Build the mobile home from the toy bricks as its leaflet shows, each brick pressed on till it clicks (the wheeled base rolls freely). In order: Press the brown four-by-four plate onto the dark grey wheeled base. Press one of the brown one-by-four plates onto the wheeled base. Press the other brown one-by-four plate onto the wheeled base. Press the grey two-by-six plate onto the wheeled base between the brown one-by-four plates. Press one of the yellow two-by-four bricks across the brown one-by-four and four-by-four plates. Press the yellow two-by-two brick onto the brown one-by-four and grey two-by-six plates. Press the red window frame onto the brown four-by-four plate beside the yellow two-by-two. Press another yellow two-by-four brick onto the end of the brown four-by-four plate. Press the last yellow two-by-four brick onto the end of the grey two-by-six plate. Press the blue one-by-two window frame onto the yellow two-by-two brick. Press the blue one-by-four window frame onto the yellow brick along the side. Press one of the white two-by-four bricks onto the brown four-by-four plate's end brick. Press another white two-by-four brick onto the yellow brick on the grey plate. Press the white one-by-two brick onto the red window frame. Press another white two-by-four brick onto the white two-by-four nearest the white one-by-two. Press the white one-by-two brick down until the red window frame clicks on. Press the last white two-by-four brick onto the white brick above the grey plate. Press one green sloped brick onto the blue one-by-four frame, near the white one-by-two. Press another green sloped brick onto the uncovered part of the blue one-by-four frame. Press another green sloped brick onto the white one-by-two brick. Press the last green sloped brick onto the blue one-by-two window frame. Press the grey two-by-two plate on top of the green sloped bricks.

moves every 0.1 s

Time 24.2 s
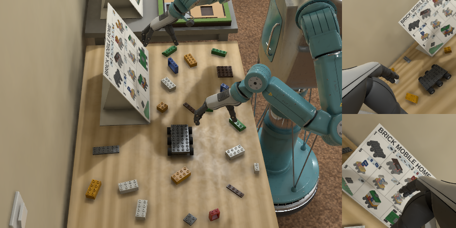C548 R490789594500600500400500499096t515488623i521606624m504606625e554767651 L537784494500600500600500501096t515512623i521394624m504394625e622761464

hold
Lm500502500
Li498500500m500519499
Li496500500m500544485
Li495500500m501554462
Lm502540457
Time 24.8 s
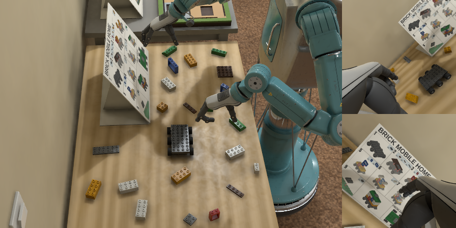C548 R490789594500600500400500499096t515488623i521606624m504606625e554767651 L537784494500600500600500501076t515512623i517395624m505448599e622761464

Li498500500m502517470
hold
Lm500501494
Li500501500m500500495
L496498501t500494501i500506501
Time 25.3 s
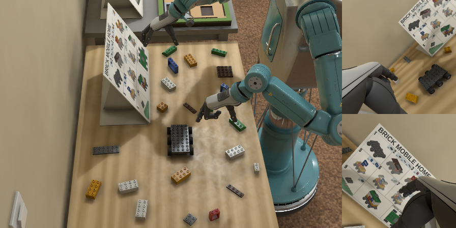C548 R490789594500600500400500499096t515488623i521606624m504606625e554767651 L537783494500600500600500501071t515512623i516396624m506456575e622761464

L490495502500501500500t500489501i500511501
L479493507500506500500t500488501i500514498
L467494514500511500500t500490499i499514492
L460497522500515500500t500490493i499511489
L459500530500517500500t500488486i500504493e449503506
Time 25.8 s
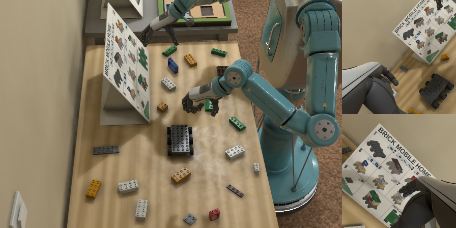C548 R490789594500600500400500499096t515488623i521606624m504606625e554767651 L522781501501600500599499484041t516493621i515418616m506456574e606757460

L463504539501518501500t499495493i500503493e451512517
L470507546501518501500t499497493e457516523
L481510551501518501500t500498498i500502499
L490512553500518501500t501494497i501504500m500500498
L499514554500517500500t500499497i500500499m500501500
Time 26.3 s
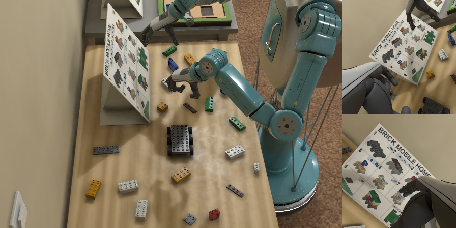C548 R490789594500600500400500499096t515488623i521606624m504606625e554767651 L511786526500600499588500453031t515485611i516422612m506456573e585765471

L506515553501517500500m500500501
L512515552501517500500m500500501
L517516550501517501500
L520516549500516501500
L522517548500516500500
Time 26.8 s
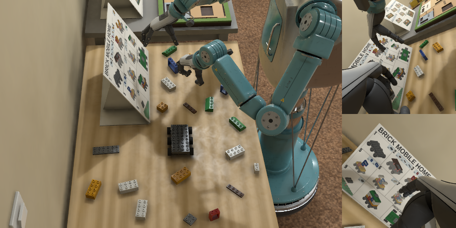C548 R490789594500600500400500499096t515488623i521606624m504606625e554767651 L519795553500600499570500429033t515486609i515420610m506457574e579772483

L523517547500516500500
L524518545501516500500
L526520544501516499500
L526523542500515499500
L527525541500515500500
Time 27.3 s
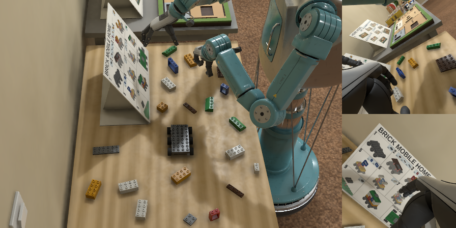C548 R490789594500600500400500499096t515488623i521606624m504606625e554767651 L532806577500600499547499412033t515486609i515420610m506457574e577778495

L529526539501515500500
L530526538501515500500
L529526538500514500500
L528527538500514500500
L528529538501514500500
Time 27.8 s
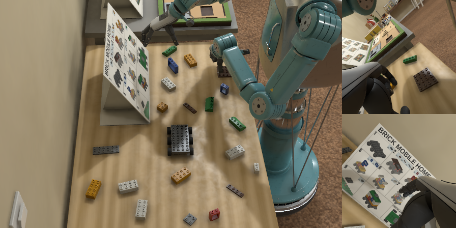C548 R490789594500600500400500499096t515488623i521606624m504606625e554767651 L547820597500600499521499402033t515486609i515420610m506457574e579783508

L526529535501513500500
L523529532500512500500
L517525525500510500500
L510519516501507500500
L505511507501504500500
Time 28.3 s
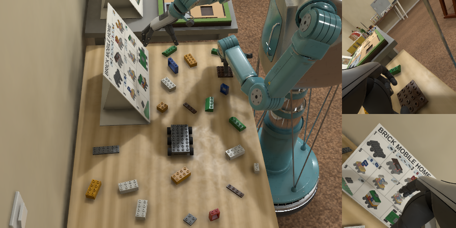C548 R490789594500600500400500499096t515488623i521606624m504606625e554767651 L556833610500600500503500400033t515486609i515420610m506457574e580784519

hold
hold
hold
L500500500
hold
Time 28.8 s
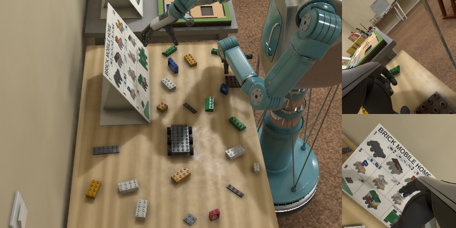C548 R490789594500600500400500499096t515488623i521606624m504606625e554767651 L557833611500600500503500400033t515486609i515420610m506457574e580784520

hold
L500499500
L501495497
L503490493
L509489482
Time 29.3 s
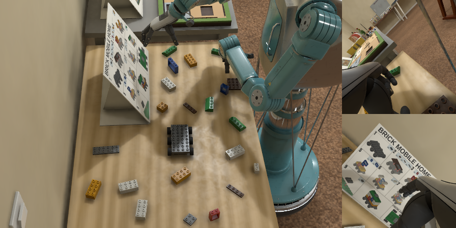C548 R490789594500600500400500499096t515488623i521606624m504606625e554767651 L558831609500600500503500400033t515486609i515420610m506457574e581784518

L515491472
L518499466
L517506467500501500500
L512510477
L507511488
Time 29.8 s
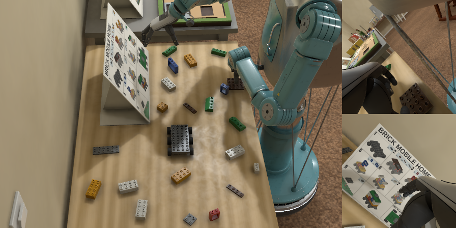C548 R490789594500600500400500499096t515488623i521606624m504606625e554767651 L566832594500600501502501400033t515486609i515420610m506457574e587784503

L502507496
hold
hold
L500500500
L500502500
L501510499
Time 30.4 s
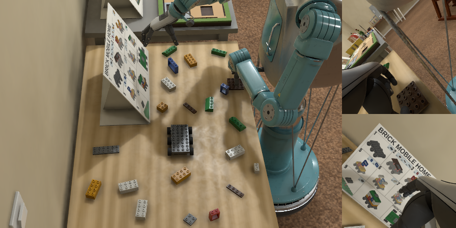C548 R490789594500600500400500499096t515488623i521606624m504606625e554767651 L566834593500600500502500400033t515486609i515420610m506457574e588784502

L502517499
L501516499
L500511500
L500508500
L500506500
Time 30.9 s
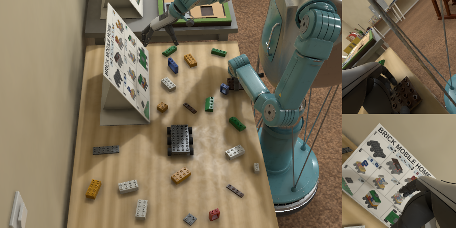C548 R490789594500600500400500499096t515488623i521606624m504606625e554767651 L566841593500600500502500400033t515486609i515420610m506457574e589785502

L500504500
hold
hold
L500503500t501495497i501505497
L500505500
Lt501495498i500499500
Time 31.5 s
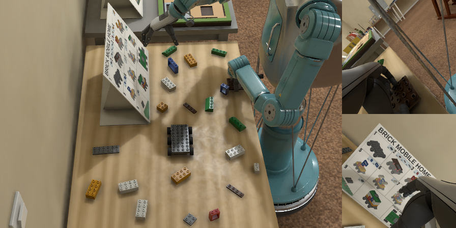C548 R490789594500600500400500499096t515488623i521606624m504606625e554767651 L566842593500600500502500400030t516484607i516422608m506457574e589785502

L500502499t500500501i500501501
L500496499t500498500i500504500m500500498
L500487500499500500500t501496500i501506499m500500497
L500472500t501495499m500500497
L499462499500499500500m500500497
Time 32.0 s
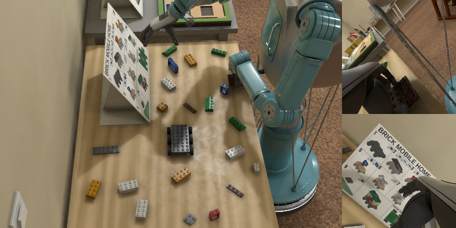C548 R490789594500600500400500499096t515488623i521606624m504606625e554767651 L566834593500600500502500400029t516484608i516422608m506456571e589784502

L494456496500493500500m500500497
L487456491499487500500m500500497e502500497
L479462484500483500500m500500497e502499494
L471470479500481500500
L465479474500481500500m500500497
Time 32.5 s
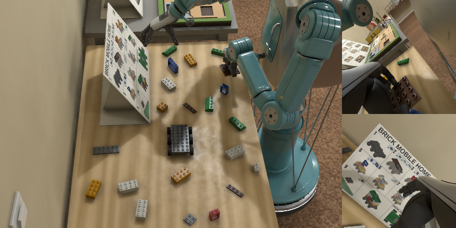C548 R490789594500600500400500499096t515488623i521606624m504606625e554767651 L556814585500600500529500404030t516484608i516422608m506456567e588783498

L462486471500481500500
L462492469500481500500m500500497
L463496468499480500500
L464500466499480500500
L466502464500481500500m500499499
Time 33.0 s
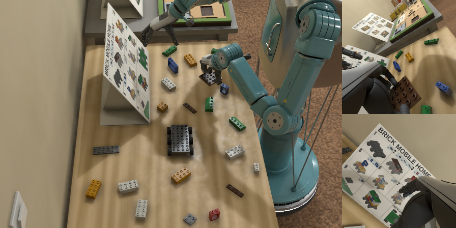C548 R490789594500600500400500499096t515488623i521606624m504606625e554767651 L536811568500600500561500421030t516484608i516422608m506456564e588780491

L468504462500481500500
L470506461500481500500
L473508460500481501500
L476509458499481501500
L478510457499481500500
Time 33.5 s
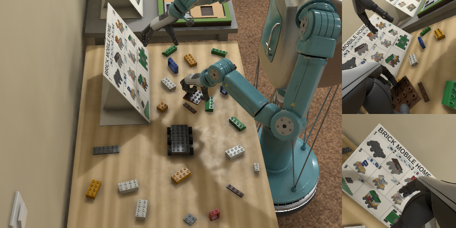C548 R490789594500600500400500499096t515488623i521606624m504606625e554767651 L521815546500600500584500446030t516484608i516422608m506455563e592777483

L480512456500480500500
L483513455500480501500
L485514455499481501500
L487515455499481500500
L488516455500481500500
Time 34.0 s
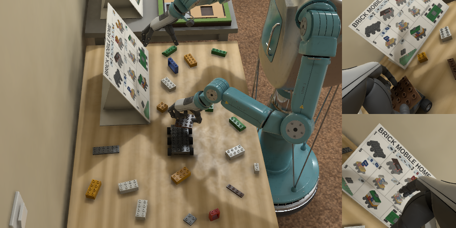C548 R490789594500600500400500499096t515488623i521606624m504606625e554767651 L513822522500600500598500480030t516484608i516422608m506455563e598776479

L489517457500482500500
L491518462499484500500
L494515474499488500500
L497512485499492501500
L499507494500496501500
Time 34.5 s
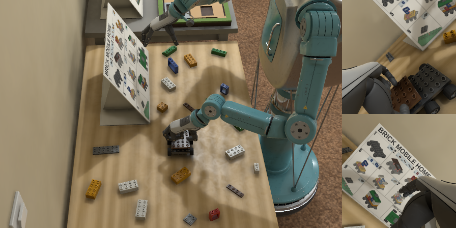C548 R490789594500600500400500499096t515488623i521606624m504606625e554767651 L509830508500600500600500502030t516484608i516422608m506455563e601777480

hold
hold
hold
L500503500500502500500
L500506500501503499500
L500505500
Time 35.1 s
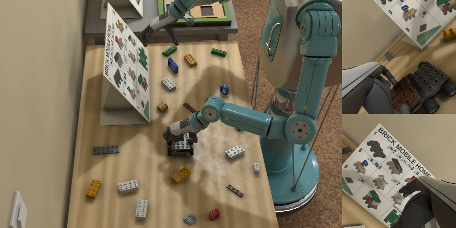C548 R490789594500600500400500499096t515488623i521606624m504606625e554767651 L509832508500600501600500500030t516484608i516422608m506455563e601777480

L500504500501501500500
L499503501
hold
L501500500
L503500500
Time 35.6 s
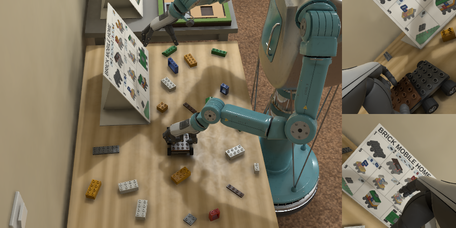C548 R490789594500600500400500499096t515488623i521606624m504606625e554767651 L509832508500600502600500500030t516484608i516422608m506455563e601777480

L501501500
L498501500
L498502500
L500503500
hold
hold
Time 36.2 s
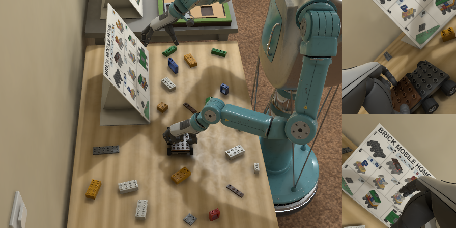C548 R490789594500600500400500499096t515488623i521606624m504606625e554767651 L509833508500600502600500500030t516484607i516422608m506455563e601777480

L500502500t499497500i500503500
L500501500t500500501i500501500
Lt500501501i500499501
L500501500t500502503i500498503
L500499500t500503504i500497505
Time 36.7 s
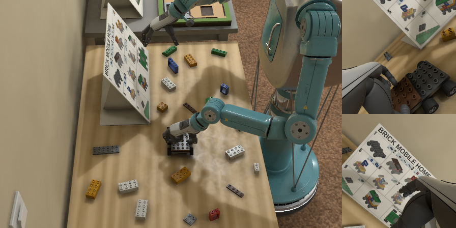C548 R490789594500600500400500499096t515488623i521606624m504606625e554767651 L509832508500600502600500500031t516485608i516422609m506455563e601777480

L501497500
L501496499t499502502i499497504
L500495499t500501502
L500496500i500498501m500500501
Lt500501501m500501505
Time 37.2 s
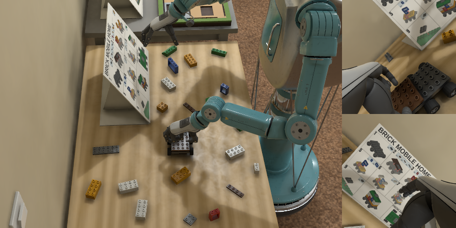C548 R490789594500600500400500499096t515488623i521606624m504606625e554767651 L509830508500600502600500500036t516488613i515418615m506455563e601776479

Li500500499m500500506
Li500500499m500500506
Lt500498495i500502496m500500507
L501500500499500498500t501492493i501507494
L502500499499500496500t501489494i501511495
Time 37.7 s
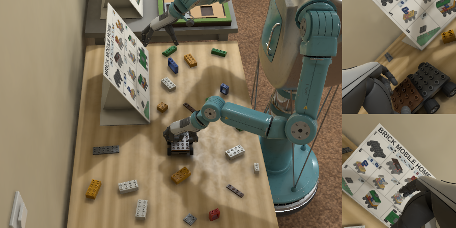C548 R490789594500600500400500499096t515488623i521606624m504606625e554767651 L509830508501600501600499500031t516485609i516421610m506456573e600776479

L503499499500500495500t501490497i501511497
L503500499500500494500t501491499i501506499
L503500500499500494500i501505500
L503500500499500495500t499504500i500502499
L503500499500500495500t500499499i501508498m500500498
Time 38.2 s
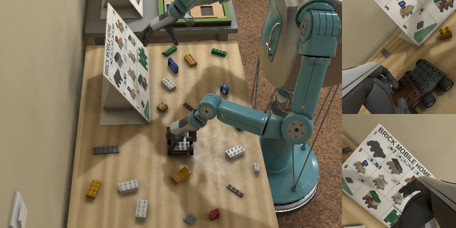C548 R490789594500600500400500499096t515488623i521606624m504606625e554767651 L511830508511599500599489500014t517474606i517433607m506456574e597776479

L503500498500500495500t501500500i500502500m500500501
L502503499t501497500m500500501
L500506500t500499500i500501500m500500501
L500508500t500494498i501507498m500500497
L501509500t500499500i500501500m499500500
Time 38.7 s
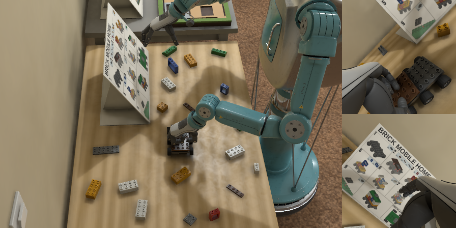C548 R490789594500600500400500499096t515488623i521606624m504606625e554767651 L512832507515599500599485500011t517473606i518436607m506456574e596776479

L503511500t500500501i499496502m500500501
L504512500i499493503
L505516499i498492504
L505519499i498491505
L505519499t500501501i498490505
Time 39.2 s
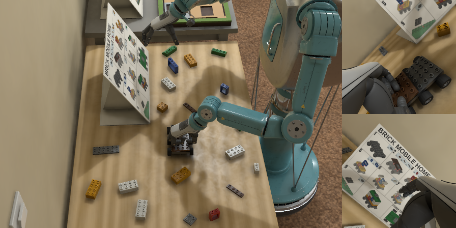C548 R491789594500600500400500499096t515488623i521606624m504606625e554767651 L512833507512599500599488500008t517471605i519439604m506456574e597776479

Li498489506
L505518498499500495500t500502502i497488507
Lt500502503i497487508
Li497486508
Li497485508
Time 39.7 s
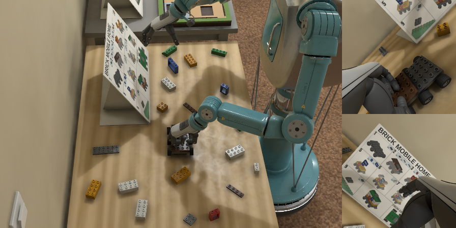C548 R491789594500600500400500499096t515488623i521606624m504606625e554767651 L512833507512599500599488499008t517471605i518439604m506456574e598776479

Li497484509
Lt500503503i497483509
L503513499t500503504i496482510
L502508499t500504504i496481510
L501503500i496481509
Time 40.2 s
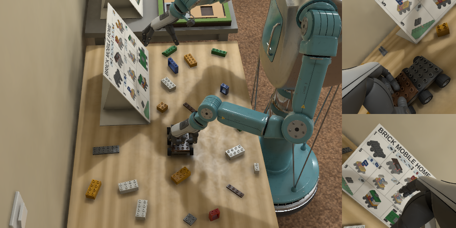C548 R491789594500600500400500499096t515488623i521606624m504606625e554767651 L513832507513599500599487499010t517472608i518437607m506456574e597776479

L500499500t500502500i497481507
L500495499t500499498
L500492499t500498498i498486503
L499495500i499494501
L497499500i501504498
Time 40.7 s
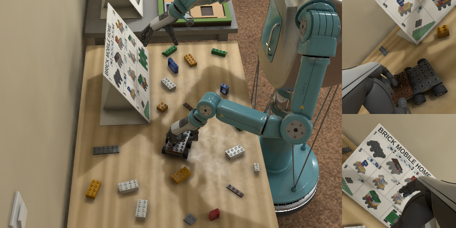C548 R490789594500600500400500499096t515488623i521606624m504606625e554767651 L513829507515599500599485500020t517472607i515419614m506456574e596775478

L498505500i502513495
L499508499i502513495
L500509499i502509496
L501508500i501505498
L502509500i501504499
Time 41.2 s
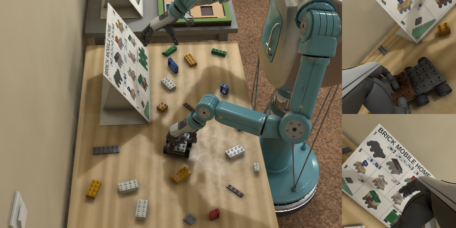C548 R490789594500600500400500499096t515488623i521606624m504606625e554767651 L512832507515599500599485500012t517472607i517433608m506456574e596776479

L504512500
L506514499
L507517499
L508519498
L510522499i499500503
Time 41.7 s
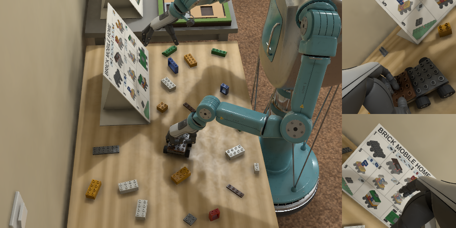C548 R491789594500600500400500499096t515488623i521606624m504606625e554767651 L511833507511599500599489499010t517472607i518437604m506456574e597776480

hold
Li499498506
Lt500498499i499498504
Lt500496499i499499503m500500498
Lm500500497
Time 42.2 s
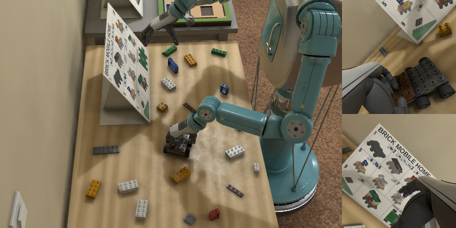C548 R491789594500600500400500499096t515488623i521606624m504606625e554767651 L511833507511599500599489499010t517471606i518436603m506456574e597776480

Lm500500497
Lm500500497
L509518498m500500497
L508514498m500500497
L507508499m500500497
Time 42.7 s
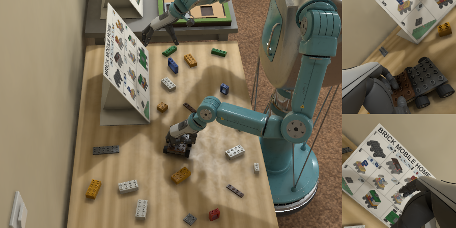C548 R491789594500600500400500499096t515488623i521606624m504606625e554767651 L511833507511599500599489499009t517470606i518435603m506456569e597776480

L507502499
L506497499
L505493499t500503501i500500503m500500506
L504489500m500500507
L510492499
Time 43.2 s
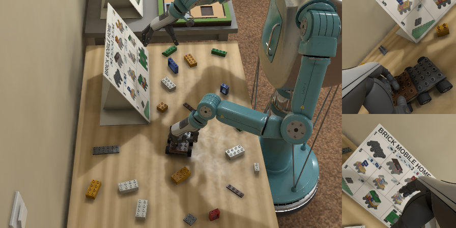C548 R490789594500600500400500499096t515488623i521606624m504606625e554767651 L513830507515599500599485500010t517470607i518435608m506457572e597775478

L516499497t500501500
L512505498
L505508499
L501510500
L501510500
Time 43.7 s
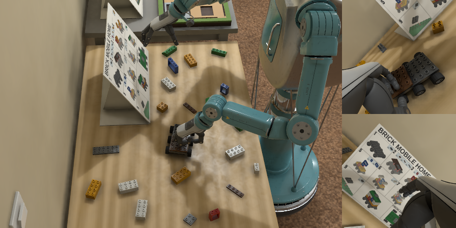C548 R490789594500600500400500499096t515488623i521606624m504606625e554767651 L518832506515599500599485500010t517471607i518435607m506456574e601775477

L503511500
L504514499i499498501
L505518499i499497502
L507520499i499496503
L508520499
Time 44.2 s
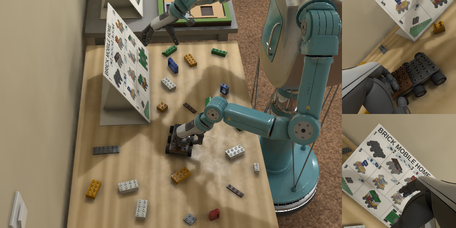C548 R491789594500600500400500499096t515488623i521606624m504606625e554767651 L517833506511599500599489499009t517471607i518438604m506456574e602775477

Li498494505
Li498494506
hold
L506517499i498493507
L505513499
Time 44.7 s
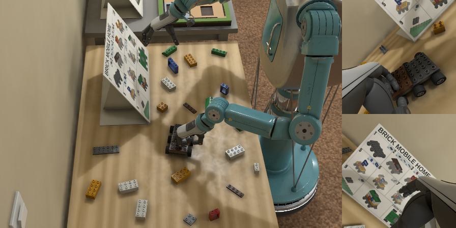C548 R491789594500600500400500499096t515488623i521606624m504606625e554767651 L517833506510599500599490499009t517471607i518437606m506456574e603775477

L505508499i498492507
L504503500i498491506
L503499500
L503494500
L502494500
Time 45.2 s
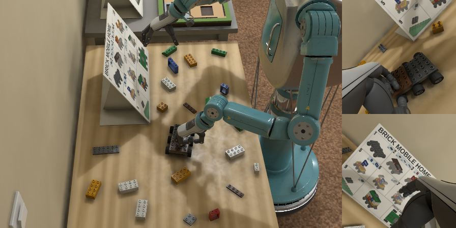C548 R490789594500600500400500499096t515488623i521606624m504606625e554767651 L519831506515599500599485500013t517471607i516431611m506456574e602775476

Li500499500
Li501504497
Li501505496
R500500500 Li501504497
L500499500
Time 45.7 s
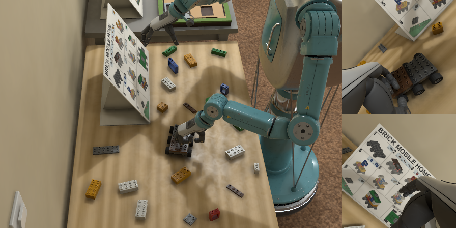C548 R490789594500600500400500499096t515488623i521606624m504606625e554767651 L519830506516599500599484500012t517472607i517433608m506456574e602774476

L500497500
L498497505
L493500514
L493503515
L496506508
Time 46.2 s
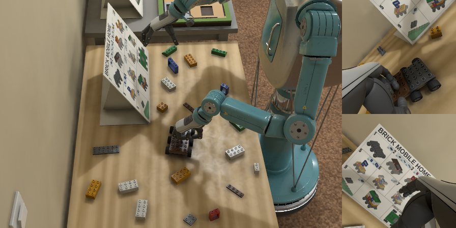C548 R490789594500600500400500499096t515488623i521606624m504606625e554767651 L517830510516599500599484500011t517471607i517434608m506456574e599776479

L499509502
L501510500
L502510500
L503512499
L505516499
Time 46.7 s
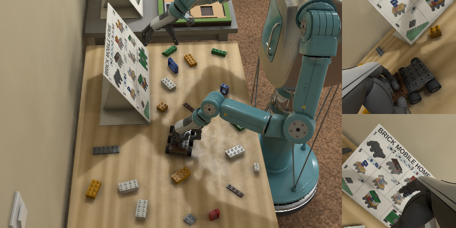C548 R491788594500600500400500499096t515488623i521606624m504606625e554767651 L516832511514599500599486499010t517471607i518436606m506456574e599777480

L506519498
L507520498i499497503
L507519499i499497504
Li499496505
Li498495506
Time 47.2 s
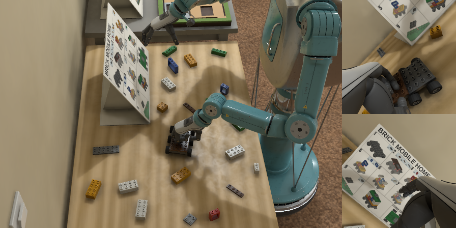C548 R491789594500600500400500499096t515488623i521606624m504606625e554767651 L515833511510599500599490499009t517471607i518438605m506456574e601777481

L508518498i498494506
Li498493507
Li498492507
hold
L508519498i498491507
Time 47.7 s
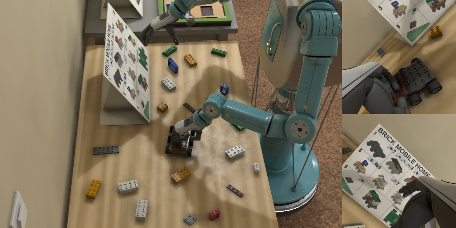C548 R491789594500600500400500499096t515488623i521606624m504606625e554767651 L515833511510599500599490499009t517471607i518438605m506456574e601777480

L507516498i498491508
L506511498i497490508
L505506499i497490508
L505502499i498490507
L504497500i498490506
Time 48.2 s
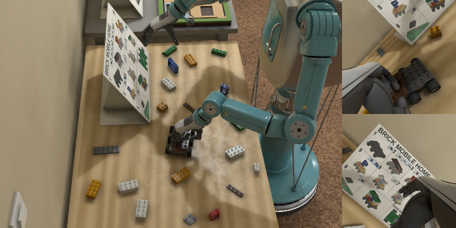C548 R491789594500600500400500499096t515488623i521606624m504606625e554767651 L516832511513599499599487500011t517471607i517434610m506456574e600777480

L503492500i498492504
L503489498500499499500i499495501
L505488495500497500500i501503497
L511490488500493501500i502507495
L518492478500489502500i501507495
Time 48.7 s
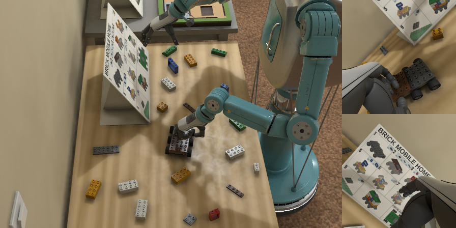C548 R490788594500600500400500499096t515488623i521606624m504606625e553767651 L519827509515599500599485503014t517472607i516429612m506456574e603775477

L524495470500486502500i501504497
L528497465500483503500
L530500463499482503500
L530502463499482503500
L530504463498483503500
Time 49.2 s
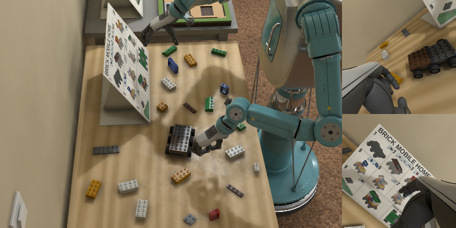C548 R490789594500600500400500499096t515488623i521606624m504606625e554767651 L534825491508600504594491534011t517471607i518434608m506456574e622770472

L530505463498483503500
L530507463498482503500
L530508464498482502500
L529510465497483502500
L526512468497484502500e522498512
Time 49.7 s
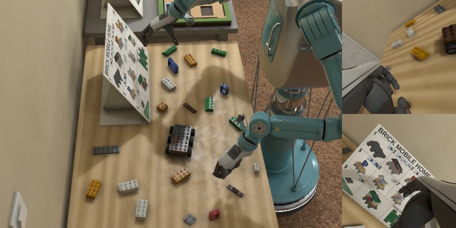C548 R490789594500600500400500499096t515488623i521606624m504606625e554767651 L549829471502600502578497562011t517471607i518434608m506456574e639766476

L520513476498487501500
L512512486499491501500
L506509493499495501500
hold
hold
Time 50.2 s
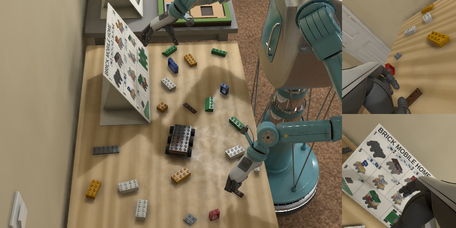C548 R490789594500600500400500499096t515488623i521606624m504606625e554767651 L555834464500600500568500573011t517471607i518434608m506456574e644767480

hold
L500512501500498499500t500501500
L501522501500497499500t500499499i500503499
L501521501500498500500t500499500i500502500
L500515501i500501500
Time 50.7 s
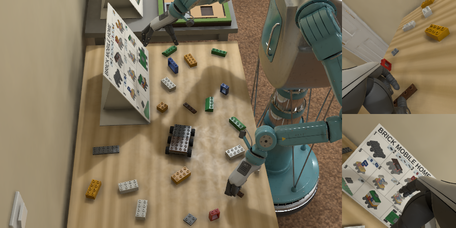C548 R490789594500600500400500499096t515488623i521606624m504606625e554767651 L555840464500600500566500575010t517471606i518436607m506456574e642771483

L500509501t500497499i500503499m500500499
Lt501500500i500501500m500500501
Lt500498499i500503499m500500499
Lt500500501i500499501m500500501
Lt500498501i500502501
Lt500496501i500504501
Li500505500
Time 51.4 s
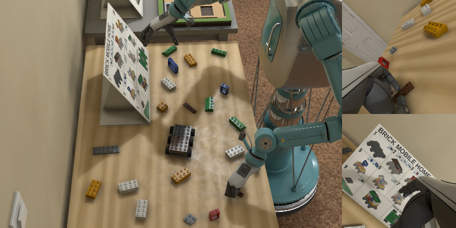C548 R490789594500600500400500499096t515488623i521606624m504606625e554767651 L555843464500600500566500575005t518468607i518439608m507456574e642772484

Lt500496500i501506500
Lt500500499i500502499
Lt501498497i501504497m500500498
Lt501495496i501505496m500500497
Lm500500497
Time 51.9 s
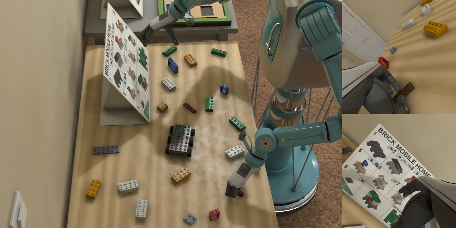C548 R490789594500600500400500499096t515488623i521606624m504606625e554767651 L555843464500600500566500575004t518467607i518441608m507456572e642771484

Lm500500497
Lm500500497
L499499500m500500497
L498495503500502500500m500500497
L495490507500505500500
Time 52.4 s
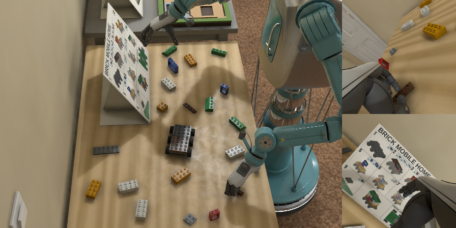C548 R490789594500600500400500499096t515488623i521606624m504606625e554767651 L555841465500600500568500574004t518467607i518441608m507456567e642771484

L490486515500508500500t500495497m500500497
L484484523500512500500
L478483531500516500500m500500497e488497487
L475482537500518500500e483499486
L473483540500519500500e479502488
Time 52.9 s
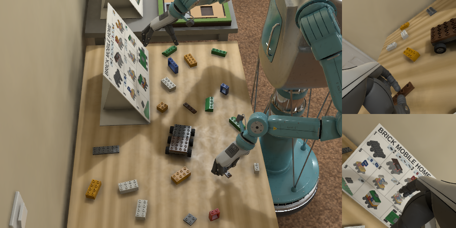C548 R490789594500600500400500499096t515488623i521606624m504606625e554767651 L545832480500600499585500553004t518467606i518441608m507456564e637770479

L472485541501519500500m500499499e475504491
L472487541501519500500e472505493
L472488541501519500500
L472490542500519500500
L472491542500519500500
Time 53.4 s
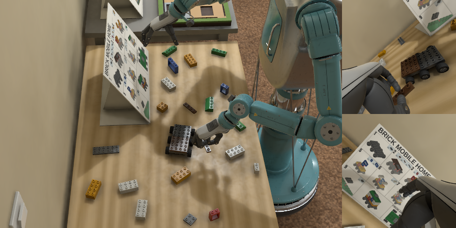C548 R490789594500600500400500499096t515488623i521606624m504606625e554767651 L530826502500600499598500521004t518467606i518441608m507455563e622773476

L472495542501519500500
L472498541501519500500
L474504538501518500500
L478510532501515500500
L487514520501511500500
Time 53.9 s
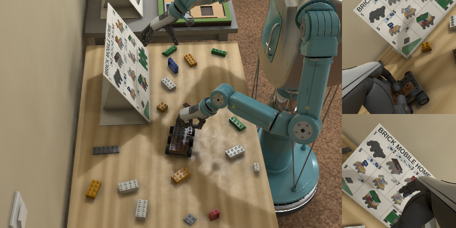C548 R490789594500600500400500499096t515488623i521606624m504606625e553767651 L517828522501600500599499490004t518467606i518441608m507455563e604778481

L494514509500507501500
L499509502
L500503500
hold
hold
L500503499501501497500
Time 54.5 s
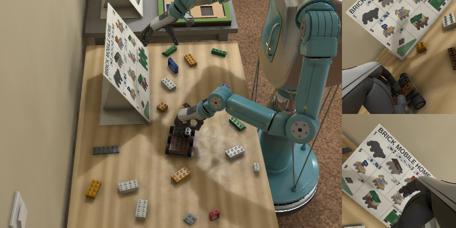C548 R490789594500600500400500499096t515488623i521606624m504606625e554767651 L516831523500600499599500486004t518467606i518441608m507455563e603779482

L500505499502503496500
L499505498502502497500
L499504498
L500503498
L500503498
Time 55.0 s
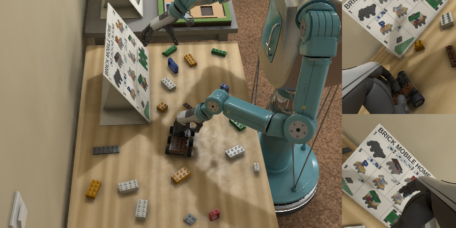C548 R490789594500600500400500499096t515488623i521606624m504606625e554767651 L516833522504600502598496483004t518467606i518441608m507455563e601778481

L499502498
L498501500
L500500500
L503501500
L502501500
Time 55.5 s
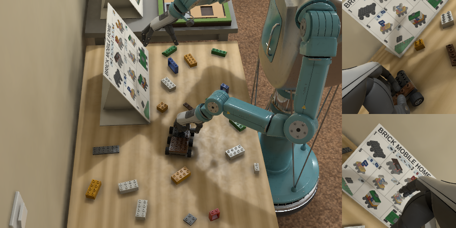C548 R490789594500600500400500499096t515488623i521606624m504606625e554767651 L516834522504600502599497483004t518467606i518441608m507455563e601778481

L499502500
L498503500
L499503500
L500504500
hold
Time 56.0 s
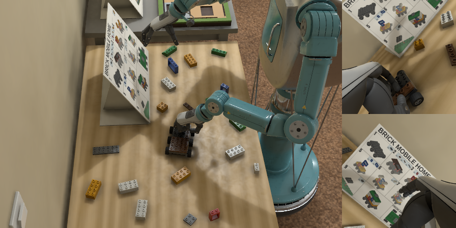C548 R491789594500600500400500499096t515488623i521606624m504606625e554767651 L516834522504600502599497483004t518467606i518441608m507455563e601778481

hold
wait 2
L499502500t500498499i501503499
Lt500500501i500501500
L499501500t500501500i500499500
Lt500502500i500498500
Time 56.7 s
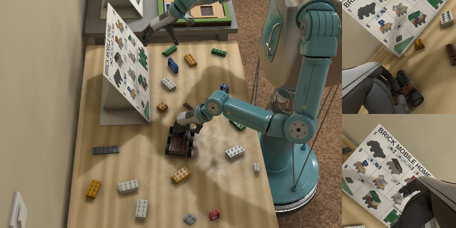C548 R490789594500600500400500499096t515488623i521606624m504606625e554767651 L516834522504600502599496483005t518468606i518441607m507455563e601778481

L500498500t500503501i500497500
L500494500t500502500
L500492500i500498500m500501503
L501492500i499498500m500501506
L506494499499500497500t499500500m500500506
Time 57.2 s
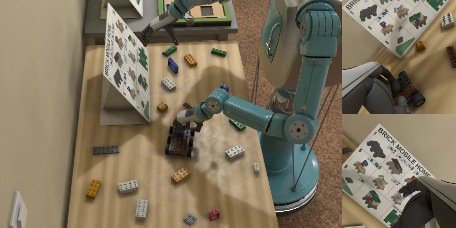C548 R490789594500600500400500499096t515488623i521606624m504606625e553767651 L516832521504600502599496483008t518470606i518437608m507456565e601777480

L512497498498500493500m500500506
L515499497497501492500m500500505
L514500497497501493500m500500504
L509503498498500495500
L504506500
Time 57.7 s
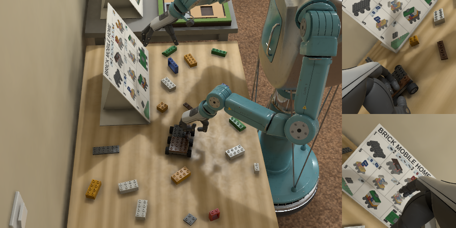C548 R490789594500600500400500499096t515488623i521606624m504606625e554767651 L523831520515599497597485483009t517470606i518436608m507456573e601776479

L501507500
L501507499m499500501
L502508499i500500501
L503511499
L503512499
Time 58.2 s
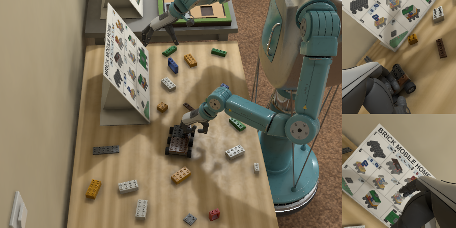C548 R490789594500600500400500499096t515488623i521606624m504606625e554767651 L523833520514599498598486483008t517470606i518438606m506456574e602777479

L504513498i499498503
Li499497503
Li499496504
Li499495505
Li498494505
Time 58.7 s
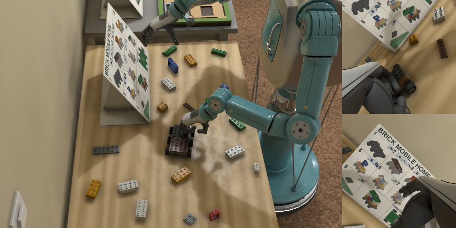C548 R491789594500600500400500499096t515488623i521606624m504606625e554767651 L522833520512599498598488483007t517470606i518439605m506456574e602777479

Li498494506
L504508499i498493506
L503505499
L502502499i498493505
L502498499
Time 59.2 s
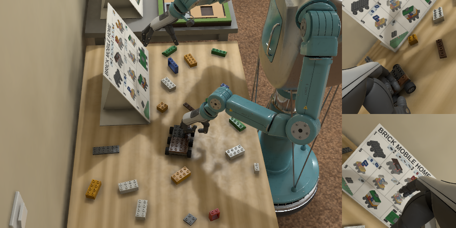C548 R491789594500600500400500499096t515488623i521606624m504606625e554767651 L523833520514599497598486483009t517470606i517436610m506456574e602776479

L502493499i499494503
L501487499
L501484498i500502498
L501482494500499500500i501505496
L502474486500497500500
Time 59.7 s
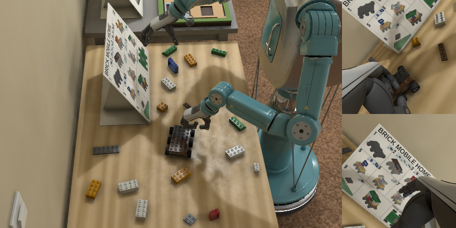C548 R490789594500600500400500499096t515488623i521606624m504606625e553767651 L524825518515599497598485484010t517470606i517435609m506456574e602775476

L503464481500494500500
L502455483500492501500
L501450489500491501500e494486486
L499449503500491501500
L498453517500490502500
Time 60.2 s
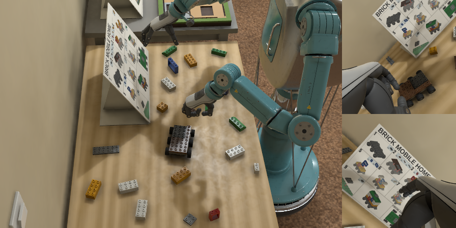C548 R490789594500600500400500499096t515488623i521606624m504606625e554767651 L524800514513599500599487499009t517470606i518436608m506456574e599768470

L498464533500489502500
L499476544500488501500
L498492550500487501500
L498506552499487502500
L498520549499486502500
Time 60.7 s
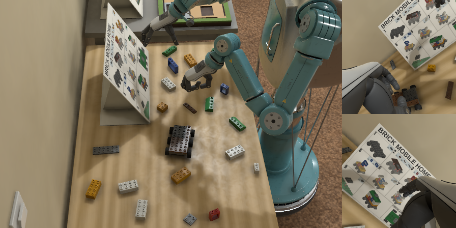C548 R490789594500600500400500499096t515488623i521606624m504606625e554767651 L523794538509600502597491522009t517470606i518436608m506456574e583778489

L497530544499485503500
L496539537499485503500
L495545530499484503500e506512531
L495549523499483503500e508510528
L495551518499483503500e509508528
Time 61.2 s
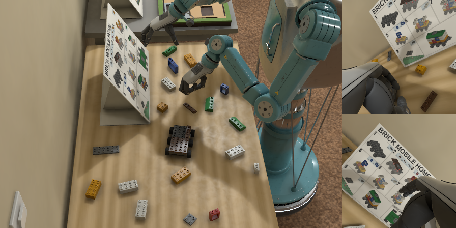C548 R490789594500600500400500499096t515488623i521606624m504606625e553767651 L521814554504600502588495548009t517470606i518436608m506456574e584785509

L495548514499484503500e508506527
L496543510499485503500e505504525
L499533506499488502500
L500521503499492501500
L500509501
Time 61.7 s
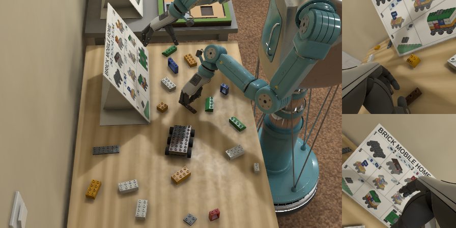C548 R490789594500600500400500499096t515488623i521606624m504606625e554767651 L519834559500600500573500568009t517470606i518436608m506456574e586787521

hold
L500500499
hold
L500502500
L500511499500501500500
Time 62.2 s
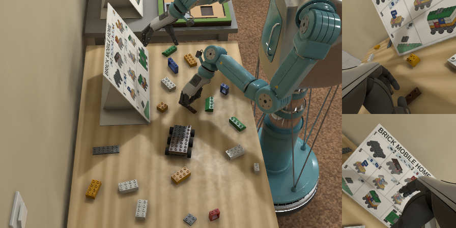C548 R490789594500600500400500499096t515488623i521606624m504606625e554767651 L519835559500600500574500568009t517470606i518436608m506456574e587787521

L500520498
L500520498500501500500
L500515500
L500508500
L500503500
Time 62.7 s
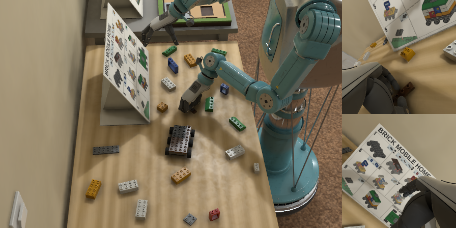C548 R490789594500600500400500499096t515488623i521606624m504606625e554767651 L519842559500600500574500567009t517470606i518436608m506456574e588787521

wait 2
Lt500499500i500503500
Lt500497500i500505500
Li500505500
Lt501497500i501506500
Lt500497500i501506500
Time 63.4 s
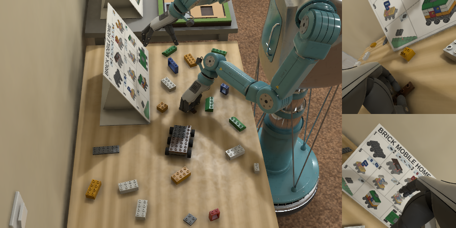C548 R490789594500600500400500499096t515488623i521606624m504606625e554767651 L519843558500600500574500567004t517467606i518440608m506456574e588787521

Lt500501500i500501499
Lt500499498i500503497m500500499
Lt501497497i501504496m501500497
Lt501495497i501505497
Lm500500497
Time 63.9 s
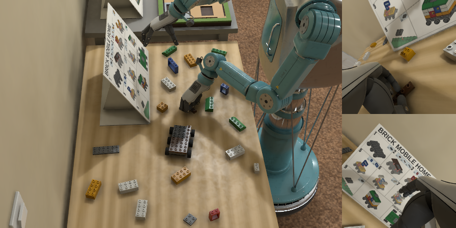C548 R490789594500600500400500499096t515488623i521606624m504606625e554767651 L519843558500600500574500567004t518467606i518441608m507456572e588787521

L500499500m500500497
L500497499500502500500m500500497
L499494498500504500500m500500497
L497490495500506500500
L496487491500509500500m500500497
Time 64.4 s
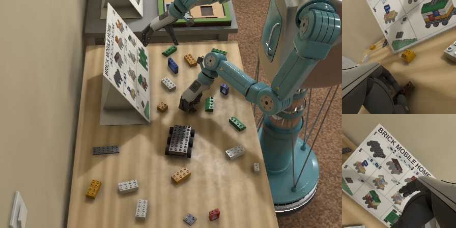C548 R490789594500600500400500499096t515488623i521606624m504606625e554767651 L519841558500600500577500564004t518467606i518441608m507456568e588787519

L494485486500512500500
L492484482500514500500m500500497e496495468
L490482477500516500500e495492463
L489482474501517500500e496489461
L488483473501517500500t499496497m500499499e497487461
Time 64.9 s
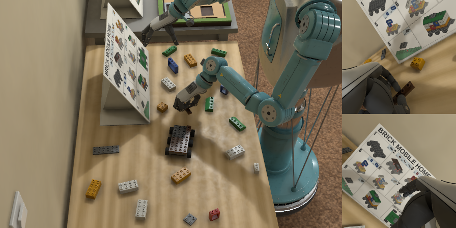C548 R490789594500600500400500499096t515488623i521606624m504606625e554767651 L514831547500600500592500540004t518467606i518441608m507456564e586784502

L488486473500518500500e497484461
L487488471500518500500
L487489470500518500500
L487493470500518500500
L487497471500517500500
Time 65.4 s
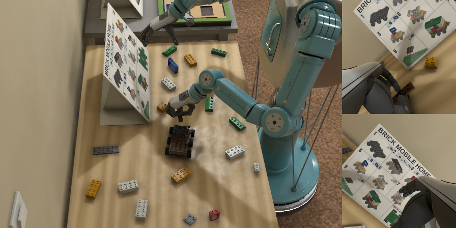C548 R490789594500600500400500499096t515488623i521606624m504606625e554767651 L508825532500600500600500508004t518467606i518441608m506455563e585774482

L489506475501516500500
L492513481501514500500
L495514489500510500500
L498511495500506500500
L500507499
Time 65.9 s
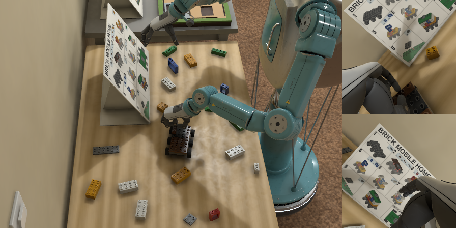C548 R490789594500600500400500499096t515488623i521606624m504606625e554767651 L504830523500600500599500486004t518467606i518441608m506455563e584768475

hold
hold
hold
L500503500501501500500
L500506499503501499500
L500506498
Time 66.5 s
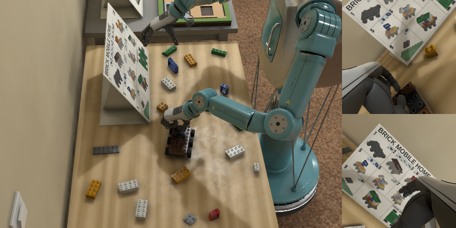C548 R490789594500600500400500499096t515488623i521606624m504606625e554767651 L504832523501600502599500485004t518467606i518441608m506455563e585768475

L500504498
L500503498
L500503498
L498502499
hold
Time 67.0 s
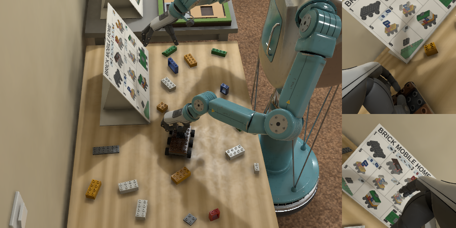C548 R490789594500600500400500499096t515488623i521606624m504606625e554767651 L504834522501600503599499485004t518467606i518441608m506455563e585769475

L500500500
L503500499
L501501499
L498501500
L498502501
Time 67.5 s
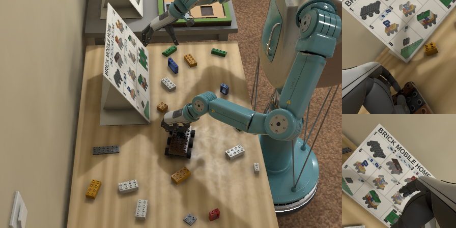C548 R491789594500600500400500499096t515488623i521606624m504606625e554767651 L504834522501600503599499485004t518467606i518441608m506455563e585769475

L500503500
L501504500
hold
L500503500
hold
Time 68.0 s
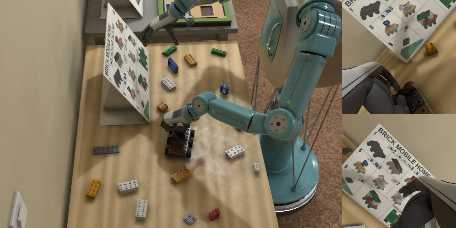C548 R491789594500600500400500499096t515488623i521606624m504606625e554767651 L504834522501600503599500485004t518467606i518441608m506455563e585769475

Lt500497499i501504499
L500502500t500499499i500502499
L500501500t500501500i500499500
Lt500502500
Lt500503500i500498500
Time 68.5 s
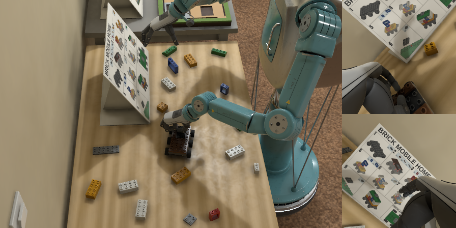C548 R490789594500600500400500499096t515488623i521606624m504606625e554767651 L504834522501600503599499485005t518468606i518440608m506455563e585769475

L500497500i500497500
L500494500t500501500m500501502
L500492500m500501506
L501492500500500499500m500502507
L506494499498500496500m500500506
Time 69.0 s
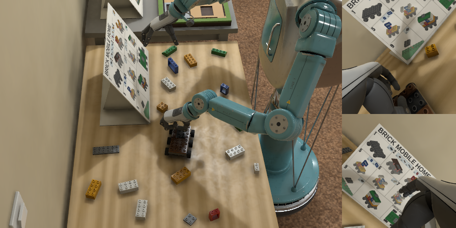C548 R490789594500600500400500499096t515488623i521606624m504606625e554767651 L504831522502600503599499485008t518470606i518437608m506457568e585768474

L512497498497500492500m500500505
L515499498497500491500
L514500499497501491500m500500502
L509503499498501494500m500500501
L504506499
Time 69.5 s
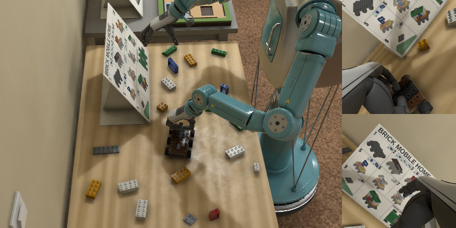C548 R490789594500600500400500499096t515488623i521606624m504606625e554767651 L510831521514599498598486484008t518470606i518437608m506457573e583766473

L501508499
L501507500
L502508499i499498501
L503510499
L503512498
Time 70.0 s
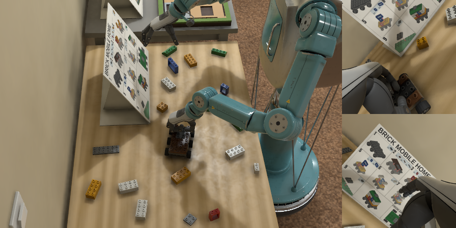C548 R491789594500600500400500499096t515488623i521606624m504606625e554767651 L511833521514599498598486484008t518470606i518438606m507457574e584767474

L503512499i499497502
L504512499i499496503
Li499495504
Li498495505
Li498494505
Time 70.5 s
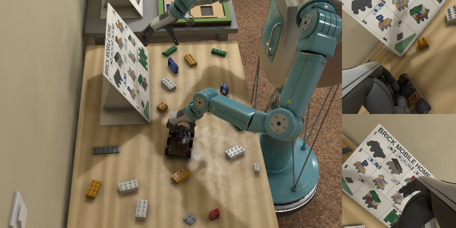C548 R491789594500600500400500499096t515488623i521606624m504606625e554767651 L511834521512599499598488484007t518470606i518439605m507457574e585767474

L504511498i498493506
L503508498
L503504499i498493506e495498500
L502501500i498493505
L501498500i498493504
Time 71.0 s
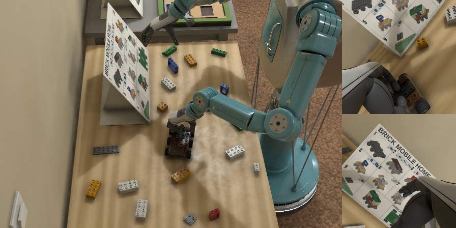C548 R491789594500600500400500499096t515488623i521606624m504606625e554767651 L511833521514599498598486484008t518470606i517437609m507457574e584766473

L501493500
L501488499i499496501
L501487500500500501500i501502498
L501488500500500504500i501505496
L502486500501500507500
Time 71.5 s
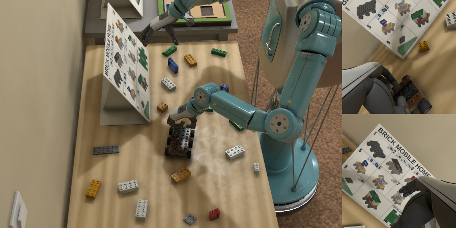C548 R490789594500600500400500499096t515488623i521606624m504606625e554767651 L512827521512599498598488484010t518470606i517434610m507457574e585765471

L502484499502500509500
L501486500502500508500
L501491500501500506500i500501500
L501496500
L500499500500500501500
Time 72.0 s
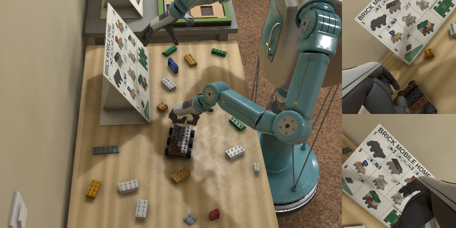C548 R490789594500600500400500499096t515488623i521606624m504606625e554767651 L512822521500600500599500484008t518470606i518436608m507457574e589763467

hold
hold
hold
B499503495
B496507487
B494513477
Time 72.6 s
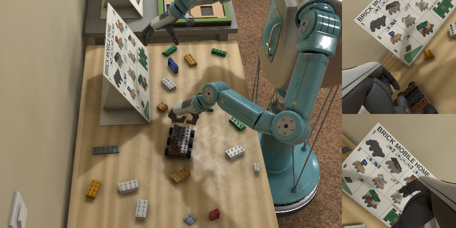C548 R491789595500600500400500500096t515488623i521606624m504606625e555767651 L511821522500600500598500482008t518470606i518436608m507457574e588763467

B491519467
B489524459
B488528451
B486532444
B484535437
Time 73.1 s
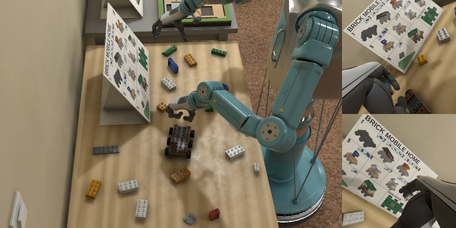C548 R501789603500600500401500517096t515488623i521606624m504606625e574767647 L509821527500600500594500466008t518470606i518436608m507457574e575763460

B483539432
B483542427
B482544424
B482545422
B482545421
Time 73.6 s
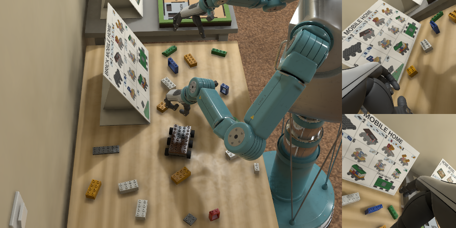C548 R520789612500600500410500544096t515488623i521606624m504606625e602767634 L506821537500600500581500441008t518470606i518436608m507457574e551763454

B482545420
B481544422
B482543425
B483541428
B484539432
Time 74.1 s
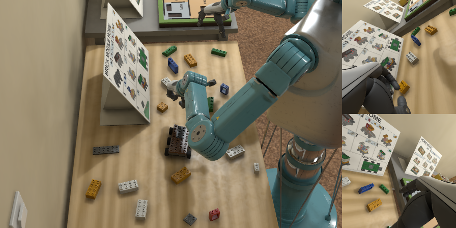C548 R542788616500600500427500568096t515488623i521606624m504606625e626767613 L506821548500600500560500420008t518470606i518436608m507457574e525763456

B485535438
B486531445
B488527452
B490522460
B492517469
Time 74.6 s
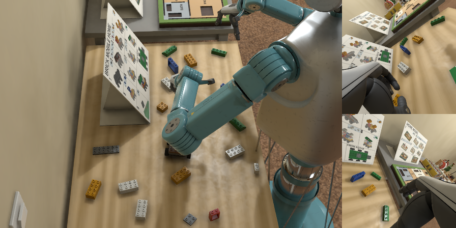C548 R556789614500600500442500582096t515488623i521606624m504606625e639767595 L508821555500600500543500410008t518470606i518436608m507457574e508763461

B494512479
B497507488
hold
hold
hold
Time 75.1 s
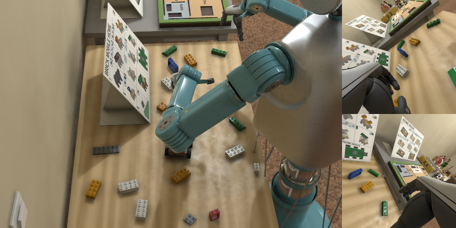C548 R559789614500600500446500584096t515488623i521606624m504606625e641767591 L509822557500600500539500408008t518470606i518436608m507457574e505763463

hold
hold
hold
hold
R500505500e497511493 L500505500e505510499
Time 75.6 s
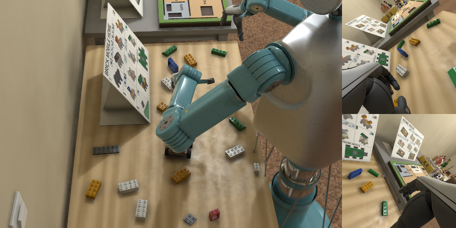C548 R559789614500600500446500584096t515488623i521606624m504606625e641767591 L509822557500600500539500408008t518470606i518436608m507457574e505763463

R500513500e492526484 L500513500e511524497
R500520500e489536480 L500520500e514534497
R500520500e488535480 L500519500e513535498
R500514500e488529480 L500514500e513529498
Re489517482 Le512519499
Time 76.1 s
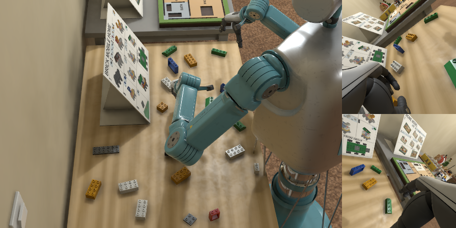C548 R559797614500600500446500584096t515488623i521606624m504606625e636783581 L509830557500600500539500408008t518470606i518436608m507457574e511778461

hold
hold
hold
hold
L497496495500501500500t500502501i500498500
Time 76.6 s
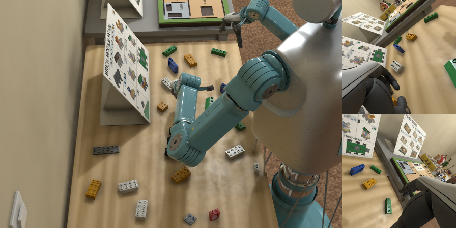C548 R559797614500600500446500584096t515488623i521606624m504606625e635784579 L509830557500600500539500408008t518470606i518436608m507457574e513780461

L494492488
L487491475500503500500t500502500
L481493463500504500500
L475495456500505500500
L472497454500506500500
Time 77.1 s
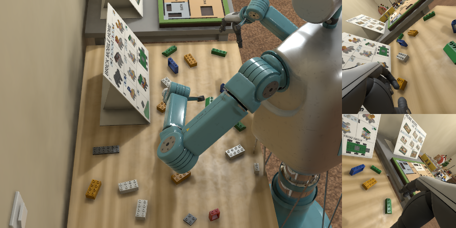C548 R559797614500600500446500584096t515488623i521606624m504606625e635784579 L499826540500600500532500405011t518472606i518434608m507457574e506767447

L469499455500506500500
L465500457500505500500
L461501462499505499500
L459502467499506499500
L461502474500505500500
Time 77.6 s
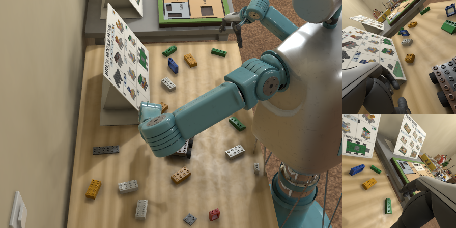C548 R559797614500600500446500584096t515488623i521606624m504606625e635784579 L480827519500600499522499402011t518472606i518434608m507457574e496737439

L465502481500503501500
L467503485500503500500
L460504485500504500500e505517497
L453506484500505500500e508534499
L452509485500505500500e509542506
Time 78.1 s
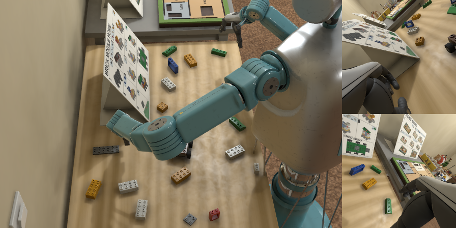C548 R559797614500600500446500584096t515488623i521606624m504606625e635784579 L458829510500600500516500401011t518472606i518434608m507457574e497741439

L454509489500505501500
L466511492500504501500
L479511495500503500500
L490508498
hold
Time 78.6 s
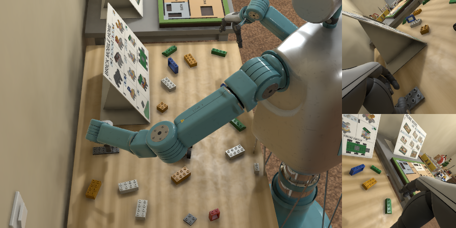C548 R559797614500600500446500584096t515488623i521606624m504606625e635784579 L445833508501600501510501401011t518472606i518434608m507457574e498756448

L500500499499500501500
L500500499
hold
L500508499
L500517499
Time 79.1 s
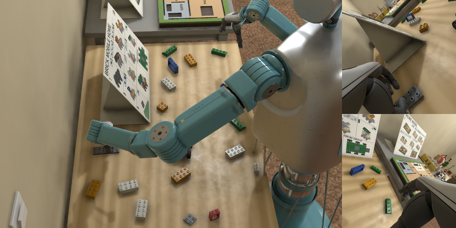C548 R559797614500600500446500584096t515488623i521606624m504606625e635784579 L445834507500600500510500401011t518472606i518434608m507457574e499757448

L499519499
L499515500
L500512500
L500509500
L500505500
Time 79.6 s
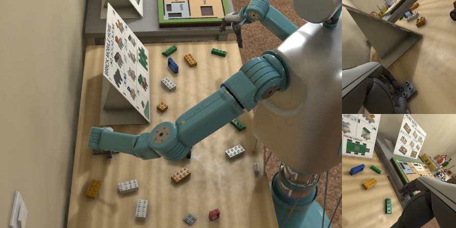C548 R559797614500600500446500584096t515488623i521606624m504606625e635784579 L445842507500600500510500401011t518472606i518435607m507457574e500762453

hold
hold
Lt500496500i500504500
L500501499t500495500i500504501
Li500504501
L500500499t500500499i500501500
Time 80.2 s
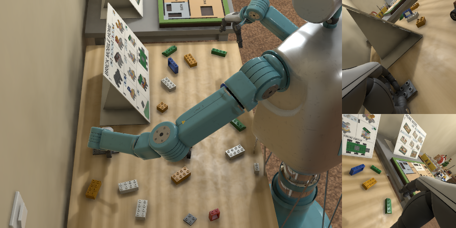C548 R560797614500600500446500584096t515488623i521606624m504606625e635784579 L445842508500600500510500401008t518470607i518437608m507457574e500762453

L501499499499502500500t500498498i500502498m500500499
L502497500499504500500t500496497i501504497m500500497
L505494501500506500500t501494498i501505498
L507492502500508500500t500497499i500504499m500500497
L510491502500510500500t500499500i500502500m500500497
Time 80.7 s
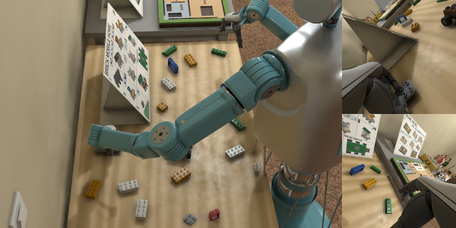C548 R559797614500600500446500584096t515488623i521606624m504606625e635784579 L447839508500600500500500400007t518469606i518437608m507457570e500761452

L512491503500512500500m500500497
L516491504500514500500m500500497
L519490505500516500500m500499498
L522489505500518500500
L523490505500519499500
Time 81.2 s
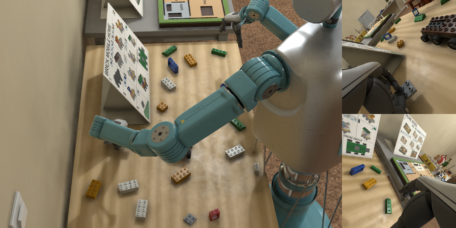C548 R559797614500600500446500584096t515488623i521606624m504606625e635784579 L457834510499600499471499404008t518469606i518438608m507456567e499758449

L523491506500519499500
L523491506500519499500
L524491506500520500500e497494500
L524492506500520500500e496494501
L524493506500519499500
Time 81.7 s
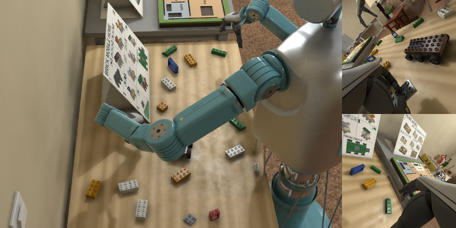C548 R559797614500600500446500584096t515488623i521606624m504606625e635784579 L470830513499600500439499421008t518469606i518438608m507456566e498755449

L524493506500519499500
L524493506500519500500
L525494505500519500500
L524494506500519499500
L524495506500519499500
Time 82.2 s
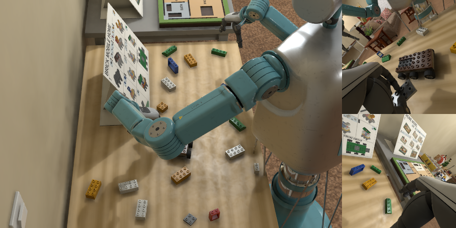C548 R559797614500600500446500584096t515488623i521606624m504606625e635784579 L481826516499600500417499444008t518469606i518438608m507456566e497755451

L525495506500519500500
L525496506500519500500
L525497506500520499500t500497499i501503499
L525497507500519499500
L525498506500519500500
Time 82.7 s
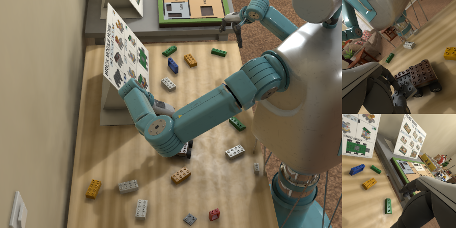C548 R559797614500600500446500584096t515488623i521606624m504606625e635784579 L495824519500600500403500476008t518469607i518438608m507456566e497758455

L525500506500519500500
L524501506500519500500
L524504506499519499500
L521508505499518499500
L517512504500516500500
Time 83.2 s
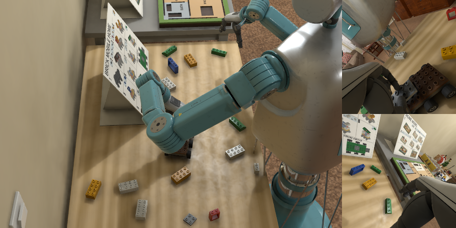C548 R559797614500600500446500584096t515488623i521606624m504606625e635784579 L508827522500600499401500514008t518469607i518438608m507456566e498764462

L510512502500512500500
L504510501500507500500
L501506501500503500500
L500502500
hold
hold
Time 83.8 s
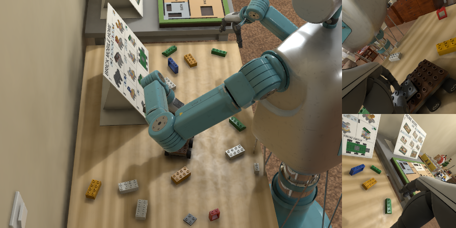C548 R559797614500600500446500584096t515488623i521606624m504606625e635784579 L510830523500600500403500524008t518469607i518438608m507456566e499766466

L501503499502495501500
L502506499504492501500
L502506499503494501500
L501504500
L499502501
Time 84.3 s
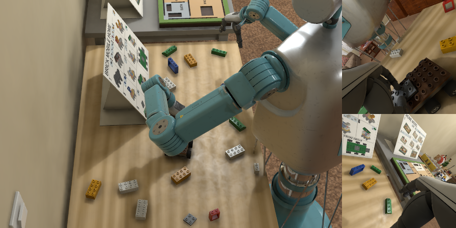C548 R559797614500600500446500584096t515488623i521606624m504606625e635784579 L511832523498600503401498516008t518469607i518438608m507456566e500766462

L497502500
L498502498i500503499
L500501498
L501501498
L501501499
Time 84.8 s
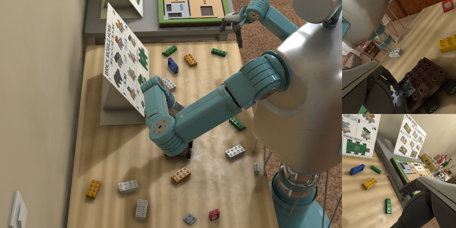C548 R559797614500600500446500584096t515488623i521606624m504606625e635784579 L510833522498600503401498516008t517469607i518438608m507456566e500766462

L500501500
L499501500
L500503500t501496498i501504499m500500499
L500504500t501495498i501505498m500500498
L500504500m500499497
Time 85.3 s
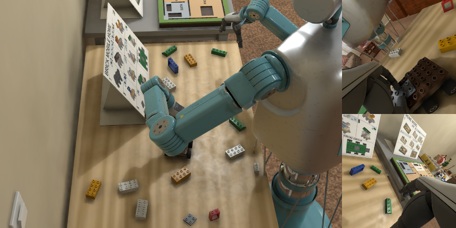C548 R560797614500600500446500584096t515488623i521606624m504606625e635784579 L510833522498600503401498516008t518469606i518438608m507456566e500766462

Lt501494497i501506498
hold
L500504499m500500499
hold
Lt501495498i501505499
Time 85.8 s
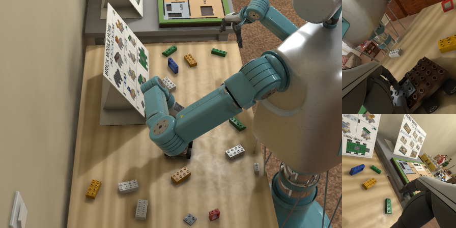C548 R560797614500600500446500584096t515488623i521606624m504606625e635784579 L510833522498600503401498516008t518469606i518438607m507455563e500766462

L500503500t500498500i500502500
L500502500t500501500i500499500m500500501
Lt500502500
L500501500t500502500i500497500
L500498500t500502500
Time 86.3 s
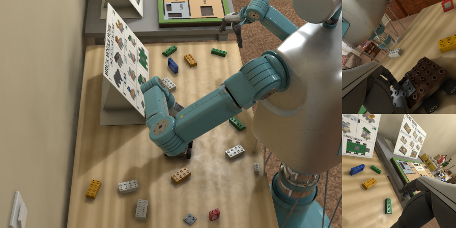C548 R559797614500600500446500584096t515488623i521606624m504606625e635784579 L510833522498600503401498516010t518471606i518437607m507455564e500766462

L500496500
L500495500m500501503
L498495500i499499500m500501506
L493496501500500504500m500500506
L487497503500500507500m500500506
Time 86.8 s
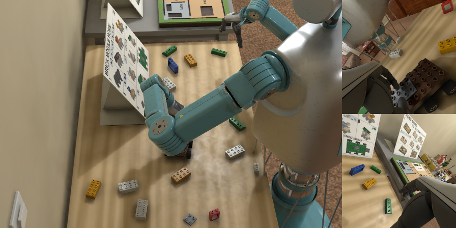C548 R559797614500600500446500584096t515488623i521606624m504606625e635784579 L509831522496600503401496516012t518472606i518434607m507456569e499765462

L485498504499500509500m500501505
L485499503499500509500
L491503502500500506500
L497506501
L500508500
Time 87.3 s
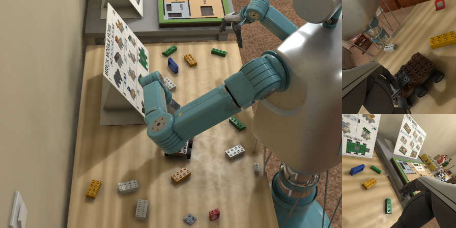C548 R559797614500600500446500584096t515488623i521606624m504606625e635784579 L503832524485599503403484516011t518472606i518434607m507457574e498765463

L500508499i500500501
L499511498
L499513498
L498515498i499498503
L498516498
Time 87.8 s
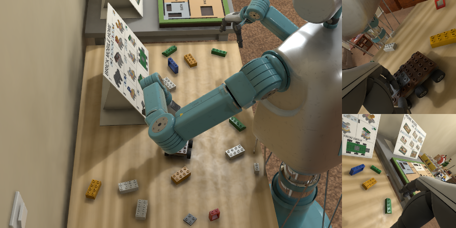C548 R560797614500600500446500584096t515488623i521606624m504606625e635784579 L503833524486599503402486516010t518472606i518436605m507457574e499765463

Li499497504
L497516497i499496505
Li499495506
hold
Li499494507
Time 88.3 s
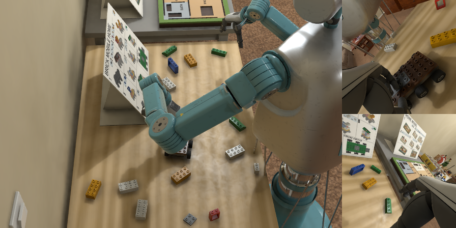C548 R560797614500600500446500584096t515488623i521606624m504606625e635784579 L503833523488599503402487516010t518472606i518437605m507457574e499766464

L497515498i498494507
L497511498i498493508
L498507498
L497503499i498492507
L497499500
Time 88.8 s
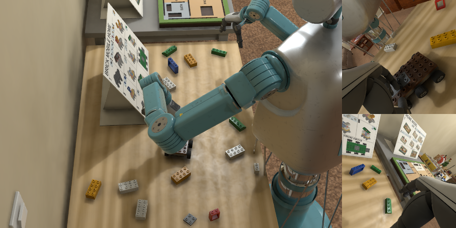C548 R560797614500600500446500584096t515488623i521606624m504606625e635784579 L503832523487599503402486516011t518472606i518436608m507457574e499765463

L497494500
L498489501
L499487503500498501500i500499499
L499488506500495500500i501504496
L500488513500490499500i501505495
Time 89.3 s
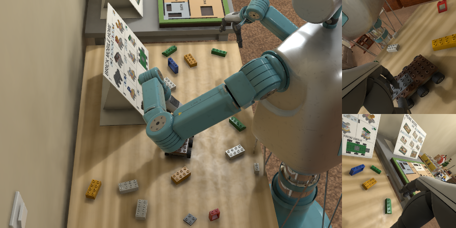C548 R559797614500600500446500584096t515488623i521606624m504606625e635784579 L502827525485599502402485513014t518472606i516430611m507457574e497763463

L501486521500487498500
L501485529500485498500
L500486533500483497500
L501488535500482497500
L501490535501482498500
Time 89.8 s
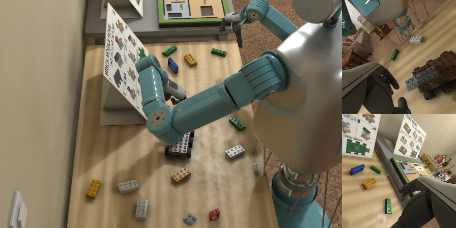C548 R559797614500600500446500584096t515488623i521606624m504606625e635784579 L502820539489599498402489484012t518472606i517434608m507457574e498766472

L501490535501482498500
L501491536501482498500
L500491536501483498500
L501492536502483498500
L501492535502482498500
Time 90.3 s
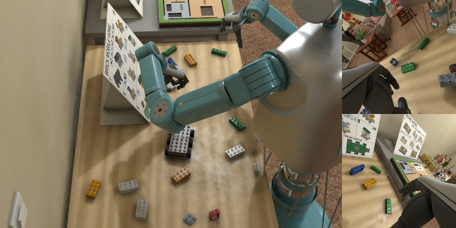C548 R559797614500600500446500584096t515488623i521606624m504606625e635784579 L503815559494600497412493454012t518472606i517434608m507457574e500768484

L501493535502482498500
L500493536502482498500
L501493535502483498500
L501493533502484499500
L501494529502486499500
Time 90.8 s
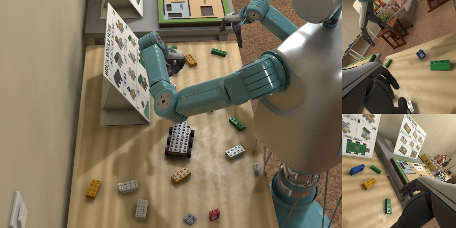C548 R559797614500600500446500584096t515488623i521606624m504606625e635784579 L503811577499600498431498428012t518472606i517434608m507457574e502769495

L501496521502489499500
L500498513501493500500
L500499507501497500500
hold
L500500500
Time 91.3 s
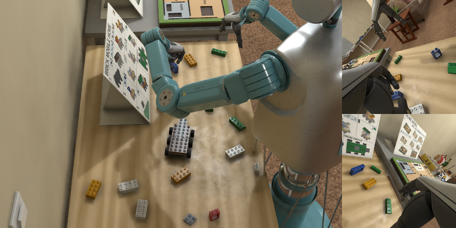C548 R559797614500600500446500584096t515488623i521606624m504606625e635784579 L504809584500600500439500420012t518472606i517434608m507457574e504769499

L500500499500500500500
B499500500
B491499500
B476498500
B461498500
B453498500
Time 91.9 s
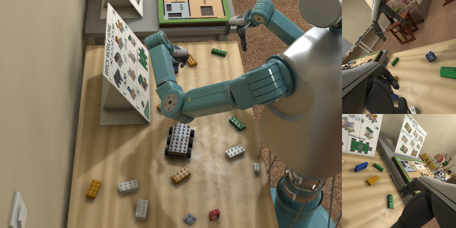C548 R565797607500600500446500584096t515488623i521606624m504606625e641784571 L509810577500600500440500420012t518472606i517434608m507457574e509769491

B455497500
B465498500
B482499500
hold
hold
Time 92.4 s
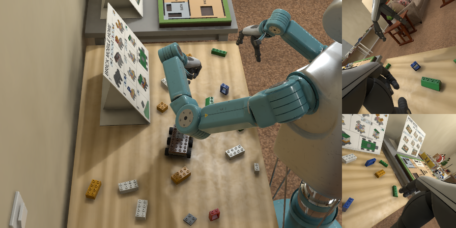C548 R575797593500600500446500584096t515488623i521606624m504606625e650784559 L519809563500600500440500420012t518472606i517434608m507457574e518769478

hold
hold
hold
hold
hold
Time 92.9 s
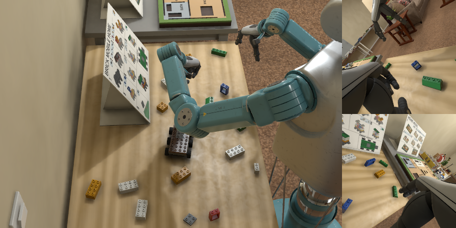C548 R574797594500600500446500584096t515488623i521606624m504606625e649784559 L518809564500600500440500420012t518472606i517434608m507457574e518769479

hold
hold
Lt500503505i499496507m499500506
Lt501514515i500483516m499495523
Lt500528517i500470515m497472543
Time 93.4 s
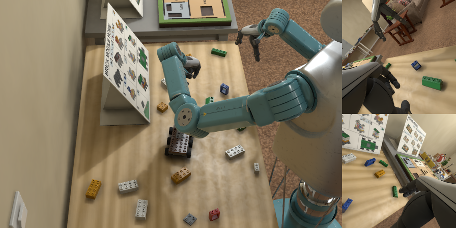C548 R574797594500600500446500584096t515488623i521606624m504606625e649784559 L518809564500600500440500420028t518481617i516421621m506455591e518769479

Lt500533511i503470508m498449543
Lt499524503i505482502m498445525
Lt497512499m501469508
Lt497505498i502496499m501483499
hold
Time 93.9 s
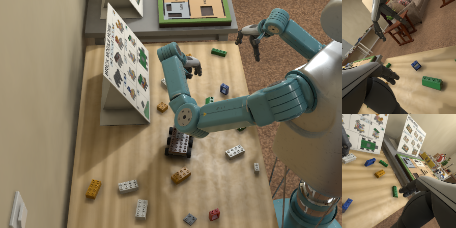C548 R574797594500600500446500584096t515488623i521606624m504606625e649784559 L518809564500600500439500420096t515511623i521395625m504397626e518769479

Lm500495499
Lt500501500m500498500
hold
hold
L496501495500497500500t500491501i500503501m500504500
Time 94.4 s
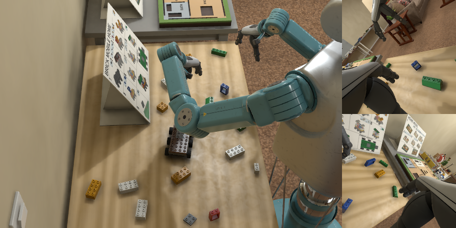C548 R574797594500600500446500584096t515488623i521606624m504606625e649784559 L518809564500600500440500420096t515512623i521394624m504393625e518769479

L491501489500494500500t500488501i500509501m500510500
L483502480500489500500t500489501i500511501m500512500
L478503473500485500500t500488500i500512500m500512500
L474504468500483500500t500487500i500511500m500512500
L472504465500481500500t500488500i500512500m500512500
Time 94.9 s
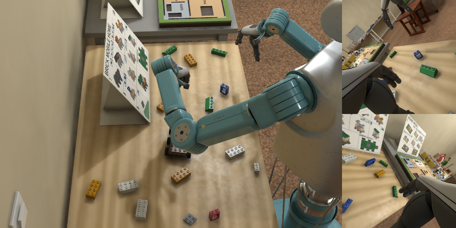C548 R574797594500600500446500584096t515488623i521606624m504606625e649784559 L507811551500600500461500408064t515491624i521412625m504412625e515770465

L470504464500480500500t500489500i500512500m500512500
L470504465500481500500t500496500i500510500m500506500
L471504465500481500500t500497500i500505500m500505500
L471505465500480500500t500501500i500501500m500501500
L471505464500480500500t500493499i500505499m500503499
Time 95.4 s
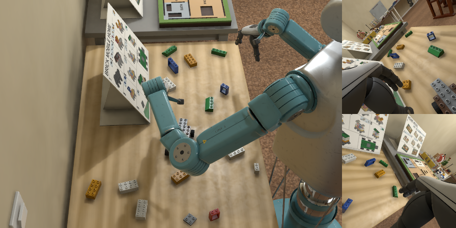C548 R574797594500600500446500584096t515488623i521606624m504606625e649784559 L492813532500600500497500400047t515485624i521423625m504422625e514767444

L471505465500481500500t500499500i500501500m500502500
L471505465500481500500t500495500i500504500m500502500
L471505465499481500500t500501500i500498500
L471505464499480500500t500501500
L471505465500480500500
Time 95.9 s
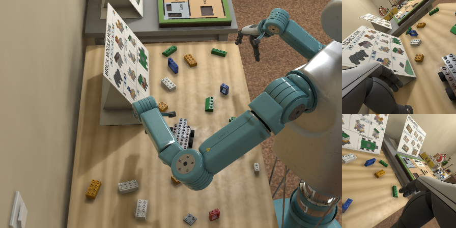C548 R574797594500600500446500584096t515488623i521606624m504606625e649784559 L476816513501600500533500406043t515482624i521424625m504424625e516761428

L471505465500481501500
L471505465499481501500
L471506464499480500500
L471506465500480500500
L471506465500481500500
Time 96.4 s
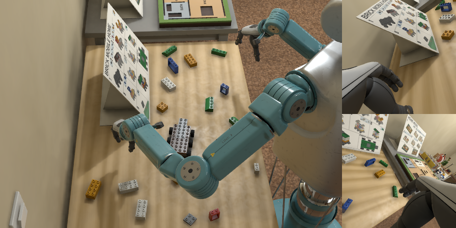C548 R574797594500600500446500584096t515488623i521606624m504606625e649784559 L462818496500600500561500421044t515482624i521424625m504424625e518757420

L471507465500481500500
L471508465500480501500
L471508465499480501500
L472508465499481500500
L472509466500481500500
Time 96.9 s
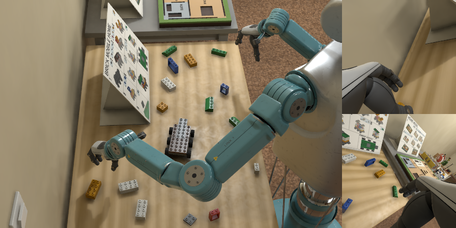C548 R574797594500600500446500584096t515488623i521606624m504606625e649784559 L445823476501600500587500451044t515482624i521424625m504424625e521759418

L473511467500481501500
L476511471499483501500
L483511480499488500500
L491510489500492500500
L496506495
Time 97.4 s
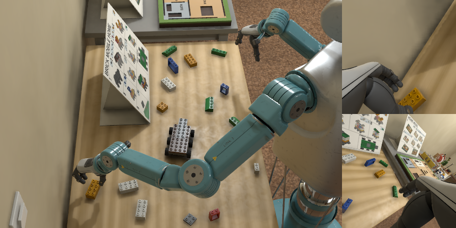C548 R574797594500600500446500584096t515488623i521606624m504606625e649784559 L436828465500600501596500473044t515482624i521424625m504424625e520762422

hold
L500500500499500500500
hold
L500500500
L500502500
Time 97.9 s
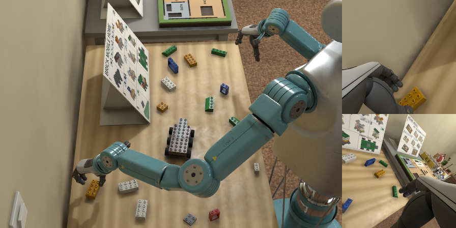C548 R574797594500600500446500584096t515488623i521606624m504606625e649784559 L436828464500600500596500473044t515482624i521424625m504424625e520763423

L500511500500499500500
L500520500
L500521500
L499515500
L500508500
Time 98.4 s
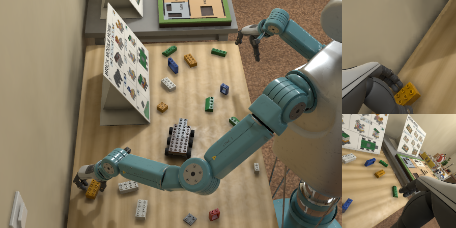C548 R574797594500600500446500584096t515488623i521606624m504606625e649784559 L436837464500600500596500474044t515482624i521424625m504424625e521766427

hold
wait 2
Lt500495500i500504500m500505500
hold
Li500504500m500504500
Lt500496500i500504500m500504500
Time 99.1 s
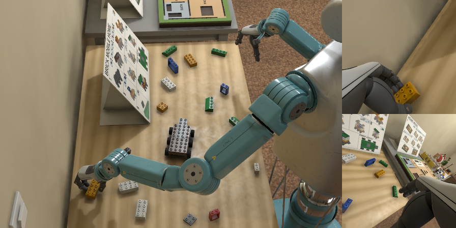C548 R574797594500600500446500584096t515488623i521606624m504606625e649784559 L436837464500600500596500474035t515478624i521427625m504428625e521767427

Li500504500m500504500
Lt500496500i500504500m500504500
Lt500496500i500504500m500505500
Lt500501500i500501500m500499500
Lt501490498i500505499m500503499
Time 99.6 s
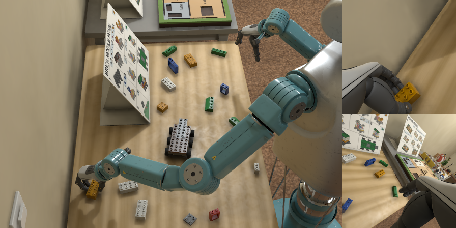C548 R574797594500600500446500584096t515488623i521606624m504606625e649784559 L436837464500600500596500474029t515476625i521432625m504432626e521767427

Lt502478493i500512496m500506497
Lt503470489i499518494m500510496
Lt502472490
Lt502472490i499519494m500511496
hold
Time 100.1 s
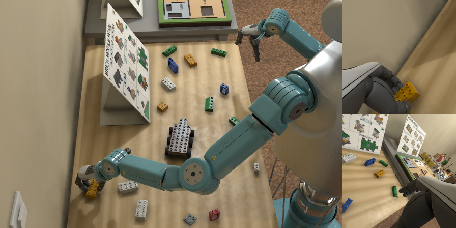C548 R574797594500600500446500584096t515488623i521606624m504606625e649784559 L436837464500600500596500474026t515473624i520432625m504433625e521767427

L501497501
L502492502
L508486505500499500500
L516481511
L526481519500498500500
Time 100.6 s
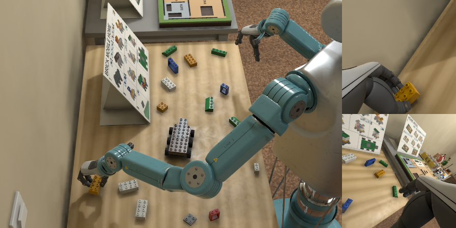C548 R574797594500600500446500584096t515488623i521606624m504606625e649784559 L439832467500600500597500475025t515473624i520433625m503433625e522765423

L534482525500498500500
L540485529500498500500
L541487530500498500500
L541489530500498500500
L542491531500498499500
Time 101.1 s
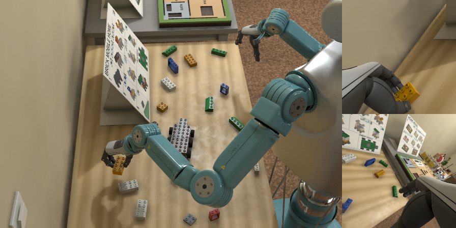C548 R574797594500600500446500584096t515488623i521606624m504606625e649784559 L460824482499600500598501479025t515473624i520433625m503433625e529770419

L542493531500498499500
L542495531
L542496531500499500500
L542497531500498500500
L542498531500498499500e507517520
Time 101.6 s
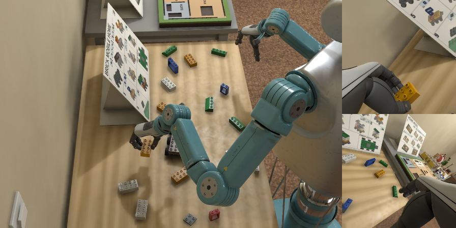C548 R574797594500600500446500584096t515488623i521606624m504606625e649784559 L482821498499600500598501482025t515473624i520433625m503433625e534779425

L543500531500498499500e508517523
L541501530500498500500e510518525
L537504528501498500500e512517525
L529506522
L519508514500499499500
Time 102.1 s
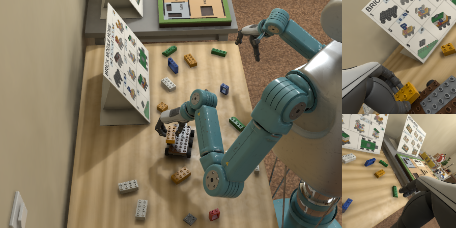C548 R574797594500600500446500584096t515488623i521606624m504606625e649784559 L501822512499600500599501485025t515473624i520433625m503433625e540787437

L510507507
Lt501472490m501510497
hold
hold
hold
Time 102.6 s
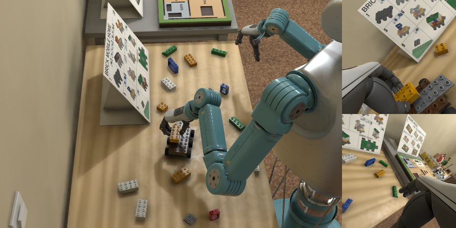C548 R574797594500600500446500584096t515488623i521606624m504606625e649784559 L505824515500600500599500486026t514473624i521433625m504432625e541789439

L500504501500501500500
L501508502
L501508502500501501500
L500505501
L499502500
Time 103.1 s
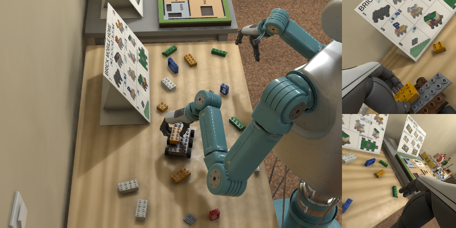C548 R574797594500600500446500584096t515488623i521606624m504606625e649784559 L505826515499600500599501485026t514473624i521433625m504432625e542789439

L498501500
L500501500
L502501499
L501501500
L499502500
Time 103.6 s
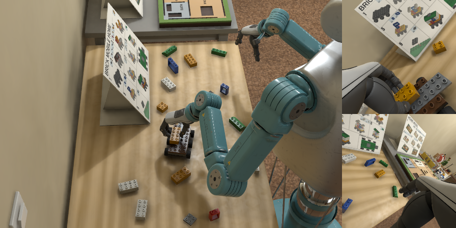C548 R574797594500600500446500584096t515488623i521606624m504606625e649784559 L505826515499600500599501485026t514473624i521433625m504432625e542789439

L499504500
L500506499t504472490i500518494m501511496
L501508499
L501510499500500499500
L502512498
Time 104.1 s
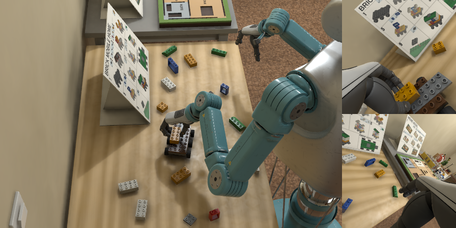C548 R574797594500600500446500584096t515488623i521606624m504606625e649784559 L505827515498600501599502485025t515473624i522433625m505433625e542789439

L502513498
L502513498
L502511498
hold
hold
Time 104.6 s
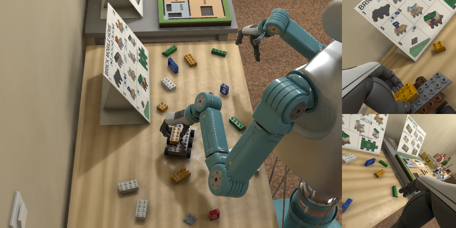C548 R574797594500600500446500584096t515488623i521606624m504606625e649784559 L505828515498600502599502485025t515473624i522433625m505433625e543789438

hold
hold
R503502504500502500500 L501506499t502485496i499509498m500505499
R508505508500505500500e509500507 L500502500t500501500i500501500m500501500
R516509514500508500500e518498514 L500501500i500499500m500499500
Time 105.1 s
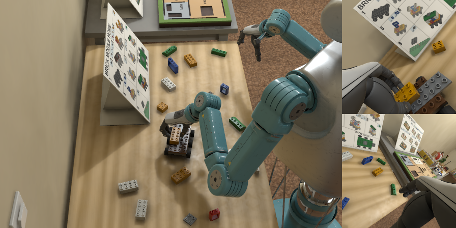C548 R576799596500600500450500586096t515488623i521606624m504606625e651784560 L505827515499600501599501485028t515475624i521432625m505432625e542789439

R523512520500512500500e525496519 Lt500501500i500498500m500498500
R529515525500515500500e527497516 L500499500t500501500i500498500m500498500
R532517527500516500500e524501508 L500496500t500502500i500498500m500498500
R531517526500515500500e520504501 L500490500t500508500i500493500m500493500
R527514523500514500500e515503499 L500484501500501500500t500506500i500494500m500494500
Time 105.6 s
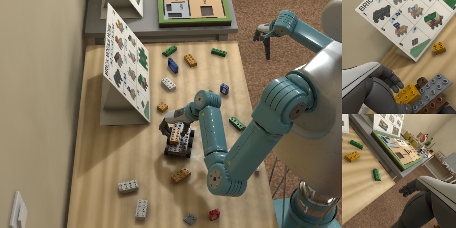C548 R590806608500600500472500596096t515488623i521606624m504606625e663784566 L505826515500600501599501485036t514479624i522428625m505428625e542789439

R520511516500510500500 L502476505500504500500t501504500
R512507510500506500500 L506470511500507500500m499499500
R506504505500503500500 L514471523500512500500
R502501502 L520476535500516500500e488499528
L524484542499518500500e491500533
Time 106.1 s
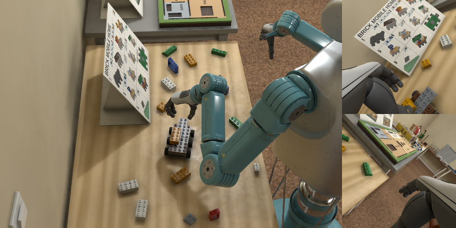C548 R597809613500600500483500598096t515488623i521606624m504606625e667785566 L511811527499600501594501465043t515482624i522424625m504424625e537788447

L526490544499518500500e495501535
L527495545500518499500
L527498545500518499500
L525499543501518500500
L523500538501516500500
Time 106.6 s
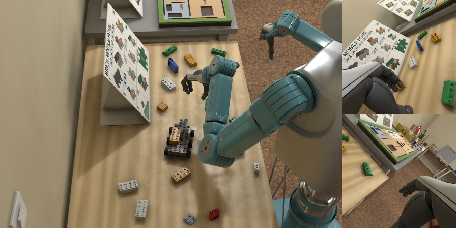C548 R596809613500600500483500598096t515488623i521606624m504606625e666785566 L525809550499600500577501437043t515482624i522424625m504424625e536788465

L517501528500512499500
L511501518500507499500
L505501509501503500500
hold
hold
L499500500500500500500
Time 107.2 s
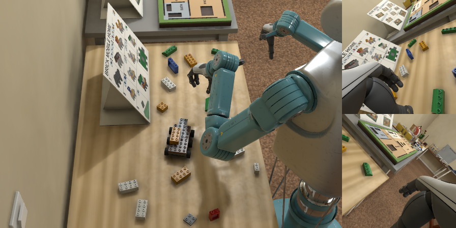C548 R596809613500600500482500598096t515488623i521606624m504606625e666785566 L529809557500600500571500430043t515482624i522424625m504424625e538788471

hold
B502498506
L500500499 B505495517
B508491530
B511488541
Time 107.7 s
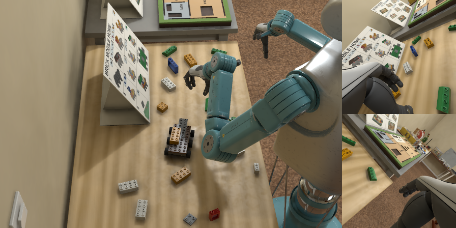C548 R589809614500600500476500597096t515488623i521606624m504606625e663785570 L525809553500600500575500434043t515482624i522424625m504424625e539788469

B514485551
B517483559
B519481566
B520479571
B521478575
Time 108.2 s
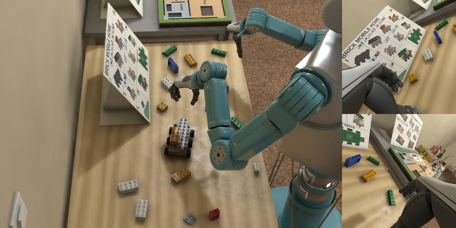C548 R559809613500600500453500588096t515488623i521606624m504606625e643785587 L512809539500600500589500455043t515482624i522424625m504424625e545788461

B522478576
B522479575
B521479572
B519481568
B517483561
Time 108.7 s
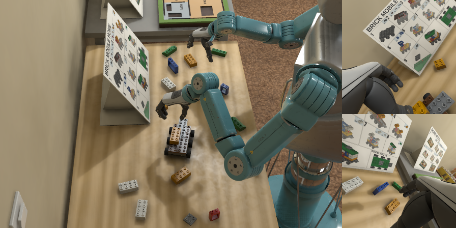C548 R526809604500600500431500572096t515488623i521606624m504606625e614785602 L502809519500600500598500481043t515482624i522424625m504424625e555788453

B514485553
B511487543
B509490532
B506494520
B502498509
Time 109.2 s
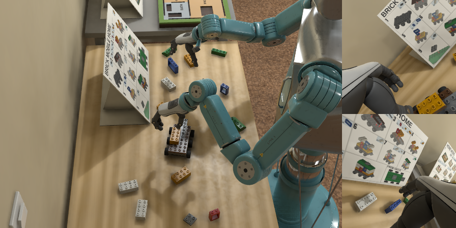C548 R512809596500600500422500563096t515488623i521606624m504606625e597785606 L499810509500600500600500494043t515482624i522424625m504424625e562788450

hold
hold
hold
hold
hold
hold
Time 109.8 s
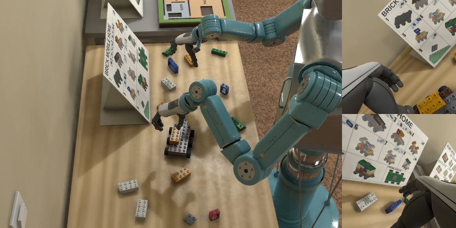C548 R513809596500600500422500563096t515488623i521606624m504606625e597785606 L500809509500600500600500494043t515482624i522424625m504424625e562788450

L499501506500502500500
L498503514500505500500
L496506525500508500500
L495508534500512500500
L494510542500515500500
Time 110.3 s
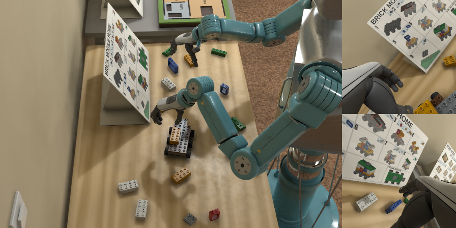C548 R513809596500600500422500563096t515488623i521606624m504606625e597785606 L498812518500600499598500482043t515482624i522424625m504424625e559787456

L494512546500516500500
L493513548501517500500
L493514548501517500500
L493515548501517500500
L493517547501517500500
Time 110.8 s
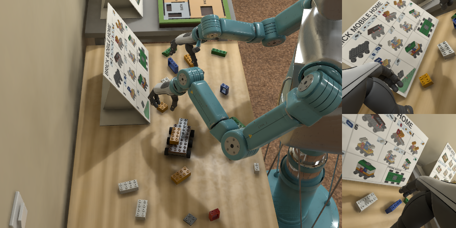C548 R513809596500600500422500563096t515488623i521606624m504606625e597785606 L494819544500600499588499453043t515482624i522424625m504424625e553783471

L494518542501515500500
L495519534501513501500
L497517522501510501500
L498514511500507500500
L499508504
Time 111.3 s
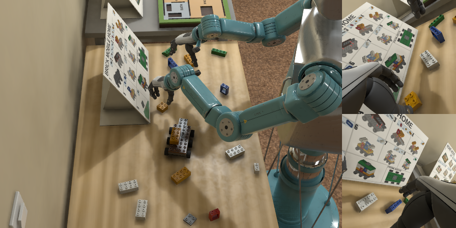C548 R513809596500600500422500563096t515488623i521606624m504606625e597785606 L492828559500600499576500435043t515482624i522424625m504424625e551778482

hold
hold
hold
L501511500
L501521501501501500500
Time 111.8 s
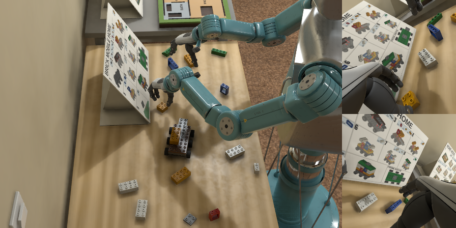C548 R513809596500600500422500563096t515488623i521606624m504606625e597785606 L492831559500600500576500435043t515482624i522424625m504424625e551778483

L501522501
L501516500
L501508500
L500503500
hold
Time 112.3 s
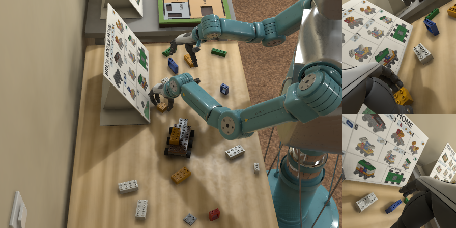C548 R513809596500600500422500563096t515488623i521606624m504606625e597785606 L492837559500600500575500434043t515482624i522424625m504424625e552779484

hold
Lt500497500i500502500m500503500
Lt500495500i500505500m500505500
Lm500505500
Lt500496500i500504500m500505500
Lt500497500i500504500m500505500
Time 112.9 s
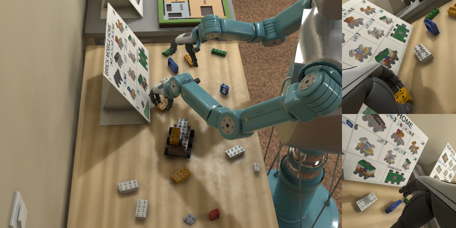C548 R513809596500600500422500563096t515488623i521606624m504606625e597785606 L492837559500600501575500434033t515478624i521429625m504430625e552779484

Lt500497500i500504500m500505500
Lt500497500i500504500m500505500
Lt500501500i500504500m500499500
Lt500495499i499503499m500502499
Lt501482496i499509498m500505498
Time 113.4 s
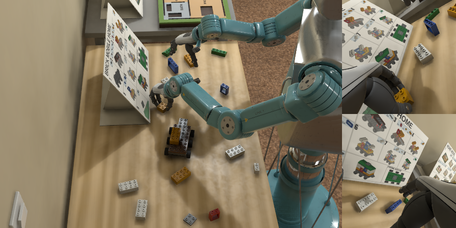C548 R513809596500600500422500563096t515488623i521606624m504606625e597785606 L492837559500600501575500434028t515477624i521433625m504433625e552779484

Lt502472491i499515495m501509497
Lt503471490i499517494m501510496
Lt503471490i499519494m501512496
Lm500512496
L500499500
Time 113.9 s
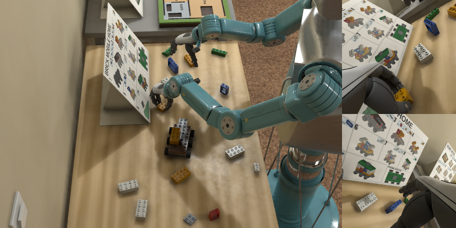C548 R513809596500600500422500563096t515488623i521606624m504606625e597785606 L492837559500600501575500434025t516474624i520434625m504434625e552779484

L501496499500502500500m500511496
L502493497500504500500
L504489493500507500500
L506486489500509500500
L509483483500513500500e493501471
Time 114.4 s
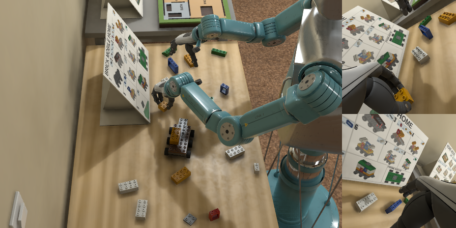C548 R513809596500600500422500563096t515488623i521606624m504606625e597785606 L495832556500600501567500426025t516474624i520434625m504434625e551780479

L511481478500516500500
L513481474500518500500
L515482472500519500500
L516482471500519500500
L516483471500519499500
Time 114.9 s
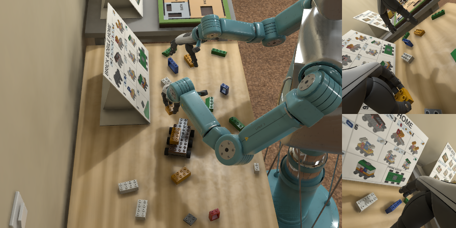C548 R513809596500600500422500563096t515488623i521606624m504606625e597785606 L502822542499600501539501408025t516474624i520434625m504434625e548779460

L516485470499519499500
L516486469499519499500
L517488469500519499500t501471490
L517491469500519499500
L517495468500518500500
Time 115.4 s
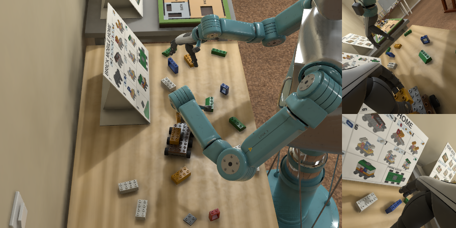C548 R513809596500600500422500563096t515488623i521606624m504606625e597785606 L511816525499600500506500400025t515474624i520434625m504434625e548775443

L516500470500518500500
L512509477500516499500
L507516486500512499500
L503519494500507500500
L501517498499502500500
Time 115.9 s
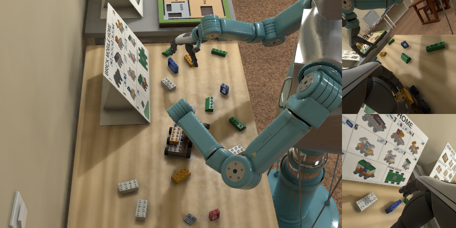C548 R513809596500600500422500563096t515488623i521606624m504606625e597785606 L516822517499600500484500401025t515474624i520434625m504434625e551774435

L500510500
hold
hold
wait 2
L498504502500501499500
L496508503500502499500
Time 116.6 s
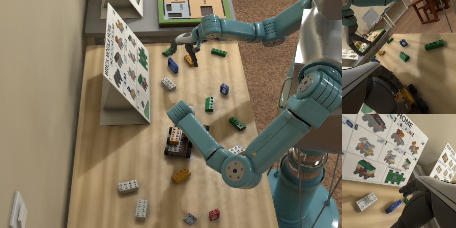C548 R513809596500600500422500563096t515488623i521606624m504606625e597785606 L516824517500600500484500401025t515474624i520434625m504434625e551775437

L496508502500502499500
L497505501
L498502500
L498501500
L499502500
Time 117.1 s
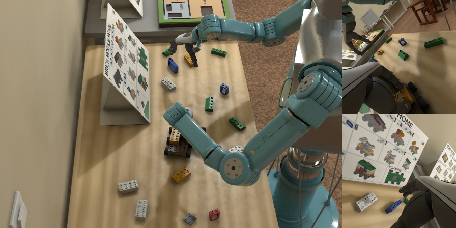C548 R513809596500600500422500563096t515488623i521606624m504606625e597785606 L514827518501600500482500402025t515474624i520434625m504434625e550775439

L500503500
L501505499
L501508498
L500511497
L500512496
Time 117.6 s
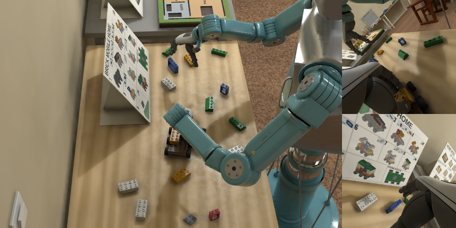C548 R513809596500600500422500563096t515488623i521606624m504606625e597785606 L514828518501600501482501402025t515474624i520434625m504434625e550776439

L501511497
Lt503471490
hold
hold
hold
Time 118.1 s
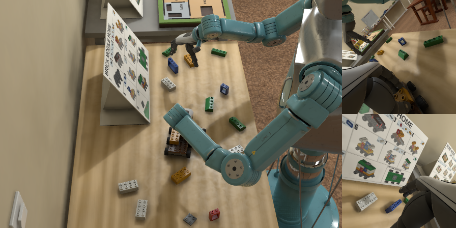C548 R513809596500600500422500563096t515488623i521606624m504606625e597785606 L514828518500600501482501402025t515474624i520434625m504434625e551776439

L500505498t501485496i500509497m500505498
L500501500t499500500i500501500m500501500
L500501501t500501500i500499500m500499500
Lt500501500i500498500m500498500
L500499500t500501500i500498500m500498500
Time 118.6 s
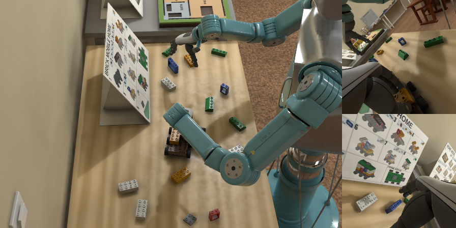C548 R513809596500600500422500563096t515488623i521606624m504606625e597785606 L514828518501600500482500402029t515477624i520432625m504433625e550776439

L500496500t500502500i500497500m500497500
L500491500t500507500i500492500m500492500
L501488500t500506500i500493500
L500486500500500501500t500504500
L500487499t500501500i501499500
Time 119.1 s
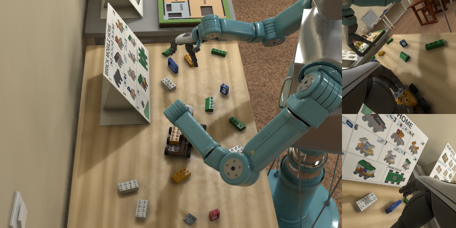C548 R513809596500600500422500563096t515488623i521606624m504606625e597785606 L514823518500600500482500402044t515483624i520424625m504424625e549774438

L500492500
L500497500
hold
hold
L501494501500499500500t500497500i500503500m501503500
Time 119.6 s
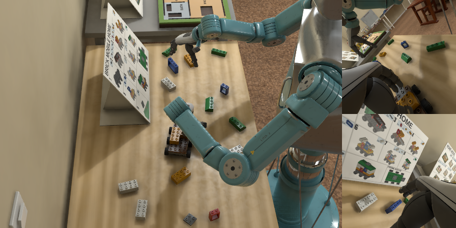C548 R513809596500600500422500563096t515488623i521606624m504606625e597785606 L514821518500600500482500402044t515483624i521424625m504424625e549774438

L504485503500497500500t500494500i500505500m501505500
L508472505500493500500i500505500m500505500
L513462507500488500500t500495500i500505500m500505500
L515455506500485500500t500499500i500501500m500501500
L516450503500485500500t501492498i500505499m500503499
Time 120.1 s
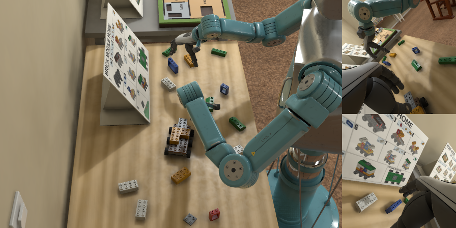C548 R513809596500600500422500563096t515488623i521606624m504606625e597785606 L520802520500600500501500400031t515477624i521430625m504430625e548771434

L515448497501485500500t500499500i500501500m500502500
L514449491501485499500t500495499i500504499
L511451484500486499500t501488497i499508498m500504499
L508452477500487499500t500499500i500501500m500501500
L504457470500488499500t500505501i500496501m500499500
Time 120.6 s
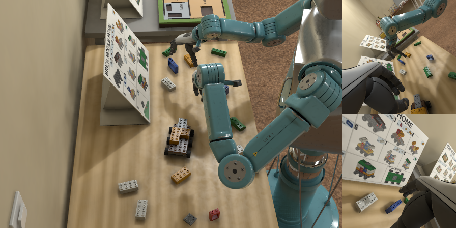C548 R513809596500600500422500563096t515488623i521606624m504606625e597785606 L526776512500600501526501404019t516469623i521436624m504434625e545763428

L502463463500488499500t499508502m500498501
L499473455500489500500
L497484450499491500500
L497498450499492499500
L498509452500493499500
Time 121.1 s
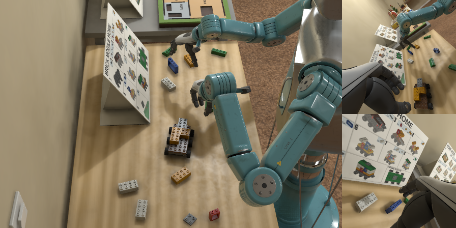C548 R513809596500600499422500563096t515488623i521606624m504606625e597785606 L525767488500600500544500410028t515475624i521432625m504432625e556749407

L499513464500495500500
L500511478e528463475
L500510485500499500500e520466484
L500510488500499500500e515479490
L501510488499499500500e513498494
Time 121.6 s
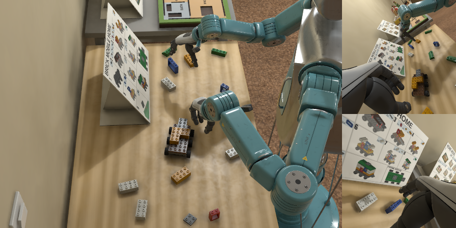C548 R513809596500600500422500563096t515488623i521606624m504606625e597785606 L525772477500600501547501412028t515475624i521432625m504432625e572732394

L501510486499498500500e515522498
L502514483500498500500
L503525474500497500500
L505535466500497500500
L508541463499497499500
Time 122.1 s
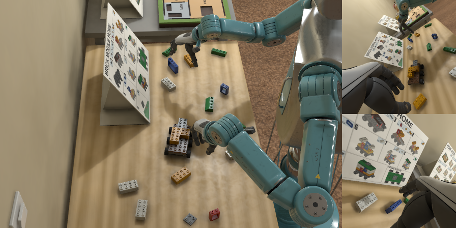C548 R513809596500600500422500563096t515488623i521606624m504606625e597785606 L526783466499600501550501414028t515475624i521432625m504432625e587753395

L510543465
L510544467
L510544469
L510544470499501500500
L511544472499502500500
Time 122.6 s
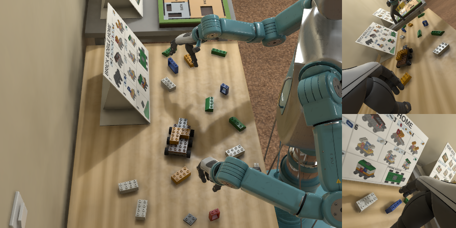C548 R513809596500600500422500563096t515488623i521606624m504606625e597785606 L532808447500600500551500414028t515475624i521432625m504432625e608763400

L511542475500502500500
L509537480500502500500
L506528487
L503518493499501500500
hold
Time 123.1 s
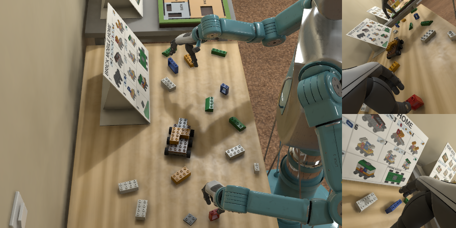C548 R513809596500600500422500563096t515488623i521606624m504606625e597785606 L536824439500600500549500413028t515475624i521432625m504432625e614766403

L500502500
hold
hold
L500510500500502500500
L500520500500503500500
L500520500
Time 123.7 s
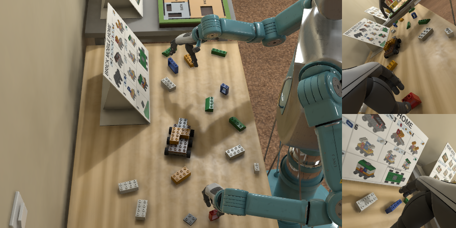C548 R513809596500600500422500563096t515488623i521606624m504606625e597785606 L536828439500600500547500411028t515475624i521432625m504432625e613767404

L500515500
L500508500
hold
hold
Lt500497500i500502500m500503500
Lt500495500i500504500m500505500
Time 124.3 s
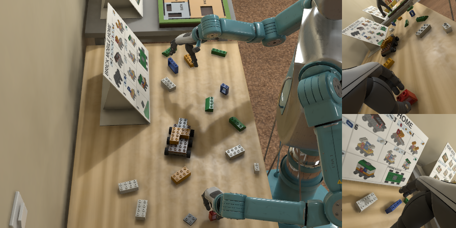C548 R513809596500600500422500563096t515488623i521606624m504606625e597785606 L536832439500600500546500411025t515473624i521433625m504433625e612769405

Lt500495500m500505500
Lt500495500i500504500m500505500
Lt500496500i500504500m500505500
Lt500496500i500504500m500506500
Lt500496500i500504500m500506500
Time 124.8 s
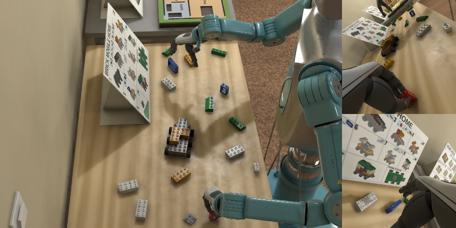C548 R513809596500600500422500563096t515488623i521606624m504606625e597785606 L536832439500600500546500411014t515468625i521438625m504440626e612769405

Lt500501500i500504500m500500499
Lt500496499i500501500m500502499
Lt501489497i500504498m500504498
Lt501482495i499508497m500507498
Lt501482494i499510496m500507497
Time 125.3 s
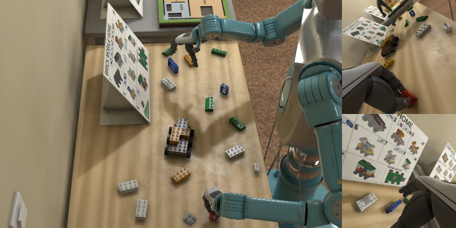C548 R513809596500600500422500563096t515488623i521606624m504606625e597785606 L536832439500600500546500411011t516466624i521440625m504441626e612769405

Lm501508497
hold
L500499501
L499495504500498500500
L497490509500495500500
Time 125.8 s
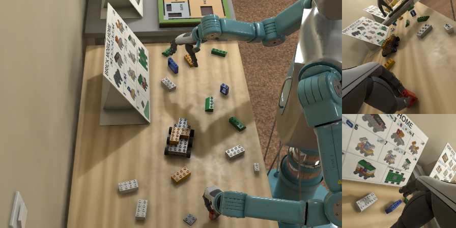C548 R513809596500600500422500563096t515488623i521606624m504606625e597785606 L536830440500600500548500412010t516466624i521440625m505441626e613769405

L493486520500491500500
L490483532500487500500
L487482542500484500500
L485483548500482501500e489526521
L483484550501481501500e485533530
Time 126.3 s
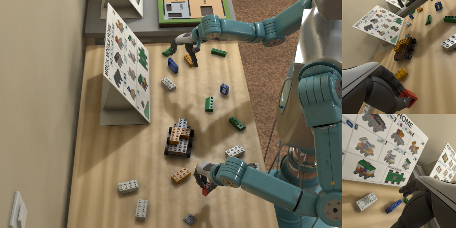C548 R513809596500600500422500563096t515488623i521606624m504606625e597785606 L530823457500600499567499426010t516466624i521440625m505441626e610775410

L483485551501480500500e480535537
L483486551500480500500e476534543
L483487551500480500500e474533550
L483488551501480500500e474529556
L483490551500481500500e474523560
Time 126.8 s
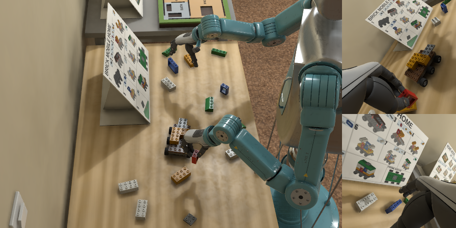C548 R513809596500600500422500563096t515488623i521606624m504606625e597785606 L520815488501600500591500458010t516466624i521440625m505441626e597793434

L483493551500481500500e474516559
L484495549500482501500e471508546
L487501539500485501500e474502528
L490506527500489501500e481498514
L495512514500494500500e489497501
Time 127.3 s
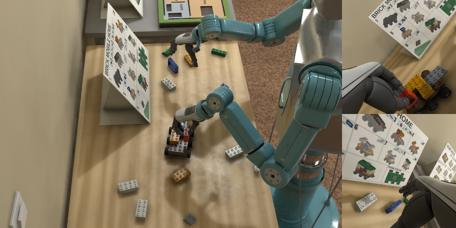C548 R513809596500600500422500563096t515488623i521606624m504606625e597785606 L513815508500600500599500483010t516466624i521440625m505441626e584797455

L499515504e498499494
L500511500e502500494
hold
hold
hold
L501503501498504501500
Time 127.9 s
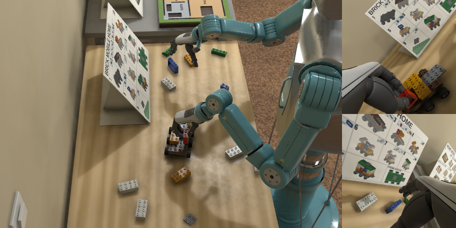C548 R513809596500600500422500563096t515488623i521606624m504606625e597785606 L513819509500600500599500484010t516466624i521440625m505441626e583797454

L501505503496507502500
L501506503497506501500
L500504502
L500503502
L500502502
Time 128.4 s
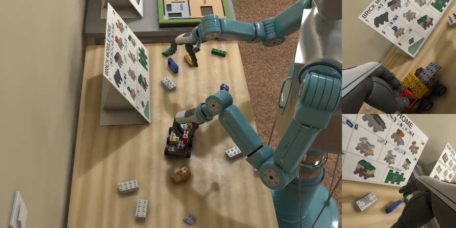C548 R513809596500600500422500563096t515488623i521606624m504606625e597785606 L514821510498600496597501477010t516466624i521440625m505441626e583796453

L499502501
hold
L501500500
L503500499
L501501500t500483494m500508496
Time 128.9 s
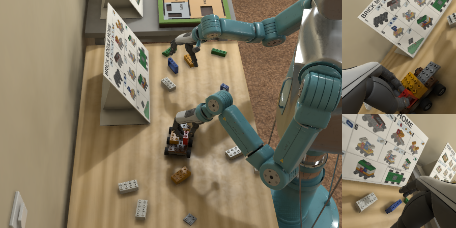C548 R513809596500600500422500563096t515488623i521606624m504606625e597785606 L514821510498600497597501477010t516466624i521440625m505441626e583796453

L498502500
L499504500
L501506500
L501506499
hold
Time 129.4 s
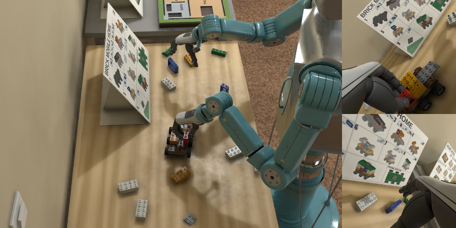C548 R513809596500600500422500563096t515488623i521606624m504606625e597785606 L514822510498600497597501477010t515466624i520441625m504442626e584796453

hold
hold
L500504500
L500505500
hold
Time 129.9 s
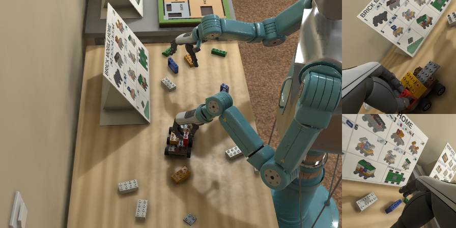C548 R513809596500600500422500563096t515488623i521606624m504606625e597785606 L514823510498600497597501477010t515467624i520441624m504442625e584796453

hold
L501505499
L501504499t500491498i500504499m500504499
L500501500t500501500i500501500m500501500
L500500500i500499500m500499500
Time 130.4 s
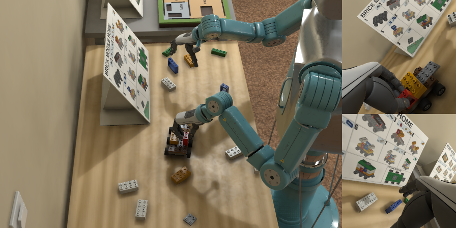C548 R513809596500600500422500563096t515488623i521606624m504606625e597785606 L514822510498600497597501477012t515468625i521440625m504442626e583796453

Lt500501500i500498500m500498500
L501499500t500501500i500498500m500498500
L500497500t500502500i500497500m500497500
L500493500t500508499i500491500m500490499
L500488500t500513499i500486500m500487499
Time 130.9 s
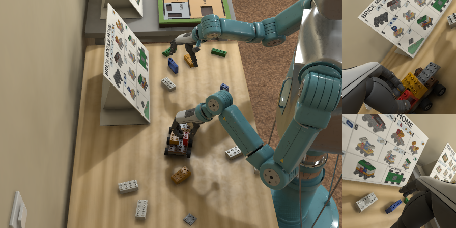C548 R513809596500600500422500563096t515488623i521606624m504606625e597785606 L514820510499600497597501477025t515473624i521433625m504434625e583796453

L500485498t500516500i500482501m500486500
L499485495500499500500t500517500i500482500m500483500
L498488491500496500500t500518500i500482500m500482500
L497493487500492500500i500489500m500486500
L497499483500487500500t500507500i500496500
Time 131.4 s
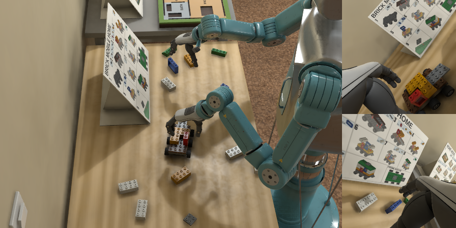C548 R513809596500600500422500563096t515488623i521606624m504606625e597785606 L513815506499600497598501482072t515496624i521408626m504410625e582796453

L497502479500484500500
L497504478501483500500
L497506478501482500500
L496507478500482500500
L496508478500482500500e503501497
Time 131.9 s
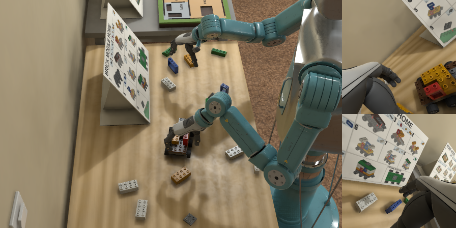C548 R513809596500600500422500563096t515488623i521606624m504606625e597785606 L511817494500600498599500517076t515499624i521408625m504408625e586797454

L497510478501482500500e502500495
L497511478501482500500e501499495
L497511479500482500500e501499497
L497512480500483500500e502500500
L497513482500483500500e504502504
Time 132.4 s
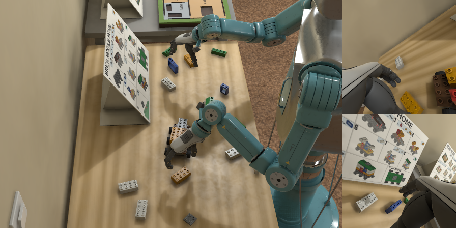C548 R513809596500600500422500563096t515488623i521606624m504606625e597785606 L509823483500600499588500548076t515499624i521408625m504408625e587797452

L498514486501484500500e502501503
L499513490500487501500e499500499
L499510494500491501500e497499496
L499506498500495500500e497499497
hold
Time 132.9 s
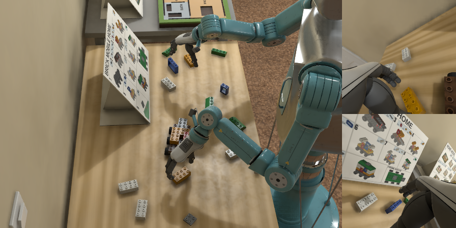C548 R513809596500600500422500563096t515488623i521606624m504606625e597785606 L509828479500600500578500563076t515499624i521408625m504408625e587797452

L500500500
hold
L500500500
L500506500
L501516500
L501521500
L501519500
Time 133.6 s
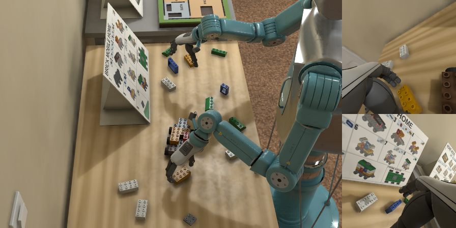C548 R513809596500600500422500563096t515488623i521606624m504606625e597785606 L509834479500600500578500563076t515499624i521408625m504408625e588797452

L500512500
L500505500
hold
hold
hold
Lt500494500i500504500m500505500
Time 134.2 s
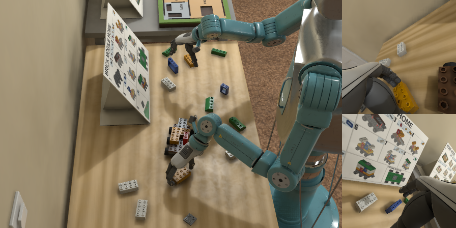C548 R513809596500600500422500563096t515488623i521606624m504606625e597785606 L509837479500600500578500563075t515499624i521408625m504408625e589797452

hold
Lt500495500i500504500m500505500
Lt500495500i500504500m500505500
Lt500495500i500504500m500505500
Lt500495500i500505500m500505500
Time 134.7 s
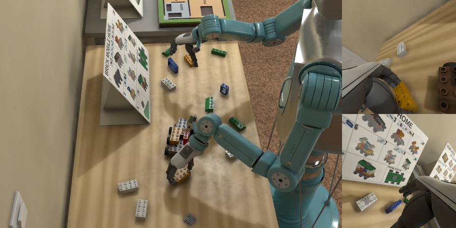C548 R513809596500600500422500563096t515488623i521606624m504606625e597785606 L509837479500600500578500563061t515491624i521415625m504416625e589797452

Lt500501500i501505500m500499500
Lt500494500i500503500m500502500
Lt501481498i500509499m500506499
Lt502469495i499516498m500510498
Lt502468495i499519498m500511498
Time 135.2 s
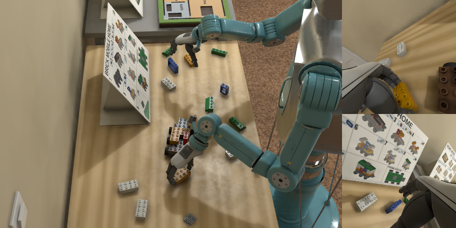C548 R513809596500600500422500563096t515488623i521606624m504606625e597785606 L509837479500600500578500563058t515489624i521416625m504416625e589797452

Lt502468494i500521497m500513498
L500499501500501500500i500521497
L500496501500503500500
L499493502500505500500
L499491503500507500500
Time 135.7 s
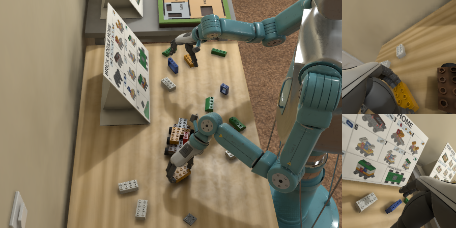C548 R513809596500600500422500563096t515488623i521606624m504606625e597785606 L509835480500600500581500559057t515489625i521417625m504417625e588797451

L499489505500508500500
L499487507500510500500
L499484510500513500500
L499482513500516500500
L498481516500517500500
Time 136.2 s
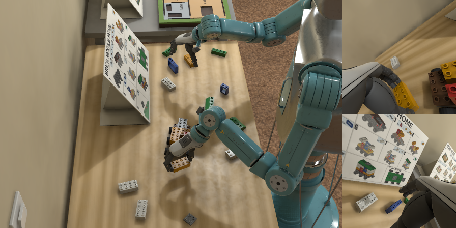C548 R513809596500600500422500563096t515488623i521606624m504606625e597785606 L508827485500600500592500538057t515489625i521417625m504417625e586796448

L498481517500518500500
L498481518500519500500e486495492
L498482519501519500500e485495493
L497483520501518500500e485495496
L497484521500518500500
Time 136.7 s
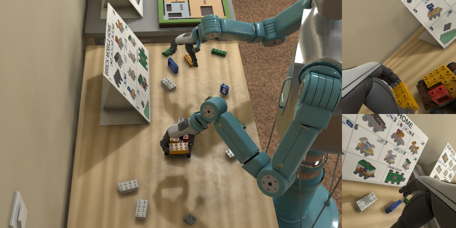C548 R513809596500600500422500563096t515488623i521606624m504606625e597785606 L507817495499600500600501505057t515489625i521417625m504417625e579794445

L498488519500517500500
L498494517500514500500
L499504512500510500500
L499515506501506499500
L500521501
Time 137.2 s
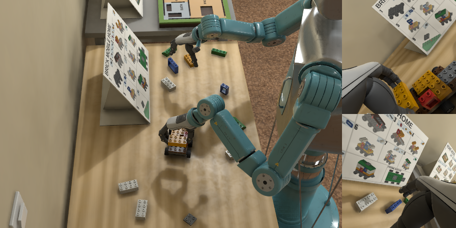C548 R513809596500600500422500563096t515488623i521606624m504606625e597785606 L506819501500600500599500485057t515489625i521417625m504417625e576793444

L500520500
L500514500500500501500
L500506500
hold
hold
L500503503500501499500
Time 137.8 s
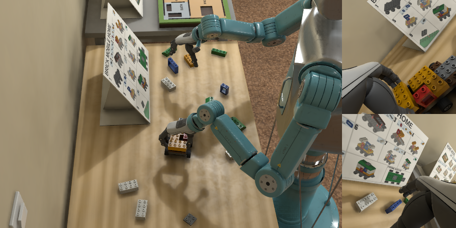C548 R513809596500600500422500563096t515488623i521606624m504606625e597785606 L506824501500600500599500485057t515489625i521417625m504417625e578793444

L501506505499502499500
L501506504
L500504503
L500503502
L500502502
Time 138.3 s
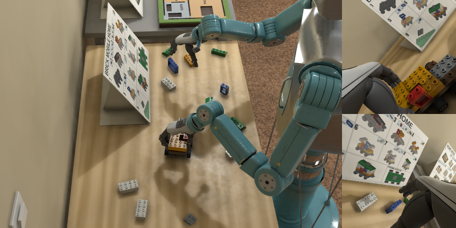C548 R513809596500600500422500563096t515488623i521606624m504606625e597785606 L507826503500600499599500484057t515489625i521417625m504417625e578793445

L499502501
L498501500
L500500500
L503501500
L501501500
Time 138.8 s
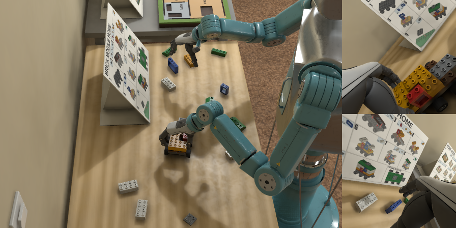C548 R513809596500600500422500563096t515488623i521606624m504606625e597785606 L507826503500600499599499484057t515489625i521417625m504417625e578794445

L499502500
L499504500
L500506499
L500508499
L501510499
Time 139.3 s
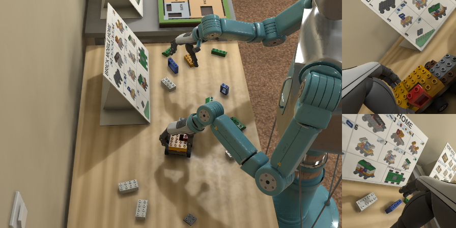C548 R513809596500600500422500563096t515488623i521606624m504606625e597785606 L507827503500600500599500484057t515490624i521417625m504417625e578794446

L501512499
L502513498
L502512498
hold
hold
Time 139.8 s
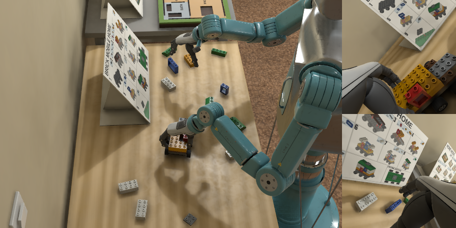C548 R513809596500600500422500563096t515488623i521606624m504606625e597785606 L507828503499600500599501484057t515490624i521418625m504417625e579794445

R500503506500502500500t500505501i500495501m500494500 L501506499t501483498i500510499m500506499
R502506515500505500500t500511501i500489501m500489500 L500501500t500501500i500501500m500501500
R506511527500509500500t500508501i500491501m500488500 L500500501i500499500m500499500
R509515538500513500500t500506500m500495500 Lt500501500i500498500m500498500
R511519544500515500500t500501500i500501500m500501500 L500499500t500501500i500498500m500498500
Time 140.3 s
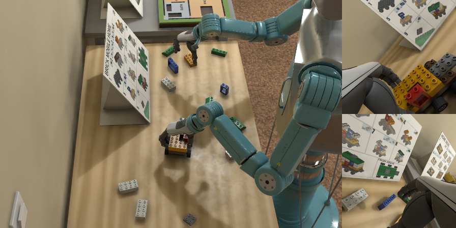C548 R515814606500600499430500572082t515498624i521595626m504595625e601786608 L507828504500600499599499484062t515493624i521416625m504416625e578794446

R511522547501516500500t500509501i500495500m500498500 L500496500t500502500i500498500m500497500
R510526543501516500500t500502500i500499500 L500489500t500507500i500492500m500492500
R508526537500515500500t500505500i500498500m500498500 L500483500i500493500m500493500
R505523523500511500500t500514500i500492501m500495500 L499478499t500504500
R503517511501507500500t500501500i500499500m500499500e501500501 L496475497
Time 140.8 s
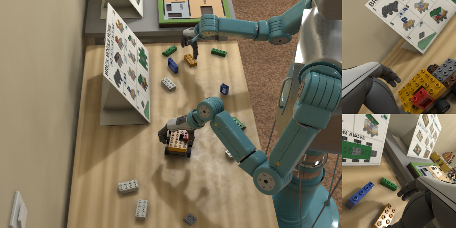C548 R520826627500600499452500588070t515507625i521591626m504592625e605787611 L507821503500600499599500484076t515499624i521408625m504408625e576793446

R501510504t500495499 L487481489500497499500
Rt500491499 L477489481500494500500
R500500499500500500500 L467498472500491500500e485492493
Rt500498500 L461503466500489500500
L458507464500487500500
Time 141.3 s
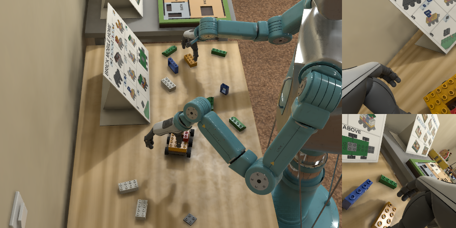C548 R520828628500600500454500589075t515502624i521592626m504592625e605787611 L496816494501600499600499493077t515499624i521408625m504408625e569790444

L458510464500487501500
L458512465500487501500
L459514465500488501500
L461516467500488501500
L466518471500489501500
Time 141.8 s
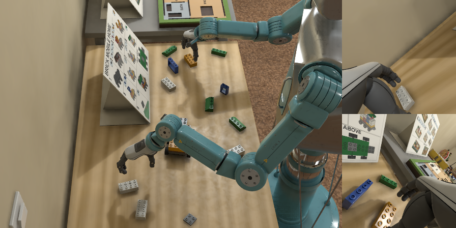C548 R520828627500600500454500589076t515501624i521592626m504592625e605787611 L471823473501600500598499519077t515499624i521408625m504408625e560785445

L477517481500492501500
L487515490500495501500
L495509496
hold
hold
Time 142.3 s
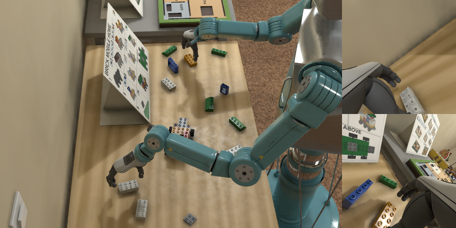C548 R520828627500600500454500589076t515501624i521592626m504592625e605787611 L464828468500600501596500527077t515499624i521408625m504408625e556784448

L500500500
R500502500
R500511500500501500500
R501521499499502500500
R501522499
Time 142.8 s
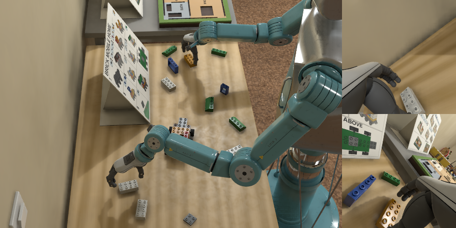C548 R520834627500600499456501590076t515501624i521592626m504592625e605787610 L464829468500600500596500527077t515499624i521408625m504408625e556784448

R501516500500501500500
R500508500
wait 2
R500500500
Rt500504500i500499500m500497500
Rt500506500i500497500m500495500
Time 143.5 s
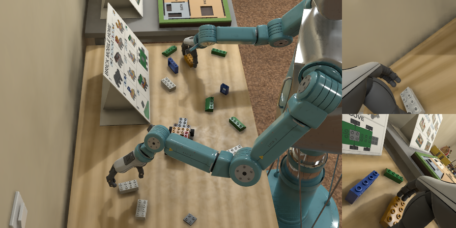C548 R520837627500600500456500590073t515503624i521592626m504590625e605788609 L464829468500600500596500527077t515499624i521408625m504408625e557784448

Ri500497500m500495500
Rt500505500i500497500m500495500
Rt500505500i500497500m500495500
Rt500505500i500497500m500495500
Rt499500500i500496500m499500500
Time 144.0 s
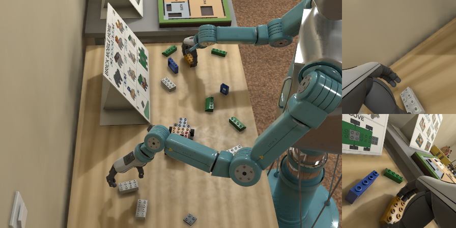C548 R520837627500600500456500590062t515509624i521586626m504585625e605788609 L464829468500600500596500527077t515499624i521408625m504408625e557784448

Rt500499500
Ri500496500
Rm501500500
Rt500507500m501498500
Rt501520499i500491499m501494499
Rt502530496i500484498m500490498
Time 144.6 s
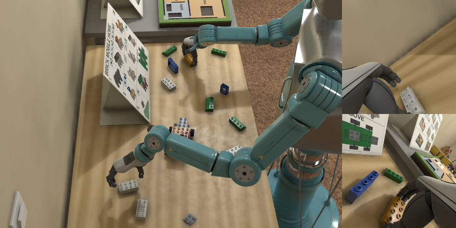C548 R520837627500600500456500590059t515510624i521584626m504584625e605788609 L464829468500600500596500527077t515499624i521408625m504408625e557784448

Rt502531494i499481497m500489498
Rt502531494i499479497m500488498
hold
R500499500
R500494499500498500500
R500487496500496500500
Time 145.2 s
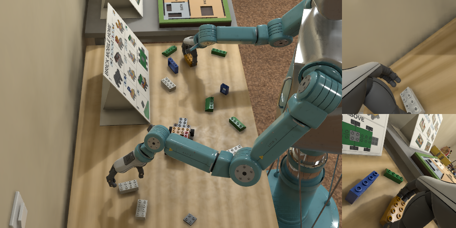C548 R520836627500600500455500589057t515511625i521583625m504584625e605788609 L464829468500600500596500527077t515499624i521408625m504408625e557784448

R499479488500494500500
R498474479500491500500
R497474467500489500500
R496476457500487500500
R495480451500486500500
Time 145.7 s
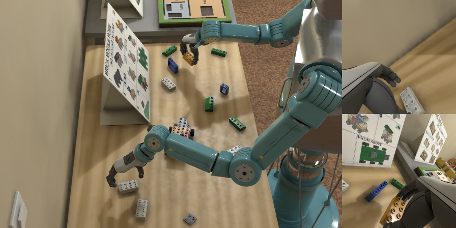C548 R519825616500600500443500582057t515511625i521584625m504584625e605788608 L464829468500600500596500527077t515499624i521408625m504408625e557784448

R495484449500486499500e491501489
R495488448500486499500e489500488
R494490448500486500500
R495492448500486500500
R495494447499487500500
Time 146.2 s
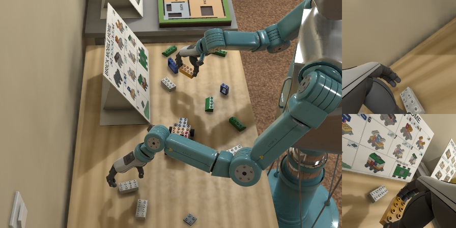C548 R517817586500600501422500562057t515511625i521584625m504584625e600789600 L464829468500600500596500527077t515499624i521408625m504408625e556784448

R494495447499487500500
R494497447500486500500
R495498447500486500500e487497480
R495499447499486500500e487496480
R495500447499486500500e488495478
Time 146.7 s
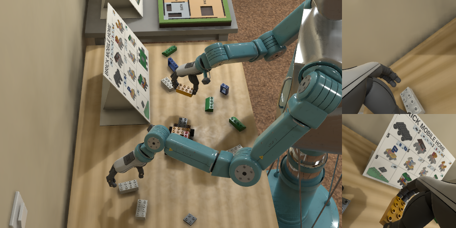C548 R514816557500600500409500541057t515511625i521584625m504584625e593788588 L464829468500600500596500527077t515499624i521408625m504408625e556784448

R495502447500486500500e485492481
R495504448500486501500e479487489
R495506451499487500500t501531494e476483494
R496509462499490500500e480485495
R497512474499493500500e486489497
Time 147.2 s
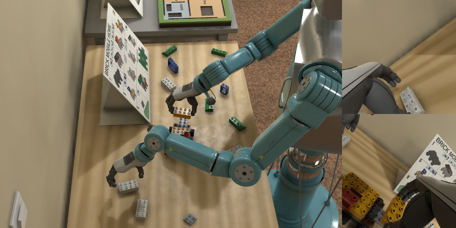C548 R511818531500600501402500518057t515511625i521583625m504584625e583781582 L464829468500600500596500527077t515499624i521408625m504408625e556784448

R499515487499496500500e492493502
R500514496e495494505
R500510501e497497505
hold
hold
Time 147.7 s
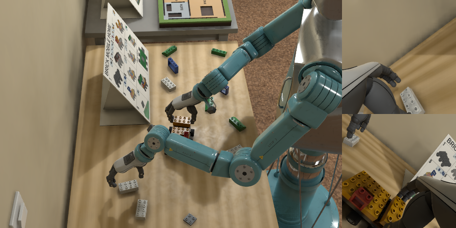C548 R511824528500600500401500515057t515511625i521583625m504584625e581779583 L464829468500600500596500527077t515499624i521408625m504408625e556784448

R500499500
R500500500
R500503497500500499500
R499505495500499498500e495495496
R499505495e494494499
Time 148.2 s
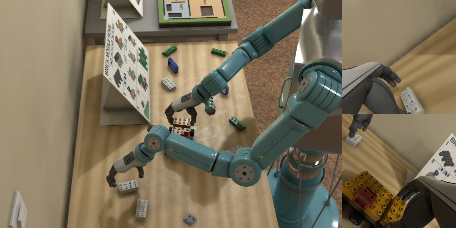C548 R510825527502600500401502514057t515511625i521583625m504584625e580778582 L464828468500600500596500527077t515499624i521408625m504408625e556784448

R499504497e495495500
R500504498e496496500
R499502498e495495501
R499501499e495495501
R498501500e495495502
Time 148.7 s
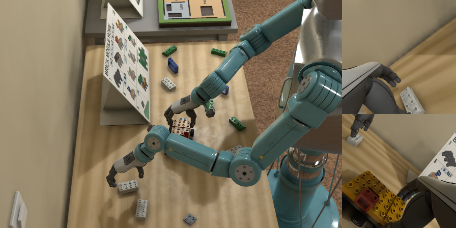C548 R510827526502600500401502514057t515511625i521583625m504584625e577775582 L464829468500600500596500527077t515499624i521408625m504408625e557784448

R501500500e496496503
R503500500e497497504
R501501500e496496502
R498502500e495494501
R499503501e496495501
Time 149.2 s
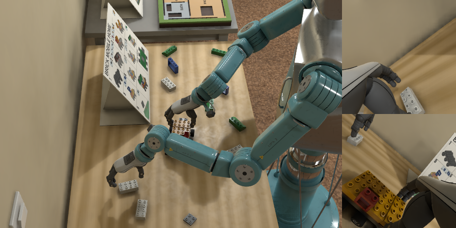C548 R510827526501600500401501514057t514511625i521583625m504584625e575773584 L464828468500600500596500527077t515499624i521408625m504408625e557784448

R500505501e497497502
R501508502e497498502
R501510503e498498502
R501511503
R502513503
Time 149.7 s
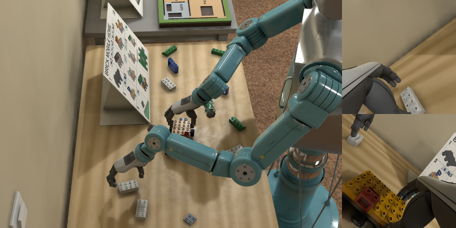C548 R510828526501600500401501514057t514511624i521583625m504583625e574771585 L465828468500600500596500527077t515499624i521408625m504408625e557784448

R502513503
hold
hold
hold
R501505501t502524496i500485498m500492499
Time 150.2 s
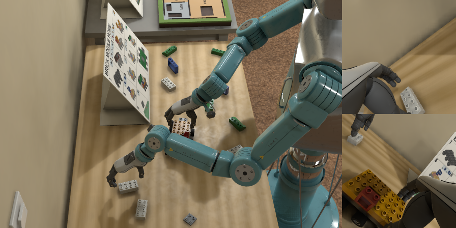C548 R510828526501600499401501514057t514511624i521583625m504583625e574771585 L465828468500600500596500527077t515499624i521408625m504408625e557784448

R500501500t501508500i500495500m500497500e496496500
R500501500t500499500i500501500m500501500e496495500
R500500500t500499500i500501500m500501500e498497500
R501499500t500499500i500502500m500502500e498497501
R500496500t500499500i500502500m500502500e496495502
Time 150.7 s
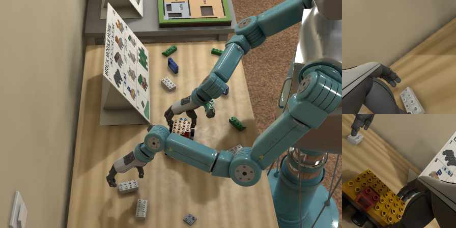C548 R510827526502600500401502514063t514508624i521586625m504586625e572769585 L464829468500600500596500527077t515499624i521408625m504408625e557784448

R500492500t500494500i500505500m500505500e496495503
R500488500500500501500t500492500i500507500m500507500e497495503
R500486500t501494500m500505500
R500486500500500501500t501498500
R500492500
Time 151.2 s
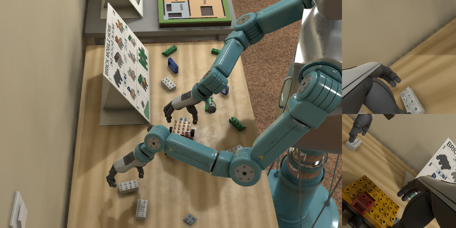C548 R510822526500600500401500514076t515501625i521592625m504592625e571767587 L464828468500600500596500527077t515499624i521408625m504408625e557784448

hold
hold
R503496503500498500500t500502500i500497500m500497500
R507492508500495500500t500508500i500491500m500491500
R513491517500491500500t500511500i500487500m500488500
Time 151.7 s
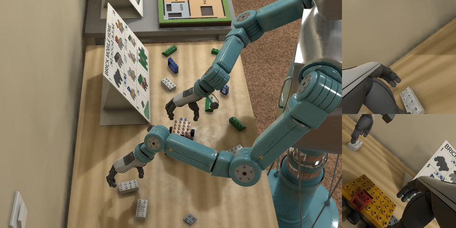C548 R512819528500600500400500509066t515506625i521586625m504586625e571766590 L464829468500600500596500527077t515499624i521408625m504408625e557784448

R520493525500488500500t500511500i500488500m500488500
R525495532500485500500t500510500i500488500m500488500e514495550
R528496536500483500500t500510500i500488500m500488500e518492554
R529498538500482499500t500510500i500495500m500495500e522490554
R530500538500482499500t500505500e526488551
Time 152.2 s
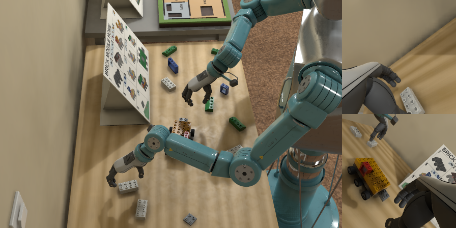C548 R526816546500600500402500480034t515521625i521571625m504571625e579763616 L464829468500600500596500527077t515499624i521408625m504408625e556784448

R530501538500482499500t500506499i500494499m500497499e530485547
R529501537500483500500t500501500i500498500m500498500e532483544
R529502537500483500500t500504499i500498500m500499500
R529504537500482499500t501514497i500493498m500496499
R529506537500482499500t500502500i500499500m500499500
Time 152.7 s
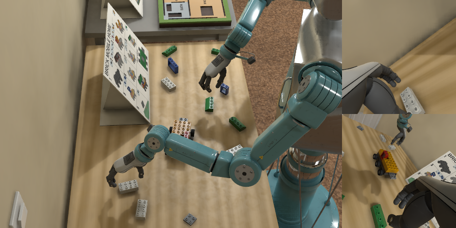C548 R542818566500600500414500449019t516531623i521564624m504567624e597754639 L464829468500600500596500527077t515499624i521408625m504408625e556784447

R529507537500483499500t500507499i500495499m500497500
R526508534500484500500t499494501i500505501m500502501
R522510529500486500500i500504501
R515511520500490499500
R509510511500493499500t500497501e503491503
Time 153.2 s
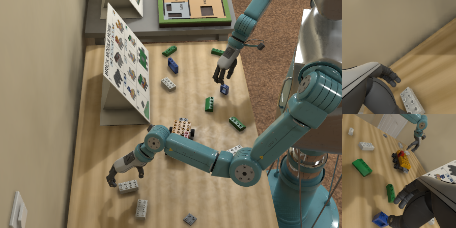C548 R553822581500600499429499430027t515526624i521568625m504569625e612745649 L464828468500600500596500527077t515499624i521408625m504408625e556784447

R503506505
hold
hold
hold
R500511499500497500500
R501520499501495500500
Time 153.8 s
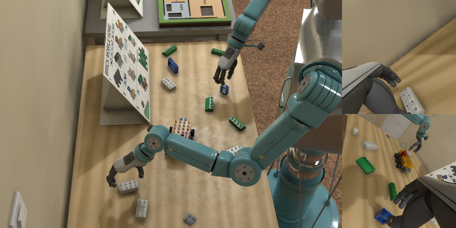C548 R554825581500600500431500427028t515525625i521568625m504569625e611744649 L464828468500600500596500527077t515499624i521408625m504408625e557784448

R501521500501496500500
R500515500
R500509500
hold
hold
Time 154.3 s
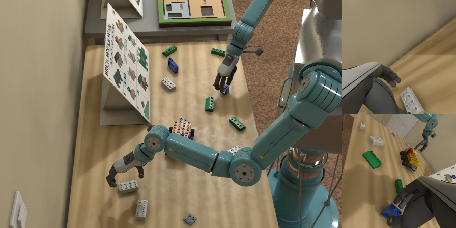C548 R554832581500600501434500425028t515525625i521568625m504569625e609747648 L464829468500600500596500527077t515499624i521408625m504408625e557784448

hold
Rt500506500i500495500m500495500
hold
Rt500506500i500494500m500495500
Rt500505500i500494500m500495500
Rt500505500i500494500m500495500
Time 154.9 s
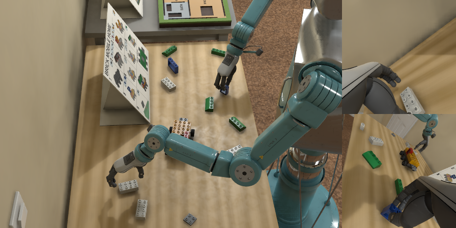C548 R554832581500600501434500425014t515532625i521561626m504562625e609747648 L464829468500600500596500527077t515499624i521408625m504408625e557784448

Rt500505500i500494500m500495500
Rt500503499i500497499m500499499
Rt501510496i500494497m500498498
Rt502517494i499490496m500496498
Rt502518494i499489496m500495498
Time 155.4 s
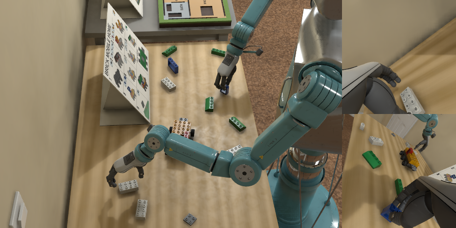C548 R554832581500600501434500425011t515534624i521559625m504560625e609747648 L464829468500600500596500527077t515499624i521408625m504408625e557784448

hold
Ri499488496
R499497498499501500500
R497493495499503500500
R494489490500506500500
R489485482501510500500
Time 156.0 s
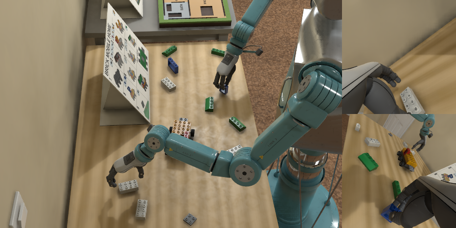C548 R553829579500600500430500428011t515534624i521559626m504560625e609748647 L464829468500600500596500527077t515499624i521408625m504408625e557784448

R483482473500513500500
R479481465500516500500
R476481461500518500500e471521477
R475482460500518501500e466520471
R475483460500518501500e465519466
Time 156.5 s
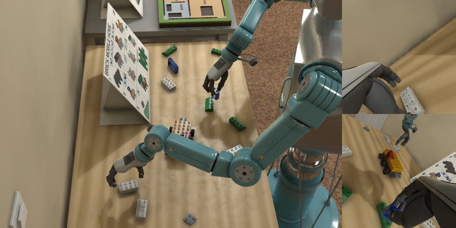C548 R542820561500600500413500451011t515534624i521559626m504560625e597758637 L464829468500600500596500527077t515499624i521408625m504408625e556784448

R475485460500518500500e464518460
R475486459500519500500e465515456
R475486459500518500500
R474487458500518501500
R474489458500518501500
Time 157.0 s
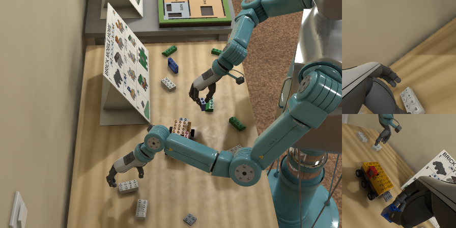C548 R528812539500600500401500483011t515534624i521559626m504560625e579765613 L464829468500600500596500527077t515499624i521408625m504408625e556784448

R475490459500518500500e475502444
R476492460500517500500e478497444
R479497465500515501500e484494451
R485503474500511501500e488491463
R491509485500507501500e493493478
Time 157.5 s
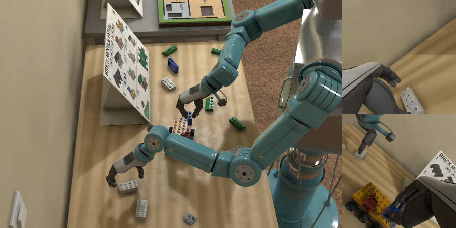C548 R517810520500600500401500512011t515534624i521559626m504560625e568763586 L464829468500600500596500527077t515499624i521408625m504408625e556784448

R496513494500503500500
R498511499
R500506501
hold
hold
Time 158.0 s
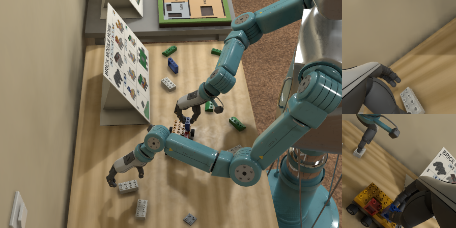C548 R515814519500600500401500515011t515534624i521559626m504560625e568764584 L464829468500600500596500527077t515499624i521408625m504408625e557784448

Rt501516494m501495498
R500502499499500501500
R500505498498500501500
R500506497498500501500
R500505498
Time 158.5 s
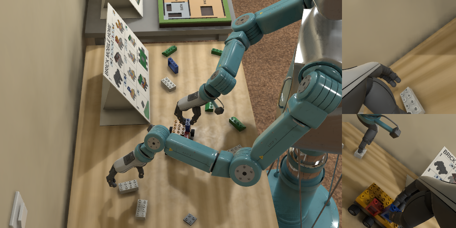C548 R515815518499600498401499515010t515534624i521559626m504560625e569765584 L464829468500600500596500527077t515499624i521408625m504408625e557784448

R500504498
R499503498
hold
R498501499
R499501500
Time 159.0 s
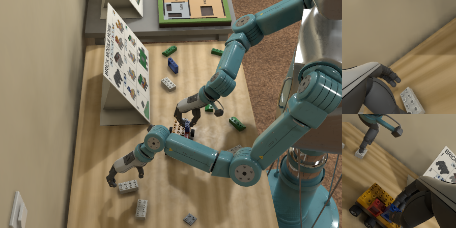C548 R515817517499600498401499515010t515534624i521559626m504560625e569765583 L464829468500600500596500527077t515499624i521408625m504408625e557784448

R502500500
R503501500
R500501500
R498503500
R499506501
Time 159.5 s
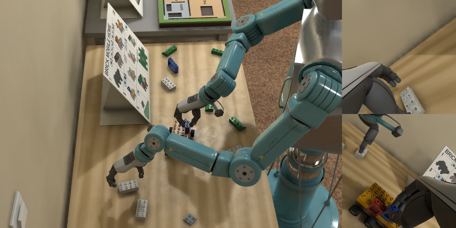C548 R515817517499600498401499515010t515534624i521559626m504560625e569766583 L464828468500600500596500527077t515499624i521408625m504408625e557784448

R501507501
hold
hold
R501504500
R501505500
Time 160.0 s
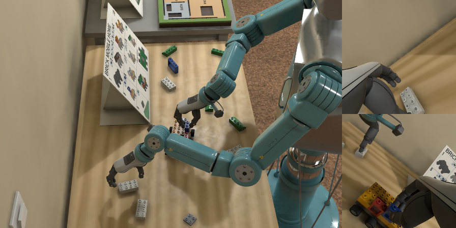C548 R515818517498600498401499515010t515534624i521559626m504560625e570766583 L464829468500600500596500527077t515499624i521408625m504408625e557784448

hold
R501505501
hold
hold
hold
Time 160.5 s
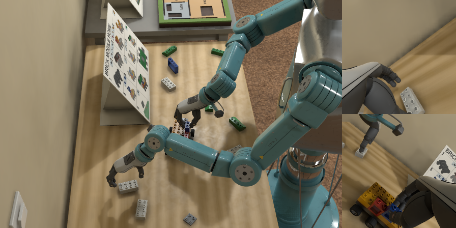C548 R515818517498600497401499515010t515534624i521559626m504560625e570766583 L464828468500600500596500527077t515499624i521408625m504408625e557784448

R500503500t501508498i500494498m500498499
R500500500t500501500i500499500m500499500
Rt500499500i500501500m500501500
R500500500t500499500i500502500m500502500
R500499500t500498500i500502500m500503500
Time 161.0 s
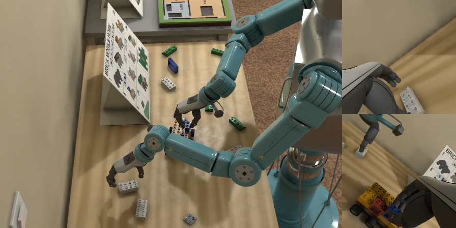C548 R515818517499600498401499515015t515532624i521561626m504562625e570766583 L464829468500600500596500527077t515499624i521408625m504408625e556784448

R500496499t500498500i500503500m500503500
R500489499t500494500i500507500m500506500
R500483501
R499480509500498500500e494490512
R497479518500496500500
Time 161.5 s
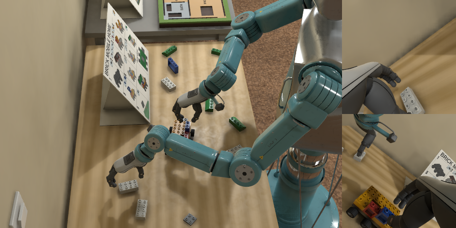C548 R515811518499600498401499513027t515526624i521568626m504568625e568764585 L464829468500600500596500527077t515499624i521408625m504408625e556784448

R495482534500494500500
R494487547500492500500
R493493555501490500500
R492497557501490499500e514488553
R492500557500490499500e518486550
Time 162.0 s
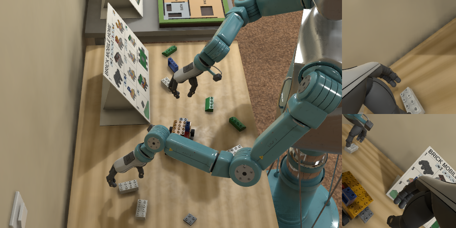C548 R511805546499600498400499497027t515526624i521568626m504568625e572759609 L464829468500600500596500527077t515499624i521408625m504408625e556784448

R492502557500489500500e521487546
R493504557500489500500e523488541
R493505556501490500500
R492506556501490500500
R492508556500490500500
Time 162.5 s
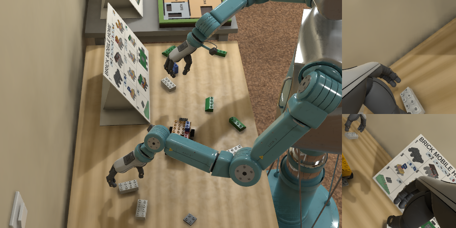C548 R507808576500600499403499477027t515526624i521568626m504568625e584752630 L464829468500600500596500527077t515499624i521408625m504408625e557784448

R492510557500490500500
R493512556501489500500
R493514555501489500500
R493516554501490500500
R493520550501490500500
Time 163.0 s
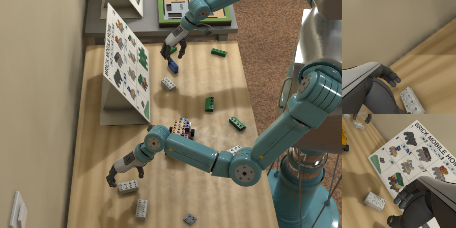C548 R504815605500600500409500459027t515526624i521568626m504568625e591749638 L464829468500600500596500527077t515499624i521408625m504408625e557784448

R494522542501491500500
R496521527500493500500
R499517514500495500500
R500510505
R500503502501499500500
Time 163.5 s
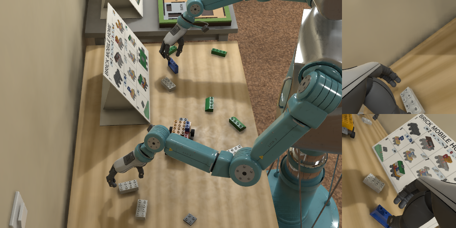C548 R502823616500600499413500451027t515526624i521568626m504568625e590753635 L464829468500600500596500527077t515499624i521408625m504408625e557784448

R500501500
hold
hold
hold
R500510500
R500520500
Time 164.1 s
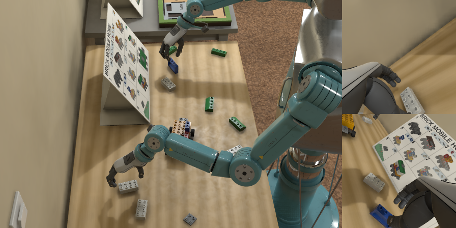C548 R502825616500600500413500451027t515526624i521568626m504568625e589754634 L464828468500600500596500527077t515499624i521408625m504408625e557784448

R500522500
R500516500
hold
R500502500
hold
hold
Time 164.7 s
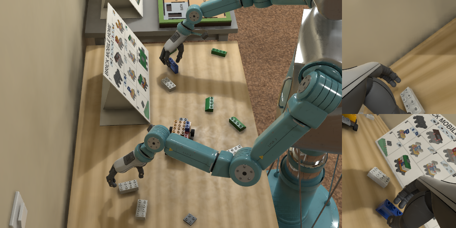C548 R502832616500600500413500451027t515526624i521568626m504568625e588758631 L464829468500600500596500527077t515499624i521408625m504408625e557784448

Rt500503500i500495499m500498500
Rt500505500i500493499m500496500
Rm500496500
Rt500504500i500496500m500496500
Rt500504500i500496500m500496500
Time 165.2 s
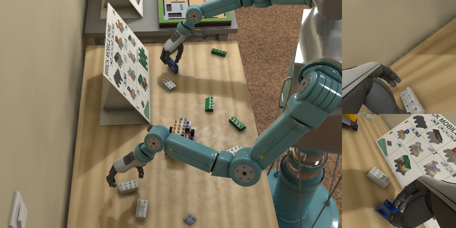C548 R502832616500600500413500451016t515531624i521561625m504563625e588758631 L464829468500600500596500527077t515499624i521408625m504408625e557784448

Rt500504500i500496500m500496500
Rt500499500i501500500m500496500
Ri500501500m500495500
Rt501505499i500497499m500499500
Rt502516495i499491497m500498498
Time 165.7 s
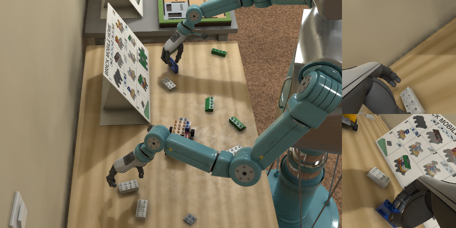C548 R502832616500600500413500451012t515532624i521560625m504559625e588758631 L464829468500600500596500527077t515499624i521408625m504408625e557784448

Rt502524492i499486495m500496497
Rt502523491i499485494m500494496
Rt502522492m500493497
hold
hold
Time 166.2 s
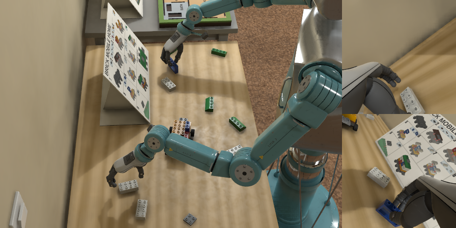C548 R502832616500600500413500451010t515535624i521559625m504560625e588758631 L464829468500600500596500527077t515499624i521408625m504408625e557784448

R500495498500501500500e500494505
R500488493500502500500e502489508
R500482483500505500500
R500480471500507500500
R500481460500508500500
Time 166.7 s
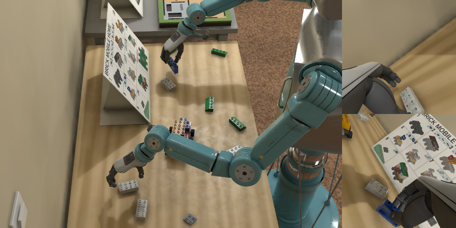C548 R502824607500600501409500458010t515535624i521559625m504560625e589753634 L464829468500600500596500527077t515499624i521408625m504408625e557784448

R500482451499509500500
R501484447499510500500
R500486447500510500500
R500488448500510500500
R500489447499510500500
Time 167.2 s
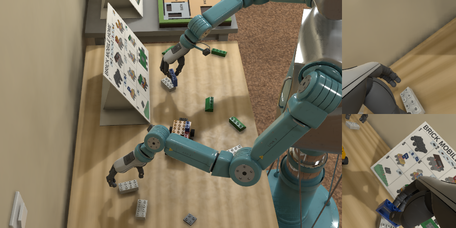C548 R502817579500600500403500474010t515535624i521559625m504560625e584753630 L464829468500600500596500527077t515499624i521408625m504408625e557784448

R500491446499510500500e481508474
R500492446500510500500e479507470
R500492446500510500500e479507466
R501493447500510500500e480508462
R501494447500509500500e481507458
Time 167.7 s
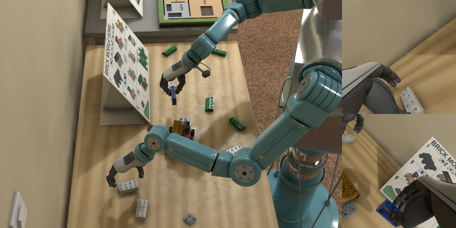C548 R503812550500600500400500492010t515535624i521559625m504560625e573757613 L464829468500600500596500527077t515499624i521408625m504408625e556784448

R500496446500509500500e482506454
R500497445500510500500e484504449
R501499446500510500500e488502447
R501500450500509500500e492501448
R501503456500508500500e496501451
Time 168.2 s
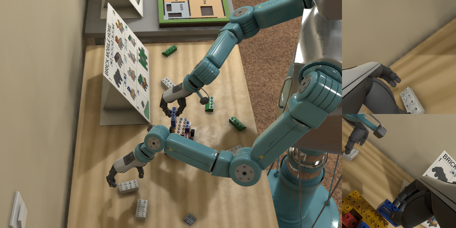C548 R503812525500600500400500508010t515535624i521559625m504560625e566759586 L464828468500600500596500527077t515499624i521408625m504408625e557784448

R500505468500506501500e499501463
R500506480500503501500
R500505492
R500502498500500500500
hold
hold
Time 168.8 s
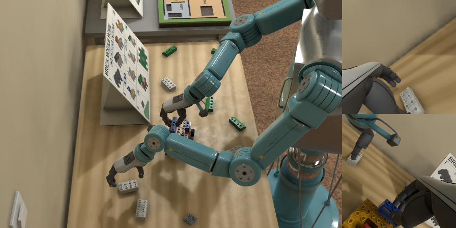C548 R503814515500600500401500514010t515535624i521559625m504560625e566759575 L464829468500600500596500527077t515499624i521408625m504408625e557784448

R500503500499500502500
R501507499498501503500
R501507500
R500505500
R498503500
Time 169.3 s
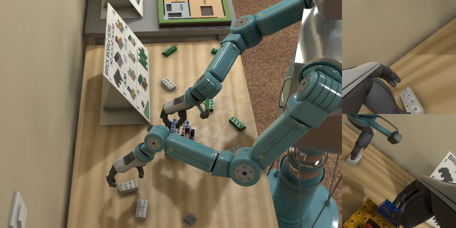C548 R503816515497600498401498515010t515535624i521559625m504560625e567761575 L464829468500600500596500527077t515499624i521408625m504408625e557784448

R498501500
R501500500
R503500500
R501501500
R498502501
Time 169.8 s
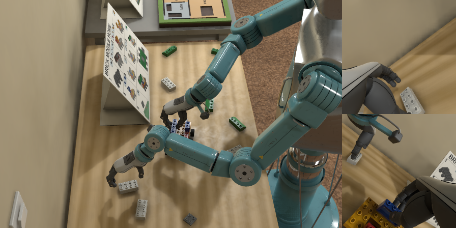C548 R503816515497600498401497515010t515535624i521559625m504560625e567761575 L464829468500600500596500527077t515499624i521408625m504408625e557784448

R499503500
R500504501
R501506501
R501508502
hold
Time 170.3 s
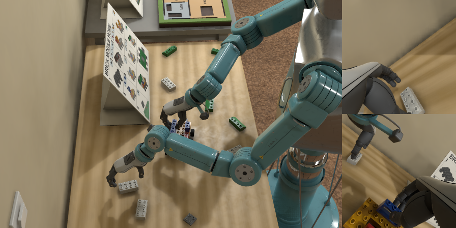C548 R503817515497600498401497515010t515535624i521559625m504560624e567762575 L464828468500600500596500527077t515499624i521408625m504408625e557784448

hold
hold
R500503501t501511497i500492498m500497499
R500501500t500499500i500499500m500499500
Ri500501500m500501500
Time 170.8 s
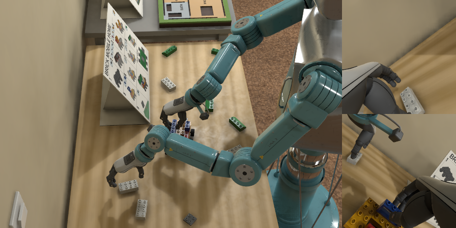C548 R503817515497600498401497515011t515533624i521560625m504560625e567762575 L464829468500600500596500527077t515499624i521408625m504408625e557784448

R500501500t500499500i500502500m500502500
R501496500t500499500i500502500m500503500
R500491500t500498500i500503500m500503500
R500487500t500497500i500504500m500503500
R501487500t500496500i500503500
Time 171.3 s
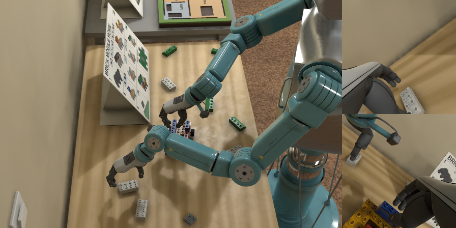C548 R503814515497600498401498515018t514530624i521564625m504564625e567761576 L464829468500600500596500527077t515499624i521408625m504408625e557784448

R504491500500500496500i500502500e495493501
R506496499500499491500t501498500m500501500e494489499
R508499498500499489500e493487497
R508500498500500489500e496490496
R506503499500500493500e499496496
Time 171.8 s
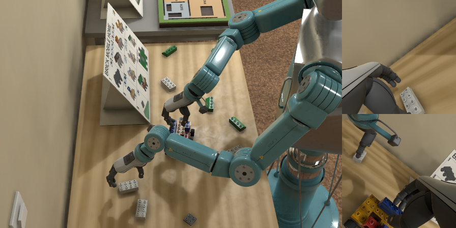C548 R507812515511599498402511514023t515528624i521566625m504566625e564756575 L464829468500600500596500527077t515499624i521408625m504408625e556784448

R502505500
R501507501
R501508501i500501500
R502511501
R502513502m500501501
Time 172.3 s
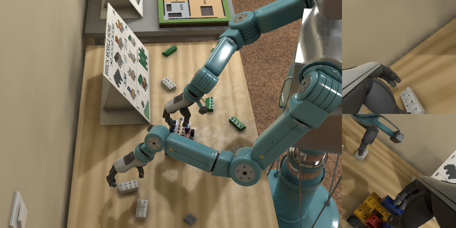C548 R507814515513599498402513514021t515528624i521563624m504565624e564756575 L464828468500600500596500527077t515499624i521408625m504408625e557783448

Ri500505501
Ri500506502m500503502
R503512502i500507503m500504502
Ri500508503
Ri500509503m501505503
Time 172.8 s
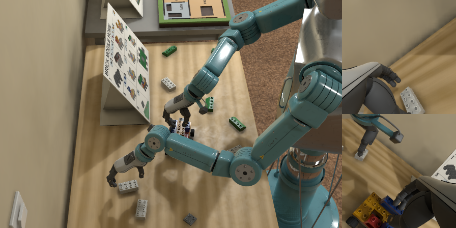C548 R507814515511599498402512514020t515527624i521562624m504564624e564757575 L465828468500600500596500527077t515499624i521408625m504408625e557783448

R503512502i500510503m501505503
R502508502i500511503m500506503
R501504501i500512503
R501498501m500505502
R500492501
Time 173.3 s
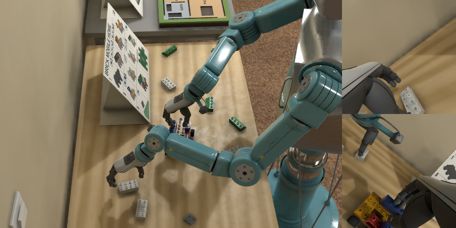C548 R508813515513599498402513514026t515527624i521569627m504569627e564756575 L464829468500600500596500527077t515499624i521408625m504408625e557784448

R499488502500499499500m500501500
R499485506500496501500i500496499m500497499
R497483517500492502500i500493498m500496498e494488526
R495481529500489503500e495486539
R494480539500487504500i500497499e499488547
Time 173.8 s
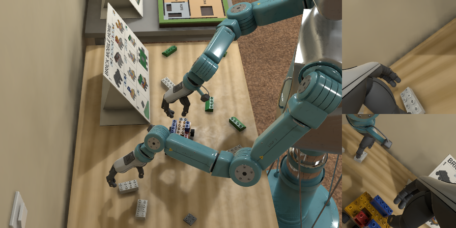C548 R506805522510599500401510504025t515527624i521568626m504567625e562752585 L464828468500600500596500527077t515499624i521408625m504408625e556784448

R494482544500485504500
R493484547500484504500
R493486547499485504500
R493488544499486504500
R494491539499488503500
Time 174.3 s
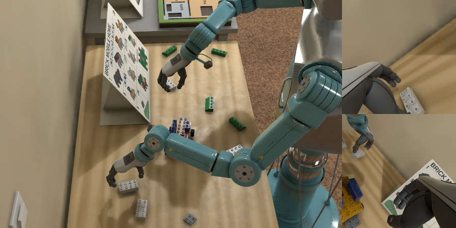C548 R502796546502600501403502477024t515527624i521567625m504566625e568748611 L464828468500600500596500527077t515499624i521408625m504408625e556784448

R495494529499491502500
R497496518500494501500
R499498509
R499500503500499500500
hold
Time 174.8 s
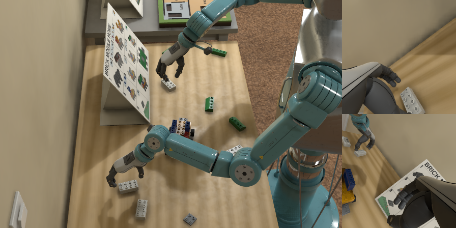C548 R501794555500600500406500467024t515527624i521567625m504566625e571746618 L464829468500600500596500527077t515499624i521408625m504408625e556784448

hold
hold
hold
L500511499
L500521499
L501521500
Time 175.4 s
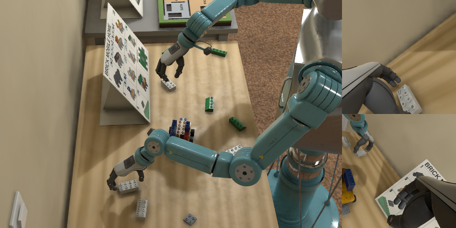C548 R501794554500600500406500467024t515527624i521567625m504566625e571746618 L464834467500600500596500527077t515499624i521408625m504408625e557784448

L500515500
L500508500
L500503500
hold
hold
Lt500495500i500506500m500505500
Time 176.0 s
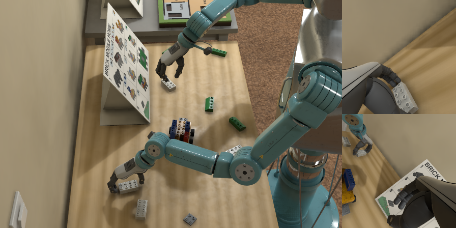C548 R501794554500600500406500467024t515527624i521567625m504566625e571746618 L464837467500600500596500527076t515499624i521408625m504408625e557785449

hold
Lt500495500i500506500m500505500
Lt500495500i500506500m500505500
Lt500495500i500506500m500505500
Lt500495500i500505500m500505500
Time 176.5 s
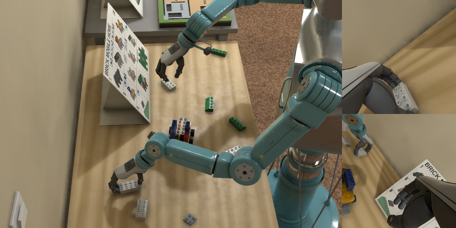C548 R501794554500600500406500467024t515527624i521567625m504566625e571746618 L464837467500600500596500527061t515493624i521417625m504416625e557785449

Lt500501500i500500501m500505500
Lt500494500i500504500m500501500
Lt501482499i500511499m500504499
Lt501470496i500518497m501508498
Lt502468495i499520497m501510498
Lt502467494i499521497m500511498
L501497501
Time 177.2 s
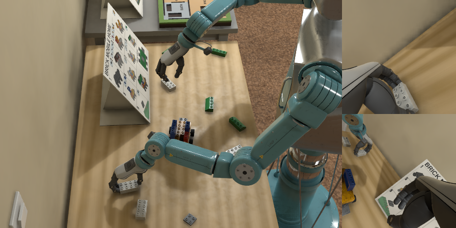C548 R501794554500600500406500467024t515527624i521567625m504566625e571746618 L464837467500600500596500527058t515491624i521418625m504418625e557785449

L503492503500501500500
L509486507500503500500
L517481513500506500500
L524477519500508500500e513505489
L530475524500509499500e514505489
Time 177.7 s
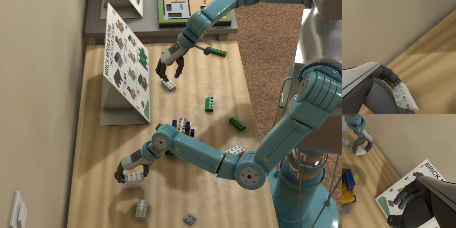C548 R501794554500600500406500467024t515527624i521567625m504566625e571746618 L471829473499600500598501520058t515490624i521418625m504418625e561786446

L533474527500510499500e514505492
L536475530500510500500e513506495
Re499496501 L536476530500510500500
L537478530500510499500
R500499500 L537480530500510499500
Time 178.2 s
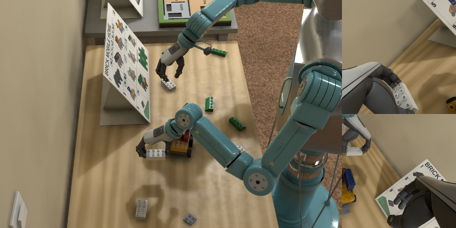C548 R501794554500600500406500467024t515527624i521567625m504566625e571745619 L490816488499600500600501501058t515490624i521418625m504418625e568789443

L537482531500510499500
L534486528500509499500
L529493523500507499500
L520504516500505500500
L509516508500503500500
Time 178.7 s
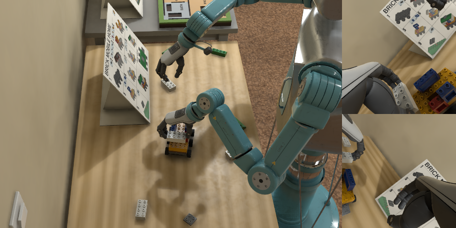C548 R501794554500600500406500467024t515527624i521567625m504566625e571745619 L506811501499600500599501487058t515490624i521418625m504418625e573792446

L503522503
L500521500
L500514500
L500506500
hold
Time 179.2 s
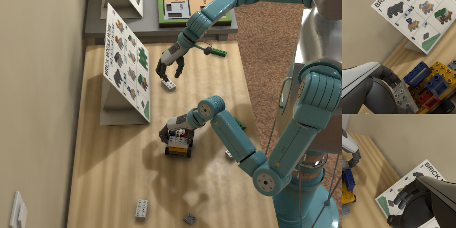C548 R501794554500600500406500467024t515527624i521567625m504566625e571745619 L507819502500600500599500486058t515490624i521418625m504418625e576793445

hold
hold
L500502503501500499500
L500505506
L500505505501500499500
L500504503
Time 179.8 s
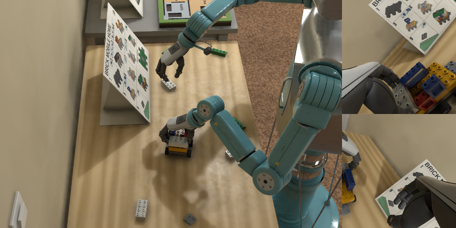C548 R501794554500600500406500467024t515527624i521567625m504566625e571745619 L507821503501600501599499486058t515490624i521418625m504418625e576793446

L500503502
L500502502
L499501502
L499501501
L501501500
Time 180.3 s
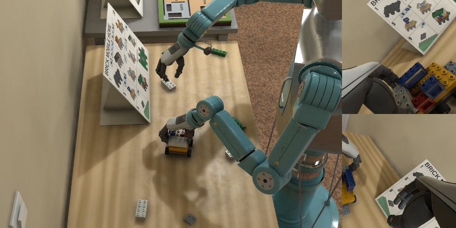C548 R501794554500600500406500467024t515527624i521567625m504566625e571745619 L507822504501600501599499486058t515490624i521418625m504418625e576794447

L503501499
L502501500
L499502500
L499504500
L500505499
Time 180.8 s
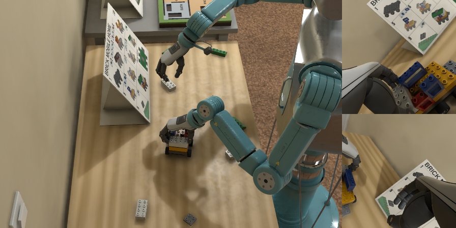C548 R501794554500600500406500467024t515527624i521567625m504566625e571745619 L507822504501600501599499486057t515491624i521418625m504418625e577794447

L500508499
L501510499
L501511499
L501513498
hold
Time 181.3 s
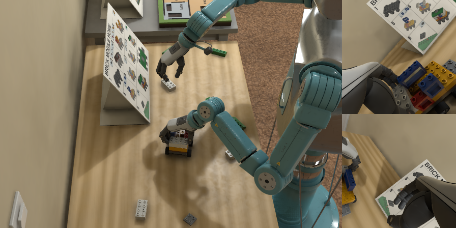C548 R501794554500600500406500467024t515527624i521567625m504566625e571745619 L507823504500600502599500486057t515491624i521419625m504418625e578794446

L502510498
hold
hold
L501506499t501483499i500511499m500505500
L500501500t500501500i500501500m500501500
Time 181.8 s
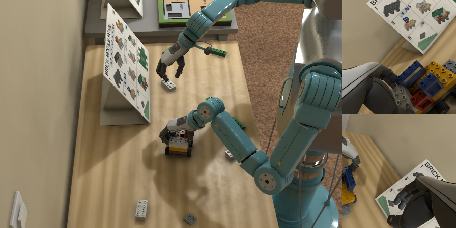C548 R501794554500600500406500467024t515527624i521567625m504566625e571745619 L507823504500600502599500486058t515491624i521418625m504418625e578794446

L500501500i500499500m500499500
L500501500t500501500i500499500m500499500
L501499500t500501500i500498500m500498500
L500496500t500502500i500498500m500497500
L500490500t500507500i500492500m500491500
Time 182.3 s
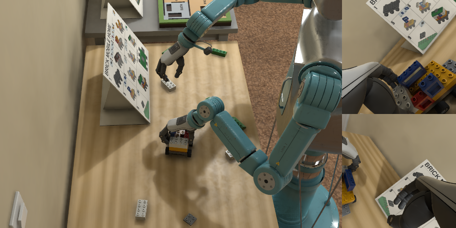C548 R501794554500600500406500467024t515527624i521567625m504566625e571745619 L507822504501600501599499486064t515494624i521415625m503415625e577794447

L499483500t500506500i500492500m500492500
L499476500t500503500m501495500
L499473498500499500500
L497480493500497500500
L493490488500494500500e493496497
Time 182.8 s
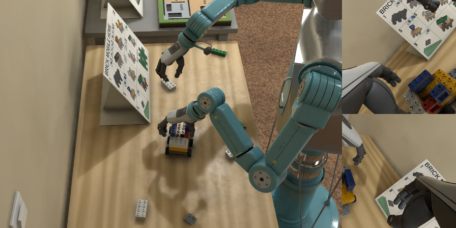C548 R501794554500600500406500467024t515527624i521567625m504566625e571745619 L507812503501600501599499487076t515499624i521408625m504407625e573793448

L490497482500489500500
L489500478499485500500
L488502476499482500500
L487503476500481500500
L487504476500481500500
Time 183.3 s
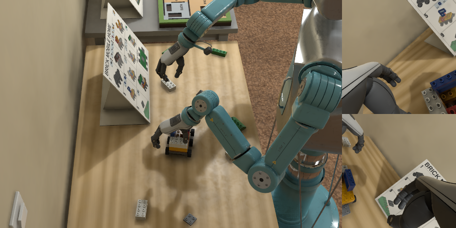C548 R501794554500600500406500467024t515527624i521567625m504566625e571745619 L500811492501600501599499515076t515499624i521408625m504407625e572792448

L488505475499481500500
L487505475499481500500
L487505475499481500500
L487506476500481501500
L487506476500481501500
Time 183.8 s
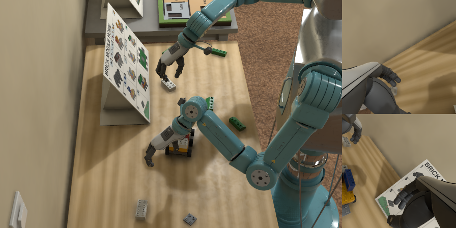C548 R501794554500600500406500467024t515527624i521567625m504566625e571745619 L493814478500600501587499549076t515499624i521407625m504407625e571792450

L488507476499481500500
L488507476499481500500
L488507477500481500500
L488508477500481500500e489495504
L487508476499481500500e487494503
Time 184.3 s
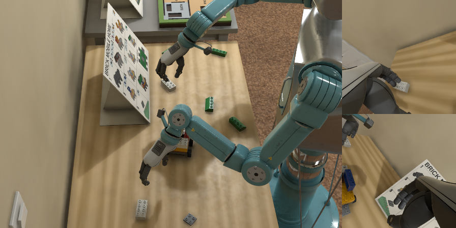C548 R501794554500600500406500467024t515527624i521567625m504566625e571745619 L487818466500600501565499576076t515499624i521407625m504407625e566791453

L487508475499481500500
L488509477499481500500
L488509477499481500500
L488510477500481501500
L488511478500481501500
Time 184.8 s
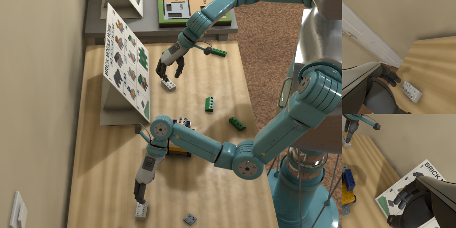C548 R501794554500600500406500467024t515527624i521567625m504566625e571745619 L480822453500600501534499594076t515499624i521407625m504407625e559787457

L489512480499482500500
L491512483499484500500
L494511488500489500500
L497508494500493500500
L499504498
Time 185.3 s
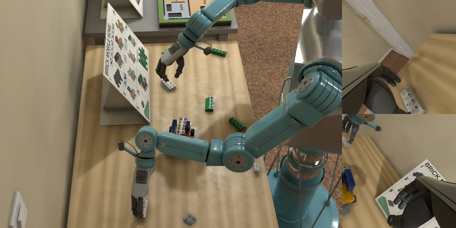C548 R501794554500600500406500467024t515527624i521567625m504566625e571745619 L476828445500600500510500600076t515499624i521407625m504407625e551782460

hold
hold
hold
L500511499500499500500
L500521499
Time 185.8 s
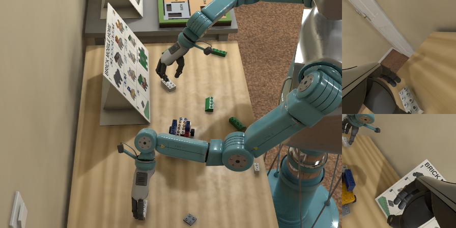C548 R501794554500600500406500467024t515527624i521567625m504566625e571745619 L476832445500600500508500600076t515499624i521407625m504407625e551782460

L500521500
L500515500
L500508500
hold
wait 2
Lt500495500i500505500m500505500
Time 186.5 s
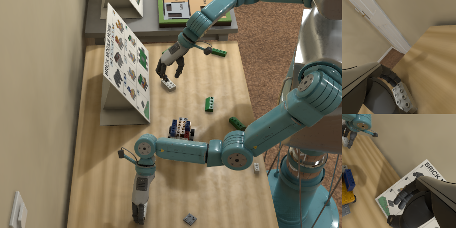C548 R501794554500600500406500467024t515527624i521567625m504566625e571745619 L476837445500600500508500600076t515499624i521408625m504408625e551782461

hold
Lt500495500i500505500m500505500
Lt500495500i500505500m500505500
Li500505500m500505500
Lt500496500i500505500m500505500
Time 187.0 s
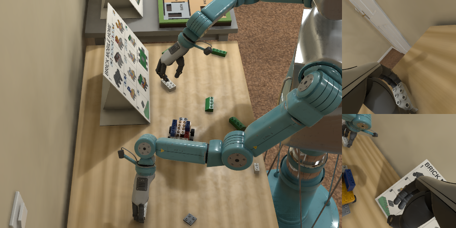C548 R501794554500600500406500467024t515527624i521567625m504566625e571745619 L476837445500600500508500600061t515492624i521416625m504416625e551782461

Lt500501500i500500499m500501500
Lt500489500i500506500m500503500
Lt501477498i500513499m500506499
Lt502468494i499519498m500510498
hold
Lt502469494i499522497m500513498
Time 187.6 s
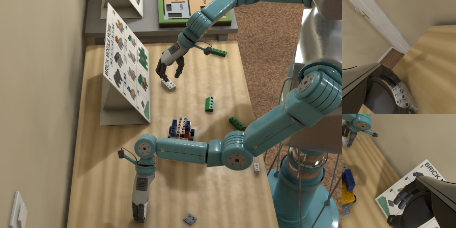C548 R501794554500600500406500467024t515527624i521567625m504566625e571745619 L476837445500600500508500600058t516489624i521417625m504416625e551782461

L500497501500501500500
L500491502500502500500
L501487503500504500500
L502485504500508500500
L504484505500512500500
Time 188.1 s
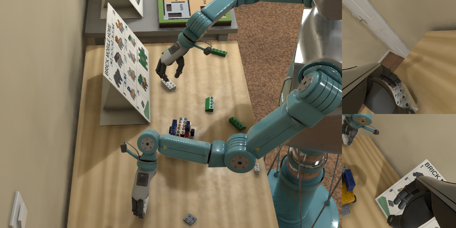C548 R501794554500600500406500467024t515527624i521567625m504566625e571745619 L477831446500600500517500599057t516490625i521417625m504417625e553783460

L506481507500515500500
L508479508500517500500
L510477509500519500500e516508482
L513477510500520500500
L516477511500520500500
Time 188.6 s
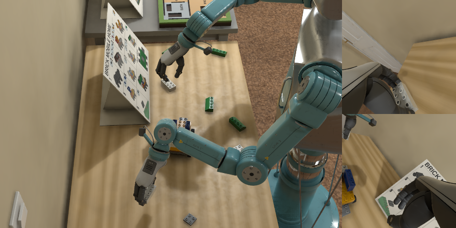C548 R501794554500600500406500467024t515527624i521567625m504566625e571745619 L482820451499600500549500587057t516490625i521417625m504417625e562788452

L520480511500519499500
L524483511500519499500
L527486511501519500500
L529488511501520500500
L530488512500520500500
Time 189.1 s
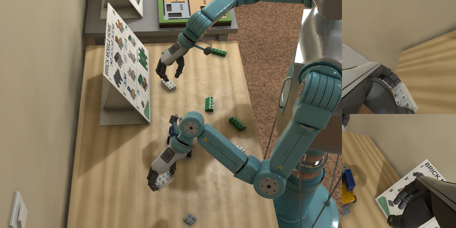C548 R501794554500600500406500467024t515527624i521567625m504566625e571745619 L496811457499600500577500564057t516490625i521417625m504417625e574792443

L531487514500519499500
L531487518500519499500
L531487522500519500500e516499486
L529487528500519500500
L526488533500519499500
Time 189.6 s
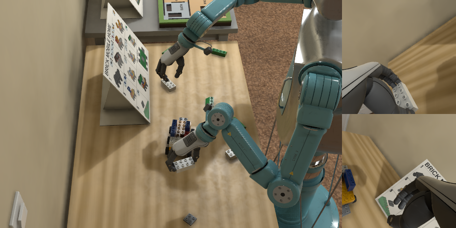C548 R501794554500600500406500467024t515527624i521567625m504566625e571745619 L512804469499600499594501533057t516490625i521417625m504417625e584792435

L522490541501520499500
L518492548501519499500
L512494553500518499500t500469494i500521497
L505497556500517500500
L499501557501516500500
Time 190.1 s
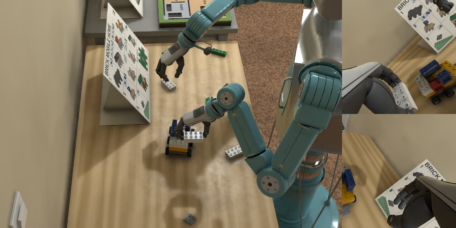C548 R501794554500600500406500467024t515527624i521567625m504566625e571745619 L519801496500600500600500500057t514490624i521417625m504417625e579794444

L494505557501514500500
L490507556501511500500e480498533
L487510555500509500500e479496532
L485512550501507500500e476492524
L485514541501505500500t503469494e474489514
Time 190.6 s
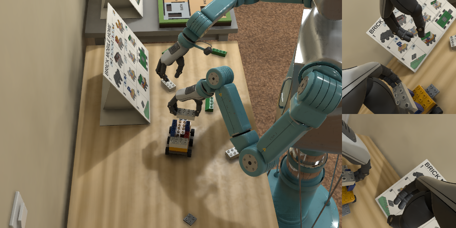C548 R501794555500600500406500467024t515527624i521567625m504566625e571745619 L513806524500600499598500482057t514490624i521418625m504417625e568792461

L489518527e482491505
L494525512e497498498
L498527503501500500500
L499524500
L500516500
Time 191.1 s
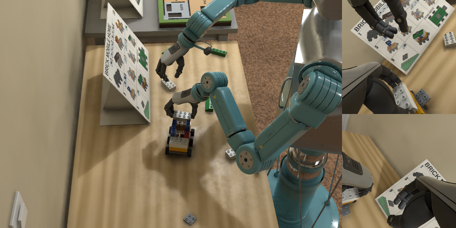C548 R501794554500600500406500467024t515527624i521567625m504566625e571745619 L511818530500600500598500480057t515490624i521418625m504417625e565791462

L500507499
hold
hold
L500500500
L500502499500498500500
L499505497500494500500
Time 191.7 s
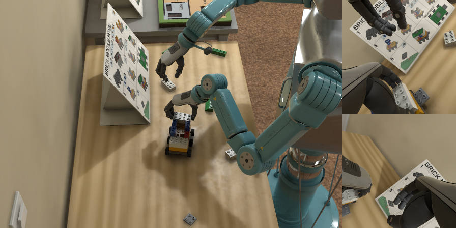C548 R501794554500600500406500467024t515527624i521567625m504566625e571745619 L511819529500600500598500482057t515490624i521418625m504417625e566791461

L499506496500493500500
L500504497
L500503498
L499503498
hold
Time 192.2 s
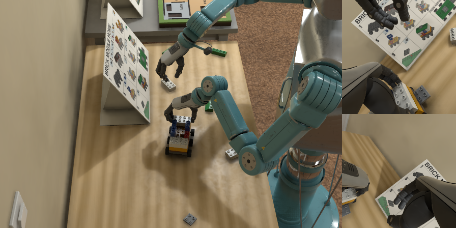C548 R501794554500600500406500467024t515527624i521567625m504566625e571745619 L510822528500600500599500488057t515490624i521418625m504417625e568792461

L498501499
L499501500
L502501499t504468494
L503501500
L500501500
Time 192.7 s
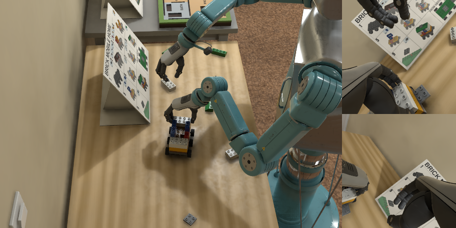C548 R501794554500600500406500467024t515527624i521567625m504566625e571745619 L511822527500600500599500488057t515490624i521417625m504417625e568792461

L499503501
L500505500
L500507499
L501509498
L501511498
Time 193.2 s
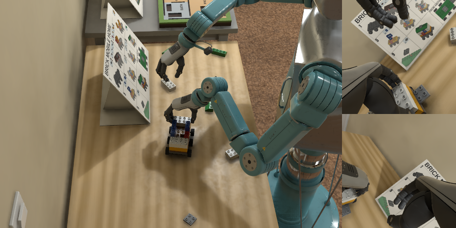C548 R501794554500600500406500467024t515527624i521567625m504566625e571745619 L510822528499600501599501487057t516490624i521418625m504417625e568792461

L501513498
L502513497t502468494m500511498
L502512497
hold
hold
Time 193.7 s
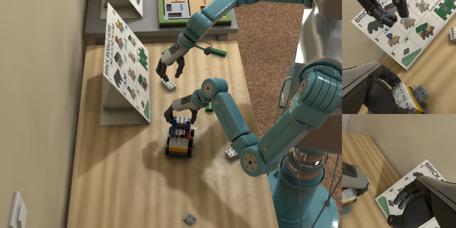C548 R501794554500600500406500467024t515527624i521567625m504566625e571745619 L510823528499600501599501487057t515490624i521418625m504417625e569792460

hold
L501506499t501484498i500510499m500506499
L500501500t501500500i500501500m500501500
Lt500501500i500499500m500499500
L500500500t500501500i500499500m500499500
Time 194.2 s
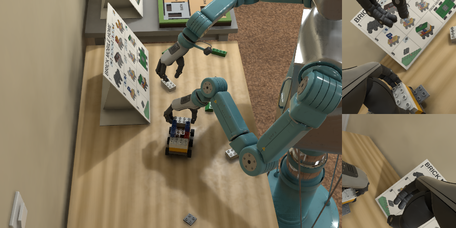C548 R501794554500600500406500467024t515527624i521567625m504566625e571745619 L510823528500600500599500488061t515492624i521416625m504416625e568792461

L500494500t500501500i500498500m500498500
L500489500t500502500i500498500m500497500
L500491500t500505500i500495500m500495500
L500496500t500503500i500496500m500497500
Lt500501500i500498500
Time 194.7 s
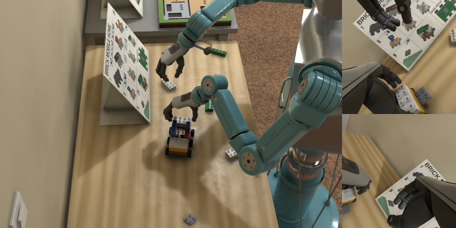C548 R501794554500600500406500467024t515527624i521567625m504566625e571745619 L511820528500600500599500488070t515496624i521411625m504411625e568792461

hold
Lt500497500i500503500m500503500
L500499500t500491500i500509500m500509500
Lt500487500i500512500m500512500
L500499500t500488500i500511500m500511500
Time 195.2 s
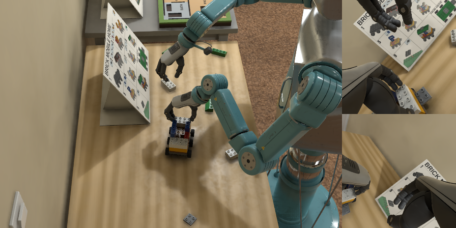C548 R501794554500600500406500467024t515527624i521567625m504566625e571745619 L510819528500600500599500488051t515486624i521421625m504420625e567792462

Lt500497500i500502500m500501500
L500501500t500497500i500501500
L500503500t500494499i500504499m500503499
L501505500m500504500
L501508499
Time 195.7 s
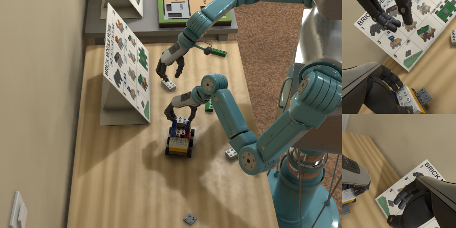C548 R501794554500600500406500467024t515527624i521567625m504566625e571745619 L510819528499600500599501488047t515484624i521423625m504421625e567792462

L502511498
L502514498
L503517498
L503517497
L503517496
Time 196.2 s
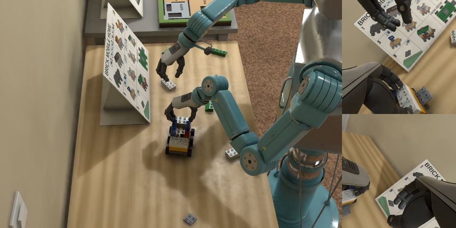C548 R501794554500600500406500467024t515527624i521567625m504566625e571745619 L510820528498600501599502487048t514485624i521423625m504421625e568792461

hold
hold
hold
R499496500 L503512498e500500498
R499491500 L502506499
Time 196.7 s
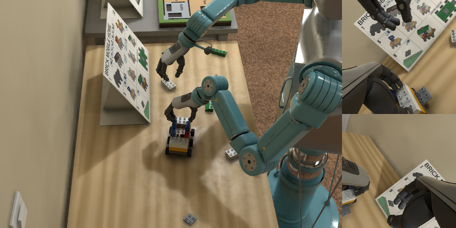C548 R501793554500600500406500467024t515527624i521567625m504566625e571745619 L510820528499600501599501487048t514485624i521422625m504421625e568792461

R499488500 L501498500
R500489500 L501490500
R500493500 L500485501i499505500
R500497500 L499481500t501503501i500497501m500499500
L499475496500502499500i500496501m500499500
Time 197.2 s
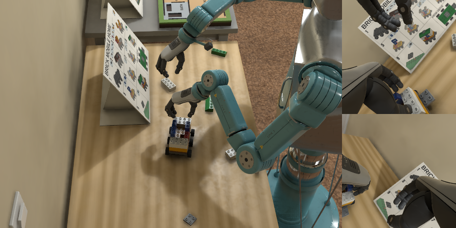C548 R501789554500600500406500467024t515527624i521567625m504566625e571743619 L510813527500600500599500487042t515481624i521425625m504423625e566791462

L498469491500506499500
L495468480500511500500t500502500
L493471469500516500500
L491475461500518500500e489486456
L491479457500519500500
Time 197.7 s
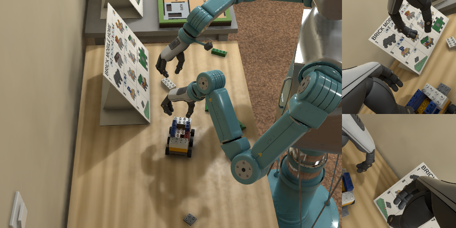C548 R501789554500600500406500467024t515527624i521567625m504566625e571743619 L507798513500600500593500463046t515484624i521423626m504423625e560786450

L490483455500519500500
L490487454500519500500
L491490454500518500500
L491491454500518499500
L491492456500518499500
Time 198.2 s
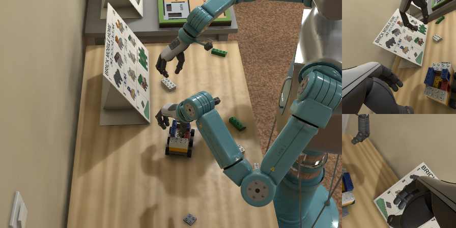C548 R501789554500600500406500467024t515527624i521567625m504566625e571743619 L502791488500600500575500434046t515484624i521423626m504423625e561776425

L491493460500516500500
L494495470500512500500
L496497481500507500500
L498499491500503500500
hold
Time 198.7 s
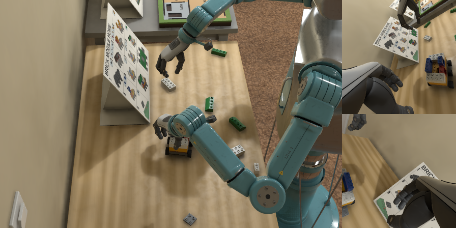C548 R501789554500600500406500467024t515527624i521567625m504566625e571743619 L500789477500600500564500423046t515484624i521423626m504423625e564769414

hold
hold
B497500504
B489498517
B478496534
B467494549
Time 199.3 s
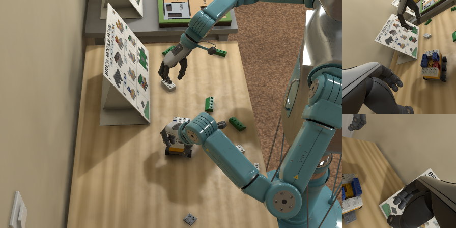C548 R503790547500600500408500462024t515527624i521567625m504566625e570743615 L506790470500600500568500426046t515484624i521423626m504423625e574769411

B460492559
B458492563
B459492562
B464493554
B473494542
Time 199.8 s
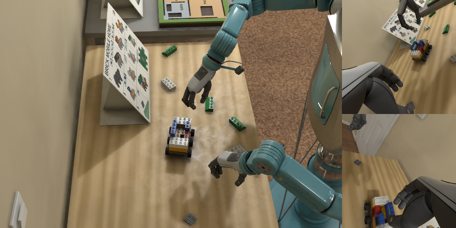C548 R525789515500600500419500441024t515527624i521567625m504566625e572743598 L546789441499600500583501445046t515484624i521423626m504423625e622769400

B484497526
hold
hold
hold
hold
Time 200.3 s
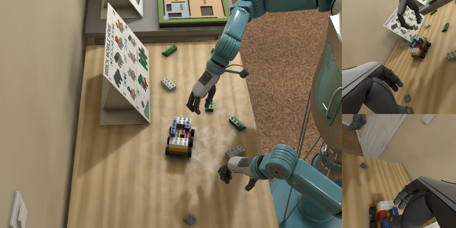C548 R526789512500600500421500439024t515527624i521567625m504566625e572743595 L550789438500600500585500447046t515484624i521423626m504423625e631769399

hold
hold
hold
hold
hold
R500504500e501510499 L500504500
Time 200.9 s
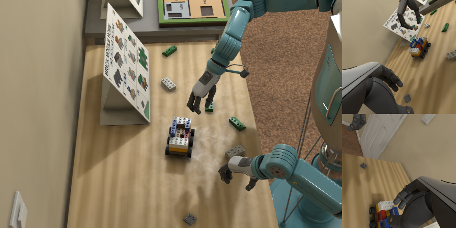C548 R527789512500600500421500439024t515527624i521567625m504566625e572743595 L550789438500600500585500447046t515484624i521423626m504423625e631769399

R500511500e502528497 L500511500e500502493
R500520500e502542496 L499519500e500506489
R499526500e502547496 L499525500500500499500e500510489
R499529500e503547495 L500528500e501513491
R500525500500500500500e502541495 L500525500e501513492
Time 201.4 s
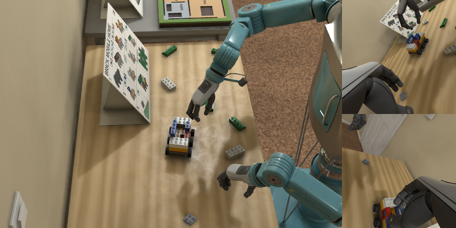C548 R527800512500600500421500439024t515527624i521567625m504566625e574763594 L550800438501600500585499447046t515484624i521423626m504423625e632773395

R500520500e500535496 L500521500e500512493
R500518500e500534496 L500519500e500511492
R500517500e500535495 L500517500e500509491
R501511500e499531494 L501511500500500501500e499505491
R501502500e500519494 Le500499493
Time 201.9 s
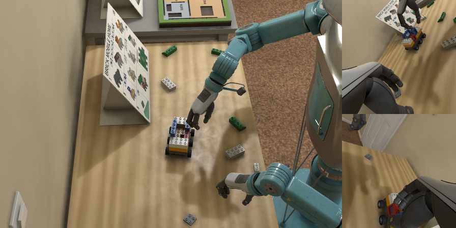C548 R527810512501600500421500438024t515527624i521567625m504566625e574782591 L550810438500600500585500447046t515484624i521423626m504423625e631778391

L501499500
hold
R500502500
hold
R502502499500501500500t500498500i500501500m500502500
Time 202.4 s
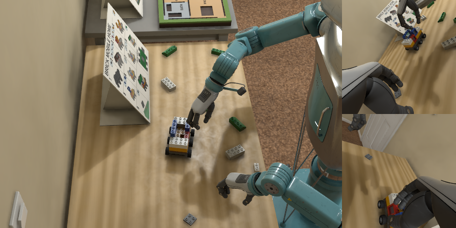C548 R527809512500600500421500438024t515527624i521567625m504566625e574783591 L550809438499600500585500447046t515484624i521423626m504423625e632777390

R507502496500503500500
R516504492500506500500
R527508486500510500500i500501500
R536510481500514500500
R542512477500516500500
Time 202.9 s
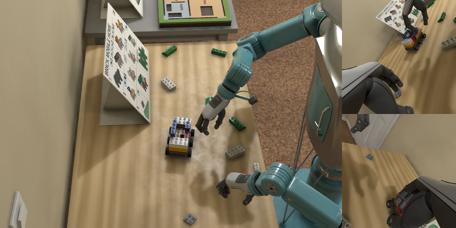C548 R538812506500600500413500451028t515525624i521568625m504568625e576788586 L551809438500600500585500447046t515484624i521423626m504423625e632777390

R544512476500517500500
R545514476500517500500
R545515476501518500500
R545516476501518500500e515511463
R543517477500517500500e509502466
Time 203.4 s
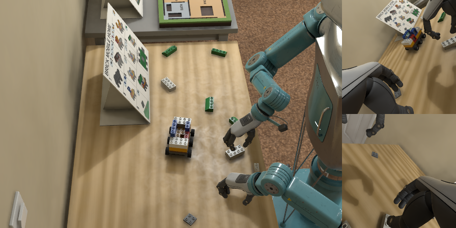C548 R559819495500600500403500478028t515525624i521568625m504568625e584797567 L551809438500600500585500447046t515484624i521423626m504423625e632777390

R538520480500516500500e506498470
R530520484500513500500e505496475
R519517490500509499500e503497484
R509512495500506499500
R503507499
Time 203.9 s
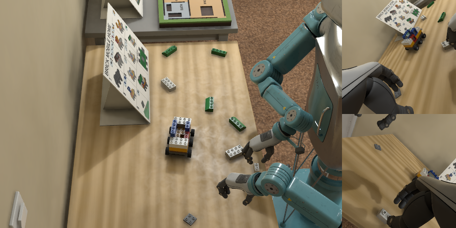C548 R575828486500600500400500501028t515525624i521568625m504568625e587796556 L551809438500600500585500447046t515484624i521423626m504423625e632777390

hold
R500500500
hold
R500503499
R501513499
R501520499
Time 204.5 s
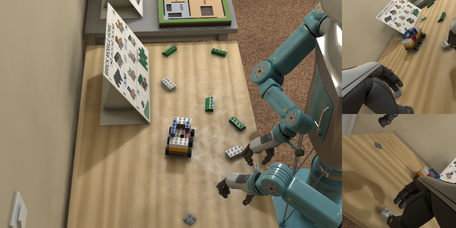C548 R575830486500600500400500502028t515525624i521568625m504568625e588797556 L551809438500600500585500447046t515484624i521423626m504423625e632777390

R500518499
R500513499
hold
R500502500499500500500
hold
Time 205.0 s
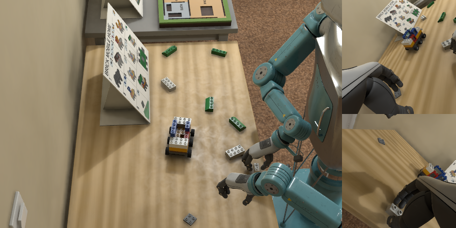C548 R575837486500600500400500502028t515525624i521568625m504568625e590799557 L551809438500600500585500447046t515484624i521423626m504423625e632777390

hold
Rt500504500i500496500m500496500
Rt500505500i500495500m500495500
Ri500495500m500495500
Rt500504500i500495500m500495500
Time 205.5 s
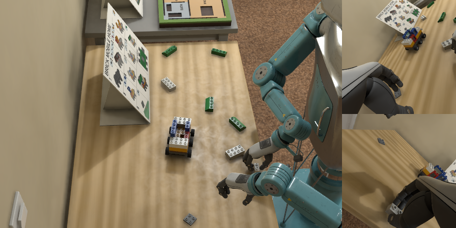C548 R575837486500600499400500502018t515530624i521563625m504563625e590799557 L551809438500600500585500447046t515484624i521423626m504423625e632777390

Rt500504500i500495500m500495500
Ri500495500m500495500
Rt500499500i500495500m500495500
Rt500505498i500497498m500499499
Rt501514496i499493497m500498498
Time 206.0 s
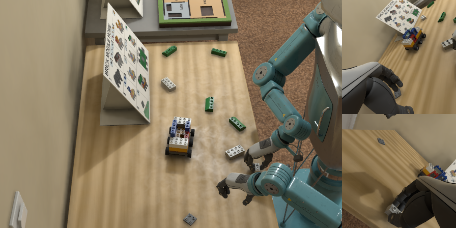C548 R575837486500600499400500502012t515531624i521558625m504559625e590799557 L551809438500600500585500447046t515484624i521423626m504423625e632777390

R500500500t502522493i499490496m500496498
Rt502519493m500495497
Ri500488495m500493497
R499498501t502517494i500487495
R496493502
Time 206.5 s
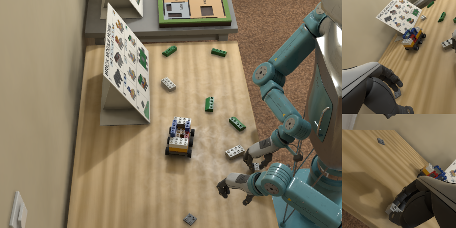C548 R575837486500600499400500502010t515534624i521559625m504559625e590799557 L551809438500600500585500447046t515484624i521423626m504423625e632777390

R489486504
R480480507500501500500e481484505
R471476510500502500500e471473509
R462472514e465464513
R457472516500502500500e464458517
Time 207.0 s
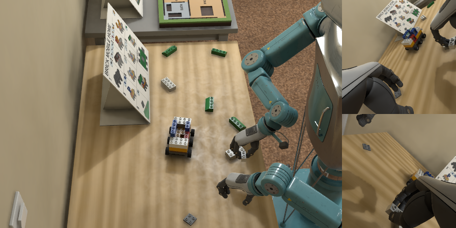C548 R561825491500600499400500504010t515534624i522559625m504559625e578789562 L551809438499600500585500447046t515484624i521423626m504423625e632777390

R455473517e469458518
R454474517500502499500e479467518
R453475517500502499500e486476516
R453477517500502500500e490481515
R452480518e491483513
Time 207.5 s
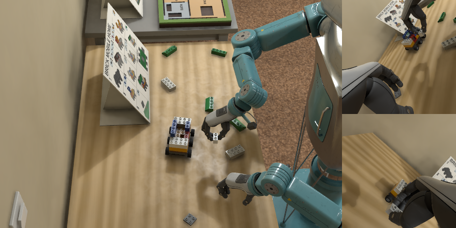C548 R536811500501600500400501508010t515534624i522559625m504559625e567772571 L550809438499600500585500447046t515484624i521423626m504423625e632777390

R452483518500502501500e493484511
R453488517e495486508
R458495515500502500500e497490505
R470506511
R482515506
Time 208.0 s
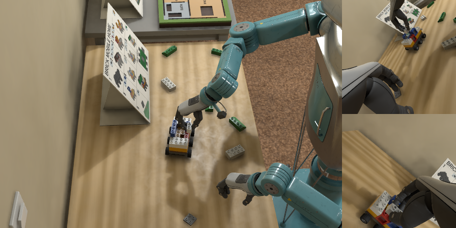C548 R515809508501600500401501511010t515534624i522559625m504559625e565767574 L550810438500600500585500447046t515484624i521423626m504423625e632777390

R493518503500500501500
R499515501
R500508500
hold
hold
hold
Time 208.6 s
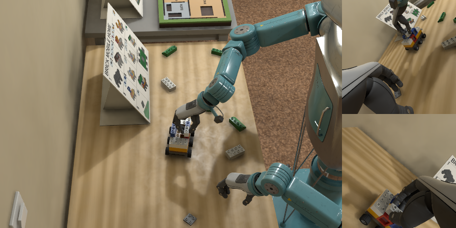C548 R514814508500600500401500511010t515534624i522559625m504559625e566769574 L551809438500600500585500447046t515484624i521423626m504423625e632777390

R501503501500503501500
R501506502500506502500
R500507502500504502500
R500505503
R500503503
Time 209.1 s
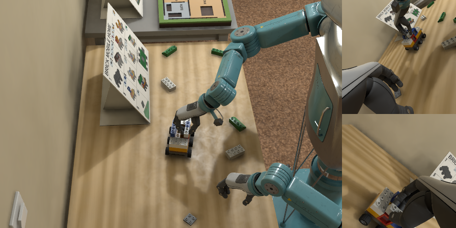C548 R514817509498600500401498516010t515534624i522559625m504559625e567771574 L551809438500600500585500447046t515484624i521423626m504423625e632777390

R500502502
R499502501
hold
R501500500
R503501500
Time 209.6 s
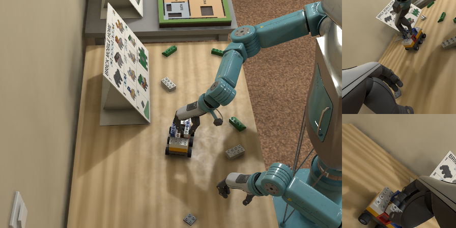C548 R514817510498600500401498516010t515534624i522559625m504559625e567771575 L551809438500600500585500447046t515484624i521423626m504423625e632777390

R501501500
R498502500
R498504500
R500505501
R501507501500501500500
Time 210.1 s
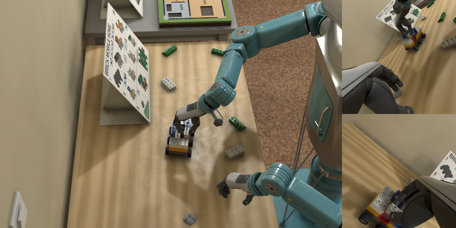C548 R514818510498600500401498516010t515534624i522558625m504559625e567772575 L551809438499600500585500447046t515484624i521423626m504423625e632777390

R501508501
hold
R501507501
hold
L499500500
R501506501t502514496i499491497m500495498
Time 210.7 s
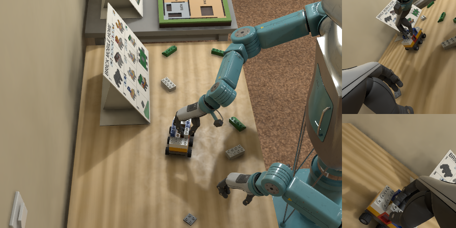C548 R514818510497600499401497517010t515534624i522558625m504559625e567772575 L551809438499600500585500447046t515484624i521423626m504423625e632777390

R500504500t501505499i499497499m500498499
R500502500t500499500i500501500m500501500
R500502500t500499500m500501500
R500501500t500498500i501502500m500502500
R500495500t500498500i500502500m500502500
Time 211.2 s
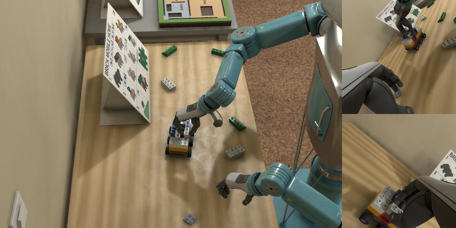C548 R514819510498600500401498517014t515531624i522560625m504561625e567772575 L550809438500600500585500447046t515484624i521423626m504423625e632777390

R500488500t500497500i500504500m500504500
R500485500i500504500m500504500e496490501
R500485500500500499500
R503490499499500496500i499502500
R507496498499500492500t500499500m500501500
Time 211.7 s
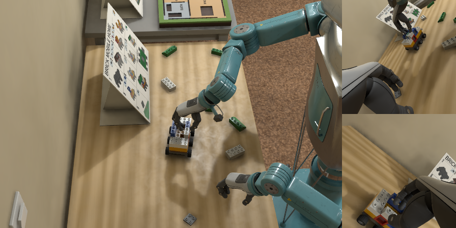C548 R515812510500600499401500517022t515528624i522565625m504566625e566769575 L550809438499600500585500447046t515484624i521423626m504423625e632777390

R509499497499500489500
R509499497499500489500i500501500
R506502498499500494500
R502506500
R500508501
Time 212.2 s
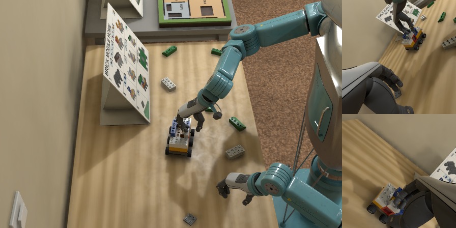C548 R519813509513599498402514516023t515528624i521566625m504566625e566769573 L550809438500600500585500447046t515484624i521423626m504423625e632777390

R500507501
R502509501500500499500i500501501
R502511501
R502512501m500501501
Ri500503501
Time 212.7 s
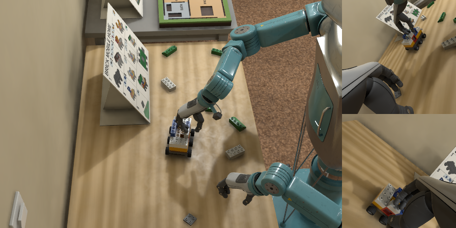C548 R518814509512599497402512516022t515528624i521564624m504565625e566769574 L551809438499600500585500447046t515484624i521423626m504423625e632777390

hold
Ri500505502
R503511501t501496500i500509502m500506501
R503508501t501491501i500516502m500513502
R502504501t500486500i501524501m501516501
R500498501t500483500i501532499m501522500
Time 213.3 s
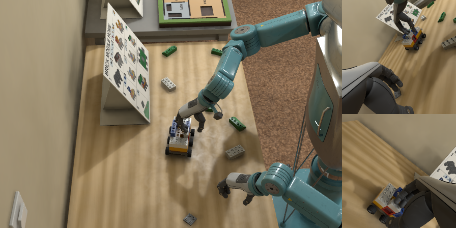C548 R519813509512599497402513516038t515520625i521572625m504574625e566769574 L551809438499600500585500447046t515484624i521423626m504423625e632777390

R500493500t500482500i500535497m501528499
R501487499500498499500i500516498m500526498
R505485499500495501500i500498501m499506500
R514488499501491502500i500490502m499494501
R525493497501488502500m499491501e499499513
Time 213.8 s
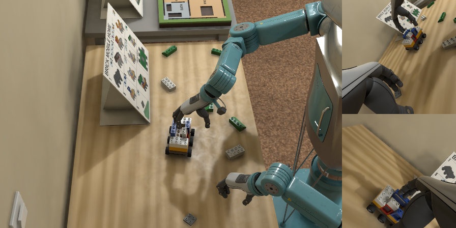C548 R521807508512599499401512509080t515502625i521596625m504598625e565767575 L550809438499600500585500447046t515484624i521423626m504423625e632777390

R535502495500486503500e501505515
R541511494500484503500m500498500e504511515
R542518494500482503500i500499500e507515514
R541521494499482503500e508516513
R540525494499482503500e508516512
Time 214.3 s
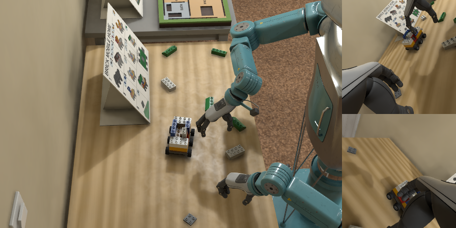C548 R542813505506600501402506480076t515501625i521592625m504593625e568773583 L550809438499600500585500447046t515484624i521423626m504423625e632777390

R538527495499482503500
R534527495499483502500
R528526496499485502500
R518521497499489502500
R510516499499493501500
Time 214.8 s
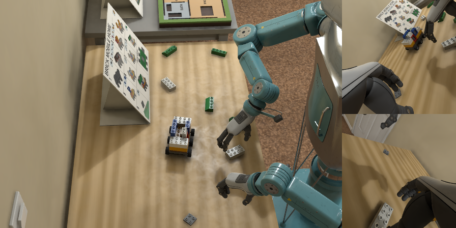C548 R558827503500600500412500453076t515501625i521592625m504593625e572781588 L550809438500600500585500447046t515484624i521423626m504423625e632777390

R504508500
R501503500
hold
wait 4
R499500500
hold
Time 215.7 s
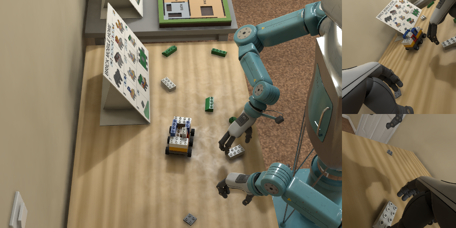C548 R558829503500600500413500451076t515501625i521592625m504593625e573782589 L550809438500600500585500447046t515484624i521423626m504423625e632777390

hold
hold
R500511500
R500520499e504506500
R500521499500499500500e503506500
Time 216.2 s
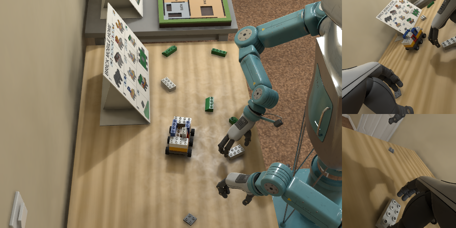C548 R558833503500600500413500451076t515501625i521592625m504593625e574783589 L550809438500600500585500447046t515484624i521423626m504423625e632777390

R500515500
R501509500
R500503500
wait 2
Rt500502500i500497500m500497500
Rt500504500i500495500m500495500
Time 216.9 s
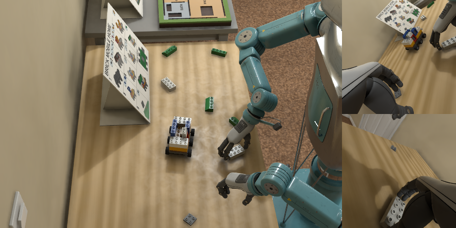C548 R558837503500600500413500450075t515502625i521592625m504592625e574785589 L550809438500600500585500447046t515484624i521423626m504423625e631777390

Rt500504500i500495500m500495500
Rt500504500i500495500m500495500
Rt500504500i500495500m500495500
Rt500504500i500495500m500495500
Rt500504500i500495500m500495500
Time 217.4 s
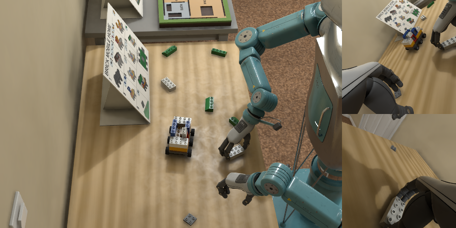C548 R558837503500600500413500450061t515507625i521583625m504584625e574785589 L550809438500600500585500447046t515484624i521423626m504423625e631777390

Rt500499500i500501500m500499500
Rt500511500i500494500m500497500
Rt501523498i499486499m500494499
Rt502532495i499480497m500490498
hold
R500499500t502531494i500479496m500488497
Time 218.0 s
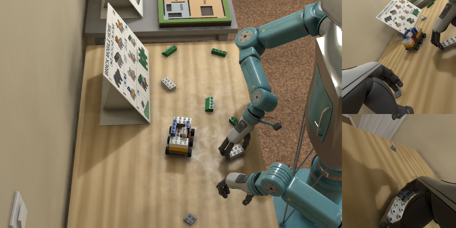C548 R558837503500600500413500450058t515510625i521582625m504583625e574785589 L550809438500600500585500447046t515484624i521423626m504423625e631777390

R498494500500502500500
R495488500500504500500m501488498
R488481499500506500500
R480475499500509500500
R471469499500511500500
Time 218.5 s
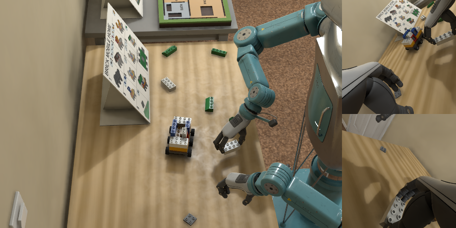C548 R552828503500600500408500460057t515509624i522581625m505582625e572782587 L550809438500600500585500447046t515484624i521423626m504423625e631777390

R465466499500513500500e488479488
R461466498500514500500
R460466498500514500500
R459469498500513500500
R457471499500513501500
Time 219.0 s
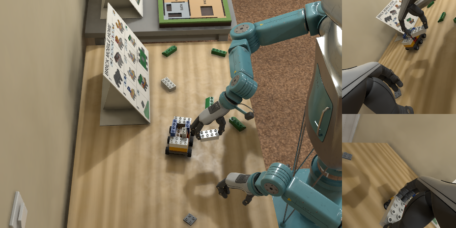C548 R531810502501600500401501484057t515509624i522581625m505582625e567772579 L550809438500600500585500447046t515484624i521423626m504423625e632777390

R455475499500514501500
R454480498500513501500e494479477
R459490498500511500500
R466501499500510501500
R476516499500509501500
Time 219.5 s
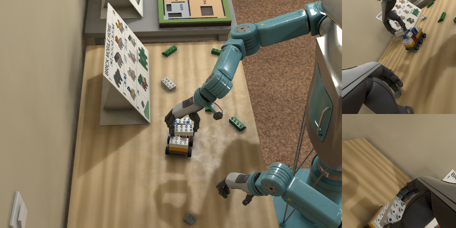C548 R510805501500600500400500505057t515509624i522581625m505582625e565763568 L550809438500600500585500447046t515484624i521423626m504423625e632777390

R486525499500508501500e502503487
R494525500e500500494
R498518500e500498499
R500509500e499498500
R501504500500500500500
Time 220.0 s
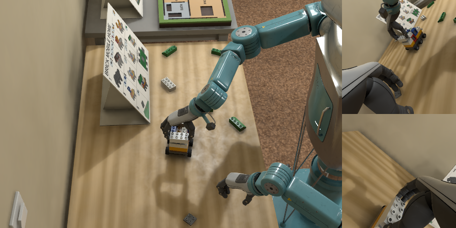C548 R507814501500600500401500511057t515509624i522581625m505582625e565763564 L550809438500600500585500447046t515484624i521423626m504423625e632777390

hold
hold
hold
hold
R499503502500502500500
R498505504500504499500e500499499
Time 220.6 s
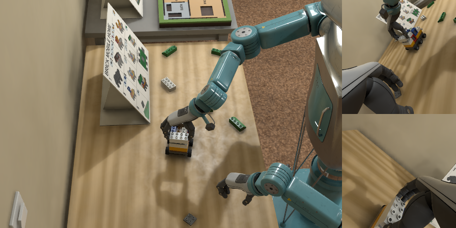C548 R507815502500600500401500513057t515509624i522581625m505582625e565764564 L550809438500600500585500447046t515484624i521423626m504423625e631777390

R499506504e500498500
R499504503
R500503503
R500503502t503532494i499480497
R499502501
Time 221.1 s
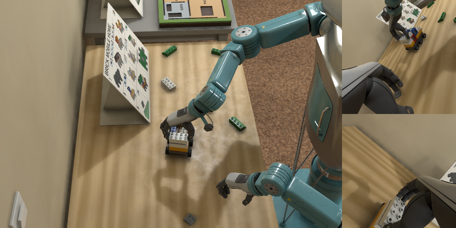C548 R507817503501600500401501514057t515509624i522581625m505582625e565763565 L550809438500600500585500447046t515484624i521423626m504423625e632777390

hold
R501500500
R503501500
R501501500
R498502500
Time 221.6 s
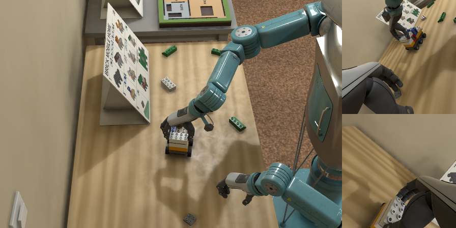C548 R507817503501600500401501514057t516509624i521582625m505582625e565764565 L550809438500600500585500447046t515484624i521423626m504423625e632777390

R499504500
R500506501
R500508502
R501510502
R501512502
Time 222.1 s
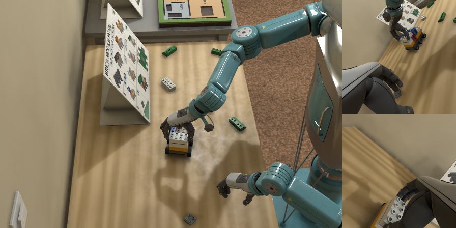C548 R507818503500600500401500514057t516509624i521582625m505582625e565764565 L551809438499600500585500447046t515484624i521423626m504423625e632777390

R501513502
R501513502
hold
hold
R500506501t501516499i500490499m500495499
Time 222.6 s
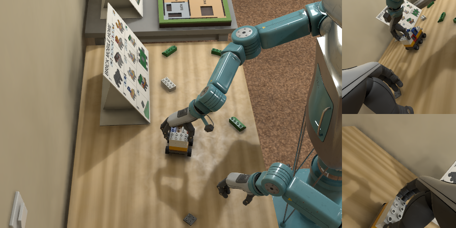C548 R507818503500600500401500514057t516509624i521582625m505582625e565765565 L551809438499600500585500447046t515484624i521423626m504423625e632777390

R500501500t500501500i500500501m500499500
R500501500t500499500i500501500m500501500
R500500500t500499500i500501500m500501500
R500494500t500499500i500502500m500502500
R500489500t500498500i500502500m500502500
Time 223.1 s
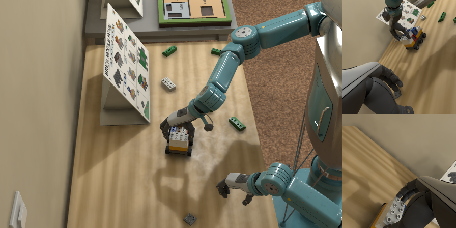C548 R507816503501600500401501514063t516506624i521585626m505585625e565764565 L550809438500600500585500447046t515484624i521423626m504423625e632777390

R499491500t500495500i500505500m500506500
Rt500497500m500504500
Rt500499500
Rt500501500
R500499500t500504500i500498500m500497500
Rt500509500i500492500m500492500
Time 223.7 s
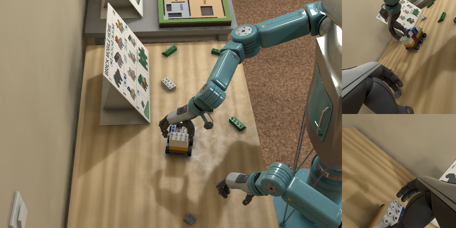C548 R507815503501600500401501514070t515504624i521589626m504589625e565763565 L550809438499600500585500447046t515484624i521423626m504423625e632777390

R500498500t500513500i500489500m500488500
Rt500512500i500489500m500489500
Rt500504500i500498500m500499500
R500501500t500505500i500498500m500499500
R501503500
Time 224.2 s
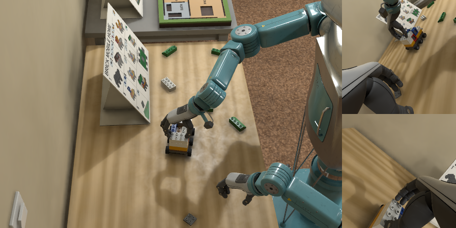C548 R507814503501600500401501514046t515517624i521578626m505579625e565763565 L550809438500600500585500447046t515484624i521423626m504423625e632777390

R501505500t500507499i499495499m500496499
R501508501
R501511501
R502513502m500496500
R502516502
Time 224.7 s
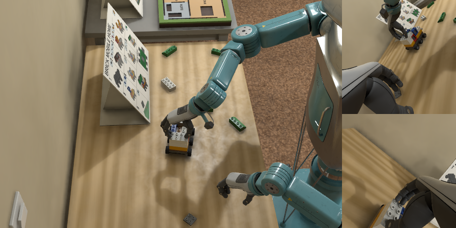C548 R507815503500600499401500514044t515518624i521576625m504578625e565763566 L551809438499600500585501447046t515484624i521423626m504423625e632777390

R502519502
hold
hold
Rt501505500i500497500
Rt500504500i500496500m500496500
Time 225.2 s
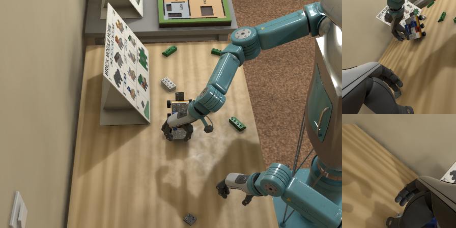C548 R507820504501600500401501514035t515523624i520573625m504575625e566766566 L550810438500600500585500447046t515484624i521423626m504423625e631777390

Rt500496501i501501501m500500501
hold
R500501500m500501500
hold
R500500500
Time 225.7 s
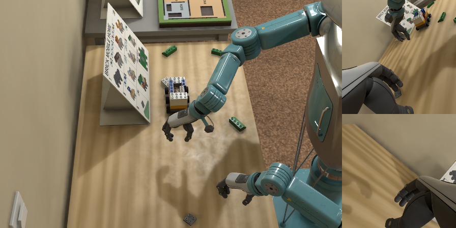C548 R507819504501600500401501514039t515520624i521574626m505574625e566766566 L550809438499600500585500447046t515484624i521423626m504423625e632777390

L500500500
hold
hold
hold
hold
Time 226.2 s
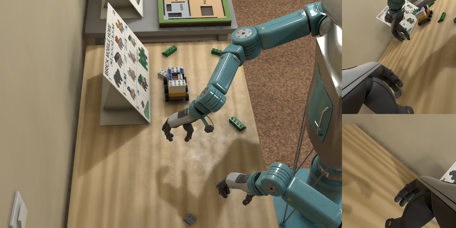C548 R507819504501600500401501514039t515520624i521574626m505574625e566766566 L550809438500600500585500447046t515484624i521423626m504423625e632777390

hold
R500495504t500499500i500501500m500501500
R500490511500499500500t500493500i500507500m500507500
R499487523500498500500t500488500i500512500m500512500
R499486535500497500500t500484500i500516500m500516500
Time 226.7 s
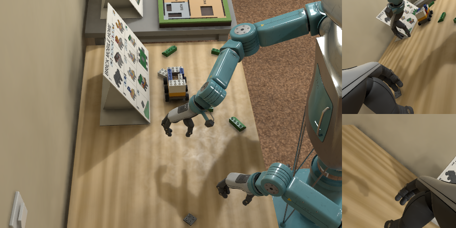C548 R507816508501600500401501513052t515514625i521580626m504581625e565765572 L550809438499600500585500447046t515484624i521423626m504423625e632777390

R499486544500496500500t500488500
R499488549500495500500e502493552
R499490551500495500500
R499492552500496500500
R499494552500496499500
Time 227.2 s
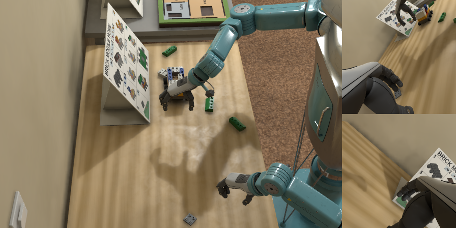C548 R507810534500600500400500505075t515502625i522592626m504592625e567762598 L550809438499600500585500447046t515484624i521423626m504423625e632777390

R499495552500496499500
R499496552500496500500e518492543
R499498552500496500500
R499500549500496500500
R499504543500497500500
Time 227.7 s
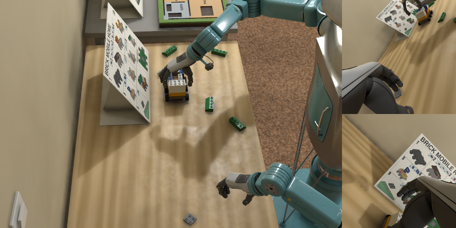C548 R506808562500600500400500497075t515501625i521592626m504592625e577759620 L550809438499600500585500447046t515484624i521423626m504423625e632777390

R499507529500498500500
R499508517501498500500
hold
R500502502500500500500
hold
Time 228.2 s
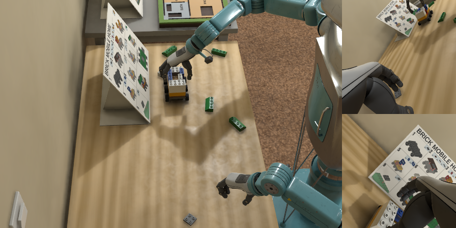C548 R506811570500600500400500494075t515501625i521592626m504592625e581760625 L550809438500600500585500447046t515484624i521423626m504423625e632777390

hold
hold
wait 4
R501509499500498500500
R501518499500497500500
R501519500
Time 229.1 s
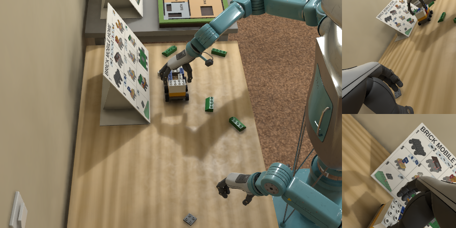C548 R506816570500600500400500492075t515501625i521592626m504592625e581762625 L550809438500600500585500447046t515484624i521423626m504423625e632777390

R500514500
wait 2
R500500500
hold
Rt500502500i500499500m500497500
Rt500504500i500496500m500495500
Rt500504500m500495500
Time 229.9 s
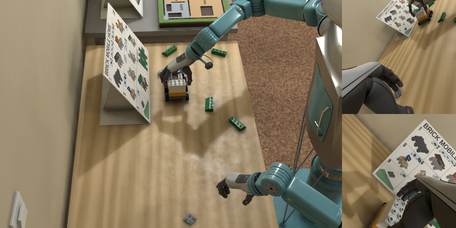C548 R506818570500600500400500492072t515503625i521590626m504589625e582763625 L550809438500600500585500447046t515484624i521423626m504423625e632777390

Rt500504500i500496500m500495500
Rt500504500i500496500m500495500
Rt500504500i500496500m500495500
R500500499t500504500i500496500m499500500
R500500496t500499500i500496500m500501500
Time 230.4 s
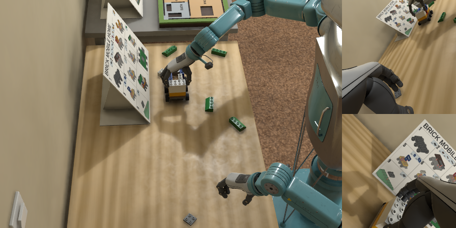C548 R506818570500600500400500492061t515508625i521584626m504584625e582763625 L550809438500600500585500447046t515484624i521423626m504423625e632777390

R501500492t500502500i500499500m500499500
R501500487t500510500i499495500m500495500e494498493
R502501481t501519498i499490499m500493499
R503500475t501521498i499488499m500493499
R503500468t501521498i500487499m500492499
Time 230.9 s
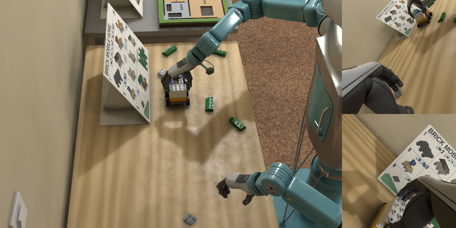C548 R507818562500600500400500492058t515510624i521583626m504584625e578764621 L550809438499600500585500447046t515484624i521423626m504423625e632777390

R503500462i500486499m500491499
R503500458
R504500455e484503469
R504500454e484502467
R504501454e486503465
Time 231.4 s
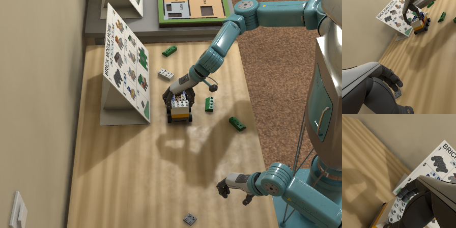C548 R509818539500600500400500492058t515510625i521582626m504583626e570766605 L550809438500600500585500447046t515484624i521423626m504423625e631777390

R504501454e488503463
R504500455
R503501457
R503501461
R503501466
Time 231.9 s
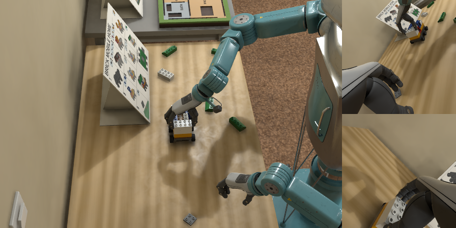C548 R511818516500600500400500492058t515509625i521582626m504583626e566767586 L550809438500600500585500447046t515484624i521423626m504423625e631777390

R502501472
R502501477
R501501484
R500501490
R500500495
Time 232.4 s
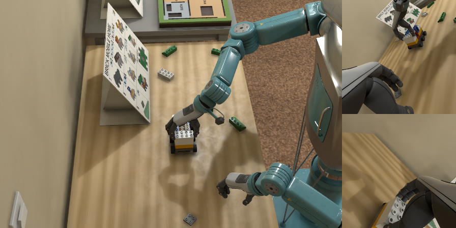C548 R512818506500600500400500492058t515509625i521582626m504583626e565768575 L550809438499600500585500447046t515484624i521423626m504423625e631777390

hold
hold
hold
hold
hold
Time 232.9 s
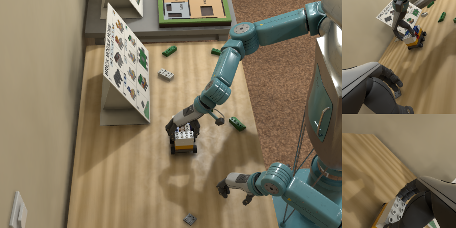C548 R512818505500600500400500492058t515509625i521582626m504583626e565768575 L550809438500600500585500447046t515484624i521423626m504423625e632777390

hold
Rt501511499i500494499m500496499
Rt499500500i500499500m500499500
Rt500499500i500501500m500501500
Rt500499500i500502500m500502500
Rt500499500i500502500m500503500
Rt500498500i500503500m500503500
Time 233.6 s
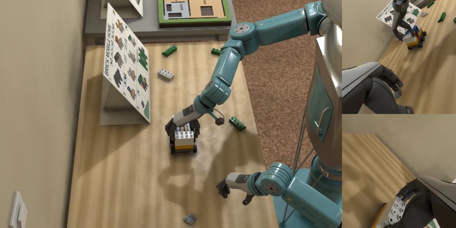C548 R512818505500600500400500492063t515506625i521584626m504585626e565768575 L550809438500600500585500447046t515484624i521423626m504423625e632777390

Rt500496500i500505500m500505500
hold
Rt500499500i500503500
hold
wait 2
R500498500
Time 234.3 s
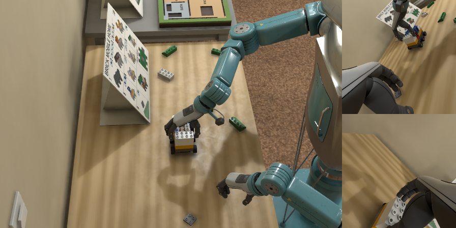C548 R512818505500600500400500492071t515503625i521590626m504590626e565768575 L550809438500600500585500447046t515484624i521423626m504423625e632777390

R500494500
R500490500e498491501
R500487500
R500489500
R500495500
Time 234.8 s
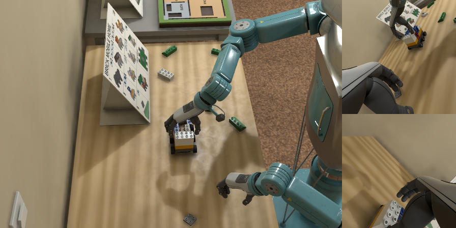C548 R512813505500600500400500492071t515503625i521590626m504590626e565765575 L550809438499600500585500447046t515484624i521423626m504423625e632777390

hold
hold
hold
R501500503500499500500t500505500i500496500m500494500
R502500506t500511500i500490500m500489500
R503500509t500511500i500489500m500488500
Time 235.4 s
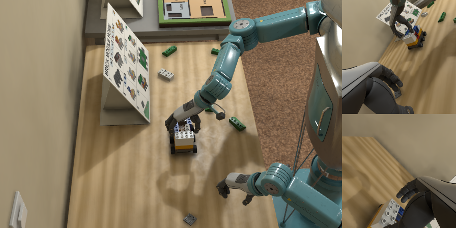C548 R512813506500600500400500491061t515508625i521585626m504584626e565765577 L550809438500600500585500447046t515484624i521423626m504423625e632777390

R504500510t500510500i500489500m500488500
R504500511t500510500i500488500
R504500510t500510500i500494500m500494500
R504499510t500503500i500495500m500496500
R504499509t500503500
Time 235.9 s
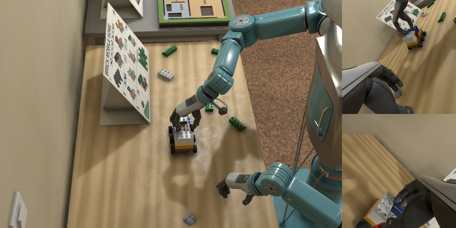C548 R514813511500600500400500491033t515522625i521571626m504571626e565765583 L550809438500600500585500447046t515484624i521423626m504423625e632777390

R503500508t500503499i500496499m500498499
R502500506t500502500i500499500m500499500
R501500504
Ri500501500
hold
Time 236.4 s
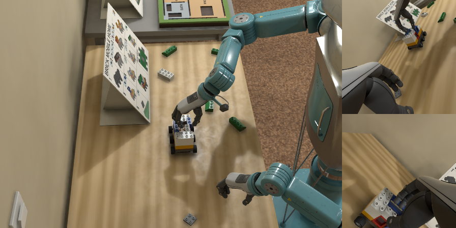C548 R515813514500600500400500491030t515524625i521569625m504569626e565766586 L550809438500600500585500447046t515484624i521423626m504423625e632777390

hold
R500506500
R499512500
R499513500
R500510499
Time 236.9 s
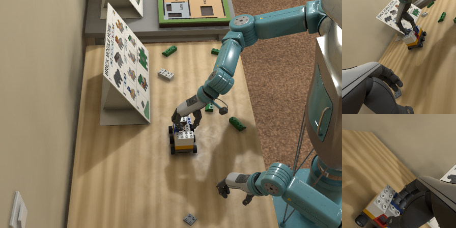C548 R515817514500600500400500491029t515524625i521569625m504568625e566767586 L550809438500600500585500447046t515484624i521423626m504423625e632777390

R500507500m500501500
Rm500502500
Rm500503501
R500504501m500504501
Rt500504500i500498500m500500501
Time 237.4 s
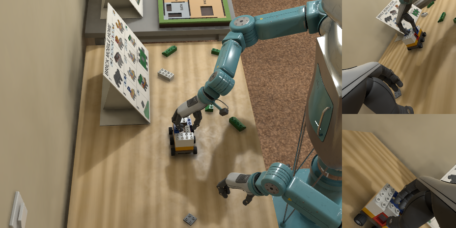C548 R515817514499600500400499491029t515524625i521569625m504567624e566768586 L551809438499600500585500447046t515484624i521423626m504423625e632777390

R500506501501501498500t500506500i500495500m500498501
R499507502t500506500m500497501
R500507502t500506500i500495500m500497501
Rt500505500i500495500m500498501
R500506501500500498500t500505500i500495500m500497501
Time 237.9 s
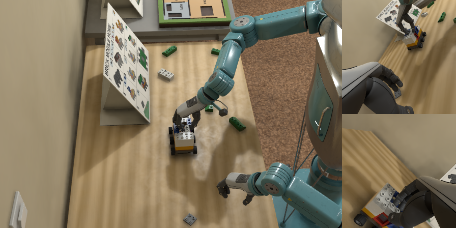C548 R515817514499600500400499492014t515532625i521561625m504562625e566768585 L551809438499600500585500447046t515484624i521423626m504423625e632777390

R501506501t500500499i500495500m500496501
R503506501t500503499i500499500m500501500
R504507501t501511497i500495498m500499499
R504507502t501518494i499491496m500498498
R503506502t502521492i499488495m500496498
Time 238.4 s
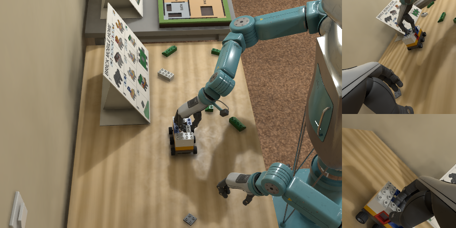C548 R516818514500600500400500492011t515535624i521560625m504560624e566769585 L551809438499600500585500447046t515484624i521423626m504423625e632777390

R503505501t502520493m500495498
R504505501t502518494
R504506501
R503507501
R502507501
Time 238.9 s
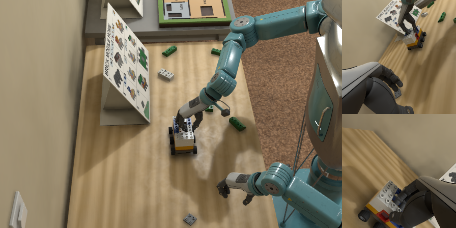C548 R517819514500600500400500492010t515534624i521559625m504560624e567769586 L551809438499600500585500447046t515484624i521423626m504423625e632777390

R502508502
hold
Re499500501
R501508501
hold
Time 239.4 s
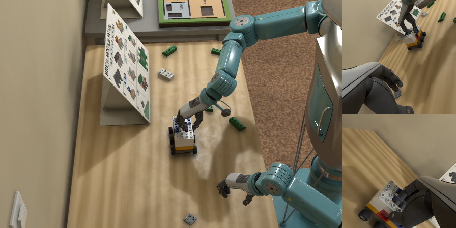C548 R517819514500600500400500492010t515534624i521559625m504560624e566769586 L551809438499600500585500447046t515484624i521423626m504423625e632777390

hold
R501508501t503522491i499487495m501495498
R501509501t503526490i499485494m501494498
R501510501t503526489i499484494
Ri500484494m500493498
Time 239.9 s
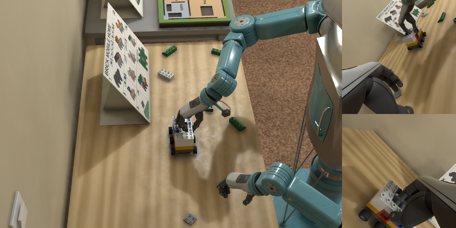C548 R517819514500600500400500492010t515535624i520559625m505560624e566769586 L551809438499600500585500447046t515484624i521423626m504423625e632777390

hold
R500510502
hold
hold
R500507501t501514496i499492498m500497499
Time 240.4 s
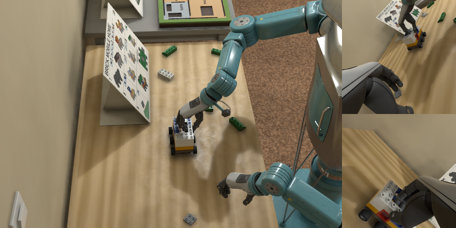C548 R517819514500600500400500492010t515535624i521559625m504560624e566769586 L551809438499600500585500447046t515484624i521423626m504423625e632777390

R500505501t499500500i500499500m500499500
R500504501t500499500i500501500m500501500
Rt500499500i500501500m500502500
R500501500t500499500i500502500m500502500
R500497500t500498500i500502500m500503500
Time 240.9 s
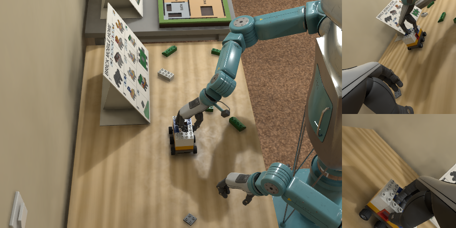C548 R517819515501600501400501492015t515532624i521562625m504562625e566769586 L550809438500600500585500447046t515484624i521423626m504423625e631777390

R500492500t501494500i500506500m500505500
R500488500
R500486500t500496500i500503500m500503501
R500486500
R500490500
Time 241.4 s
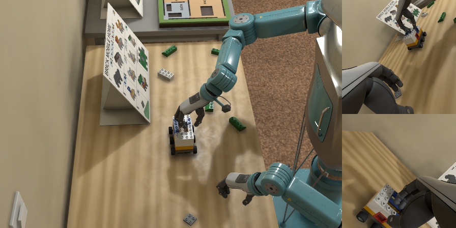C548 R517813514501600500400501492026t515526624i521567625m504567625e565766586 L550809438499600500585500447046t515484624i521423626m504423625e632777390

hold
hold
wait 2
R499495503500502500500t500498500i500503500m500502500
R497489509500503500500t500492500i500508500m500508500
R493488523500506500500t500487500i500513500m500513500e500491516
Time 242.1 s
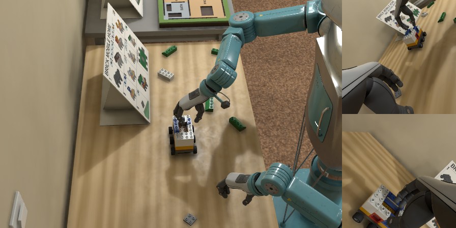C548 R517810517501600500400501495036t515522624i521572625m504573626e565765587 L550809438499600500585500447046t515484624i521423626m504423625e632777390

R490491538500509500500t500483500i500516500m500516500e503492526
R488496548500511500500t500482500i500517500m500517500e506496531
R487501552500511500500i500512500e509499532
R486506553500511500500e511501531
R486507553500512500500e512501529
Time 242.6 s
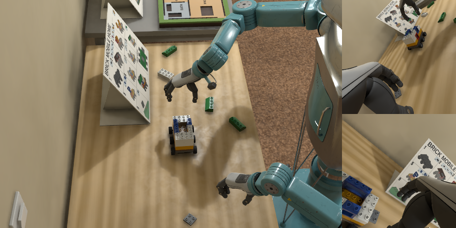C548 R510809541501600500401501513074t515502625i521592625m504591626e569763603 L550809438499600500585500447046t515484624i521423626m504423625e632777390

R487509553500512500500e512501527
R487511552500512500500e512501525
R486512552500512500500
R486512552501512500500
R487514552501511500500
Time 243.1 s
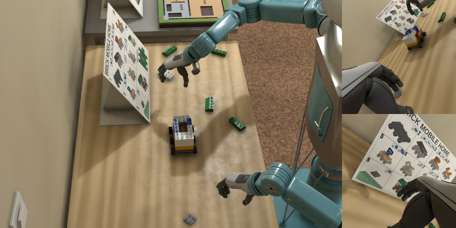C548 R503815571501600500407501536075t515501624i521592625m504592626e575764616 L550809438499600500585500447046t515484624i521423626m504423625e632777390

R487515551500511501500
R487516551500512501500e509501512
R487517550501512500500e506500508
R488518547501511500500
R490519541500510500500
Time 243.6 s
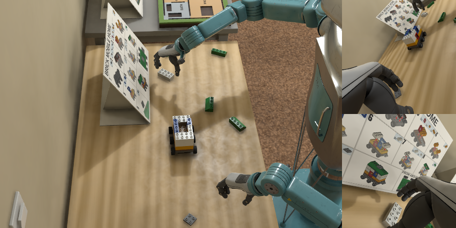C548 R496824598501600500416501555075t515501624i521592625m504592626e579765621 L550809438500600500585500447046t515484624i521423626m504423625e632777390

R493516529500507501500
R495513516500505501500
R498507506
hold
hold
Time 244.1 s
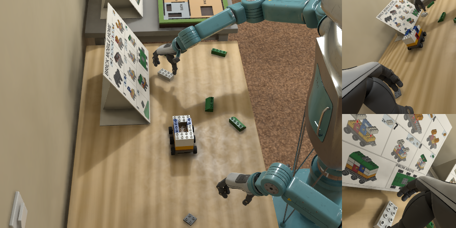C548 R494829604500600500420500560075t515501624i521592625m504592626e580767621 L550809438500600500585500447046t515484624i521423626m504423625e632777390

R500511501501499500500
R501520502
R501521501500499500500
R500515500
R500508500
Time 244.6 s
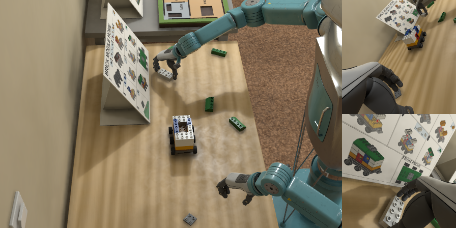C548 R495837604500600500419500559075t515501624i521592625m504592626e580771619 L550809438500600500585500447046t515484624i521423626m504423625e632777390

hold
R500500500
hold
Rt500503500i500497500m500497500
Rt500505500i500495500m500495500
Rt500505500i500495500
Rt500505500i500495500m500495500
Rt500505500i500495500m500495500
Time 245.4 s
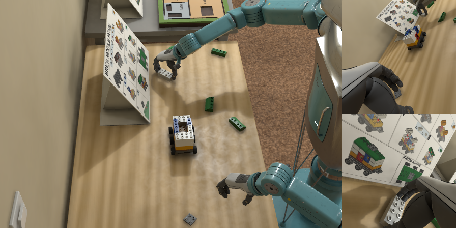C548 R495837604500600500419500559066t515506624i521587625m504587626e580771619 L550809438500600500585500447046t515484624i521423626m504423625e632777390

Rt500504500i500495500m500495500
Rt500499500i500499500m500499500
Rt500511500i500494500m500497499
Rt501523498i499487499m500493499
Rt502532495i499481498m500490498
Ri499481497
Rt502531494i500479497m500488498
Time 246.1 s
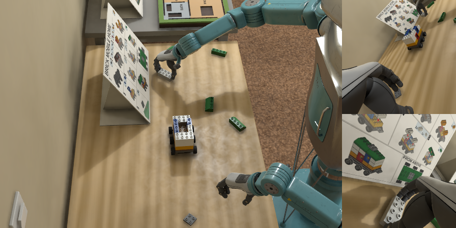C548 R495837604500600500419500559058t515510625i521583625m504584625e580771619 L550809438500600500585500447046t515484624i521423626m504423625e632777390

R500499500
R501495497500499500500
R502490492500497500500
R503485482500494500500
R505482473500492500500e498491503
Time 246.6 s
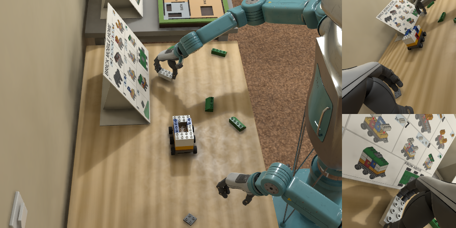C548 R496832599500600500416500554057t515511625i521583625m504583625e580770620 L550809438500600500585500447046t515484624i521423626m504423625e632777390

R508479463500490500500
R510479457500488500500
R510479454500488499500
R510480453500488499500
R510481452500487500500e491494490
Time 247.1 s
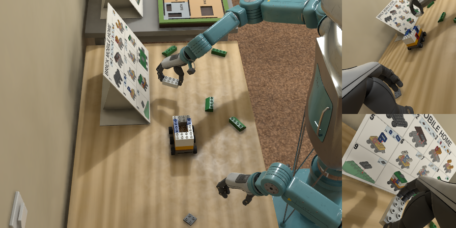C548 R500822578500600501407500537057t515511625i521583625m504583625e578767618 L550809438500600500585500447046t515484624i521423626m504423625e632777390

R511482452500487500500e490493488
R511483452500488500500e489495485
R511484451499488499500e488496482
R511485451499488499500
R510486451500488500500
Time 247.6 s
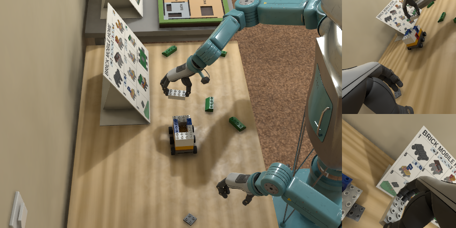C548 R507813550500600500401500512057t515511625i521583625m504583625e572764610 L550809438500600500585500447046t515484624i521423626m504423625e631777390

R510488452500488500500
R510491454500488500500
R508498465499491500500e493498481
R505506476499494500500
R502511488
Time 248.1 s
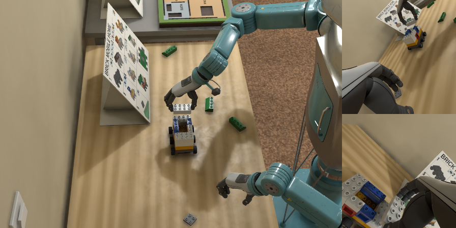C548 R510811532500600500400500497057t515511625i521583625m504583625e568764599 L550809438499600500585500447046t515484624i521423626m504423625e632777390

R501514496500499500500
R500509500
hold
R500500500
hold
R500501500500499500500
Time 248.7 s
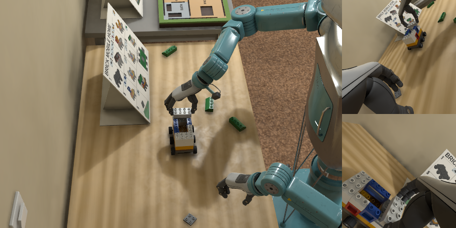C548 R511814530500600500400500496057t515511625i521583625m504583625e568766598 L550809438500600500585500447046t515484624i521423626m504423625e632777390

R499503498499497499500
R498505496499496499500
R498505496
R499504497
R500503497
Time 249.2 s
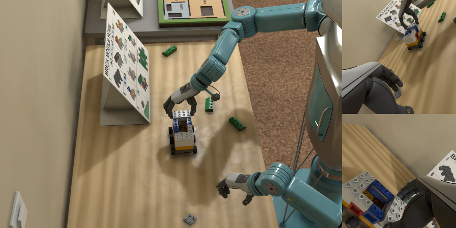C548 R510816529501600499400501492057t515511625i521583625m504583625e568766597 L550809438500600500585500447046t515484624i521423626m504423625e632777390

R500503498
R499502499
hold
R500500500
R502501500
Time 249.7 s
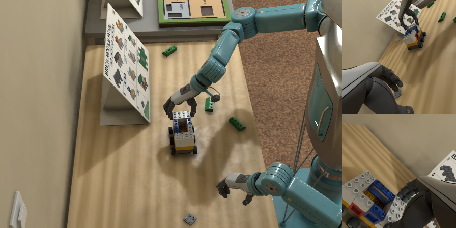C548 R510817528501600499400501491057t515510625i521583625m504583625e568767597 L550809438500600500585500447046t515484624i521423626m504423625e632777390

R501501500
R499502500
R499504500
R500506501
R501508501
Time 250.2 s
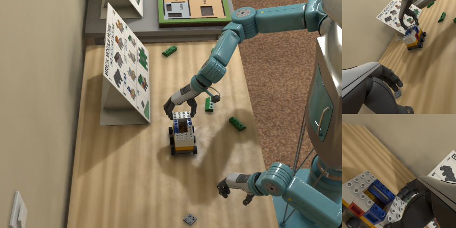C548 R510817528500600499400500492057t515510624i521582625m504583625e568767597 L551809438499600500585500447046t515484624i521423626m504423625e632777390

R501510502
R501512502
R502514502
hold
hold
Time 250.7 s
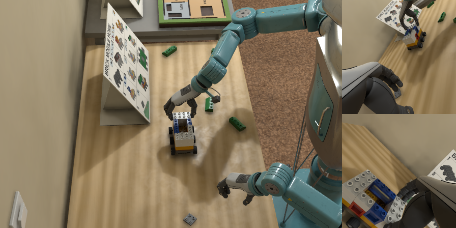C548 R510818528500600499400499492057t515510624i521582625m504583625e568768597 L551809438499600500585500447046t515484624i521423626m504423625e632777390

hold
hold
hold
R502514502
R502515502
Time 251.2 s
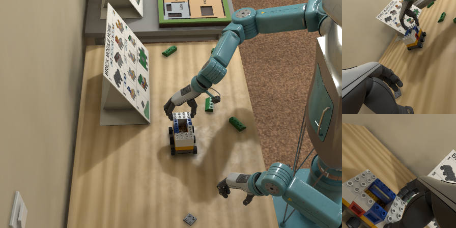C548 R510818528499600498400499491057t515510624i521582625m504583625e568768597 L551809438499600500585501447046t515484624i521423626m504423625e632777390

R502515502
hold
hold
hold
R501508501t501516498i500490499m500494499
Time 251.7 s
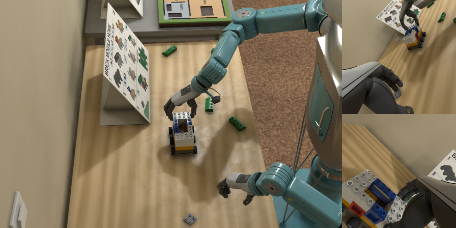C548 R510818528499600498400499492057t515510624i521582625m504583625e568768597 L551809438499600500585501447046t515484624i521423626m504423625e632777390

R500502500t500499500i500499500m500499500
R500501500i500501500m500501500
Rt500499500i500502500m500502500
R500499500t500499500i500502500m500502500
R500496500t500498500i500502500m500503500
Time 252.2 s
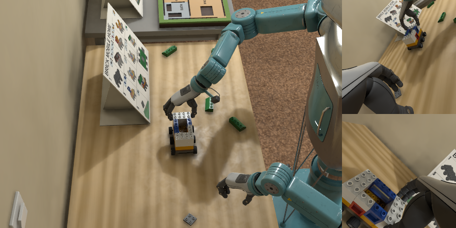C548 R510818528501600499400501492063t515507624i521585625m504585625e568768596 L550809438499600500585500447046t515484624i521423626m504423625e632777390

R500491500t500493500i500508500m500508500
R500488500i500507500m500507500
R500486500501500500500t500496500m500504500e497490501
R500487500
R500492500
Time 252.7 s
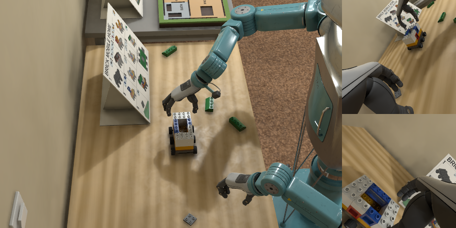C548 R510812528501600500400501492076t515501624i522592625m504592625e567764597 L550809438500600500585500447046t515484624i521423626m504423625e632777390

hold
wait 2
Ri499501500m500499500
Rt500497500i498504500m500488499
Rt500493500i496509500m501468484
Rt500489499i495510499m502457462
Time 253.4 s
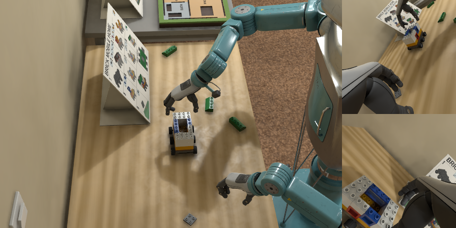C548 R510812528501600500400501492073t515496624i518600625m504567615e567764597 L550809438499600500585500447046t515484624i521423626m504423625e632777390

Rt500490499i496508498m502467458
hold
hold
Rm500499494
Rm500500495
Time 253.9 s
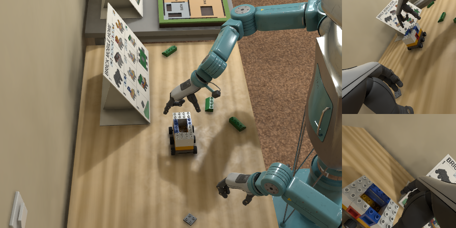C548 R510812528501600500400501492072t515488623i515605623m506543577e567764597 L550809438500600500585500447046t515484624i521423626m504423625e632777390

Rm500500496
hold
hold
hold
R502496503500500501500t501508502i500491502
R506493508500501501500t501513502i500485502
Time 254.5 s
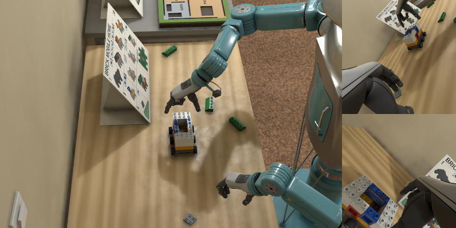C548 R511811529500600500400500492065t515492624i515600625m506543574e567764597 L550809438500600500585500447046t515484624i521423626m504423625e632777390

R514494517500502500500t501515500i500483496
R522498526500503500500t500512496i500487491
R528505533500504500500t499509491i500489484
R531510536500504499500t500511484i501490487
R532514537500504499500t500509486i501490492e521503536
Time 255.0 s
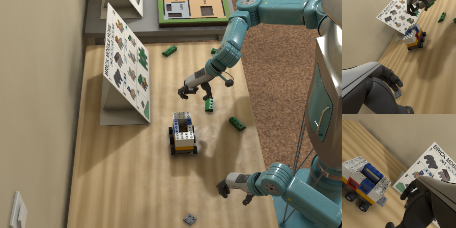C548 R524812545500600500400500498032t516513612i516576609m506543574e574765612 L550809438499600500585500447046t515484624i521423626m504423625e632777390

R531516536500504499500t501511491i501490498e523502535
R530520535500505499500t501511497i501490500e525505531
R528524533501505500500t501510499i501488500e526506527
R524528527501504500500t501509499i501492500
R518528521500503500500i501494500
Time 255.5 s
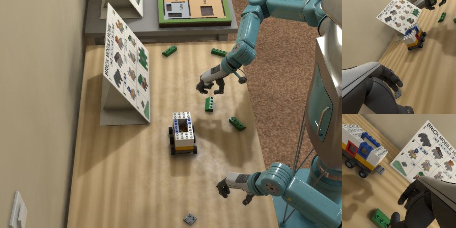C548 R538824561500600500400500506009t517528606i518561608m506543574e587768628 L550809438499600500585500447046t515484624i521423626m504423625e632777390

R510524513500502499500t501506500i501496500
R504517506500502499500t500507500
R501509501500501500500t500499499i501495498m500500499
Rt500498500i499500500m500501500
Rt500502500i499501500
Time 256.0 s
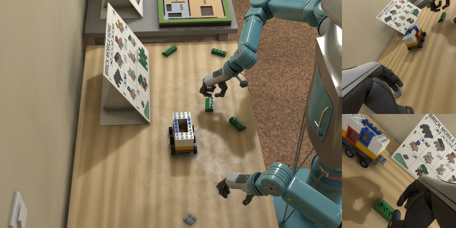C548 R540830564500600500400500508004t518531606i518557608m506544574e591771630 L550809438500600500585500447046t515484624i521423626m504423625e632777390

Rt500503500m500500501
Rt500501500i500503500
hold
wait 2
Rt500502500i500498500
Rt500503499i500497499m500500499
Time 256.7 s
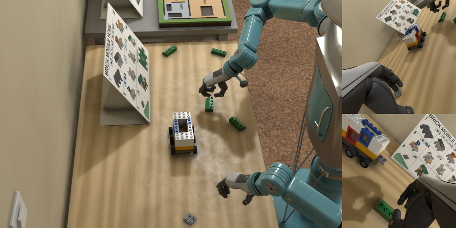C548 R540830564500600500400500508003t518533606i518560608m506544575e591771630 L550809438500600500585500447046t515484624i521423626m504423625e632777390

Rt500502500i500498500
Rt500502499i500497499
Rt501506497i501494497m500500497
Rt500499500i500499500m500500501
Rt500498501i500502501m500500501
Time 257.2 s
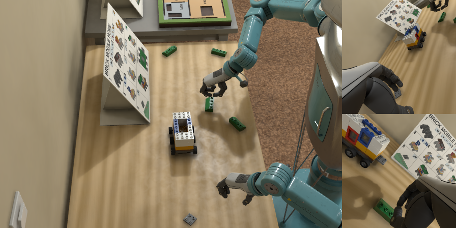C548 R540830564500600500400500508000t518538604i519555606m506543572e591771630 L550809438500600500585500447046t515484624i521423626m504423625e632777390

hold
Rt500499501
R500501500
R500509500
R500518500
R500519500
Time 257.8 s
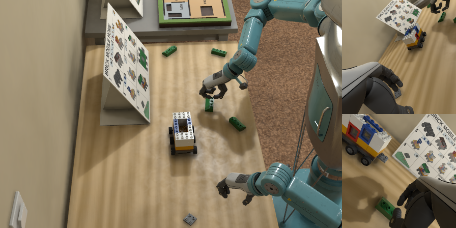C548 R540834564500600500400500508000t518535606i519558607m506543574e591773630 L550809438500600500585500447046t515484624i521423626m504423625e632777390

R500515500
R500510501
R500507500
R500504500
hold
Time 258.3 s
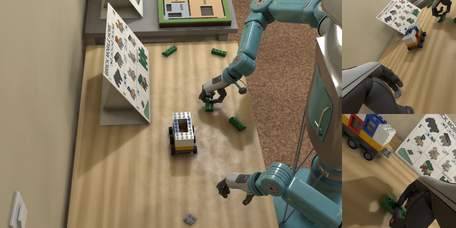C548 R540839564500600500400500508000t518536606i519558607m506543574e592775629 L550809438499600500585500447046t515484624i521423626m504423625e632777390

Ri499501501
hold
Rt500502500i500498501
Rt500504500i500496501
hold
R501501500t500498501i501496501
Rt500500499i500499499
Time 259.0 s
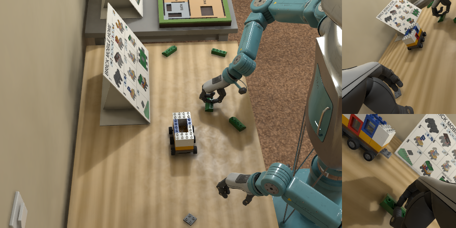C548 R540839564499600500400500508000t518537607i519555608m506543574e592775629 L550809438500600500585500447046t515484624i521423626m504423625e632777390

Rt500503498i500498498m500500498
Rt501507497i501496497m500500497
Rm500500497
Rm500500497
Rm500500497
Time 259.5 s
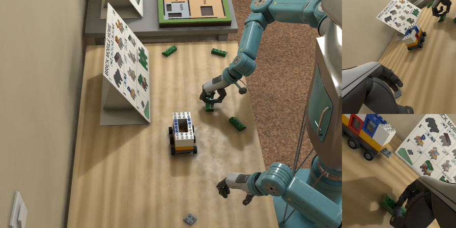C548 R540839564500600500400500508000t518538606i520554607m506544570e592775629 L550809438499600500585500447046t515484624i521423626m504423625e632777390

R500500500m500500497
R500495499t500505497i500495498m500500497
R500489496500499500500e495494499
R500480487t500503498i500497498m500500497e489493494
R501474477500498500500t500502499i500498499
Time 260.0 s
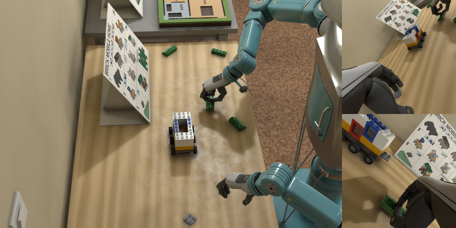C548 R540835561500600500400500507000t518538606i519554607m506544566e590773628 L550809438500600500585500447046t515484624i521423626m504423625e632777390

R501470467m500501499
R500470460500498500500m500501501
R497471455500498500500
R493473454501498500500e471495460
R487475455501498500500e472491457
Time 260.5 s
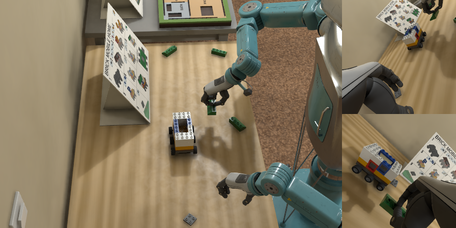C548 R539819540500600500400500504000t518538606i519554607m507545566e576772612 L550809438500600500585500447046t515484624i521423626m504423625e631777390

R482477457500498500500e477491459
R475479460499498500500e481490461
R469481462499498500500
R463485466500498500500m500499501
R460489470500498500500t500503499
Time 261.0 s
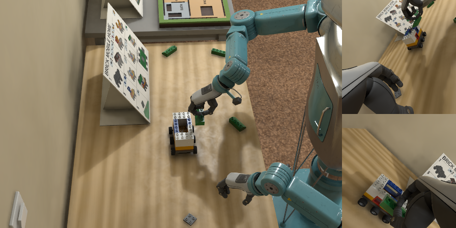C548 R527809521501600500400501500000t518538606i519554607m507545566e566767591 L550809438500600500585500447046t515484624i521423626m504423625e632777390

R461496475499498501500t500504498i500497498m500500499
R465503480499498501500i501496498m500501498
R476509488t501505498m500501498
R487512494500499501500t501505497i501495497m500501498
R495509499
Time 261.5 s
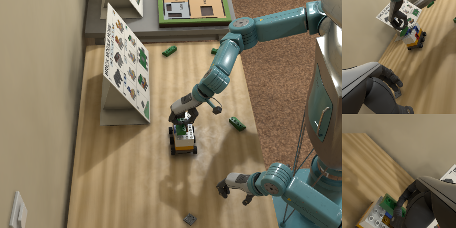C548 R510810510501600500400501497000t518538606i519554607m507545564e565765578 L550809438500600500585500447046t515484624i521423626m504423625e632777390

Rt500503498i500497498
R500501501t500502499i500498499m500499500
Rm500499502
hold
Rm500500502
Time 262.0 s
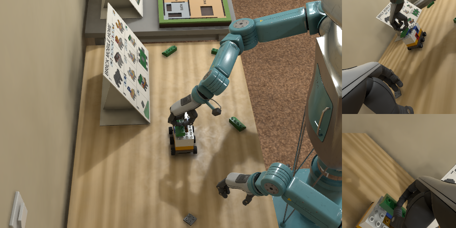C548 R510811510500600500400500497000t517538606i519554607m507544565e565766578 L550809438500600500585500447046t515484624i521423626m504423625e632777390

R500502499
R499506498500499501500
R499507497
R499506498e499499499
hold
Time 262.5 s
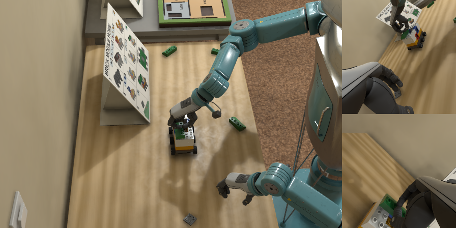C548 R510814509499600500400499496000t517538606i519554607m507544566e565766578 L550809438500600500585500447046t515484624i521423626m504423625e632777390

R498501501
R499501501
R502501501
R503502500
R500502500
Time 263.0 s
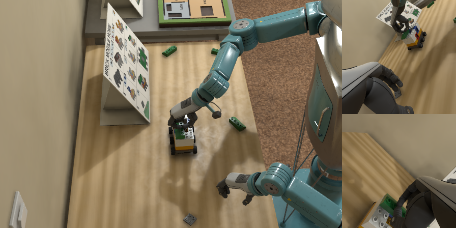C548 R510814510499600500400499496000t517538606i519554607m507544566e565766578 L550809438500600500585500447046t515484624i521423626m504423625e631777390

R498502499m500500501
R499503500t501503499
R500504500t501504498i501497498m500500499
R499504501m500500498
Rt501505497i501496498m500500497
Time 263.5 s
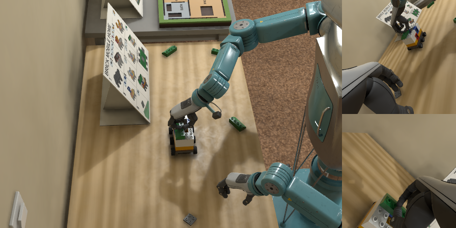C548 R510814509499600500400499496000t518538606i519554607m507544565e565766578 L551809438499600500585500447046t515484624i521423626m504423625e632777390

Rt501506497m500501498
hold
hold
R499502501t500503499i500498499
R499501500t500499500i500499500m500499500
Ri500501500
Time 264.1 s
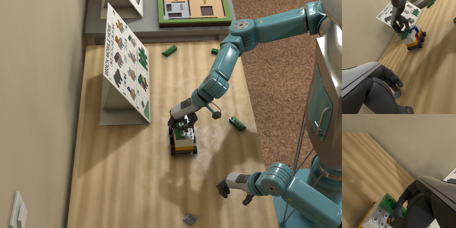C548 R510814509499600500400499496000t518537606i519553607m507545563e565766578 L550809438500600500585500447046t515484624i521423626m504423625e631777390

Rt500498500i500502500
R500498500t500497500i500504500
R500494500t500496501i499504500
R497484498t500495501i499507501m500500504
R494478496500499499500t500497500m500499507
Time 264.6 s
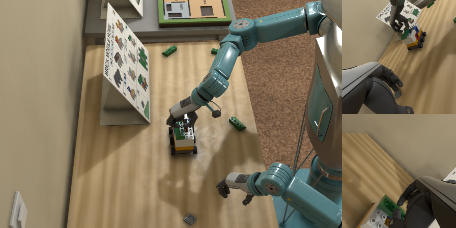C548 R509811509499600500400499496004t518533606i519558607m507544564e564765577 L550809438500600500585500447046t515484624i521423626m504423625e631777390

R496484497m500499507
Rm500500506
Rm500500504
hold
Ri499501501
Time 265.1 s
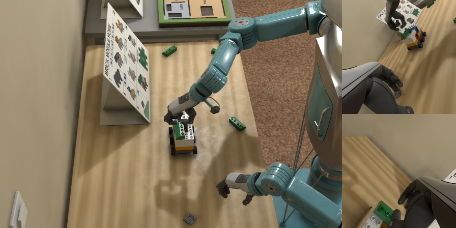C548 R508807508500600500400500495006t518531606i518562607m507543573e564763576 L550809438500600500585500447046t515484624i521423626m504423625e631777390

Rt512506503i498510506m499501506
Rt534522500i499536511m498512533
Rt544539489i504563499m496555551
Rt534551475i506560488m498599526
Rt507552468i508539483m500595492
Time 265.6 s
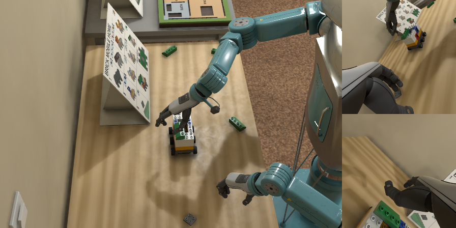C548 R508807508500600500400500495028t565567599i520623612m503598627e564763576 L550809438500600500585500447046t515484624i521423626m504423625e631777390

Rt489538475i506515490
Rt495516485i504507494m501511492
Rt496500500i499493507m500492506
Rt498485510i492463523m499454521
Rt488471515i491430526m500412501
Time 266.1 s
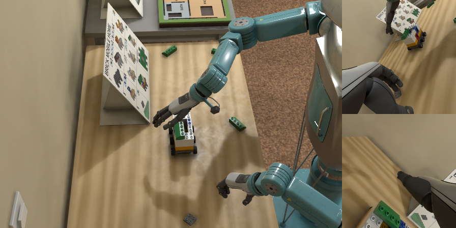C548 R508807508500600500400500495009t557593582i520616619m503618623e564763576 L550809438500600500585500447046t515484624i521423626m504423625e631777390

Rt477461509i495422513m502411463
Rt468459497i499449501m503446454
Rt476472493i501477497
Rt486484495i500495499
Rt493493498m500499494
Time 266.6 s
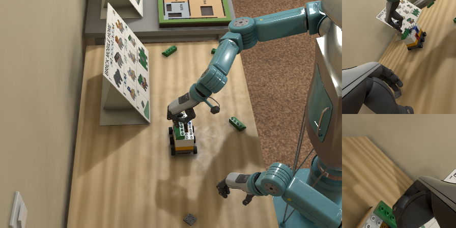C548 R508807508500600500400500495000t524547582i516553626m506544579e564763576 L550809438500600500585500447046t515484624i521423626m504423625e631777390

Rt498498499i500497499m500500495
R499500500t498498499i501497499m500500496
R499502500i501496499
R500505500
R500507500
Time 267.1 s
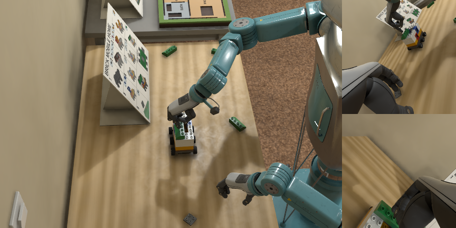C548 R508809508500600500400500495000t521545581i517548625m506544574e564763576 L550809438500600500585500447046t515484624i521423626m504423625e631777390

R500508500
R501509500
R501509500
R501510501
R501513502
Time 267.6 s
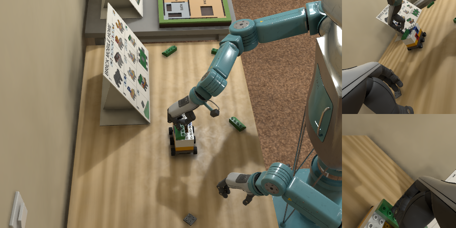C548 R508811508499600500400499495000t521544581i518546624m506544574e564765576 L551809438499600500585500447046t515484624i521423626m504423625e632777390

R502515502i499502501
R503515502i499503501
hold
Ri499503501
hold
Ri499503501
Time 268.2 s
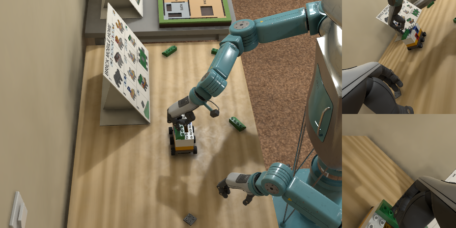C548 R507811508498600499400498495000t521544580i517547624m506544574e565766577 L551809438499600500585500447046t515484624i521423626m504423625e631777390

R503509501
R503505501
R502499500
R501493499
R500491499e498492499
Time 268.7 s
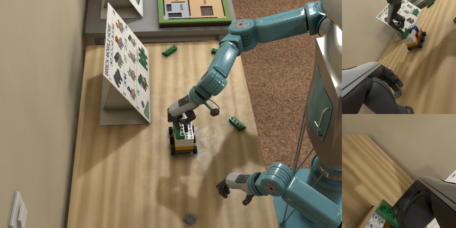C548 R508810508500600500400500495000t521544581i517550625m506544574e564765576 L550809438500600500585500447046t515484624i521423626m504423625e631777390

R500492500i500499500
R500498501
R500504501i500498500
R500507500
R500508500
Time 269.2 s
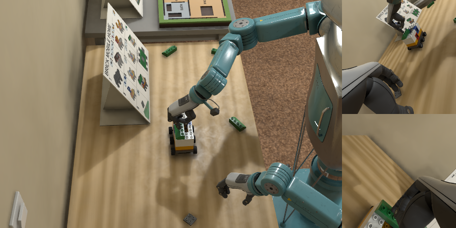C548 R508810508500600500400500495000t521544581i517547624m506544574e564764576 L550809438499600500585500447046t515484624i521423626m504423625e631777390

R500507500
R501507501
R501509501
R502511501i500502501
R502514502
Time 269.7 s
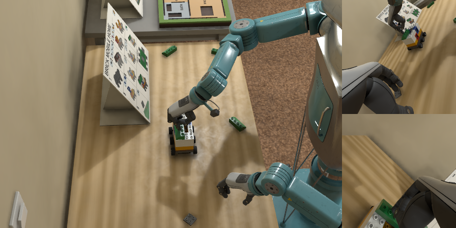C548 R508811508499600500400499495000t521544580i518546624m506544574e564765577 L551809438499600500585500447046t515484624i521423626m504423625e632777390

R503516502i499503501
R503516502i499503501
Ri499504501
hold
R503516502501501498500i499505501
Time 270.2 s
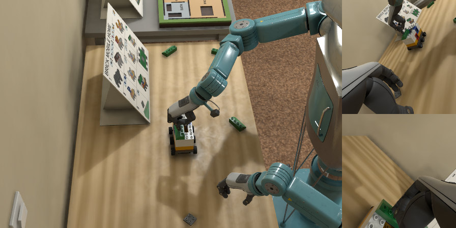C548 R508811508498600499400498495000t521544580i518545624m506544574e565765577 L551809438499600500585500447046t515484624i521423626m504423625e632777390

Ri499505502
hold
R504515502
R503511501i499505502
R502506501
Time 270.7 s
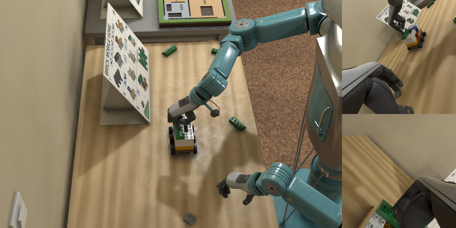C548 R508811509499600500400499496000t521544580i517548625m506544574e564765577 L551809438499600500585500447046t515484624i521423626m504423625e632777390

R501498500
R500491499
R500488499
R500490500i500501500
R500495500i500499500
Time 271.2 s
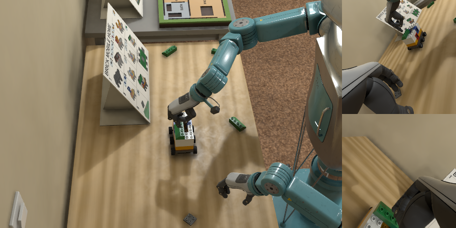C548 R508807508500600500400500496000t521544580i517548625m506544574e564763576 L550809438499600500585500447046t515484624i521423626m504423625e631777390

hold
hold
hold
Rt500500502i500503501
Rt499499515i498517503
Rt497482537i498535504
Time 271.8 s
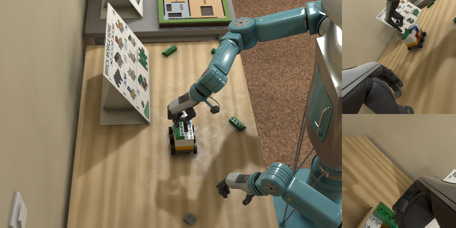C548 R508807508500600500400500496000t521544590i516557627m506544574e564763576 L550809438499600500585500447046t515484624i521423626m504423625e632777390

Rt495454540i499543500
Rt496449525i500540496
Rt497462507i500527495
Rt499482498
hold
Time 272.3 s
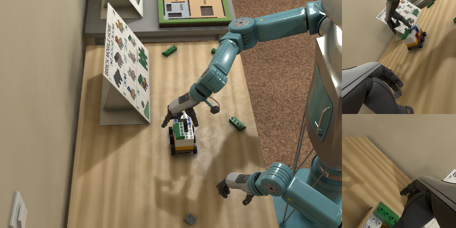C548 R508807508500600500400500496068t515490624i515603624m506544574e564763576 L550809438500600500585500447046t515484624i521423626m504423625e632777390

Rt500497499
hold
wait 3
R499501508500501500500t500509501i500497501
R499501518500503500500t500514501i500491501e500498515
R498502532500506500500t500515499i500487501
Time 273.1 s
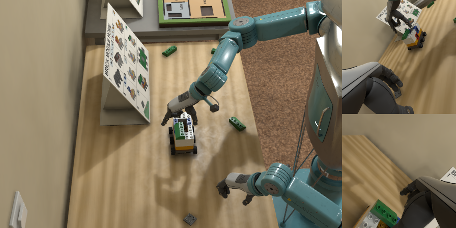C548 R508807512500600500400500498061t516496624i515600625m506544574e564763579 L550809438499600500585500447046t515484624i521423626m504423625e632777390

R497503544500508500500t500512493i500488497
R497504552500509499500t500513485i500489490
R497503556500509500500t500510485i500488483
R497504557500510500500t501510490i501490486e511500541
R497504557500510500500t501512495i501490492e512498539
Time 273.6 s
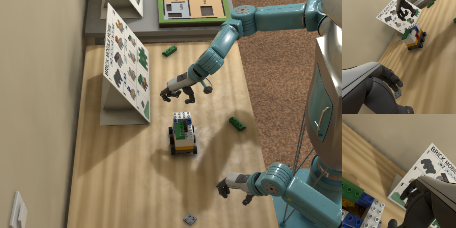C548 R506809536500600500401500512032t516515609i516579612m506544574e568765599 L550809438499600500585500447046t515484624i521423626m504423625e632777390

R497504557500510500500i501490498e514498536
R497505557500510499500t501510499i501489500e515499534
R497505557500510499500i502488500e516499531
R497506557501510500500i501490500e517499529
R496505557501510500500t501504500i501495500e517497527
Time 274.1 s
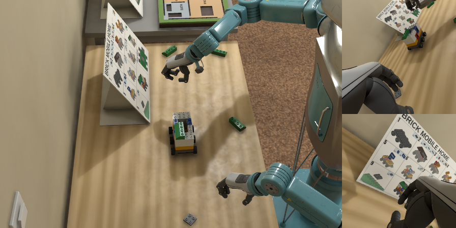C548 R505812569500600500405500532008t517530606i518561608m506544574e576764618 L550809438499600500585500447046t515484624i521423626m504423625e632777390

R496506557500510500500t500506500i500497500e517497525
R497507556500510500500t499497500i500497499
R497507556500510500500t500502497i501492496m500500497
R497507556500510500500t500501500i500499500m500501500
R497508556500510500500i500502501m500500501
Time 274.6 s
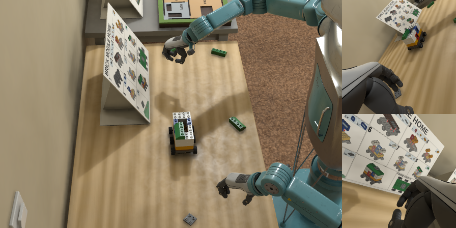C548 R503815599500600500413500549001t518533605i519555606m506544573e585763629 L550809438499600500585500447046t515484624i521423626m504423625e632777390

R497510557501510500500t500501501i499502501
R497510556501510500500t501504498i501495498m500500499e510496510
R497512556500510500500t500502500i500501500m500500501e507497507
R496514554500510501500m500500501e505500504
R497519550500510501500m500500501
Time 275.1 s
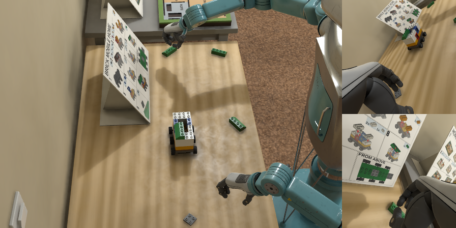C548 R501821629500600500423501564000t518536606i519557607m506544575e590762634 L550809438499600500585500447046t515484624i521423626m504423625e632777390

R498521543501509500500
R499520529501507500500
R499517514500504500500
R499509505
hold
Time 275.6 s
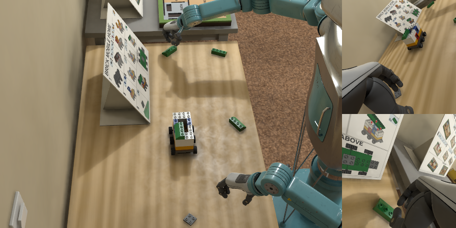C548 R500830643501600499431501572000t518536606i519558607m506544575e589765632 L550809438500600500585500447046t515484624i521423626m504423625e632777390

hold
hold
R500510500501498500500
R500519500501496500500
R500520500500496500500
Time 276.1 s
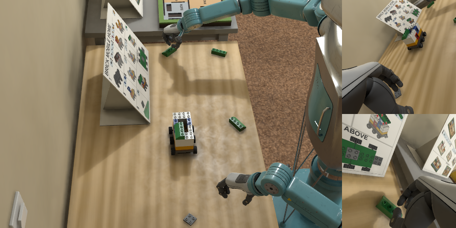C548 R500835643501600500428500569000t518536606i519558607m506544575e589767631 L550809438500600500585500447046t515484624i521423626m504423625e632777390

R500515500
R500511500
R500507500
R500504500
hold
Rt500499500
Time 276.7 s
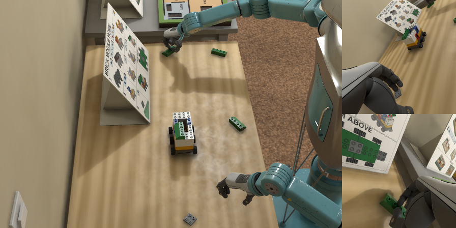C548 R500839643500600500427500569000t517536606i519558607m506544575e589769629 L550809438499600500585500447046t515484624i521423626m504423625e632777390

R500502500500500500500i499500501
Rt500502500i500498501
Rt500504500i500496501
R501501500
Rt500499500i500500501
R501502500t500501499i500498499m500500499
Rt501503498i501497498m500500497
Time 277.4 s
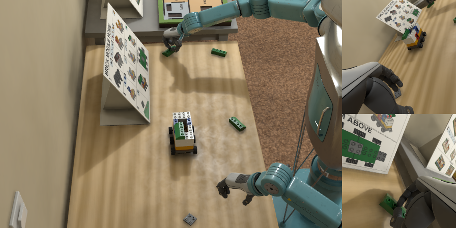C548 R500839643500600500427500569000t518537606i519555607m506543574e589769629 L550809438500600500585500447046t515484624i521423626m504423625e632777390

Rt501504497i501496497
Rm500500497
Rt500504498i500497499m500500497
Rt500502499i500499500m500500497
R500500499t500501500m500500497
R500496496500499500500t500502499m500500497
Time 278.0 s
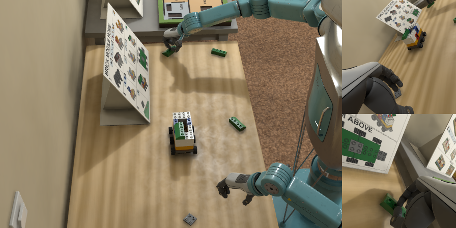C548 R501839643500600500427500569000t518538606i519554606m506544569e589769629 L550809438500600500585500447046t515484624i521423626m504423625e632777390

R501491490500497500500
R501486479500495500500t500502500i500499500
R502483468500493500500
R502481458500491500500e502491506
R503481452500490500500
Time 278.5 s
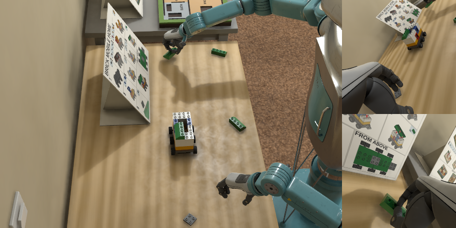C548 R501832630500600501421500561000t518539606i519555607m507544567e591767632 L550809438500600500585500447046t515484624i521423626m504423625e632777390

R504482449499489500500t500502499i500497499
R504482449499489500500i500498499
R503483449500489499500i501497499
R503484448500489499500i500498499m500501499
R503485448500489500500m500501500e488497489
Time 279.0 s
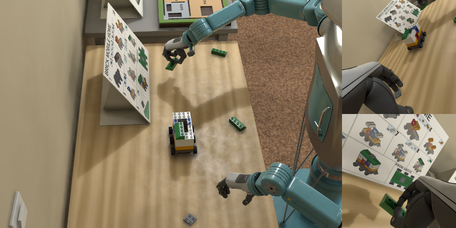C548 R503823605500600500411500546000t517538606i519554607m507544566e588766630 L550809438500600500585500447046t515484624i521423626m504423625e631777390

R504485448500489500500t501502499e486496488
R504485448499490500500m500500501e485498485
R503486447499490499500e484500482
R503485448500489500500e483499480
R504487448500489500500e483499478
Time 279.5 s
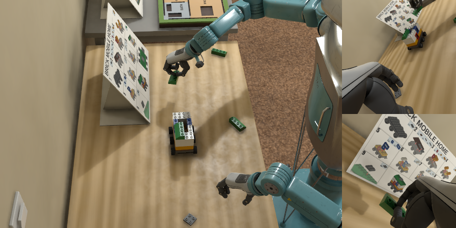C548 R505815575500600500403500525000t517538606i519554607m507544567e580764622 L550809438500600500585500447046t515484624i521423626m504423625e632777390

R504488447500489500500e483499476
R503487447499489500500e482498474
R504489447499489499500
R503489448500489499500
R503490448500490500500
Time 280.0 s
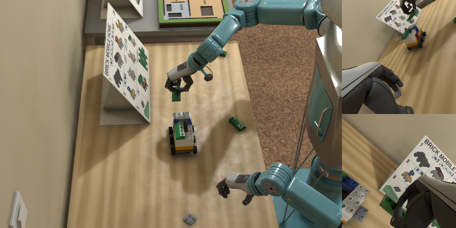C548 R507808546501600500400501505000t517538606i519554607m507544567e571764608 L550809438500600500585500447046t515484624i521423626m504423625e631777390

R503493451500490501500
R503499460500492501500
R502505472500494500500e495499481
R501511485
R500513495499499500500
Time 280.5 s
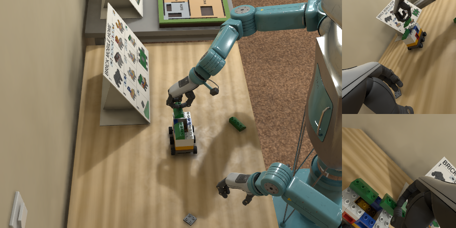C548 R508808528500600501400500493000t517538606i519554607m507544567e567764595 L550809438499600500585500447046t515484624i521423626m504423625e632777390

R501510500
R500503501
hold
hold
R500503496503503503500
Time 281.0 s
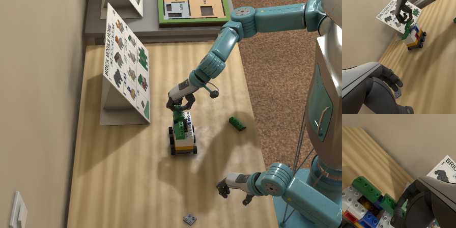C548 R508811528500600500400500493000t517538606i519554607m507544567e567765595 L550809438500600500585500447046t515484624i521423626m504423625e632777390

R500506493505505505500
R500506493504504503500
R500504497502501501500
R500503499
R500503498
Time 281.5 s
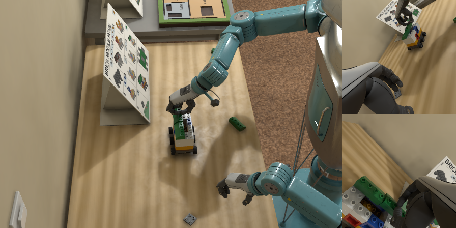C548 R508814526496600505400496497000t517538606i519554607m507544567e566766591 L550809438500600500585500447046t515484624i521423626m504423625e632777390

R499502498
hold
R500501500
R503501500t501503498i501497498m500500499
R501502500t501503499i500498499m500500498
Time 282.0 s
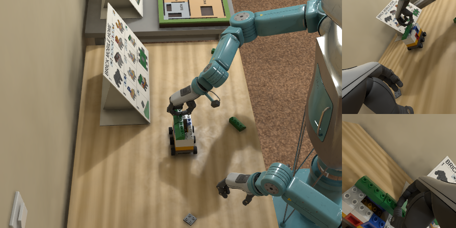C548 R509814525496600505400496497000t518538606i519554607m507544566e566767591 L550809438500600500585500447046t515484624i521423626m504423625e632777390

R498502500t501502499m500500499
R498502500
R499504501t501503499
Rt501504498i500498499
Ri501497499m500500499
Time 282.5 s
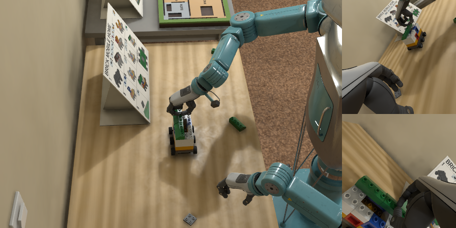C548 R508814525495600505400496497000t518538606i519554607m507544565e567767590 L551809438499600500585500447046t515484624i521423626m504423625e632777390

Rt501505498
Rm500501498
Rt501506497i500496498
hold
Rm500500499
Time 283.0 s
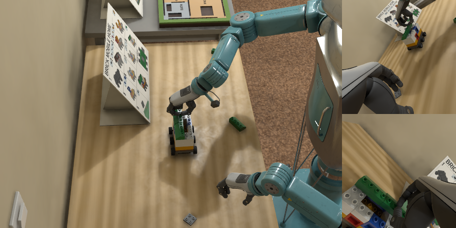C548 R508814525495600505400496497000t518538606i519553607m507545563e567767590 L551809438499600500585500447046t515484624i521423626m504423625e632777390

hold
Rt501504498i501497499
R499502500t500502500i500499500
R499501500t500499500i500501500m500500501
Ri500502500
Rt500498500i500503500
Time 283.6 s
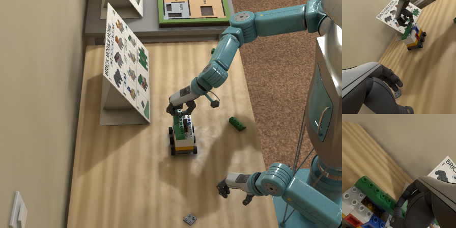C548 R508814525496600505400496497000t517537606i519554607m507545563e566767590 L550809438500600500585500447046t515484624i521423626m504423625e632777390

R500498500t500497500i499503500
R500494500t500494500i499506500m500500501
R497484499497500498500i499506501m500499505
R494478499495500496500t500498501m500498507
R495484500496500496500m500499507
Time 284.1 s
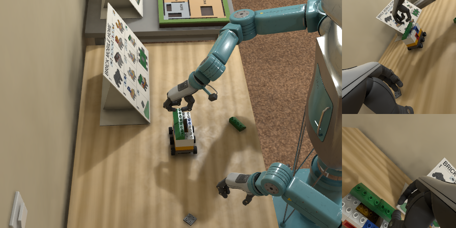C548 R507808525499600501400499497006t517531606i518562607m507543569e566765591 L550809438499600500585500447046t515484624i521423626m504423625e632777390

R498494500m500500505
Ri500501500m500500504
hold
Ri500501501
Rt512506502i499506504m499500505
Rt534521499i499531511m498511532
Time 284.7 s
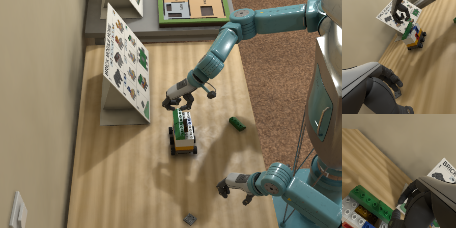C548 R507807525500600500400500497006t520533608i518564609m506543575e566764591 L550809438500600500585500447046t515484624i521423626m504423625e632777390

Rt545539489i501561501m496554551
Rt534551475i508567486m498598528
Rt507552467i508546480m500596492
Rt491537474i508519486
Ri503503496m501511492
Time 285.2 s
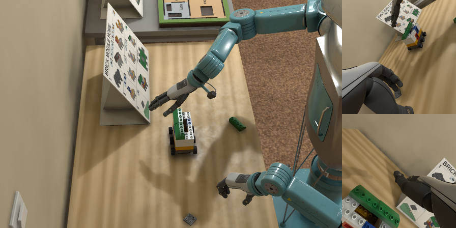C548 R507807525500600500400500497032t563597578i525641600m504648607e566764591 L550809438500600500585500447046t515484624i521423626m504423625e632777390

Rt493504498i498489510m500492507
Rt498487509i491461525m499455520
Rt492471514i491428526m500413501
Rt480459509i496425513m502411463
Rt468455497i500447500m503446454
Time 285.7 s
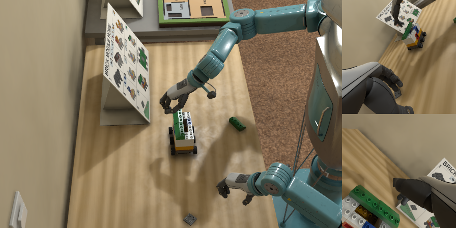C548 R507807525500600500400500497000t547577587i516574629m504560610e566764591 L550809438500600500585500447046t515484624i521423626m504423625e632777390

hold
Rt485481497m501497491
Rt494494499m500499494
Rt498498498i500497499m500500495
R500501500t499499498m500500496
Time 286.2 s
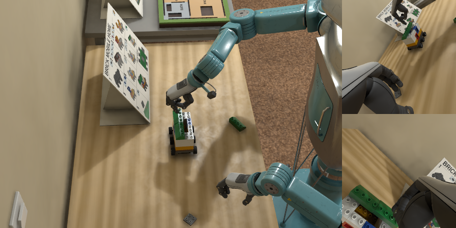C548 R507807525500600500400500497000t522545582i517549625m506544576e566764591 L550809438500600500585500447046t515484624i521423626m504423625e632777390

R500502500
R500505500
R500507500
R500509500
R500509500
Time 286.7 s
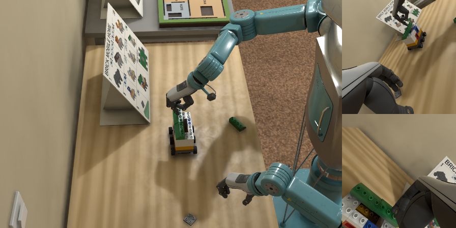C548 R507809525500600500400500497000t521544580i517547624m506543574e566765591 L550809438500600500585500447046t515484624i521423626m504423625e632777390

R500508500i500501500
R502511501i500501501e500502502
R503514501
R503516502i499503502
hold
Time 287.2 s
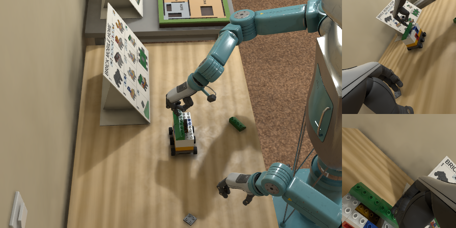C548 R506811525498600499400498497000t521544580i518544623m506543574e566766591 L551809438499600500585500447046t515484624i521423626m504423625e632777390

R504516502
Ri499504501
hold
hold
R502510502
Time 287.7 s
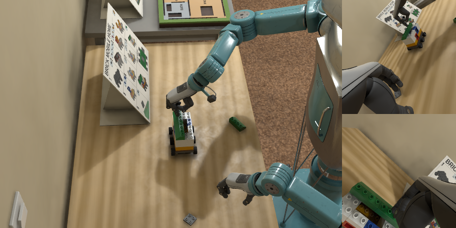C548 R506811525498600499400498497000t521544580i518545624m506543574e566766591 L551809438499600500585500447046t515484624i521423626m504423625e632777390

R502505501
R501497500i499505502
R501490500
R500488500i499505502
R500491500i500501500
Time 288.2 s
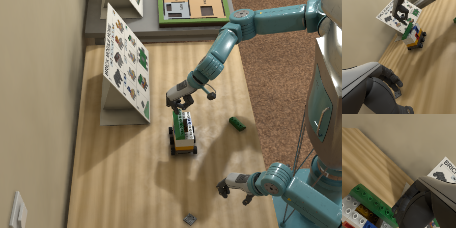C548 R506808525500600500400500497000t521544580i517550625m506543574e565764591 L550809438500600500585500447046t515484624i521423626m504423625e632777390

R500496500i500498500
hold
hold
hold
Rt500500508i499509503
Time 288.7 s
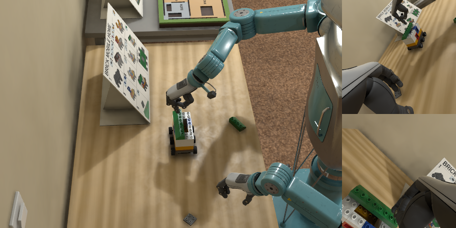C548 R507807525500600500400500497000t521544581i517547624m506543574e565764591 L550809438499600500585500447046t515484624i521423626m504423625e632777390

Rt498493527i497526505
Rt496470541i497545502
R500500500t495448533i499543499
Rt496454516i500535495
Rt498472501
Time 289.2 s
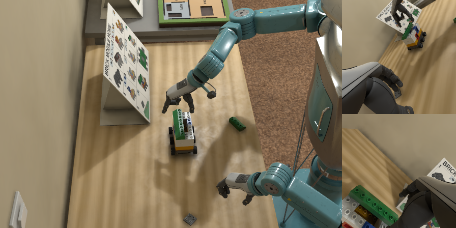C548 R506807525500600500400500497063t515494625i515601625m506543574e565764591 L550809438500600500585500447046t515484624i521423626m504423625e632777390

Rt499489498
hold
R500499500t500505501i500497501
R502494500500499500500t500512501i500491502
R506489501500497500500t500512501i500489502
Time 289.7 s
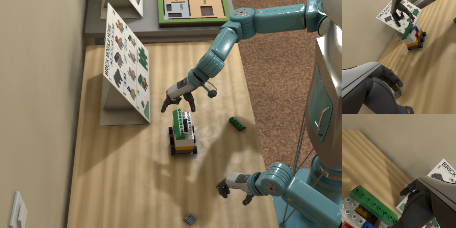C548 R507805525500600500400500496059t515497625i515599626m506543574e565763591 L550809438500600500585500447046t515484624i521423626m504423625e632777390

R518488505500494500500t500510498i500488499
R530492508500491500500t500509493i500490494e506497526
R541500510500488500500t500512485i500490488
R547507511500487500500t500510485i501489484
R550514512500487499500t501509489i501490488
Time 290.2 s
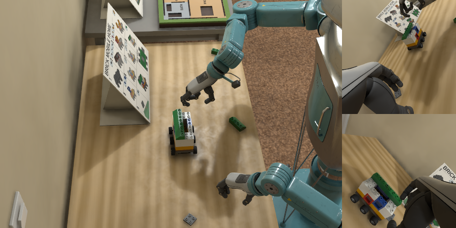C548 R523804529499600500402499479033t516514612i515580614m506543574e569764604 L550809438499600500585500447046t515484624i521423626m504423625e632777390

R549518512500487499500t502511495i502490494
R548522512500486499500t501509498i501491499e519509529
R547524512500486499500t501511499i501489500e520508527
R545527511500486499500i501488500e521510525
R542530510500487499500i501495500
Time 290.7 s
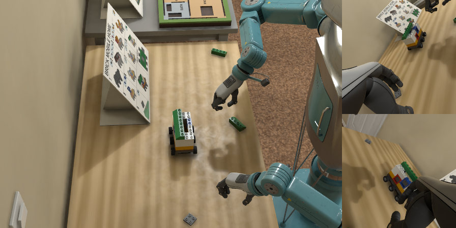C548 R551817536500600500412500453009t517529606i518562608m506543574e580769619 L550809438500600500585500447046t515484624i521423626m504423625e632777390

R536531508500488500500t501505500i501495500
R528531507500489500500t500506500i500497500
R517526504500492499500t499497499i500496498
R508519502500495499500t500502497i501491496m500500498
R502510501500497500500t500501500i500499500m500501500
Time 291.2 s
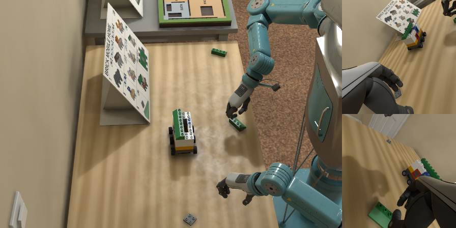C548 R562830538500600500420500441001t517533605i519555606m506543573e588775626 L550809438500600500585500447046t515484624i521423626m504423625e632777390

Rm500500501
R500500500t500501501
Rt501503498i501496498m500500499
Rt500498500i499504500m499500500
hold
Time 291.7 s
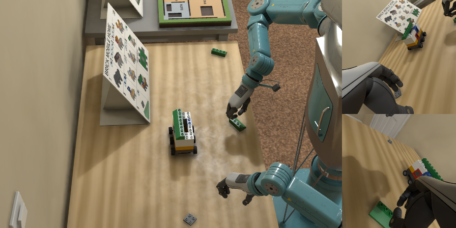C548 R562830538500600500420500440001t518535605i518558607m506543574e589775626 L550809438500600500585500447046t515484624i521423626m504423625e632777390

Ri499505501m500500501
hold
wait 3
Rt501504498i501496498m500500499
Rt500502500i500498500m500500499
Rt500503499i500497499
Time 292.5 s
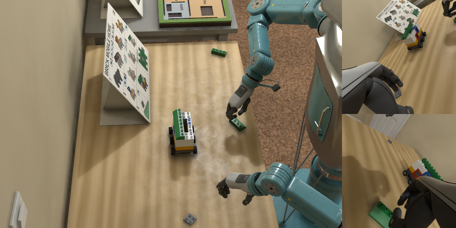C548 R562830538500600500420500440001t518535605i518559607m506543574e589775626 L550809438500600500585500447046t515484624i521423626m504423625e632777390

Rt500508497i501493497m500500497
Rt500499500i500500501m500500501
Rt500503499i500497499m500500499
Rt500497502i500503502m500500502
Rt500498502i500502501
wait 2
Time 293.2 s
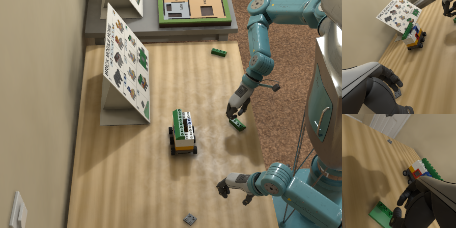C548 R562830538500600500420500440000t518536606i519558607m506543574e589775626 L550809438500600500585500447046t515484624i521423626m504423625e632777390

R500510500
R500518499
R500519499
R500515500
R500511500e500502499
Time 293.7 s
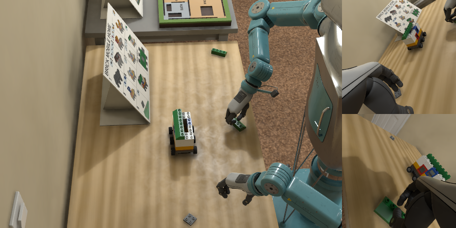C548 R562838538500600500420500440000t518536606i519558607m506543574e590779625 L550809438500600500585500447046t515484624i521423626m504423625e632777390

R500508500
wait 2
Ri499501501
hold
Rt500502501i500498501
Rt500504501i500496501
R500501500
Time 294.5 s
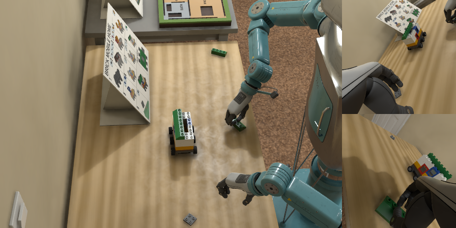C548 R561839538500600500420499440000t518538607i519556608m506543574e590779625 L550809438499600500585500447046t515484624i521423626m504423625e632777390

Rt500499500i501496500
Rt500501498i500499499
Rt500503497i500498498m500500498
Rt501505497i501497498m500500497
Rm500500497
Rt500505498m500500497
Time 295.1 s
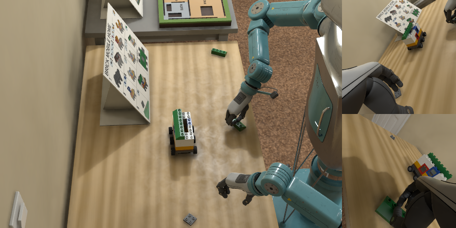C548 R561839538500600500420500440000t518538606i520554607m506543571e590779625 L550809438500600500585500447046t515484624i521423626m504423625e631777390

Ri500496498m500500497
R500500500m500500497
R498495499500502500500m500500497
R494488496500504500500
R485480490500506500500t500503499i500497499m500500497
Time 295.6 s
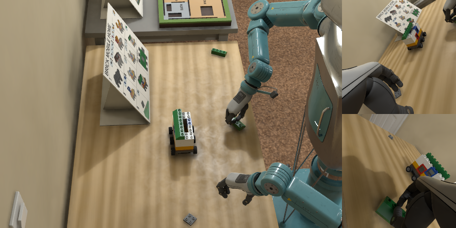C548 R560837537500600500418500442000t518538606i519554607m507544567e589779624 L550809438500600500585500447046t515484624i521423626m504423625e631777390

R476474486500509500500t500501499i500499499
R468470481500512500500m500501499
R463468478500513500500m500501501
R461468476501514500500i500498500e472488464
R460470475500514500500e473486462
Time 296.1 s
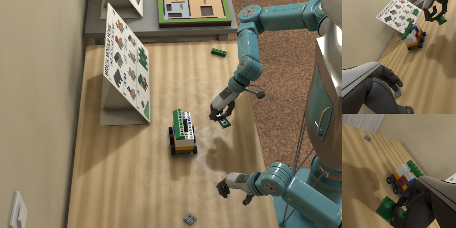C548 R543821527500600500408500461000t518538606i519554607m507544566e576775610 L550809438500600500585500447046t515484624i521423626m504423625e631777390

R459471475500514501500e477486461
R458473475500514501500e480487459
R458475475500513500500t500503500e483486458
R461480476500512500500t501503499i501497498e486487459
R468489481500510501500t501504499m500500499e491490466
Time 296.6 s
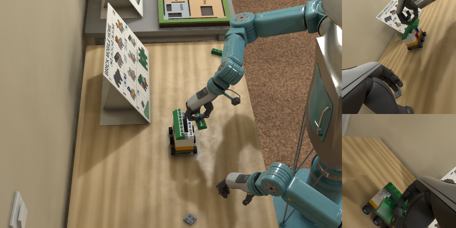C548 R524809515501600500402501483000t517538606i519554608m507544566e566768588 L550809438500600500585500447046t515484624i521423626m504423625e631777390

R477499486500508501500t501504498i501496498m500500498
R488509493t501505497i501496497
R496513498i500496498m500500498
R500510500t501502499i500498499m500500499
Rm500500501
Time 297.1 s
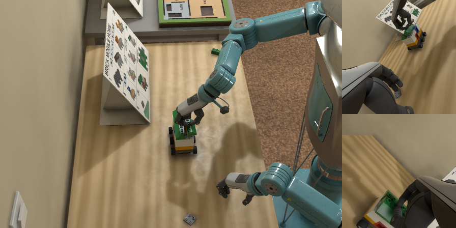C548 R515811510501600500400501492000t517538606i519554608m507545563e566768581 L550809438500600500585500447046t515484624i521423626m504423625e632777390

R500501500500500501500m500500502
Rm500500503
hold
R500501500500501500500
R498504500500503500500
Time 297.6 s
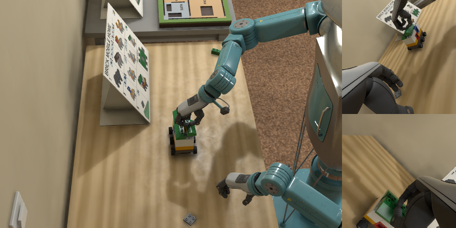C548 R515811510500600500400500492000t518538606i519554608m507544566e566768581 L550809438500600500585500447046t515484624i521423626m504423625e632777390

R496507499501505501500
R496507499501504501500
R497505499
R497503500
hold
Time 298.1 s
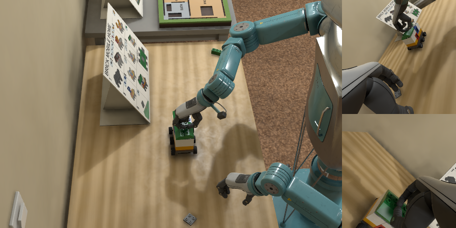C548 R514814510499600501400499497000t518538606i519554608m507544566e566769579 L550809438500600500585500447046t515484624i521423626m504423625e632777390

R499503500
R500504500
R501504500i500498499
Rt501504499m500500499
Rt501504498i501497498m500500498
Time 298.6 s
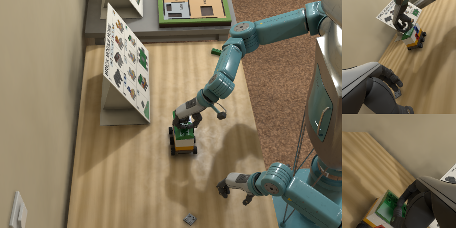C548 R514814510498600501400498497000t517538606i519554607m507544566e566770579 L550809438499600500585500447046t515484624i521423626m504423625e632777390

Rt501505498i501496498m500500497
R500503501i501495498
R500501501
R500499500
R501496500m500501499
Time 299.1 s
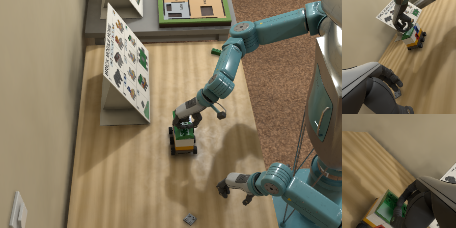C548 R513814510499600501400499497000t518538606i519554608m507544563e566770579 L550809438500600500585500447046t515484624i521423626m504423625e632777390

R503493500i501496498
Rt501503498i500498498
Rt501502499i500499499m500499502
Rm500499503
hold
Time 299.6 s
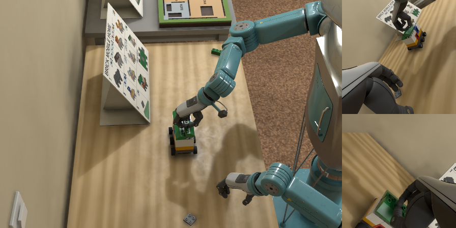C548 R514812510499600501400499497000t518538606i519554607m507545564e566769579 L550809438500600500585500447046t515484624i521423626m504423625e632777390

Rm500500502
R500501499502500501500
R500503498504500501500
R499504499503500501500
R498503500
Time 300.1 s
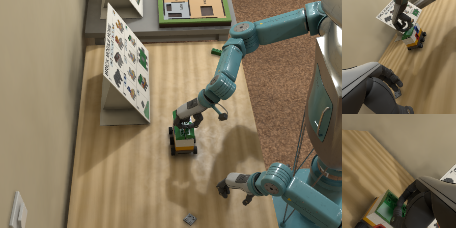C548 R514813509498600505400498497000t518538606i519554607m507544566e566769577 L550809438500600500585500447046t515484624i521423626m504423625e632777390

R498502500
R498502500
R499503500
R500504501i500498499
R501504501t501503499
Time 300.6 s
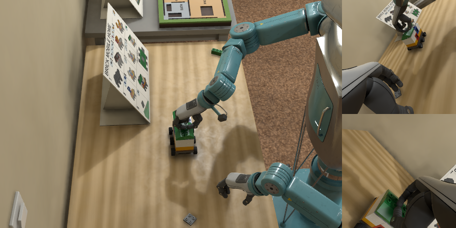C548 R514814509497600505400497497000t518538606i519554607m507544566e566769577 L551809438499600500585500447046t515484624i521423626m504423625e632777390

Rt501504498i500497498m500500499
Rm500500498
Rt501505498i501496498m500500497
Rt501504499m500500499
R500502500t500501500i500499500m500500501
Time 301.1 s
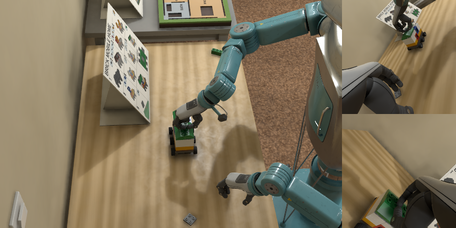C548 R514814510497600504400497497000t518538606i519554607m507544564e566769577 L550809438499600500585500447046t515484624i521423626m504423625e632777390

R500501500t500499500i500501500m500500502
Rt500498500
Rt500497500i500503500
R500498500t500496501i499503500
R501494500t500494500i499507500m500500501
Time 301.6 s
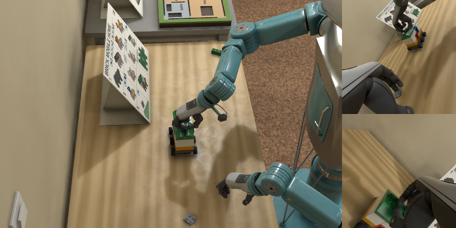C548 R514814510497600505400498497001t517535606i519557607m507544566e566769577 L550809438500600500585500447046t515484624i521423626m504423625e632777390

R504484499498500499500t500495500m500499505
R507478499495500497500t500497500m500500506e497490507
R505484499i499502501m500500506
hold
Ri500500501
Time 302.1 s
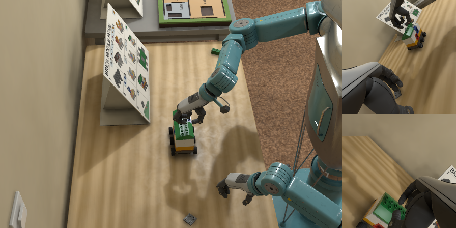C548 R516807509500600500400500497007t517531606i518563608m507544573e565766579 L550809438500600500585500447046t515484624i521423626m504423625e632777390

Rm499500501
Ri500501500
Rt512506503i500505503m499500507
Rt534522500i497537510m499510532
Rt545539489i503563501m498554551
Rt534551475i508566485m499597527
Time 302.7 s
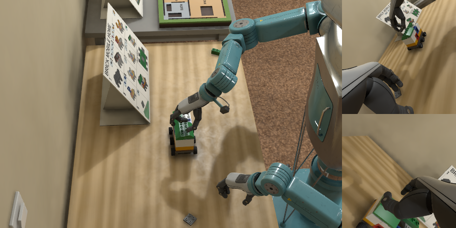C548 R516807509500600500400500497020t559558604i518613616m504574622e565766579 L550809438500600500585500447046t515484624i521423626m504423625e632777390

Rt508552468i509542480m500596492
Rt494536474i507518486
Rt490518486i503503497m500512491
Rt495501500i498489510m499492506
Rt494487509i491461526m499454521
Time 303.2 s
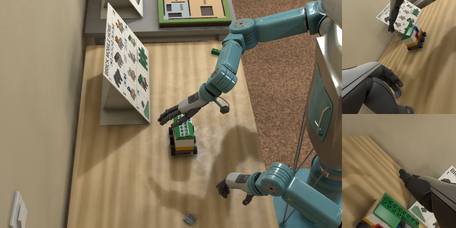C548 R516807509500600500400500497022t559601576i524634606m504642612e565766579 L550809438500600500585500447046t515484624i521423626m504423625e632777390

Rt488472514i491429526m500412501
Rt478460508i495423513m502411463
Rt469459498m503446454
Rt477470495i501477497
Rt487485495i500495499
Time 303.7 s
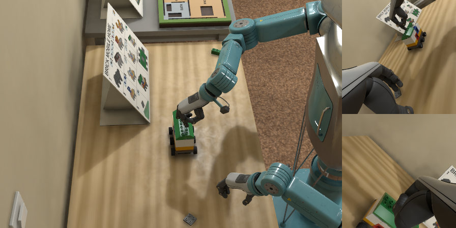C548 R516807509500600500400500497000t526549583i516553626m506544580e565766579 L550809438500600500585500447046t515484624i521423626m504423625e632777390

Rt495495497m500499494
Rt498498499i500498499m500500495
R500501500t498498499i500497499m500500496
R500502500t498497500i501496499
R500505500
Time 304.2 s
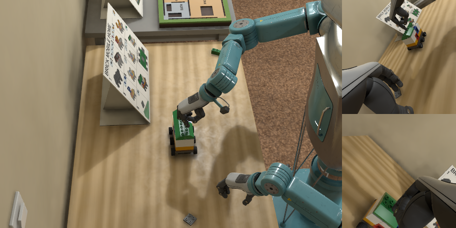C548 R516808509500600500400500497000t522545581i517549625m506543575e565766579 L550809438500600500585500447046t515484624i521423626m504423625e632777390

R500507500t499499500
R500508500
R500509500
R501510501
R502513501
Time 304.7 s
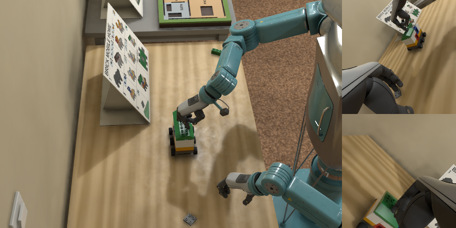C548 R515810509499600500400499497000t521544580i518546624m506543574e566768579 L551809438499600500585500447046t515484624i521423626m504423625e632777390

R503516502i499502501
R503517502
hold
R503517502
hold
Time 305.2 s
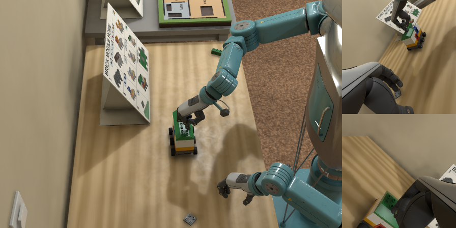C548 R515811509498600499400498497000t521544580i518545624m506543574e566769579 L551809438499600500585500447046t515484624i521423626m504423625e632777390

hold
hold
R503512502i499504501
R502506502
R501498501i499505502
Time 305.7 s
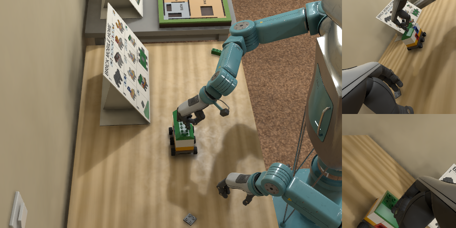C548 R516811509499600500400499497000t521544580i517546624m506543574e566769579 L550809438500600500585500447046t515484624i521423626m504423625e632777390

R501491500i499504501
R500489499i499505502
R500492499i500502501
Ri500501500
Ri500499500
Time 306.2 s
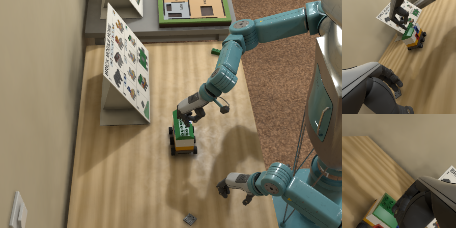C548 R516807509500600500400500497000t521544580i517549625m506543574e565767579 L550809438499600500585500447046t515484624i521423626m504423625e632777390

hold
R500500500
hold
Rt500500508i499508502
Rt498493527i497527504
Rt496469542i498545502
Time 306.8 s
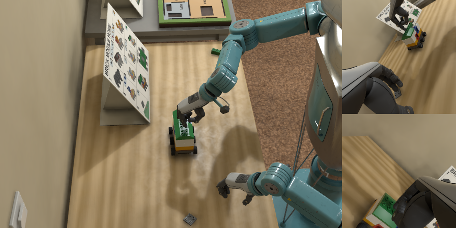C548 R516807509500600500400500497000t520542599i515566628m506543574e565767579 L550809438500600500585500447046t515484624i521423626m504423625e632777390

Rt495447533i500544498
Rt497452515i501531495
Rt499474500
Rt499490498
Rt499496499
hold
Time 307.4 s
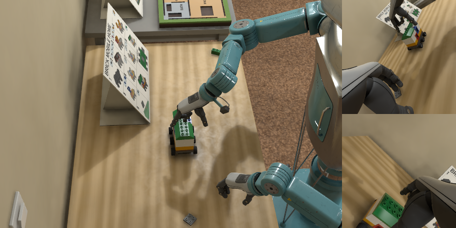C548 R516807509500600500400500497070t515488623i515604624m506543574e565767579 L550809438500600500585500447046t515484624i521423626m504423625e632777390

hold
hold
R501495504500498500500t500502501i499496501
R503490511500496500500t500508501i499491501
R506490524500493500500t500512501i500488500e501495532
R509493537500490500500t500513501i500493499e505496546
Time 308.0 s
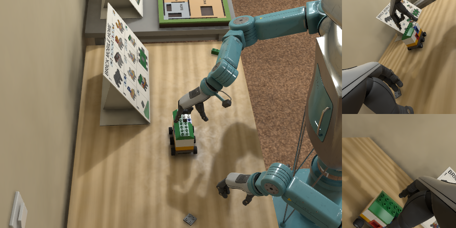C548 R517804514500600500400500491059t515494624i515593627m506543574e565766585 L550809438499600500585500447046t515484624i521423626m504423625e632777390

R512497546500488500500i500496497e511499556
R514500550500486500500i500494490e518500559
R514503552500486499500t500501497i501489482e524499559
R514505552500486499500t500505493i501490485e529497556
R514507552500486499500t500510486i501491492e533496553
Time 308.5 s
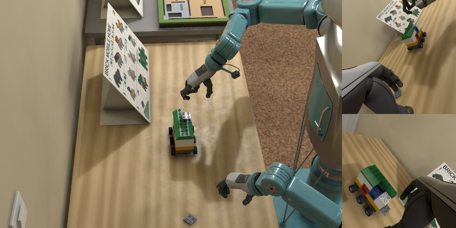C548 R524804540499600500405500467040t515506623i516578609m506543574e576765616 L550809438499600500585500447046t515484624i521423626m504423625e632777390

R513508551500486499500t500510484i501490498e536494549
R513508551500486500500t501510488i502489500e538491545
R514509551500487500500t501510494i501488500
R514510552500487499500t501510498i501490500
R513510552500486499500t501510500i500495500
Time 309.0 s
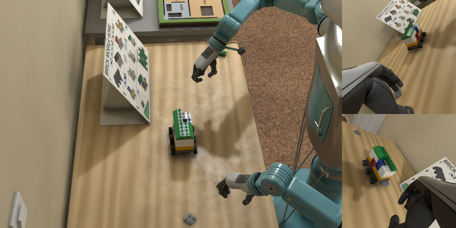C548 R532809568500600500417500445015t516523606i518562608m506543574e596760639 L550809438499600500585500447046t515484624i521423626m504423625e632777390

R513510551500486500500t501507500i500496500
R513511551500486500500t501508500i500498500
R513512551500486500500
R513512551501486500500t500500498i501495497m500500499
R514512551501486500500t500499500i500499500m500501500
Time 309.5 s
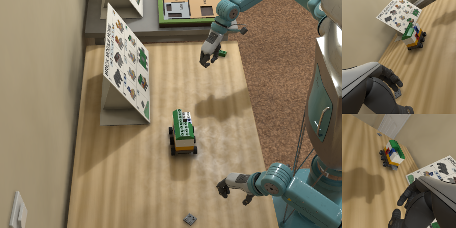C548 R539815595500600500433500426002t518533606i518558608m506543574e614753649 L550809438499600500585500447046t515484624i521423626m504423625e632777390

R514513550500485499500t500502500i500501500m500500501
R513514550500485499500m500500501
R513514550500486500500t500503498i500497498m500500499
R514515549500486500500t501507496i502492496m500500497
R513515549501486500500t500501500i500499500m499500500
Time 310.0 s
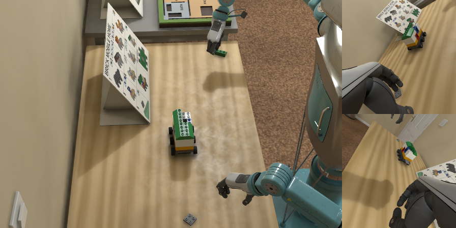C548 R546822622500600499454500411000t518536605i519555606m506544573e621751651 L550809438499600500585500447046t515484624i521423626m504423625e632777390

R512516545501486500500t500499502i499504502m500500501
R510516540500487500500
R507515528500491500500
R505512517501495500500
R502507507501497500500
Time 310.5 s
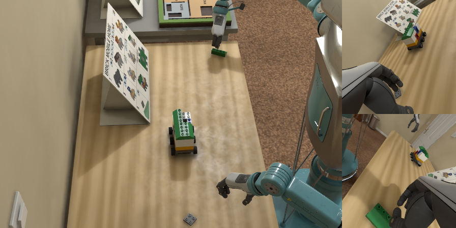C548 R550829639500600499471499404000t518536606i518558608m506544574e618755649 L550809438500600500585500447046t515484624i521423626m504423625e632777390

hold
hold
hold
R500509501501504500500
R501518501500508500500
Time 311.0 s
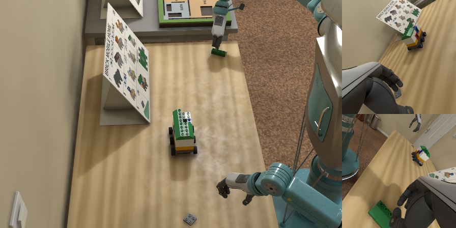C548 R551832640500600500471500404000t518536606i518558608m506544574e617756649 L550809438500600500585500447046t515484624i521423626m504423625e632777390

R501520500500506500500e498502499
R500515500
R499510500
R501508500
R500504500
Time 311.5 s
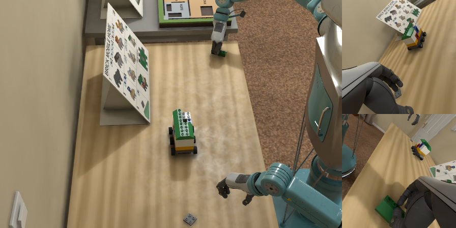C548 R551839641500600500466500406000t518536606i518558608m506544574e616758648 L550809438500600500585500447046t515484624i521423626m504423625e632777390

hold
hold
R500501500t500505500i501496501
hold
Rt500499500i500496500
Rt500500499i500500499
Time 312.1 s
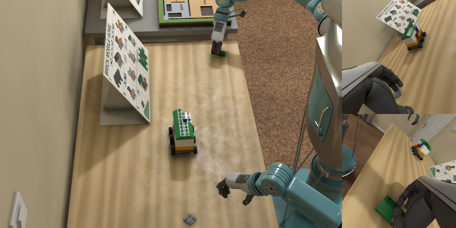C548 R551839641500600500466500406000t518537607i519556608m506544574e616758649 L551809438499600500585500447046t515484624i521423626m504423625e632777390

Rt500503497i500498498m500500499
R500500500t501506497i501497498m500500497
R499496496500502500500
R496491490500504500500t500503499i500497499m500500497
R493485479500507500500t500501500i500498500m500500497
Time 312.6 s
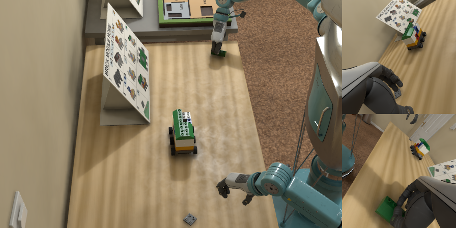C548 R550837639500600500463500407000t518539605i519555607m506544571e617757649 L550809438500600500585500447046t515484624i521423626m504423625e632777390

R490482468500510500500i500499500m500500497
R487481459500512500500m500500497
R485482453499514500500t500502499i500498499
R484482450499515500500
R484482450500515500500
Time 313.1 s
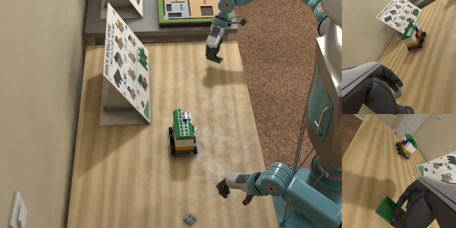C548 R543828617500600500443500418000t517538606i519554607m507544567e619753650 L550809438500600500585500447046t515484624i521423626m504423625e632777390

R483483450500515500500t501503499m500500499
R483484449499515500500i501497499
R484485449499515500500t501504498i501497498m500501498
R484485449500515500500i501496498m500501498
R483485450500516500500t501505497m500501498e470509486
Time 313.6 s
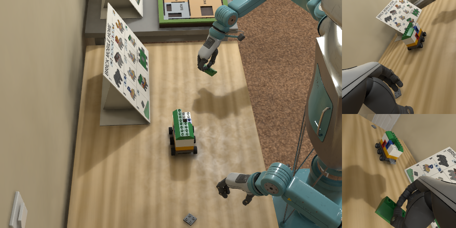C548 R535819590500600501424501435000t518539606i519554608m507545565e610757647 L550809438500600500585500447046t515484624i521423626m504423625e632777390

R483485450499516500500i501495497m500500498e466509482
R483486449499515501500
R483487449500515500500m500500499
R483487449500515500500t501504498i500496497
R483488449500515500500t501505498
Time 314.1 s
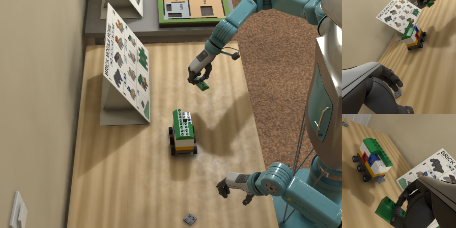C548 R526812563501600500409501459000t518539606i519554607m507545563e589763633 L550809438500600500585500447046t515484624i521423626m504423625e631777390

R483488449500515501500t501503499i500497498
R483489449500515501500t501502499i500498499m500500501e463504451
R484491449500515500500m500500502
R485493451500514500500m500499503
R488499460500511500500
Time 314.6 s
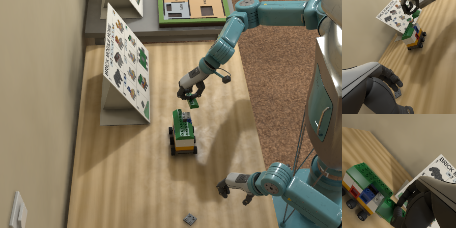C548 R517807536500600500401500485000t517539606i519554607m507544565e571766606 L550809438500600500585500447046t515484624i521423626m504423625e632777390

R491504471500508501500
R495510485500505501500
R498513495m500500501
R500510500
hold
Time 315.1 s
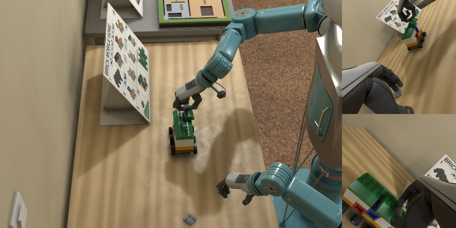C548 R514811528500600500400500493000t517539606i519554607m507544566e568768597 L550809438500600500585500447046t515484624i521423626m504423625e632777390

hold
hold
R497503497503503500500
R495506494506505499500
R496506493505504499500
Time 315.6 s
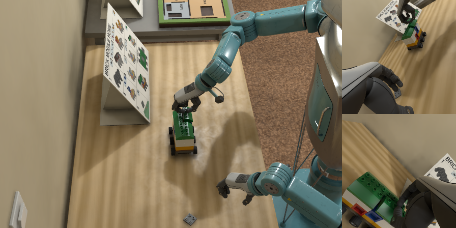C548 R513813526501600505400501497000t517539606i519554607m507544567e567768593 L550809438500600500585500447046t515484624i521423626m504423625e632777390

R498504496
R499503499
R499503498
R498502498
R498501499
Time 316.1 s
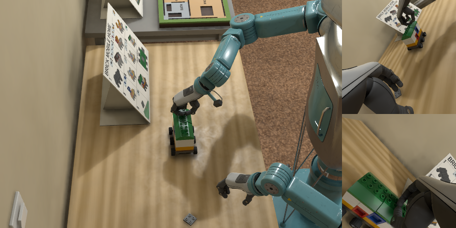C548 R512814525501600506400501498000t517538606i519554607m507544567e567769590 L550809438499600500585500447046t515484624i521423626m504423625e632777390

R499502500
R501504501
Rt501504498m500501499
Ri500497499m500501498
Rt501505498m500501498
Ri501496499m500500498
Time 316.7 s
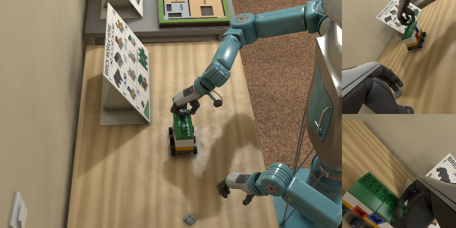C548 R512814525500600506400501498000t517538606i519554607m507545565e567769590 L550809438499600500585500447046t515484624i521423626m504423625e632777390

Rt501504498i500497499
R500502500t500501499i500499499m500500501
R500501500t500499500i500501500
Rt500498500
Rt500497500i500503500
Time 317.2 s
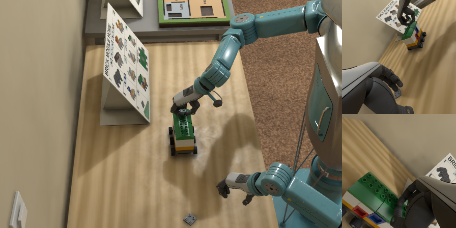C548 R512814525501600506400501498000t517538606i519554607m507545565e567769590 L550809438500600500585500447046t515484624i521423626m504423625e632777390

R500498500t500497500i499503500e498495501
R501493500499500500500t500494502i499507501m500500501
R504484501497500501500t500496501i499506501m500500502
R506478501494500501500m500500506
R505485501
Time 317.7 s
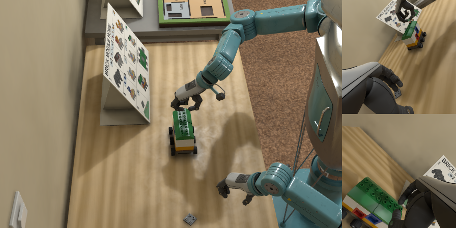C548 R514808525500600500400500498006t517532606i518562607m507545569e567767593 L550809438499600500585500447046t515484624i521423626m504423625e632777390

R502494500m499499505
Rm499500502
R500500500t500499500m500500502
Rt501499500i500501501
Rt512505502i499506504m500499507
Rt534521500i496537510m498510532
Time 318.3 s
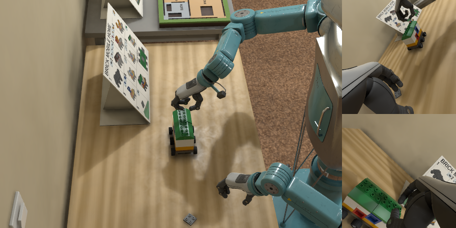C548 R514807525500600500400500498006t525534608i517568611m506543578e567766594 L550809438500600500585500447046t515484624i521423626m504423625e632777390

Rt544539489i502562501m496553551
Rt534551475i509566485m498597528
Rt508552467i509542480m500596493
Rt490538474i508518487
Ri504504496m501511492
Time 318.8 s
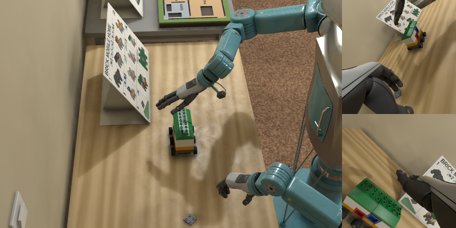C548 R514807525500600500400500498030t560601575i525642599m504650605e567766594 L550809438500600500585500447046t515484624i521423626m504423625e632777390

Rt493504499i499490509m500493506
Rt498487509i491461526m499454520
Rt493471513i491429527m500412500
Rt481459509i495424514m502413467
Rt469455497i499450502m503446453
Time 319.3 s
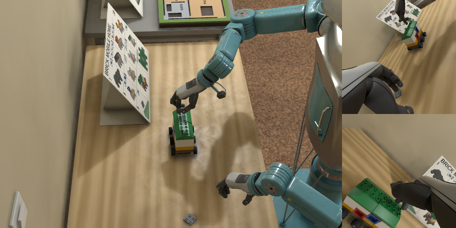C548 R514807525500600500400500498000t546577587i516575629m504560610e567766594 L550809438500600500585500447046t515484624i521423626m504423625e632777390

Rt475467495i500479497m502483469
Rt485483495
Rt496495499i500497499m500499494
Rt498497498i500496499m500500495
R500501500i500496499
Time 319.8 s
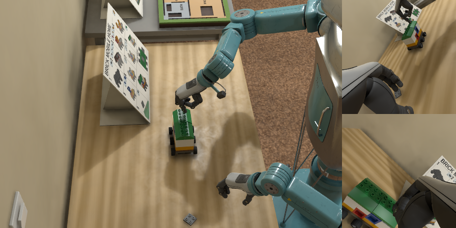C548 R514807525500600500400500498000t522545581i517552626m506543575e567766594 L550809438500600500585500447046t515484624i521423626m504423625e632777390

R500503500i501496499
R500505500
R500507500
R500508500i500499500
R500509500
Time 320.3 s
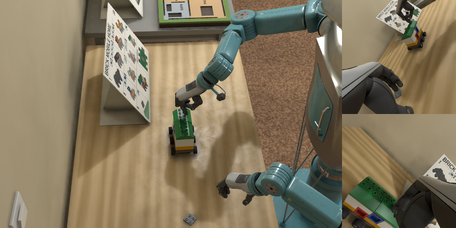C548 R514810525500600500400500498000t521544580i518547624m506543574e567768594 L550809438499600500585500447046t515484624i521423626m504423625e632777390

R501510501
R502513501
R503516502500500499500
R503517502
R504517502
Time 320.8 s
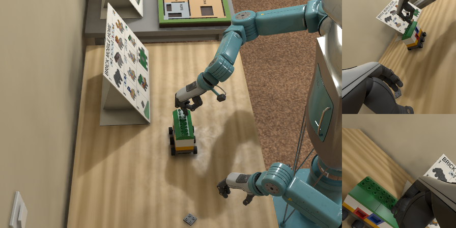C548 R514811525498600499400498498000t521544580i518545623m506543574e568769594 L551809438499600500585501447046t515484624i521423626m504423625e632777390

hold
hold
Ri499504501
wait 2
Rt500501500i499503501
Ri499504501 Lt500501500i500499500
Lt500507501i499492501m500509497
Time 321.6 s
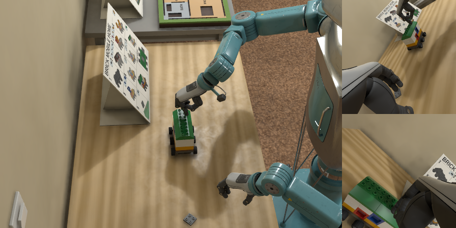C548 R514811525498600499400498498000t521543581i518545623m506543574e568769594 L551809438499600500585500447046t515484624i521423626m504423625e632777390

Ri499505502 Lt500517501i497484501m501525480
Lt500521500i495477499m502532460
Ri498507502 Lt500520498i495480497m501520461
Ri498508502 Lt500513497i497489497m501508475
Lm501501488
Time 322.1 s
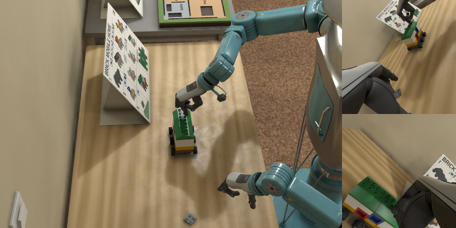C548 R514811525498600499400498498000t521544580i518545624m506543574e568769594 L551809438499600500585501447069t515510624i516395624m506456581e632777390

Ri498508502 Lm500501494
Lt500501500m500500496
hold
hold
hold
Ri498508502
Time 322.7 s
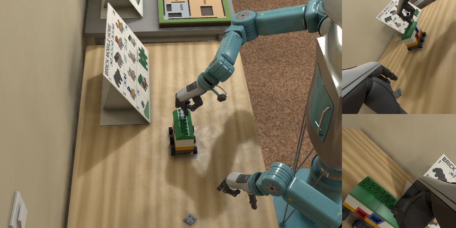C548 R514811525498600499400498498000t521544580i518545624m506543574e568769594 L551809438499600500585501447072t515512623i515395624m506456574e632777390

L498501500t500497501i500508502
R502512502i498509502 L496502500500498500500t500492502i500514502
R501506501 L494503500500494500500t500489501i500516497
R501498501i498509502 L490505500500490500500t500488500i500512493
R500490501i498509502 L486507499500486500500t500491498i500510486
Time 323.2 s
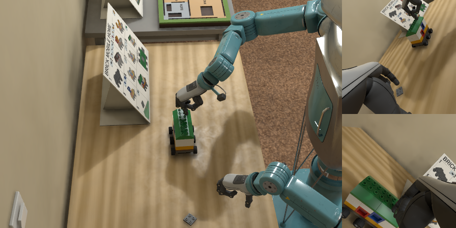C548 R515810525500600500400500498000t521544580i517548625m506543574e568769594 L548810438499600500589501454051t515501625i515413622m506456574e630779391

R500484503i498509502 L484508499500483500500t500491493i501511486
R502482508i499503501e499488508 L483509499500482500500t500489485i501510490
R506481523i500498500e503488523 L483510500500481500500t500489485i500503496
R509481537500499500500i501496499e509490536 L483510500500481500500t500490489i500502499
R512483548e515491544 L484510500500481500500t499500501i500503499
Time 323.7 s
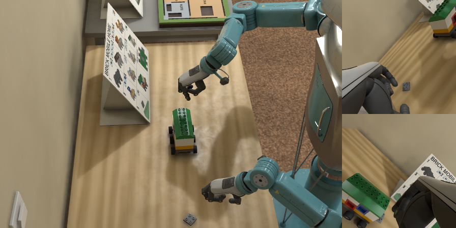C548 R517800537499600500400499497000t521544580i517549625m506543574e569764603 L538816437500600500599500489027t516483608i516425608m506456574e624787398

R514485551500499499500 L483509499499482500500t500496502i502509497m500500498
R514488551500499499500 L483510499499482500500t501498498i500502500m500500499
R512491547500499499500 L483511500500481500500t501499496m500500501
R509494535 L484511500500481500500m500500501
R506497522 L484511499500481500500t501497499
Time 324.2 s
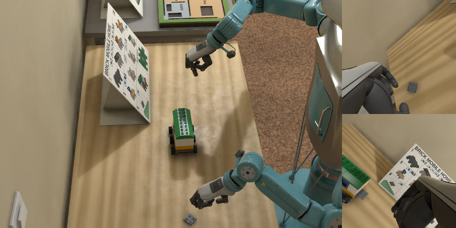C548 R524794560500600500400500496000t521544580i517548625m506543574e581760625 L530821437500600500597500524024t516482607i517428607m506456574e615794408

R503499511 L484512499499482500500t500495499i501504499m500500499
L484512499499482500500t500498499i500499500m501500500
R500500500500499500500 L484512499500481500500t500498499i500501499m500500499
L485512499500481500500t500500501i499498500m500500501
L486513500500482500500t500500501i500499501
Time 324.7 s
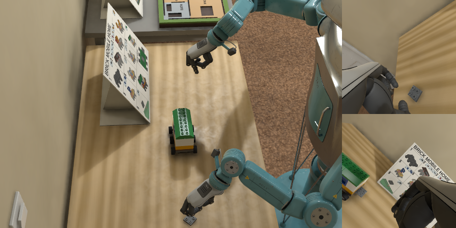C548 R524794562500600500400500495000t521544580i517548625m506543574e583760627 L521827437501600500583499555020t517478607i517429607m506456574e607798419

L486514500499482500500
L489515500499483500500
L492514500500484501500
L495511500500488501500
L497507500500492500500
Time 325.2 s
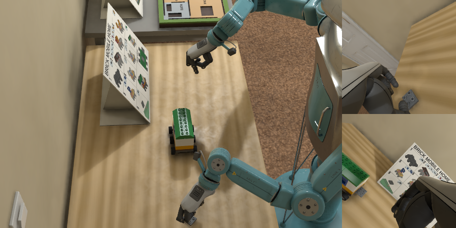C548 R524794562500600500400500495000t521544580i517548625m506543574e583760627 L517834437500600500565500576021t516478607i517428608m506456575e601800429

L499504500
hold
hold
hold
L501511499
L502520499
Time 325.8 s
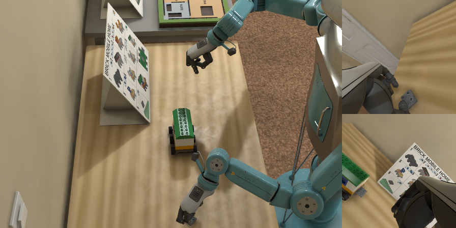C548 R524794562500600500400500495000t521544580i517548625m506543574e583760627 L517836436501600500564499577021t516478607i517428608m506456575e600800430

L501521500499500501500
L500515500
L500509500500500500500
hold
L500500500
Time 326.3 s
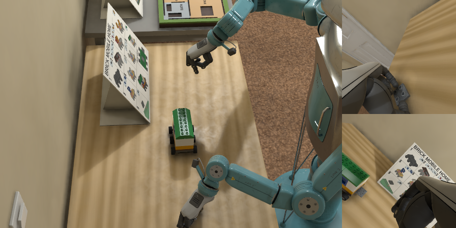C548 R524794562500600500400500495000t521544580i517548625m506543574e583760627 L517843436500600500564500577021t516478607i517428608m506456575e602802431

hold
Lt500497500i500503500
Lt501495500i501505500
Li501505500
Li501505500
Lt500501499i500501499m500500499
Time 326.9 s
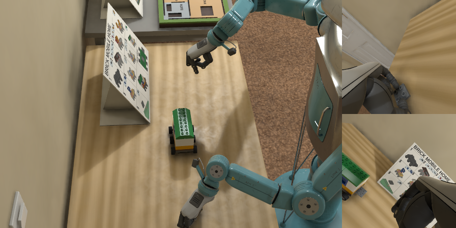C548 R524794562500600500400500495000t521544580i517548625m506543574e583760627 L517843436500600500564500577015t517475607i518433608m506456575e602802431

Lt500499498i500503498m500500498
Lm500500497
Lt500496499i500504499m500500497
L500499501t500496499m500500497
L500495504500502500500t500495499i501506499m500500497
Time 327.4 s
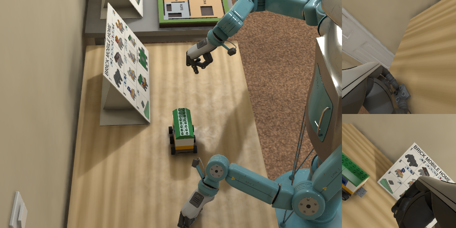C548 R524794562500600500400500495000t521544580i517548625m506543574e583760627 L517842437500600500564500577015t517475607i517433608m506456570e602802431

L499488508500504500500t500494498i501507498m500500497
L498480518500506500500m500500497e494496499
L497475528500509500500e491495503
L497471537500511500500m500500497e489495509
L497469544500513500500e486494514
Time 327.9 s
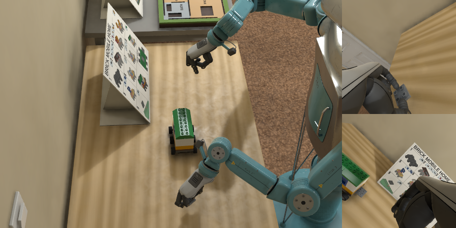C548 R524794562500600500400500495000t521544580i517548625m506543574e583760627 L516830450500600500575501566015t517475607i517433608m506456566e599800433

L497469547500513500500m500500497e484493516
L497470547500513499500
L496472548500513499500
L496473549501514500500m500499499e480486518
L496474550501514500500e477478511
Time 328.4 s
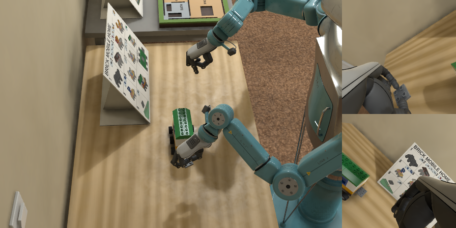C548 R524794562500600500400500495000t521544580i517548625m506543574e583760627 L514815476500600500589500545016t517475607i517433608m506456563e589795442

L497475551500513500500e474471508
L497477551500513500500e476472514
L496480551501513500500e481479523
L496484553501513500500e486485530
L496490553501513500500
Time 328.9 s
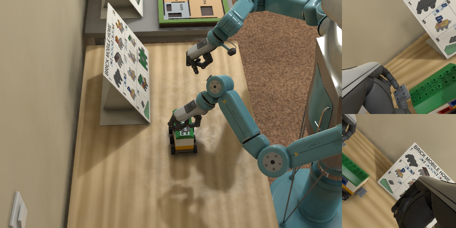C548 R524794562500600500400500495000t521544580i517548625m506543574e583760627 L512804504500600500597500523016t517475607i517433608m506455563e578783452

L497500545500512500500
R500500500 L498510535500510500500
L498515521501507500500
L499516510501505500500
L500511503
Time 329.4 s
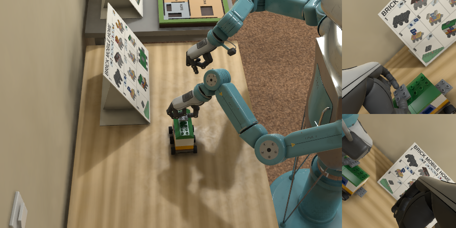C548 R524794562500600500400500495000t521544580i517548625m506543574e583760627 L511810517500600500600500509016t517475607i517433608m506455563e577782462

hold
hold
hold
L499504498504500501500
L499507497507500501500
L499507497
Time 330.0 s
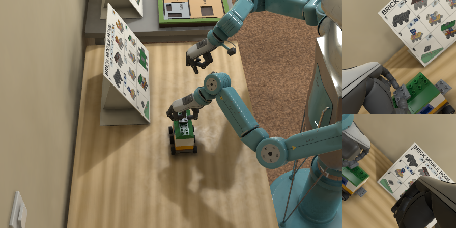C548 R524794562500600500400500495000t521544580i517548625m506543574e583760627 L511812517499600505600500509016t517475607i517433608m506455563e579784460

L499505499502500500500
hold
L499502500
L500502500
L503502500
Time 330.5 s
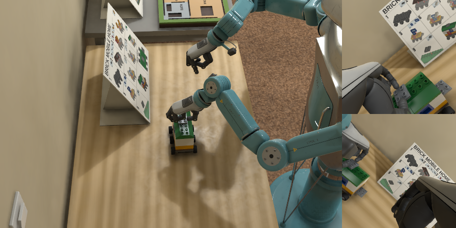C548 R524794562500600500400500495000t521544580i517548625m506543574e583760627 L511813517499600507600500509016t517475607i517433608m506455563e579785460

L501503500
L498503499
L498504499
L499506499
hold
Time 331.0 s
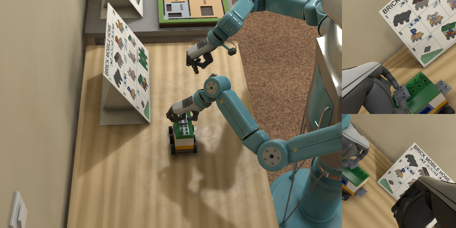C548 R524794562500600500400500495000t521544580i517548625m506543574e583760627 L511813517499600507600501508016t517475607i517433608m506455563e579785459

hold
hold
L500502500
L500499500
L500496500
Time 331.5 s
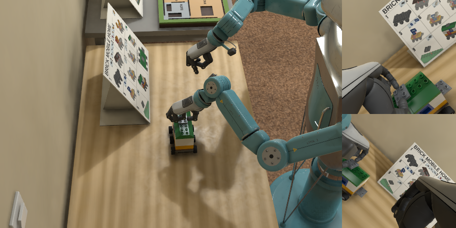C548 R524794562500600500400500495000t521544580i517548625m506543574e583760627 L511813517499600507600500509016t517475607i517433608m506455563e579785460

L500493500
hold
L500498500
hold
hold
L500502500502501501500
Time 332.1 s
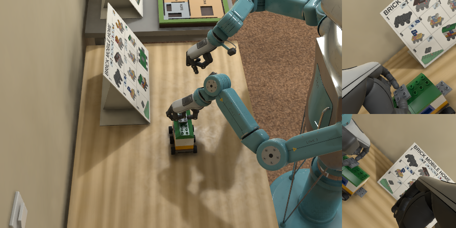C548 R524794562500600500400500495000t521544580i517548625m506543574e583760627 L511811517499600507600500509016t517475607i517433608m506455563e579784460

L501504500503501501500
L501505500502501501500
L500505500501500501500
L499504500t499494498i502508497
L498502500
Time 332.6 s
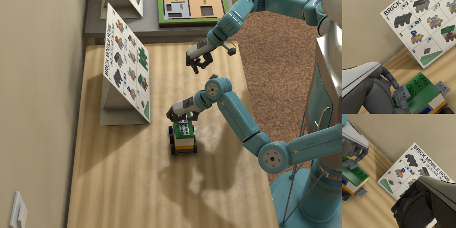C548 R524794562500600500400500495000t521544580i517548625m506543574e583760627 L511813517498599510600502508016t517475607i517433608m506455563e580786458

L500502500
L503502500
L501502499
L498503499
L498504499
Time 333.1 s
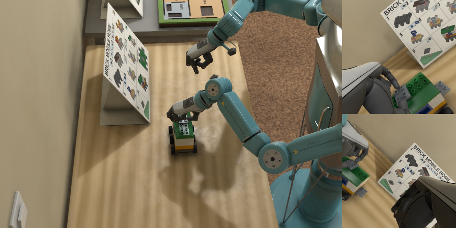C548 R524794562500600500400500495000t521544580i517548625m506543574e583760627 L511813517498599510600502508016t517475607i518433608m506455563e580786458

L499505499
hold
L499505499
hold
hold
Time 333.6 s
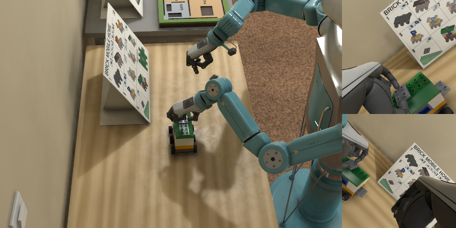C548 R524794562500600500400500495000t521544580i517548625m506543574e583760627 L511813517497599510600502508016t517475607i518433608m506455563e580787458

hold
L499501499
L500499499e498496498
L500495500
L500493500
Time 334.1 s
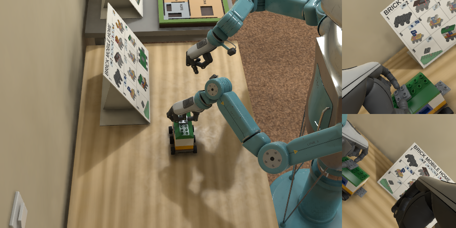C548 R524794562500600500400500495000t521544580i517548625m506543574e583760627 L511812517498600510600502508016t517475607i518434608m506455563e580786458

L500495501
hold
hold
hold
L505494498
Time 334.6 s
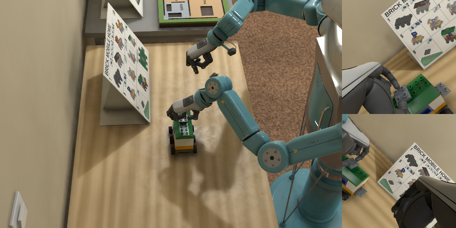C548 R524794562500600500400500495000t521544580i517548625m506543574e583760627 L511811517498599510600502508016t516475607i518434608m506455563e579785458

L512489495
L526489490501500500500
L539492487502500499500e508510475
L544500493e507507474
L543509504501500499500e504503482
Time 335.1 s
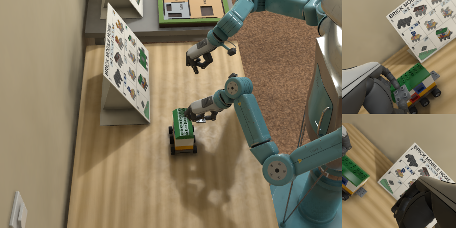C548 R524794562500600500400500495000t521544580i517548625m506543574e583760627 L526807513498599512600502508016t516475607i518434608m506455563e582789449

L535520520e505507499
L527530531501500499500e508513515
L518539535e511516522
L512545532502500499500e513517521
L507548524e514516514
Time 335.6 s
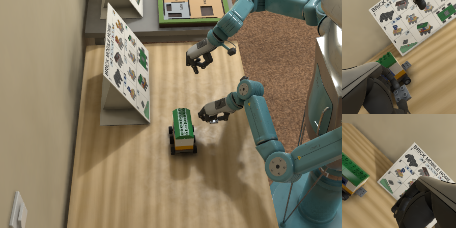C548 R524794562500600500400500495000t521544580i517548625m506543574e583760627 L539826529499599514600500508016t516475607i518434608m506455563e587795455

L504547515
L502537508501501500500
L501525503
L500515500501500500500t501494497i500506497
L500509499
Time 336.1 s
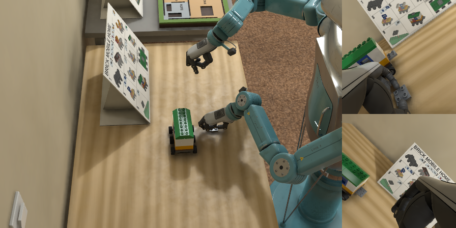C548 R524794562500600500400500495000t521544580i517548625m506543574e583760627 L540841532499599515600500507016t517475607i518433608m506455563e592800457

L500505500
L500503500
hold
L500501500
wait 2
Lt500497499i500504499
Lt500500501i500501500
L500500500t500501500i500499500
Lt500502500i500498500
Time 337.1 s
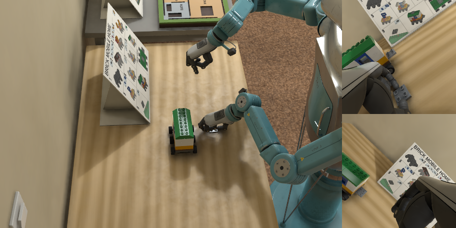C548 R524794562500600500400500495000t521544580i517548625m506543574e583760627 L540842532499599516600500508017t517476607i517433608m506455563e593801457

Lt500503500i500497500
Lt499503500i499496500m500501504
Lt499502499m500500506
Lm500500506
Lt500500499m500500506
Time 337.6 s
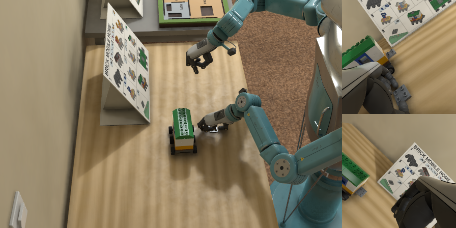C548 R524794562500600500400500495000t521544580i517548625m506543574e583760627 L540842532499599516600500508022t516479606i517428608m506456569e593801457

Lm500501505
hold
Lm500500502
L500498500499500500500
L500494500497500500500
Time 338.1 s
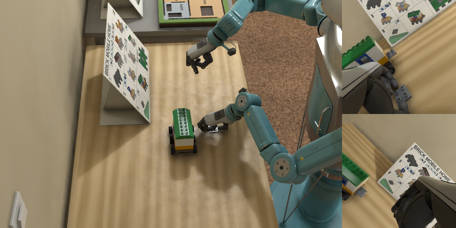C548 R524794562500600500400500495000t521544580i517548625m506543574e583760627 L540842531499599514600500508021t517479606i517428608m506456574e593800458

L500489501494500500500
L500484502491500499500
L500482502491500499500e487486513
L500486501493500500500e487486509
L500491500495500500500e491490505
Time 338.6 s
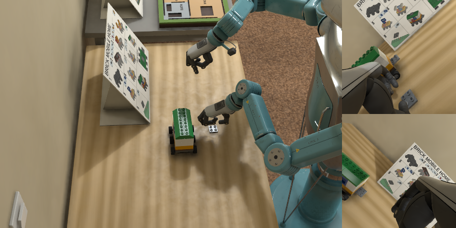C548 R524794562500600500400500495000t521544580i517548625m506543574e583760627 L540835532499600502600500508021t517479606i517428608m506456574e588795463

hold
hold
hold
R500493500
R500485500
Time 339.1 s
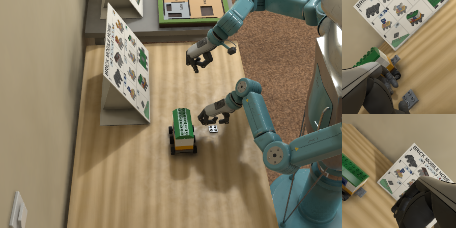C548 R524793562500600500400500495000t521544580i517548625m506543574e583759627 L540834532500600500600500508021t517479606i517428608m506456574e587794463

R500475500
R500468500
R500471500e495484498
R500480500
R499490500
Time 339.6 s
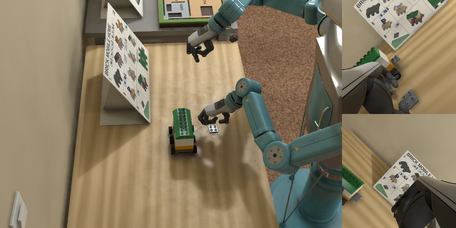C548 R524780562500600500400500495000t521544580i517548625m506543574e580753626 L540834532500600500600500508021t517479606i517428608m506456574e587794463

hold
R500500500
hold
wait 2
L500511500500498500500
L500521500500496500500e503502503
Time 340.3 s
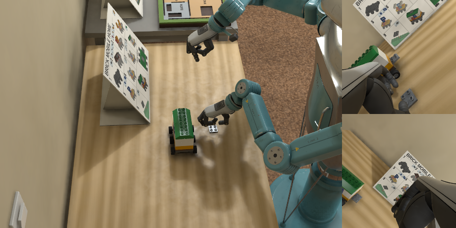C548 R524779562500600500400500495000t521544580i517548625m506543574e580753626 L540837531500600500600500510021t517479606i517428608m506456574e587795464

L501522500500497500500e500500501
L501515500e498499500
L500509500e499500499
hold
L500500500
hold
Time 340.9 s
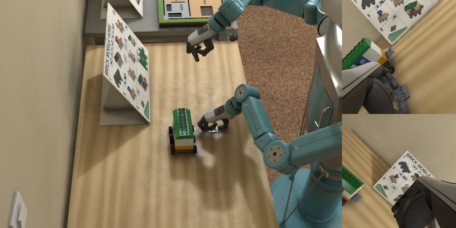C548 R524779562500600500400500495000t521544580i517548625m506543574e580753626 L540843532500600500599500511021t517479606i517428608m506456574e587795464

Lt500497500i500503499
Lt501495500i501505500
Li501505500
Li500505500
Lt500502500i500501500
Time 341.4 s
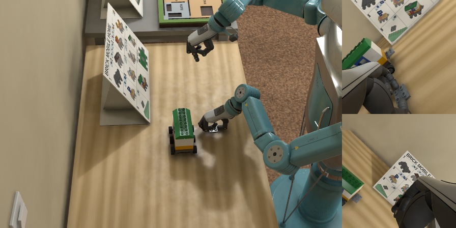C548 R524779562500600500400500495000t521544580i517548625m506543574e580753626 L540842532500600500599500511016t517475607i517433608m506456574e587795464

Lt499500499i500503498m500500499
Lt500497499i501504498m500500497
Lt500494499i501506498
Lm500500497
Lm500500497
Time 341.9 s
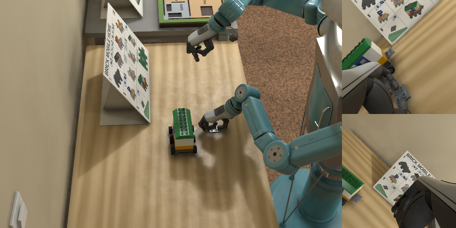C548 R524779562500600500400500495000t521544580i517548625m506543574e580753626 L540842532500600500599500511016t517475607i517433608m506456570e587795464

L500500500t500495498m500500497
L500494500m500500497
L499486500
L497473499i501507497m500500497
L496463498
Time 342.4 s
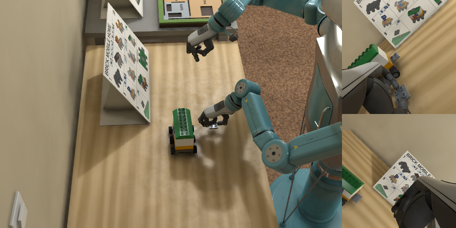C548 R524779562500600500400500495000t521544580i517548625m506543574e580753626 L540834531500600500599500511015t517475607i517433608m506456566e585793463

L492454496500501500500m500500497e485481497
L487448493
L481447490500501500500
L477451488m500499499
L470456485500501499500
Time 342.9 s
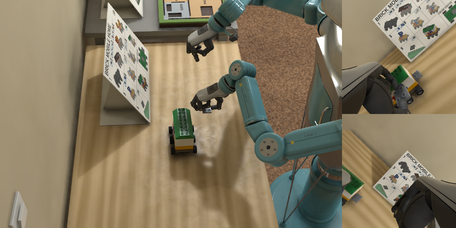C548 R524779562500600500400500495000t521544580i517548625m506543574e580753626 L530808527500600500600500510016t517475607i517433608m506456563e577782462

L465463483
L463476481500501500500
L464492482e493484491
L470511485500501501500
L479524489
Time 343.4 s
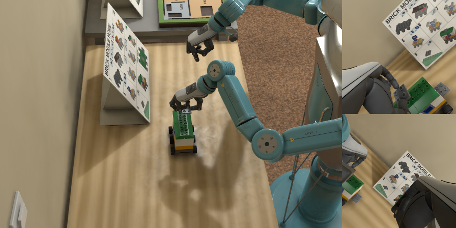C548 R524779562500600500400500495000t521544580i517548625m506543574e580753626 L513803518500600500600500508016t517475607i517433608m506455563e573773458

L489527494
L496520498
L500511500
L500504500
hold
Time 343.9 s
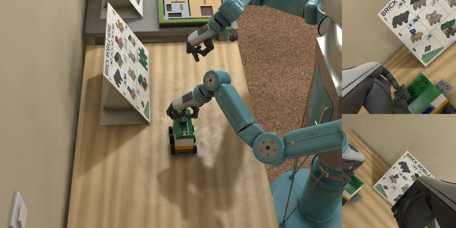C548 R524779562500600500400500495000t521544580i517548625m506543574e580753626 L511810517500600500600500508016t517475607i517433608m506455563e574776457

hold
L500504500499500499500
L499507500499499499500
L499507500
L500505500
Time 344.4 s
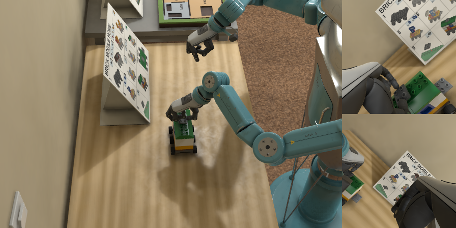C548 R524779562500600500400500495000t521544580i517548625m506543574e580753626 L511812517501600499600499509016t517475607i517433608m506455563e575777458

L499503500
hold
L500502500
L503502500
L501502499
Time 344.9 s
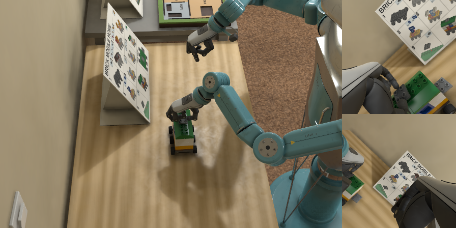C548 R524779562500600500400500495000t521544580i517548625m506543574e580753626 L511813517501600499600499509016t517475607i517433608m506455563e575777458

L499503499
L498503499
L499504499
hold
L499504499
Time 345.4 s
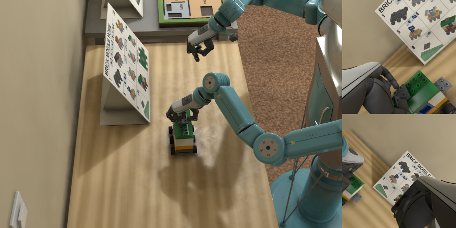C548 R524779562500600500400500495000t521544580i517548625m506543574e580753626 L511813517500600500600500509016t517475607i517433608m506455563e575777458

hold
hold
hold
L499502500
L499501500
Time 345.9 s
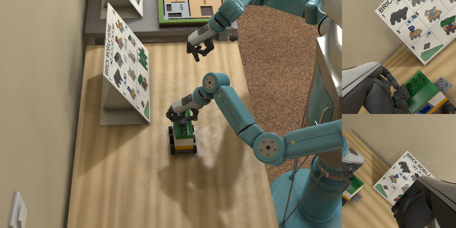C548 R524779562500600500400500495000t521544580i517548625m506543574e580753626 L511813517501600499600499509016t517475607i517433608m506455563e575777458

L498501499
L497501499
L500501499
L503502500
L501502500
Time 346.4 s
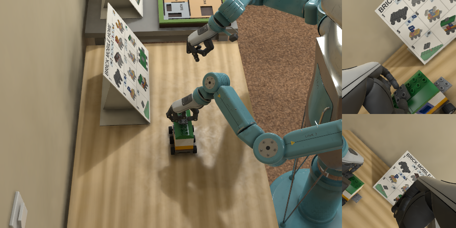C548 R524779562500600500400500495000t521544580i517548625m506543574e580753626 L511813517501600499600500509016t517475607i517433608m506455563e575777458

L497502500t500494497i501506499
hold
hold
L499503499
hold
hold
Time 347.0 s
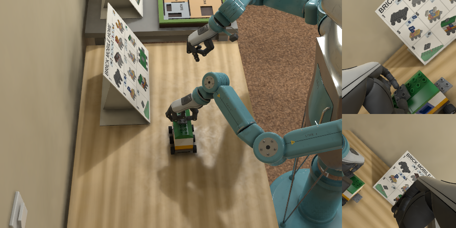C548 R524779562500600500400500495000t521544580i517548625m506543574e580753626 L510813517500600500600500509016t517475607i517433608m506455563e575777459

L500502499t500497499i500503499
L500501499t500501500i500501500
L499501500i500499500
L499500500t500502500i500498500
L499498500t500502500i500497500
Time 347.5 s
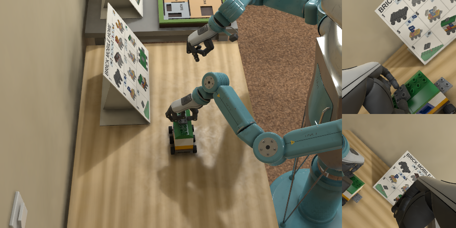C548 R524779562500600500400500495000t521544580i517548625m506543574e580753626 L510813517501600499600499509017t517476607i517433608m506455563e575777459

L500495500t500503500i500496500
L500493500t500503500
L501493500t499502500i499497500m500501502
L508495501500500496500t499499500m500501506
L517498501501500492500m500502507
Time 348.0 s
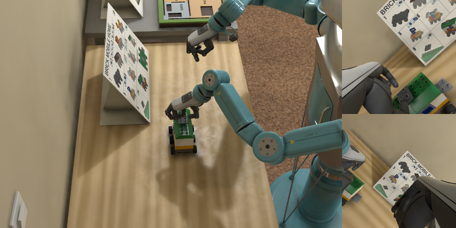C548 R524779562500600500400500495000t521544580i517548625m506543574e580753626 L511810517501600499600499509023t517480607i517428608m506456564e574776459

L521499502502500490500t500498499m500501507
L520499501501500490500m500500505
L512502501i500501500m500499504
L504506501500500497500e500500498
L501507500500500499500
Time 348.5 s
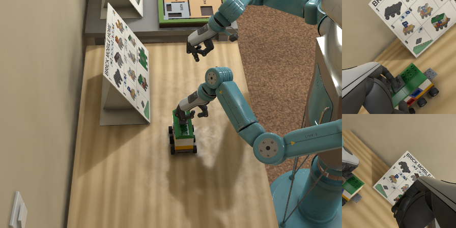C548 R524779562500600500400500495000t521544580i517548625m506543574e580753626 L520811518515599501598485509020t516478606i517428608m506457574e575777458

L500508499
L501510499i500499500
L501511499
L502513499i499497502
L502515498
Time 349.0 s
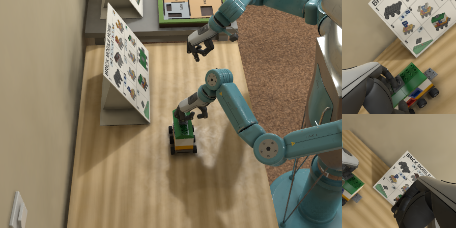C548 R524779562500600500400500495000t521544580i517548625m506543574e580753626 L519812517514599501599486508020t516478606i517430605m506456574e575778458

Li499497504
hold
L503513499i499496505
hold
Li498495506
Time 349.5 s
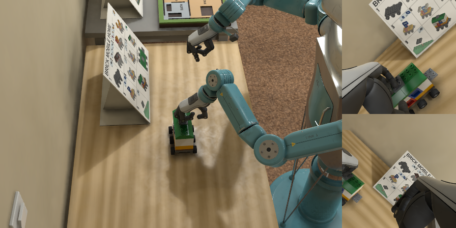C548 R524779562500600500400500495000t521544580i517548625m506543574e580753626 L519812517512599501599488508020t516478606i517430605m506456574e575778457

Lt500503500i498491506
L502509499t499509504i497483509
L502505499t498513511i497473515
L501502499t499514516i498472517
L500502499i500476514
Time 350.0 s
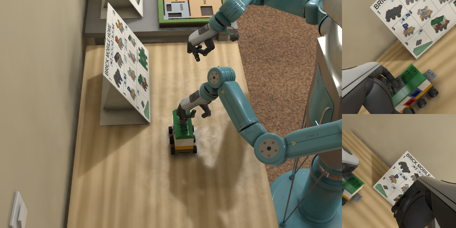C548 R525779562500600500400500495000t521544580i517548625m506543574e580753626 L521809518512599501599488508035t515491617i515426618m506456574e575777458

L499502498i501477507
L499500497i502477501
L498495497i502475499
L501490497500500498500t500501500i502478497
L511482494500500501500e496489486
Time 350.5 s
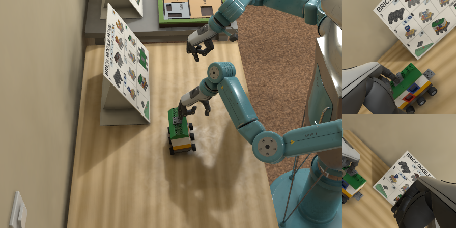C548 R524779562500600500400500495000t521544580i517548625m506543574e580753626 L521804517514599501599486508051t515495623i517402625m506456574e574775458

L522474489500500505500i500495498e494482474
L534475485500500508500i499508500e495480466
L539480483499500508500i498512501e497479465
L532488485499500506500i499511501e498480473
L522493490499500504500i499505500e499484483
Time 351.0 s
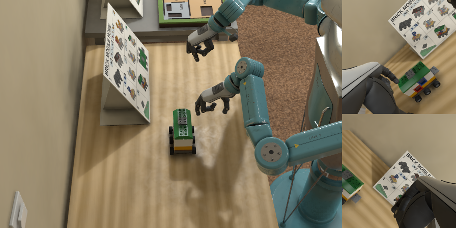C548 R524779562500600500400500495000t521544580i517548625m506543574e580753626 L536793510501600500600499508048t515496623i516409624m506456574e572765442

L511497495e499491492
L504499499500500500500e499496498
hold
Lt499500500
Lt499500500
Rt500500508i499509502m500500504 Lt500499500
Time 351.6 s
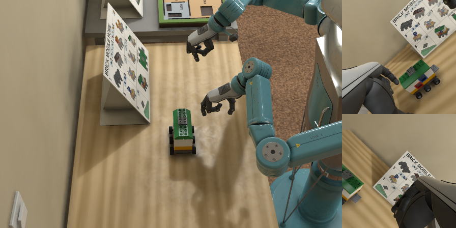C548 R524779562500600500400500495000t521544580i517548625m506543574e580753626 L539792509500600500600500508048t515496623i515410624m506456574e571763440

Rt498493527i499528504m499503520 Lt501500500
Rt496470541i499544502m498525542
Rt495447532i502544499m498548543
Rt496452515i502534495m499557527
Rt499474502i504520496
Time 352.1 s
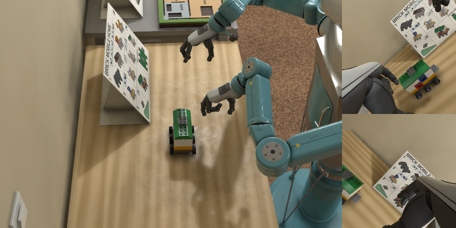C548 R524779562500600500400500495077t516498625i518595627m504587625e580753626 L539792509500600500600500508047t516496623i515410624m506456574e571763440

Rt500491499i503511497m500519501
Rt500496499
Rm500502500
hold
hold
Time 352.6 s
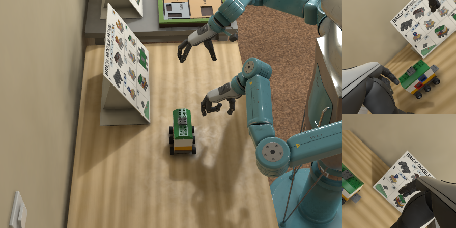C548 R524779562500600500400500495096t515488623i521604625m504606626e580753626 L539793509500600500600500508047t516496623i515410624m506456574e571763440

hold
hold
hold
hold
hold
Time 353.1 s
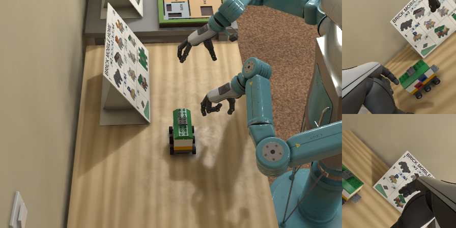C548 R524779562500600500400500495096t515488623i521604625m504606626e580753626 L539793509500600500600500508047t516496623i515410624m506456574e571763440

done
